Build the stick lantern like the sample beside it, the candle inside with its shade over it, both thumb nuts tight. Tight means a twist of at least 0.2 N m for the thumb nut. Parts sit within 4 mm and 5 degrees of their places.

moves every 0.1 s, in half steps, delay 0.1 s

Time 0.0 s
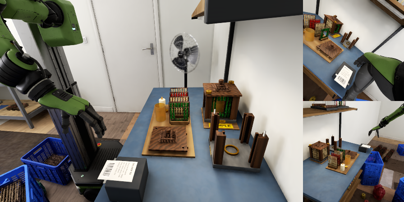C527 R440565342500600500600500493096t515488623i521606624m504606625r487607622e375473381

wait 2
Ri501500500r500489501
Ri502500500m501500500r500458494
Rm502500500r502436467
Rm502500500r503448447
Ri501500500r502476456
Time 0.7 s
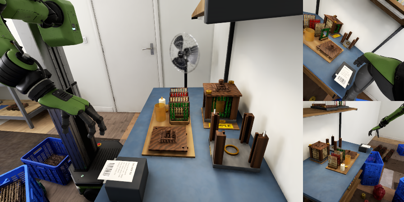C527 R440565342500600500600500493096t515488623i523605624m505606625r488564615e375473381

Rr501496478
Rr500499493
Rt500501500i500499500m500499500r500500495
R508494509500496500500t500509501i500488501m500491500
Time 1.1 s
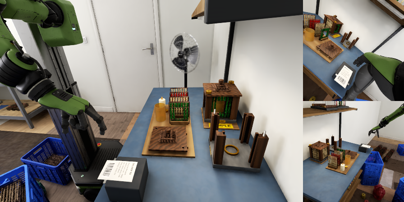C527 R440565342500600500600500493096t515488623i524605624m506606625r490540570e375473381

R522486523501490499500t500511501i500485501m500488500
R538474541504482499500t500515501i500487500m500488500
R546466555506474497500t500512500i500489500m500488500
R553458568506468497500t500511500i500495500m500488500
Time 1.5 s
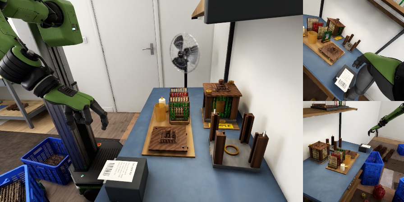C527 R444562346501600501600499500079t515499624i524591625m506595625r490540566e377471382

R556452577506464497500i500495500m500495500
R555444585506462497500m500496500
R551440589506460497500t500505500i500497500m500499500r500500499
R545438589506460497500t500499500i500499500m501500500
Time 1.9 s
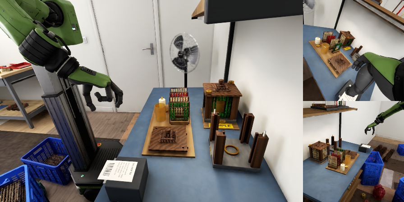C527 R456553361501600505597497524060t515510624i523584625m506586625r490540566e384464384

R538436590506460497500t500505500i500497500m500497500
R532432593506458500500t500499500i500501500m500499500
R527430593504458502500i500501500r500500501
R518430590504460502500
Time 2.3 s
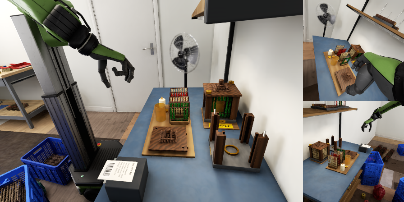C527 R464539380500600509586495551055t515513624i523582625m506583625r490540566e390455388

R511430588503460500500
R505434578501464501500
R501442565501470504500
R498452551501478504500
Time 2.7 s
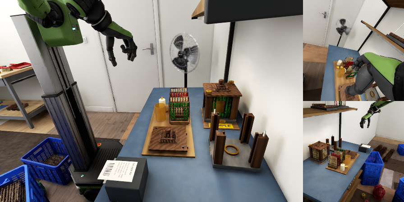C527 R467525397497599510568495573058t515511624i523583625m506584625r490540566e395444393

R497464538500484503500
R496478523501490501500
hold
hold
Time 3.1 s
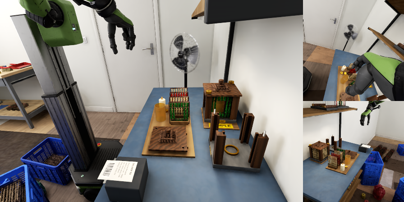C527 R467518406493599509559497581058t515511624i523584625m506584625r490540566e397438397

R500500500500500500500
hold
B500500505
R500500500 B500500516
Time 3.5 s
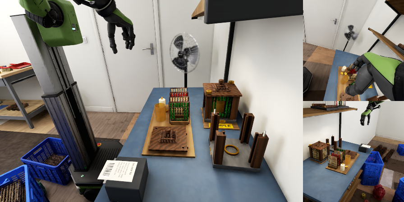C527 R467517406493599509558497581058t515511624i523584625m506584625r490540566e397438397

B500500533
R503500503 B500500550
B500500563
B500500570
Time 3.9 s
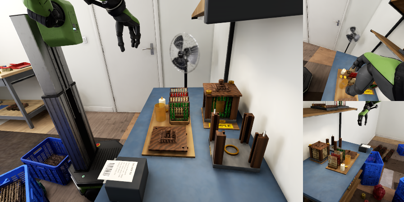C527 R475517415493599509552496585058t515511624i523584625m506584625r490540566e406438401

R501500504 B500500573
B500500573
B500500569
B500500560
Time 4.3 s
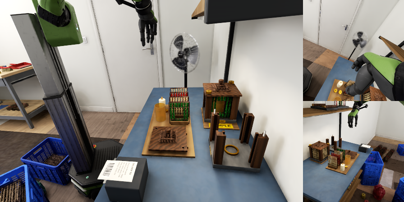C527 R492518444491599507533497594058t515511624i523584625m506584625r490540566e427438415

B500500546
B500500531
R497498497 B500500514
R497498494
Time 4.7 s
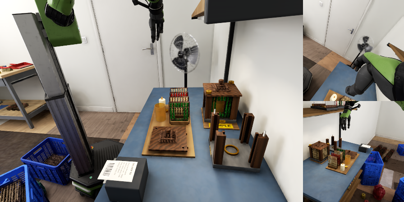C527 R500518465490599505520497598058t515511624i523584625m506584625r490540566e440438427

hold
hold
hold
hold
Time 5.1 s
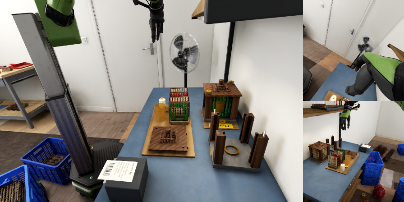C527 R499517464490599506519496598058t515511624i523584625m506584625r490540566e440438427

hold
R500504500
R500510500e500510500
R500518500e500520500
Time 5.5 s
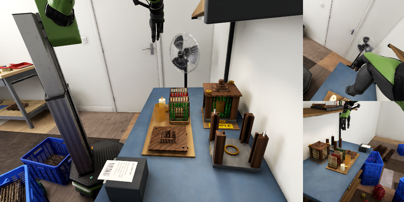C527 R500518465490599505519497598058t515511624i523584625m506584625r490540566e440438427

R500526500e500528500
R500534500e500534500
R499542501e500540500
R499548501e500544500
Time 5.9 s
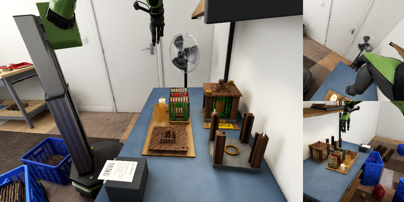C527 R500523465490599505519497598058t515511624i523584625m506584625r490540566e440444427

R500552500e501546499
R501550501e500546500
R501548501e500546500
R501548501e500546500
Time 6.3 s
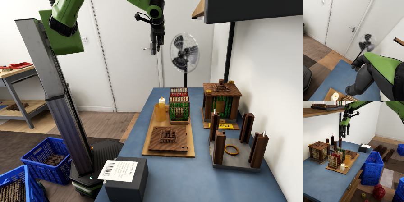C527 R499533465490599505519497598058t515511624i523584625m506584625r490540566e440453427

R500546500e500546500
R500544500e500546500
R500548500e500546500
R501550501e500548500
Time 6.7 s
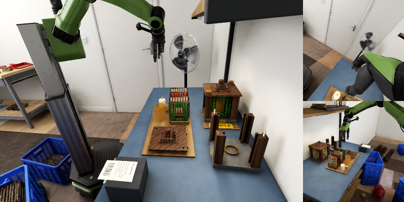C527 R499543465490599505519497598058t515511624i523584625m506584625r490540566e440463427

R501550501e500548500
R501548501e500546500
R500544500e500546500
R500544500e500546500
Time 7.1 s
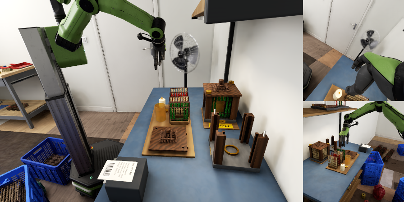C527 R500553465490599505519497598058t515511624i523584625m506584625r490540566e440473427

R500546500e500546500
R500548503e500546500
R501548501e500546500
R501548501e500546500
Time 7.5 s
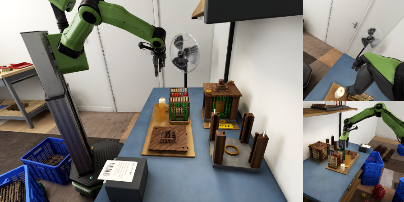C527 R499563465490599505519497598058t515511624i523584625m506584625r490540566e440483427

R500548500e500548500
R500550500e500548500
R500548500e500548500
R500548500e500546500
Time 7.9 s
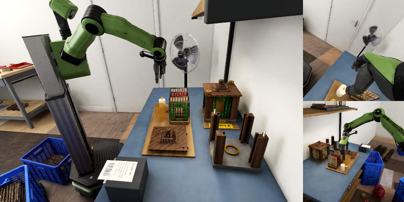C527 R499573465490599505519497598058t515511624i523584625m506584625r490540566e440493427

R501546501e500546500
R501546501e500546500
R501546501e500546500
R500546500e500546500
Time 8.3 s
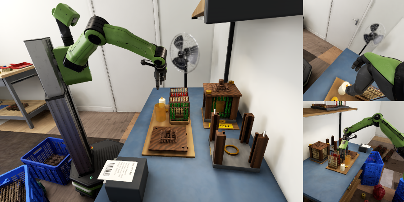C527 R500583465490599505519497598058t515511624i523584625m506584625r490540566e440503427

R500548500e500546500
R500544500e500546500
R500538500e499544501
R501530501e499536501
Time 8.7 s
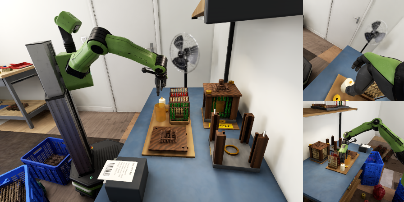C527 R499592464490599505519497598058t515511624i523584625m506584625r490540566e440512427

R499522501e499526501
R499514501e500514500
hold
hold
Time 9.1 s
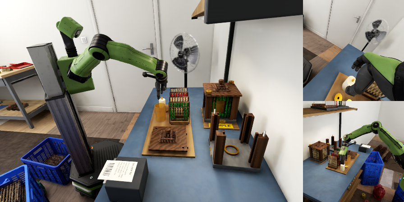C527 R500597465490599506519496598058t515511624i523584625m506584625r490540566e440518427

hold
R500500500
R504498504499496496500
R508494509496490490500
R514496509493490487500
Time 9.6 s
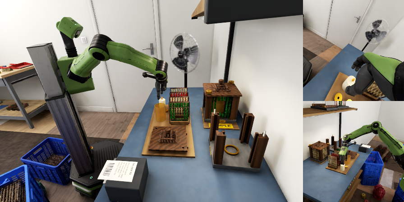C527 R500597465491599505518497598058t515511624i523584625m506584625r490540566e440518428

R515502508493492487500
R511514503496498490500
R506522500499504496500
R503518500
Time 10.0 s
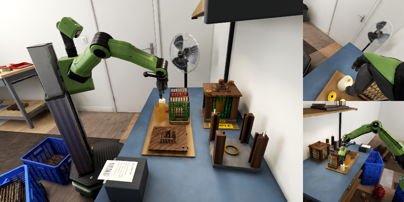C527 R503598466499600501513499599058t515511624i523584625m506584625r490540566e441516430

R501508501e501504501
Re501498501
R500498500499500499500e503490500
hold
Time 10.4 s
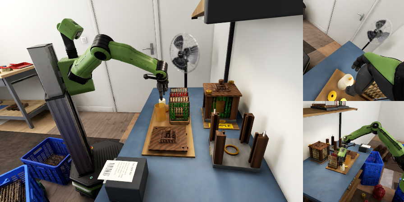C527 R503600466499600501515500599058t515511624i523584625m506584625r490540566e441518430

hold
hold
hold
R500518500500508500500t500502500i500499500m500499500
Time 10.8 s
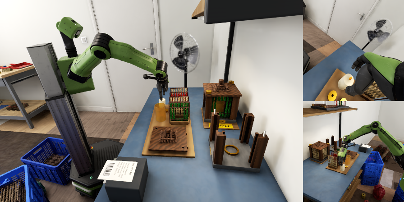C527 R503600466500600500515500599058t515511624i523584625m506584625r490540566e441517430

R500534500500514500500t500507500i500497500m500497500r500500498
R499540501500514500500t500505500i500495500m500495500r500500499
R500530500500512500500t500504500i500495500m500495500
R499518501500508500500t500504500i500495500m500495500r500500501
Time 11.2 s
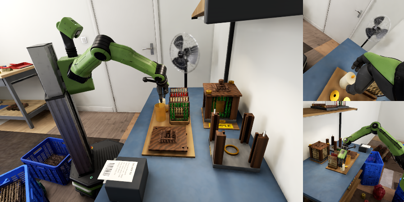C527 R503605466500600500522500598050t515515624i523581625m506581625r490540565e442519429

Ri500495500m500495500
Rt500504500i500495500m500495500
Rt500504500i500495500m500495500
Rt500504500i500495500m500495500
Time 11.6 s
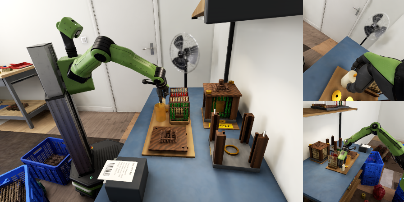C527 R503608466500600500525500597041t515519624i523575625m506575625r490540566e442520428

Rt500504500i500495500m500495500
Rt500501500i500499500m500499500
Rt500506499i500498500m500498499r500500499
Rt501512497i499496499m500496498r500500497
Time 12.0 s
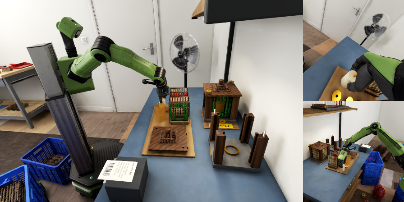C527 R503608466500600500525500597036t515520625i524571626m506571626r490540566e442520428

Rt501515497i499494499m500493498
R500494500500498500500m500493498r500500497
R500480500500492500500t501514497i499492498m500492497r500500497
R501460499501490501500
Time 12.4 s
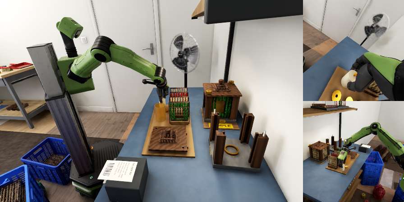C527 R503607466500600500524500597034t515523624i523571626m506571625r490540563e442520428

R499438501504492504500m500492498r500500497
R497418497508496509500r500501497
R500400489511502509500
R509390478513512505500r500501497
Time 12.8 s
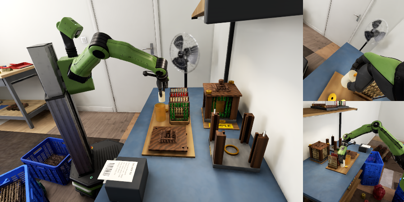C527 R503593466496600504519497598033t515522624i523571625m506571625r490541559e440516429

R527394464513522499500
R540406455513528493500
R547428453509530489500r500501499
R544446459507528488500
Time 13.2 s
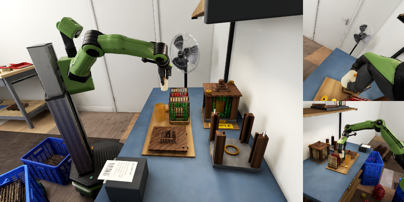C527 R509572458499599514534487593033t515522624i523571625m506571625r490541557e435513425

R536464469505522490500
R526476478503516492500
R515490489
hold
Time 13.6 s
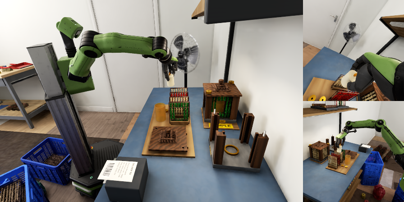C527 R516566452508598516546482587033t515522624i523571625m506571625r490542556e433514423

R500500500500500500500
hold
B500500499
B500500495
B500500487
B500500477
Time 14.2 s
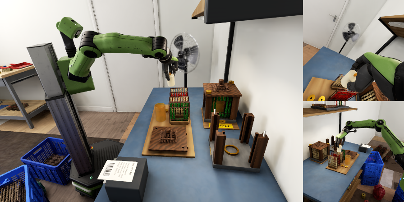C527 R516566452508598516547482586033t515522624i523571625m506571625r490542556e432514422

B500500468
B500500461
R500500497 B500500453
B500500446
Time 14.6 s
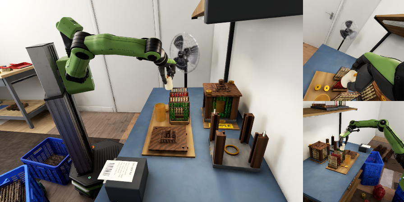C527 R511566438510598515554482582033t515522624i523571625m506571625r490542556e425514416

B500500439
R499498499 B500500433
B500500428
B500500423
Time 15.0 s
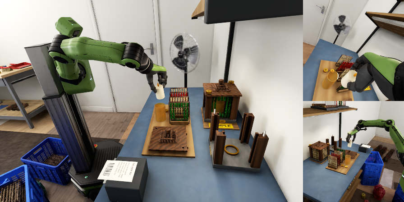C527 R496566412512598514567482572033t515522624i523571625m506571625r490542556e408514405

B500500420
B500500416
B500500414
B500500412
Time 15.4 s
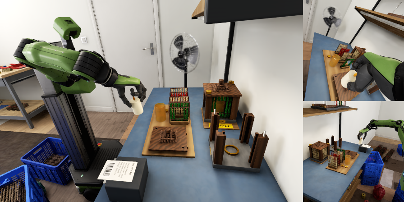C527 R471566381515598511581482555033t515522624i523571625m506571625r490542556e383514394

B500500412
B500500412
B500500414
B500500416
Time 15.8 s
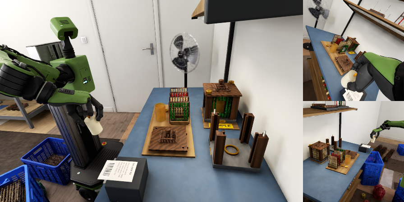C527 R435566355517598507593482533033t515522624i523571625m506571625r490542556e353514389

B500500419
B500500422
B500500428
B500500433
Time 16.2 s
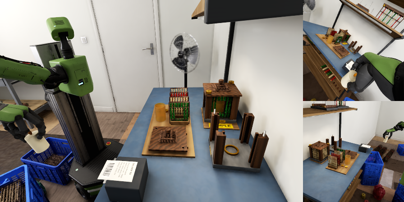C527 R396566339518598502598482511033t515522624i523571625m506571625r490542556e325514392

B500500440
B500500446
B500500453
B500500461
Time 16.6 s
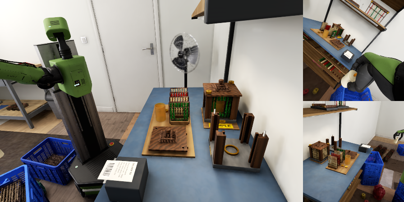C527 R366566334518598499598482493033t515522624i523571625m506571625r490542556e305514398

R504500502 B500500469
B500500478
B500500486
R503498500 B501500494
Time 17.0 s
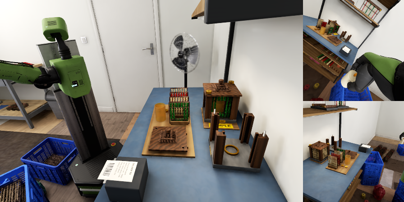C527 R349566333518598497597482484033t515522624i523571625m506571625r490542556e294514403

B508500499
B521500501
B536500501
B548500501
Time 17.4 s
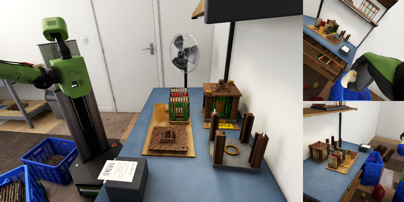C527 R349565331518598497597481483033t515522624i523571625m506571625r490542556e296514401

B557500501
B563500501
B565500501
B564500501
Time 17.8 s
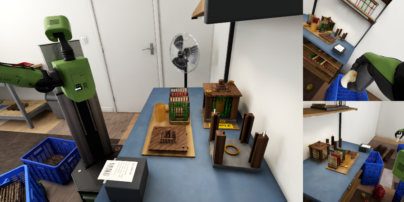C527 R364565314518598497597482483033t515522624i523571625m506571625r490542556e310514384

B558500501
B549500501
B538500501
B524500500
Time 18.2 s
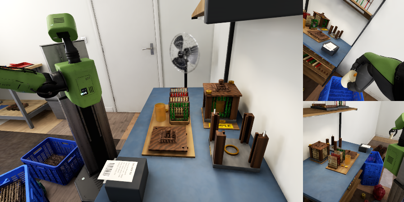C527 R380566294518598497597482483033t515522624i523571625m506571625r490542556e325514365

B510500501
B501500505
R497496506 B499500513
B499500524
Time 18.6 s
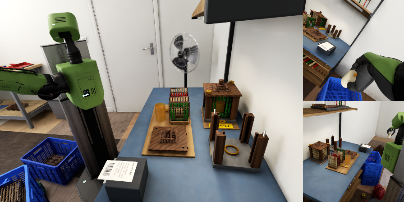C527 R385566290518598497597482484033t515522624i523571625m506571625r490542556e330514360

B500500534
R506502500 B500500543
B500500551
B500500559
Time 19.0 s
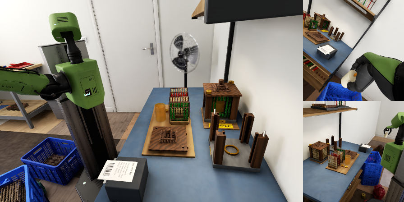C527 R400566291518598499598482492033t515522624i523571625m506571625r490542556e339514355

R503498500 B500500565
B500500571
B500500576
R501498501 B500500581
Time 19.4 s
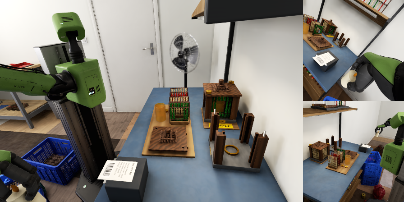C527 R432566297518598502598482510033t515522624i523571625m506571625r490542556e360513349

B500500584
B500500586
B500500586
B500500586
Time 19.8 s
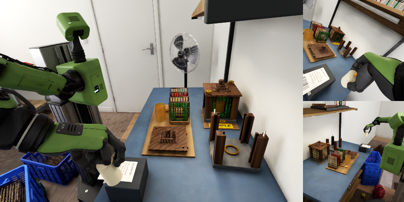C527 R470566312517598506593482533033t515522624i523571625m506571625r490542556e388513346

B500500585
Rt500514497r500501500 B500500583
B500500579
B500500574
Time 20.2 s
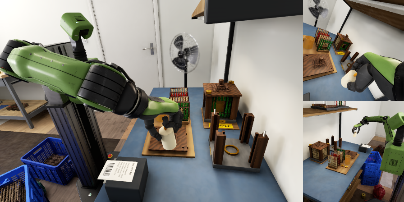C527 R505566337515598510582482554033t515522624i523571625m506571625r490543556e417513351

B500500568
B500500561
B500500554
B500500546
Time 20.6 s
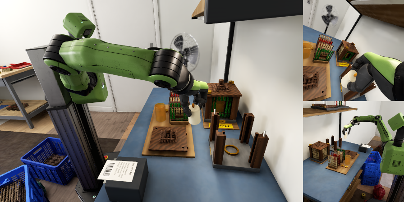C527 R528566364513598513570482569033t515522624i523571625m506571625r490543556e439513360

R499500499 B500500537
B500500528
B500500518
R499498499 B500500509
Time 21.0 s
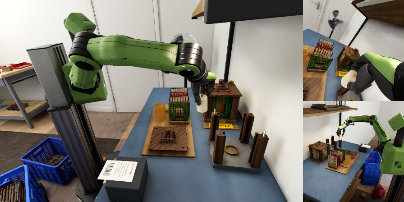C527 R539566381511598514562482577033t515522624i523571625m506571625r490543556e451514366

R500498497
hold
hold
hold
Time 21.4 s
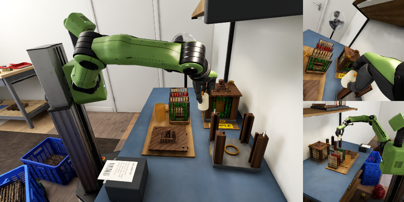C527 R540566383511598514560482578033t515522624i523571625m506571625r490543556e453514367

R513494488497508497500
R529490473497518494500
R544494459495528494500
R551504455493536498500
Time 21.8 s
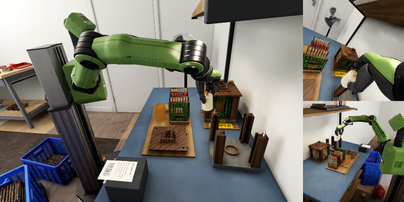C527 R544564379514598512566481573033t515522624i523571625m506571625r490543556e453514368

R557518452494542505500
R558534454495546510500
R555552459495546513500
R553568466497546517500
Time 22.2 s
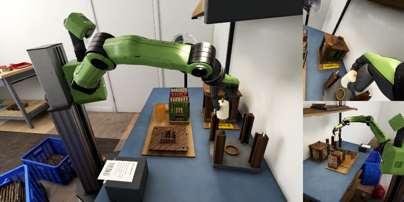C527 R555569369512599504585487551033t515522624i523571625m506571625r490543556e460515372

R548582475498546518500
R542592483498544516500
R530592488500536511500
R519580494500528508500
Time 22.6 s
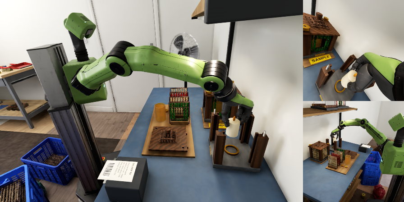C527 R563587364501600501598499522033t515522624i523571625m506571625r490543556e472523379

R510562496500518506500
R506544500500512503500
R501524501t502514497
R500508500
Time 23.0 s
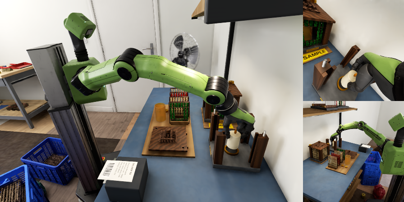C527 R565599363497600501600503509033t515522624i523571625m506571625r490543556e477529381

hold
R500498500500500500500
hold
R501508501
R500514503500502500500
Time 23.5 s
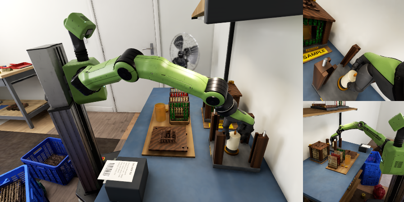C527 R565599363497600501600503509033t515522624i523571625m506570625r490543556e477530381

R500518503500504500500
R500514500
R500512500500502500500
R500510500500502500500
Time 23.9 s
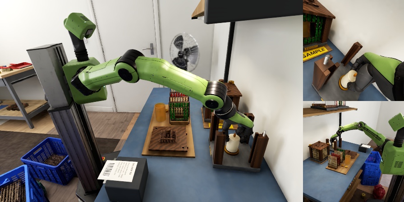C527 R565602363497600501600503507033t515522624i523571625m506570625r490543556e477531381

R500510500500502500500
R500510500500502500500
R500506500500502500500
hold
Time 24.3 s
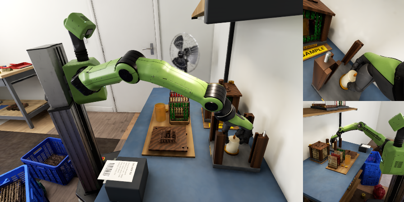C527 R565604363497600501600503505033t515522624i523570625m506570625r490543556e477531382

hold
Rt500511498i500495499m500494498
Rt500504500i500498500m500498500
Rt500499500i500501500m500501500
Rt500498500i500503500m500503500
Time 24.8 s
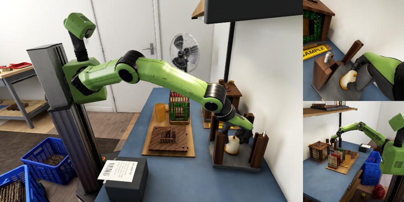C527 R565604363497600501600502505035t515521625i524571625m506570625r490543556e478531382

Rt500497500i500504500m500504500
Rt500497500i500505500m500505500
Rt500494500i500507500m500508500r500498504
Rm500506500r500499505
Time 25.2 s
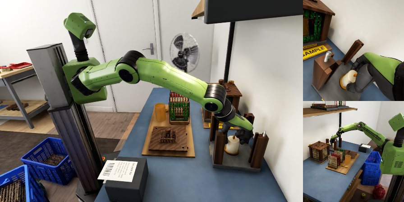C527 R565605363497600501600503505043t515518625i524575625m506575625r490543556e478531382

Rr500499505
Rr500499505
R500498500r500499504
R499482501500496500500r500499504
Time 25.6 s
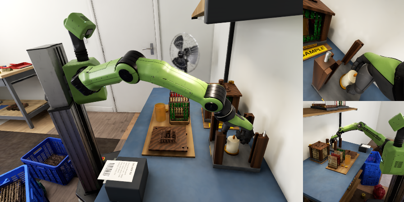C527 R565605363497600501600503505052t515513625i524580625m506580625r490541563e478531382

R499462501501492499500
R491438503507490499500
R480424505513490499500t500496500i500504500m500504500
R460416521523484495500t500488500i500512500m500512500
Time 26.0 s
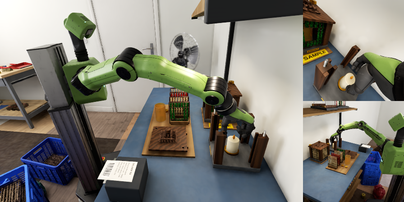C527 R564596364498600504599502510052t515513625i524580625m506580625r490541566e476529381

R441416542533478491500i500512500
R433424566533470488500
R432434583529464487500
R437444597520460487500
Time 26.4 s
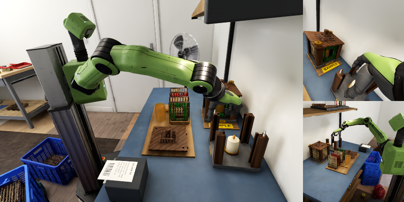C527 R553580374502597523596491526075t515502625i524592625m506592626r490541566e463520372

R437450606513456488500
R437458608505454487500
R436466607498452486500
R437480603489450488500
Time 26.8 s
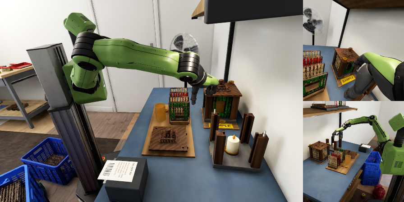C527 R541570395503595531582480553076t515501624i524592625m506592625r490541566e452514367

R437494597482450490500
R433508593480452491500
R428518587480452491500
R421532580480452494500
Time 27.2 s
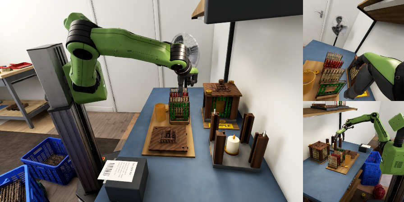C527 R528569415502598520558483580076t515501624i524592625m506592625r490541566e448506370

R417542575480452497500
R413554568482452498500
R413562559484456498500
R424566544489464500500
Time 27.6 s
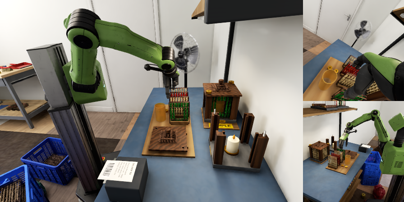C527 R511579429501600506527494596076t515501624i524592625m506592625r490541566e448499377

R438564531492474500500
R461554517496484501500
R478542509499492501500
R491524503
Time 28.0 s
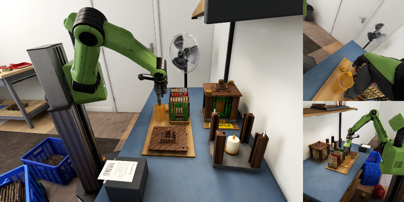C527 R499591435500600500510500599076t515501624i524592625m506592625r490541566e451498380

hold
hold
hold
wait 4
R501516501497502500500
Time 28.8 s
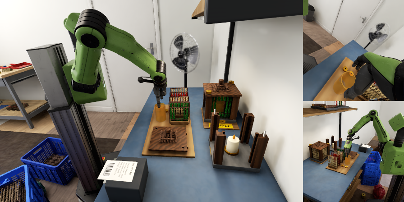C527 R499593435500600500510500600076t515501624i524592625m506592625r490541566e452500380

R501532501497506500500t500504500i500496500m500497500
R500538500500508500500i500497500m500498499
R501534499500508500500t500503500i500497500m500497500
R500528500500508500500t500504500i500494500m500495500
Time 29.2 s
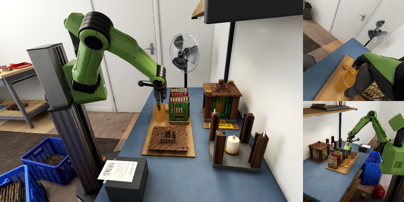C527 R499599435500600500514500599070t515504624i524589625m506590625r490541566e455501380

R499522501500506500500t500504500m500495500
R499514501500504500500t500504500i500495500m500495500
Rt500504500i500495500m500495500
Rt500504500i500495500m500495500
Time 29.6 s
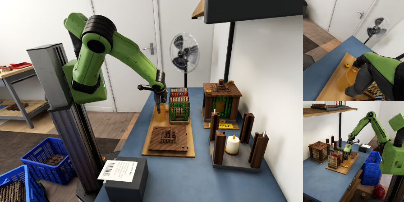C527 R499603435500600500518500598061t515508624i524584625m506584625r490541566e457504379

Rt500504500i500495500m500495500
Rt500504500i500495500m500495500
Rt500499500i499500500m500495500
R500488500500498500500t500503500i500499500m500499500
R500472500500494500500t500509499i500497499m500498499r500500498
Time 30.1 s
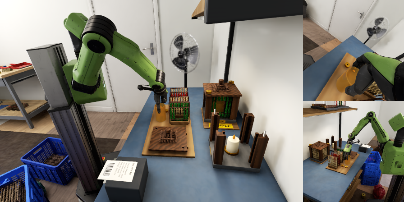C527 R499603435500600499518501598054t515510625i524579625m506579625r490541566e457504379

R496450504503492503500t500515499i500494500m500497499r500500497
R486432508505492506500t500513499m500496499
R476412509508496509500t501513499i499493500m500493499r500500497
R473392509510502507500t501512499i499492499r500500497
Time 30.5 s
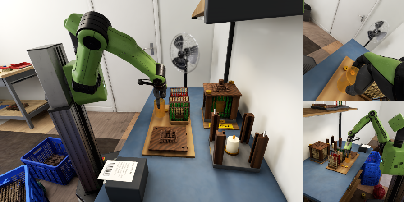C527 R498594436498600501513499599053t515512624i524580626m506580625r490541563e452501379

R487390504513512502500e437474477
R519392496516522493500r500501497e443488468
R554404485519530485500
R580420474519536479500
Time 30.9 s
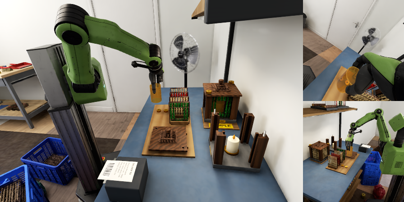C527 R496571437498599510520491597052t515511624i524579625m506579625r490541560e439495375

R594434466518538478500m500494499r500501497
R600442458516540476500
R601452447515538481500
R598462435513538485500
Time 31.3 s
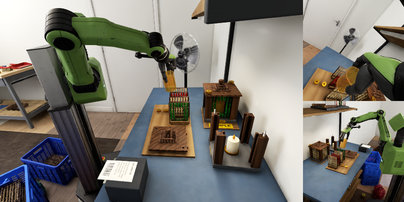C527 R515557430517596521542474587052t515511624i524579625m506579625r490542557e435498370

R596476427510538490500
R595484420507536496500
R589494414504536502500e536508510
R584504408501534507500
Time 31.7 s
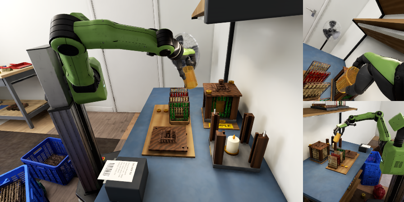C527 R535551415529593522561464571052t515511624i524579625m506579625r490542556e439501368

R577516403500534511500
R575518399498534513500
R568528398498534516500
R563536397495534518500
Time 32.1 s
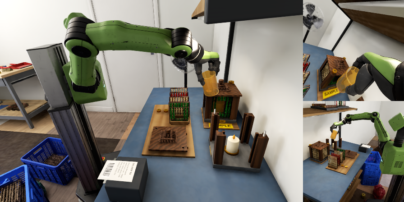C527 R551553395527595516578468553052t515511624i524579625m506579625r490542556e449505371

R558546399492534524500
R551558403491534528500
R541564418489530527500
R530568439488526525500
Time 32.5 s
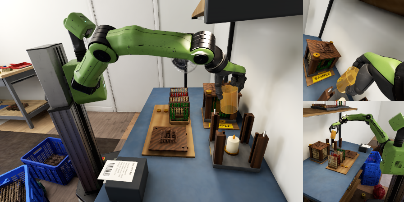C527 R562562374514599508593484533052t515511624i524579625m506579625r490542556e463512377

R518564461489518521500
R509554480494512514500t502513499r500501500
R503536492496506507500
hold
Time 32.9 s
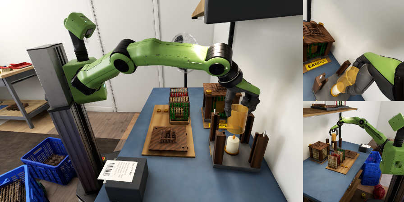C527 R565575364500600501598500521052t515511624i524579625m506579625r490543556e475523383

R500502500
hold
hold
R499520501503504500500
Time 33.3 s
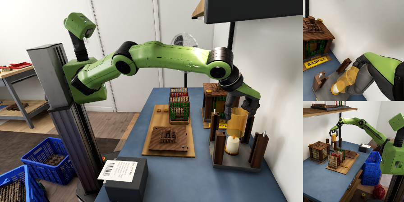C527 R565577363499600500598501520052t516511624i524579625m506579625r490543556e476524383

R497542500504508499500
R499560499504510499500
R500564500501508499500
R500562500500508500500
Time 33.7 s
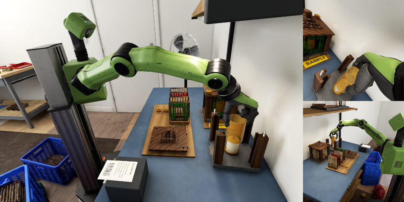C527 R565586363500600502599500515052t516511624i524579625m506579625r490543556e475525381

R500552500500508500500
R500538500500506500500
R500526500500504500500
R500520500500504500500
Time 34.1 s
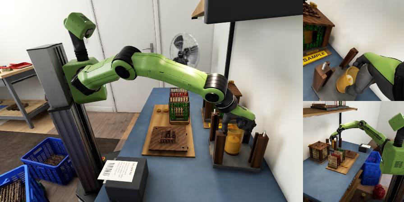C527 R565596363500600502600500510052t516511624i524579625m506579625r490543556e475528380

R500516500500504500500
R500514500t500513499
R499512501500502500500
R500508503500502500500
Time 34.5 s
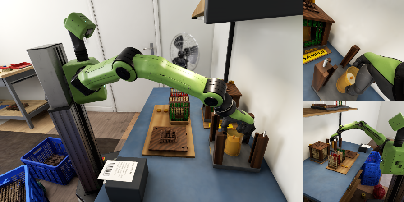C527 R565599363500600502600500508052t516511624i524579625m506579625r490543556e476529380

hold
R500502500
hold
R500502500t500510499i499495499m500496499
Rt500503500i500498500m500499500
Rt500499500i500501500m500501500
Rt500498500i500502500m500502500
Rt500497500i500503500m500504500
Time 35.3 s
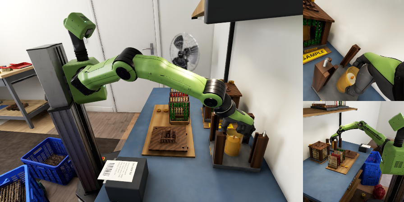C527 R565600363500600502600500507055t515510624i524580625m506580625r490543556e476529380

Rt500496500i500504500m500504500
Rt500493500i500509500m500509500r500498504
Rt500496500r500499505
Rr500499505
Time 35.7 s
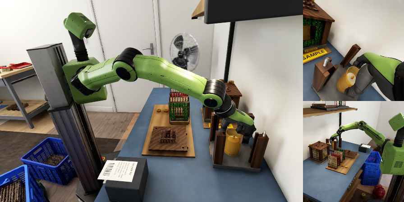C527 R565600363500600502600500507067t515504624i524586625m506586626r490542558e476529381

Rr500499505
R500496500r500499504
R500484500500498500500r500499504
R500466500500494500500
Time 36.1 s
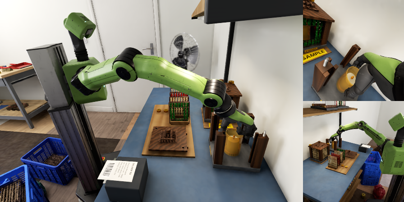C527 R565599363500600502600500507071t515503624i524589625m506590625r490541564e476529380

R500446500501490499500
R497434500500488494500t500504500i500495500m500496500
R491432503498480486500t500512500i500488500m500488500
R484436507495472477500i500488500m500488500
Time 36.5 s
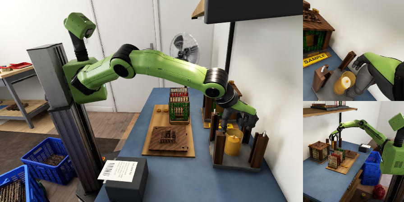C527 R565588363502600502599497515067t515505624i524587625m506588625r490541566e474526380

R478446515491466470500t500511500i500488500m500488500
R478458526487464468500t500510500i500489500m500488500
R482468539484466468500t500510500i500495500m500495500
R483474546483468470500i500495500m500495500
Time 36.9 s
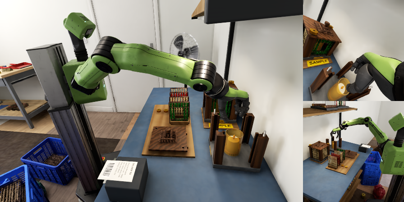C527 R562578367523597498590480538037t515519625i524572625m506572626r490541566e463518373

R484480548484472474500t500502499m500497499
R486484543484476480500t500501500m500497500
R489490535486482485500t500504499i499498499m500498499
R492494527490488490500t500511498i499495499m500496499r500500498
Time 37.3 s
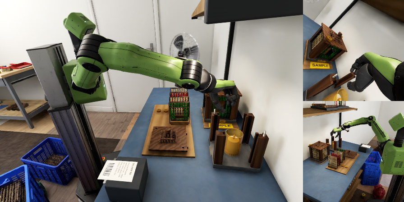C527 R560574376540591492577471557030t516524624i524568625m506568625r490541566e455516367

R494498514496494496500t500501500i500499500m500499500r500499500
Rt500504500i500498500m500497500r500500499
R500500500t499495502i501503501m500502501r500500501
Rt500497501r500500501
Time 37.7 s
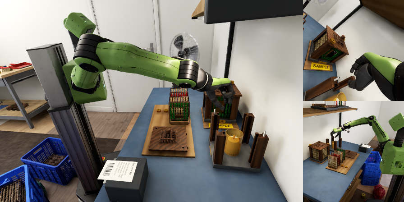C527 R559573378544590491573470561021t515529624i523566625m506566625r490540565e453515366

hold
Rt500498500i500501500 B500500492
Rm500501500 B500500481
B500500476
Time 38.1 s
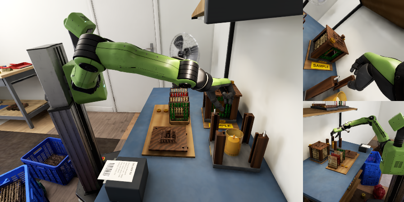C527 R559573376543590490574471560027t515526625i524568626m506568625r490540566e453515366

B500500484
hold
hold
hold
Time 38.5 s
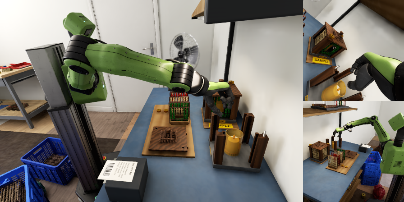C527 R555573369543590489577470557028t515525625i524568625m506568625r490540566e448515363

hold
hold
R494502517496494496500
R489506535490488490500
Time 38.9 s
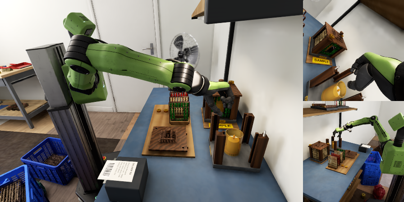C527 R555573370543590489576470557028t515525625i524568625m506568625r490540566e448515363

R481512550485482484500
R474518560479480481500
R465524571474476478500
R458522578471472475500
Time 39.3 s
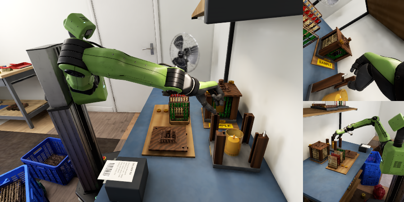C527 R551576380555582484565470570028t515525625i524568625m506568625r490540566e444516361

R451524582470472476500
R446520583470472476500
R442516584470472476500
R436514584470472476500
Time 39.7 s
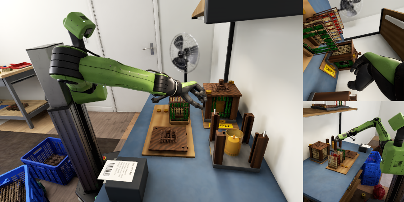C527 R541580397571567480545478587028t515525625i524568625m506568625r490540566e439520356

R434510579470472476500
R433506574471474478500
R437506564475476482500
R446510553479480489500
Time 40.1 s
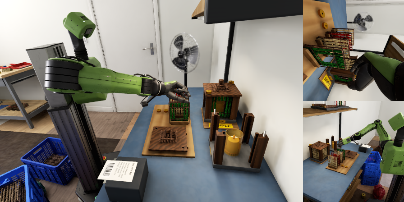C527 R528581413584551483525491596028t515525625i524568625m506568625r490540566e435526352

R461514537486486497500
R475518523491490503500
R488514511
hold
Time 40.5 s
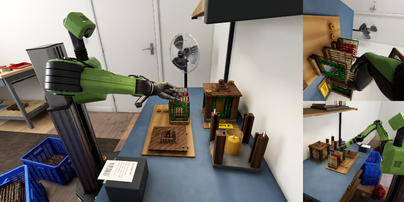C527 R521584420587547486516500599028t515525625i524568625m506568625r490540566e435527351

hold
hold
R506500503503498509500
R508502503505496517500
R511504503505496520500
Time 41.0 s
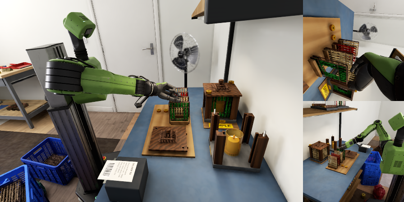C527 R521584420586549487515500599028t515525625i524568625m506568625r490540566e436525352

R510504502505496520500
R506504500505498520500
R504502499505498520500
R504502499505498520500
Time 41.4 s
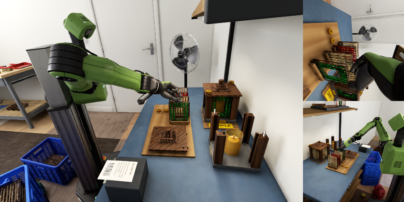C527 R523586421578562491512498599028t515525625i524568625m506568625r490540566e438517357

R504502499504498521500
R503500500503498524500
R503500500503500524500
R501498499501502524500
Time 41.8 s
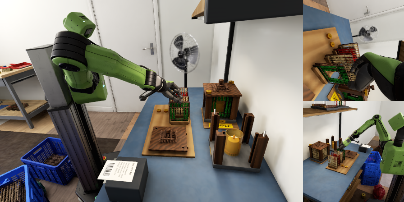C527 R523586421568573494511497599028t515525625i524568625m506568625r490540566e441511362

R499498499501502524500
R499496499501502524500
R497502500499502523500
R499508499
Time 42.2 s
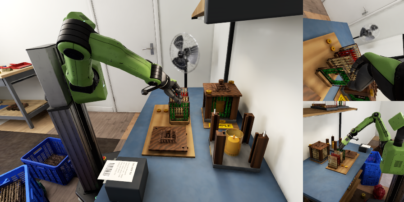C527 R522586420554584494513498599028t515525625i524568625m506568625r490540566e444505368

R499518501499502499500
R499522501500502492500
R497520500499500490500t500503500i500496500m500496500
R499514501498500489500t500506499i499497499m500498499
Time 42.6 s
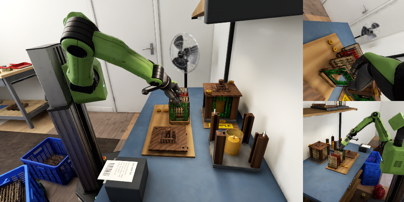C527 R522590420552585493515499599028t515525625i524568625m506568625r490540566e445505369

R499510501498500489500t500504500i500497500m500497500
R497510503498500489500t500505500i500495500m500495500
R499508501497500491500i500497500m500496500
Rt500504500i500495500m500495500
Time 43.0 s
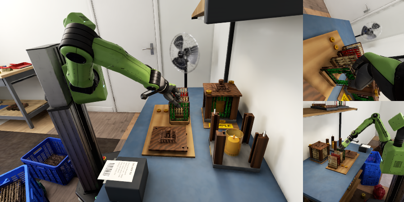C527 R522592420558581492515500599019t515530624i524565625m506565625r490540566e445508366

R500500500499500499500t500504500i500495500m500495500
Rt500504500
Rt500504500i500495500m500495500
Rt499500500i500494500m500497500
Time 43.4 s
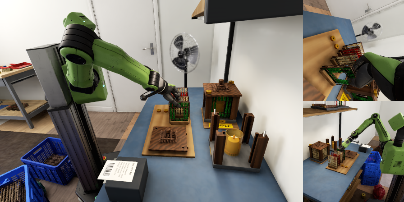C527 R522592420560579491515501599009t515534625i524559626m506559625r490540566e445508366

Rt501506498i499497499m500497499r500500499
R501498501501500501500t501514495i499495497m500496497r500500497
R501492501503498506500t502520492i498494496m500494496
R501486499505496509500t502518493r500500497
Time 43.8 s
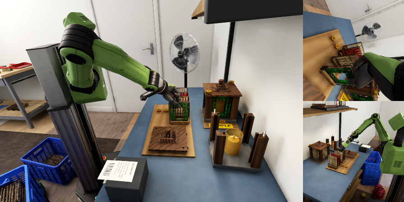C527 R522592420560580491515500599007t515535624i524557626m506557625r490540565e445508366

R501480499505496511500t502517494i498491497m499492496r500500497
R501472499504498513500t502515495m499491496
R504460499502498511500r500500497
R511454495504500504500
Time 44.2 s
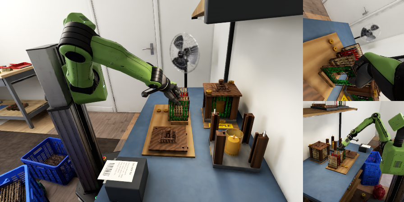C527 R522589420554584495512498599006t515537624i524558625m506558625r490540561e444506368

R523454487506506492500r500501497
R536452474509512480500
R546450465511516471500
R552446456511522465500t502517494r500501498
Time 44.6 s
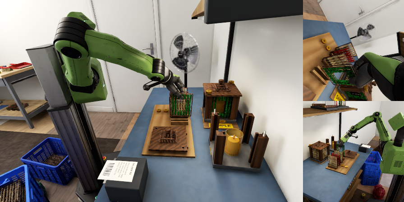C527 R527579418557582496516493599006t515536624i524557625m506557625r490541558e441504367

R556442445511526459500
R554440435510530458500
R550442428510532458500r500501499
R542444422510536461500
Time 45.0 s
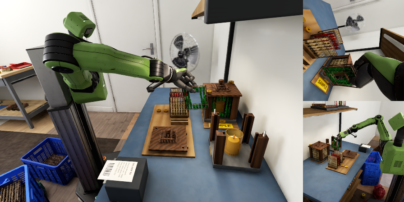C527 R538567406576565491529480594006t515536624i524557625m506557625r490542556e435513357

R537448416510538464500
R528452410510540466500
R521464406509542469500
R516468400508544471500
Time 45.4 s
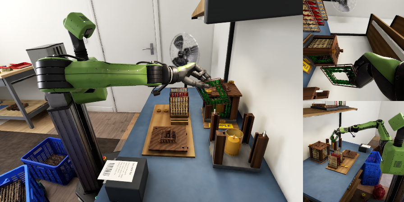C527 R546556389585545473545464582006t515536624i524557625m506557625r490543556e430527350

R506478398506546475500
R499488397508548479500
R492498398510550485500
R485512399512550489500
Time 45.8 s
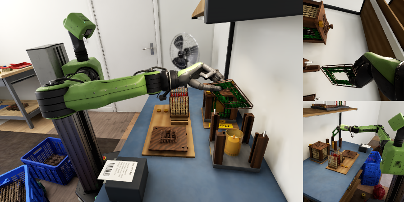C527 R548550367579532448561450562006t515536624i524557625m506557625r490543556e428542345

R479524402512552492500
R475538409513552499500
R473552418515550505500
R471560431517548512500
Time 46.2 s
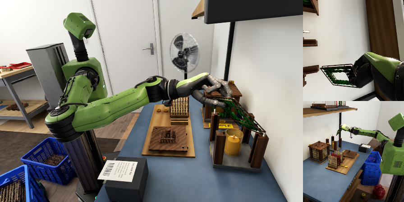C527 R544555345558534426575442532006t515536624i524557625m506557625r490543556e429561344

R469570447518546519500
R472572461516540523500
R474568475516530523500
R479554487513522520500
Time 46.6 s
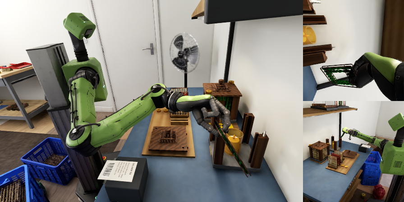C527 R537570333528549417587450500006t515536624i524557625m506557625r490543556e436581350

R486540494511516517500
R493526498505508511500
R496512501503504506500
hold
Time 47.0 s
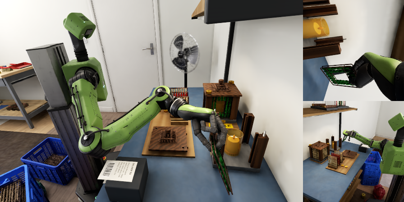C527 R533580332512558419591461486006t515536624i524557625m506557625r490543556e440588354

hold
R500498500
hold
hold
R499498499
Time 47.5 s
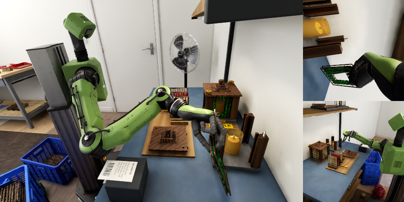C527 R533580331511558419591462485006t515536624i524557625m506557625r490543556e440588355

hold
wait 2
R500496500
R500486500e497484497
R500470500e497468497
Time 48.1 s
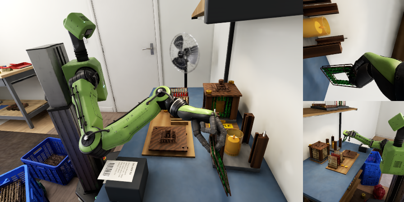C527 R533580331511558419591462485006t515536624i524557625m506557625r490543556e440588354

R497454500e497454497
R499446501e501452499
R499440501e504450502
R500444500e503452500
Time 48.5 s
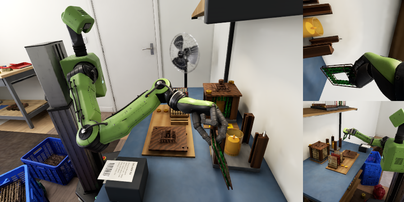C527 R533571331511558419591462485006t515536624i524557625m506557625r490543556e440580354

R499450501e500452500
R499452501e499452499
R499450501e499452499
R499452499e499452499
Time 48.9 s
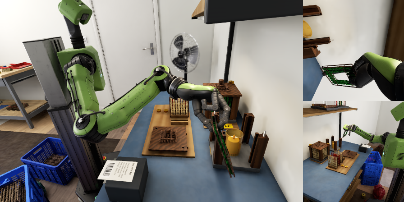C527 R533561331510558419591462485006t515536624i524557625m506557625r490543556e441570355

R499452499e499452499
R499458499e496452498
R499470501e494460497
R499486501
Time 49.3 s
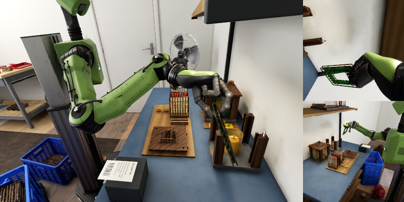C527 R533551331510558419591462485006t515536624i524557625m506557625r490543556e440560355

hold
hold
hold
hold
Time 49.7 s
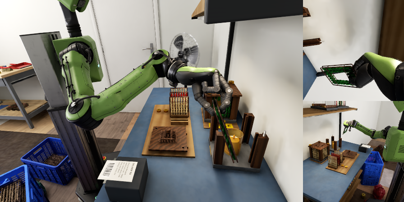C527 R533550331511558419591462485006t515536624i524557625m506557625r490543556e440557354

hold
Rt502516495 B500500509
B500500526
R503498503 B500500544
B500500550
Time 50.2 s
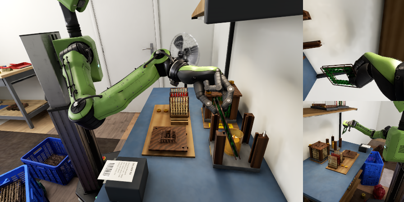C527 R536549335513558420592462487006t515536624i524557625m506557625r490543556e443557356

B500500543
B500500526
hold
R496500496
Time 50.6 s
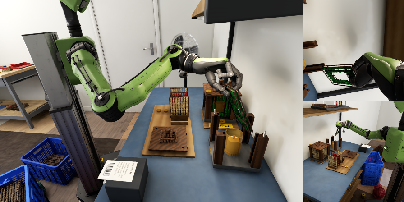C527 R552549355522558422593462498006t515536624i524557625m506557625r490543556e456558364

hold
hold
hold
R506500521504496499500
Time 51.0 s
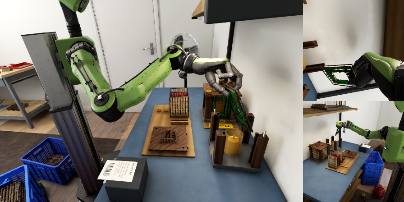C527 R551549354522558422592462498006t515536624i524557625m506557625r490543556e455557363

R514502539511494500500
R516502543517500509500
R513504534521508519500
R505506526523512528500
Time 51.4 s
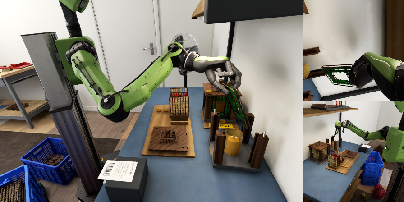C527 R553550360522563426593464497006t515536624i524557625m506557625r490543556e461562369

R495506518522514532500
R488506517519510532500
R487508515516506529500
R488512511512504522500
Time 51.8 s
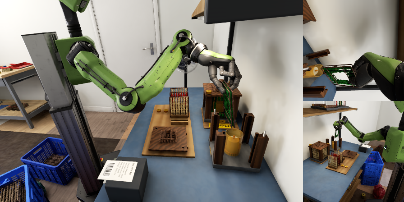C527 R552552365502577436598485485006t515536624i524557625m506557625r490543556e473563382

R491512508507504516500
R494508505504502507500
R497502503
R499500501500500500500
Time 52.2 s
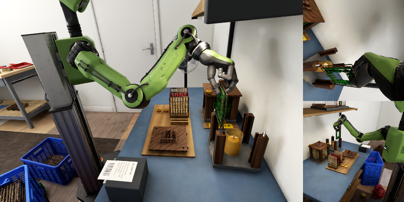C527 R550555367491580441598498482006t515536624i524557625m506557625r490543556e477561386

hold
hold
R499504499500500503500
R499508499501502504500
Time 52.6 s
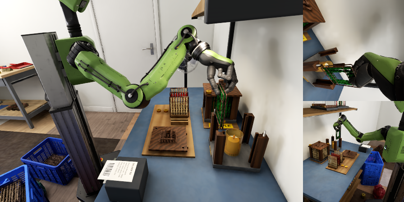C527 R550555367491580441598498482006t515536624i524557625m506557625r490543556e477562386

R500510500
R501510501
R501512501
R500510500
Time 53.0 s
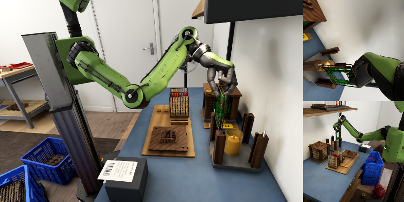C527 R550557367489580441598500482006t515536624i524557625m506557625r490543556e477562386

R500506500
Rm499493497
hold
hold
hold
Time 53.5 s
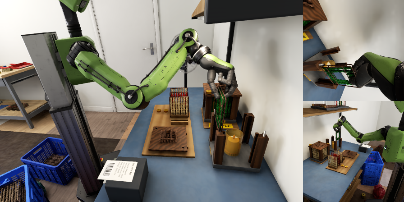C527 R550558367489580441598500482006t515536624i524557625m505557625r490543556e476563386

hold
R498500504
hold
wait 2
R500520500
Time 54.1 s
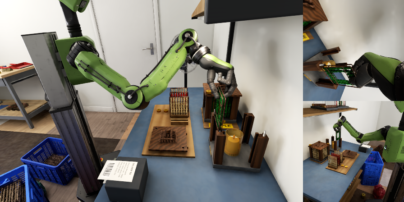C527 R550558367489580441598500482006t515536624i524557625m505557625r490543556e476563386

R501540501499500501500
R501560501
R501568501
R499572501
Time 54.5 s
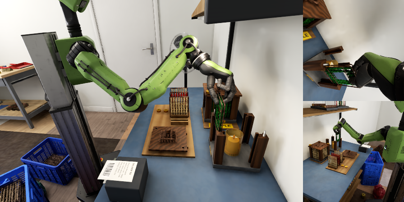C527 R550565367488580441598501482006t515536624i524557625m505557625r490543556e473566385

R499570501
R499568501
R501562501
R501548501
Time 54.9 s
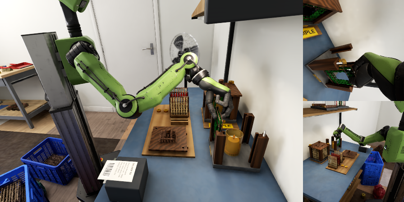C527 R550580367488580441598501481006t515536624i524557625m505557625r490543556e468572384

R500534503501500499500
R500524503501500499500
R501518501
R500508500
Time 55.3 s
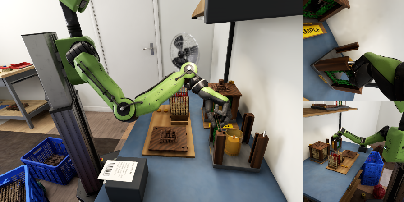C527 R550588367489580442598500482006t515536624i524557625m505557625r490543556e465575384

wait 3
Rt501508497i499495498m500496498
Rt501500500i500500501m500499500
Rt500498500i500502500m500502500
Rt500498500i500503500m500503500
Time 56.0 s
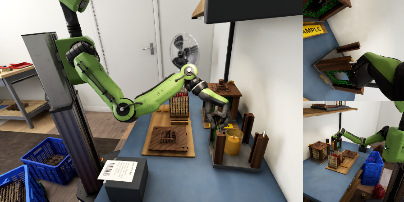C527 R550589367489580442598500482008t515535624i524558626m505558625r490543556e465576384

R500502500t500497500i500504499m500504500
Rt500493500i500507500m500508500r500499503
Rm500506500r500499505
Rm501504500r500499505
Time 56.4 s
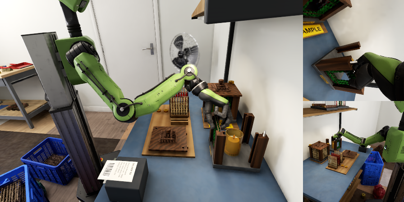C527 R550590367489580442598501482019t515530624i524564625m505564625r490542557e465576384

Rr500499506
Rr500499505
R501490501r500499504
R501474501499500501500r500499503
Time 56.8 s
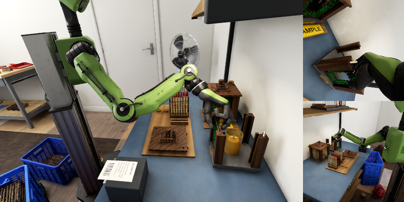C527 R550590367489580442598501482024t515527624i524566626m506566625r490541564e465576384

R499456501496498498500m500501500
R493442501493496496500r500500501
R483442508486490491500t500498500i500502500m500502500
R473456518481482485500
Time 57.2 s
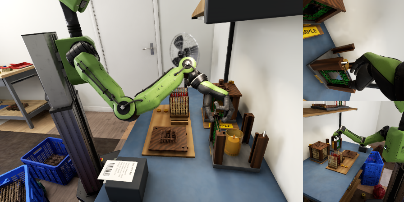C527 R549580368492579439599498484025t515527624i524566626m506567625r490540566e466573383

R462476530475472482500
R455486545474464481500
R448492562476458484500
R447496575482456487500
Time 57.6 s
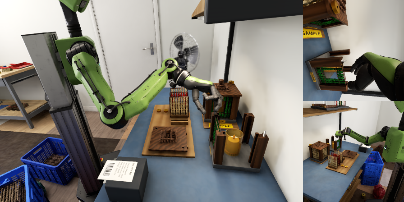C527 R542574374516566427599484507028t515525624i524568626m506568625r490540566e455573374

R448500576486458491500
R451502571489462494500
R460502557490468498500
R470500544494478500500
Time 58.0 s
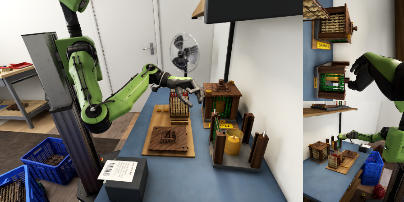C527 R533573389541557428591480536028t515525624i524568626m506568625r490540566e443567363

R482500528497486500500
hold
R498502504
hold
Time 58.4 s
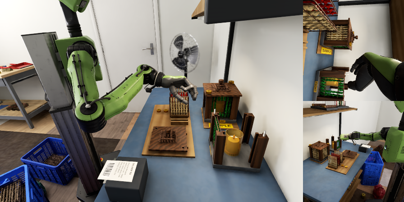C527 R530573394547555431587481545028t515525624i524568626m506568625r490540566e441563359

hold
B500500505
B500500520
B500500537
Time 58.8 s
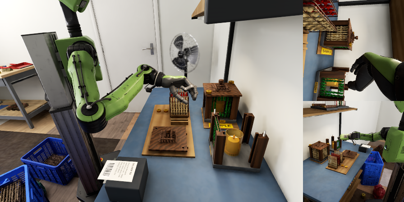C527 R530573395548555431587481545028t515525624i524568626m506568625r490540566e441564360

B500500548
R501500504 B500500545
B500500531
hold
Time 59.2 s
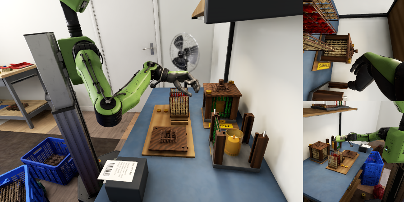C527 R538573414555555438581481556028t515525624i524568626m506568625r490540566e453565367

R499500496
R499500496
hold
hold
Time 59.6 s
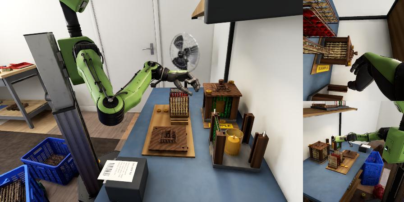C527 R538573414556555438581481556028t515525624i524568626m506568625r490540566e455564369

hold
R500504500
R500516500e500516500
R500534500e500534500
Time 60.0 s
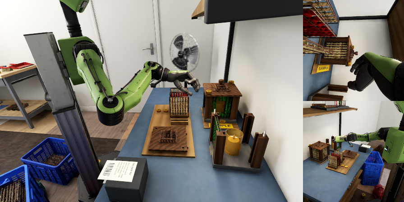C527 R538574414556555438581481556028t515525624i524568626m506568625r490540566e455564368

R500546500e500548500
R500542500e501546501
R499530501e501536501
R499514501
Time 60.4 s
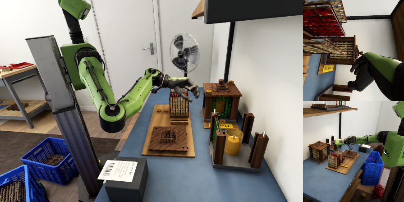C527 R538582414556555438581481556028t515525624i524568626m506568625r490540566e455572368

hold
hold
hold
hold
R498500507497492500500
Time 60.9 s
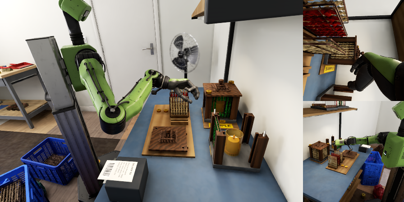C527 R538583414556555438581481556028t515525624i524568626m506568625r490540566e455574368

R495500513494482497500
R494494525493472496500
R492486538492464497500
R490480556493458498500
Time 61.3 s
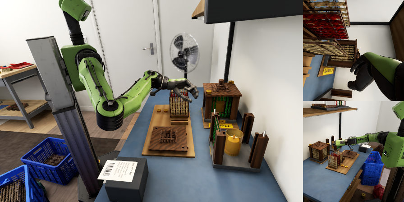C527 R538583417564552443574482565028t515525624i524568626m506568625r490540566e455564364

R486478570491454503500
R479482580491452505500
R473488583490452510500
R468498580491454514500
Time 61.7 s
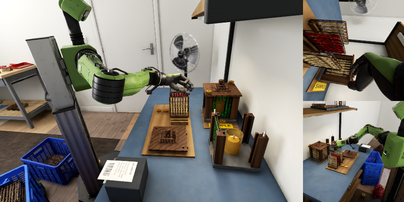C527 R536578431578549462549487586028t515525624i524568626m506568625r490540566e461537361

R464506575491458517500
R464514561494466520500
R472520546495474521500
R481522526497482520500
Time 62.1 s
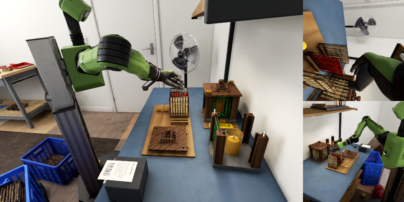C527 R529579447581556483523497597028t515525624i524568626m506568625r490540566e469515369

R490522512498490516500
R496514504500496508500
hold
hold
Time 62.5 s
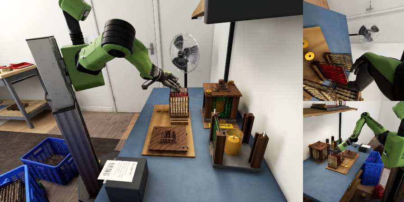C527 R526584450575565488515500599028t515525624i524568626m506568625r490540566e472508374

hold
R501512499501500507500
R503524497504500513500
R504528499502500514500
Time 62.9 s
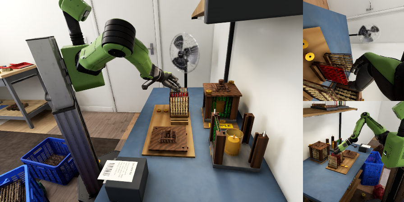C527 R526585451574566489515500599028t515525624i524568626m506568625r490540566e472507375

R503522500502500514500t500504500i500497500m500497500
R501518501501500513500t501506499i500497499m500498499r500500499
R500514500502500511500t500504500i500496500m500497500r501500500
R500514500501500510500t500504500i500494500m500495500r501500500
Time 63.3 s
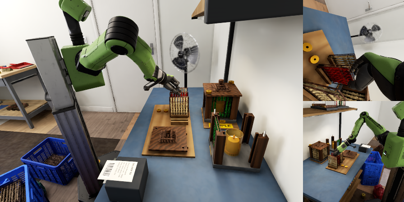C527 R526590450567573490515500599023t515528624i524566626m506566625r490540566e474506378

R501510499501500507500i500496500r500500501
Rt500504500i500494500m500495500r499500500
R500502500t500504500i500494500m500495500
Rt500504500m500495500
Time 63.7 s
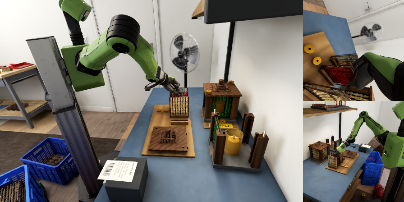C527 R526592450564577491515500599014t515532624i524561625m506562625r490540566e475505379

Rt500504500i500494500m500495500
Rt500499500i500499500m500495500
Rt500504499i499497499m500499499
R501496501500500497500t501512496i498495497m500497497r500500498
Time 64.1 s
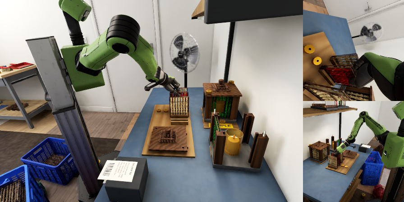C527 R526592450563577491515500599008t515533625i524556626m506557626r490540566e475505379

R499486501499500493500t502519494i498492497m499495497r500500497
R497474503498502486500t502519494i498491497m499493497
R497462503496504479500t502517494r500500497
R500452506498504477500i498490496m500492496r500500497
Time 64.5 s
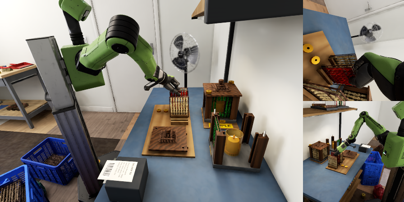C527 R526590450567573490515500599006t515536624i523556626m506557625r490540563e474505378

R504446507498504480500
R509436513499500482500r500501497
R516424520499494482500
R519410526499490479500
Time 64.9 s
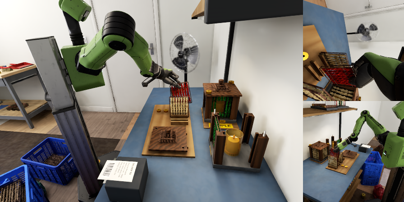C527 R527578452577563487517499598006t515535624i523556626m507557625r490540560e472502378

R522396529498486477500r500501497
R519388532496484479500
R516382532495482480500
R509388527495480483500
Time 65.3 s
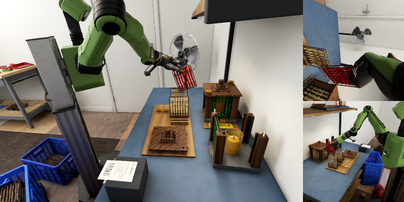C527 R532558458586550494508498600006t515535624i523556626m507557625r490542557e466489382

R502400523496480487500
R500430514499480496500
R500472506504484507500
R501510501508488514500
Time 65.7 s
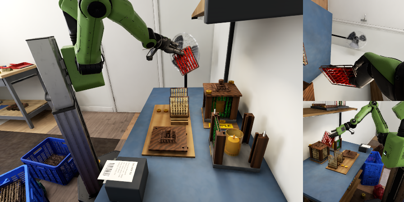C527 R533537463590543505494501600006t515535624i523556626m507557625r490542556e456478384

R501532499508494514500
R500532497505498511500
hold
hold
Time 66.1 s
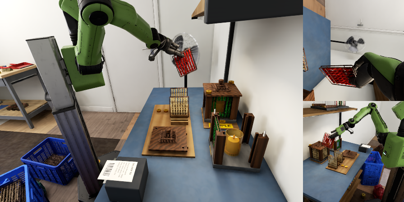C527 R533542463585551512489495599006t515535624i523556626m507557625r490542556e458484380

hold
R500500500
B500500497
B500500496
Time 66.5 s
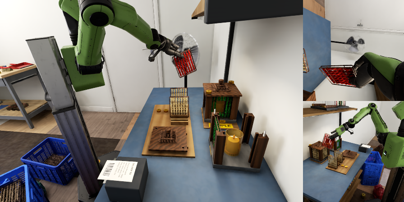C527 R533542464585551512489495599006t515535624i523556626m507557625r490542556e459484380

hold
hold
hold
R517484492507502499500
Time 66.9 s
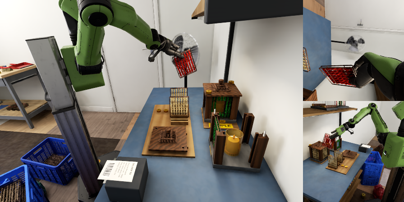C527 R533542462585551511490495599006t515535624i523556626m507557625r490542556e458484379

R533466480517502498500
R554454464523502498500
R568452447526504498500
R580456430525506501500
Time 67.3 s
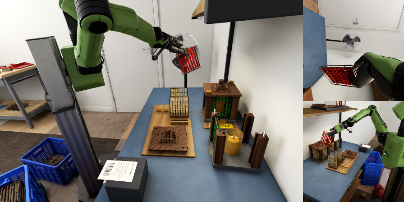C527 R539537459586549515491486599006t515535624i523556626m507557625r490542556e458490374

R583468416524506502500
R582484404518506505500
R577498395514506506500
R569512392510508507500
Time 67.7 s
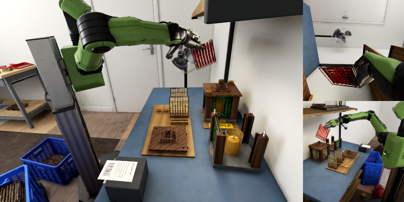C527 R556530443585548520495470595006t515535624i523556626m507557625r490542556e459503367

R559522390505508509500i499492497r500501499
R550530387504508510500
R542534384500508511500
R532540382497508511500
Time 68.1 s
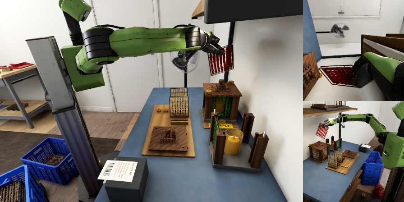C527 R568534419583552519501464593006t515535624i524556626m507557625r490543556e461511365

R524540382494508511500
R514540380493508512500
R505538380491508514500
R495536381488508517500
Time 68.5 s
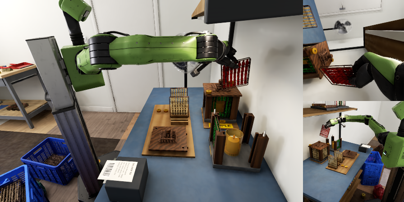C527 R573543395579559513509467594006t515535624i524556626m507557625r490543555e463515365

R487534381485508517500
R477526382482508516500
R468520387481506518500
R465512401480504516500
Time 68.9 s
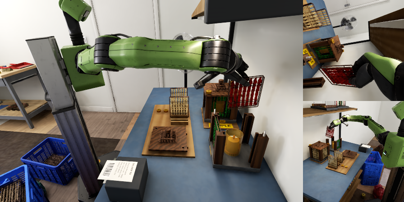C527 R570550369573568504516477596006t515535624i524556626m507557625r490543555e466517367

R464508418481504515500
R472508441484504512500
R481510463487502509500
R489508483
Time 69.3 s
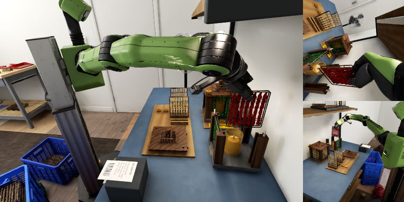C527 R563553351565575493520491597006t515535624i524556626m507557625r490543555e470517369

R496502496497500503500
hold
hold
R501504501500502503500
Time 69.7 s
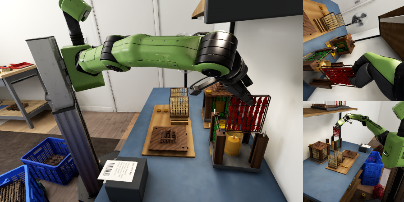C527 R561554349564577491521495598006t515535624i524556626m507557625r490543555e470517370

R500510500
R500514500500502503500
R500512500
R499510501
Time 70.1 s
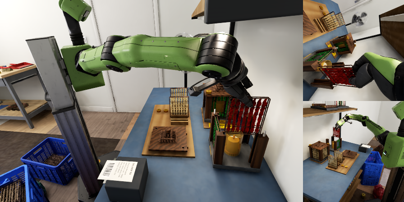C527 R561556349562578490522495598006t515535624i524556626m507557625r490543555e471518370

R499510501
hold
hold
hold
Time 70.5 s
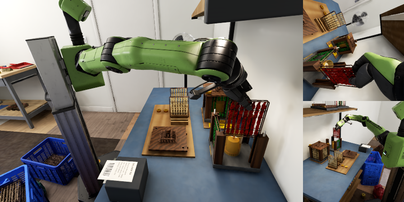C527 R561558349562578490522495597006t515535624i524556626m507557625r490543555e470519369

R499518501
R499540501
R499562501
R499568501499500499500
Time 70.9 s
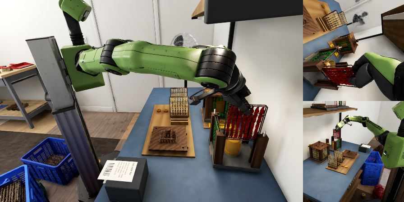C527 R561563349562578490522495597006t515535624i524556626m507557625r490543555e470520369

R497572503497500497500
R497572503499502496500
R497568503497502494500
R497562503496504496500
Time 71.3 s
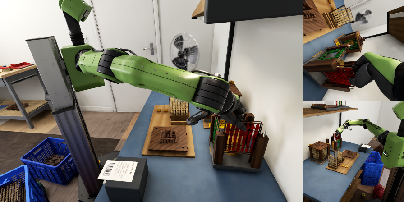C527 R561578349563576488523496597006t515535624i524556626m507557625r490543555e467526366

R499548501496504496500
R499534501
R499524501497502497500
R500516500
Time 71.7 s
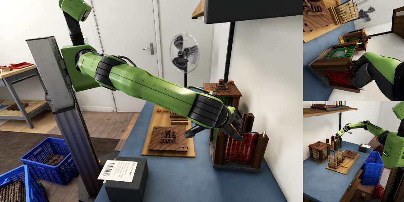C527 R560588349565574485525498597006t515535624i524556626m507557625r490543555e465530364

R501508501
hold
R499502501500500500500
Rt504517494
Rt503513496i499494498m499494498
Rt501504499i500498499m500498499
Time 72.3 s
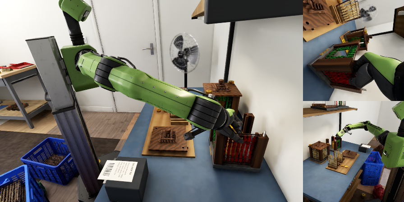C527 R561589349566574484525498597007t515535624i524556625m507557625r490543555e465531363

Rt500499500i500501500m500501500
R500502500t500498500i500502500m500502500
Rt500497500i500503500m500503500
Rt500496500i500504500m500504500
Rt500493500i500509500m500508500r500498504
Rt501495500r500499505
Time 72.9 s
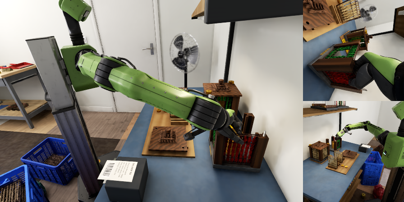C527 R561590349566574484525498597013t514531624i524559625m507560625r490543555e464531363

Rr500499505
Rr500499506
R500496500r500499505
R500482500501500504500r500499504
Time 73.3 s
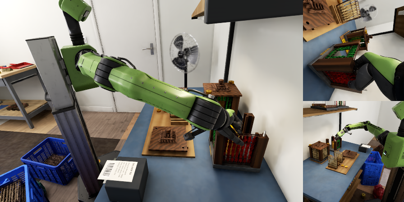C527 R561590349566574484525498597025t515527624i524567625m507567625r490541561e464531363

R501466501503498506500r500500502
R505450509503496506500
R511444520504496504500t500499500i499502500m499502500r500500501
R521448546504494502500
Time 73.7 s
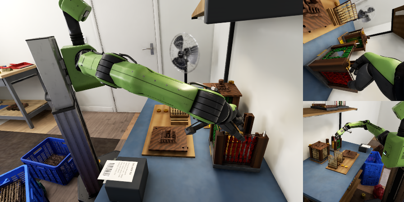C527 R561584350564576486524498597025t515526624i524567625m507567625r490541565e466528365

R532458572504492499500m500501500
R538464596503492497500
R537470610503492494500
R532472618502492493500
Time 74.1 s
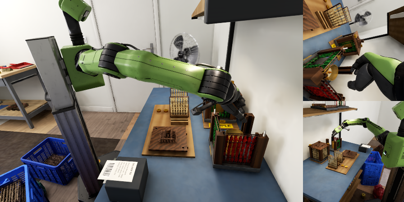C527 R567575363564577491519495598028t515525624i523569625m506568625r490540566e469521368

R522472620502492493500
R514472621502492493500
R506472620502492493500
R499472619502492493500
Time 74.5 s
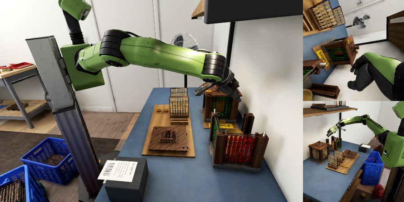C527 R572569388567574495514494599028t515525624i523569625m507568625r490540566e470513371

R492470614502494493500
R485474601502494493500
R483474584502496493500
R484480562
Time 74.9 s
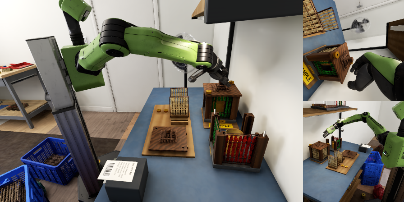C527 R572563411571570499509493599028t515525624i523569625m507568625r490540566e470506374

R487484542502498496500
R494492522
hold
hold
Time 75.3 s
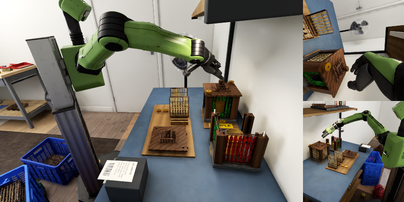C527 R569560421573568500508492599028t515525624i523569625m507568625r490540566e470503375

hold
B500500505
B500500519
R500500503 B500500536
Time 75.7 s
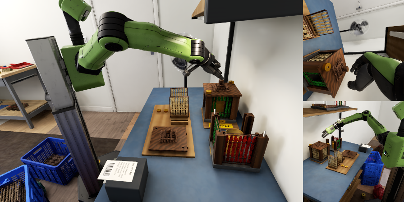C527 R569560421573568500508492599028t515525624i523569625m507568625r490540566e470503375

R500500506 B500500545
B500500540
B500500523
hold
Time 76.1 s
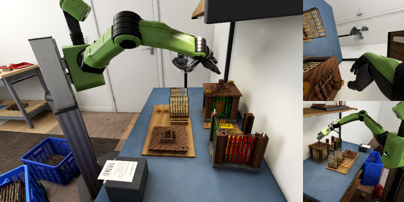C527 R573560442572568508497492600028t515525624i523569625m507568625r490540566e479503385

R500498494
hold
hold
hold
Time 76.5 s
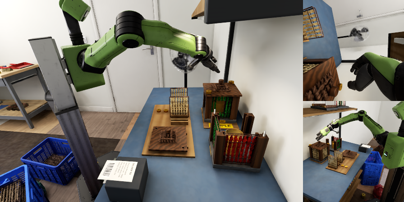C527 R573559444572568509496492600028t515525624i523569625m507568625r490540566e480503386

hold
hold
R490506518499502499500
R479512539499502496500
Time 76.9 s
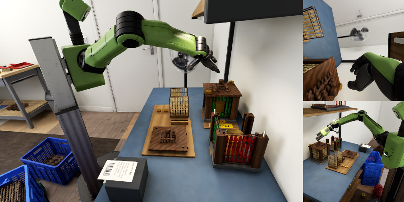C527 R573559444572568509496492600028t515525624i523569625m507568625r490540566e480503386

R463522557497504494500
R451528562496506493500
R437538562495508491500
R423544558495510491500
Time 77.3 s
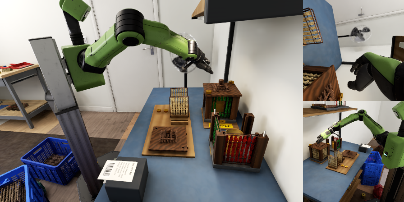C527 R567564453575566505499494600028t515525624i523569625m507568625r490540566e480501387

R411546551496512493500
R403544539496512496500
R400542528496512496500
R402538515496510498500
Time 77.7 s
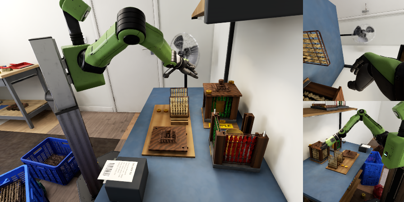C527 R550573463579562497506497600028t515525624i523569625m507568625r490540566e481500388

R413534507497510503500
R429532501497508506500
R453532500500506508500
R475528499501502510500
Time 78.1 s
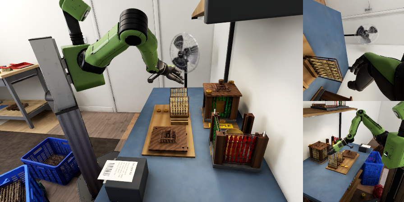C527 R531580465578562490513499599028t515525624i523569625m507568625r490540566e483502389

R490518501500502508500
hold
R499500501
hold
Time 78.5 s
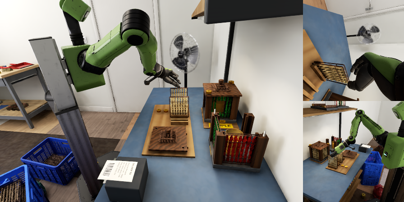C527 R528584465574566489515500599028t515525624i523569625m507568625r490540566e484501392

R500502497
R501514499501498507500
R501526499502498514500t500503500i500496500m500497500
R503530500502498517500t500505499i500498499m500498499
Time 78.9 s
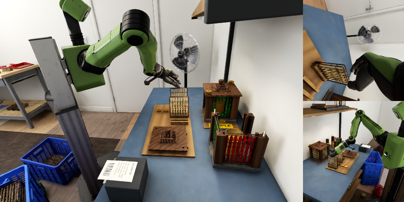C527 R528585465573567489515500599028t515525624i523569625m507568625r490540566e484502391

R501528499504500516500t500504500i500497500m500497500
R503522500502500511500t500504500i500495500m500496500
R500518500501500510500i500497501
R501510501t500504500i500495500m500496500
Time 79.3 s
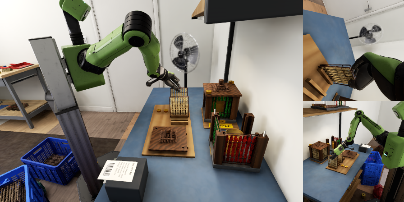C527 R528591465566575491514500599020t515530624i523565625m507565625r490540566e485503392

R501502501500500503500t500504500i500494500m500496500
R500500500t500504500m500496500
Rt500504500i500494500m500495500
Rt499500500i500498500m500495500
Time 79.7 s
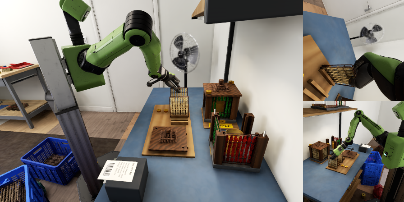C527 R528592465564577491514500599010t515534624i523559626m507560625r490540566e486503393

Rt500499500i500499499m500495500
Rt501507498i500496498m500499499
Rt502515496i499493498m499497498r500500497
Rt502521493i498491497m499495496
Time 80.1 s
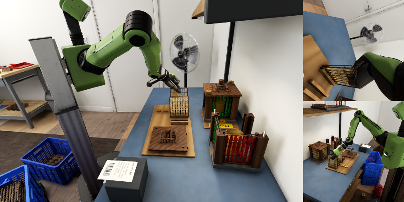C527 R528592465564577491514500599008t515533625i524556625m507556626r490540566e486503393

R500498500t502518494
R499488501500502494500i498489496m500492496r500500497
R499476501500502489500t502517494
R497464503501502483500r500500497
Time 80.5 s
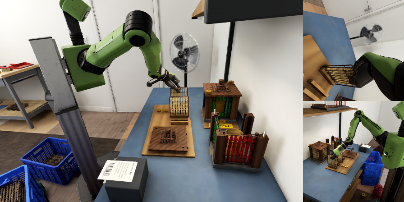C527 R528592465565576491514500599006t515536624i523556626m506557625r490540563e486503393

R498456504501502480500
R507450510502496484500m499493497r500501497
R518446519505490487500
R530434529509484492500
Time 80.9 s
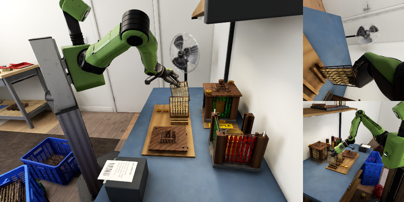C527 R529583466573568491514497599006t515535624i524556626m507557625r490541559e483502390

R536422535510478493500r500501498
R540404534510472493500
R539394527510470493500
R535386517510470493500
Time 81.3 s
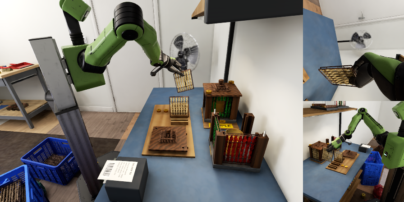C527 R536567473577564507499491600006t515536624i524556626m507557625r490542557e478496389

R528382507509472495500
R524382497507476496500
R519386488506478497500
R515400481506484497500
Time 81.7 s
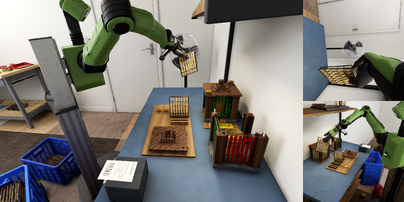C527 R542543476576560525480485597006t515536624i524556626m507557625r490542556e471490386

R513416476504490499500t504518494r500501499
R512440478503494500500
R509458483503498500500
R506478492
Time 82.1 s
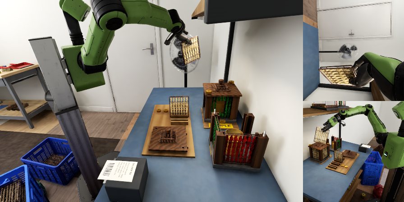C527 R545525471574559533471483594006t515536624i524556626m507557625r490543556e466487384

R503490497
hold
hold
B500500499
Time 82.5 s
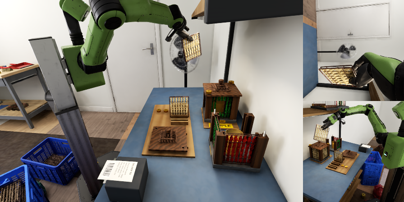C527 R546522470574559534471482594006t515536624i524556626m507557625r490543556e465487384

B500500490
B500500474
B500500455
R499498496 B500500442
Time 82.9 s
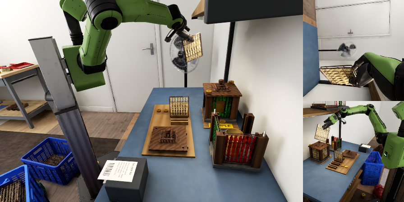C527 R546522463575559530476482595006t515536624i524556626m507557625r490543556e463487382

B500500440
B500500447
B500500463
B500500483
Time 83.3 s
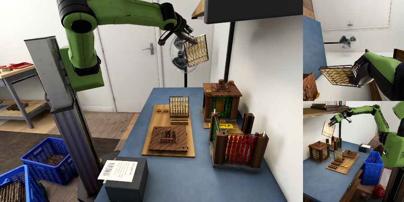C527 R543522437579558518491482598006t515536624i524556626m507557625r490543556e449487370

hold
R501502504
hold
hold
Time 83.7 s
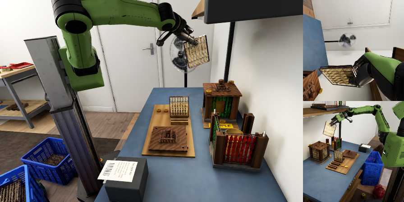C527 R543522435579559517493482598006t515536624i524556626m507557625r490543556e446487368

R497498500
hold
hold
hold
R500504500
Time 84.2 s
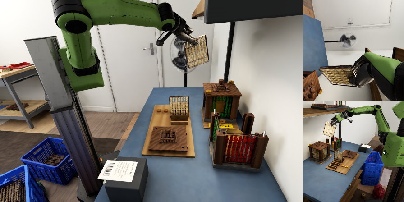C527 R543522435579559517492482598006t515536624i524556626m507557625r490543556e446487368

R500516500e500516500
R500532500e500534500
R499548501e500548500
R500554500e503552497
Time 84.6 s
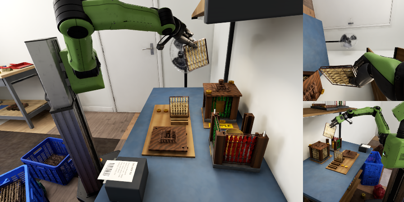C527 R543527435579559517492482598006t515536624i524556626m507557625r490543556e446491368

R500556500t504518494i497489496e503552497
R499552499e501550499
R497546500e500546500
R497538500e497542503
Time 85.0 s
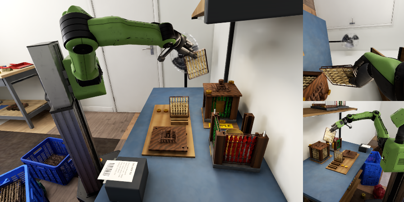C527 R543538435579559517492482598006t515536625i523556626m507557625r490543556e446501368

R497522500e496528504
Re499510501
hold
hold
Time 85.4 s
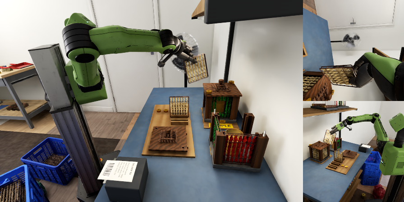C527 R543542435579559517492482598006t515536625i523556626m507557625r490543556e445508369

hold
hold
R515492483504504496500
R529486464509508492500
R546484441512512492500
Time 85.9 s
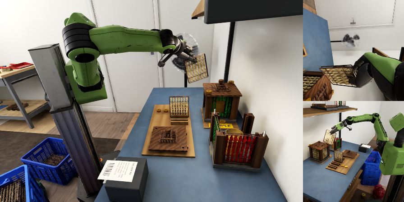C527 R544542434580558517493481598006t515536625i523556626m507557625r490543556e446508368

R553488425511514495500
R559498411507516499500
R560510400503516506500
R556524393497514511500
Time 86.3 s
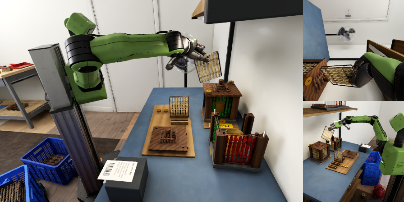C527 R554539419583553513501474596006t515536625i523556626m507557625r490543556e448515364

R550532390494514517500
R543538391488514522500
R534538396484512526500
R523534410482510528500
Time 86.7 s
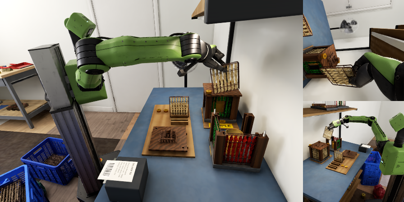C527 R564546396578563504513478597006t515536625i523556626m507557625r490543556e454517367

R514528427482508528500
R507522449484506524500
R505516470488502517500
R502508487494502508500
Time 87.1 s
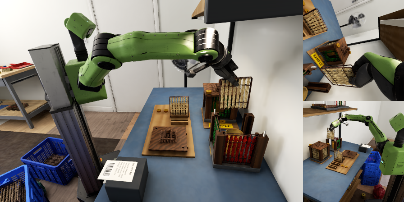C527 R567553380565576492521493598006t515536625i523556626m507557625r490543556e463516374

hold
R500498500499500501500t503517494i498488495m499494498
hold
hold
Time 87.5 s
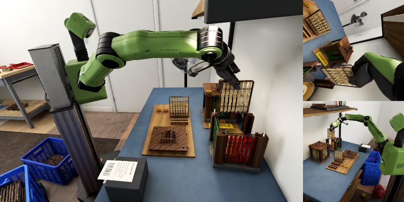C527 R567554378561578489522496598006t515536625i523556626m507557625r490543556e465516376

R500506503
R500512503501500499500
R501514501
R500512500
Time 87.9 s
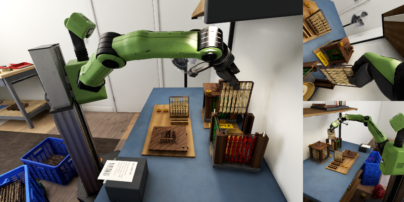C527 R567555379561578489521496598006t515536625i524556626m506557626r490543556e465516375

R500510500
R500510500
hold
hold
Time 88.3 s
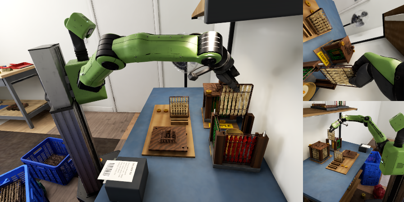C527 R567558378562578490521496598006t515536625i524556626m506557626r490543556e465517375

hold
R499518501
R499540501
R500562500
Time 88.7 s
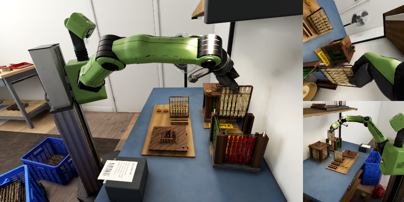C527 R567560379562578490521496598006t515536625i524556626m506557626r490543555e465517374

R500568500
R499572501499502499500
R497572503
R497570503497502497500
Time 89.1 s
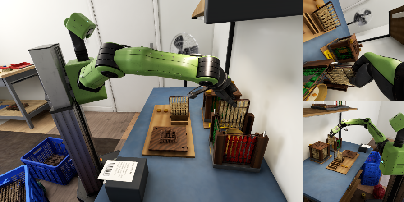C527 R567575379562578489522496597006t515536625i524556626m506557626r490543556e465522371

R499562501496504496500
R499548501494504497500
R499534501
R499522501497502500500
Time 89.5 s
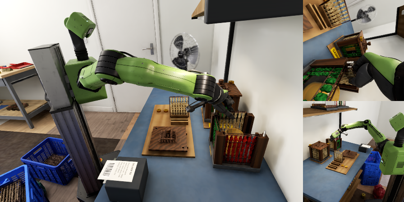C527 R567586379563576485524499597006t515536625i524556626m506557626r490543556e464527368

R501518501497502500500
R501508501
R499502501
hold
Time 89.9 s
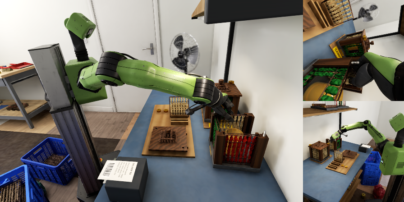C527 R567589379563576484525500597006t515535625i524556625m506557625r490543556e465528368

hold
Rt503513496i498491497m500495498
Rt501505499i499497499m500498499
Rt500499500i500501500m500501500
Rt500498500i500502500m500502500
Rt500497500i500504500m500504500
Rt500496500i500504500m500505500
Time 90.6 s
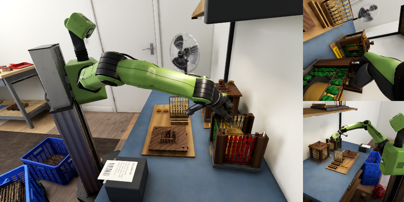C527 R567589379563576484525500597010t514533625i524557626m506558626r490543556e465528368

Rt501493500i500509500m500508500r500498504
Rt501495500r500497506
Rr500497507
Rr500499506
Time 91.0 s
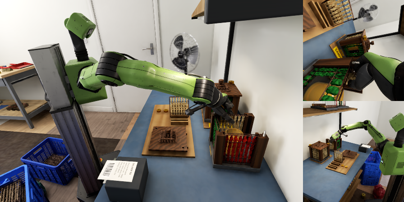C527 R567589379563576484525500597024t515527625i524566626m506566625r490541560e465528368

Rr500500505
hold
R499496501
R500482500501500501500
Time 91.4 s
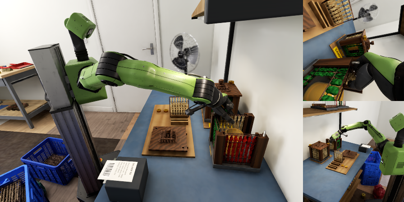C527 R567589379563576484525500597025t515526625i524567626m506567625r490540566e465528368

R500466500504498504500
R500450506505496506500
R499442517506494503500t500499500i500501500m500501500
R497452544509494497500
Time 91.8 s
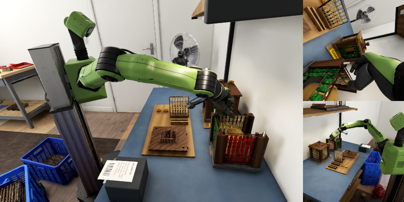C527 R567582379561578487523498597026t515526625i524567626m506567625r490540566e465525369

R492470570509492492500m500501500
R487484583509492489500
R486488582507494488500
R488486563507496488500
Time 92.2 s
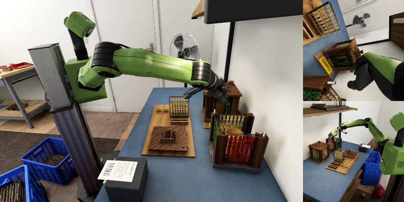C527 R565576394566575494518491598027t515525625i524568626m507568626r490540566e462521369

R490486545506498492500
R494490522
hold
hold
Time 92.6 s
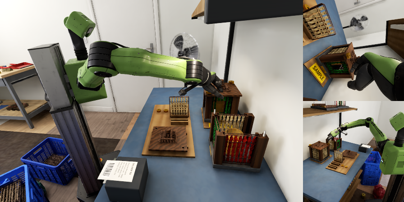C527 R564573402570572497517488598027t515525625i524568626m507568626r490540566e460520368

hold
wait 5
R501496501
R501484501e500488500
R500466500e499472501
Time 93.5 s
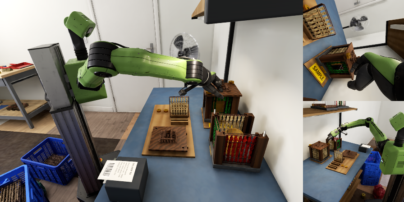C527 R564573402570572497517487598027t515525625i524568626m507568626r490540566e460520368

R500450500e497456500
R499444501e499450501
R499448501e500452500
R499452501e499454499
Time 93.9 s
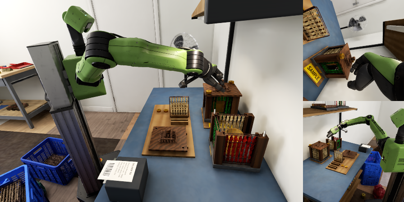C527 R564564402570572497517487598027t515525625i524568626m507568626r490540566e460512368

R500456500e499456499
R500468500499500499500e500462497
R500484500e502478496
hold
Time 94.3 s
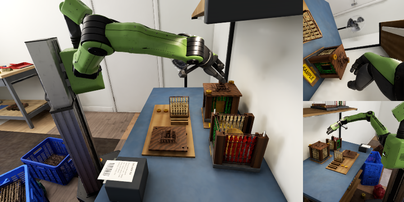C527 R564555402570571497517488598027t515525625i524568626m507568626r490540566e460503368

R500500500
hold
hold
hold
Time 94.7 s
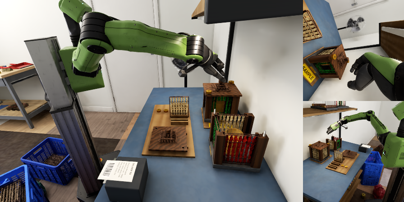C527 R564555401570571497517488598027t515525625i524568626m507568626r490540566e460502368

B500500497
B500500493
B500500492
hold
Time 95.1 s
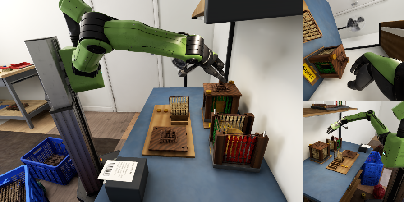C527 R563555400570571497517488598027t515525625i524568626m507568626r490540566e459502367

hold
hold
R494514520
R486530538497498497500
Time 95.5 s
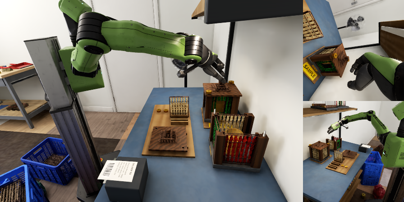C527 R563555399570571496518488598027t515525625i524568626m507568626r490540566e458502367

R476544556497498494500
R467552567496496493500
R454558576495496489500
R439560582492498486500
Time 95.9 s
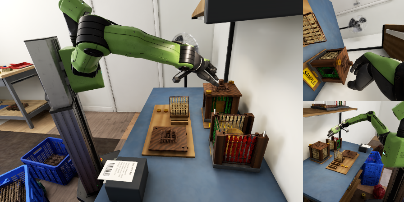C527 R559563409572569496516489598027t515525625i524568626m507568626r490540566e458504365

R428558581492500483500
R417550575491500484500
R410544568489500485500
R406534558489500488500
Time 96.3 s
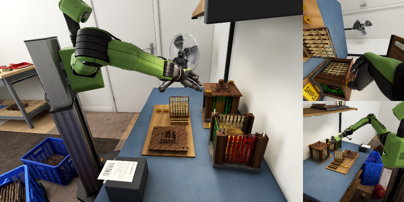C527 R545574425580560492515493599027t515525625i524568626m507568626r490540566e456512361

R414530545492500494500
R428524532493500498500
R451526518496500507500
R473524509500500511500
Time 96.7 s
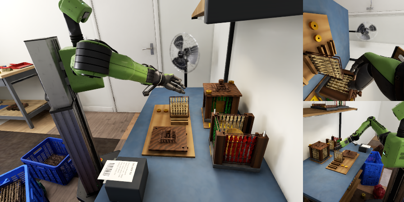C527 R527580434583555488515499599027t515525625i524568626m507568626r490540566e455518358

R490516504500500508500
hold
hold
hold
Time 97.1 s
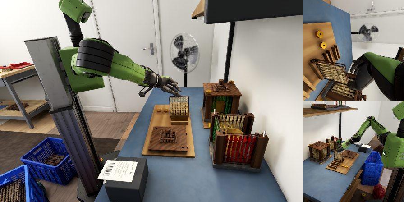C527 R524584436580559488515501599027t515525625i524568626m507568626r490540566e456517360

hold
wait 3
R499514499503500509500
R500526497504500516500
R500528497504500519500
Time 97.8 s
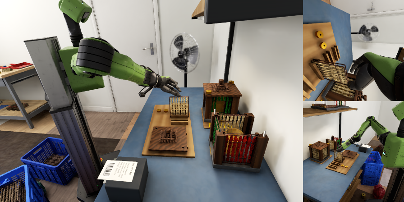C527 R524585436579560488515500599027t515525625i524568626m507568626r490540566e457517360

R501522499502500517500t500503500i500499500m500499500
R501518499502498514500t500507498i500496499m500497499r500500499
R503514500501498513500t500505500i500496500m500496500r501500500
R501512501502500511500t500505500i500494500m500495500
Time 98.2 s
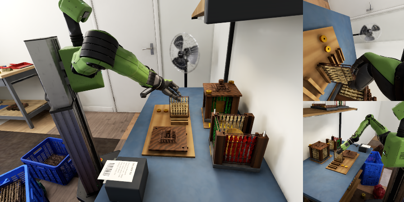C527 R524590435571569490515500599024t515528625i524567626m506567625r490540566e460513363

R501510501501500510500m500496500r500500501
Rt500505500i500494500m500495500
R500500500500500503500t500505500i500494500m500495500
Rt500505500i500494500m500495500
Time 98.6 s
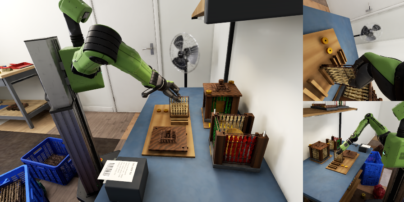C527 R524592435566574491514500599013t515533625i524560626m506562625r490540566e462510365

Rt500500499i500499500m500495500
R500498500499500499500t500503499i499497499m500499499
R500494500499500493500t501510497i499495498m500497498r500500499
R500486500498502489500t501517495i498492497m499495497r500500497
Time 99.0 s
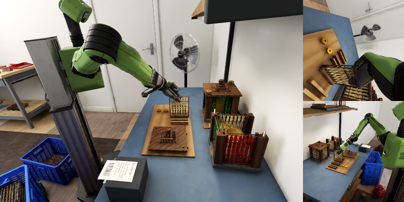C527 R524592435566574490515500599009t515534625i524557626m507557626r490540566e462510366

R497476500496504484500t502520493i498490496m499493496
R499468501496506481500r500500497
R501466499496510481500r500500497
R506466492496514481500m500493497
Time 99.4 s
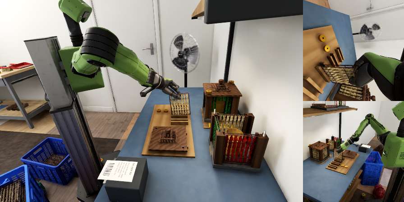C527 R524588435573567487517500599006t515536624i524557626m506557625r490540563e460512363

R510466485496516481500t502517494r500500497
R516464476498520483500
R520460465498526480500r500501497
R523452454498532477500
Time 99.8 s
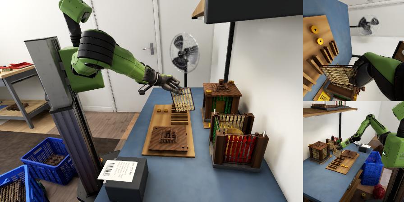C527 R526580432579557477528500596006t515536624i524557626m507558625r490540560e458512362

R522446444498536474500
R516442435498540472500r500501498
R511442430498542472500
R507442425498544474500
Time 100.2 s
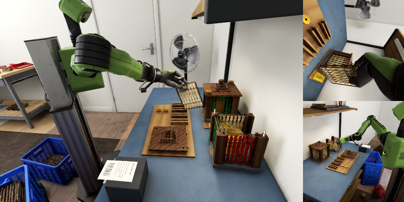C527 R531570420579542456551494586006t515536624i524557625m507558625r490542558e455515359

R501446422499546476500r500501499
R494450421501546477500
R489456418503546480500
R486462415503548483500e485546484
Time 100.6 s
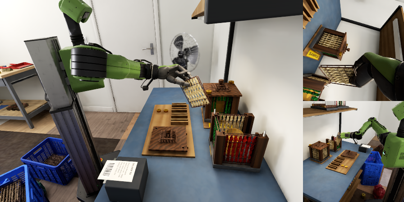C527 R531558404568530433573483566006t515536624i524557625m507558625r490543556e452522356

R482472416505548487500
R481482422505546490500
R485498429507540496500
R491506437507534499500
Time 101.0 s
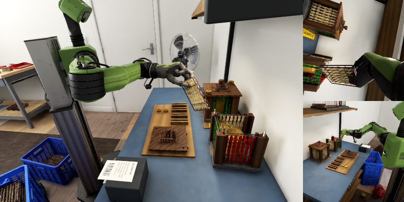C527 R526553386545528415588474539006t515536624i524557625m507558625r490543556e449534353

R497516453508526503500
R501516469506518503500
R502510484504508502500e499522501
hold
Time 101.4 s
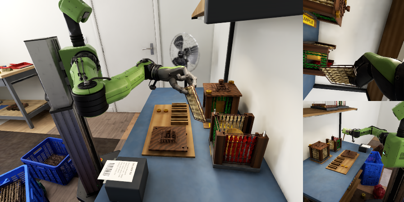C527 R525556376528533410594473519006t515536624i524557625m507558625r490543556e448547353

hold
hold
R500500500500500500500
hold
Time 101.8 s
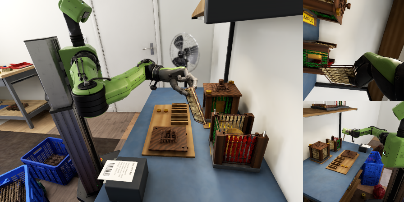C527 R525556375527533410595473518006t515536624i524557625m507558625r490543556e448545353

hold
R499500501
hold
hold
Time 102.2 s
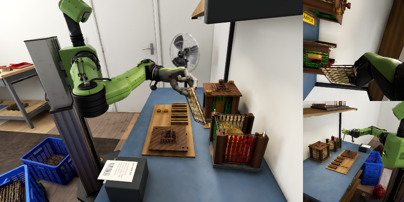C527 R525556375526533410595473518006t515536624i524557625m507558625r490543556e448545353

hold
R500494500e500494500
R500482500e500482500
R499466501e500466500
R499452501e501462501
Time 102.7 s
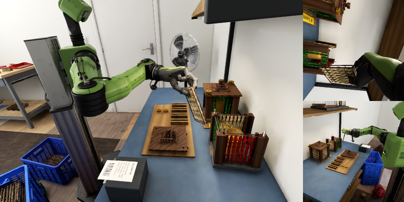C527 R525555375526533410595473518006t515536624i524557625m507558625r490543556e448544353

R499442501e501466501
R500444500e501464501
R499450499e500456500
R499456499e499450499
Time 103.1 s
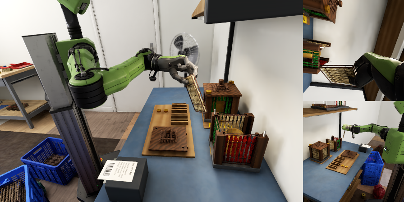C527 R525544375526533410595473518006t515536624i524557625m507558625r490543556e448537353

R499462499e499444499
R500474500e497446497
hold
hold
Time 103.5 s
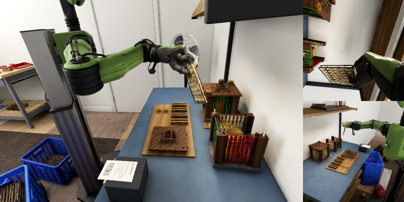C527 R525536375526533409595473518006t515536624i524557625m507558625r490543556e448526353

hold
hold
hold
B500500495
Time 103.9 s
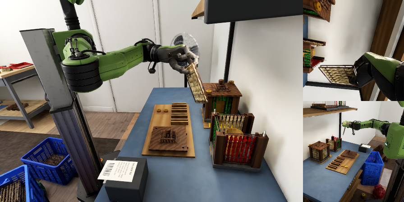C527 R525537375526533410595473518006t515536624i524557625m507558625r490543556e448525353

B500500482
R497500500 B500500465
B500500455
R497498497500500500500 B500500458
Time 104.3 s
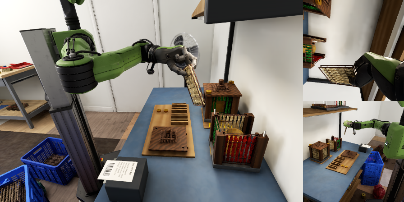C527 R521537369522533408595473513006t515536624i524557625m507558625r490543556e442525350

B500500472
hold
R503500506 B502500500
B504500503
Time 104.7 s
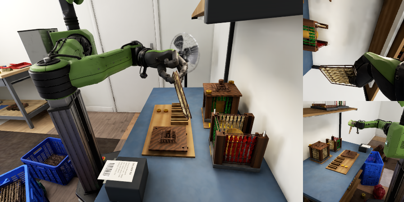C527 R511536357514533407596473505006t515536624i524557625m507558625r490543556e432525346

Rt503518494i498491497m499492497 B505500502
B507500501
B508500500
B510500500
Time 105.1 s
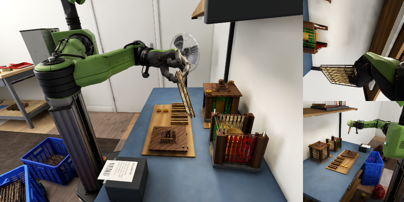C527 R514537358515534407596473506006t515537624i524557626m506558625r490543556e435525346

B510500500
B511500500
B510500500
B510500500
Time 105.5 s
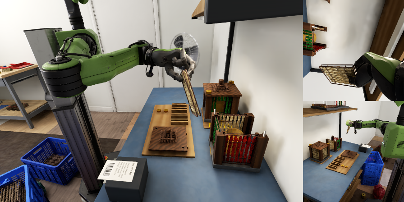C527 R518537359515534407596473506006t515537624i524557626m506558625r490543556e439525347

B510500500
B509500500
B507500500
B506500500
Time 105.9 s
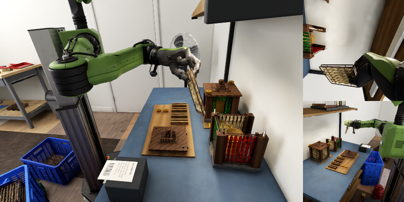C527 R522537360515534407596473506006t515537624i524557626m506558625r490543556e443525348

R497498500
B502500500
hold
hold
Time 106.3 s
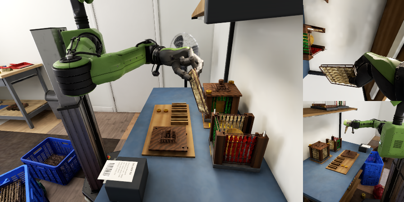C527 R524537360515533407596473505006t515537624i524557626m506558625r490543556e444525348

B501500500
hold
B502500500
hold
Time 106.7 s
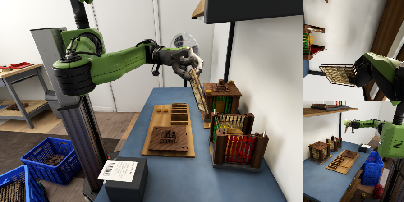C527 R524536360515533407596473505006t515537624i524557626m506558625r490543556e445525348

B502500500
B503500500
B504500500
B504500500
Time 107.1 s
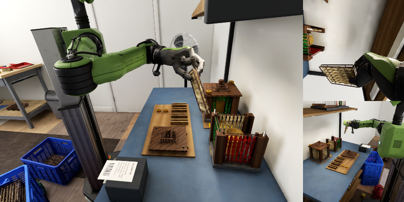C527 R525536360515533407596473505006t515537624i524557626m506558625r490543556e445525348

B503500500
B504500500
B504500500
B505500500
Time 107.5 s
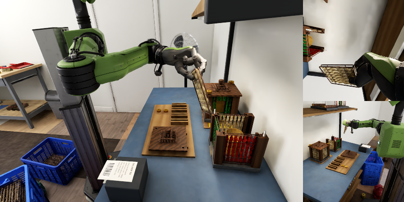C527 R526536360515533407596473505006t515537624i524557626m506558625r490543556e447525349

B504500500
B505500500
B505500500
B506500500
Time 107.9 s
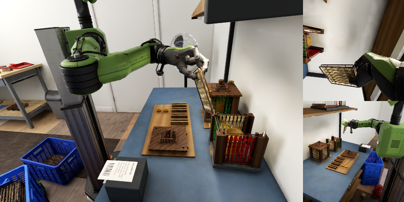C527 R528536361515533407596473505006t515537624i524557626m506558625r490543556e449525349

B499500500
hold
Rt502517494m499491496
hold
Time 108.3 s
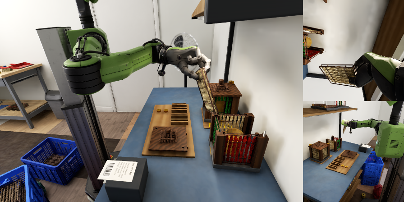C527 R529537361514533407596473505006t515537624i524557626m506558625r490543556e449525349

hold
hold
hold
hold
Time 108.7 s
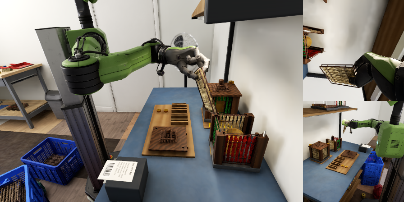C527 R529537361515533407596473505006t515537625i524557626m506558625r490543556e449525349

hold
hold
hold
hold
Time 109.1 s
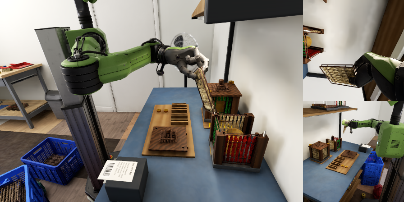C527 R528536361515533407596473505006t515537625i524557626m506558625r490543556e449525349

hold
hold
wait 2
B499500500
B496500500
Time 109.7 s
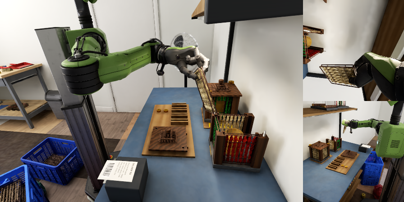C527 R528536361515533407596473505006t515537625i524557626m506558625r490543556e449525349

B494500500
Rt501517494m500492496 B494500500
B501500499
B503500493
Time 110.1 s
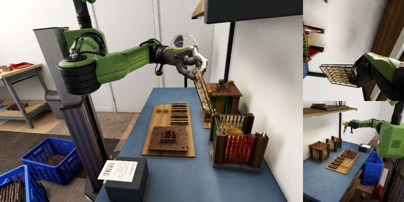C527 R526536360515533407596473505006t515537624i524557626m506558625r490543556e447525349

B503500481
B500500465
R492498497 B500500450
B500500438
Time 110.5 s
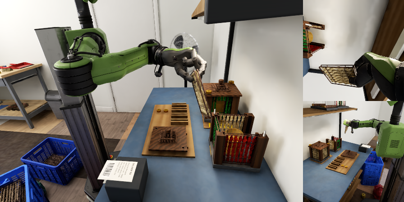C527 R523537355510533406596474501006t515537624i524557626m506558625r490543556e442525347

B500500430
R501500501500500500500 B500500425
B500500423
R497498500 B500500424
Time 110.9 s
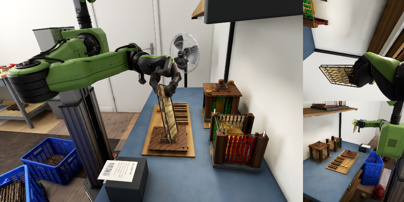C527 R498537333492533406595473482006t515537624i524557626m506558625r490543556e418525341

B500500429
B500500438
B500500449
B500500463
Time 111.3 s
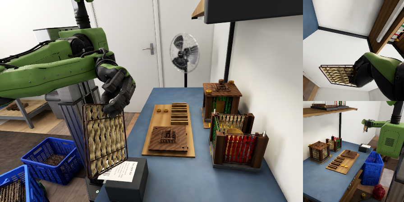C527 R468537316473533410589473463006t515537624i524557626m506558625r490543556e392525340

B500500478
R501498501 B497500492
B486500499
B472500501
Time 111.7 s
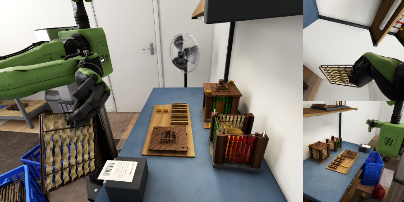C527 R456537312466533412586473457006t515537624i524557626m506558625r490543556e382525341

R493496504 B462500501
B464500500
B477500500
B492500505
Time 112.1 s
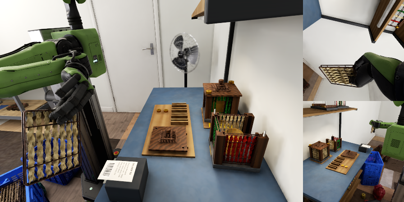C527 R443536316466534412586473457006t515537624i524557626m506558625r490543556e370525345

B501500518
R511504498 B502500535
B501500551
R497496506500500500500 B500500562
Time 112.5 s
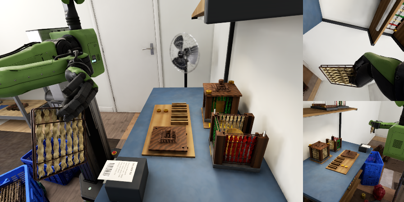C527 R450537319470534411588473461006t515537624i524557626m506558625r490543556e374525345

B500500570
B500500573
B500500570
B500500562
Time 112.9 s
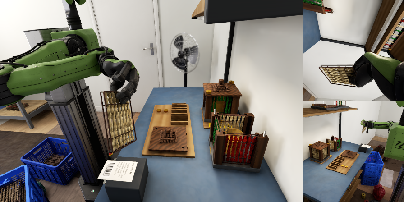C527 R478537334488534407594473478006t515537624i524557626m506558625r490543556e399526345

B500500550
B500500536
B500500518
R499500499 B505500505
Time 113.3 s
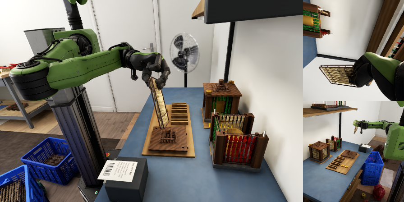C527 R498536350502534406596473493006t515537624i524557626m506558625r490543556e418526349

B518500499
B535500499
B548500499
B555500500
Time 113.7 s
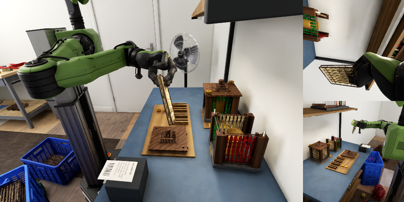C527 R504536351503534406596473494006t515537624i524557626m506558625r490543556e426526349

B556500500
B551500500
B539500500
B523500500
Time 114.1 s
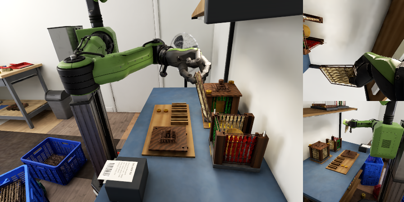C527 R528537353503534406596474493006t515537624i524557626m506558625r490543556e448526351

B508500504
B500500517
B499500536
B500500552
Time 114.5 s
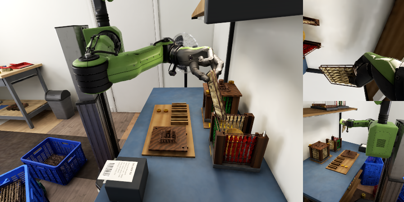C527 R535536355504534406596473495006t515537624i524557626m506558625r490543556e455526352

R510502505 B500500559
B500500556
B500500544
B500500524
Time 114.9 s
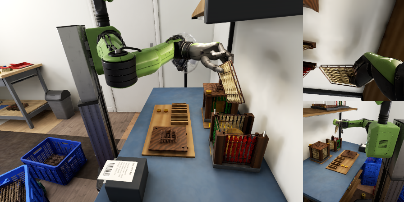C527 R553537374519534408596474510006t515537624i524557626m506558625r490543556e474526359

hold
R500500497
hold
hold
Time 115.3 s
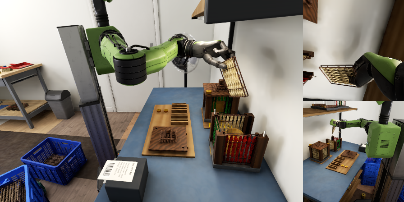C527 R557536380523534409595473514006t515537624i524557626m506558625r490543556e479526361

hold
hold
R500500500
R504506496507504499500
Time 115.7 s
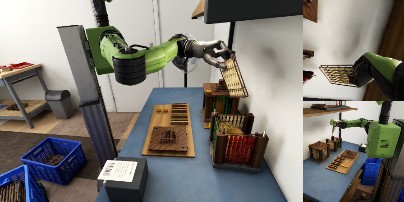C527 R557536379523534409595473514006t515537624i524557626m506558625r490543556e479526361

R512514492517506498500
R520526492526510498500
R528536495530510500500
R537544501531508501500
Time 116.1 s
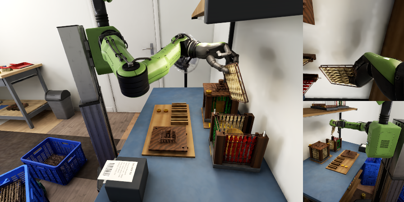C527 R560541378518545413596471505006t515537624i524557626m506558625r490543556e480536363

R544544503530506502500
R543534487521508505500
R544520465514512509500t502516494m499491495
R547506442511518515500
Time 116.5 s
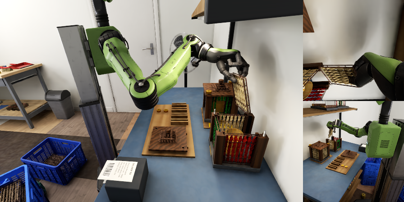C527 R568549377511561422596474494006t515537624i524557626m506558625r490543556e486553372

R552500432512520519500
R546504441513516520500
R537512455513512520500
R522518471511506515500
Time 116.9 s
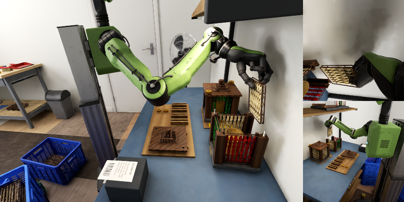C527 R577551365493569428597489480006t515536624i524557626m506557625r490543556e496556381

R513522485505504509500
R504516493
R501506499500500500500
hold
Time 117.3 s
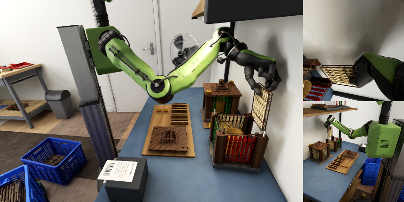C527 R580555362487571431597495477006t515536624i524557626m506557625r490543556e501556385

hold
Rt502517494i499491497m500493497
hold
R499496501
hold
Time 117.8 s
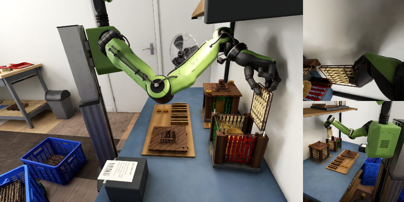C527 R580555362488571431597495478006t515536624i525556626m507557625r490543556e501556385

hold
hold
R501504501503502500500
R501508501504504499500
R501512501
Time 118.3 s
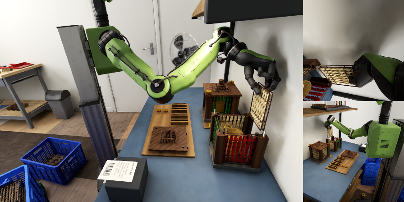C527 R580555362487572431597495477006t515536624i525556626m507557625r490543556e501556385

R500512500
R499512501
R499512501
hold
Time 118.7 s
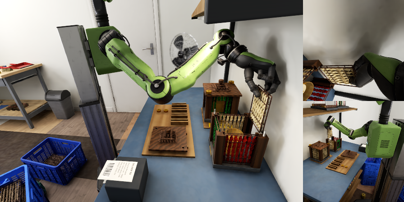C527 R580557362487573432597495476006t515536624i525556626m507557625r490543556e500557385

R500502500
hold
hold
R500518500
R500540500
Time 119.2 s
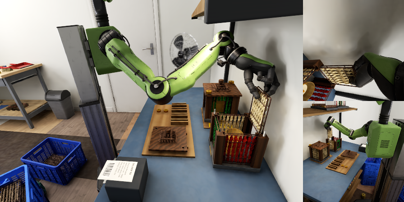C527 R580558362487573432597495476006t515536624i525556626m507557625r490543556e500557385

R499560499
R499568499501500499500
R499572499504500499500
R500572500504498499500
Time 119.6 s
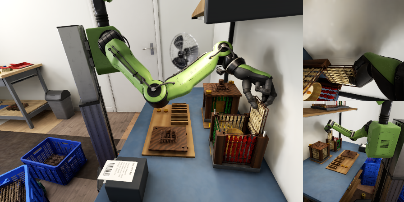C527 R579569362487573433597495476006t515536624i525556626m507558625r490543556e496561384

R500568500
R500562500504498499500
R500548500504498499500
R500534503
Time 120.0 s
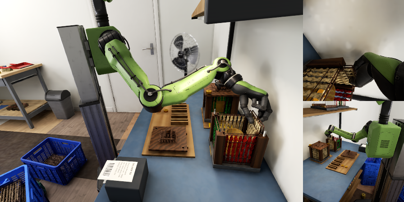C527 R579583361488575435597495477006t515536624i525556626m507558625r490543556e491565384

R500524503
R501516501503500500500
R500508500t503517494m499492496
R501502501500500500500
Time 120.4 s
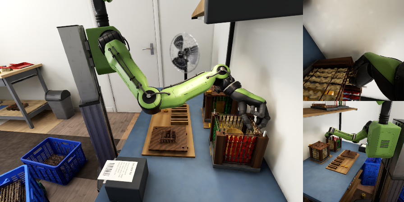C527 R579589362489576436597495477006t515536624i525556626m507557625r490543556e490567384

hold
R500502500
Rt503513496i498493498m499494498
Rt501504499i499498499m500498499
Rt500499500i500501500m500501500
Rt500498500i500502500m500502500
Rt500497500i500503500m500503500
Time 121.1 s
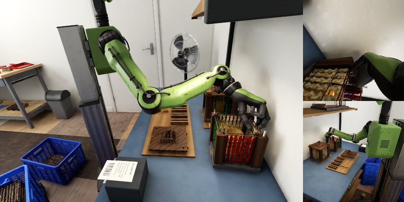C527 R579589362489576436597495478009t515534625i524558626m506559625r490543556e490567385

Rt500496500i500504500m500504500
Rt500493500i500509500m500508500r500498504
Rm500506500r500497506
Rr500497507
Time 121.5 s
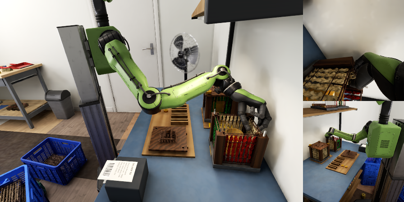C527 R579590362489576436597495477020t515529625i524564626m506565625r490542558e490567385

Ri499501499r500499506
Rr500500504
hold
R500496500
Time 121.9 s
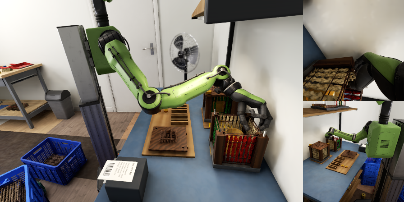C527 R579590362489576436597495477025t515526625i523567625m506567625r490540565e490567385

R500482500r500500501
R500466503497500500500
R498452507496500498500
R497446514499502496500t500496499i500504500m500504500
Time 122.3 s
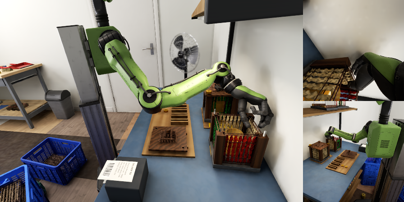C527 R579585362489575435597495477025t515526625i523567625m506567625r490540566e491566384

R489448535503504486500t500494499i500507500m500507500
R480458560508504476500t500494500m500506500
R463478584517506468500
R449494597524506464500
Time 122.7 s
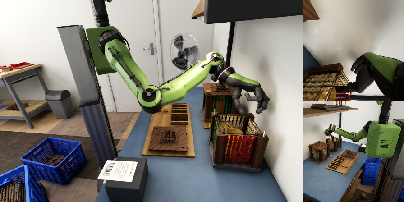C527 R577576371497578438595484475037t514521624i523573625m506573625r490540566e490564383

R437518597529506467500
R434534587532506473500
R438546569530508480500
R447550549527508488500
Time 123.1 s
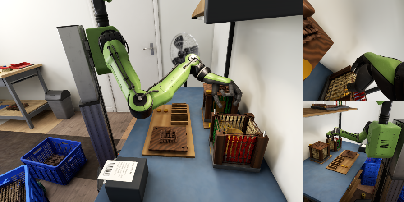C527 R565580390513588454589469466039t514520625i523573625m506573625r490540566e481567379

R461546531520506495500
R473536518513506499500
R486520508
R496510504503502500500
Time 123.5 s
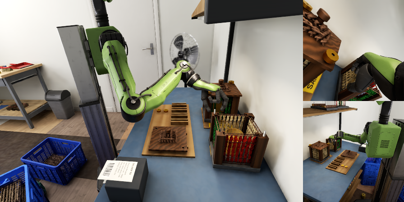C527 R557588396515592464586470458039t514520625i523573625m506573625r490540566e473569377

hold
hold
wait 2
R499496501
R499488501e500488500
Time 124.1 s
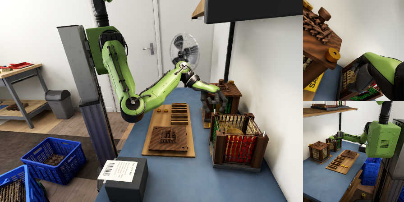C527 R557589396515592465586470458039t514520625i523573625m506573625r490540566e473570377

R500474500e499474499
R500462500e500460500
R500450500e501456499
R500444500e503452500
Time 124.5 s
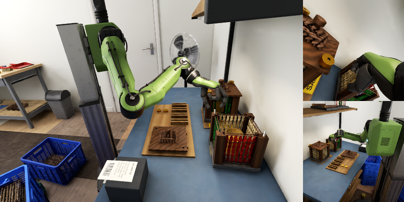C527 R557583396515592465585470458039t514520625i523573625m506573625r490540566e473565377

R500446500e501452499
R499450499e501452499
R499454499e499452499
R499452499e499452499
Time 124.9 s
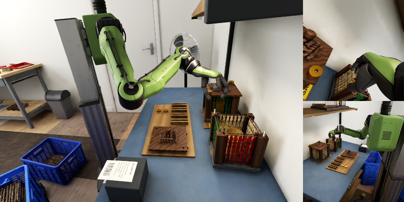C527 R557572396515592465585470458039t514520625i523573625m506573625r490540566e473555378

R500452500e500452500
R500452500e500452500
R500452500e500454500
R500450500e500452500
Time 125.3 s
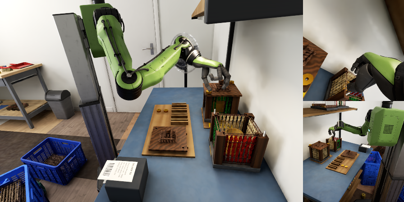C527 R557562396515592465585470458039t514520625i523573625m506573625r490540566e473545378

R500452500e500452500
R500452500e499452499
R499458499e496452498
R499468499e494456497
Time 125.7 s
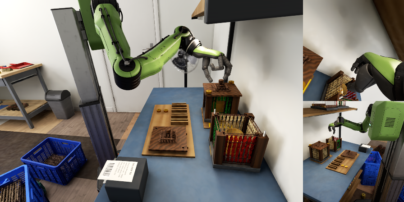C527 R557552396515592465585470458039t514520625i523573625m506573625r490540566e473535378

R500482500e496474498
Re500492500
hold
hold
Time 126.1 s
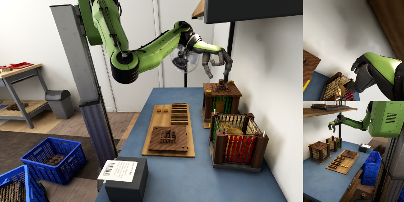C527 R557549396515592465586470458039t514520625i523573625m506573625r490540566e472530377

hold
R499498501
R493506498501502499500
R482522490504510499500
R469540482508516500500
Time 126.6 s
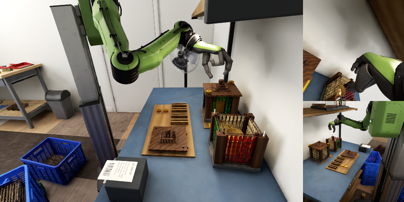C527 R557549396515593465585470457039t514520625i523573625m506573625r490540566e472529377

R457556480513522502500
R443568483517526501500
R430576486518530499500
R421580489520530501500
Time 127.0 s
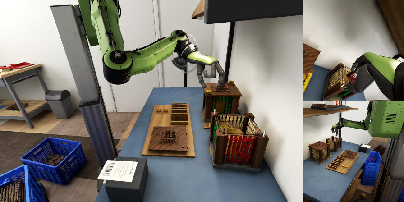C527 R548560392511595471578474443039t514520625i523573625m506573625r490540566e465528374

R417580490520532501500
R413578492520534501500
R410574491518534499500
R407570491517536501500
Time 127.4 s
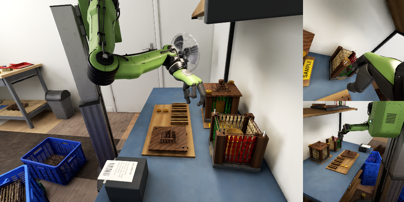C527 R531576390506598483563483424039t514520625i523573625m506573625r490540566e454527371

R407566491516538502500
R415560492514536500500
R431554494511532500500
R449544496507528502500
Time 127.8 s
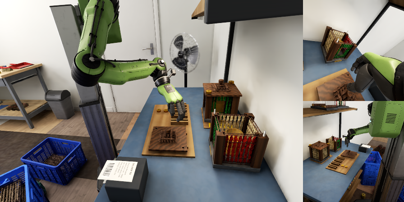C527 R513590389503600493541492409039t514520625i523573625m506573625r490540566e442527371

R469536499506522503500
R484524501504514502500
R494512503
hold
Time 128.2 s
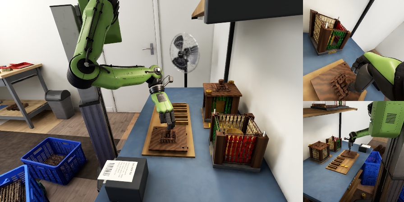C527 R505598388502600497526497404039t514520625i523573625m506573625r490540566e437530375

hold
hold
R501512499501506501500
R503524497501512501500t501504500i500497500m500496500
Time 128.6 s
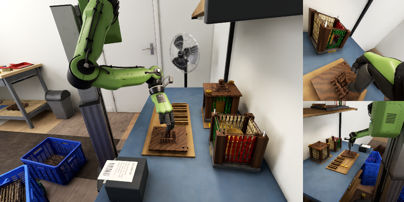C527 R505598388501600498525497403039t514520625i523573625m506573625r490540566e437531375

R504528499503514503500t501506499i500499500m500498500
R503522500501514501500t501513498i500495500m500495499r500501498
R500518500501512501500t500505500m500495500r500501500
R499514499503508500500
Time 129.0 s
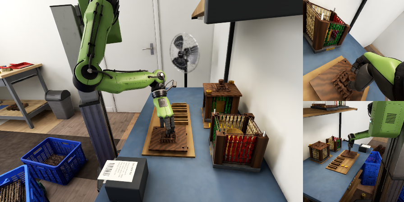C527 R505604388500600499516499401027t515528624i523570625m506570625r490540565e438536380

R500510500t500495501i500496501m500496501r500500501
R500504500500502500500i500496500m500496500
R500500500i500495500m500495500
Ri500494500m500495500
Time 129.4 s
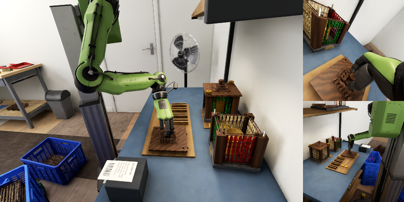C527 R505605388500600500513500401025t515525625i523565625m506564625r490541566e438537381

Rm500495500
Ri500495500m500501500
Ri500494500m500502500
Ri500494500
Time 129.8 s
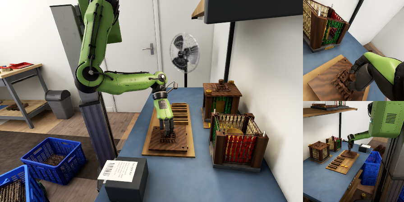C527 R505605388500600500513500401022t515524625i524560626m506561625r490541566e438538381

Rt500508499i499497499m500495499
Rt501517496i499494497m500491497r500500497
R500496500500498500500t501516496i499496497
R499484501499492499500t501515497i499492497m500493498r500500497
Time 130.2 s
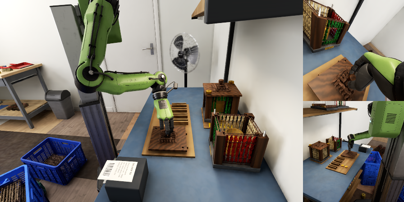C527 R505605388500600500513500401017t515527624i524558626m506559625r490541564e438538381

R503466503497486497500t502517496i498490497m499492497r500500497
R510442505493486496500t502519495i498489496m499490496
R522420506489486494500t502520494i498489496r500500497
R536400510486482491500t502521493m499490495r500501497
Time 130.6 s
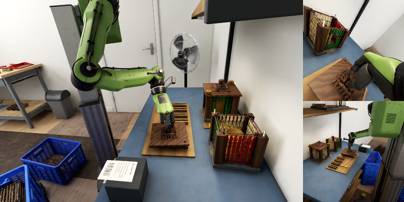C527 R506597388502600496521496402015t515527625i524557625m506558625r490541561e438533377

R549390514483478491500t503524492i497488495m499489494
R558388515485478490500t503526491i497487495m499487494r500501497
R560394515485482490500t503527490i496486494m500486493
R559410510488486490500r500501498
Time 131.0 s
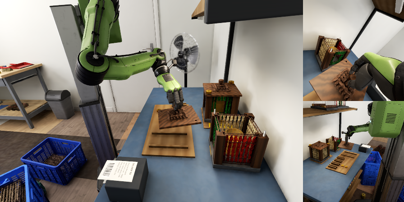C527 R517575390510599486534484408014t515528624i524557625m505558625r490542557e447526370

R556430507490492490500t503527490
R548452502495496491500r500501499
R534468498497500494500
R516484499
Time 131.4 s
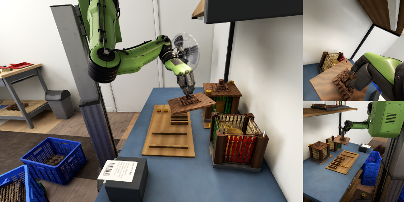C527 R528562391517597481538476411014t515528624i523557625m506558625r490543556e457525370

hold
R500498500
hold
B500500498
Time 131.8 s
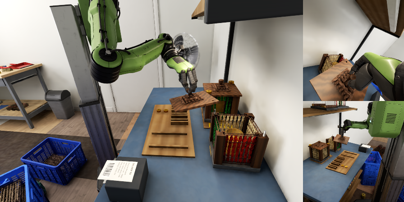C527 R529561391518597481537476410014t515528624i523557625m506558625r490543556e459525371

B500500487
B500500474
R496500498 B500500467
B500500475
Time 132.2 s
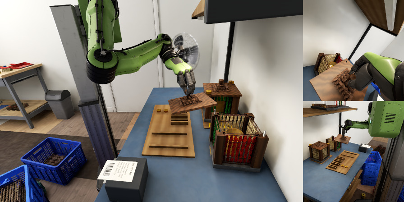C527 R526561386517597480533476409014t515528624i523557625m506558625r490543556e456525369

hold
R503498503
R504498504
hold
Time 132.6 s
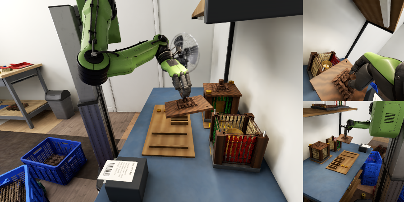C527 R522561383516597480530476408014t515528624i523557625m506558625r490543556e450525368

hold
Rt502527490
hold
hold
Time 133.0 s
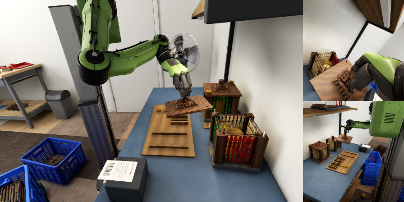C527 R522561383516597480530476408014t515528624i523557625m506558625r490543556e451525368

R515502505504506496500
R535508505512512492500
R562512499514518492500
R585512489514518495500
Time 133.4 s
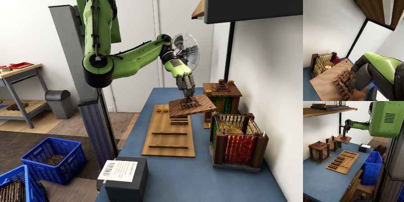C527 R527562384518597484524479405014t515528624i523557625m506558625r490543556e452529370

R603508475513516499500t502527490i498487495m500485492
R610506460510512505500
R608502445507510510500
R598498435505506514500
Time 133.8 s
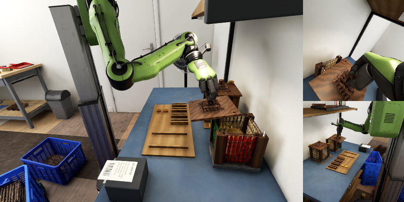C527 R548564378515598490514488402015t515528624i524557625m507558625r490543556e467537381

R578496437505502514500
R560496444505500514500
R538502456502498511500
R521504467501498507500
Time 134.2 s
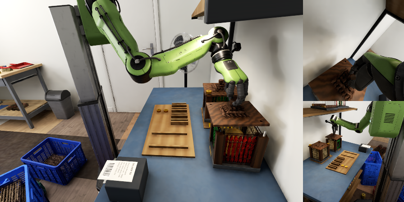C527 R563564366504600495513494401015t515528624i524557625m507558625r490543556e484534387

R508504482
hold
R499498499500500500500
hold
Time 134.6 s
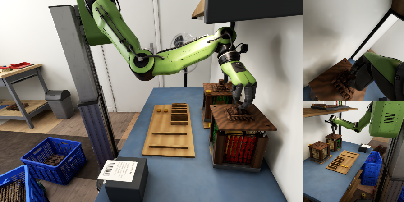C527 R565565363502600495514495401015t515528624i524557625m507558625r490543556e487533388

hold
R499500501500504500500
R497502500501508499500
R499504499503508500500
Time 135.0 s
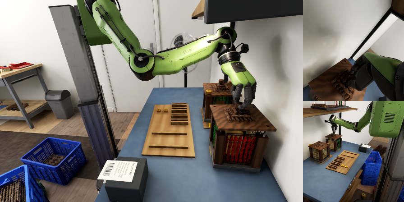C527 R565566363502600496512495401015t515528624i524557625m507558625r490543556e487533388

R499506499503506500500
R500508500503504500500
R499510501
R499510501
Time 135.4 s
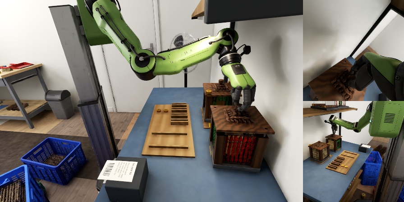C527 R565567363502600497508497400015t515528624i524557625m507558625r490543556e488533389

R499510501
R500506500
Rt503528489i497488495m498484491
hold
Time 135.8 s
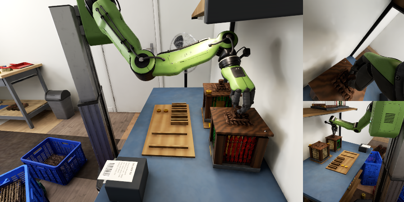C527 R565569363502600497508497400015t515528624i524557625m507558625r490543556e488533389

hold
R499506501
R499512501
R499516501501500499500
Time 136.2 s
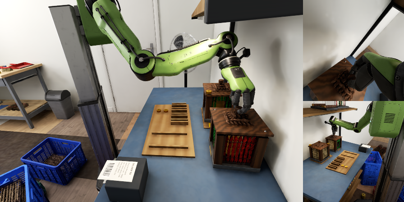C527 R565570363502600498508497400015t516527624i523557625m509558625r490543556e488533389

R500512500
R500508500
Rt503529490i498489496
hold
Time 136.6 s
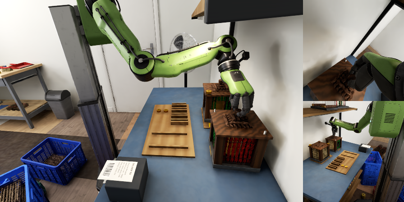C527 R565572363502600498508498400015t516527624i523557625m509558625r490543556e487534389

hold
Rt501515496i499494498m498492496
Rt499500500i499500500m500499500
Rt500499500i500502500m500501500
Rt500497500i499503500m501503500
Rt500497500i500503500m501504500
Rt500494500i500511500m500510500r500499502
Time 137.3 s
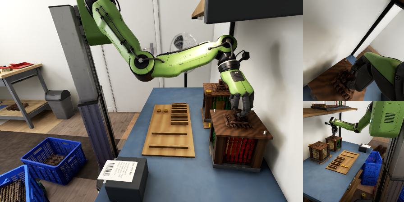C527 R565573363502600498508498400021t516524624i524560626m509560625r490543556e487534390

Rt500494500i500512500m500512500r500498506
Rt500498500m498509500r500498507
Rt499501500m497504500r500498506
Rr500499505
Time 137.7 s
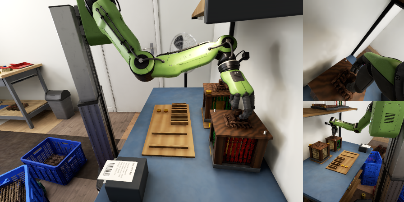C527 R565573363502600498508498400037t516519624i524571626m508572625r490541562e487534390

R500492500500502500500
R500480500500504500500t500501500
R500468500500506500500
R499460501500506500500
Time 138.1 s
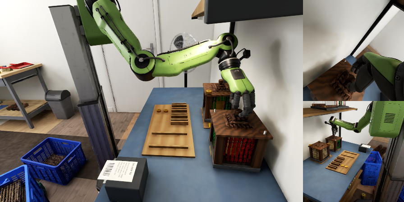C527 R565570363502600498506498400036t515521625i523572626m506572625r490540566e488534389

R499458501499504501500
R500462500499504501500
R500474500
R500486500500502500500
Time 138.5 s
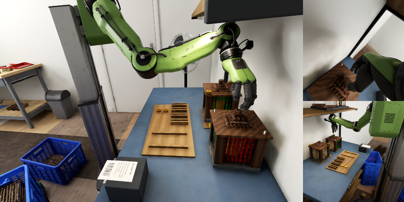C527 R564562363502600497503497400036t515521624i523572626m506572625r490540566e490531388

hold
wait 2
Rt500499500i500502500
Rt500492501i499510502m499492496
Rt500480501i496522501m499478479
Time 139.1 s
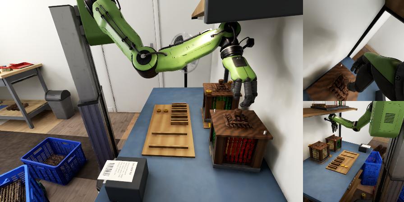C527 R564561363502600497502497400037t515521625i523573626m506572625r490540566e490531388

Rt500472500i495528499m500472459
Rt500474497i494523496m500480459
Rt500484497i495513497m501494472
Rm501500488
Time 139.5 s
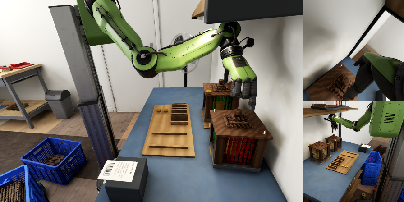C527 R564561363502600497502497400066t515492624i518603625m506543583r490540566e490531388

Rm500500495
hold
Rm500500499
hold
R496500501499496501500t500513502i499487502
R484502504494490503500t500517502i499483502
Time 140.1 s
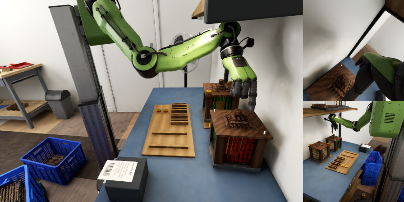C527 R564561363502600497502497400072t515488623i516606624m506544575r490540566e490531388

R470510506487482504500t500515501i500484501
R454522510484472507500t500511500i500489500
R444532517483464508500t500510500i500489500
R435540528483458511500t500513500i500489500
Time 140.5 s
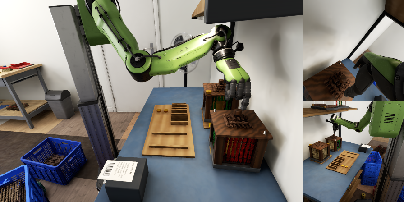C527 R559564363500600490515490402045t515505625i515587625m506544575r490540566e482533385

R431542540487456512500t500504500i500497500m500500499
R428542549491454514500t500499500i500498500m500500499
R426540558494452514500t500502500i500497500m500499500
R421538565497452514500t500502500m500500501
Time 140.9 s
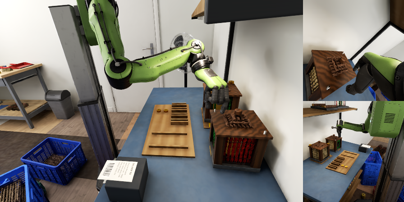C527 R545572370497598479545483412033t515513625i515579626m506544574r490540566e464535378

R420534570500452514500t500504500
R418530574504454516500t500503499i500496499
R424526574505458514500t501510498i501490498m500500498r500500499
R436518569508464512500t500502500i500501500m500500499r500500501
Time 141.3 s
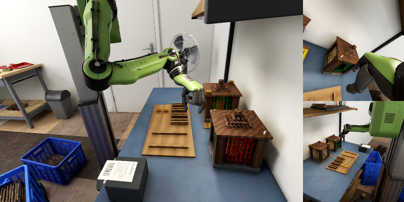C527 R528578383495597476573488433028t515516625i515575625m506544575r490540566e448532373

R451512559508470509500i500503500
R466508548508478506500i499505501m500500501r500500501
R479506533506486503500
R491504517
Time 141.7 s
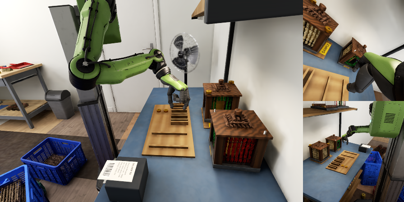C527 R517581395494598479587495451025t515519625i515575625m506543574r490540566e439530372

R497502506501498501500
hold
hold
B500500503
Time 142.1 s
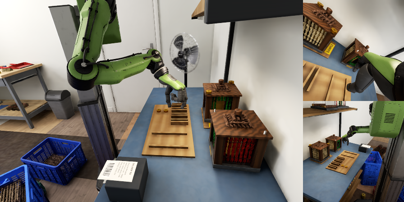C527 R516581397494598480588497454026t515518625i515575625m506543574r490540566e438531372

B500500515
B500500532
R503500500 B500500550
R504500502 B500500562
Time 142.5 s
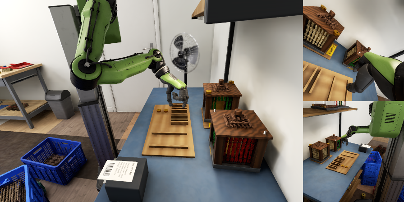C527 R519581401494598480590497457026t515518625i515575625m506543574r490540566e442531373

R503500503 B500500569
B500500569
B500500565
B500500555
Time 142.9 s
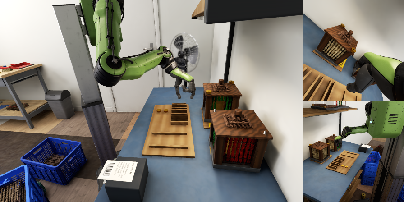C527 R532581421498598480597497474026t515518625i515575625m506543574r490540566e461531379

B500500541
B500500523
R499500499
R497500497
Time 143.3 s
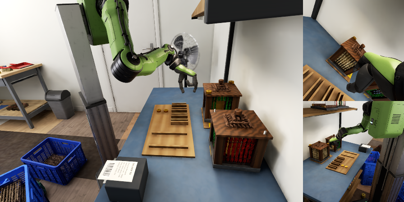C527 R538581435500598479599497487026t515518625i515575625m506543574r490540566e473531385

hold
hold
hold
R490512510500492503500
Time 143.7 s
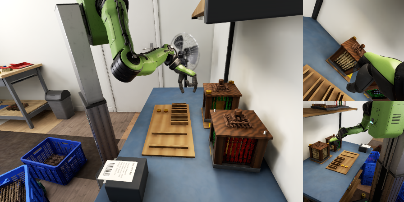C527 R537581435501598479599497487026t515518625i515575625m506543574r490540566e472531385

R477524516501482507500
R464534523501472510500
R455540528502466511500
R445546535502460511500
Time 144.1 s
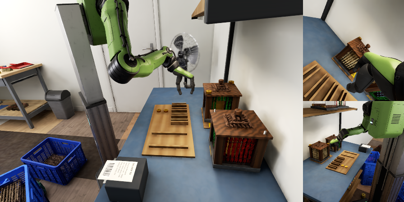C527 R533585437499598480600501498026t515518625i515575625m506543574r490540566e468532385

R438548539504454510500
R432546539504452507500
R430544536501452504500
R427542533501450501500
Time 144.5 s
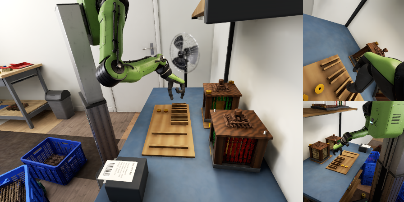C527 R521595445498598481596507529026t515518625i515575625m506543574r490540566e455536387

R425540532500450497500
R427536527502452493500
R431532526500456489500
R439530519499462487500
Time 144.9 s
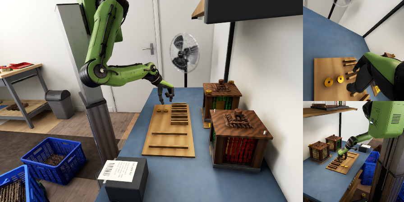C527 R507603451506598482580506560026t515518625i515575625m506543574r490540566e438537392

R450530514498472489500
R464532509499482490500
R479532504500490494500
R489520500500496497500
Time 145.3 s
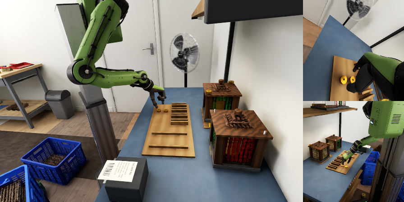C527 R498609455518597483566501575026t515518625i515575625m506543574r490540566e424536397

hold
hold
hold
R500512500
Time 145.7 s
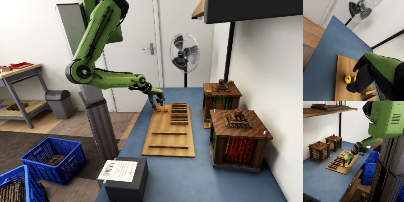C527 R497612455520597484565500576026t515518625i515575625m506543574r490540566e422536399

R500526500t500506500i500495500
R500530500499502501500t500507500
R500524500i500494500
Rt500506500i500494500
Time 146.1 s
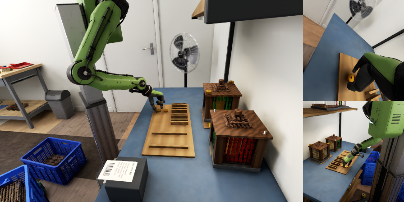C527 R496616455519597483565500576019t515524625i515571626m506543574r490540566e422538401

R500504500t500505500i500494500
Rt500505500i500494500
Rt500505500i501494500
R501498501t500504499i500495499
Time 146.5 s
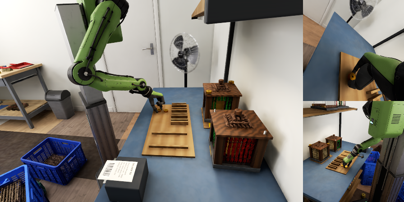C527 R496618455519597483565500576011t515528625i515566626m506543574r490540566e422538402

R503482500t501510497i502489497m500500498r500500498
R508466500t502517494i503483494m500500497r500500497
R524450499501506501500t502519494i503482494m500500497
R544442500501512504500t502520494i503481494m500500497r500500497
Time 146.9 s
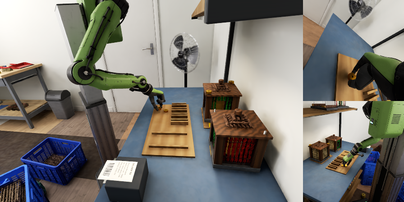C527 R498613455519597483565501576009t515529624i516564626m506543572r490540564e423537400

R571438497501520504500m500500497r500500497
R591436492500526503500m500500497
R601436485497528500500i502481493m500500497r500500497
R603436478493528496500
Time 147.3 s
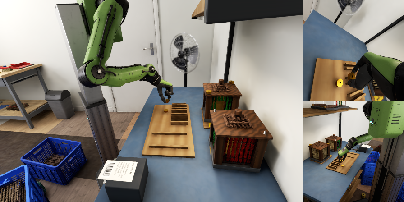C527 R512600453514597481576502565009t515530624i517564626m506544568r490540561e438537393

R601438471492526491500m500500497r500501497
R594440466491522487500
R582446467491516487500m500500497r500501498
R569454471491512487500
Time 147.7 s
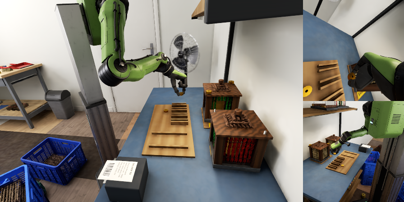C527 R532588447516595473586500551009t515530624i516564626m507544565r490541558e460535386

R553464478492506488500m500501498r500501498
R537474484493504493500
R519486491496502496500
R507494496
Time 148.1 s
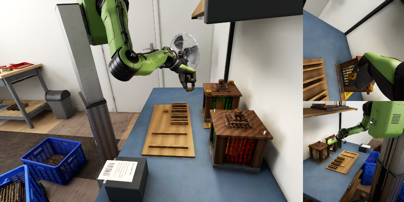C527 R541582442520592468588497547009t515530624i516564626m507545563r490542556e471529383

hold
hold
R501498501
R501490501e500492500
R500474500e500474500
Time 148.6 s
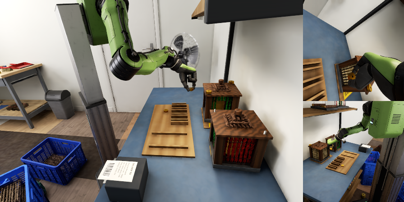C527 R542581442521592468588497547009t515530624i516564626m507545563r490542556e472528383

R500456500e501456499
R499446501e503448497
R499442501e506446497
R500446500e503450497
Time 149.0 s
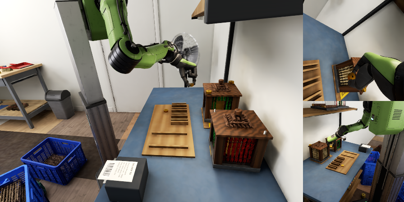C527 R542573442521592468588496547009t515530624i516564626m507545563r490542556e473521382

R500458500e497458503
R500476500e494474505
hold
hold
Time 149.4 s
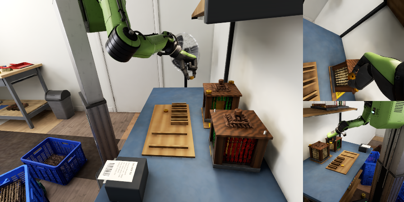C527 R542565442521592468588497547009t515530624i516564626m507545563r490542556e472512383

hold
B500500496
B500500483
B500500464
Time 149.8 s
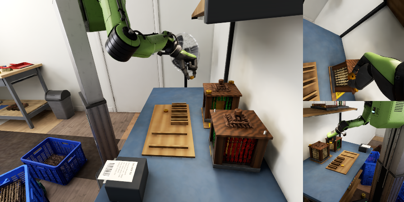C527 R542565442521592467588497547009t515530624i516564626m507545563r490542556e472512383

R499498499 B500500447
R499498496 B500500436
B500500433
R499500499 B500500436
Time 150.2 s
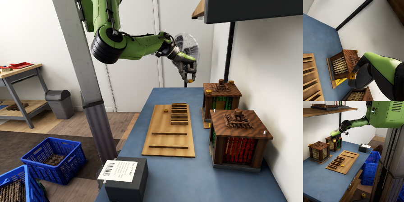C527 R536565426516592465594497535009t515530624i516564626m507545563r490542556e460511376

B500500447
B500500462
B500500482
R503500503
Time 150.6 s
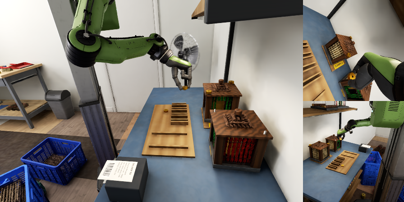C527 R527565408511592463598497520009t515530624i516564626m507545563r490542556e444511371

R504500504
hold
hold
hold
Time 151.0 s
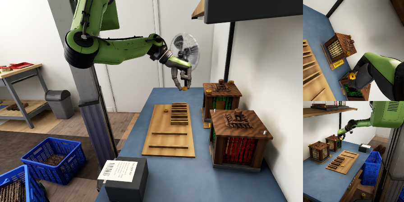C527 R527565408510592463598497519009t515530624i516564626m507545563r490542556e443512372

R505508479496504501500
R511518457493510504500
R522524436490516504500
R531524419489520502500
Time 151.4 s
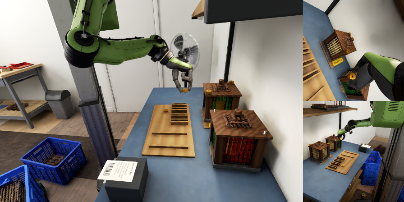C527 R528566404508591460599498516009t515530624i516564626m507545563r490542556e444511371

R541520404486524500500
R552514394484526498500
R560508392486530497500
R563500392489532494500
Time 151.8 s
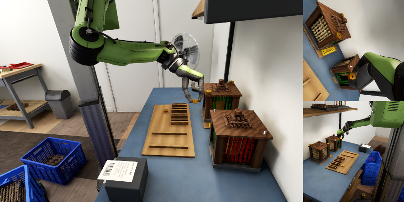C527 R535571385500587451600499500009t515530624i516564626m507545563r490542556e449510370

R564494390490534493500
R564488390492534491500
R567484390496538490500
R569482392500542489500t503519494r500501500
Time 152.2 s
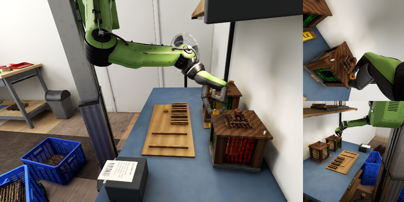C527 R548571362492584446597494476009t515530624i516564626m507545563r490542556e459512373

R570484402506546489500
R569486416512546489500
R568492444519542491500
R565500472523534492500
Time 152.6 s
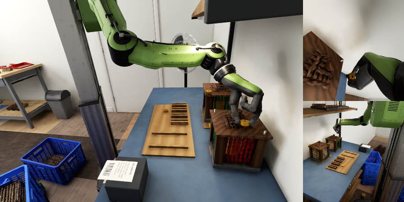C527 R561569343482587454584490447009t517530625i516564625m507545563r490543556e476515380

R559506502524524494500
R549508517520516495500
R536514524516506496500
R525516521511500498500
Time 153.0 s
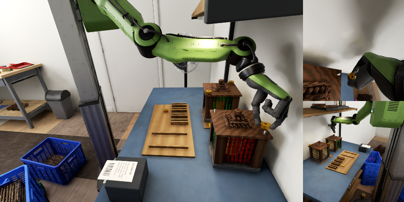C527 R573571341478594473572497431009t517530625i516564625m507545563r490543556e495512391

R512512513
hold
hold
R500498500
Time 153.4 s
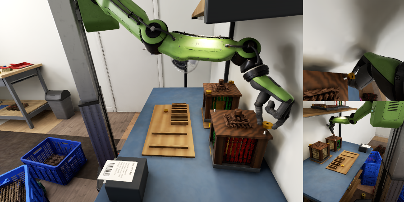C527 R577573344479595478572500431009t517530625i516564625m507545563r490543556e500511394

hold
R500506500501500499500
R500512500t500519494
R500514503
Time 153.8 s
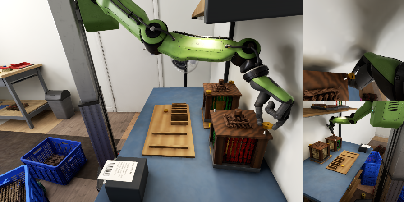C527 R577574344479595478572500431009t517530625i516564625m507545563r490543556e500511394

R501510501501498499500
R500510500
R499508501500496500500
R499508501
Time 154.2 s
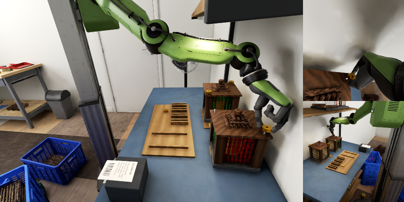C527 R577576344480596479573500431009t516530624i516564625m507545563r490543556e501511395

R499508501
R499508501500498500500
hold
hold
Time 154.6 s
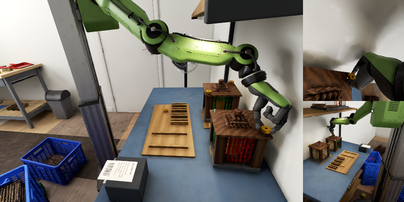C527 R577578345480596478574499433009t515530624i516564625m507545563r490543556e501511395

hold
R500502500
R500506500501500499500
R500506500504506496500t502518494i502483494
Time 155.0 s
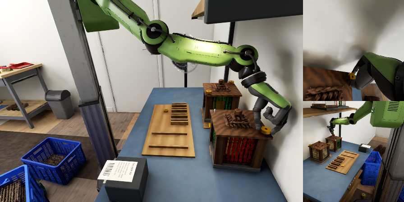C527 R577578345481596478574499433009t516530624i516564625m507545563r490543556e500511395

R500502497507516493500t502517495
R499500496510526490500i502484495
R499500496513536485500
R496500496515548478500
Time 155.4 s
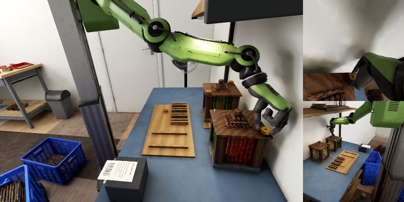C527 R577579345484598486565500424010t515529625i515563625m507545563r490543556e502510396

R496502496516556474500
R493502496517562468500
R492502497512566464500
R492502497508564459500
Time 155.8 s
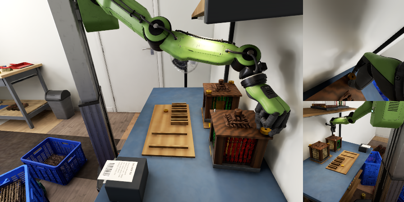C527 R577579344501600500529500404010t515529625i515563625m507545563r490543556e503509396

R492504500507558458500
R492504500507552463500
R493504501507544472500t503513497i502489497
R496502507509532489500t500505499i500496499
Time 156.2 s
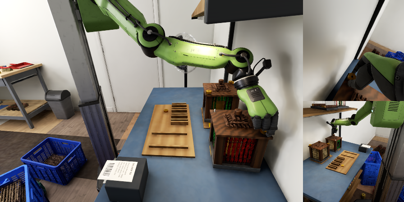C527 R576579344528596500490503401010t515529625i515563625m507545563r490543556e497513394

R498500513510522502500t500499500i500501500
R500500511508512506500t499498500i500502500
Rt499496500i500502500
Rt499495500i500502500
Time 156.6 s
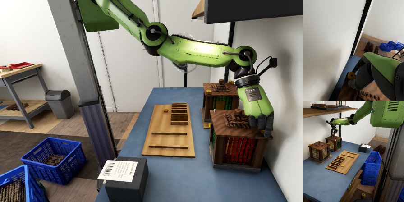C527 R576579345529596501475508403013t515528625i515568626m507545563r490543556e500512395

Rt500495500i500502499m500499505r500498504
Rt500497500i500501499m500500506r500499505
Rm500500507r500499506
R501500499497490503500m500500506r500499506
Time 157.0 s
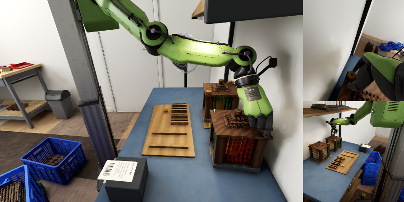C527 R576579346529596501476508403020t514523625i515571625m507544568r490542560e500512396

R504500493490466510500m500500502r500499505
R507500490485442522500m500500502
R510498493486428538500m500500502
R511498498487422548500
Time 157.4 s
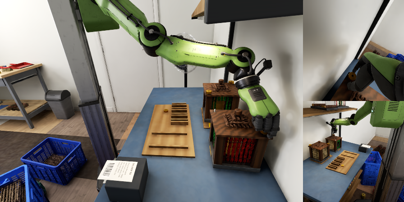C527 R576579345518598501504500400020t514523625i515571625m507544572r490541565e498513394

R511498503486418549500r500499501
R508500506480416546500m500500501
R505500509473414542500
R503502509469416534500t500506500i500496501
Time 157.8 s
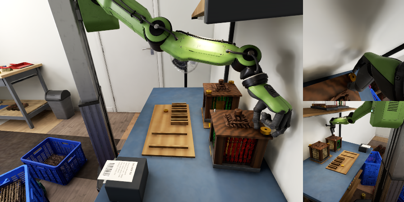C527 R577579345486599490558500419020t514523625i515571625m507544574r490540566e503509396

R501504510468424527500
R501502507472440520500t500506500i500495500
Rt500501500i500493500
R501500499501504499500i500493500
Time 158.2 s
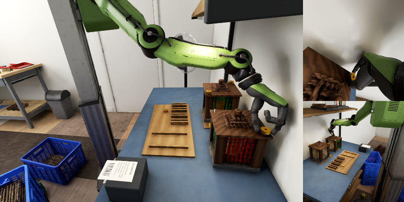C527 R577579345481590462589500455013t515527625i515567626m507544574r490540566e497514394

R502500496519538488500t500503499i500497499
R499500493528562480500t501511497i501493497m500500499r500501498
R496498493531576471500t502517495i502487495m500500497r500500497
R495496494529582464500t504519495i502485496
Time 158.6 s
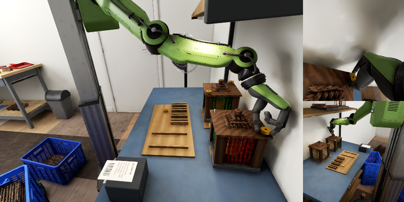C527 R577579345481596480573500431011t513528624i515564625m507544574r490540565e501511395

R493496496524586458500m500500497r500500497
R492498497520586454500i502486496m500500497r500500497
R490500498514582448500m500500497
R489500502511578451500t503510498i501491498m500500499r500500499
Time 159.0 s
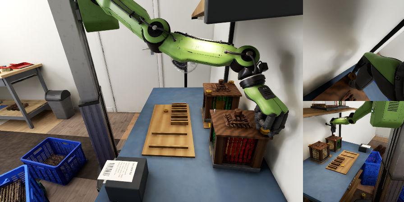C527 R577579345507600501521500402010t513529624i515564626m507544570r490540561e502510395

R488500508514570465500t500501500i500499500m500500501r500500501
R493500512515556481500t500498500i500501500m500500502r500500502
R497498511509530492500t499496500i500502500
Rt499495500i500502499
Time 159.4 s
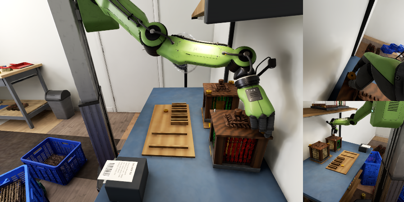C527 R576579346529596501477508403012t513529624i515568626m507544570r490540562e499512395

R498500504501500501500t500495500i500502499m500500501
Rt501497500m500500502r500500502
Rt502498500m499500502
R501500499497490503500m499500502r500500502
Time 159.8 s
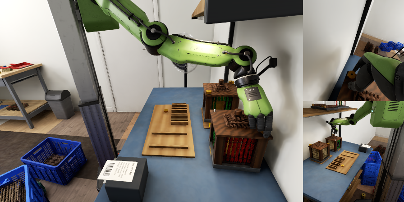C527 R576579346529596501476508403019t513524624i515572626m507544572r490540564e500512396

R504500493490466510500i500498499m499500502r500500502
R507498488487442521500
R510498490488428536500i500499500m500500501
R511498498487420548500
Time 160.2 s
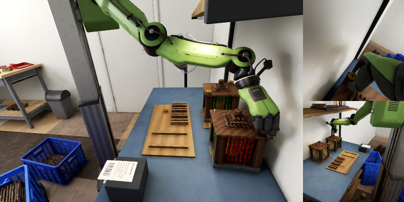C527 R576579345518598501503501400019t514523624i515570625m506544574r490540566e499513394

R513500505484416548500
R510500507479414545500
R505500509473414542500
R501500507471418536500t500505500i500495500
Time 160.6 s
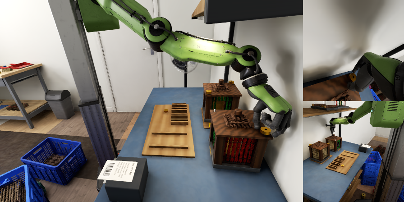C527 R577579345487599489558499419019t515523624i515571625m506544574r490540566e503509396

R500502508468424527500
R500504508472440520500i500495500
Rt500499500i500495500
R501500499501504499500t500501500i500498500
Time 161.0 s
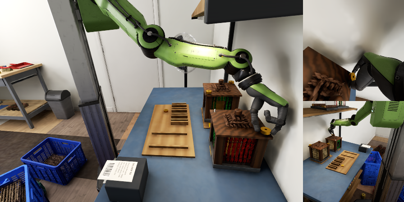C527 R577579345481590462589500455013t515527624i515567626m506544574r490540566e497514394

R502498496519538488500t501507498i501492498m500500499r500500498
R499498493528562480500t502514497i502487496m500500497r500500497
R499498493532576470500t502516496i502485495
R495498494529582464500t503516496m500500497r500500497
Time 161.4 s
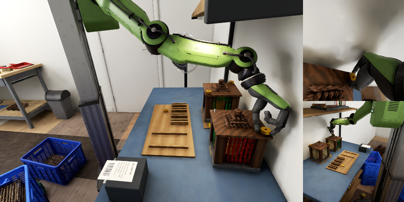C527 R577579345481596480573500431011t514528624i515564625m506544572r490540564e501511395

R493498496525586460500t503517496i502486496m500500497r500500497
R492498497520586454500t504516496m500500497
R490500498514582448500m500500497r500500497
R490500504511578451500t503510498i501491498m500500499r500500499
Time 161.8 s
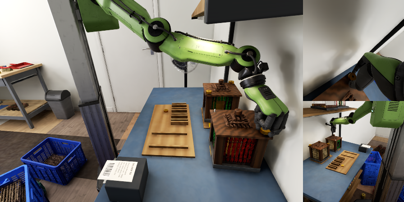C527 R577579345506600501521500402011t512528624i515564625m506544569r490540561e502510395

R490498510514570465500t501502500i500499500m500500501r500500501
R492500515513554482500t501498500i500501500m500500502
R498500513507530493500t500496500i500502499
Rt500494500i500501499
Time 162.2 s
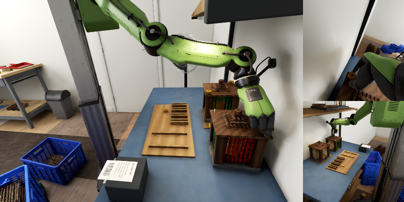C527 R576579346528596501477508403013t513528624i515569626m506544569r490540561e499512395

Ri500499499
hold
R500500500498488504500
R503500494490464512500i500496499
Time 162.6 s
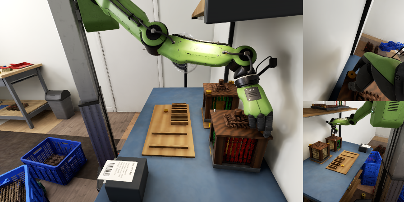C527 R576579346529596501476508403019t513523624i515571625m506544569r490540561e500512396

R506498489487440524500
R509498492486426538500
R511498498487422548500
R511500503484418548500t501500500i500501501m500500502r500500502
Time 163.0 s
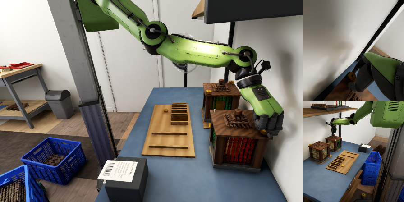C527 R576579345508600501518499402018t512523624i515568624m506544569r490540561e500512395

R508500506479416545500t502500500r500500503
R505500509473414539500i500502500m500500502r500500504
R503500509469418534500t502505500i500495500m500500504r500500503
R500502508468424527500i500495500
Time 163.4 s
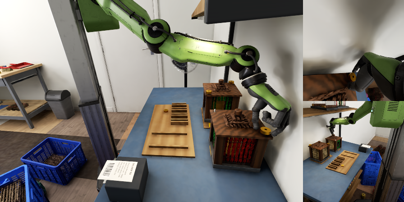C527 R577579345482597481570499429018t514524624i515570625m506544571r490540565e502510396

R501504507472440520500i500496500
Rt500504500i500501500
R501500501501504499500i500501500
R502498496517538489500t500501500i500497500
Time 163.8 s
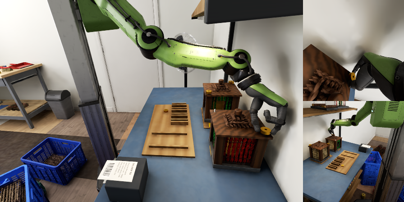C527 R577579345481590461590500456012t515528624i515568626m506543574r490540566e496515394

R502498493528562480500t501506498i501490498m500500498r500500499
R499498493532576470500t502512496i502484496m500500497r500500497
R495498494529582464500t502516495i502485495m500500497
R492498494525586460500t503517495i502485495m500500497r500500497
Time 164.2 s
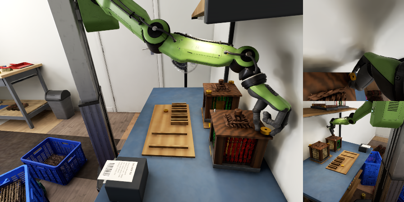C527 R577579345485598487562499422011t513528624i515565625m507544572r490540564e502511396

R492498497521586455500t504516496i502486496m500500497r500500497
R490500498514582448500m500500497
R489500502511578451500t503510498i501491498m500500499r500500499
R488498508512570464500t501502500i500498500m500500501r500500501
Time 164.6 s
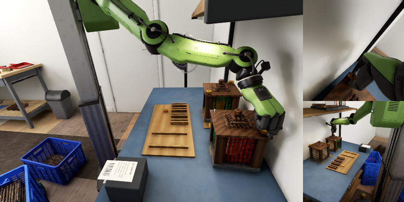C527 R576579345516599501508500400010t513529624i515565625m507544569r490540561e500511395

R493498512513556479500t500498500i500501500m500500502r500500502
R498500510509530492500t500496500i500502500
Rt500495500i501502499
Ri500500499
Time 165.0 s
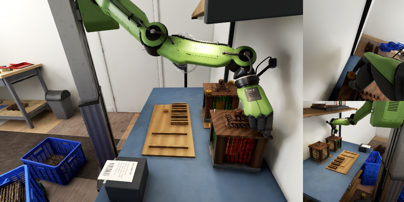C527 R576579346529596501476508403014t513527624i515569626m507544571r490540562e499512395

R500498503500500500500
hold
Ri500497500
R501498499497490503500
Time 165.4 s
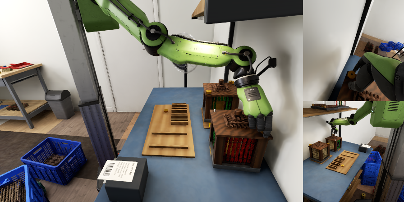C527 R575579346529596501476508403017t513525624i515570625m507544571r490540563e500512396

R503498492490466510500
R507500488487442521500i501496499
R510502490486428538500
R513500499487422548500i500501500m500500501r500500501
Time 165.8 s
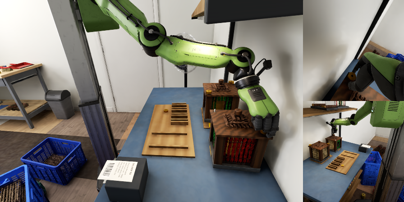C527 R576579345518598501503500400016t513525624i515568625m507544571r490540563e498513394

R511498503484418550500t501499500m500500502r500500502
R510500507480414546500i500503501r500500503
R505500509473414542500t502499500m499500502
R503502509469416534500t502504500i500496500m499500502
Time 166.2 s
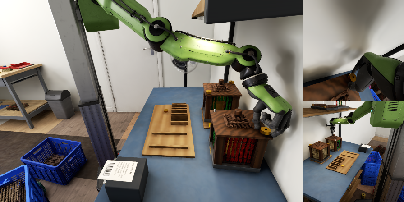C527 R577579345486599490558500419018t514524624i515570625m507544572r490540565e503509396

R500502508468424527500
R501502507472440520500i499495500m500500501
Rt500503500i500495500
R500500500501504499500t500500501i500499500
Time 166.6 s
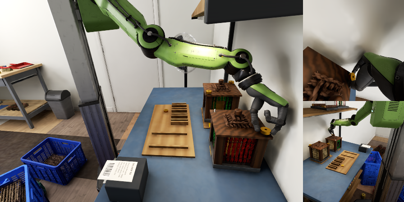C527 R577579345481590461590500456012t515527624i515566626m506543574r490540566e497514394

R502500496519538488500t500504499i501495498
R499498493528562480500t501510498i502489497m500500497r500500497
R497498491532576470500t502515495i502485495
R493498493529584464500m500500497r500500497
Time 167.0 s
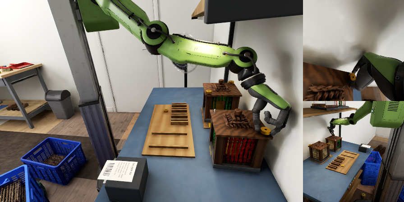C527 R577579345482596480573499431011t514528624i516564625m506543573r490540564e500512395

R492498494525586460500t503516496i502486496m500500497r500500497
R492498497520584454500i502486496m500500497
R490500498514582448500m500500497r500500497
R487500504511578451500t502509498i501492498m500500499r500500499
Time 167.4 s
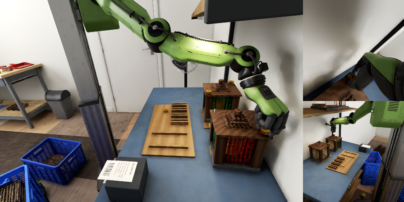C527 R577579344507600501521499402010t514528624i516563625m506544569r490540561e502510395

R488500511512570466500t501501499i500498499m500500501r500500501
R492500515515554483500t500498500i500501500m500500502r500500502
R497500514510530493500t499496500i500501500
Rt499495500i500501499
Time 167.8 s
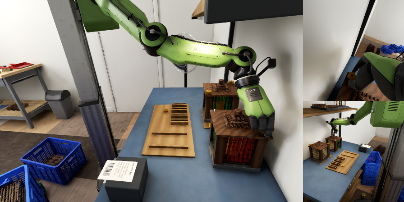C527 R575579346528596501477507403012t515528624i516568626m506544570r490540561e499513395

Ri500499499
hold
Ri500496499
R504498499497482506500
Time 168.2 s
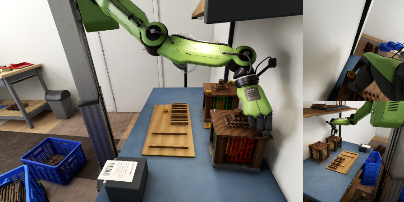C527 R575579346528596501476508403018t515524624i516571625m506544570r490540562e500512396

R507500493490456512500i500496499
R510498490486434526500i501495499
R511498495487424542500
R513498499487420548500
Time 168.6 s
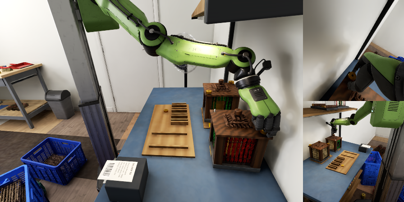C527 R576579345515599501508500400016t515524624i516568625m506544570r490540562e499512395

R511500503484418548500i500498500
R507500507477416543500i500499500
R504500507470414539500t501499501i499503501m500500503r500500502
R500502508468418533500t500503501i499499501m500500504r500500504
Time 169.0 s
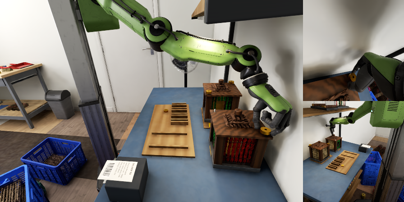C527 R577579345485598487562500422016t515524624i516566625m506544570r490540562e503509396

R500502508467426526500t500504501i499503501m500500504r500500504
R501502507477450516500t500506500
Rt500506500
R503500500507514496500t500506500
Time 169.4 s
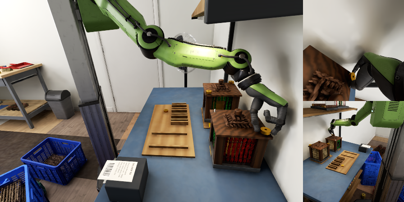C527 R577579345481590461590500456014t515528625i515570626m506543574r490540566e496515394

R502500496522546485500t500503499i500495499
R502498493530568477500t501508498i501490498m500500498r500500498
R500498492534580469500t503513495i502485496m500500497r500500497
R496498493528586463500t503517495i502485496m500500497
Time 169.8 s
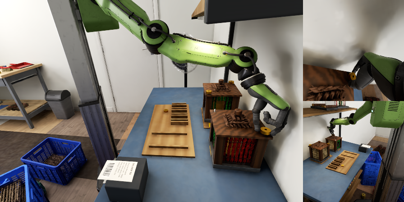C527 R577579345482597482570500429011t513529625i515566625m506543573r490540565e501511396

R492496494523588457500t503517495m500500497r500500497
R490498495519586452500m500500497r500500497
R487500498513582447500t503513496i501490497
R487500504511576457500t502506499i501495499m500500499r500500499
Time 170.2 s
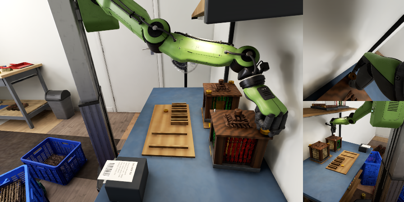C527 R577579345509600502517500401009t513530624i516565625m507544569r490540561e502510395

R488498511514568471500t500499500i500501500m500500502r500500502
R493498512513548485500t499498500i500501500
R497500511506524495500t499496500i500501500
Rt500495500i500501499
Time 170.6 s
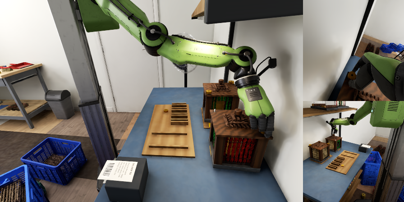C527 R576579346528596501477508403012t513529624i516570626m507543571r490540562e499512395

Ri500499499
Rt500498500
R503500497496482507500
R506500492488456514500i500497500
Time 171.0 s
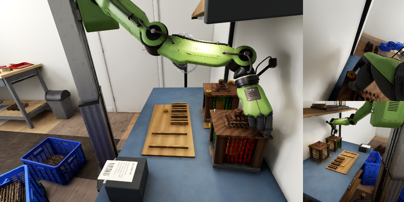C527 R576579346528596501476508403017t513525624i516572625m507544571r490540563e500512396

R509500489486434526500i500496500
R510500493487424542500i500498500
R510498499487420548500t501499500m500500501r500500501
R510498505483418546500t501498500i499501500m500500502r500500502
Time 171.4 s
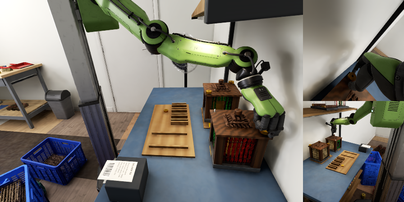C527 R576579345506600501522500402016t513525624i516568625m507544571r490540563e501511395

R507500507477416543500t502498500r500500503
R505500509472414540500t501500500m500500503
R503502509469418534500t501505500i500496500
R501502510467426526500
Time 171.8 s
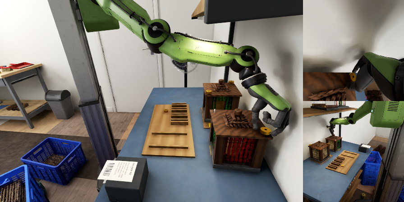C527 R577579345481596479573500432017t515524624i515569625m507543574r490540566e502510396

R501502507477450516500
R500502503t500501500i500501500
R501500499507514496500t500504499i501495499m500500499
R502500496522546485500t501509498i502490498m500500497r500500497
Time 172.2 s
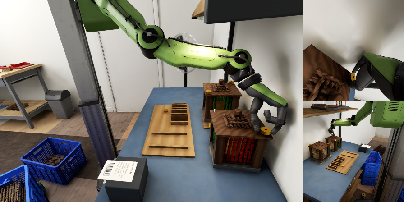C527 R577579345480590462590501455013t515527624i515568625m507543575r490540566e496515394

R499498493529568475500t501513496i502486496
R497498491531580468500m500500497r500500497
R493498493528584463500t503514496i501486496m500500497r500500497
R492498494524586458500i501487496m500500497
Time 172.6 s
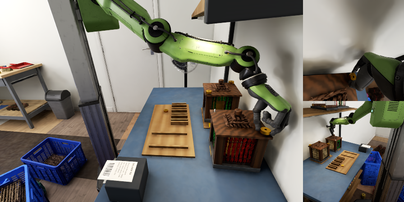C527 R577579345486599490558500419010t513529624i516565625m507543571r490540563e502510396

R489500497517584454500m500500497r500500497
R487500498513582449500
R486500505513576455500t501506499i501494499r500500499
R488500511514568468500t499500500i500501500m500500502r500500501
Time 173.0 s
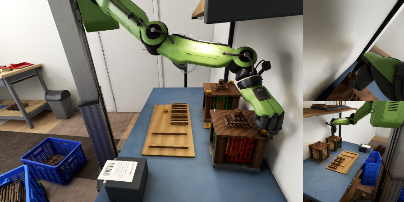C527 R576579345518598501504501400009t515529624i515565625m507543568r490540559e500512395

R494500514512548483500t499498500i500501500m500500502r500500502
R497498511507524496500t499496500i500502500
R498498507503506500500
Ri500498499
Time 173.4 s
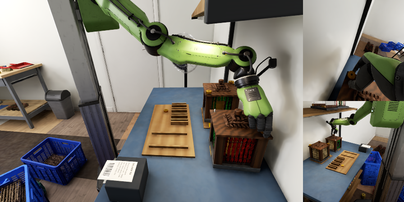C527 R575579346528596501476508403014t514527624i515570626m507543570r490540561e500512395

hold
R503500497496482504500i500496499
R507500493490456512500
R512498492486434526500i501496499
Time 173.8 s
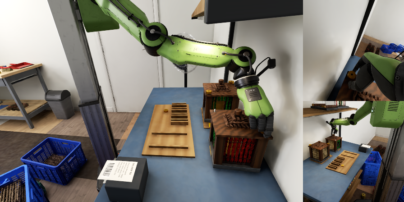C527 R576580346526596501484506402015t514526624i515570625m507543570r490540561e499513395

R511498495487424542500
R513498499487420548500
R511498503484418548500i500498500
R507500507477416543500t500499500i500500501
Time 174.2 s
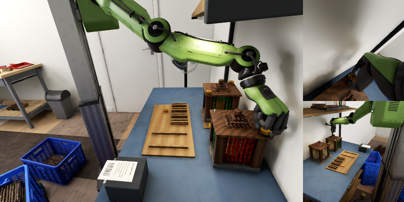C527 R577579345498600499536500407014t514526624i516567624m507543570r490540561e502510395

R503500509470414539500t501498501i499504501m499500505r500500505
R501502510468418533500t501503501i499499501
R501502507468426527500i499497501
R501502507477450516500t501505500i500496500
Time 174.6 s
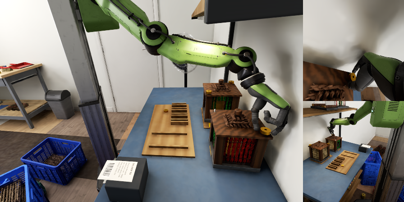C527 R577579345480594471582500442014t514526624i515568625m506543574r490540566e500512395

Rt500501500i500494500
R501500499507514496500t501505499i501494499
R502500493522546485500t501511497i501489497m500500497r500500497
R499498493530568477500t502518495i503484495
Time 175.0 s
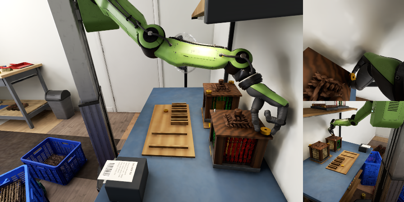C527 R577579345480592467586500449012t515527625i515565626m506543574r490540566e497514395

R496498493532580470500i502485495m500500497r500500497
R493498493528584463500t503518495i503484495m500500497r500500497
R492498494524586458500i502484495m500500497r500500497
R490500498519584452500m500500497
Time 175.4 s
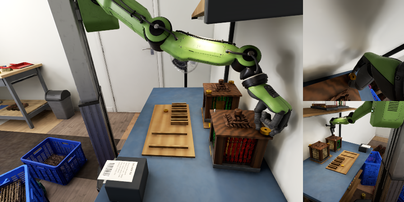C527 R577579345492600496545500411010t514529624i516564626m506544570r490540562e503509396

R489502500513582447500t503516495i502485495r500500497
R489502505511576454500t501508498i501493498r500500499
R488500511514568471500t500499500i501500500m500500501r500500501
R494500514512548486500t499498500i500501500
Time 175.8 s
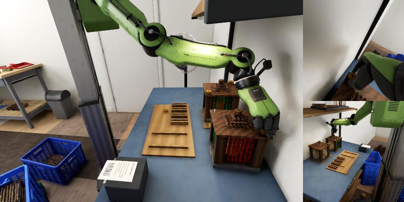C527 R576579345525597501491503400010t515530624i516566626m506544568r490540559e498513394

R497500511506522495500t499496500i500501500
R500500508501506499500t500494500i500501499m500500501
Ri500501499m500500502r500500502
Ri499500499m500500502r500500503
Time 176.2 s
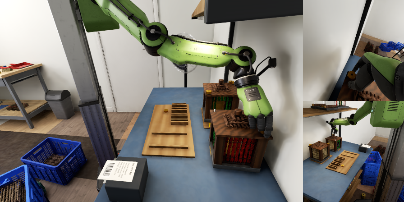C527 R576579346529596501476508403017t514525624i516571626m506544570r490540561e499513395

R501500501500496503500m500500503r500500504
R504498496494476508500i499498499
R507498490488450517500i500497499m500500502r500500502
R509498489486430532500m500500502
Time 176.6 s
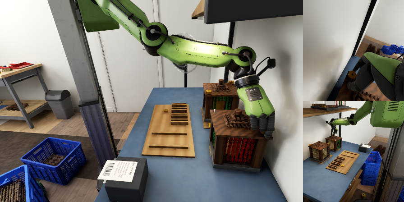C527 R576579346525597501486505401019t514523624i515571625m506543573r490540565e500512395

R509500495487422545500i500499500
R510498502486418549500i500500501
R508500506481416548500
R507500507476416542500
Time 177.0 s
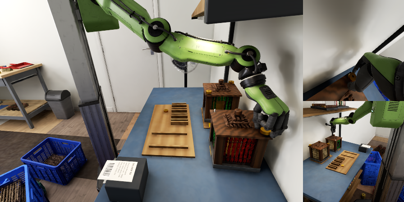C527 R577579345495600497540500408019t514523624i515571625m506543574r490540566e502510396

R504502507472416537500t501503500i500497500
R501502507468420530500t500504500i500494500
R500502508470430523500t500504500
R500502506480458513500t500504500i500494500
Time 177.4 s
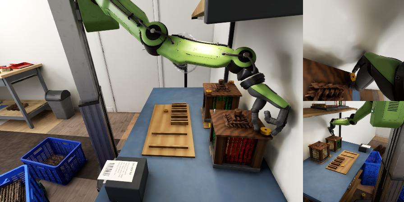C527 R577579345480593469584500445014t515526624i515567626m506543574r490540566e500512395

R501500501496490504500t500504500i500498499
R501500499512526492500t500499500i500497499
R502498496525554482500t500505499i501492498m500500499
R499498493531572474500t502511497i502486497m500500497r500500497
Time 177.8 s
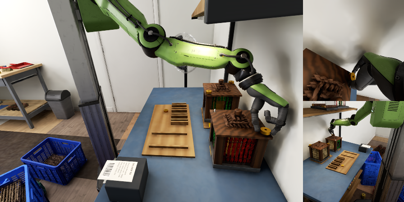C527 R577579345480593469584500446013t515527624i515567626m506543574r490540566e498514395

R496498493531582468500t502516495i503483495
R492498494527584461500m500500497r500500497
R490498495521584458500t503515496i502484495m500500497r500500497
R489500497516584452500t503512497i501487496m500500497
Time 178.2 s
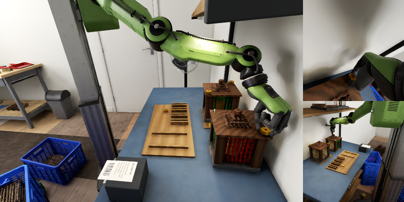C527 R577579345494600497541500409009t514529624i516564625m506543571r490540563e503509396

R487500501512580448500t502508499i500491498
R487500509511574459500t500503499i500497499m500500501r500500501
R488500514514564474500t499500500i501500500m500500502
R495500513510542488500t499497500i501501500
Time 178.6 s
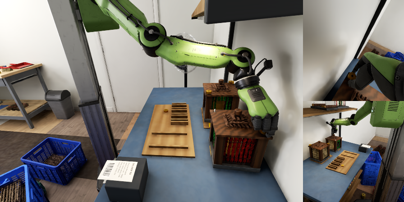C527 R576579345525597501488504401010t515530624i516566626m506543569r490540561e498513394

Rt499495500i501501500r500500501
Rt500496500i500501499
Ri500499499
R501498501501496501500
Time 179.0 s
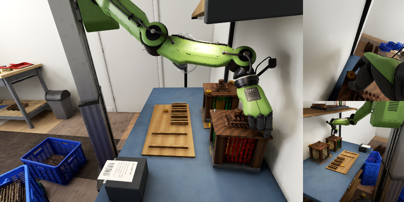C527 R575579346529596501476508403017t514526624i517571626m506543570r490540562e500512395

R504498496494476508500i500497499
R509498492487450515500
R512498492485432531500i500497500
R511498495487424545500i500498500
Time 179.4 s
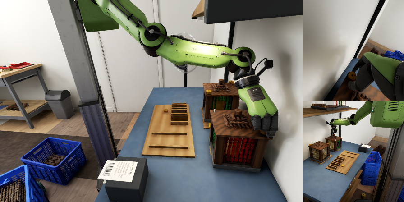C527 R576579345521598501498501400016t514525624i516569625m506543570r490540563e499513395

R511498500487420551500i500499500
R510500505481416548500i500501500m500500501r500500501
R507502507476414542500t500499500i499502500m500500502r500500502
R503502509470414539500t501502500i499498500m500500504r500500503
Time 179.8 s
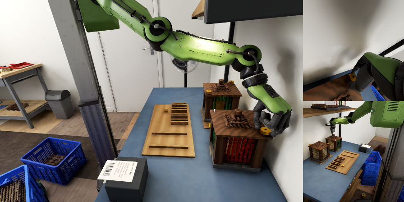C527 R577579345488599492553500415015t514525624i516568625m506543571r490540563e503509396

R501502510468420530500t501503500i499496500
R501502510470430523500
R500502506480458513500t500503501i499500500r500500501
R501500501496490504500t500502500i500497499
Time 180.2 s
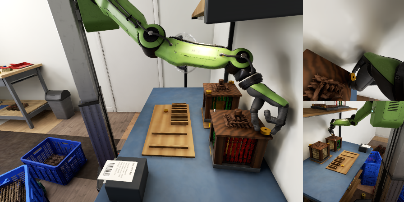C527 R577579346480591463589500454013t515527624i515567626m506543574r490540566e497514395

R502498496512526492500t500506499i501492498m500500497r500500498
R502498493525554482500t500507498i501491498r500500497
R499498493531572474500t501509498i501491498m500500497
R496498493531582468500m500500497r500500497
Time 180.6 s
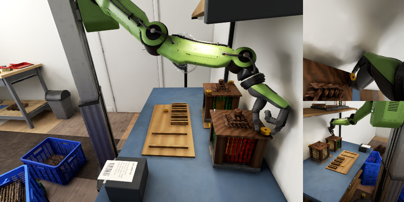C527 R577579345480595477576500436012t514527624i515565625m507543572r490540564e500512395

R492498494527584461500t502509498m500500497r500500497
R490500495521586458500t503507499i501494499m500500497
R489500497516584452500m500500497r500500497
R487502501512580448500t502506499
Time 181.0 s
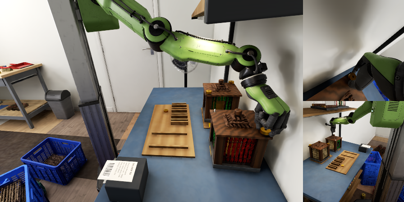C527 R577579345502600501527500404011t514528624i515565625m507543568r490540561e503509396

R488502508511574459500t500502499i500498499m500500501r500501500
R491500514515564475500t499499500i500500499r500500502
R497500514512540489500t499497500i500501500
R500500511504516496500t499495500i500501500
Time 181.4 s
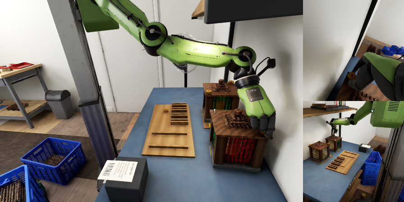C527 R576579346528596501479507402012t515529624i515569625m507543569r490541560e499512395

Rt499496500
Ri500498499
R501500501501496501500
R504500496494476508500t500499500
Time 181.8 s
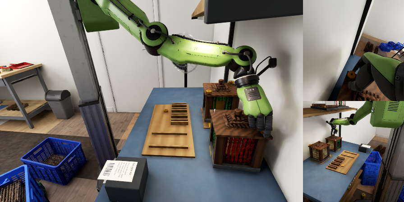C527 R575579346528596501476508403018t514524624i515572626m507544569r490540561e500512396

R507500490488450517500i500496499
R509500492486430532500
R510498496487422545500i500499500
R511498500486418549500m500500502r500500501
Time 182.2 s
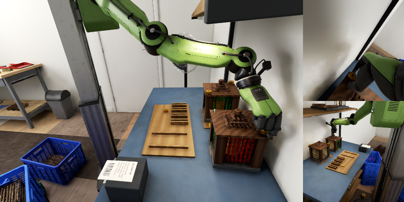C527 R576579345512599502512500401017t514524624i515569625m507544569r490540561e499512395

R510500505483416546500
R507500507476416542500t501500500i500501500m500500502r500500503
R503500509471416536500t501503500i500498500m499500504r500500504
R500502508468420530500t501504500i500497500
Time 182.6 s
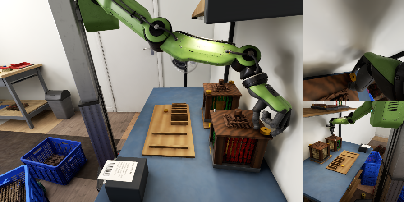C527 R577579345483597485565500424017t514524624i515570625m507543571r490540563e503509396

R501502507470430523500t501504500m500500503
R501502504480458513500t501504500i500497500r500500501
R501502501494490503500t500504500i500502500
R501500499512526492500t500503499i500497499
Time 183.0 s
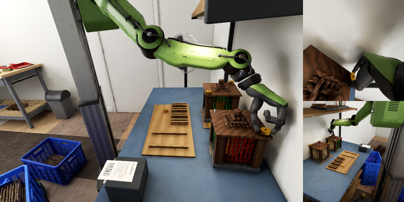C527 R577579345480590461590500456012t515528624i515568625m506543574r490540566e496515394

R502498496525554482500t500509498i501490498m500500497r500500497
R499498493531572474500t502514496i502485496
R497498491531582468500m500500497r500500497
R493498493528584463500t503515496i502487497m500500497r500500497
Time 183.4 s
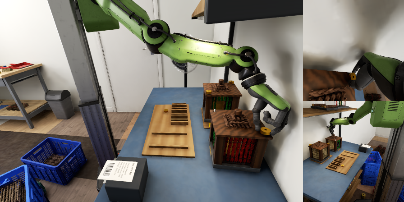C527 R577579345483597485566500425009t514530624i516565625m507543572r490540563e501511396

R490498495521584458500m500500497
R489500497516584452500m500500497r500500497
R489502500512582448500t503511497i501489497m500500498
R489502505511574459500t501504499i500496499m500500501r500501500
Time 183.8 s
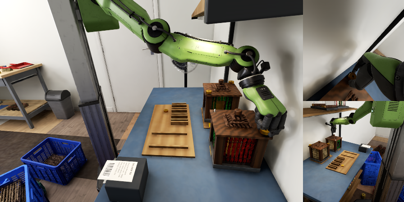C527 R577579345511599502513500401009t514530624i516565625m507543568r490540560e502510395

R490500512514564474500t500499500i500501500r500500502
R495500513510540488500t499497500i500502500
R498500510504516496500t499496500i500502500
Rt499496500
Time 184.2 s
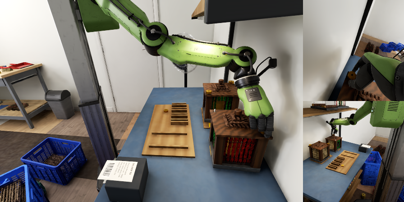C527 R576579346529596501476508403013t514529624i516570626m507543569r490540562e500512395

hold
R501498501499498501500i500497499
R503498494494476508500
R506498489487450515500i500496499
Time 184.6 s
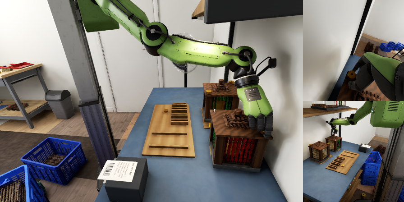C527 R576579346528596501478508403016t514526624i516572626m507543570r490540562e500512396

R510498490485432531500
R510498496487424545500t500498500i500499500m500500501r500500501
R511498500487420551500t501498500i500501500m500500503r500500502
R511500506481416548500i499502500m500500504r500500503
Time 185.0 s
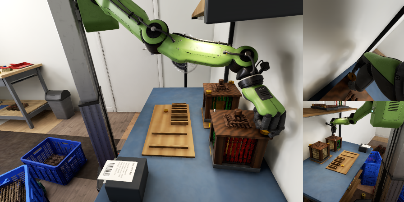C527 R576579345504600500525499403015t514525624i516568625m507543570r490540562e501511395

R508500509476414542500r500500503
R503500509472414537500t501502500i499499500
R500502508468420530500t501504500i500497500
R500504508470430523500r500500501
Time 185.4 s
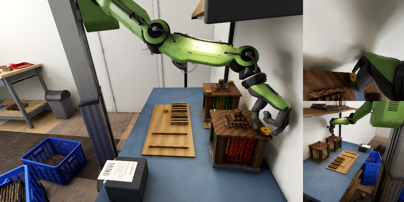C527 R577579345480595477576500435016t515525624i515569625m507543573r490540565e501511396

R500502506480458513500t500503500i500497500
R501500501496490504500t500503500i500499500
R503498497512526492500i500502500
R500498494525554482500i500497499r500500499
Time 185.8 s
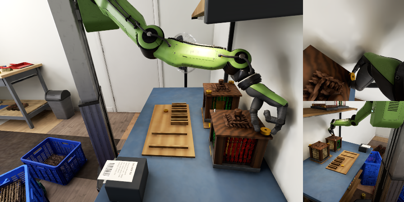C527 R577579345480591463588500453013t515528624i515568625m507543573r490540566e496515394

R499498493531572474500t501509498i501490498m500500498r500500497
R497498491531580468500t502514496i502485496m500500497
R493498493527584461500m500500497r500500497
R490498495523586457500t502515496i501487497m500500497r500500497
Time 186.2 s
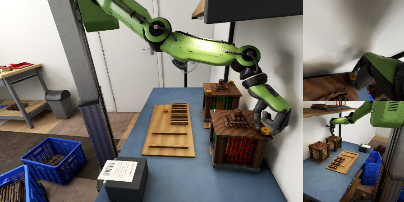C527 R577579345488599492554500416009t514529624i516565624m507543571r490540564e503509396

R489500497517584451500i501488497m500500497
R489502500512580448500t502511497i501490497r500500498
R487500507511574459500t501504499i501496499m500500501r500500501
R488500514515564475500t500499500i501500500m500500502
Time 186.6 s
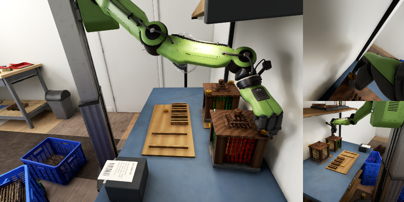C527 R576579345521598501499501400009t514530624i516565625m507543568r490540561e499512395

R494500514512540489500t499497500i500501500
Rt499496500i500501499
Ri500499499
R500498503500500500500
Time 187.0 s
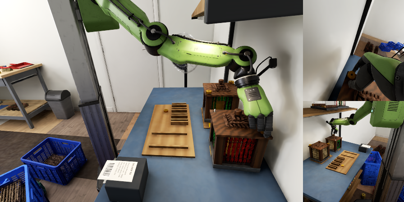C527 R575579346528596501476508403015t514527624i516571625m507543570r490540562e500512396

Ri500496499
Ri500495499
R501500501499496501500
R503500497494476505500i500495499
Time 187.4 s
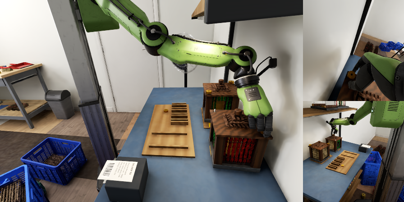C527 R575579346528596501476508403015t514526624i515570625m507543570r490540562e500512396

R507500490487450515500i501494499
R512498492486432529500
R513498496487424545500
R513498502487418551500
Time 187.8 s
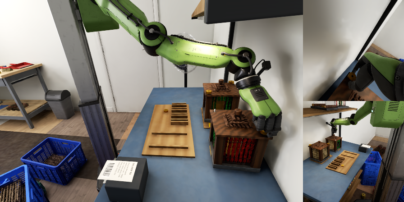C527 R576579345513599501511500401013t514526624i516566624m507543570r490540562e499512394

R511500506481416548500
R505500509476414542500i500499500
R503500509470414539500t501502500i499503501m499500504r500500504
R500502508468420530500t501503500i499504501
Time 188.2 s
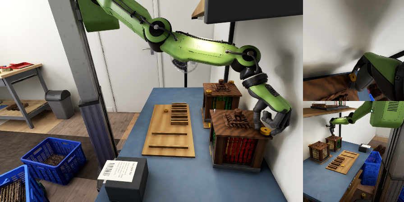C527 R577579345484598485565500424013t514526624i516566624m507543570r490540562e503510396

R501502510470430523500t501503501i499504501
R500502506480458513500t501502500i500498500
R501500501496490504500t501507498i501491498m500500498r500500498
R502500496512526492500t501513496i501485496m500500497r500500497
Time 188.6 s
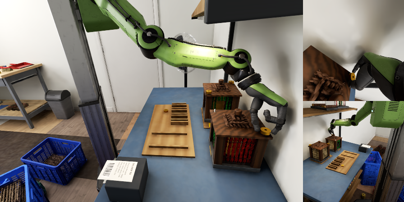C527 R577579345481590461590500456013t515528624i516569625m506543574r490540566e496515394

R503498494525552482500t501513496i501487497m500500497
R500498492531572474500t502514496m500500497r500500497
R496498493532582467500t502515496m500500497r500500497
R493498493527586461500i502489497m500500497
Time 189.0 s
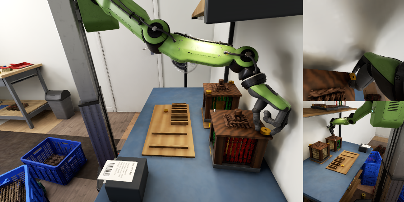C527 R577579345483597485567500425010t514529624i515565625m506543570r490540562e502511396

R492500494523586457500m500500497r500500497
R490500495517584451500
R489500500512580448500t502511497i501491497m500500498
R488500508511574459500t501504499i500496499m500500501r500500501
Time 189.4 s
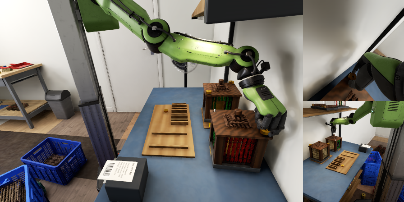C527 R577579345512599502512500401010t514529624i516565625m506543567r490540559e502510395

R490500515515564478500t500499500i500501500
R494500514512540492500t500497500i500501500
R497500511506516497500t499495501i500501500
Rt500496500
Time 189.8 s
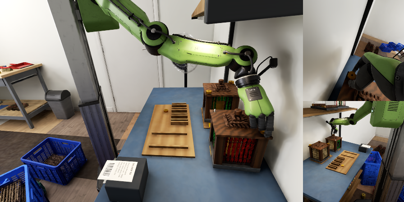C527 R576579346528596501476508403013t515529624i516570625m506543568r490541560e500512396

hold
Ri500496499
R501502501497490503500i500495499
R503502494491468508500
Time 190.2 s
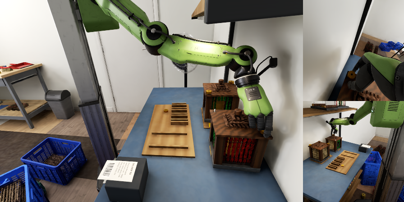C527 R576579346528596501476508403017t514526624i515571625m506543568r490541560e500512396

R507502490485442519500i501495499
R512500492486428535500i501495499
R511500498487422548500
R513498502486418549500i500498500
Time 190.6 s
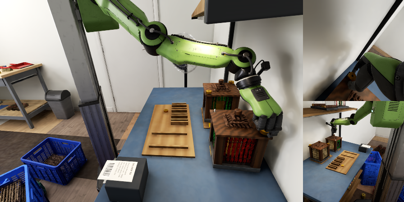C527 R576579345510599501516500401014t514526624i516567624m506543568r490541560e499512395

R510500507480416546500i500499500
R505500509473414542500
R503500509469416534500t500503501i499498501m500500507r500500506
R501502507468422527500i499503501
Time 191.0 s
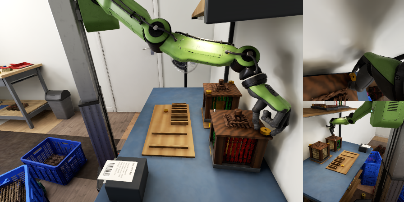C527 R577579345482597483569500428014t514526624i516567625m506543568r490541560e502510396

R500504508472438520500
R500502506484468512500i500498500
R503500500500500500500t501507498i501490498m500501499r500500499
R503498494517534489500t502512496i502484496m500500497r500500497
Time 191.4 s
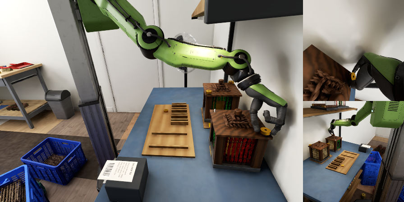C527 R577579345480590462590501456013t515528625i515568626m506543574r490541566e496515394

R500498494528560480500t502516495i502484495
R496496493531576471500m500500497r500500497
R496498493531582466500m500500497r500500497
R492498494525586460500i502486496m500500497
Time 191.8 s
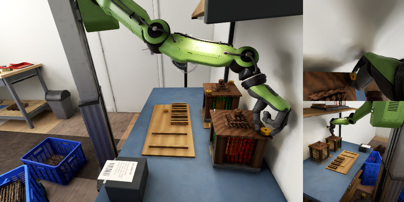C527 R577580345485598487563499422010t514529624i515565625m506543571r490541563e502511396

R492498497520584457500m500500497r500500497
R490500498514582451500
R489500502511578451500t501510498i501491498
R487500509512572464500t500502500i500498500m500500501r500500501
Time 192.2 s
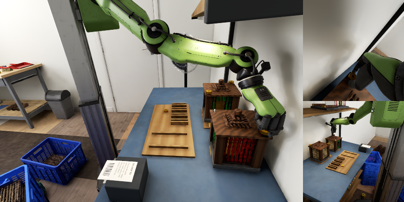C527 R577580345514599502509500400010t514529624i516565625m506544568r490541559e501511395

R491500514513558479500t500499500i500501500
R495500513509534492500t500496500i500501500
Rt500495500i500501499r500500501
R500500506
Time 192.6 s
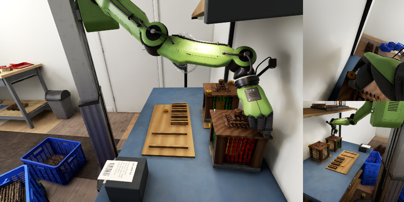C527 R575579346528596501476508403014t514528624i515570626m506544569r490541560e500512395

R501500504
R503500500499492501500
R507498493493468510500i500496499
R510498488487442521500
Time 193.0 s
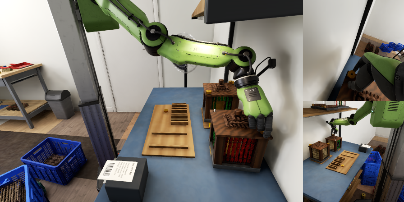C527 R576580346527596501480507402017t514525624i515571625m506544569r490541561e500513396

R512498492486428535500i501496500
R510500499489422546500i501499500
R511498503486418549500t500499500i500501500m500500502r500500502
R508500506480416546500i499501500
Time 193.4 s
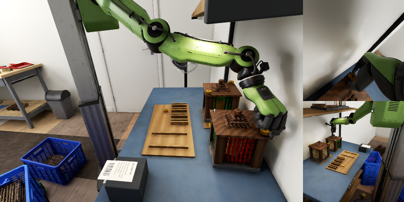C527 R577579345501600500530500405015t514525624i516568625m506543569r490541561e502510395

R504500507475414540500i499502500m500500504r500500503
R503502509469416534500t501504501i500498501m500500504r500500504
R501502507467422529500
R500502508471438522500t501504500i500496500
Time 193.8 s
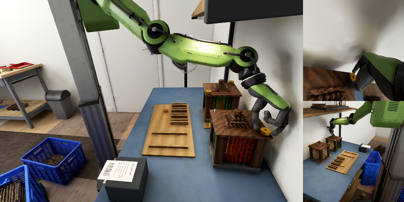C527 R577579345480595475578500438015t515526624i515569625m506543573r490540565e501511396

R501500504484466509500t500503500i500494500
R503500500500500500500t500502499i500498499
R502500496517534489500t500508498i501493498m500500499r500500499
R499498493528560480500t501515496i502489497m500500497r500500497
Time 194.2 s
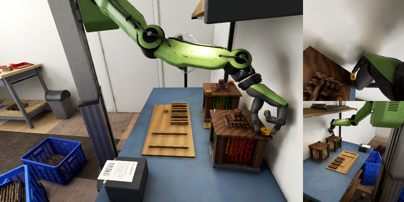C527 R577579345480591464588500452013t515527625i515566625m506543574r490541566e497514394

R497498491531576471500t502518495i502485496
R495498491531584466500t503516495i502487496m500500497r500500497
R493498493527586461500t502511497i500492498m500500497r500500497
R490500495520584457500t502507499i500495499m500500497
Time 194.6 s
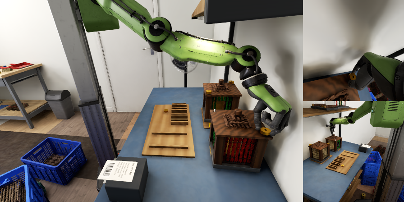C527 R577579345490599494550500414010t515529624i516565625m507543570r490541563e503509396

R489502497514582451500m500500497r500500497
R486502502511578451500t501504499i500496499m500500499r500500499
R484500509512572464500t500501500i500499500m500500501r500500501
R488500514513558479500t499499500i501500500m500500502
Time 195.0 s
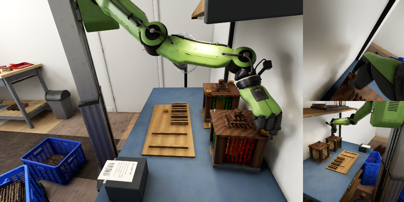C527 R576579345522597501496502400010t516530624i515567625m507543568r490541560e499512395

R498500513509532492500t499497500i501501500
Rt499495500i500501500
Ri500500499
R500500503500500500500
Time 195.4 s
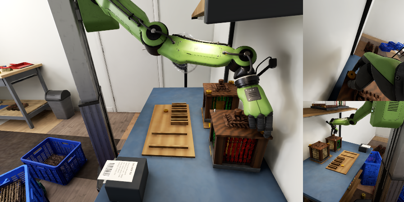C527 R576579346528596501476508403016t515526624i516571626m507543569r490541562e500512396

Ri500497499
hold
R503498500497492503500
R504498493491468508500i500496499
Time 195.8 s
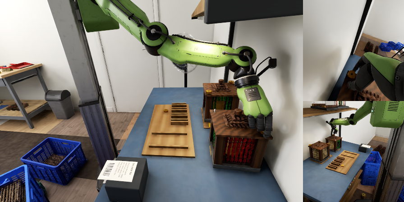C527 R576579347528596501476508403018t515525624i516572625m507543569r490541562e500512396

R509498486487444518500
R512498489486428535500
R511498498489422546500
R511498503486418549500t500499500i500501501m500500502r500500502
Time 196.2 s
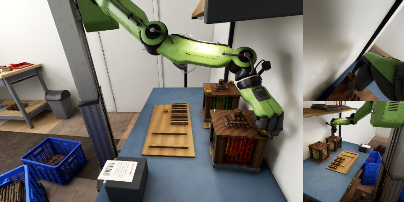C527 R577579345510599501516500401016t515525624i516568624m507543569r490541562e500512395

R508500506480416546500m500500503r500500503
R505500509473414542500i499502501m500500504r500500503
R503502509469416534500t500505500i499496500m500500503r500500503
R500502508467422529500i499495500
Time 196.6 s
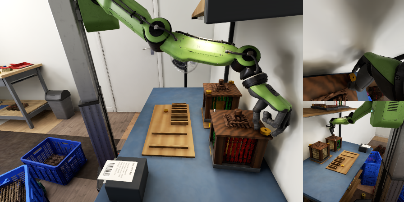C527 R577579345482597483569500427017t515524624i515570626m507543573r490541565e503510396

R500502508471438522500t500505500i500494500
R501502504485466511500t500499500i500494500
R503502500500500500500t500504499i501494499r500500499
R502500496517534489500t501511497i502490497m500500498r500500497
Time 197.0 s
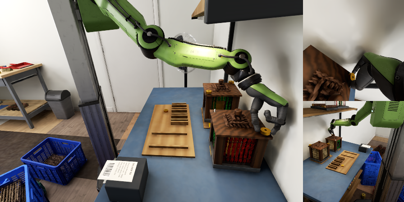C527 R577579345481590461590500456012t515527625i515565626m507543574r490541566e496514394

R497498494528560480500t502518495i503486495m500500497
R496498493531576471500i502486495r500500497
R496498493531582466500t503517495i502485495m500500497r500500497
R493498496525586460500m500500497
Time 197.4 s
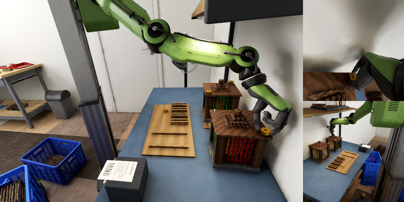C527 R577579345485598487563499422010t514529624i516564625m507543571r490541563e502510396

R492500497521586455500m500500497r500500497
R490500498516582450500
R489500502511578451500t502510497i501490497
R488500511512570464500t501502500i500498500m500500501r500500501
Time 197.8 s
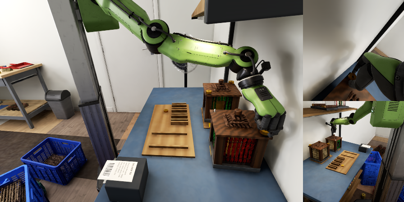C527 R577579345515599501509500400010t514529624i515564625m507543568r490541560e501511395

R491500517515558481500t500499500i500501500
R495500515510532493500t499497500i500501500
Rt499495500i500501499r500500501
Rt499495500
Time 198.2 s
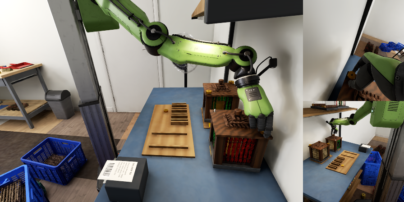C527 R576579346528596501476508403014t514528624i515571626m507543569r490541561e500512396

R501500504501500501500t500497500
hold
Ri501496499
R501500501497492503500i501495499
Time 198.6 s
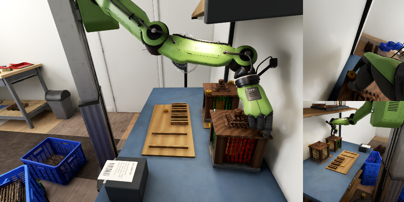C527 R576579347528596502476509403018t514525624i515572625m507543569r490541561e501512396

R504500493490468507500
R507500488485442517500i501494499
R512498489486426535500
R511498498487422548500
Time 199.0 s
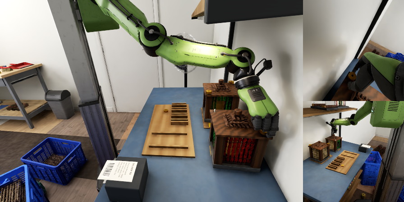C527 R576579345519598501502501400016t514524624i516568625m507543569r490541561e498513395

R511498503486418549500i500499500
R510500507480416546500i500501501
R507500507475414540500i499502501
R503502509469416534500t501504501i499498501m499500505r500500505
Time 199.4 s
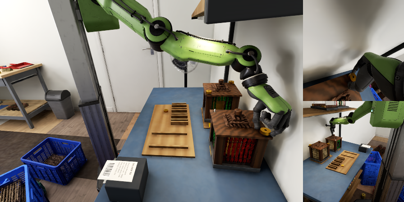C527 R577579345487599491557500418016t514524624i516568625m507543569r490541561e503509396

R500502508467422529500i499496500
R500502508471436522500t501504500i500495500
Rt500503500i500499500
R500500500500500500500t500506498i501494498
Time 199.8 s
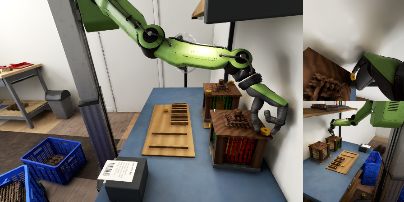C527 R577579345481590462589500455012t515527625i515566626m506543573r490541566e497514394

R502498496517534489500t501511497i502488496m500500497r500500497
R502498493528560480500t501516495i502483494
R499498493533576471500i502484495m500500497r500500497
R496498493531582466500i502486496m500500497r500500497
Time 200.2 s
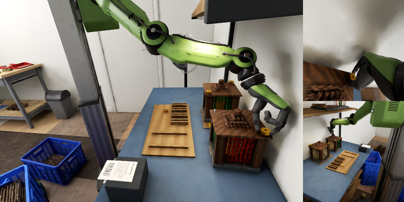C527 R577579345481596479574500432010t514529624i515564625m506543571r490541563e500512395

R492498494525586460500t503516496m500500497r500500497
R490498495518586455500m500500497
R489500497514582451500t504515496i502485496m500500497r500500497
R489502502511578451500t502510497i501490497m500500499r500500499
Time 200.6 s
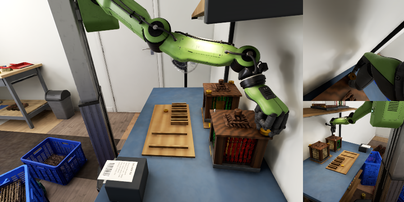C527 R577579345506600501522500403010t514529624i516565625m506544568r490541560e502510396

R488500511512570464500t500502499i500498499m500500501r500500501
R491500517515558481500t499499500i500501500m500500502
R495500515510532493500t499496500i500501500
R500500511504512499500t499494501i500501500
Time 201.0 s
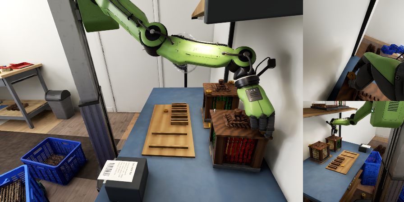C527 R576579346528596501478508403011t514530624i515569626m506544568r490541561e499513395

hold
hold
R503502494494472508500t500499500i501496499
R507502488487446518500
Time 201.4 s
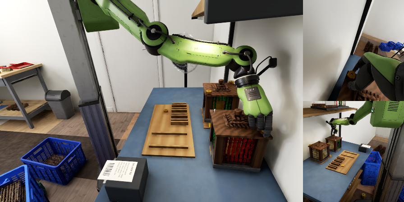C527 R576579347528596501477508403018t513525625i515572626m506544569r490541561e500512396

R512500489486428532500i501496499
R513498496487422545500i500499500
R511496503486418549500t501499500m500500502r500500502
R508498506480416546500i499501500m500500504r500500504
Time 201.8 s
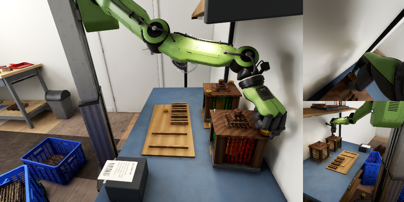C527 R577579345502600501527500404016t513525624i516568625m506544569r490541561e502510395

R505500506476414542500t501499500i499501500m500500504
R504502507471414536500t501505500i499497500m500500504r500500503
R503502509468420530500
R500502508470432523500i500496500
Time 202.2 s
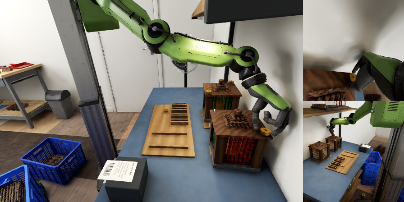C527 R577579345480595476577500436015t515526624i515568625m506543573r490541565e502511396

R500502506481462512500t500499500i500496500
R500500500497494503500t500501500i500499500
R502500496514528492500t500506499i501494499m500500499
R500500494525556482500t501512497i502489497m500500497r500500497
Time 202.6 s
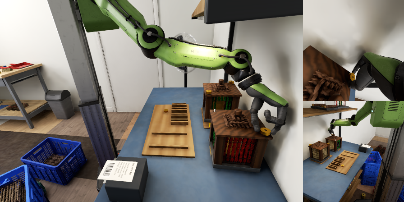C527 R577579345480591463588500453013t515527625i515566626m506543574r490541566e497514394

R497498494532574473500
R496498493531582466500t502513497i501489497m500500497r500500497
R493498493527584461500t503513497i501488497m500500497r500500497
R490498495520584457500t503515496i501486496m500500497
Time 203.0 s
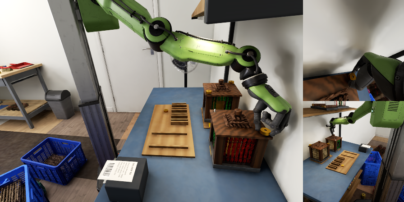C527 R577579345489599493553500415011t514529624i515565625m506543571r490541562e503509396

R490500498516584450500t503516495i502485495m500500497r500500497
R489502502512580448500t502512497i502489497
R488500508513572461500t501504499i501496499m500500501r500500501
R491500514515562478500t499498500i500501500
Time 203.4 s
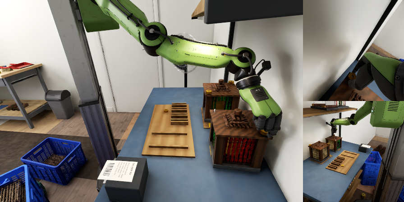C527 R576579345522598501498501400010t515530624i515566625m506543567r490541559e499512394

R495500515512538492500t499496500i500502500
Rt499495500i500502500
Rt500495500
hold
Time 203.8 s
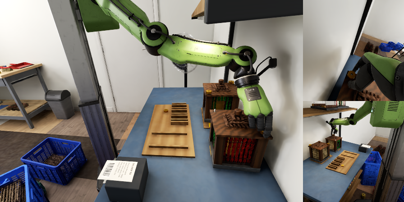C527 R575579347528596501476508403016t514526624i515572626m506543569r490541561e500512396

R501500501500496503500
R506500495493474507500i500497499
R510500488487448515500
R512500489486430532500i500497499
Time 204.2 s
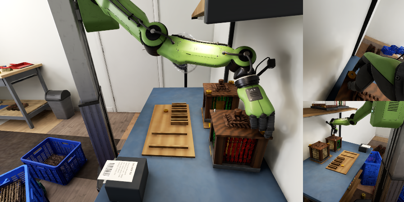C527 R576580346524597501487505401018t514524624i515571625m506543569r490541561e500512395

R511498495487422545500t500499500i500499500
R511498503486418549500m500500502r500500502
R508500506481416548500i500501500r500500504
R507500507476414542500m500500502
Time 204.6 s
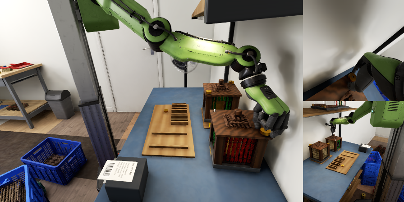C527 R577579345494600497541500409018t514523624i515570625m506543570r490541562e503509396

R504500507471416536500t501503500i500497500m500500504r500500503
R500502508468422530500t501504500
R500502508470432523500
R500502506481460512500t500503500i500496500
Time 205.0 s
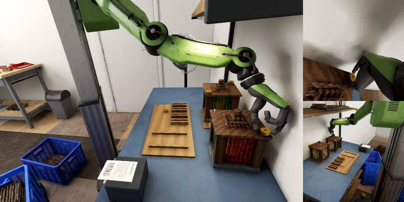C527 R577579345479593469584500446014t515526624i515568625m507543574r490541566e500512395

R501502501496492501500t500503500i500496500
R502500496513530491500i500501500
R500498494526556481500t500501500i500498500
R499498493532574473500t501507498i501492498m500500498r500500498
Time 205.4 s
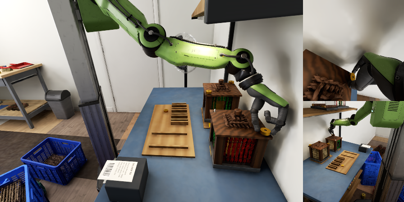C527 R577579345480593470583500445013t515527624i515567625m507543574r490541566e498514395

R496498493532582467500t502513497i502485496m500500497r500500497
R493498493527584461500t502514496i502485495m500500497
R490498495520584457500t502514496i502485495m500500497r500500497
R487500498514584451500m500500497r500500497
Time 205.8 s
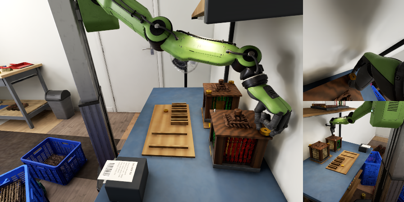C527 R577580345495600498540500408009t515529624i516564625m507543571r490541563e504509396

R487500501513580449500t502510497i501489497r500500498
R487500509513572461500t500503499i500496499m500500501r500500501
R490498515515562478500t500499500i500501500m500500502r500500502
R492498515512538492500t499497500i500501500
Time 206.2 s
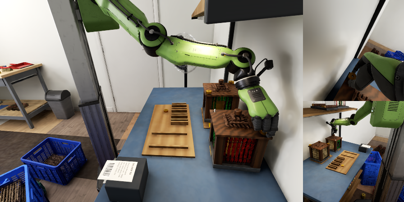C527 R576580345526597501487505401010t515530623i516566625m507543570r490541562e499513395

Rt499495500i500501499
R500500508500502500500
R501500504
Ri501495499
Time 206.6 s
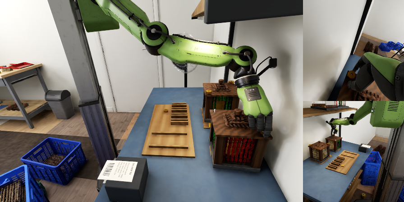C527 R575579347528596501476508403017t515526623i515572625m507543571r490541563e500512396

R501500501499494501500
R504498496493474507500i501494500
R509498489487448515500
R513498491486430532500i500494499
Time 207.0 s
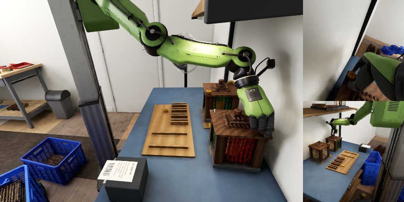C527 R576579346525597501487505401016t514525623i516569625m507543571r490541563e499513395

R513500496487422545500
R513498502486418549500
R510500507481416548500
R505500509476414542500i500499500
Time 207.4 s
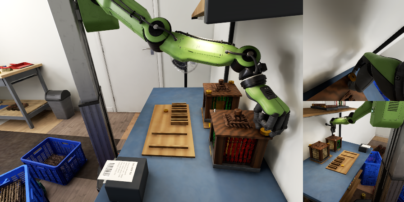C527 R577579345495600497541500409014t514525623i516566624m507543571r490541563e503509396

R503500509471414536500t500501501i499503501m499500503r500500503
R501502510468420530500t500502501i499503501
R500502508470432523500t501503501i500503501
R501502504481462512500t501504500i500502500
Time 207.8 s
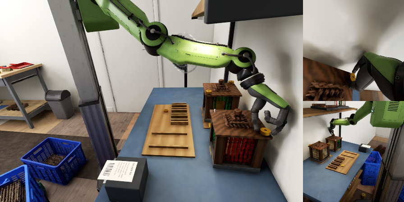C527 R577579345480593469584500446015t515526624i515569625m506543573r490541565e500512395

R501500501496492501500t500505500
R502498496513528491500t500501500i500499500
R502498493526556481500t500505499i500494499
R500498492532574473500t501510497i501488498m500500497r500500497
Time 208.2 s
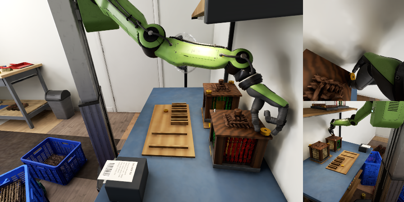C527 R577579345480593469583500445014t515528625i515570625m506543574r490541566e498514395

R497498494532582467500t502516495i502484496
R493498493527586461500t503516495m501500497r500500497
R492498494523586457500t502515496i501487496m501500497r500500497
R489500497516584450500t503515496i501487496m500500497
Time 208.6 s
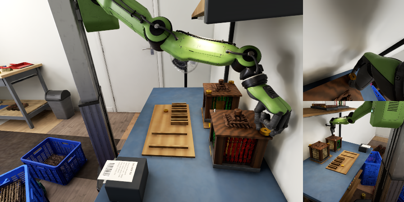C527 R577580345495600498539500408009t513530624i516565625m506543571r490541563e503509396

R487500501512580448500t503511497i501490497m500500498
R486500508511572462500t501504499i501497499m500500501r500500501
R490500515516560479500t500499500i501501500m500500502r500500502
R495498515512538492500t499497500i500501500
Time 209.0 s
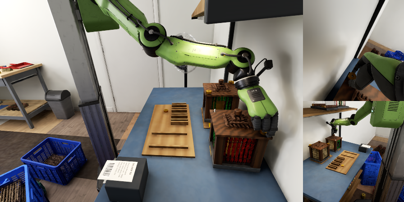C527 R576579345526597501487505401009t514531624i516567625m507543569r490541561e498513394

Rt499495500i500501500
R498500507
Rt500498500i500497499
R500502503500494503500i500496499
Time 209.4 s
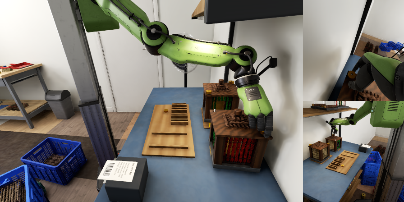C527 R576579347528596501476508403016t513526624i516572626m506543570r490541563e500512396

R503502494494472508500i500495499
R506502489487448515500i500494499
R510500490485430531500i501495499
R511498498487422545500
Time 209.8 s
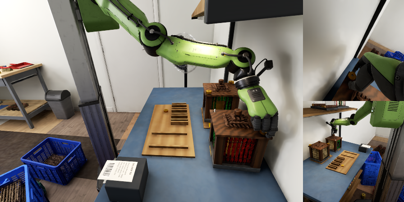C527 R576580345520598501499501400015t513526624i516568625m506543570r490541563e499513395

R513498502486418549500
R511500506481416548500
R507500507476414542500i500500501
R503500509471416536500t502502501i499500501m500500504r500500504
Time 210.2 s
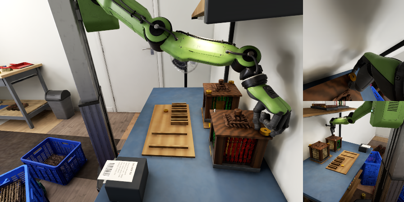C527 R577580345488599492555500416014t513526624i517567624m506543570r490541563e503509396

R500502508468422530500t502503501i499499501
R500502508470432523500t502504500i499497500
R500502506481460512500t500505500i499501500
R501502501497492503500t500505499i500496499r500500499
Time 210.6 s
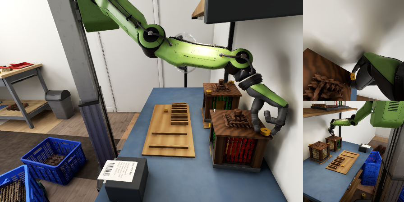C527 R577579346480591463589500454012t515528625i515567626m506543574r490541566e497514395

R503498497514528492500t500509497i501490497m500500498r500500497
R503498494526556481500t501514495i502484495m500500497
R499498493532574473500t502515495m500500497r500500497
R496496493531582466500m500500497r500500497
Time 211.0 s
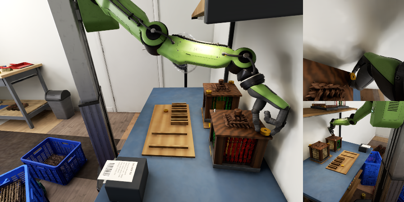C527 R577580345481596478576500434010t514529624i515565625m507543572r490541564e500512395

R493496493527586461500t503516496i502487497m500500497
R490498495520586457500t503515496m500500497r500500497
R490500498514582451500m500500497r500500497
R487502501512580448500t502511497i501490497r500500498
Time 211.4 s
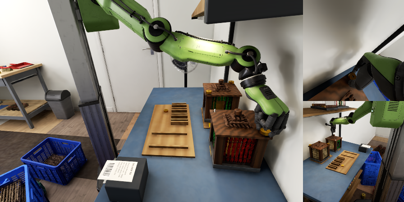C527 R577580345503600501525500403009t514530624i516566625m507543568r490541560e503509396

R488500508513572461500t500503499i500496499m500500501r500500501
R491500514515562478500t500499500i500501500r500500502
R497500514512538492500t499497500i500501500
Rt499495500i500501499
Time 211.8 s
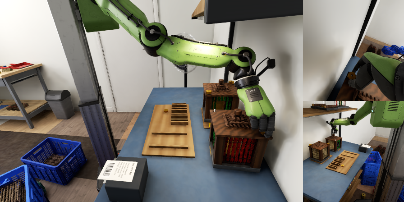C527 R576579346528596501479507403011t515530624i515569626m507543569r490541561e499513395

R498500507
Rt500497500i500498499
hold
R501500501499496501500i500496500
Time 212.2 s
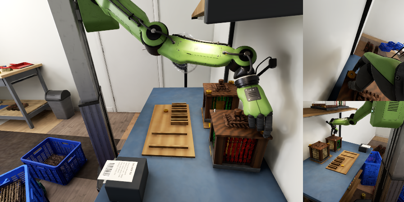C527 R575579347528596501476508403017t514526624i515572625m507543569r490541561e500512396

R504500496493474507500
R509500489487448515500
R512500489485430531500i501496499
R511498495487424545500i501497499
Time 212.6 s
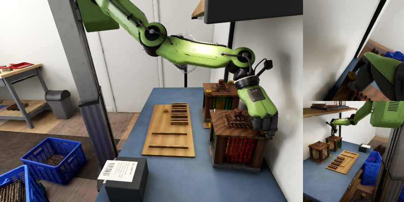C527 R576580345520598501499502400016t514525624i515569625m507543569r490541561e499513395

R511498500486420549500t500498500i500499500m500500502r500500502
R511500506481416548500i500501500
R505500509475414543500i499502501m500500503r500500503
R503500509469414537500t501503501i499498501m499500504r500499504
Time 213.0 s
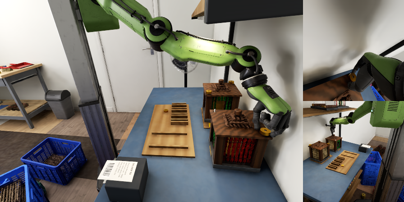C527 R577580345488599492554500416017t514524624i516568625m507543570r490541563e503509396

R500502508468422530500t501504501
R500504508470434523500t501504500i500495500r500500502
R503502506481460512500t500506500i500498500
R501500501497492503500t500506500
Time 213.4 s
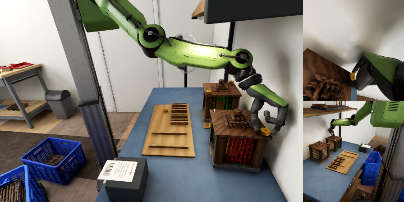C527 R577580345480591463589500454013t515527625i515567626m506543574r490540566e497514395

R501498499513528491500t500502500i500495499
R500498494526556481500t501508497i501489497m500500499r500500498
R499498490532574473500t502513495i502483495m500500497r500500497
R496498490532582467500t502511497i502487497
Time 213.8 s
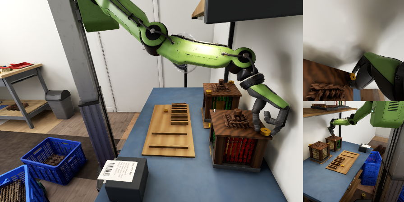C527 R577580345481596478575500434011t515529624i515566626m506543573r490540565e500512395

R490498493527584461500t501506498i501493498m500500497r500500497
R489498497521586455500t502507499m500500497r500500497
R487500498516584450500m500500497
R487502501513580449500t502505499i501495499
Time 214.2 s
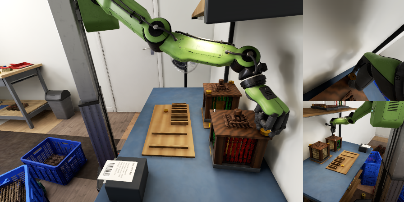C527 R577580345504600501525500403010t514529624i515565625m506543569r490540561e503510396

R487500509512572464500t500501500i500498500m500500501r500500501
R491498517515560478500t500499500i500501500m500500502
R497498517510536490500t499497500i500501500
R500500511506514497500t499495500i500501499
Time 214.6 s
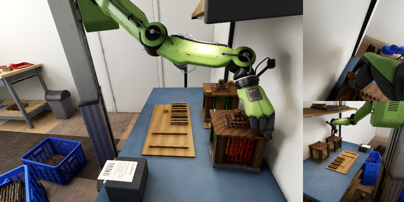C527 R576579346528596501479507403012t515529624i515569626m506543570r490540562e499513395

Ri500499499
hold
R501500501499494501500
R503500494493474507500i500496500
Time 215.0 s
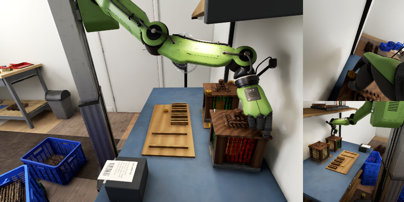C527 R576580347528596502476509403018t514525624i515573626m506543570r490540562e500512396

R507498488487448515500
R512498489485430531500i500496499
R511498495487422545500
R511498500486418549500t501499500i500501500m500500502r500500502
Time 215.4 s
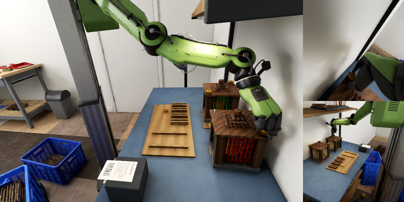C527 R576580345512599501513500401016t514525624i515569625m506543570r490540562e499512395

R511498506481416548500
R507500507476414542500m500500502r500500503
R503500509471416536500t501504500i500496500m500501503r500500503
R500502508468420530500i499495500
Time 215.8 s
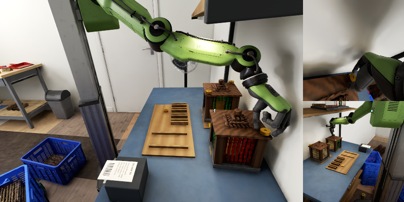C527 R577579345483597485566500425018t515524624i515570626m506543572r490540565e503509396

R500502508470432523500t500504500i500495500r500500501
R501502504481460512500t500504500i500494500m500500501
R501502501497492503500t500502500i501496499
R501500499514528492500t500507498i501491497m500500498r500500498
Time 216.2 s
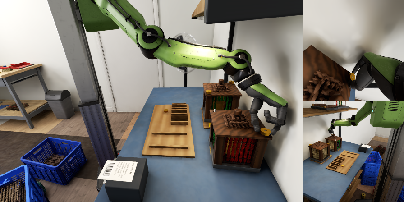C527 R577579345481590461590500456012t515528624i515566626m506544574r490540566e496515394

R500498494526556481500t501514496i502486495m500500497r500500497
R497498491532574473500t502515495i502485495
R496498493531582466500t503515496m500500497r500500497
R492498494527586461500m500500497r500500497
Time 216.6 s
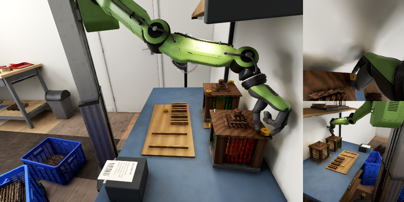C527 R577580345484598486565500424010t514529624i515564625m506544572r490540563e502511396

R490498495521586455500m500500497
R490500498514584451500t504515496m500500497r500500497
R489500502513580449500t503511497i501489497
R487500509514572462500t501504499i500496499m500500501r500500501
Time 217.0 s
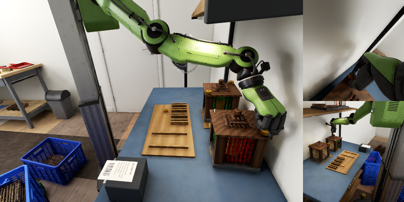C527 R577580345513599501511500401010t514529624i515564625m506544568r490540560e501511395

R491500517515560478500t499499500i500501500
R494500517512538492500t499497500i500501500
Rt499495500i500500499
Ri501499499
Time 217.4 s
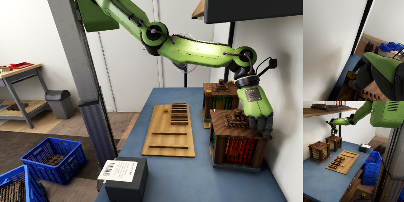C527 R575580346528596501476508403014t514528624i515570626m506544569r490540561e500512396

Rt500497500i501497499
R503498500499494501500
R506498495493472507500i500495499
R510498488485448514500i501495499
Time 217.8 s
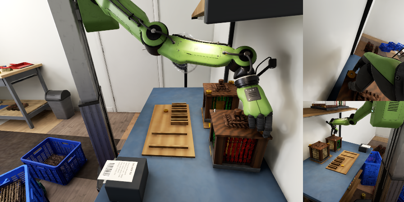C527 R575580347527596502478508403018t513525624i515572625m506544569r490540561e500512396

R515498489486430529500i501495499
R511500495487422545500i501496500
R510498502486418549500i500500501m500500501r500500501
R508500506481416548500i499502501m500500502r500500502
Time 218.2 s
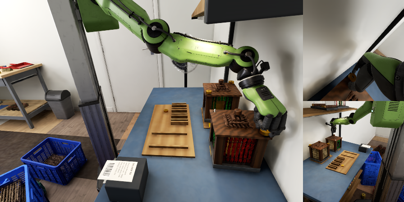C527 R577579345503600500527500404016t513524624i516567625m506544569r490540561e501510395

R507500507476414542500t501499500
R503500509469414537500t502503501i499497500m500500504r500500504
R500502508468422530500i500495500
R500502508470434523500t501504501
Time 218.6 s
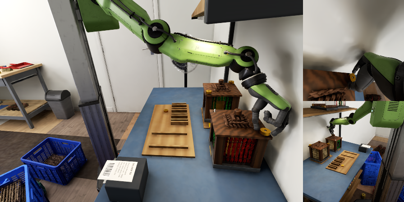C527 R577579345480595476577500436015t514525624i515567625m507544572r490540565e502511396

R501502504481462512500t500505500i500495500
R501502501497492503500t500506500i500500499
R501500499514528492500t500504499i500495499
R500500494526556481500t501510497i502490497m500500498r500500498
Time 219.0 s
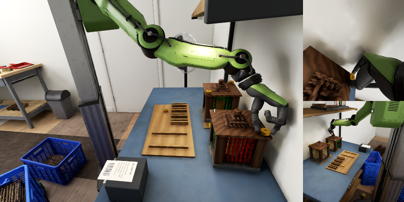C527 R577579345480591464588500453012t515528625i515566625m507544574r490540566e497514395

R500498492532574473500t502515495i503483495m500500497r500500497
R496498490531582466500t502516495m500500497
R492498494527584461500t504517495m500500497r500500497
R490498495520584457500t506517495m500500497r500500497
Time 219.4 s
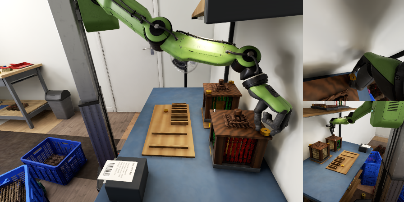C527 R577580345489599493553500415010t512529624i516563625m507544571r490540563e503509396

R487500498514582451500m500500497
R486500502513580449500t506512497i501489497
R487500509514574462500t502504499i500496499m500500501r500500501
R490500515516562479500t501499500i500500499m500500502
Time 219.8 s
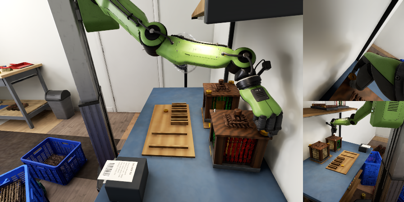C527 R577579345522598501499501400010t511530624i517565626m507544568r490540561e499512394

R494500517512538492500t501497500i500500499
Rt500495500i500500499
Rt499494500i500499499
R500498506500500500500t500496500
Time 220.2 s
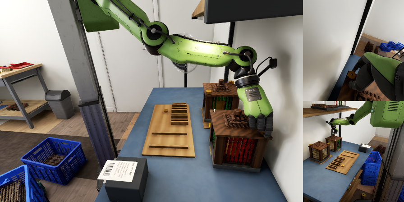C527 R576579346528596501476508403016t511527624i516571626m507544570r490540562e500512396

Ri500496499
hold
R501500501499496501500i501494499
R506500495493474507500
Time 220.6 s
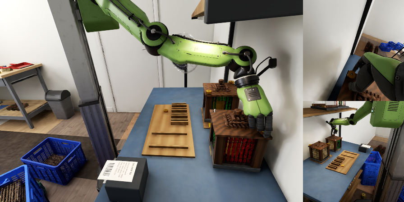C527 R576579347528596501476508403019t511524624i516572625m507544570r490540562e500512396

R510500488487448515500i501493499
R513498491485428531500
R513498496487422545500i500495500
R511498503486418549500
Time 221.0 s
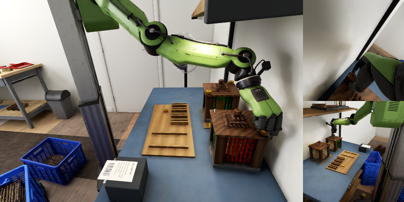C527 R576580345512599501513500401017t511524624i517567625m507544570r490540562e499512395

R510498507481416548500i500499500
R505500509476414542500i500501500
R504500507471416536500t504503501i499501500m500500504r500500504
R500502508468422530500t503504500i498502500
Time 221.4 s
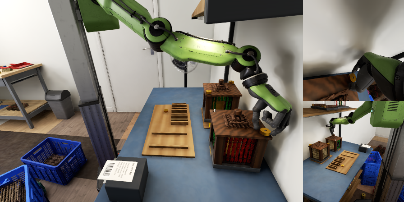C527 R577579345483597485567500425017t511524624i517567625m507544570r490540562e503509396

R500502508470432523500t503505500
R500502506481460512500t501505500
R501502501496492501500i500501500
R502500496513528491500t501500500i500499500
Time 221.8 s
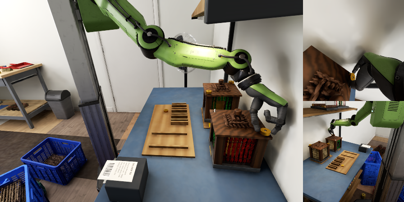C527 R577579346481590461590500456013t515528624i515568625m507544574r490540566e496515394

R502498493527556482500t501505499i501494499m500500499r500500499
R500498492532574473500t501511497i501488497m500500497r500500497
R499498493531582466500t502515495i502486496
R493498493527586461500m500500497r500500497
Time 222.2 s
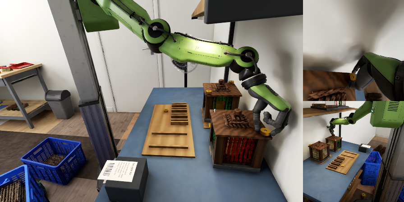C527 R577580345484598486565500424012t513528624i515565625m507544572r490541564e502510396

R489498494523586457500t503513497i501490498m500500497r500500497
R489500497514584451500t503507499i500494499m500500497
R487500501512580448500t503504500i500497500
R487500509513572461500t502502500i500499500m500500501r500500501
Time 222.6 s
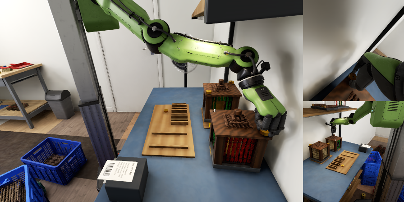C527 R577580345514599502511500401010t512530624i516565625m507544568r490541561e501511395

R490500515516562479500t501500499i500500499m500500502
R498498516512538492500t501498499i501500499
R501498510t500496500r500500501
hold
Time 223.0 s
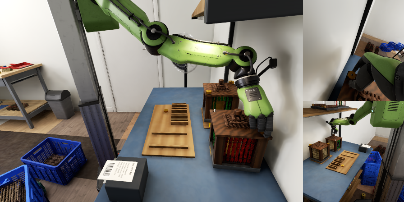C527 R576580346528596501476509403013t513529623i516571625m507544570r490541562e500512396

Ri500496499
R500498503499494501500i500495499
R504500496493472507500i500494499
R507500490487448518500
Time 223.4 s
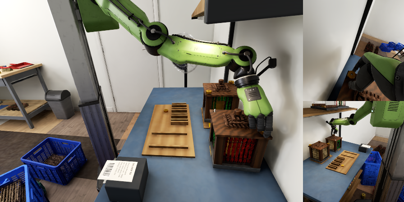C527 R576579346527596501478508403016t513526624i516571625m507544570r490541562e500512396

R512498492486430532500i500494499
R511498498487422545500i500495499
R513498502486418549500
R510500505481416548500
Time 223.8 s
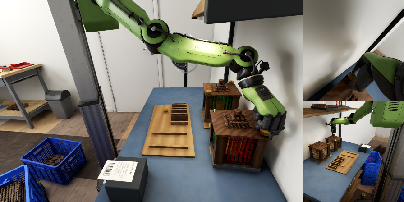C527 R577579345503600500527500404014t513526624i515566624m507544570r490541562e501511395

R505500509476414542500i501498499
R504500510471416536500t502503501i500502501m499499504r500500504
R501502510468422530500i499503501
R500502508470432523500t502504500i499504501
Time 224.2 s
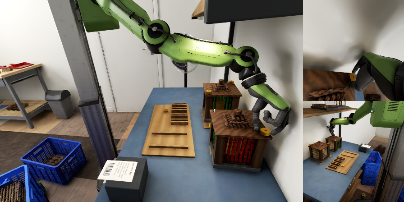C527 R577579345480595477577500436013t514527624i516568625m506543572r490540564e501511396

R500502506481460512500i500498500
R500500500496492501500t501510497i501490498m500501498r500500498
R502498496513528491500t501516495i502483496m500500497r500500497
R502498493526556481500t502516494i502484495m500500497
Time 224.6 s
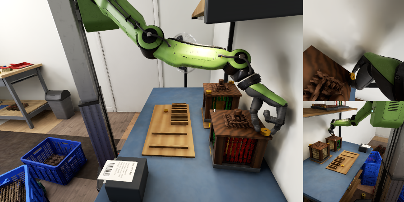C527 R577579346480591463588500453009t515530624i516566625m506543573r490541565e496515394

R500498492532574473500t502518494i502484495m500500497r500500497
R496498490532582467500t505519494m500500497r500500497
R492498491527586461500i501487496m500500497
R489498494521586458500t510519495m500500497r500500497
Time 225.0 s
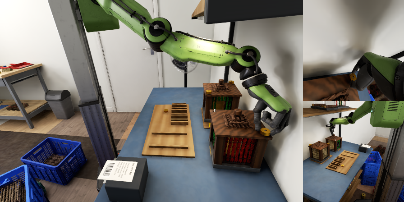C527 R578579345489599493553500415009t511530624i516564624m506543569r490541561e503509396

R483502494516584452500
R480502497513582449500t504513496i500490497m500500498
R479502506511574462500t496499500i500498499m500500501r500500501
R481500515513562479500t494491502i500503501
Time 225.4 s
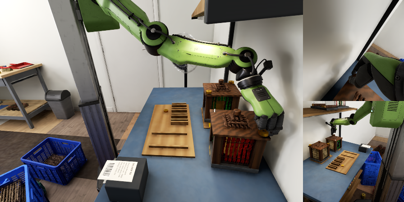C527 R577579345522598501498502400000t519541621i516562624m506543566r490541559e500512395

R488500519512538492500t495488503i501504501
R491500514t497490501i500503500r500500501
R491490508500502503500
R493476504497500503500
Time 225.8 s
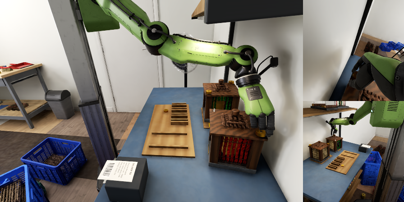C527 R576579346529596501476508403013t513529624i517571625m506543567r490541561e500512396

R494456503496500504500t500499500i499496499
R497446506494500505500t500497500m500500501
R501448504496500504500t501496501i499499500m500500503r500500502
R501458501496502501500i499501501m500500505r500500504
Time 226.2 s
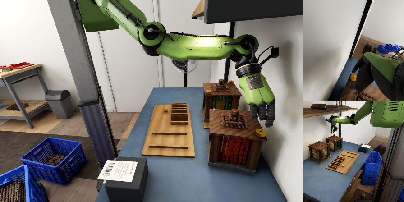C527 R575570347526597498475504403014t513527623i516568624m506543568r490541561e498512394

R500474500t502498501i499502501m500500505
R499490501499500501500t501499500m500500502r500500503
Rt501499500m500500502
R500500500
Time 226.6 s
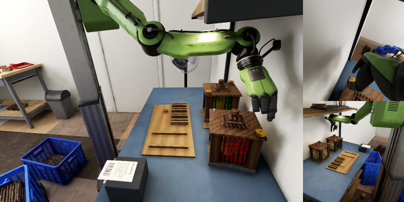C527 R575565347525597496475503403017t514524624i515570625m506543573r490541565e497512392

R500500500t501498500i500502500
R501490501t500498500
R501480501499502501500
R500474500
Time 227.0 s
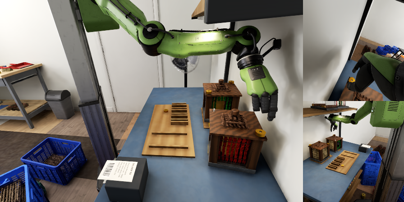C527 R576564347525597496475502403020t515522624i515572625m506543574r490541566e497511392

R500474500499502501500
R500482500
R500492500
hold
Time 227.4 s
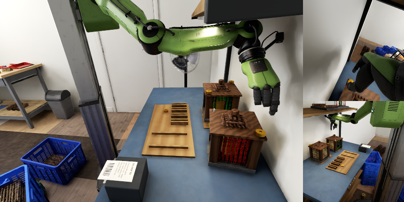C527 R576560347524597495473501404021t515522624i515572625m506543574r490541566e498510391

hold
Rt500499500i500502500m500500501
Rt500492502i501511502m499501510
Rt500480502i501522501m498515535
Rt500473500i504524500m498537547
Rt500474497i506520498m499558539
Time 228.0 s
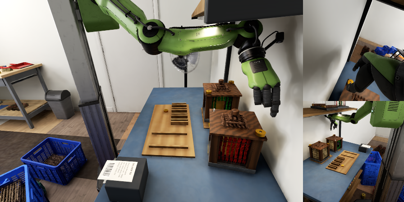C527 R576560347524597495473501404035t515514626i516583627m505544587r490541566e498510391

Ri507514498m502545518
Rm502527502
Rm502512499
hold
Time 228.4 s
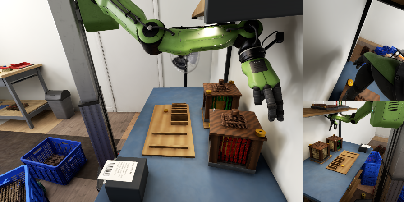C527 R576560347524597495473501404096t515488623i523604625m506599626r490541566e498510391

Rt500508501i500492500m500489500
R497498500497498500500t500511501i500488500m500487500
R499498499497494503500t500515501i500488500m500488500
R500498497498490507500t500513500i500489500m500488500
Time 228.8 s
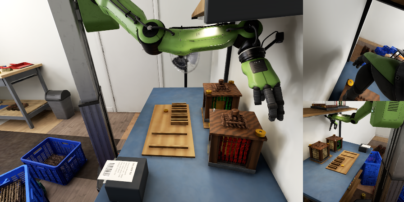C527 R576560347524597494474501403086t515495624i524596626m506595625r490541566e497511391

R500500497501486513500t500513500i500487500m500488500
R501500499501482516500t500513500i500488500m500488500
R503500497501480518500t500513500i500488500m500488500
R502498496502478520500t500511500i500495500m500494500
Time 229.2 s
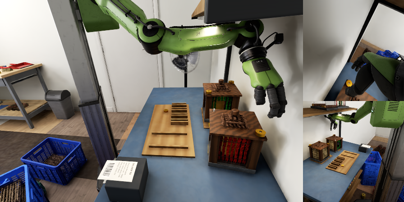C527 R575560346517598496483499401056t515510624i524581625m506582625r490541566e498510391

R500498494502476520500t500503500i500495500m500495500
R499500496499474520500t500502500i500496500m500497500
R499500496499472520500t500499500i500499500m500499500
R500500497498470518500t501509499i500496500m500496499r500500499
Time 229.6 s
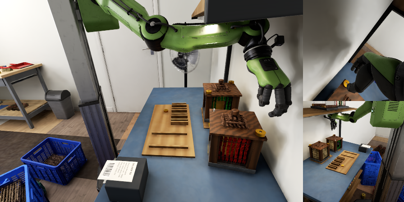C527 R575560345504600499500499400040t515519624i524574625m506574625r490541566e501508391

R500498497498470518500t500503500i500499500m500499500r500500501
R500500497497472517500t501508499i500495499m500496499r500500499
R500500497497474514500t500498500i500501500m500501500r500500501
R499500499497474514500i500501500
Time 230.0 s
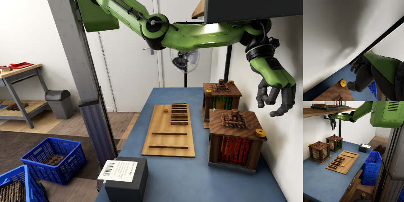C527 R574560345491600497521499402032t515524624i524571625m506571625r490540566e501507391

R499500499497476514500m500502501
R499500499495478513500
R499504499495480510500
R499512499496484507500
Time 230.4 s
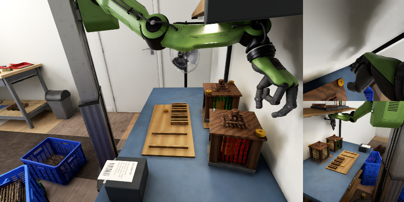C527 R574560344482598492538500407035t515522624i524572625m506572625r490541566e501507391

R500524500498488504500
R499536501500492500500
R500544500502496496500
R499552499503498494500
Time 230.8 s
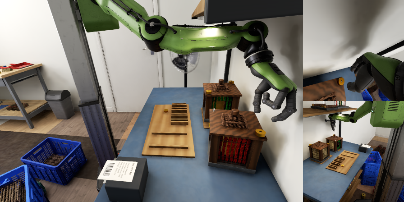C527 R573564344480597489547500412035t515522624i524572625m506572625r490541566e500508392

R499552499503498494500
R499550501504500493500
R499540501504500493500
R500528500
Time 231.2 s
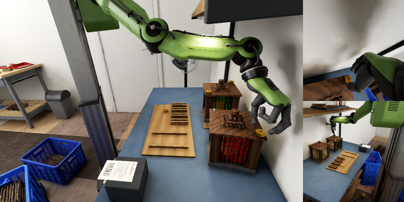C527 R573575343484598491548500412035t515522624i524572625m506572625r490541566e501510394

R500516500502500496500
hold
R499502501500500500500
hold
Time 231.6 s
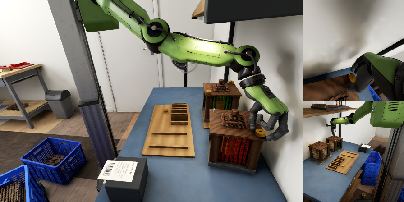C527 R573579344487599493547500412035t515522624i524572625m506572625r490541566e501510395

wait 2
Rt500504500i500496500m500496500
Rt500511500i500489500m500488500
Rt500506500i500494500m500494500
Rt501509498i499496499m500496498r500500499
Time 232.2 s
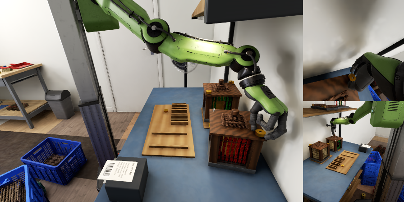C527 R573579344486599493548500412024t515527624i524566625m506565626r490541566e501510395

R500498497t502521493i499494497m500494496r500500497
Rt504533486i498487495m499487493
R502498496500502497500t504534485i498487495m499486494r500500497
R500500494505516490500t504535484i498486495m499484493r500500497
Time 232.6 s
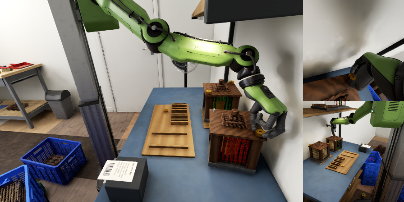C527 R573579344486599493548500412017t516530623i523562624m506563624r490541563e501510395

R499504493508532482500
R496504493509542478500t504535484r500500497
R495506494508544476500i499488496r500500497
R493508493506544475500
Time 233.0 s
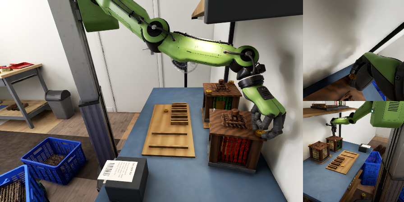C527 R573580344498600499527500404016t512530623i523560623m506563624r490541560e502510395

R490508495505544473500t509535484i499490497r500501497
R489508494504544472500
R490508495504542472500t512533486i498492497m500484494
R492508494502528482500t513530487r500501499
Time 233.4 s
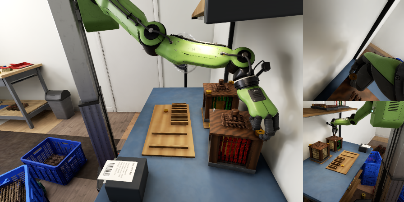C527 R573580344517599500498500400015t509531623i524559624m505564624r490542557e499512394

Rt514529488m500485494
Rt514528489r500501499
Rt514528489
Rt511521493i498494498m499489496
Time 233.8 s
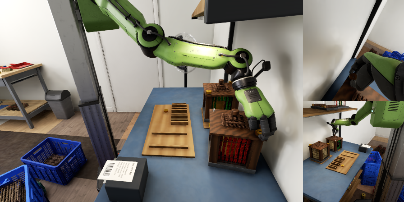C527 R573580344522597499491501400016t510531623i524560624m506564624r490543556e497514393

R496502493t503508498i499498499m500496499
R496498493500504503500t499500500i500501500m500501500
Rt499498500i500502500m501502500
R497498497t500498499i500503500m500504500
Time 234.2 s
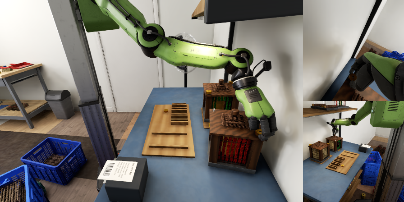C527 R573579343521598499489501401020t509528624i525561624m506564624r490543556e497513393

Rt500498499i500504500m500505500
R499498499t503495500i500508501m500506501r500498505
Rt506494501i500507501m500504501r500499505
R501500499500492506500t506496501i499506501r500499505
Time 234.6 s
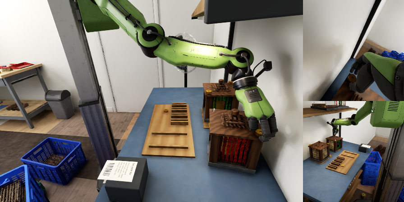C527 R572579343521598499489501401030t510524623i525567625m506570624r490541558e497513393

R504500499498476518500t503499501r500499506
R506498500496458528500
R508498503495448532500r500499504
R507500504495446532500
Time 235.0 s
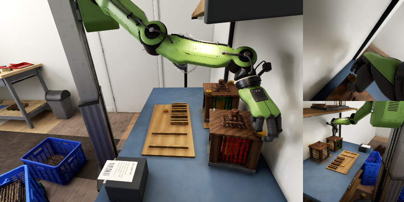C527 R573579343507600500509500400035t515521624i524571625m506571625r490540565e499512394

R507498504493448528500
R504500504492458521500t500507500i500493500m500494500
R501500501495478513500t501506500i500496500m500496500
Rt501514497i499493498m500494498r500500499
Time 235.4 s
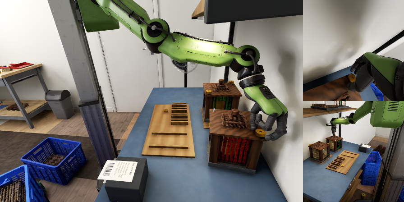C527 R573579343490599495541500409029t515524624i524568626m506569625r490540566e501510394

R500498500500500500500t500499500i500495500m500496500r500500501
hold
Rm500498501r500500501
Rt500499500i500497500m500496501
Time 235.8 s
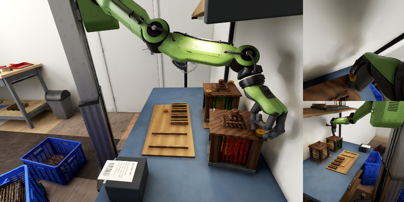C527 R573579343489599495542500409023t515525624i524563625m506564625r490540566e501510395

R500500500t501515497i499494498m500495498r500500499
Rt503529491i498487496m500489495r500500497
Rt504535487i498485494m499487493
R499500499502508496500t503534486i498485494m499486493r500500497
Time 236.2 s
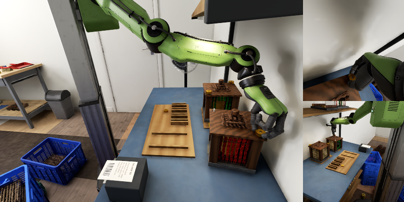C527 R573579343489599495541500409018t515528624i523560625m506561625r490540565e501510395

R497504497505524485500i497484493r500500497
R496506496508540476500t503531487i497486494m500487493r500500497
R493506496508548473500t504529489i497488495m500488494r500500497
R492508497508550471500t506527490i498489496m500488495r500500497
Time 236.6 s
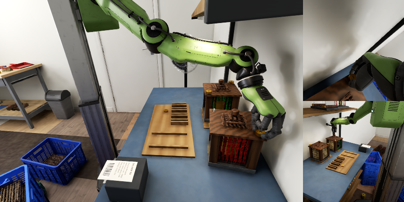C527 R573579343500600500524499403017t512529624i523558624m506562624r490540561e501510394

R492508497505550468500t508525491i498490496
R489508497502544470500t509524492i499492497r500501497
R490508498502526482500t510524492m498488495
Rt511523492i499493497
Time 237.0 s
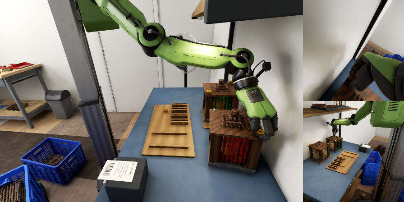C527 R573580343521598499493501400017t509529624i524558624m507563624r490541558e497513394

Rr500501499
Rt512523492r500502499
R494504497501502501500t508514496i498495498m500492497r500501500
R494500497500502503500t501502500i500499500m500499500r500499500
R496496496501502504500t499499500i500501500m500502500
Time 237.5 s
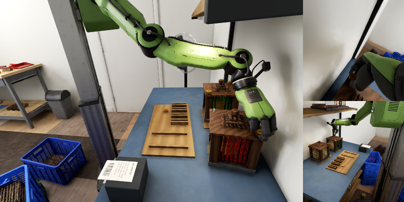C527 R573580343522598499492501400017t510529623i524558624m505563624r490542556e496514393

Rt500498500i500502500m500503500
Rt500497500i500503500m500504501
Rt501496500i500509500m500507501r500500502
Rt504495500i500511500r500499505
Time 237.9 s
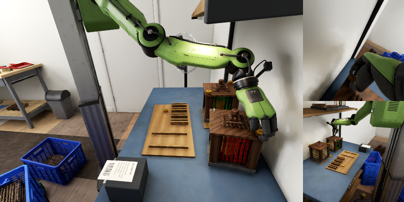C527 R573579343520598499491501400023t509525624i524561625m505566624r490541556e497513393

Rt505497500m501504500r500500507
Rr500499506
R500490503499502499500t502501501i499501501r500500505
R500478503497502500500
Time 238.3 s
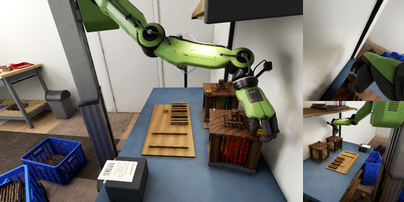C527 R572579343520598499491501400036t514521624i524571625m506572625r490540563e497513393

R499472501497504503500
R499472501
R501480501499502501500
hold
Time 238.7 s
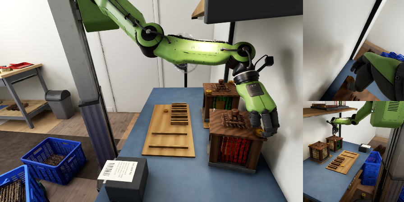C527 R572574343519598497489499401035t514522625i524571626m506572625r490540566e496513392

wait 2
Ri500501500
Rt500494501i499508502m499493497
Rt500482501i496520501m499479482
Rt501472499i496529499m499475465
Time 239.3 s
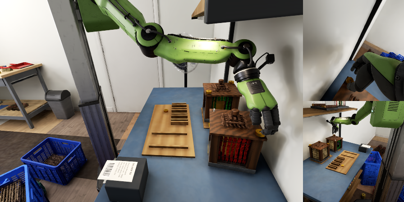C527 R572573343519598497488499401038t514519625i523576627m506568623r490540566e496513392

Rt501472498i495525497m500481458
Ri495515496m501492472
Rm501498484
Rm501499493
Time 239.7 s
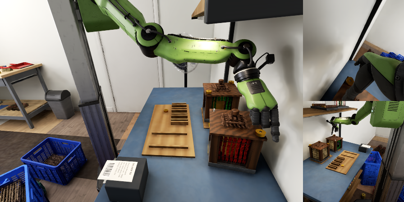C527 R572573343519598497488499401070t515489623i517604625m506544580r490540566e496513392

Rm500500496
hold
hold
R504486510497492500500t500510501i500494500
R509476519493484501500t500516501i500489500
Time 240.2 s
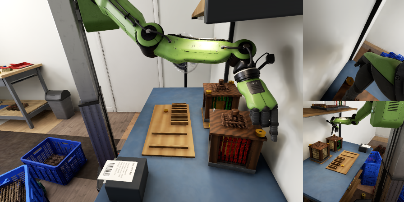C527 R572574343519598497488499401069t515488623i516601625m506544575r490540566e496513392

R510474531490474501500
R510480543490466501500t499512500i499490500
R507486557489458502500t499513500i499488500
R505492567489452502500t500514500i500488500
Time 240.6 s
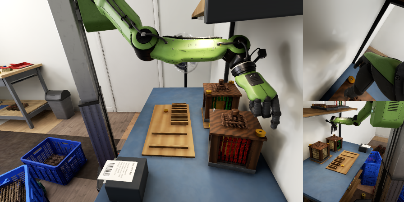C527 R574569349519598494505493400047t515504624i515590625m506544575r490540566e490515390

R496498575487450504500i500490500
R489502579489450505500t501504500i501497500m500500499
R479506583490452507500t500499500i500497500m500500499
R473510585490452507500t500501500i500495500
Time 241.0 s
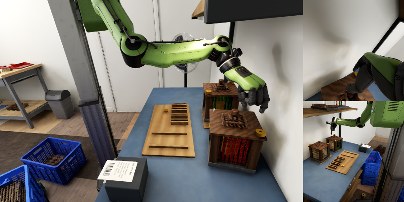C527 R573568363519598492539485409028t515518624i515577626m506544574r490540566e480520387

R463512587490452507500t500509498i500488498m500500498r500500498
R455514589491450508500t500503500i500497500m500500501r500500501
R443516589490450510500t500499500i500503500m500500501r500500501
R435518588491452511500
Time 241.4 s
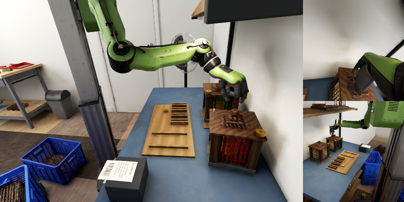C527 R566569380517598490568481429019t515522624i515569625m506544573r490540565e468522384

R425518587491452511500
R417520586493452512500
R410520579493454512500
R406520569491456514500
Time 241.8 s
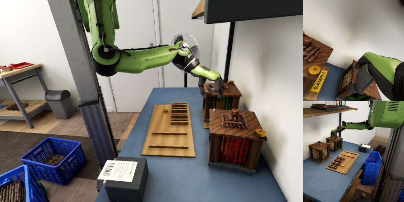C527 R551572397513599488589484458026t515518624i515575625m506544574r490540566e455523382

R410518557493462512500
R421518544494470511500
R438516531495480510500
R455512520497486508500
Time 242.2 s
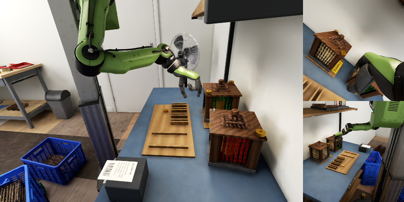C527 R533575409508599486598490485026t515518624i515575625m506544574r490540566e442521380

R476508512
hold
hold
hold
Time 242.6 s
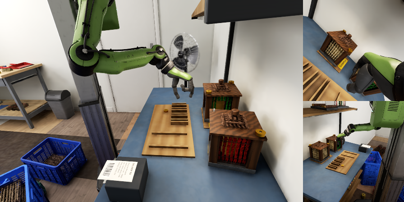C527 R527577411505599485599494491026t515518624i515575625m506544574r490540566e439521380

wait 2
B500500505
B500500518
B500500537
R501500501499498501500 B500500554
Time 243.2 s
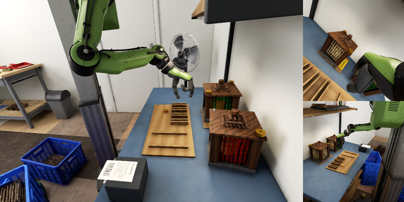C527 R528577413505599485600494493026t515518624i515575625m506544574r490540566e440521380

R503500503 B500500563
B500500563
R500498503500500500500 B500500555
B500500541
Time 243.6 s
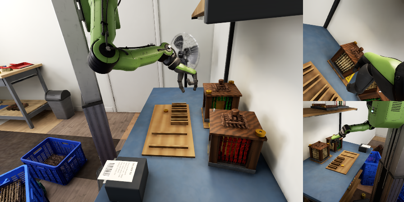C527 R538577432507599485599494510026t515518624i515575625m506544574r490540566e456521385

B500500521
R497500497
R499500496
hold
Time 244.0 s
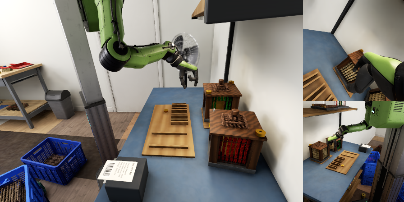C527 R540577441509599486598494518026t515518624i515575625m506544574r490540566e463521388

hold
hold
R491516511500490500500
R478534521499480501500
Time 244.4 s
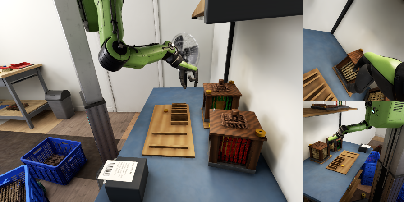C527 R540577440509599486598494518026t515518624i515575625m506544574r490540566e462521388

R462550527496470501500
R448558532493462501500
R431566535492456500500
R418570533489452497500
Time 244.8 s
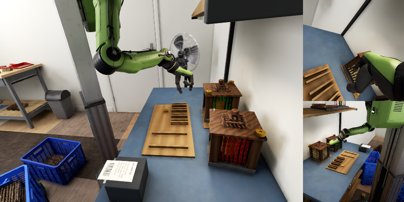C527 R534586445510598485593496537026t515518624i515575625m506544574r490540566e454526393

R411570525486452494500
R410568521485454492500
R417564517485462492500
R430560513488470493500
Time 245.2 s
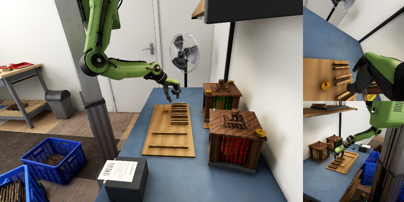C527 R518600451519596481576498565026t515518624i515575625m506544574r490540566e436529401

R453552508492482494500
R473542503496490498500
R489522502
hold
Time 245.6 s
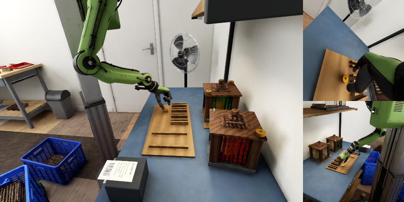C527 R508611452526594478565500576026t515518624i515575625m506544574r490540566e428530408

R499500501500500500500
hold
R500502500
R500512500
R500524500t500504500i500496500
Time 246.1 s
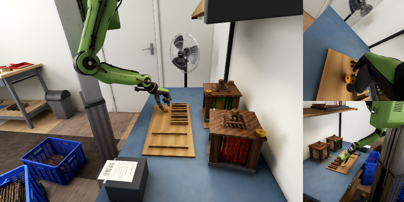C527 R507612453526594478564500577026t515518624i515575625m506544574r490540566e427530409

R500528500t500505500
R500524500i500496500
R500514500t500504500i500496500
Rt500504500i500496500
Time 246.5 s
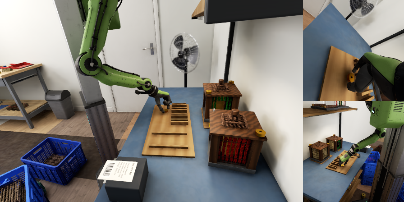C527 R507617453526594478564500576020t515522624i515572625m506544574r490540566e428532411

Ri500496500
Rt500504500i500495500
Rt500504500
Ri500495500
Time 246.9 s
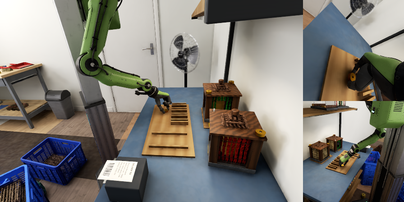C527 R507618452526594478565500576014t515526624i516567625m506544574r490540566e428532411

Rt499500500i500499500
Rt500507498i501492497m500500499r500500499
Rt501514496i502486495m500500497r500500497
Rt502519494i502482494
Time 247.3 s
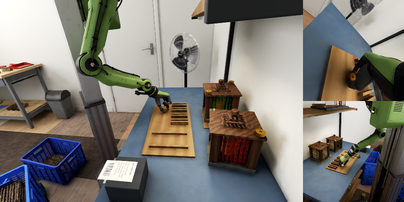C527 R507618452526594478565500576012t515527624i516565625m506544574r490540566e428532411

R501494501i502484495m500500497r500500497
R503480500501502501500m500500497r500500497
R509464497500504503500i503483494m500500497
R526452490500510506500t501516495m500500497r500500497
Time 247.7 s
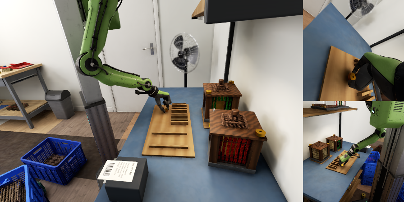C527 R507616453526594478565500576009t516529624i515564625m506544570r490540562e428532410

R549446482498518510500
R572444474498528513500m500500497r500501497
R586442466495538513500
R592442461495544510500
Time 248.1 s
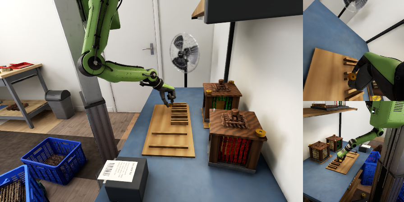C527 R515606449517595475573505568010t516529624i515564625m506544567r490541559e436531404

R586440460494544505500m500500497r500501498
R570444464494538503500
R553450469494532500500
R539460477496524498500m500501499r500501499
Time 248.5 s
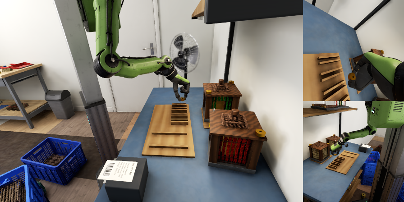C527 R532594441504595469590511543010t516529624i515564625m506544564r490542557e453531399

R526470484496516498500
R513484491
hold
hold
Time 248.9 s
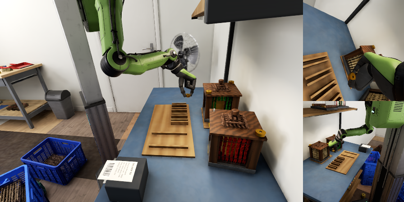C527 R537588438500594466594511531010t516529624i515564625m506545563r490543556e459529398

hold
B500500498
B500500486
B500500468
B500500449
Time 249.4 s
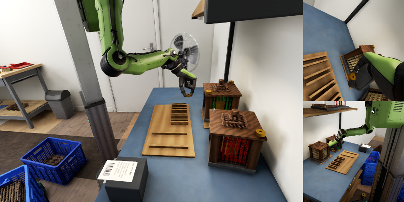C527 R537588436500594466595511530010t516529624i515564625m506545563r490543556e459529397

R497500497 B500500441
B500500442
R500500500500502500500 B500500454
B500500473
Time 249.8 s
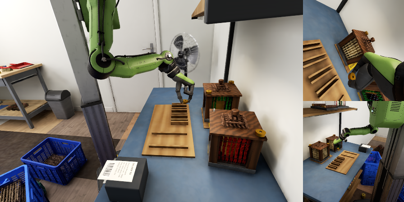C527 R529588419495594466598511516010t516529624i515564625m506545563r490543556e446529392

R501498504500500500500
R501498504
hold
hold
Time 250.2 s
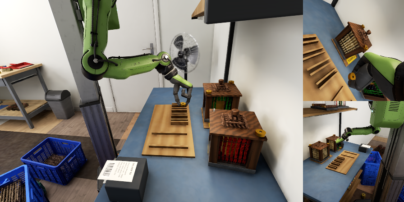C527 R526588414493594467599511510010t516529624i515564625m506545563r490543556e442529391

hold
R500500500
hold
hold
R517490492500508497500
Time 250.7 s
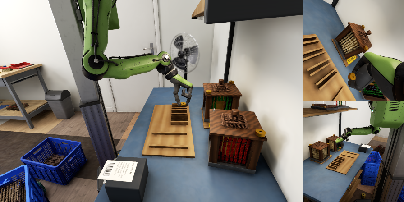C527 R527588414493594467599511511010t516529624i515564625m506545563r490543556e442529391

R537480481499516496500
R553470466497526494500
R561466454496534496500
R563462441495542494500
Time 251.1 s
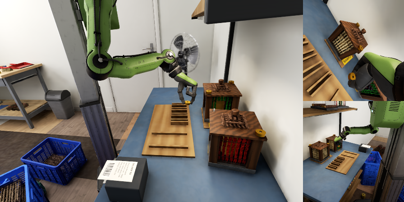C527 R533585411492594467600509500010t516529624i515564625m506545563r490543556e448529391

R563460433496546493500
R556458428495546491500
R549458427495544491500
R539464431495540491500
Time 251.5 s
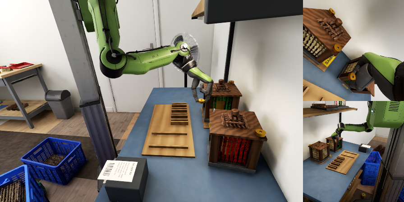C527 R545577398486594468595504469010t516529624i515564625m506545563r490543556e461527389

R532474437496532493500
R520492454497518494500
R511506471499504496500
R502508484
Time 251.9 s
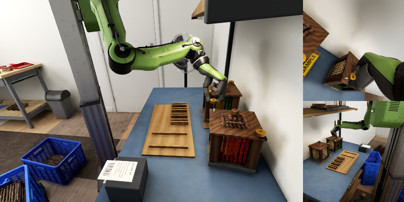C527 R552572386483594469586498449010t516529624i515564625m506545563r490543556e469524387

R499502493499498499500
hold
hold
R500506503500498500500
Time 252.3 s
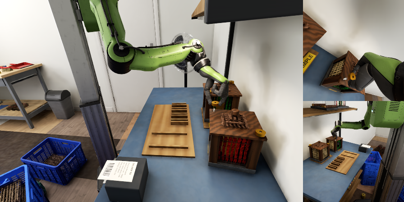C527 R552573383485594468586497449010t516529624i515564625m506545563r490543556e468523386

R498512504500494500500
R497514503500494500500
R499510501500494500500
R500508500500496500500
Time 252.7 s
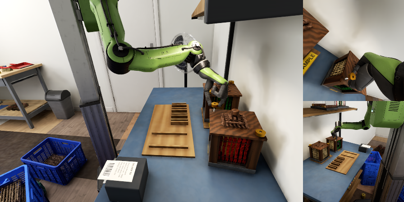C527 R552575384486594468588497452010t516529624i515564625m506545563r490543556e467523386

R501506501500496500500
R501506501500496500500
R499506501500496500500
R499506501500496500500
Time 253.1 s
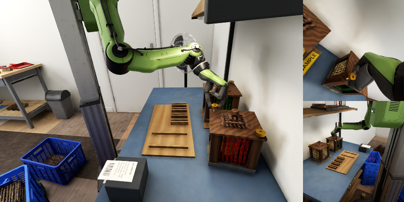C527 R553577384487594468589497455010t516529624i515564625m506545563r490543556e467524386

R500506500
R500504500500498500500
hold
hold
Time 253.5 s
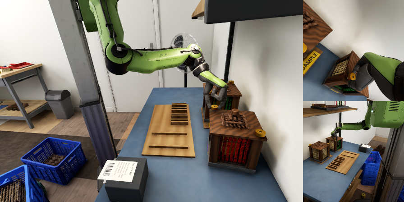C527 R552578384487594467590497456010t515529624i515564625m506545563r490543556e466524386

hold
R500504500t500516495i503484495
R500508500
R500506500503506500500t500515496i502485495
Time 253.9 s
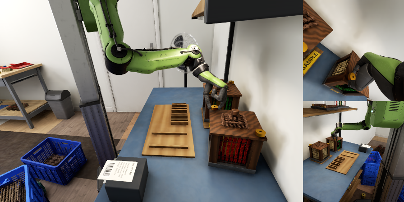C527 R552579384487594468590497457010t515529624i516564625m506545563r490543556e466524386

R500502500504516499500
R501500499509532497500t501514496
R502500496511544495500i502485496
R500500494514558492500
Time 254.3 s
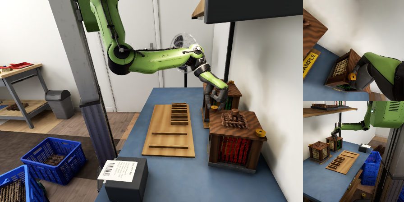C527 R552579384484595474582498443010t514529624i516564625m506545563r490543556e468525388

R500500494515566489500
R497500494515574486500
R496500496512578483500
R496500496509578480500
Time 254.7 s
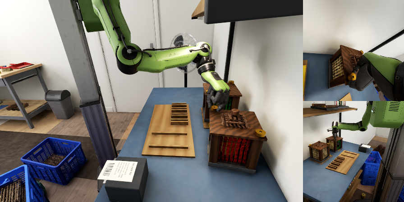C527 R552579384485598491547499412010t513529624i516564625m506545563r490543556e474527393

R494500497506578478500t504514496i502486495
R493500498504578475500
R493502501501578475500
R494500503498576474500
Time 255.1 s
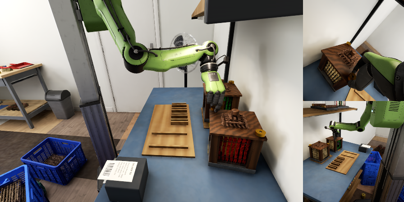C527 R552579383499600500493500400010t515529624i516564625m506545563r490543556e480527397

R494500503495574477500
R497502503494566481500
R498502504495554486500t501511497i501489497
R498500504496542490500t500504499i500496499
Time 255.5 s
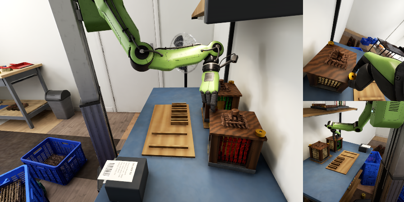C527 R552579384513599493446501416010t515529624i516564625m506545563r490543556e485528402

R499500501497530494500t500499500i500501500
R500500500497516497500t500498500i500502500
Rt500497500i500503500
hold
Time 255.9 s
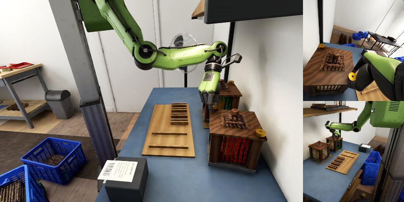C527 R552579384515598489432502427014t515527624i515566625m506545563r490543556e488527404

R500500500500500500500
R500500500501494501500t500498500i500501500m500499504r500499504
R501500499507458510500i500502500m500499506r500497506
R503500494508420520500m500500506r500497507
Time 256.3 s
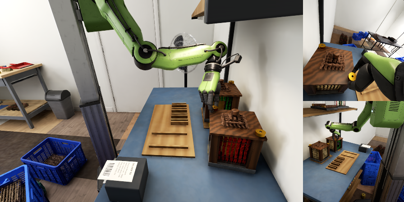C527 R552579384514598490435502424016t515525624i515568625m506544565r490542558e488527404

R504500493509396530500m500500506r500499506
R506500497506388536500m500500502r500500504
R508500500499384537500m500500502r500500503
R507500504493384537500m500500502
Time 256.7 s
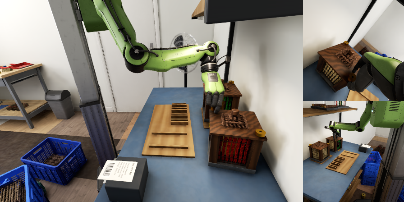C527 R552579383496600500502500400018t515524624i515570625m506544570r490540565e481527398

R505500506486384532500r500500501
R503502509481384529500m500500502
R501502510477384525500m500500502
R498504513470386520500t500503500i500497500
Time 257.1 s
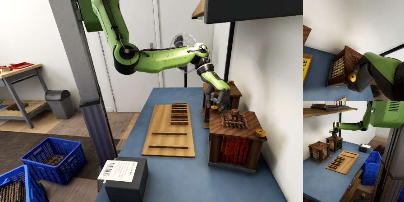C527 R552579383481596478575500434018t515524624i515570625m506544573r490540566e472526391

R495504510468392513500
R493504510472406505500t500503500i500497500
R496502507484444501500t500498500i500497500
R500502503497488500500i500497500
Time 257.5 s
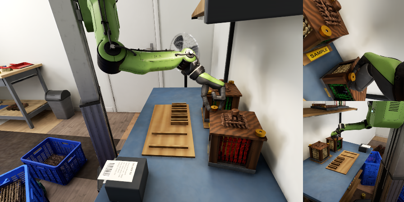C527 R552579384500587451600500500014t515526624i515567625m507544574r490540566e461521382

R506500497513540499500i500496500
R506500495524578497500t500501500i500499500
R504498493530602491500t501507499i501495498m500500499r500500499
R503498492530612485500t501512498i501490497m500500497r500500497
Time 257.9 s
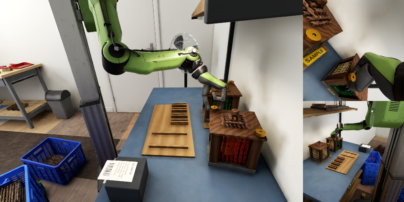C527 R552580384487592462594500467015t515524624i515565625m507544574r490540566e464523385

R499496490526616478500t501514497i501487496
R496496490521616472500i501488497m500500497r500500497
R493496493515616469500t502513497i502487497m500500497r500500497
R490496495508616465500i502487496m500500497
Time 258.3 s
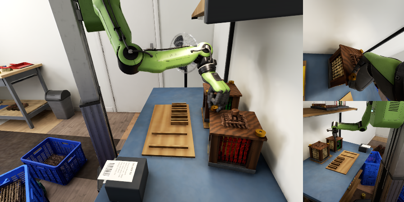C527 R552580383485599493540500409010t514528624i515563625m507544570r490540563e475527393

R490498498503614462500m500500497r500500497
R490498501497614462500t501510498i501490497
R491498503493608469500t500503499i500497499m500500501r500500501
R494500505491596476500t500499500i500501500
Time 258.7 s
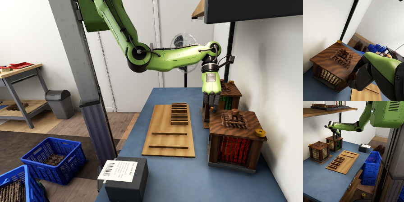C527 R552579383509600497462501408010t515528624i515563625m507544567r490540559e483528400

R497500506492560486500t500498500i500502500
Rt500497500i500503500
Rt500497500i500502500
R499498499t500498500
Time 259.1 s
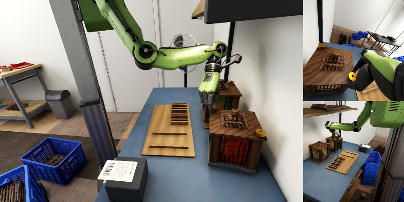C527 R552579384515598489432502427015t514526624i515567625m507544569r490540561e489527405

Ri500502500m500500501r500500501
Ri500502500m500500502r500500503
Rt501499500r500500503
R501500499i500501500m500500502r500500503
Rm499500502
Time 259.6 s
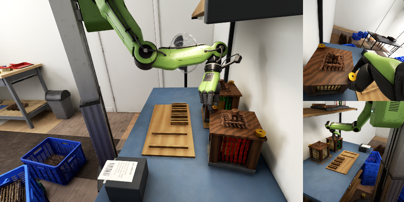C527 R552579384515598489432502427017t514524624i515569625m507544571r490540564e488527404

Rm499500502
Rm500500502r500500501
Rm500500502
R500500500503478506500
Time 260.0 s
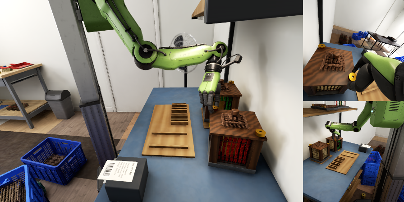C527 R552579384515598489432502427018t515524624i515570625m506544573r490540566e489527404

R500498497508438514500
R503498494509406524500
R504498496507392531500
R507500499502386537500
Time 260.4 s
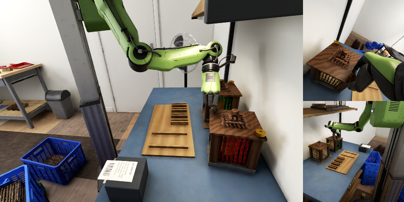C527 R552579383506600499472500404018t515524624i515570625m506544574r490540566e483528400

R508502503496384537500
R507502507489384535500
R504502510483384532500
R504502510478384526500
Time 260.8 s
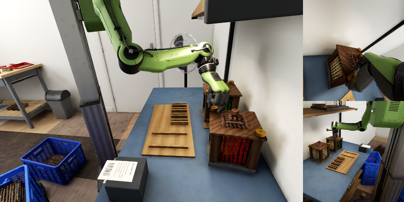C527 R552579383483598489551499414018t515524624i515569625m506544574r490540566e476527393

R501502510472384523500
R497504511468390516500t500504500i500496500
R494504511469396507500
R494504508477424502500
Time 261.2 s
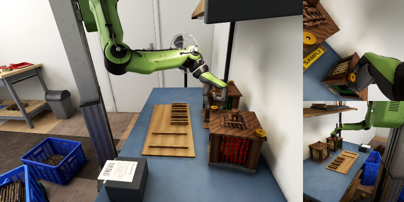C527 R553579384491590458597500477016t515525624i516568625m506544574r490540566e465524386

Rt500498500i500496500
R503502500506514500500
R507500496518560499500i500496500
R506498495528592495500t500506499i500496499r500500499
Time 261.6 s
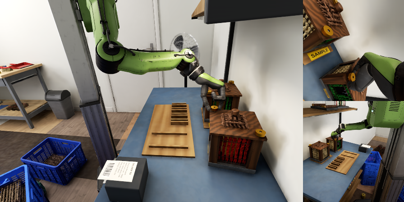C527 R552579384497588453600499492015t515524624i516565625m506544574r490540566e461521382

R503496492532608487500t501512498i501491497m500500497r500500497
R499496490529614481500t501517496i502487495
R496496490525616477500m500500497r500500497
R495496491519616471500i502487496m500500497r500500497
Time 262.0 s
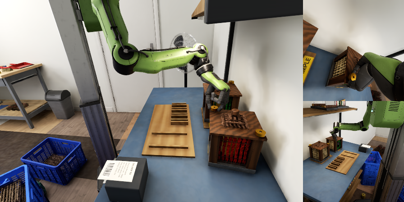C527 R553579384482597483566500425010t515528624i516563625m506544572r490540563e471526390

R492496494512616466500t502513497m500500497
R490498495505616465500m500500497r500500497
R490498498501614463500t503513497i501486496m500500497r500500497
R491498503494610464500t501506498i500493498m500500499r500500499
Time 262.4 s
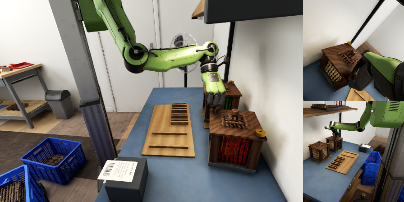C527 R552580383500600500490500400010t514529624i516563625m506544568r490540560e480527397

R493500504491604470500t499500500i501500500m500500502r500500502
R496500504491580481500t499498500i501501500m500500502
R498498504495542491500t500498500i501503500
R499498501t501498500i500502500
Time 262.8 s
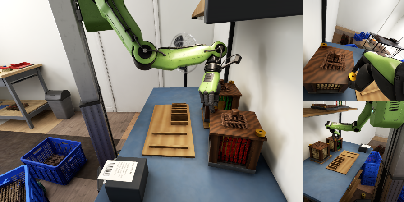C527 R552580384515598489433502426013t514527624i517565625m506544569r490540561e488527404

hold
Rt500499500
Rt500499500i499501500m500500502r500500501
R501500499501492501500t500498500i499502500m500500503r500500503
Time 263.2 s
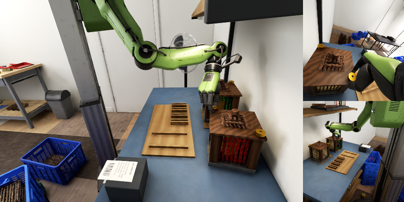C527 R551579384515598489432502427015t514525624i517567625m506544569r490540561e489527405

R502498496505458509500i499503500m500500504r500500503
R503498494509418519500i499502500m500500502r500500503
R503498494509394530500m500500502r500500502
R504500499506388536500
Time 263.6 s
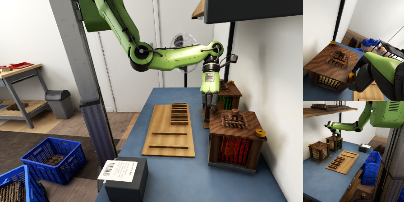C527 R552579383508600497463500407018t514524624i515570625m506544573r490540565e484528401

R507500502499384537500
R508502506493384537500m500500501
R507500507486384532500
R504502510481384529500
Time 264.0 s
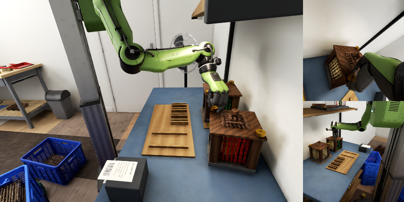C527 R552579383485599492543500410018t514524624i515570625m506543574r490540566e477527394

R501502510474384525500
R498504510470386520500t501503500i500497500
R495504510468394513500i500496500
R493504510472408505500t501503500i500496500
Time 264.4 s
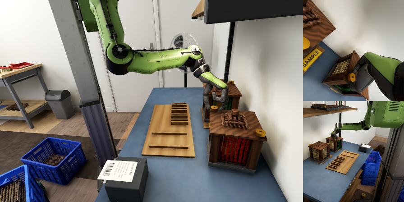C527 R552579384488591461595500469016t515525624i515569625m506543574r490540566e467524387

R496502507484444501500t500498500i500496500
R500502503497486500500i500496500
R504502499513538499500t500501500i500497499
R506500495524578497500t501509499i501492498m500500498r500500498
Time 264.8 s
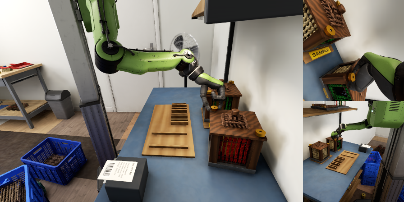C527 R552579384500587451600499499015t515524624i515565626m506543574r490540566e460520381

R506498492530602491500t501515497i502487496m500500497r500500497
R503496492532612484500t501515497i502487496m500500497
R499496490528616477500t502515496i502487496m500500497r500500497
R497496491522616474500m500500497r500500497
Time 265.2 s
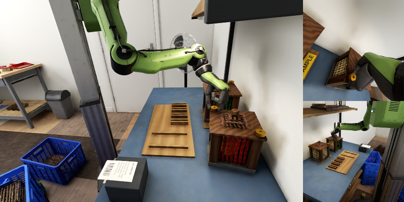C527 R553580384482596479574500433010t514528624i516563625m507544571r490540563e470526389

R493496493515616469500i502487496m500500497
R493496496510616466500m500500497r500500497
R490498498504614463500
R490498501498614463500t503510498i501490497m500500498
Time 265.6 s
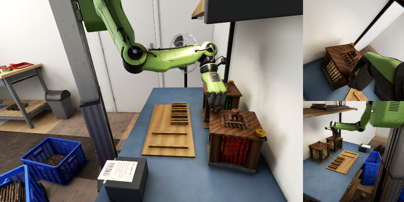C527 R552580383496600500501500400010t514529624i516563625m507544568r490540559e479527396

R491498503493608469500t501503499i500496499m500500501r500500501
R496498504490596474500t500499500i500501500
R498498504492560486500t499498500i500502500
Rt500497500i500503500r500500501
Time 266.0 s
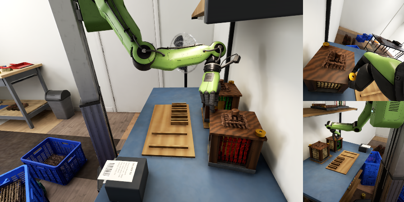C527 R552579384515598490435502424012t514527624i516565625m507544568r490540560e487528403

R497500500t500497500
hold
Ri500501500m500500502r500500501
Rt501499500i500502500r500500503
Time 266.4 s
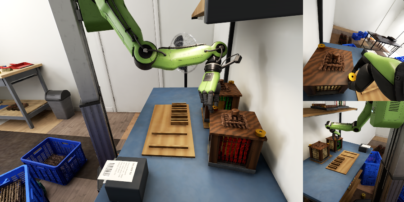C527 R551579384515598489432502427016t514525624i516567625m507544568r490540560e488527404

R501500499503478506500m500500502r500500504
R503500494508438514500i499502500m500500504r500500504
R504498493509404524500r500500503
R504498496507390531500
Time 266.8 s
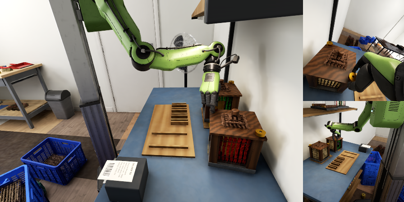C527 R552579383510599496455501411017t515524624i515569625m507543572r490540565e486528402

R506500500502386537500m499500502
R508502503496384537500
R508500506489384535500
R505500509483384532500
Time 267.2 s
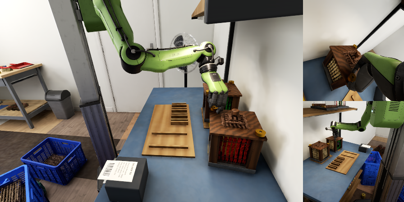C527 R552579383487599495533499406018t515524624i515570625m506543574r490540566e478527395

R504502510478384526500
R500504511472386523500
R497504511468390516500t500503500i500496500
R494504511469396507500
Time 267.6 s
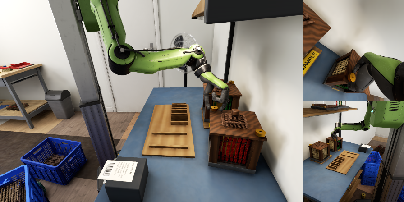C527 R553579384485593465592500460018t515524624i515570625m506543574r490540566e468525388

R493504507476424503500i500496500
Rt500498500i500496500
R503502500506514500500i500496500
R506502497520560498500i500496500
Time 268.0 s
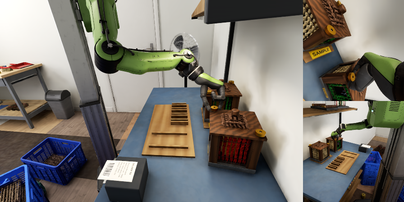C527 R552579384501587450600500501015t515525624i515566625m506543574r490540566e460520381

R506498495529592492500t501505500i501496499m500500499
R503496492532608487500t501512498i501491497m500500497r500500497
R500496492529614481500t501516496i502486495
R497496491525616477500m500500497r500500497
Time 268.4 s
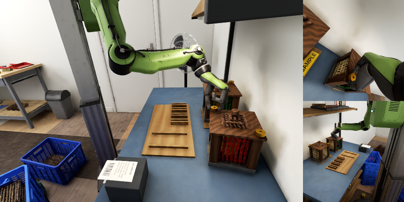C527 R553580384482595475580499441011t515527624i516563625m506543573r490540564e468525388

R495496491519616471500t502513497i502486496m500500497r500500497
R492496494512616466500m500500497r500500497
R492496497505614465500m500500497
R492498500501614463500t503513497m500500497r500501497
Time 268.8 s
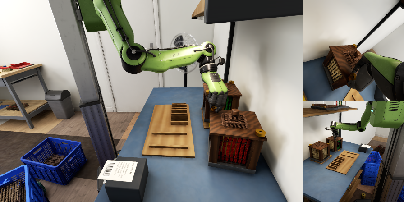C527 R552580383494600499511500401010t514528624i516563625m506543569r490540561e478527395

R491498503495612466500t501506499i501493498m500500499r500500499
R493498504490604471500t500499500i500499500m500500502r500500501
R496498504491578481500t500498500i500501500m500500502
R498500504495540491500t500497500i500503500
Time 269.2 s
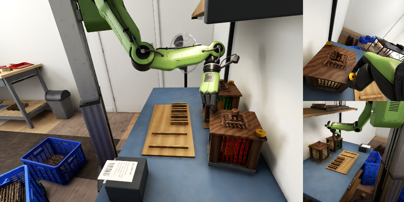C527 R552579383514599492440502420012t514527624i516564625m506543568r490540560e486528402

R499500501497512497500t500497500i500503500
Rt500499500
hold
R500498497503476506500t501499500i500502500m500500502r500500502
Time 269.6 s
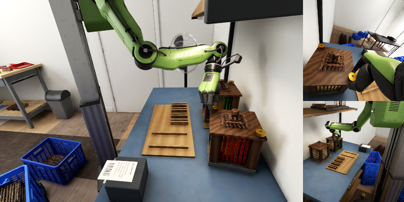C527 R552579384515598489432502427016t514525624i516567625m506544569r490540561e489527405

R502498496508438514500r500500504
R503498494509404524500i499502500m500499503r500500504
R504500496506390533500m500500502r500500503
R504500499502386537500m500500502r500500502
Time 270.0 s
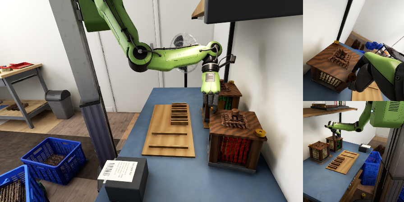C527 R552579383506600498473500404017t515524624i516569625m506543572r490540564e483528400

R507502504496386537500m500501502
R508500506489384535500
R505502509483384532500
R503502509478384526500
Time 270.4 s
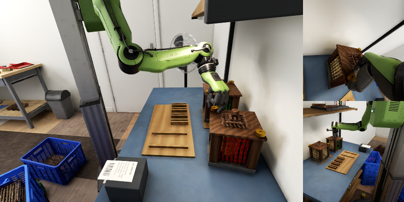C527 R552579383483598489552499415018t515524624i515569625m506544574r490540566e475527393

R498504510472386523500
R497504511468390516500t500504501i500495500
R494504511470396509500
R494502508477424502500t500504500i500494500
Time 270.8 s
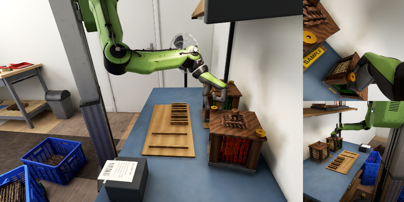C527 R552579384491590458597500478016t515525624i515568626m506544574r490540566e465524386

R496502504490464501500t500506500i500494500
R503502500506514500500t500506500i500499500
R506500497518560499500t500504499i501494498
R506498495528592495500t501509497i502488496m500500498r500500498
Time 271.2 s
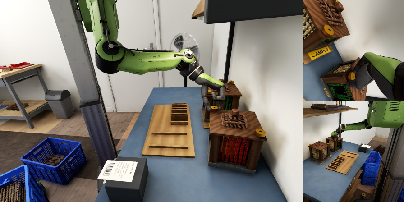C527 R552579384497588453600499492011t514528625i515566626m506544574r490540566e461521381

R506496492532608487500t503515495i502483495m500500497r500500497
R503496492530616480500t504516495i502484495
R499496493525618474500t505517495m500500497r500500497
R497496494519618471500i502486496m500500497r500500497
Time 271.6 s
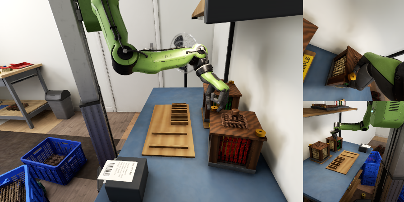C527 R552580383481597483567500426010t513529624i515563625m506544571r490540563e471526390

R496496496512618466500m500500497
R494496497507618463500m500500497r500500497
R494498500500616462500
R496498501494612464500t503508498i501493498m500500499r500500499
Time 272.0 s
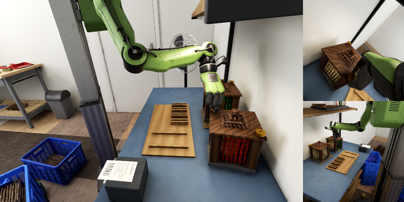C527 R551580383499600500492500400009t513529624i515563625m506544568r490540560e479527397

R497498503490608469500t501500500i500499500m500500502r500500502
R499498501491582478500t500498500i500502500m500500502r500500502
R500498500493542490500t501497500i500503500
Rt501497500i500503500
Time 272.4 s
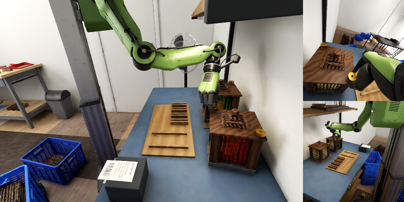C527 R551579384515598489434502425013t512527624i515565626m506544569r490540561e487528404

R499498499500502500500t501496500i500504500m500500501r500500501
Rt502497500m500500502r500500503
Rt502499500m500500502r500500504
R500500500500498500500m500500502r500500504
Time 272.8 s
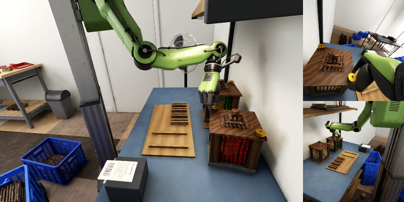C527 R551579384515598488432502426019t514523624i515569626m506544570r490540563e488527404

R500500497505468509500m500500502
R502500496509428519500m500500502
R503500494510398529500m500500502
R506500497507388534500
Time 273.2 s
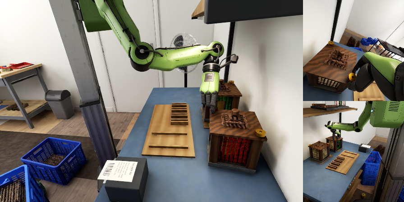C527 R552579383509600496459500409018t515523624i515570626m507544572r490540566e485528401

R508498500500386538500m500500502
R508500506495384535500
R505500506488384534500
R503502509482384531500
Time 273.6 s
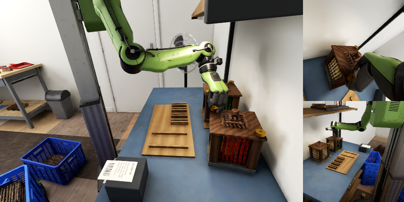C527 R552579383486599493539499408018t515523624i515570626m507544574r490540566e477527395

R503502509477384525500i500501500
R500504511472386520500t500502500i500497500
R497504511468392513500t500505500i500494500
R493504510470400506500
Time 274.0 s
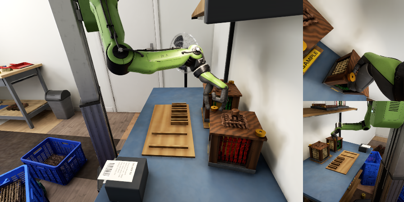C527 R552579384487592463594499465017t515524624i515569626m507544575r490540566e467525387

R493502507480436502500t500504500i500494500
R497502503493478501500t500499500
R504502499510530499500t501504499i501493498m500500499
R507500496523572498500t501510497i502488496m500500497r500500497
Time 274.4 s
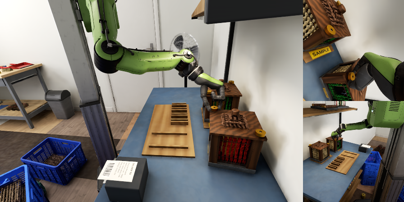C527 R552579384501587451600499500012t515527624i515565626m507544575r490540566e460520381

R506498495531600493500t502515496i503484495
R502498493530610485500t502515496i502485495m500500497r500500497
R499496490529616478500t503515496m500500497r500500497
R496498493523618475500m500500497
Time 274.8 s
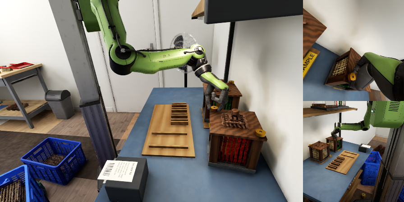C527 R552580383482596477577499436010t513529624i515563625m507544571r490540563e469525389

R495498494517618471500t504515496m500500497r500500497
R493498496510616466500
R492498497504616463500m500500497r500501497
R492498500498616460500t503513496i502487496
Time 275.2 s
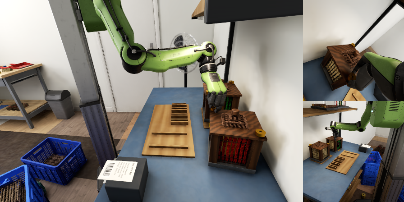C527 R552579383495600499506500400010t514529624i515563625m507544568r490540559e478527396

R493500501493610466500t501505499i501495499m500500499r500500499
R496500504490602471500t499500500i500501500m500500502r500499502
R497500503491570484500t500498500i500502500
R499500501t501497500i500503500
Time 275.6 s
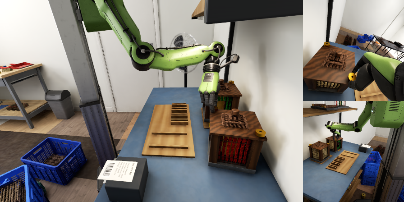C527 R551579384515598490436502423012t513527624i515565625m507544567r490540559e486528403

R499500499499506499500t501496500i500503500
Ri500503500
R499498501500500500500i499503500m500500502r500500502
Ri500502500m500499503r500500504
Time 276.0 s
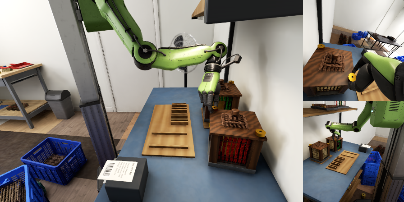C527 R551579383516598488432502427017t514524624i515568625m507544568r490540560e488527404

R501500501501496501500t501500500m500499504r500500505
R503500497505466509500i500501500m499499503
R503500494509426519500m499500502r500500502
R503498494509398527500m499501502r500500501
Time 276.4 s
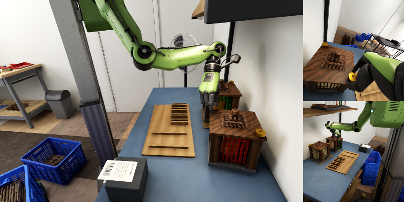C527 R552579384513599493444501417018t514524624i515570625m506543573r490540565e487528403

R507500499507388534500r500500501
R508500500502386537500m500500501
R510500505495384535500
R505500506488384534500
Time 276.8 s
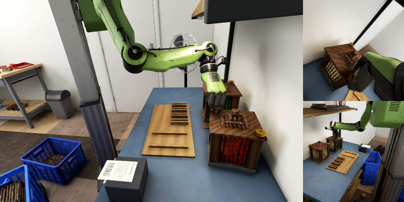C527 R552579383491600498519500402019t515524624i515571625m506543574r490540566e479527396

R503502509482384531500
R503502509477384525500
R500504511471384522500t500502500i500497500
R497504511468390513500t500504500i500495500
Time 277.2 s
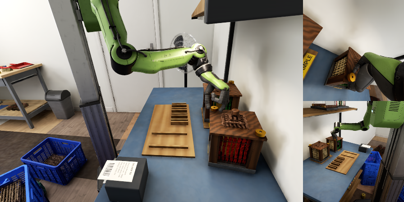C527 R552579383483594471585499448018t515524624i515570625m506543574r490540566e470526389

R494504511470402506500i500495500
R493502507480436502500t500501500i500495500
R497502503493478501500t500498500i500495500
R504502499510530499500t500502500i500496499
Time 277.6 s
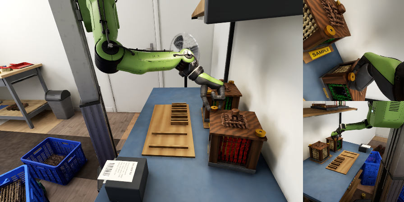C527 R552579384502586450600500503014t515526624i515567626m506543574r490540566e460520381

R507502496523572498500t501508498i501491497m500500498r500500498
R506498495531600493500t501515496i502486495m500500497r500500497
R503496492532610484500t502516496i502486496m500500497
R499496490529616478500m500500497r500500497
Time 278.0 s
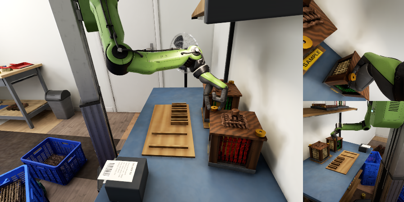C527 R553580384484594469588500453010t514528624i515563625m506543572r490540564e466525387

R496496490523616475500i502487496m500500497r500500497
R493496493517616471500m500500497
R492498494511616468500t503513497m500500497r500500497
R490498498504616463500
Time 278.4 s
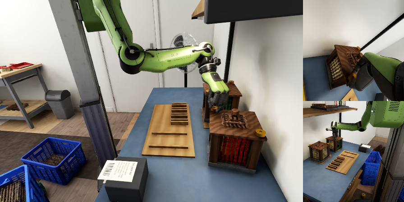C527 R552580383489599497526500403010t514528624i515563625m506543568r490540561e476527394

R490498501498616463500t503511497i502488496m500500498
R491500503494610467500t501505499i501495499m500500499r500500501
R494500505490600474500t499499500i500501500m500500501
R497498506491566484500t499498500i499502500m500500502
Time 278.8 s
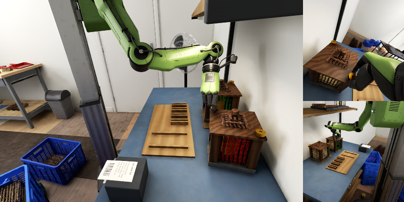C527 R552580383512599495449501414011t514528624i516564625m506543566r490540559e484528401

R500498503496530493500t500497500i500503500
Rt500496500i500502500
R499500499t500498500
R499500499500496500500t500499500i500501500r500500501
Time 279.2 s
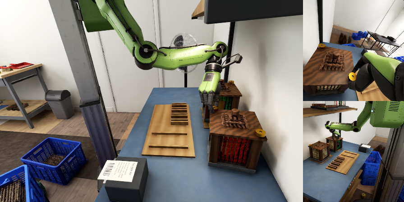C527 R552579384515598489432502427016t514525624i516567625m506543568r490540560e489527405

R499500496504466507500t501499500i500502500m500500502r500500503
R502498496508426517500m500499503r500500504
R503498494509398527500m500500505r500500504
R503500497506388536500m500500502r500500503
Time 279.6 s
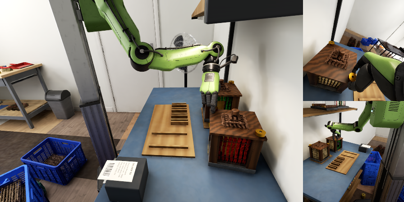C527 R552579383509600497460501408017t514524624i516569625m506543570r490540563e485528402

R506500500500386538500i499501500m500500502
R507502504495384535500m500501502
R508500506488384534500
R505502509482384531500
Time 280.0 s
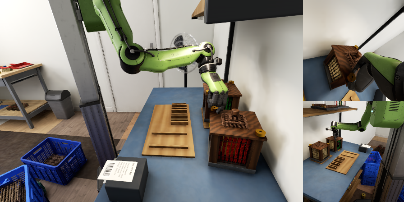C527 R552579383486599493539499408018t514524624i515570625m506543573r490540566e477527394

R503502509477384525500
R498504510472386520500t500501500i500497500
R497504511468392513500t500504500i500495500
R494504511470402506500i500495500
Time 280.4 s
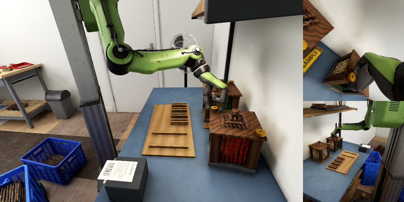C527 R552579383487592463594500466018t515524624i515569625m506544574r490540566e467525387

R493502507480436502500i500495500
R497502503493478501500t500503500i500494500
R503502500510530499500t500503501i500499500
R506500497523572498500
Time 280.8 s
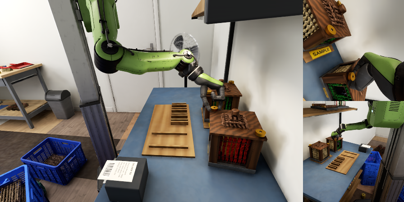C527 R552579384500587451600500500012t515528624i515566626m506544574r490540566e460520381

R506498495530598491500t501503499i501492498
R503496492530610485500t502509497i502486496m500500497r500500498
R500496489528616480500t503515495i503481494r500500497
R497496491523616475500i503483495m500500497
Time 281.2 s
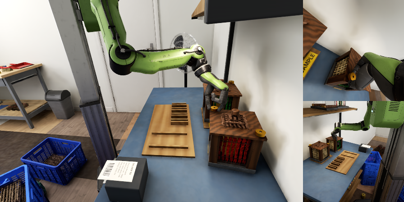C527 R552580384482596477577500436010t514529624i515564625m506544573r490540565e469525389

R493496493518616469500t502515495m500500497r500500497
R490496495510616466500m500500497r500500497
R490498498504616463500t503515496m500500497
R492498500498616463500t502513497i501487496m500500498r500500498
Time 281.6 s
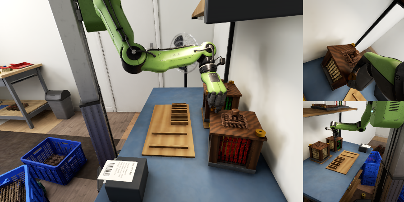C527 R552580383495600499505500400010t514529624i516563626m507544569r490540561e478527396

R491498503493610466500t501505499i501494499m499500500r500501500
R494498505491600473500t500500499i500501500m500500502r500500501
R497498503492568483500t500499500i500502500r500500502
R499500501496530493500t500498500i500503500
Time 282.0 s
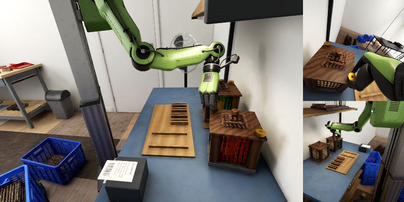C527 R551580384514599490437502423012t514527624i516564626m506544569r490541561e486528403

Rt500496500i500503499
Ri500504500
R500498500i500504500r500500501
Rt501500500i499503500m500500502r500500502
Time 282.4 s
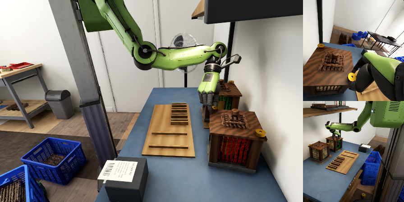C527 R551580384515598488432502427018t514524624i516568625m507544570r490540562e488527404

Rm500499503r500500503
Rm500499503r500500503
Rt501500501m500500502
hold
Rr500500501
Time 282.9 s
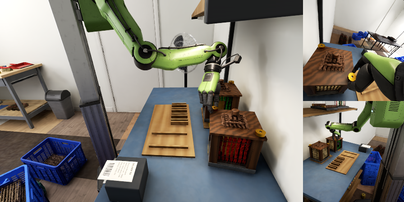C527 R551579384515598489432502426018t515524624i515571625m507544573r490540565e488527404

hold
R500500500503486503500
R503498497507448513500
R503498494509410524500
R506498495507392531500
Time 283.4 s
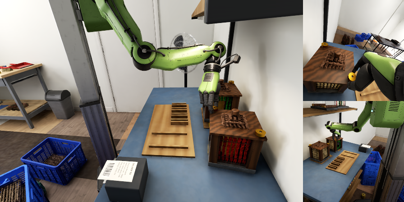C527 R552579384513599493444501417019t515524625i515571625m507544574r490540566e486528403

R507500499503386535500
R508500503499384537500
R507502507492384535500
R504502507485384531500
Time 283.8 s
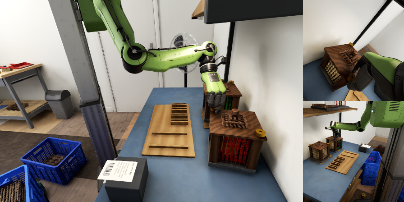C527 R552579383491600498519499402019t515524625i515571625m507544574r490540566e478527395

R503502509479384528500
R501504510472384523500
R498504510470388517500t500506500i500496500
R495504510469396510500
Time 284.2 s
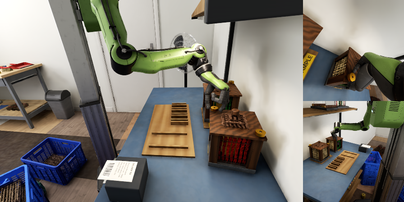C527 R552579384483594471585499448019t515524625i515570625m507544574r490540566e469525388

R493504510474416505500t500506500i500495500
R497502506487456501500t500501499i500495500
R503500500501504499500i500498500
R507500496517552498500t500507498i501495498r500500499
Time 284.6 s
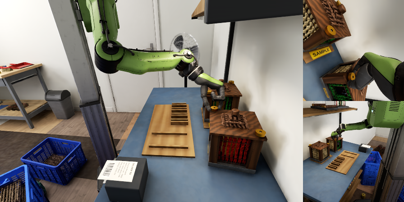C527 R552579384502587450600499503013t516528625i515567626m507544574r490540566e460520381

R506500495527586497500t500514497i501490497m500500497r500500497
R504498493531606490500t502518495i502488496
R502496493530614483500t504519495i501488497m500500497r500500497
R500496492526618475500m500500497r500500497
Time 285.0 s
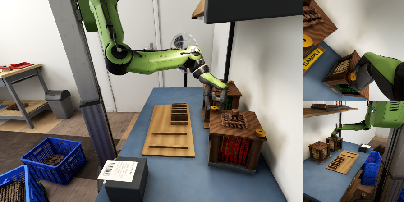C527 R552580384484594469589500453011t512528624i515564625m507544572r490540564e467525388

R499496493519618471500t506517495i502487496m500500497
R497496494514618468500m500500497r500500497
R494498497508618465500m500500497r500500497
R493498498501618463500
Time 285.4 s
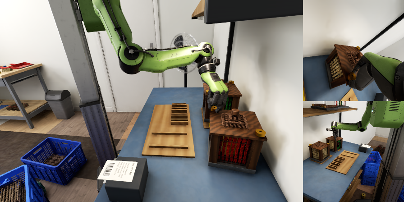C527 R552580384489599497526500403010t513529624i515564625m507544568r490540561e477527395

R494498500496614463500t503510498i501492498r500500499
R496500501491608470500t500501500i500498500m500500501r500500501
R499500501491588478500t500498500i500501500m500500502r500500502
R499500501493550490500t500497500i500502500
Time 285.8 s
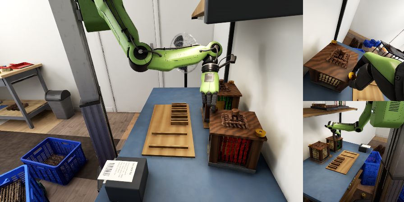C527 R552580384512599495450501414011t513529624i516565625m507544566r490540559e485528402

Rt500496500i500503500
hold
Rt501497500m500500501r500500501
Rm500500503r500500503
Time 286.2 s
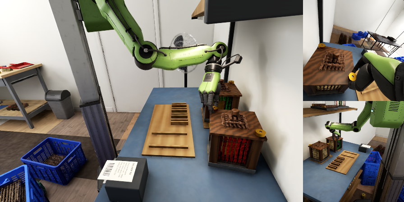C527 R552580384515598489432502427016t513525624i516568625m507544568r490540560e489527405

Ri500501500m499499504r500500504
Rt501499500m499500504r500500504
Ri499501500r500500503
R497500500m500500502
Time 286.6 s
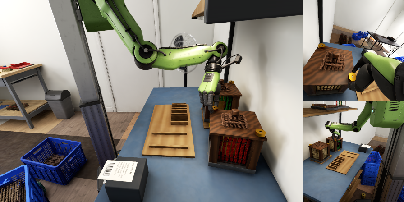C527 R552580384515598489432502427018t514524624i516569625m506543572r490540564e489527405

hold
R500500500
R501500501500498500500m500500501
R501500499504468507500
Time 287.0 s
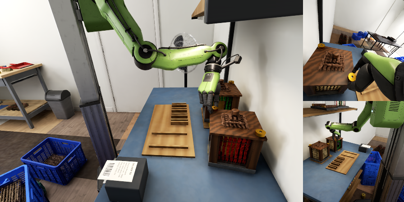C527 R551580384515598489432502426018t514523624i515570625m506543574r490540566e488527404

R504500496508426517500
R504498493509398527500
R506498497506388533500
R507500502500386535500
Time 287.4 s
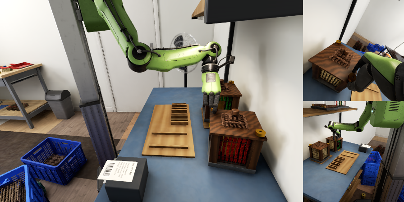C527 R552580383504600499478500402018t514523624i515570625m506543574r490540566e483528400

R508502506495386535500
R505500506488384534500
R504500507482384531500
R504500510477384525500
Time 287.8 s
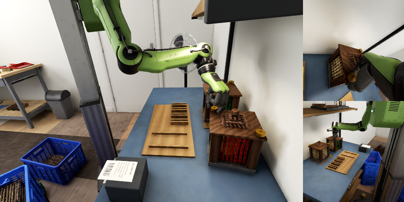C527 R552580383483598487557499418018t514523624i515569625m506543574r490540566e475527393

R500504511471386522500t500502500i500498500
R495504510468390513500t500505500i500495500
R493504510469400507500
R493504507480436502500t500504500i500495500
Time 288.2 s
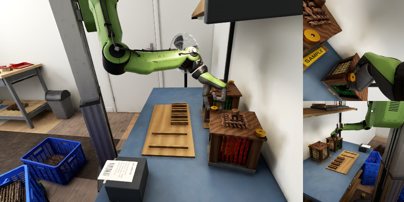C527 R552579384493590456599499483015t515525624i515567625m506543574r490540566e464523385

R498502504494478500500t500498500i500495500
R504502499510530499500t501503499i501495499
R507500496523572498500t501509498i502490497m500500498r500500498
R504498493531600493500t501514497i502487496m500500497r500500497
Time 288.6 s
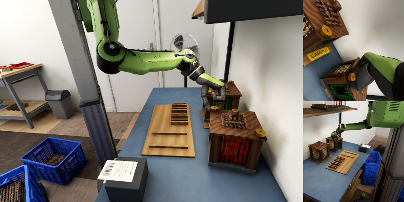C527 R552580384495589455599499488012t514527624i515565626m506543574r490540566e461521382

R503498492532610487500t502515496i502486495m500500497
R500496492528616480500t504515496m500500497r500500497
R497496491524618472500m500500497r500500497
R495498494517618468500m500500497
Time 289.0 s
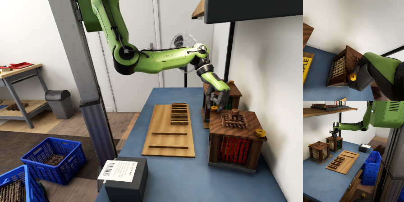C527 R552580383482597485562500422010t513528624i515564625m506543570r490540562e472526391

R494498497510616466500m500500497r500500497
R493498498505616465500
R493498501498616463500t504512497i502488497m500500498
R494498503493612466500t502505499i501495499m500500499r500500501
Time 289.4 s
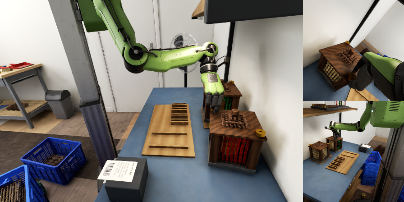C527 R551580383502600500485500401010t513528624i515564625m506543567r490540559e480528398

R498498504490602471500t500499500i500501500m500500501
R500498503492570483500t500498500i500502500m500500502
Rt501497500i500503500
R499500499t500497500
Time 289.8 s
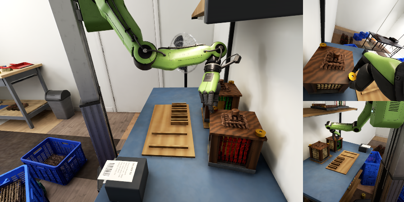C527 R552580384515598489433502426013t512527624i515567625m507543568r490540560e488528404

R499500499500502500500
Rt501498500i500501500m500500502r500500502
R500498500500500500500i500502500r500500504
Rt502499500m500499503r500500505
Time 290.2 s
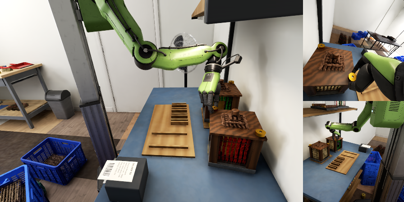C527 R552580384515598489432502427016t513524624i515568625m507543569r490540561e489527405

R500500500500496500500m500500502
R500500497504466507500m500500502r500500502
R502498496509426519500m500500502r500500501
R502498496509398530500m500500502
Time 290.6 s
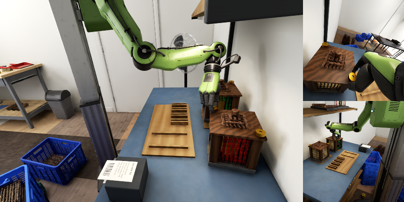C527 R552580384513599493444501417018t514524624i515570625m507543572r490540565e487528403

R504500499506388536500
R507500499500386535500m500501501
R508500503495384535500
R507500507488384534500
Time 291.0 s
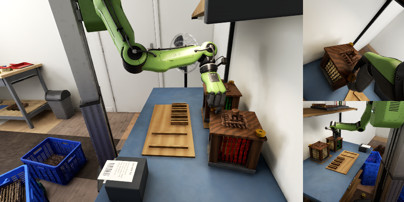C527 R552579383491600498519499402018t515524624i515570625m507543574r490540566e479527396

R504502510482384531500
R502502511477384525500i500502501
R498504510471384522500t501501500i500499500
R495504510468392513500t501503501i500495500
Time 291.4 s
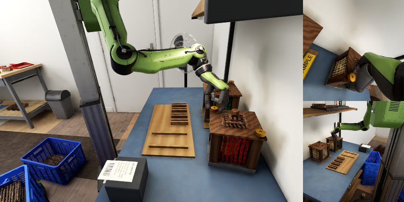C527 R552579384483594471585500447018t515524624i515571626m507544574r490540566e470526390

R494504508470402506500t500503501i500494500
R496504507480436502500t500504500i500495500
R498502504493478501500t500505500i500495500
R503500500510530499500t500505500i500499500
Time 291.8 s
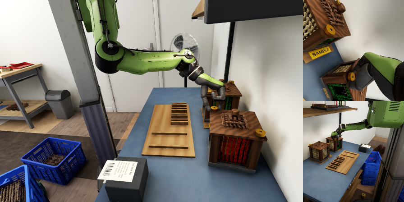C527 R552580384501587450600500502013t515527624i515566626m507544574r490540566e460520381

R506500497523572498500t500503499i500495498
R506500495530598491500t501509497i501489496m500500498r500500498
R503498492530610485500t502514495i502483494m500500497r500500497
R500496489528616480500t503515495i503484495m500500497
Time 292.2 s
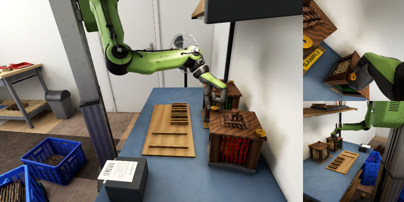C527 R552580384484594469588500453011t514528624i515564625m507544573r490540565e466525387

R497496491522618474500t503515496m500500497r500500497
R495496494517616468500m500500497r500500497
R493496496511616465500m500500497
R492498497504616463500m500500497r500500497
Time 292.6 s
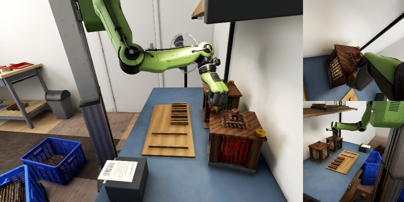C527 R552580383490599497526500403010t514529624i516563625m507544569r490540561e476527394

R492498500498616463500t502513497i501487497
R491498503494612467500t501505499i500495499m499500500r500500499
R496500504490602474500t500499500i500501500m500500502r500500502
R497500503491568484500t500498500i501502500
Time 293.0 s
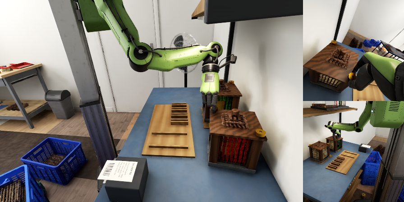C527 R552580384512599494449501414011t514528624i515564625m506544567r490540559e484528401

R497498503496528493500t500497500i500503500
R497498500499506499500t500497500i500502500
hold
R500500500t501498500i500501500m500500501r500500501
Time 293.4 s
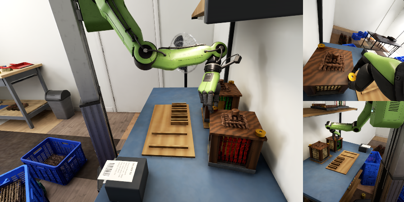C527 R551580384515598488432502427016t514525624i516567625m507544569r490540561e488527404

R501500501500496500500i500502500m500500503r500500503
R501500499504468507500i499502500m500500504r500500504
R503500494508432517500
R503500494510406526500i499501500m499500502r500500502
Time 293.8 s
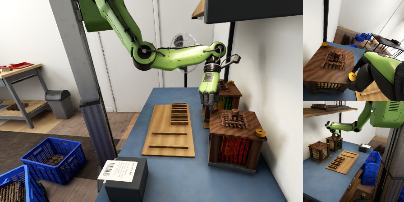C527 R552580384513599492443501418018t515524624i516569625m507544572r490540564e487528404

R506500497507396531500
R508500500502394534500m500500501r500500501
R508500503496392534500m500500501
R505500506491392531500
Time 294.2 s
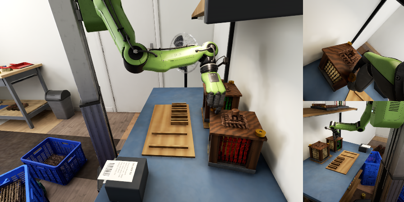C527 R552580383493600499512500401018t515523624i515570625m506544574r490540565e480527397

R504500507486392529500
R503502509481392526500
R503502509477394522500t500502500i500497500
R498504510474400516500t500504500i500495500
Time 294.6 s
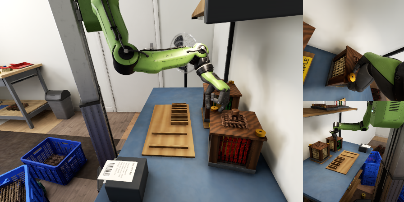C527 R552580383481595477578500437018t515523624i515570625m506544574r490540566e472526391

R497504508473408512500t500504500i500495500
R496504507481440506500t500504500i500494500
R498502504493480501500t500499500i500494500
R503500500509524497500t500501500i500497499
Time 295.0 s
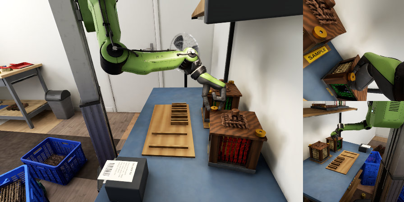C527 R552580384493589455599500486013t515527624i515565626m506544574r490540566e463523384

R504500496517558495500t501509498i502490497m500500498r500500499
R503500494524580491500t502517496i503485495m500500497r500500497
R500498494525590485500t502519494i503483494
R499498493522594482500t503520494i502483494m500500497r500500497
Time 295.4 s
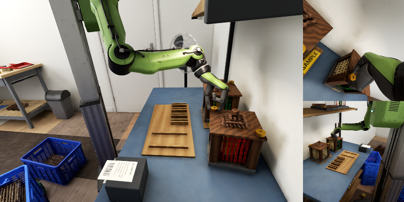C527 R553580384483594472585500447011t513527624i516562625m506544572r490540564e468525388

R496498493519594479500m500500497r500500497
R495498494513594476500t504517496i502484495m500500497
R493498496511594473500t503511497i502490497r500500498
R493498498506588475500t501505499i501496499m500500501r500500501
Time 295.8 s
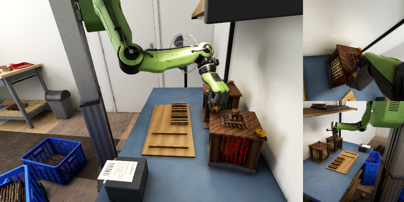C527 R552580383487599495533500406010t514528624i515563625m506544569r490540561e476527394

R494498500502580476500t500499500i500500499
R496500498501552483500t500498500i500501500
R497500500499522493500t500496500i500502500
R499492501t500496500i500503500
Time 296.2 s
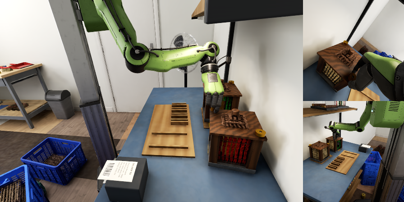C527 R552580383501600500487500401013t514527624i516565625m506544570r490540562e481528398

R500486500
R500476500497500500500t500499500
R500472500i500502500m500500502r500500502
R500470500497500500500t501500500i499502500r500500503
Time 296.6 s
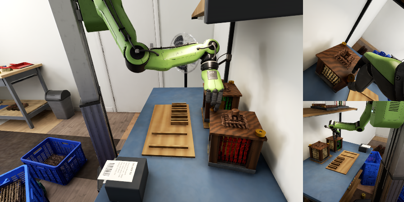C527 R552576384501600499487499401017t513524624i516568625m506544570r490540562e481527398

R500474500499500501500m500499503r500500503
R500484500499500501500m500500502r500500502
Ri500501500m500500502
Rr500500501
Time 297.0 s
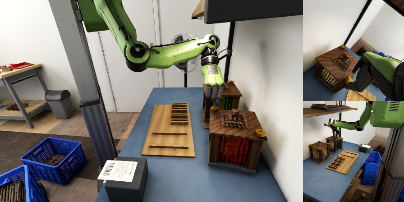C527 R552572383501600497487497401018t514524624i515570625m506544573r490540565e482526397

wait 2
Rt501497501i500504501m500500503
Rt500488502i502512502m499499516
Rt500476501i505526501m497522541
Rt500471499i505526499m497550547
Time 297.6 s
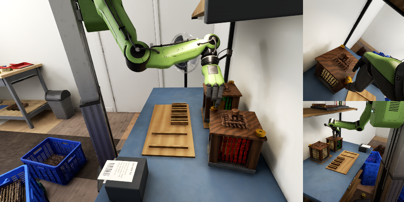C527 R552572383500600497487497401028t515517626i516579627m506542584r490540566e482526396

Rt501475497i506520498m501561533
Ri505512497m502542512
Rm503521500
hold
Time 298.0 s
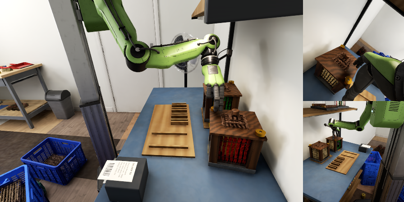C527 R552572383500600497487497401096t515489623i523604625m506602626r490540566e482526396

Ri500501500
Rm500501500
hold
Rt500501500i500499500m500499500
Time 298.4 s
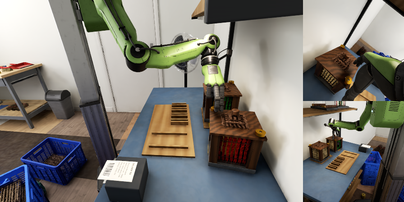C527 R552572383500600497487497401096t515488623i524606624m507607625r490540566e482526396

R500498500500500503500t500509501i500491501m500490500
R500498500501500504500t500511501i500487501m500488500
R501498501501496504500t499515501i500486501m500488500
R500500500501494504500t500513500i500488500m500488500
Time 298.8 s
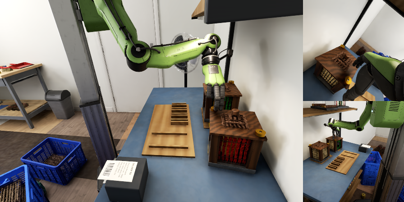C527 R552572383499600498487498401084t515497624i524595625m506597625r490540566e482526397

R500500500501492504500t500513500i500488500m500488500
R500500500500490506500t500514500i500489500m500488500
R500498500500488506500t500513500i500488500m500488500
R501498499500486506500t500511500i500490500m500488500
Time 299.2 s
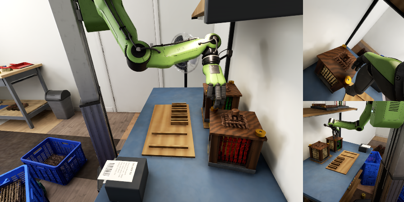C527 R552572383495600498493498400053t515513624i524581626m506582625r490540566e483526397

R503500500500486506500t500504500i500497500m500497500
R503500500501486504500t501517497i499491499m500492498r500500498
R501500501500484506500t500500499i500498500m500498500r500500501
R501500501500484506500t501512497i499491498m500491498r500500499
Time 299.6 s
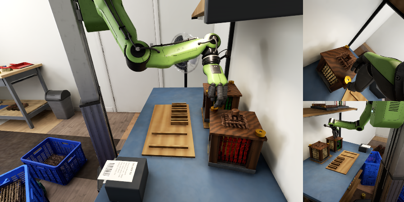C527 R552572383492600498504498400030t515527623i523571625m506573624r490540565e482526396

R501500501500484506500t499494501i501502500m500500501r500500501
R501500499498484504500m500501501
R501500499498484504500
R501500501498484504500
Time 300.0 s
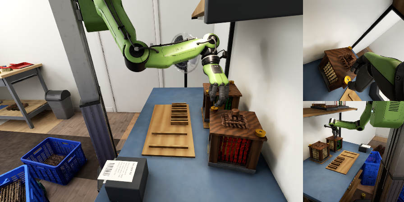C527 R552572383488599496515498401032t515524624i524571625m506571625r490540566e481525395

R501500501498486504500
R501500501498488504500
R501502501500490503500
R501504501500492503500
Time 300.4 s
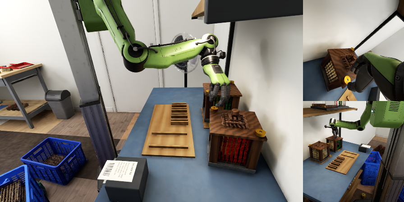C527 R553572383486599494525498403034t515522624i524572625m506572626r490540566e480525394

R500508500500494500500
R500514500501496499500
R500518500
R500520500503498497500
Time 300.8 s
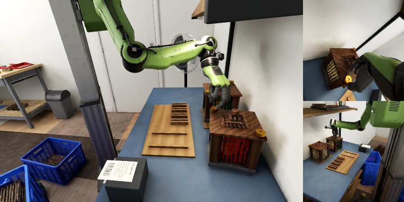C527 R553574383486599494529499404034t515522624i524572625m506572626r490540566e479526394

R499518501
R499518501502500496500
R500514500
R500510500
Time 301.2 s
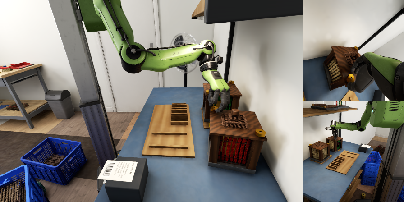C527 R553578383488599495529499404034t515522624i524572625m506572626r490540566e478527395

R500506500501500499500
hold
Ri500502501
Ri500503501
hold
R500504500i500504501
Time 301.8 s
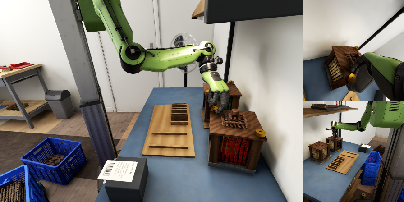C527 R553579383489599496529499404033t515522624i523570625m506572626r490540566e477527395

R499506499i500502501m500499500
Rt500508501i500492501m500490500
Rt501504500i500499500m500497499
Rt502518496i499492498m500491497r500500498
Rt503530489i498487495m499488494r500500497
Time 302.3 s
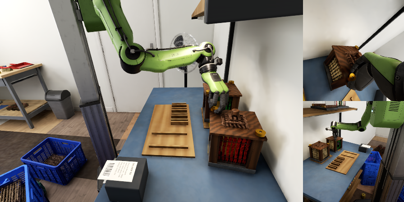C527 R552580383489599496529499404026t515525625i523566626m506566625r490540566e477527395

Rt504538484i498482494m499483493
Rr500500497
R500500494500510497500t504536484i498484494m499485494r500500497
R500504494502530490500
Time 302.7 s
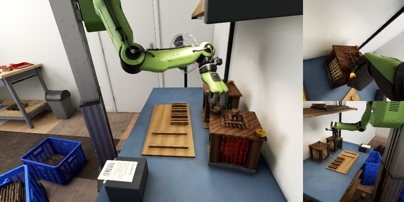C527 R552580384489599496529500404017t516529624i523561624m506562623r490540562e477527395

R497506494503544486500r500500497
R497506494502548487500i499486495
R497508494500548489500t503534485m501486494r500501497
R496508496500550489500
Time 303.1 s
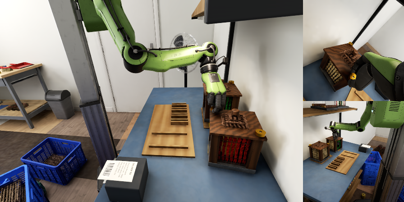C527 R553580383497600500500500400016t516529624i523560624m505562623r490541559e480527397

R496508496499550490500t503532487i498489496m500488495r500501498
R496508496499550490500t503531487i498490496r500501499
R494508497498550489500t503530488m499488495r500501499
R494508497496550487500t503529488r500501499
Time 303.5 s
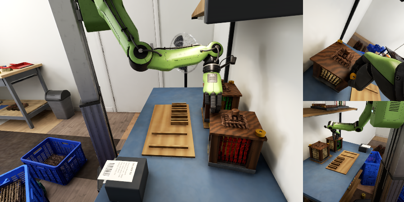C527 R552580383505600499467501406017t515529624i523560624m506562623r490542557e484527400

R494508497496538490500m500489496
Ri499490497
R497506497
R497506497500502500500
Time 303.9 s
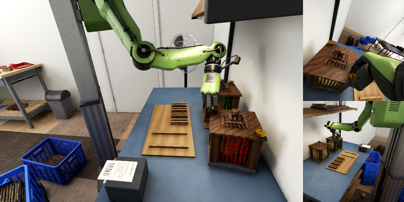C527 R552580383510599495448501415017t515529624i523560624m506562623r490543556e487527403

hold
Rt502527490i498491496
R497504497t501514496i499496498m500495498
R497498497t500499500i500501500m500500501
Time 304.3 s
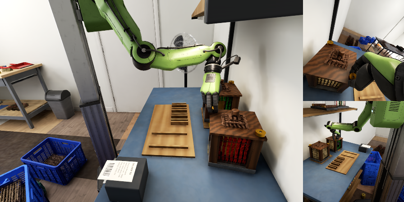C527 R552580383510599495447501415017t515529624i523560624m506562623r490543556e487527403

R497496497499500499500t500499500i500501500m500502500
Rt500498500i500503500m500503500
Rt500498499i500504500m500504499
Rt500495500i501508501m500507501r500499503
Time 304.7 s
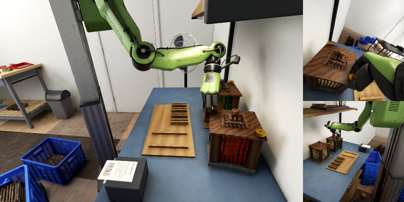C527 R552580383511599494447501415023t515525624i523562624m506564624r490543556e486527402

Ri501507501r500498506
Ri500506501r500497507
R500500500501492504500t500499500m500502501r500499506
R503498500505464511500t500501500i500502500r500500504
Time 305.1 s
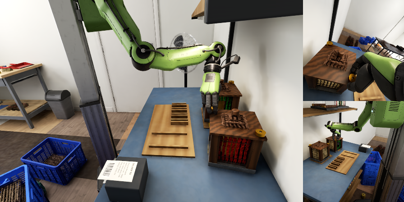C527 R552580383511599494448501415035t515521624i524570625m506570625r490540562e486527402

R503498500508432520500r500500503
R503498500505412523500m500501500r500500502
R506498500501408524500
R506500503498412524500
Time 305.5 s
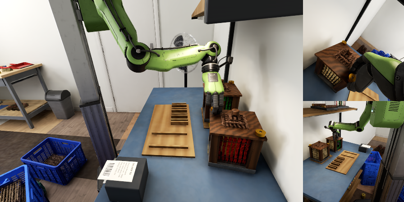C527 R552579383498600500493500400035t515522624i524572625m506572625r490540566e482527398

R508500506495424521500t500505500i500496500m500495500
R510502505498454513500t500512500i501490500m500489500
Rt500506499i501500500m500498499
R504504502500498500500t502517495i499494498m500494497r500500498
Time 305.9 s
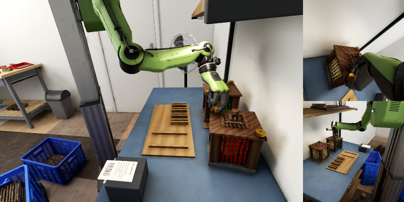C527 R552579383487599494536499407025t514525625i524565625m506565625r490540566e477527394

Rt504530488i498490496m500491495r500500497
Rt505536484i498485495m499486494r500500497
Rr500500497
Rt503534485i499486495m499485494r500500497
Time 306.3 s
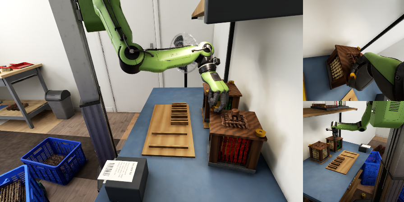C527 R552579384487599494537499407017t516530623i523562624m506563623r490540563e476527394

R500500494500506500500
R500502494503520494500r500500497
R497506494503534489500i498488496
R497508494503542486500
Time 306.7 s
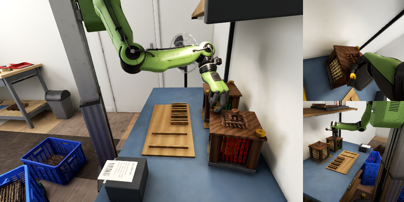C527 R553579384489599496529500404016t516530623i524561623m506563623r490540560e477527395

R496508493502544487500t502534484r500501498
R496508493502546490500
R495508494502546490500
R495508494500546492500r500501499
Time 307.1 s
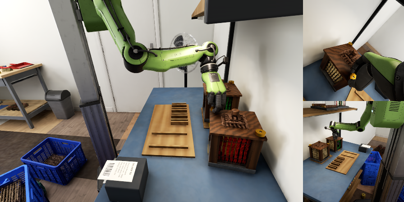C527 R553580384497600500500500400016t515530623i523560623m506563623r490541557e480527397

R495508494500546492500
R493508496499546493500
R493508496497544491500r500501499
R493508498496544490500
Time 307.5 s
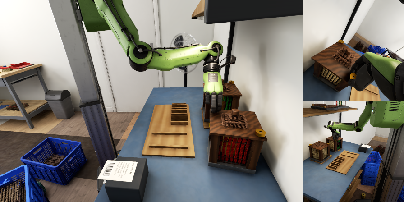C527 R553580383504600499470501405016t515531623i523561624m506563623r490542557e484527400

R493508498495542489500
R493508498496528493500
hold
hold
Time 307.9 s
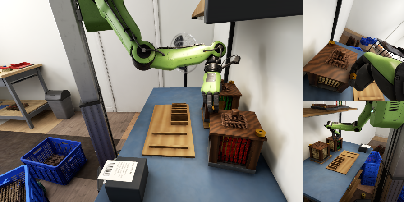C527 R552580383510599495450501414016t515531623i523561624m506563623r490543556e487527403

R494502497t501525491i499492497m500490496
R493498496499502499500t500507498i500498499m500497499
Rt500499500i500501500m500501500
Rt500499499i500503500m500502500
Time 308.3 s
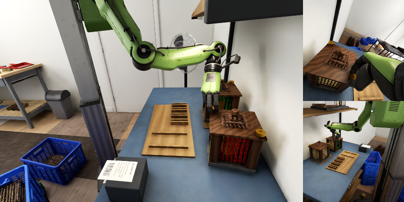C527 R552579383510599495450501414018t515529624i524560623m506563623r490543556e487527402

Rt500499499i500504500m500504500
Rt500497499i500505500m500505500
R497500500t500496500i500506501m500505501r500498505
R499498501501490504500t499496501i500506502m500504502r500499505
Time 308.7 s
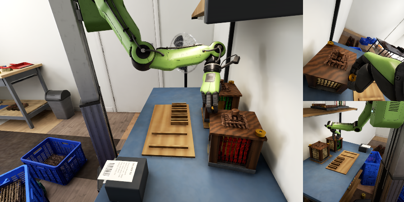C527 R552580383510599495449500414027t516524623i524565624m506567623r490543556e486527402

R503498500504458513500t499496501m501503501r500499505
R504498499506430521500t500499501i500503501m501502501r500499505
R504500499503414524500t500501500r500499505
R507500502501410524500r500499504
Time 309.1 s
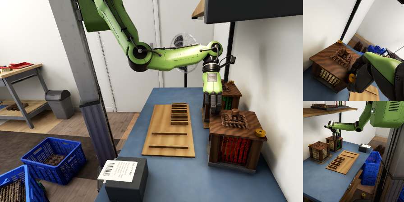C527 R552579383500600500480500402036t515520624i524571625m506571625r490541563e483527400

R507500504498414521500t500501500
R508500506497430517500t500507500i501493500m500494500
R510502505498460510500t500512500i502490500m500489500
Rt500502500i501500500m500499500
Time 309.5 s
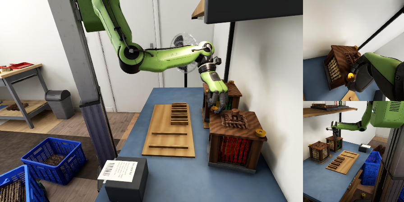C527 R552579383488599495534499406029t515524624i523567626m507569625r490540566e477527394

R503502500t501512497i499496498m499496498r500500499
R500500500500502500500t504525491i498492496m499493495r500500497
R499500499t505537484i498484494m499485493
Rr500500497
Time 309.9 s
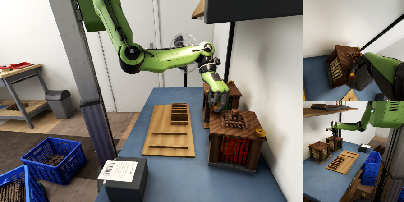C527 R552579384487599494536500407019t515529624i523562624m506563623r490540564e476527394

Rt503535485i498485495m500486495r500500497
R500500494500506497500m500486494
R500502494502522493500r500500497
R497506494503536489500r500501497
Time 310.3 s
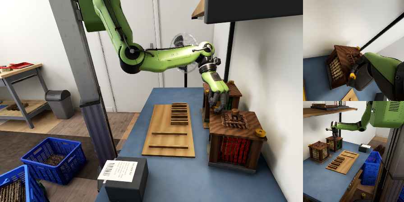C527 R552579384488599495534499406017t516529624i523560624m507562623r490540561e477527394

R497508494505542487500
R496508496503544489500t503533485i498488495m499487494r500501498
R495508494502544490500
R495508494502544490500t504532486i498489496r500501498
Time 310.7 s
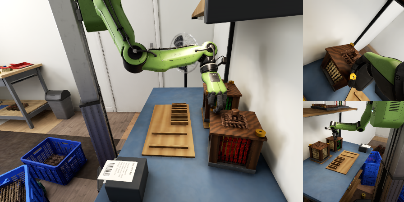C527 R553580383496600500506500400016t514530623i523560624m507563623r490541558e479527396

R495508494500544492500
R494508497500544492500t505534485i498489496r500501499
R494508497499544490500
R494508497496544490500
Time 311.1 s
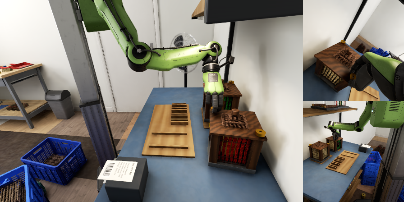C527 R552580383502600500477500403017t514530623i523560624m507563623r490542556e483527399

R493508498496544490500t505533486m498486495
R493508498496538490500
R494508497497524494500
R494508497
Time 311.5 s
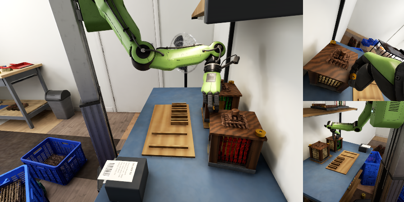C527 R552580383509599496452501412016t515530623i523560624m505562623r490543556e486527402

hold
hold
R496502498500502500500t501520493i499493497m500493497
R494498497t500504499i500499500m500499500
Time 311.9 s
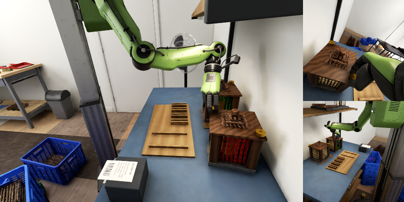C527 R552580383510599495450501413016t516530624i523560624m505562623r490543556e487527402

Rt500499500i500501500m500501500
Rt500498500i500503500m500503500
Rt500498499i500504500m500504500
R497500500499500499500t500495500i500507501m500507501r500499502
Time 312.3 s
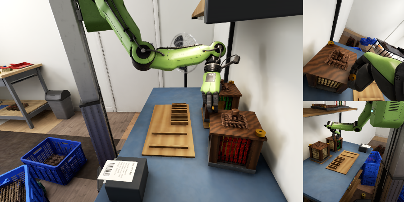C527 R552580383509599495450500413022t516525624i523562624m505564623r490543556e486527402

Ri500507501r500499505
R500500500500500500500t499496500i500506501m501504501r500498506
Rt499499500i500504500m501502501r500498506
Ri500503500m501502501r500499505
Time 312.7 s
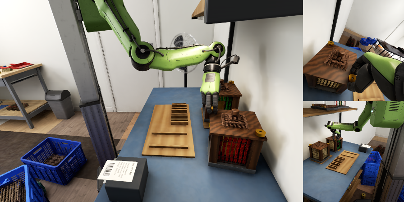C527 R552580382510599495450500413034t516521624i523569625m506570624r490541561e486527402

hold
Rr500500502
R500498500501484504500
R503498500504456513500r500500501
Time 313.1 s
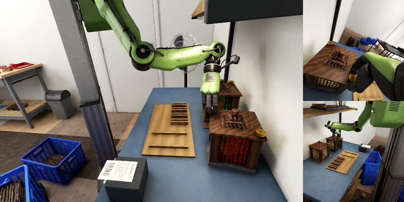C527 R552580383509599495451500413036t515521624i523572625m506572625r490540565e486527402

R504498499505432520500
R506498500504418521500
R506500503501418521500
R504500504498424521500
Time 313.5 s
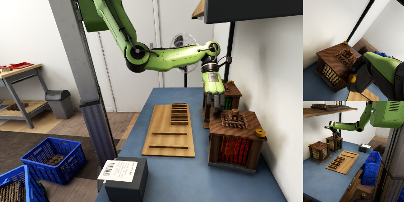C527 R552579383497600500497499400036t515521624i523572625m506572625r490540566e481527398

R507500504498444516500t500508500i501493500m500492500
R508502503498470507500t500511500i501491500m500489500
Rt500511500i501491500
Rt501506499i499500500m500499499r500500499
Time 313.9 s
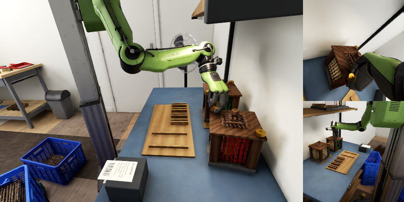C527 R552579383489599496530499405023t514526624i524564625m506563625r490540566e477527395

Rt503519493i499497498m499496496r500500497
Rt504532486i498490495m499489493
R500502497502512496500t504534485i499487495m499486493r500500497
R500504494503528492500t503535485i498485495m500484493r500500497
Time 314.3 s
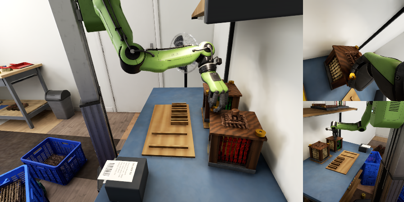C527 R552579384489599496530499404018t515530623i523562623m506563623r490540563e477527395

R499506496503542489500
R497506494503546486500r500500497
R497508494502548487500r500500497
R496508496502548490500t506535484
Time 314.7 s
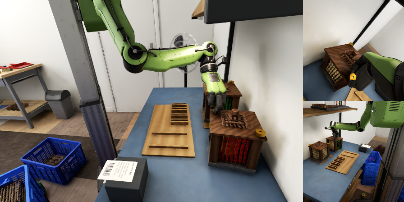C527 R553580383497600500503500400017t513530624i523560623m507563623r490540560e479527397

R496508496500548492500i499488495r500501498
R494508497499548490500
R494508497498548489500
R494508497496548487500t506534485i498489496m498484494r500501499
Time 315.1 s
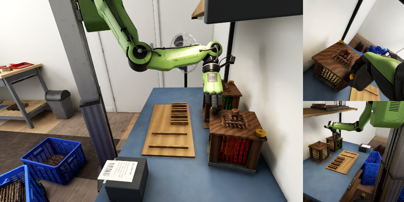C527 R552580383504600499471500404017t513530623i524560623m507563623r490541558e484527400

R496508498496538490500
R496508498
R497508497500508500500t506533486r499501499
hold
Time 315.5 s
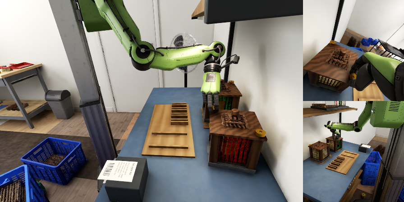C527 R552580383509599496453501412017t514530623i524560624m506563624r490542557e486527402

hold
Rt504532486i498489496m499486494
R497506497t501517495i499495498m500493498
R497500497499502499500t499500500i500499500m500499500
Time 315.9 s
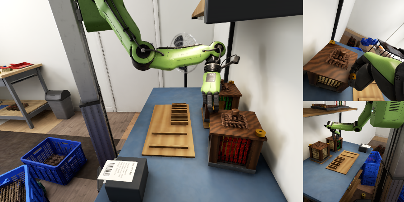C527 R552580383509600496452501412016t516530624i524560624m506562623r489543556e487527402

R497498497t500499500i500502500m500501500
Rt500498500i500503500m500503500
Rt500498499i500504500m500504500
Rt500495500i500507501m500507501r500499503
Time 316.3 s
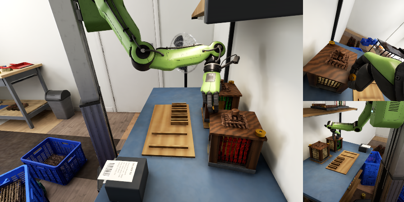C527 R552579383510599495452501413023t515526624i524562624m506564624r489543556e486527402

Rt500495500i500507501r500499505
Ri500506501m500504501r501499505
R500500500501496501500t500499501m500502501r501499506
R501500499503472509500
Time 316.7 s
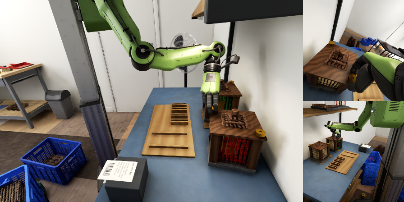C527 R552579383509599495451500413034t515521624i524570625m506570625r490542561e486527402

R501500499504448516500t500501500i500501500m500501500r500499504
R503498500504430519500
R504498502502426520500
R504500502501430518500
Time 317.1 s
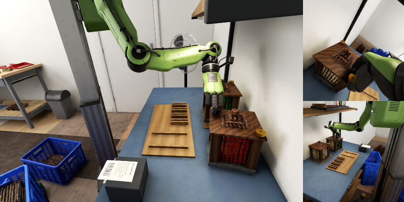C527 R552579383499600500487500401035t515522624i524571625m506571625r490540565e482527399

R506500503498440516500t500504500i500497500m500496500
R506500503498462510500t500512500i501490500m500489500
R507502502t500511500i501490501
Rt501507498i500499500m500499499
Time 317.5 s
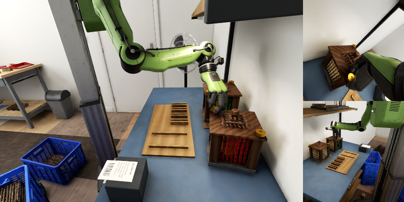C527 R552579383490599497522499403025t515525625i524565625m506565625r490540566e478527395

R503502500t503519493i499497498m500497497r500500497
Rt504531487i498492495m499491494
R500500497500502497500t505533485i498489495m499489494r500500497
R502502496502516493500t504532486m499488495r500500497
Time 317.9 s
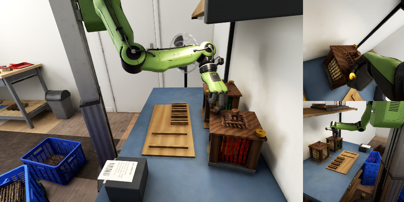C527 R552579384490599497523499403018t515530623i523562624m506563623r490540563e478527395

R500504494502532490500t504535485i498486496m500485494
R499506493503542489500r500500497
R499508493500544489500r500501497
R497508494502544490500t505535484
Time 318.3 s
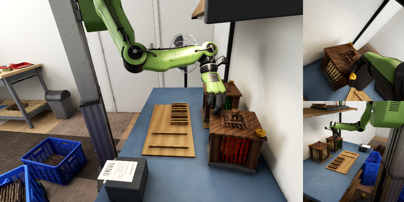C527 R552580383497600500502500400017t514530623i523561624m506563623r490540560e479527397

R497508494500544492500
R497508494500544492500r500501498
R496508496497544491500
R496508496496544490500
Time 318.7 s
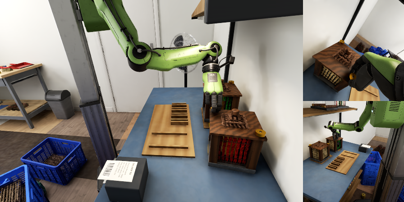C527 R552580383503600500473500404017t514530623i523561624m507563623r490542557e483527400

R496510496496542490500
R496508496496528493500r500501499
hold
hold
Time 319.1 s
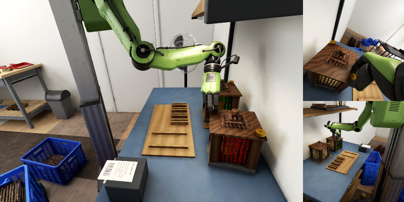C527 R552580383509600496453501412017t514530623i523561624m507563623r490543556e486527402

R497504494t504527490i499491496m499489496
R497500494t501509498i500497499m500496499
Rt500499500i500501500m500501500
R497500494499502499500t500498499i500503500m500502500
Rt501498499i500504500m500504500
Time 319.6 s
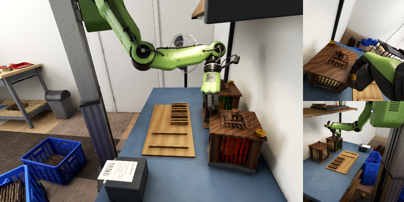C527 R552580383509600496453500412021t513527624i523561624m507563623r490543556e486527402

Rt501498499i500505500m500505500
Rt501496500i500506501m500505501r500498504
R500500500501490504500t502497501i500506501m500504502r500497506
R500500500504460513500t502497501m500503502r500497507
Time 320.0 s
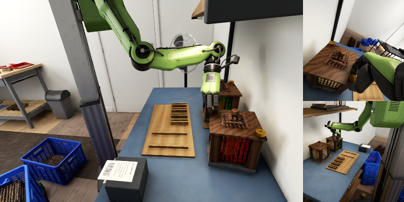C527 R552580382509599495452500412031t514522623i523568624m506569624r490542557e486527402

R503498500505432520500t501500501i501503501m500502501r500499506
R504498502504416521500r500500504
R506498503501414521500m500501500r500500503
R504500504498418521500
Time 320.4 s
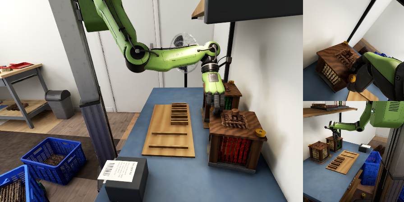C527 R552579382496600499498499400035t515521624i524572626m506571625r490540565e481527398

R508500506495434518500t500508500i500493500m500493500r500500501
R510504505498462510500t500505500i501497500m500496500
Rt501514497i500494499m500494498r500501499
Rt502526491i499488496m499490495r500500497
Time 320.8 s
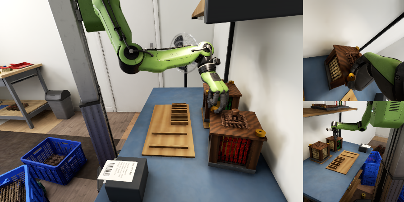C527 R552579383487599494536499407027t515525625i523567625m506567625r490540566e476527394

Rt504538484i498483494m499484493r500500497
R500498497500502500500t505536484m499487495r500500497
R502500496501508499500t504535484i498485494m499486494r500500497
R500502494502522493500t504535484r500500497
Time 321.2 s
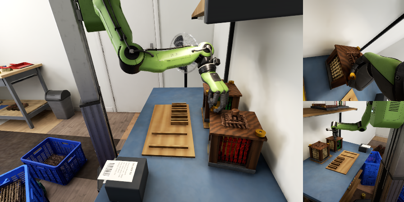C527 R552580384487599494536499407017t515530624i523562624m506563623r490540562e476527394

R497504494503536489500m500486494r500500497
R497506494503542486500i497486495r500501497
R497506494502544487500
R497506494503544489500
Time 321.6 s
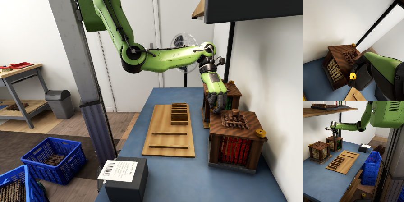C527 R552580383494600499513499401017t514530624i523561624m506563623r490541559e478527396

R496506496502544490500r500501498
R496506496500544492500
R494506497499544490500t506534485
R496508498499546490500t506533485r500501499
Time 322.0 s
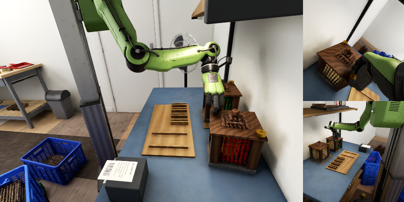C527 R552580383501600500484500401017t513530623i523561624m506563623r490542556e481527398

R494508500498546489500
R494508500496544487500
R494508500496538490500
R496508501497522494500
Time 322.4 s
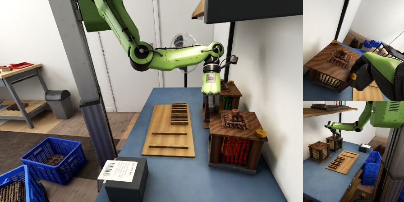C527 R552580383509600496456501410017t513530623i523561624m506563623r490543556e485527401

hold
R496506501500504500500t508533486i498487495
hold
hold
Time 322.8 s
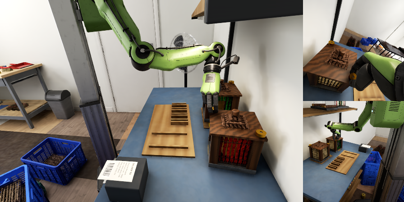C527 R552580383510599495450501413017t512530623i523561624m506564623r490543556e486527402

R497502500t505521493i499492497m499491497
R496498501t501504499i500499499m500498499
Rt500499500i500501500m500501500
R499498501t500498500i500502500m501502500
R499498501t500497499i499503500m500503500
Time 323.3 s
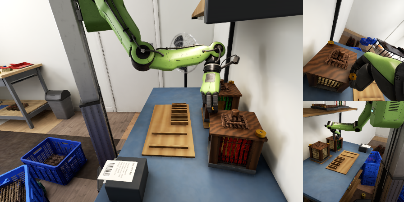C527 R552580383510599495450500413021t512528624i523563624m506565623r490543556e486527402

Rt501493500i500506501m500506501r500499502
Rt502493500i500508500m500507501r500499505
Rt502496501i501507501m500504502r500499505
R500500500500498500500i500503500m500501501r500499505
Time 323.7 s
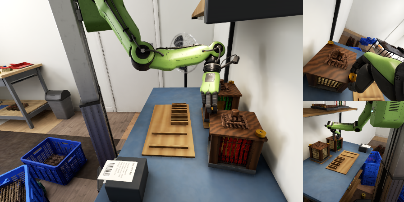C527 R551580383510599495450500414034t513522624i523570625m506572624r490542559e486527402

R500500497503472509500t501500501r500499505
R503498494505440520500r500499505
R504498496506422524500
R504498499502422523500t501504500i500499501m500498501
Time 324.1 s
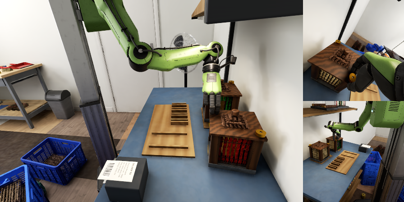C527 R552579382502600499475499403035t514521625i523571625m506572625r490541565e484527400

R503500500501446516500t501512500i500491501m500490501
Ri500489500m500489500
Rt501508498i500497499m500497498
Rt502519493i499496497m500496496r500500497
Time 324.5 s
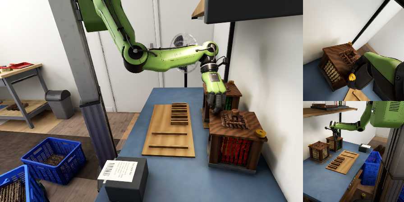C527 R552579382493600499506499400021t515527625i523563626m506563626r490541566e480527397

Rt503523491i499495497m499495496
Rt504529488i499490496m499490495r500500497
R500502494500516494500t505533486i499487496m499488495r500500497
R500504494500536489500t505535484i498484494m500486494
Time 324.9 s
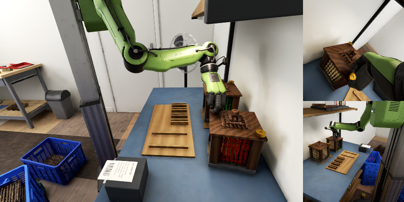C527 R552580383493600499505499400018t514530623i523563624m506562623r490541563e480527397

R500506494500548486500t506535484i498484495m500486495r500500497
R497508494498552486500i498485495r500500497
R496508496496552484500t510536484
R496508496496550484500t512535484i498487495r500501497
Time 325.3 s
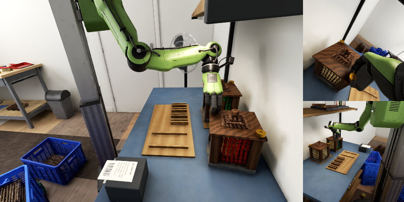C527 R552580383503600499474500403016t509530623i524561624m506563624r490541559e483527399

R496508496498536489500t513533485i497488495
R496508496497518494500t514532487i497489496m499486495
Rt514531487r500501499
Rt515531488m499487495
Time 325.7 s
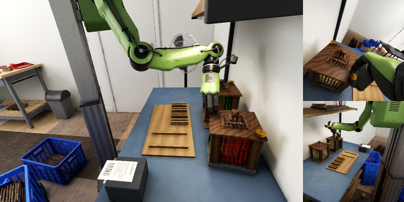C527 R552580383510599496456500410016t509531623i524561624m506563624r490542557e485527401

Rt513526491i498490497m499489496
R497504494t505511497i499496498m500495498
R497500494t499500500i500500499m500501500r500499500
R497498494t499499500i500502500m501502500
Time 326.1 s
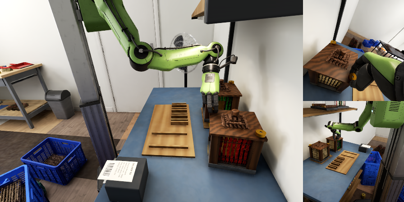C527 R551580383509599496456500410018t510529623i523562624m506563624r490542556e485527401

Rt500498499i500503500m500504500
Rt501498499i500504500m500505500
Rt503494500i500507501m500506501r500499504
Rt506494501m500505501r500499505
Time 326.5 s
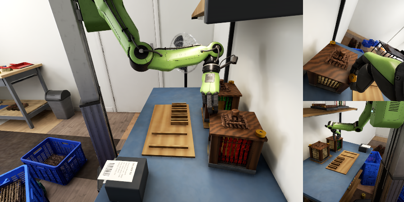C527 R551580382509599495455500411026t508525623i523565624m506567624r490541556e484527401

Rt507495501i500505501r500500507
R501500499501490504500t504499501r500500506
R504498499504462513500t501501500
R506498500505438520500t500502500
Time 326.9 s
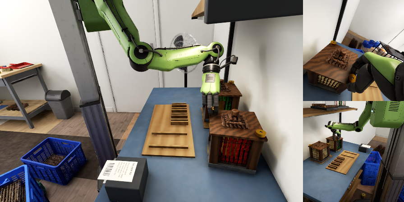C527 R551580382507600496460500408036t515520624i524571625m506571625r490541564e484527401

R504500502505428523500m500501500r500500501
R504500502502440520500t500507500i500495500m500494500
R501500501501466510500t500512500i500489500m500489500
R503500503500488503500t500504500i500497500m500497500
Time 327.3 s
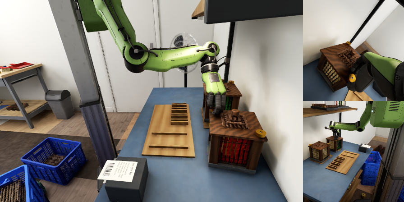C527 R551579382493600499503499400030t515524624i523569625m506569625r490540566e480527397

Rt501511497i500498499m500498498r500500499
R501500499t503523492i499495497m500495496r500500497
Rt505535485i498486495m499487494
Ri498488496r500500497
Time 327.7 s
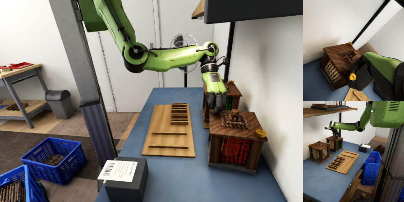C527 R552579383493600499506499400019t515529623i523563624m506564623r490541564e480527397

Rt504535484i498486495m499485494r500500497
R500500494500508497500
R499504493500526492500i498486495r500500497
R497506494499542487500t505535484r500501497
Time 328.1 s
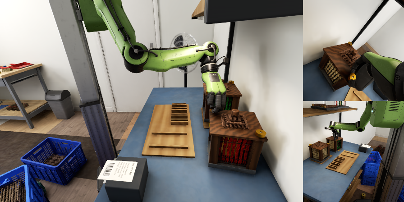C527 R552580383494600499502499400017t514530623i523562623m505563623r490541560e480527397

R496508496499550487500i498487496
R493508496498552486500
R493508496496552484500t510535484r500501498
R492508497495546486500
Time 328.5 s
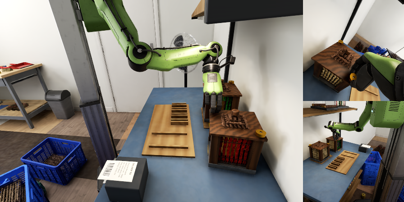C527 R552580383505600498470500405016t508531623i523561624m505563623r490542558e483527399

R493508496497528491500t514533485
hold
R497508494t515532486r500501499
hold
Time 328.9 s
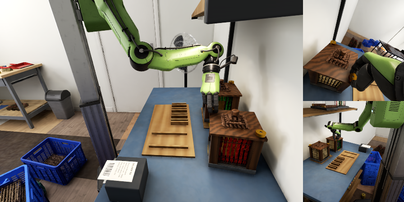C527 R552580383510599496455500411015t507532622i523561624m505563623r490543556e485527401

R497506494t510520494i499492498m500492497
R497500494t502503500i500499500m500498500r500499501
R496498493497502500500t500499500i500501500m500501500
Rt500498500i500503500m500503500
Rt501498499i500504500m500504500
Rt502495499i500507500m500507500r500500501
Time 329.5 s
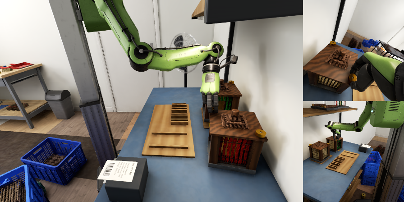C527 R551580382510599495455500411021t506527623i523562624m505564624r490542556e484527401

Rt506494501i500506501m500505501r500499505
R500500500500500500500t508495501i500505501m501504501r500498506
R501500501501482507500t507498502i500503501r500498506
R503498500506452519500r500499505
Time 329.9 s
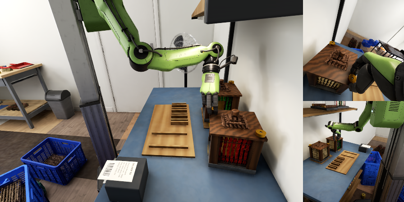C527 R551580382510599495455500411034t512521623i523570625m506570624r490541560e484527401

R504498499506434524500t501501501i500501500m500501501
R506498500503428524500t500502500i500499500r500500502
R503500503501446516500t500510500i500490500m500492501
R503500503501472507500t500506499i500497499m500498499
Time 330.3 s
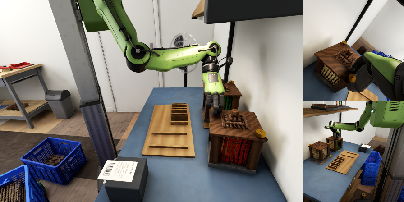C527 R551579382496600499493499400035t515521625i523571625m506572625r490540565e481527397

Rt501518496i499492498m500491497r500501498
R501500501500500500500t503530489i498489496m499488494r500500497
Rt504537484i498484495m499484493r500500497
Rr500500497
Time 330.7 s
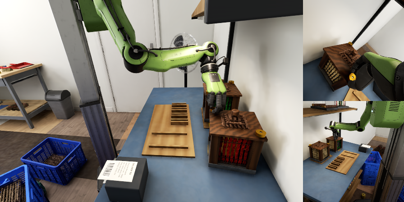C527 R552579383493600499506499400019t515529624i523563624m506564623r490541564e480527397

R500500494500514494500t505535484i498483494m500486494r500500497
R497504494500532492500
R497506494499546487500r500500497
R496508496498550486500t506536483i498485494
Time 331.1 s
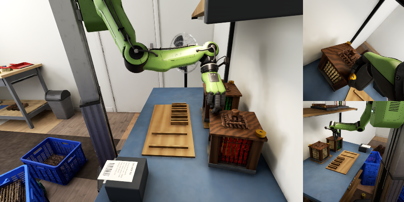C527 R552580383496600500497499400017t513530624i523562624m506562623r490540560e481527397

R494508497496552484500t508535484i498486495m500487495r500501497
R494508497496552484500t510534485
R494508497496540487500t512532486i497487495
R496508496t513530487m499487495r500501499
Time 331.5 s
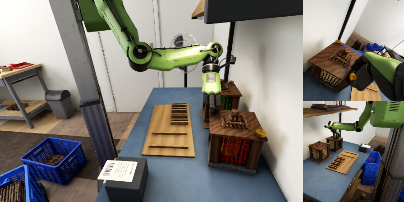C527 R552580383507600497463500407015t508531623i525561624m506563623r490541557e484527400

Rt515529488m499488495
Ri497488495r500501499
Rt515527490i497489496m499489496r500501499
R497504494t507514496i499494498m500495498
R496500493499504501500t499500500i501500500m501500500r500499501
R496498493t499498500i500501500m500502500r500499501
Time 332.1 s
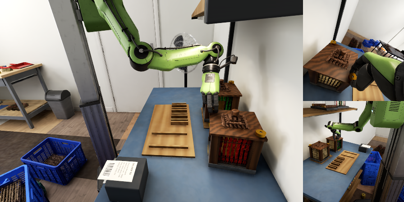C527 R551580383509599496456500410016t508531623i524561624m506563624r490543556e485527401

R497498494499502499500t500498500i500503500m500503500
Rt501498499i500505500m500505500
R499500499t504494500i500507501m500507501r500499503
Rt507494501i500506501m500505501r500499505
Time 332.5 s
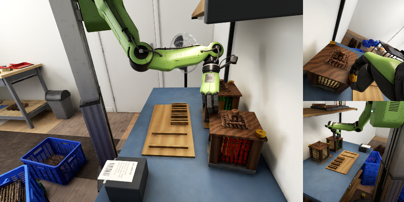C527 R551580382510599495455500411024t506526623i524564624m506566624r490542556e484527401

R500498500t509495501i499505501m500503501r500499505
R500484500499500501500t506499501m500501501r500499506
R500466500t502501500
R499456499496490501500i500501500m500501500r500500504
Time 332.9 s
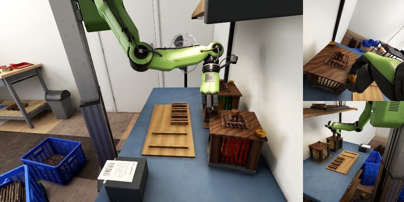C527 R551579382509599495455499411035t515520624i524571625m506571625r490540562e484527400

R497458497494476500500
R492460497493464498500
R489460500492456500500
R483460505490450501500
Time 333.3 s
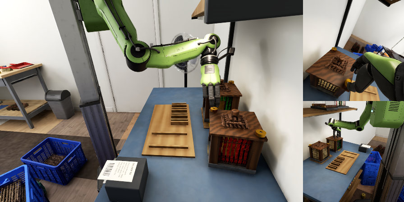C527 R551570381510599492468496405035t515521624i524571625m506572625r490540566e481526395

R477462513489448502500
R471464522489450502500
R468466527490452501500
R469472532491456503500
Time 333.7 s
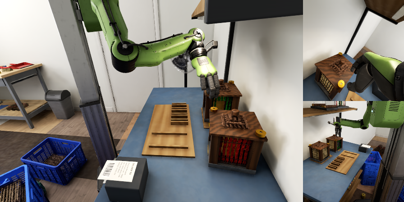C527 R546562383513599488504488401035t515522624i524571625m506572625r490540566e471522385

R472478532494462503500t500498500i500503500m500503500
R476484528497472503500
R479488522497478503500
R488494514
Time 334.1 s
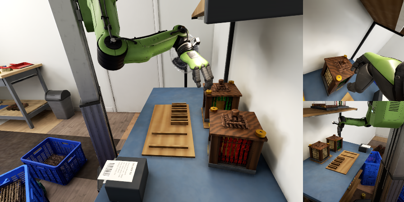C527 R540557389515598487530483406038t515520624i524574625m506574625r490540566e463517378

hold
R501500501500500500500
hold
hold
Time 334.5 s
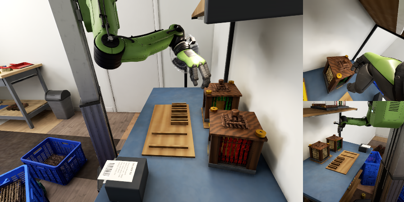C527 R539556391515598487535483408040t515520624i524574625m507575625r490540566e462516377

hold
hold
hold
hold
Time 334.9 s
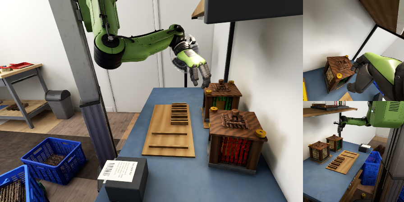C527 R539556391515598487536483408040t515520624i524574625m507575625r490540566e462516377

hold
hold
hold
hold
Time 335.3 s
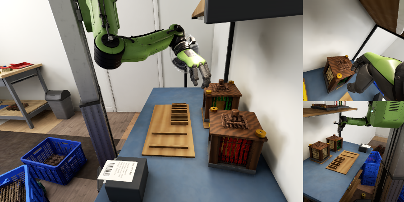C527 R539556391515598487536483408040t515520624i524574625m507575625r490540566e462516377

done
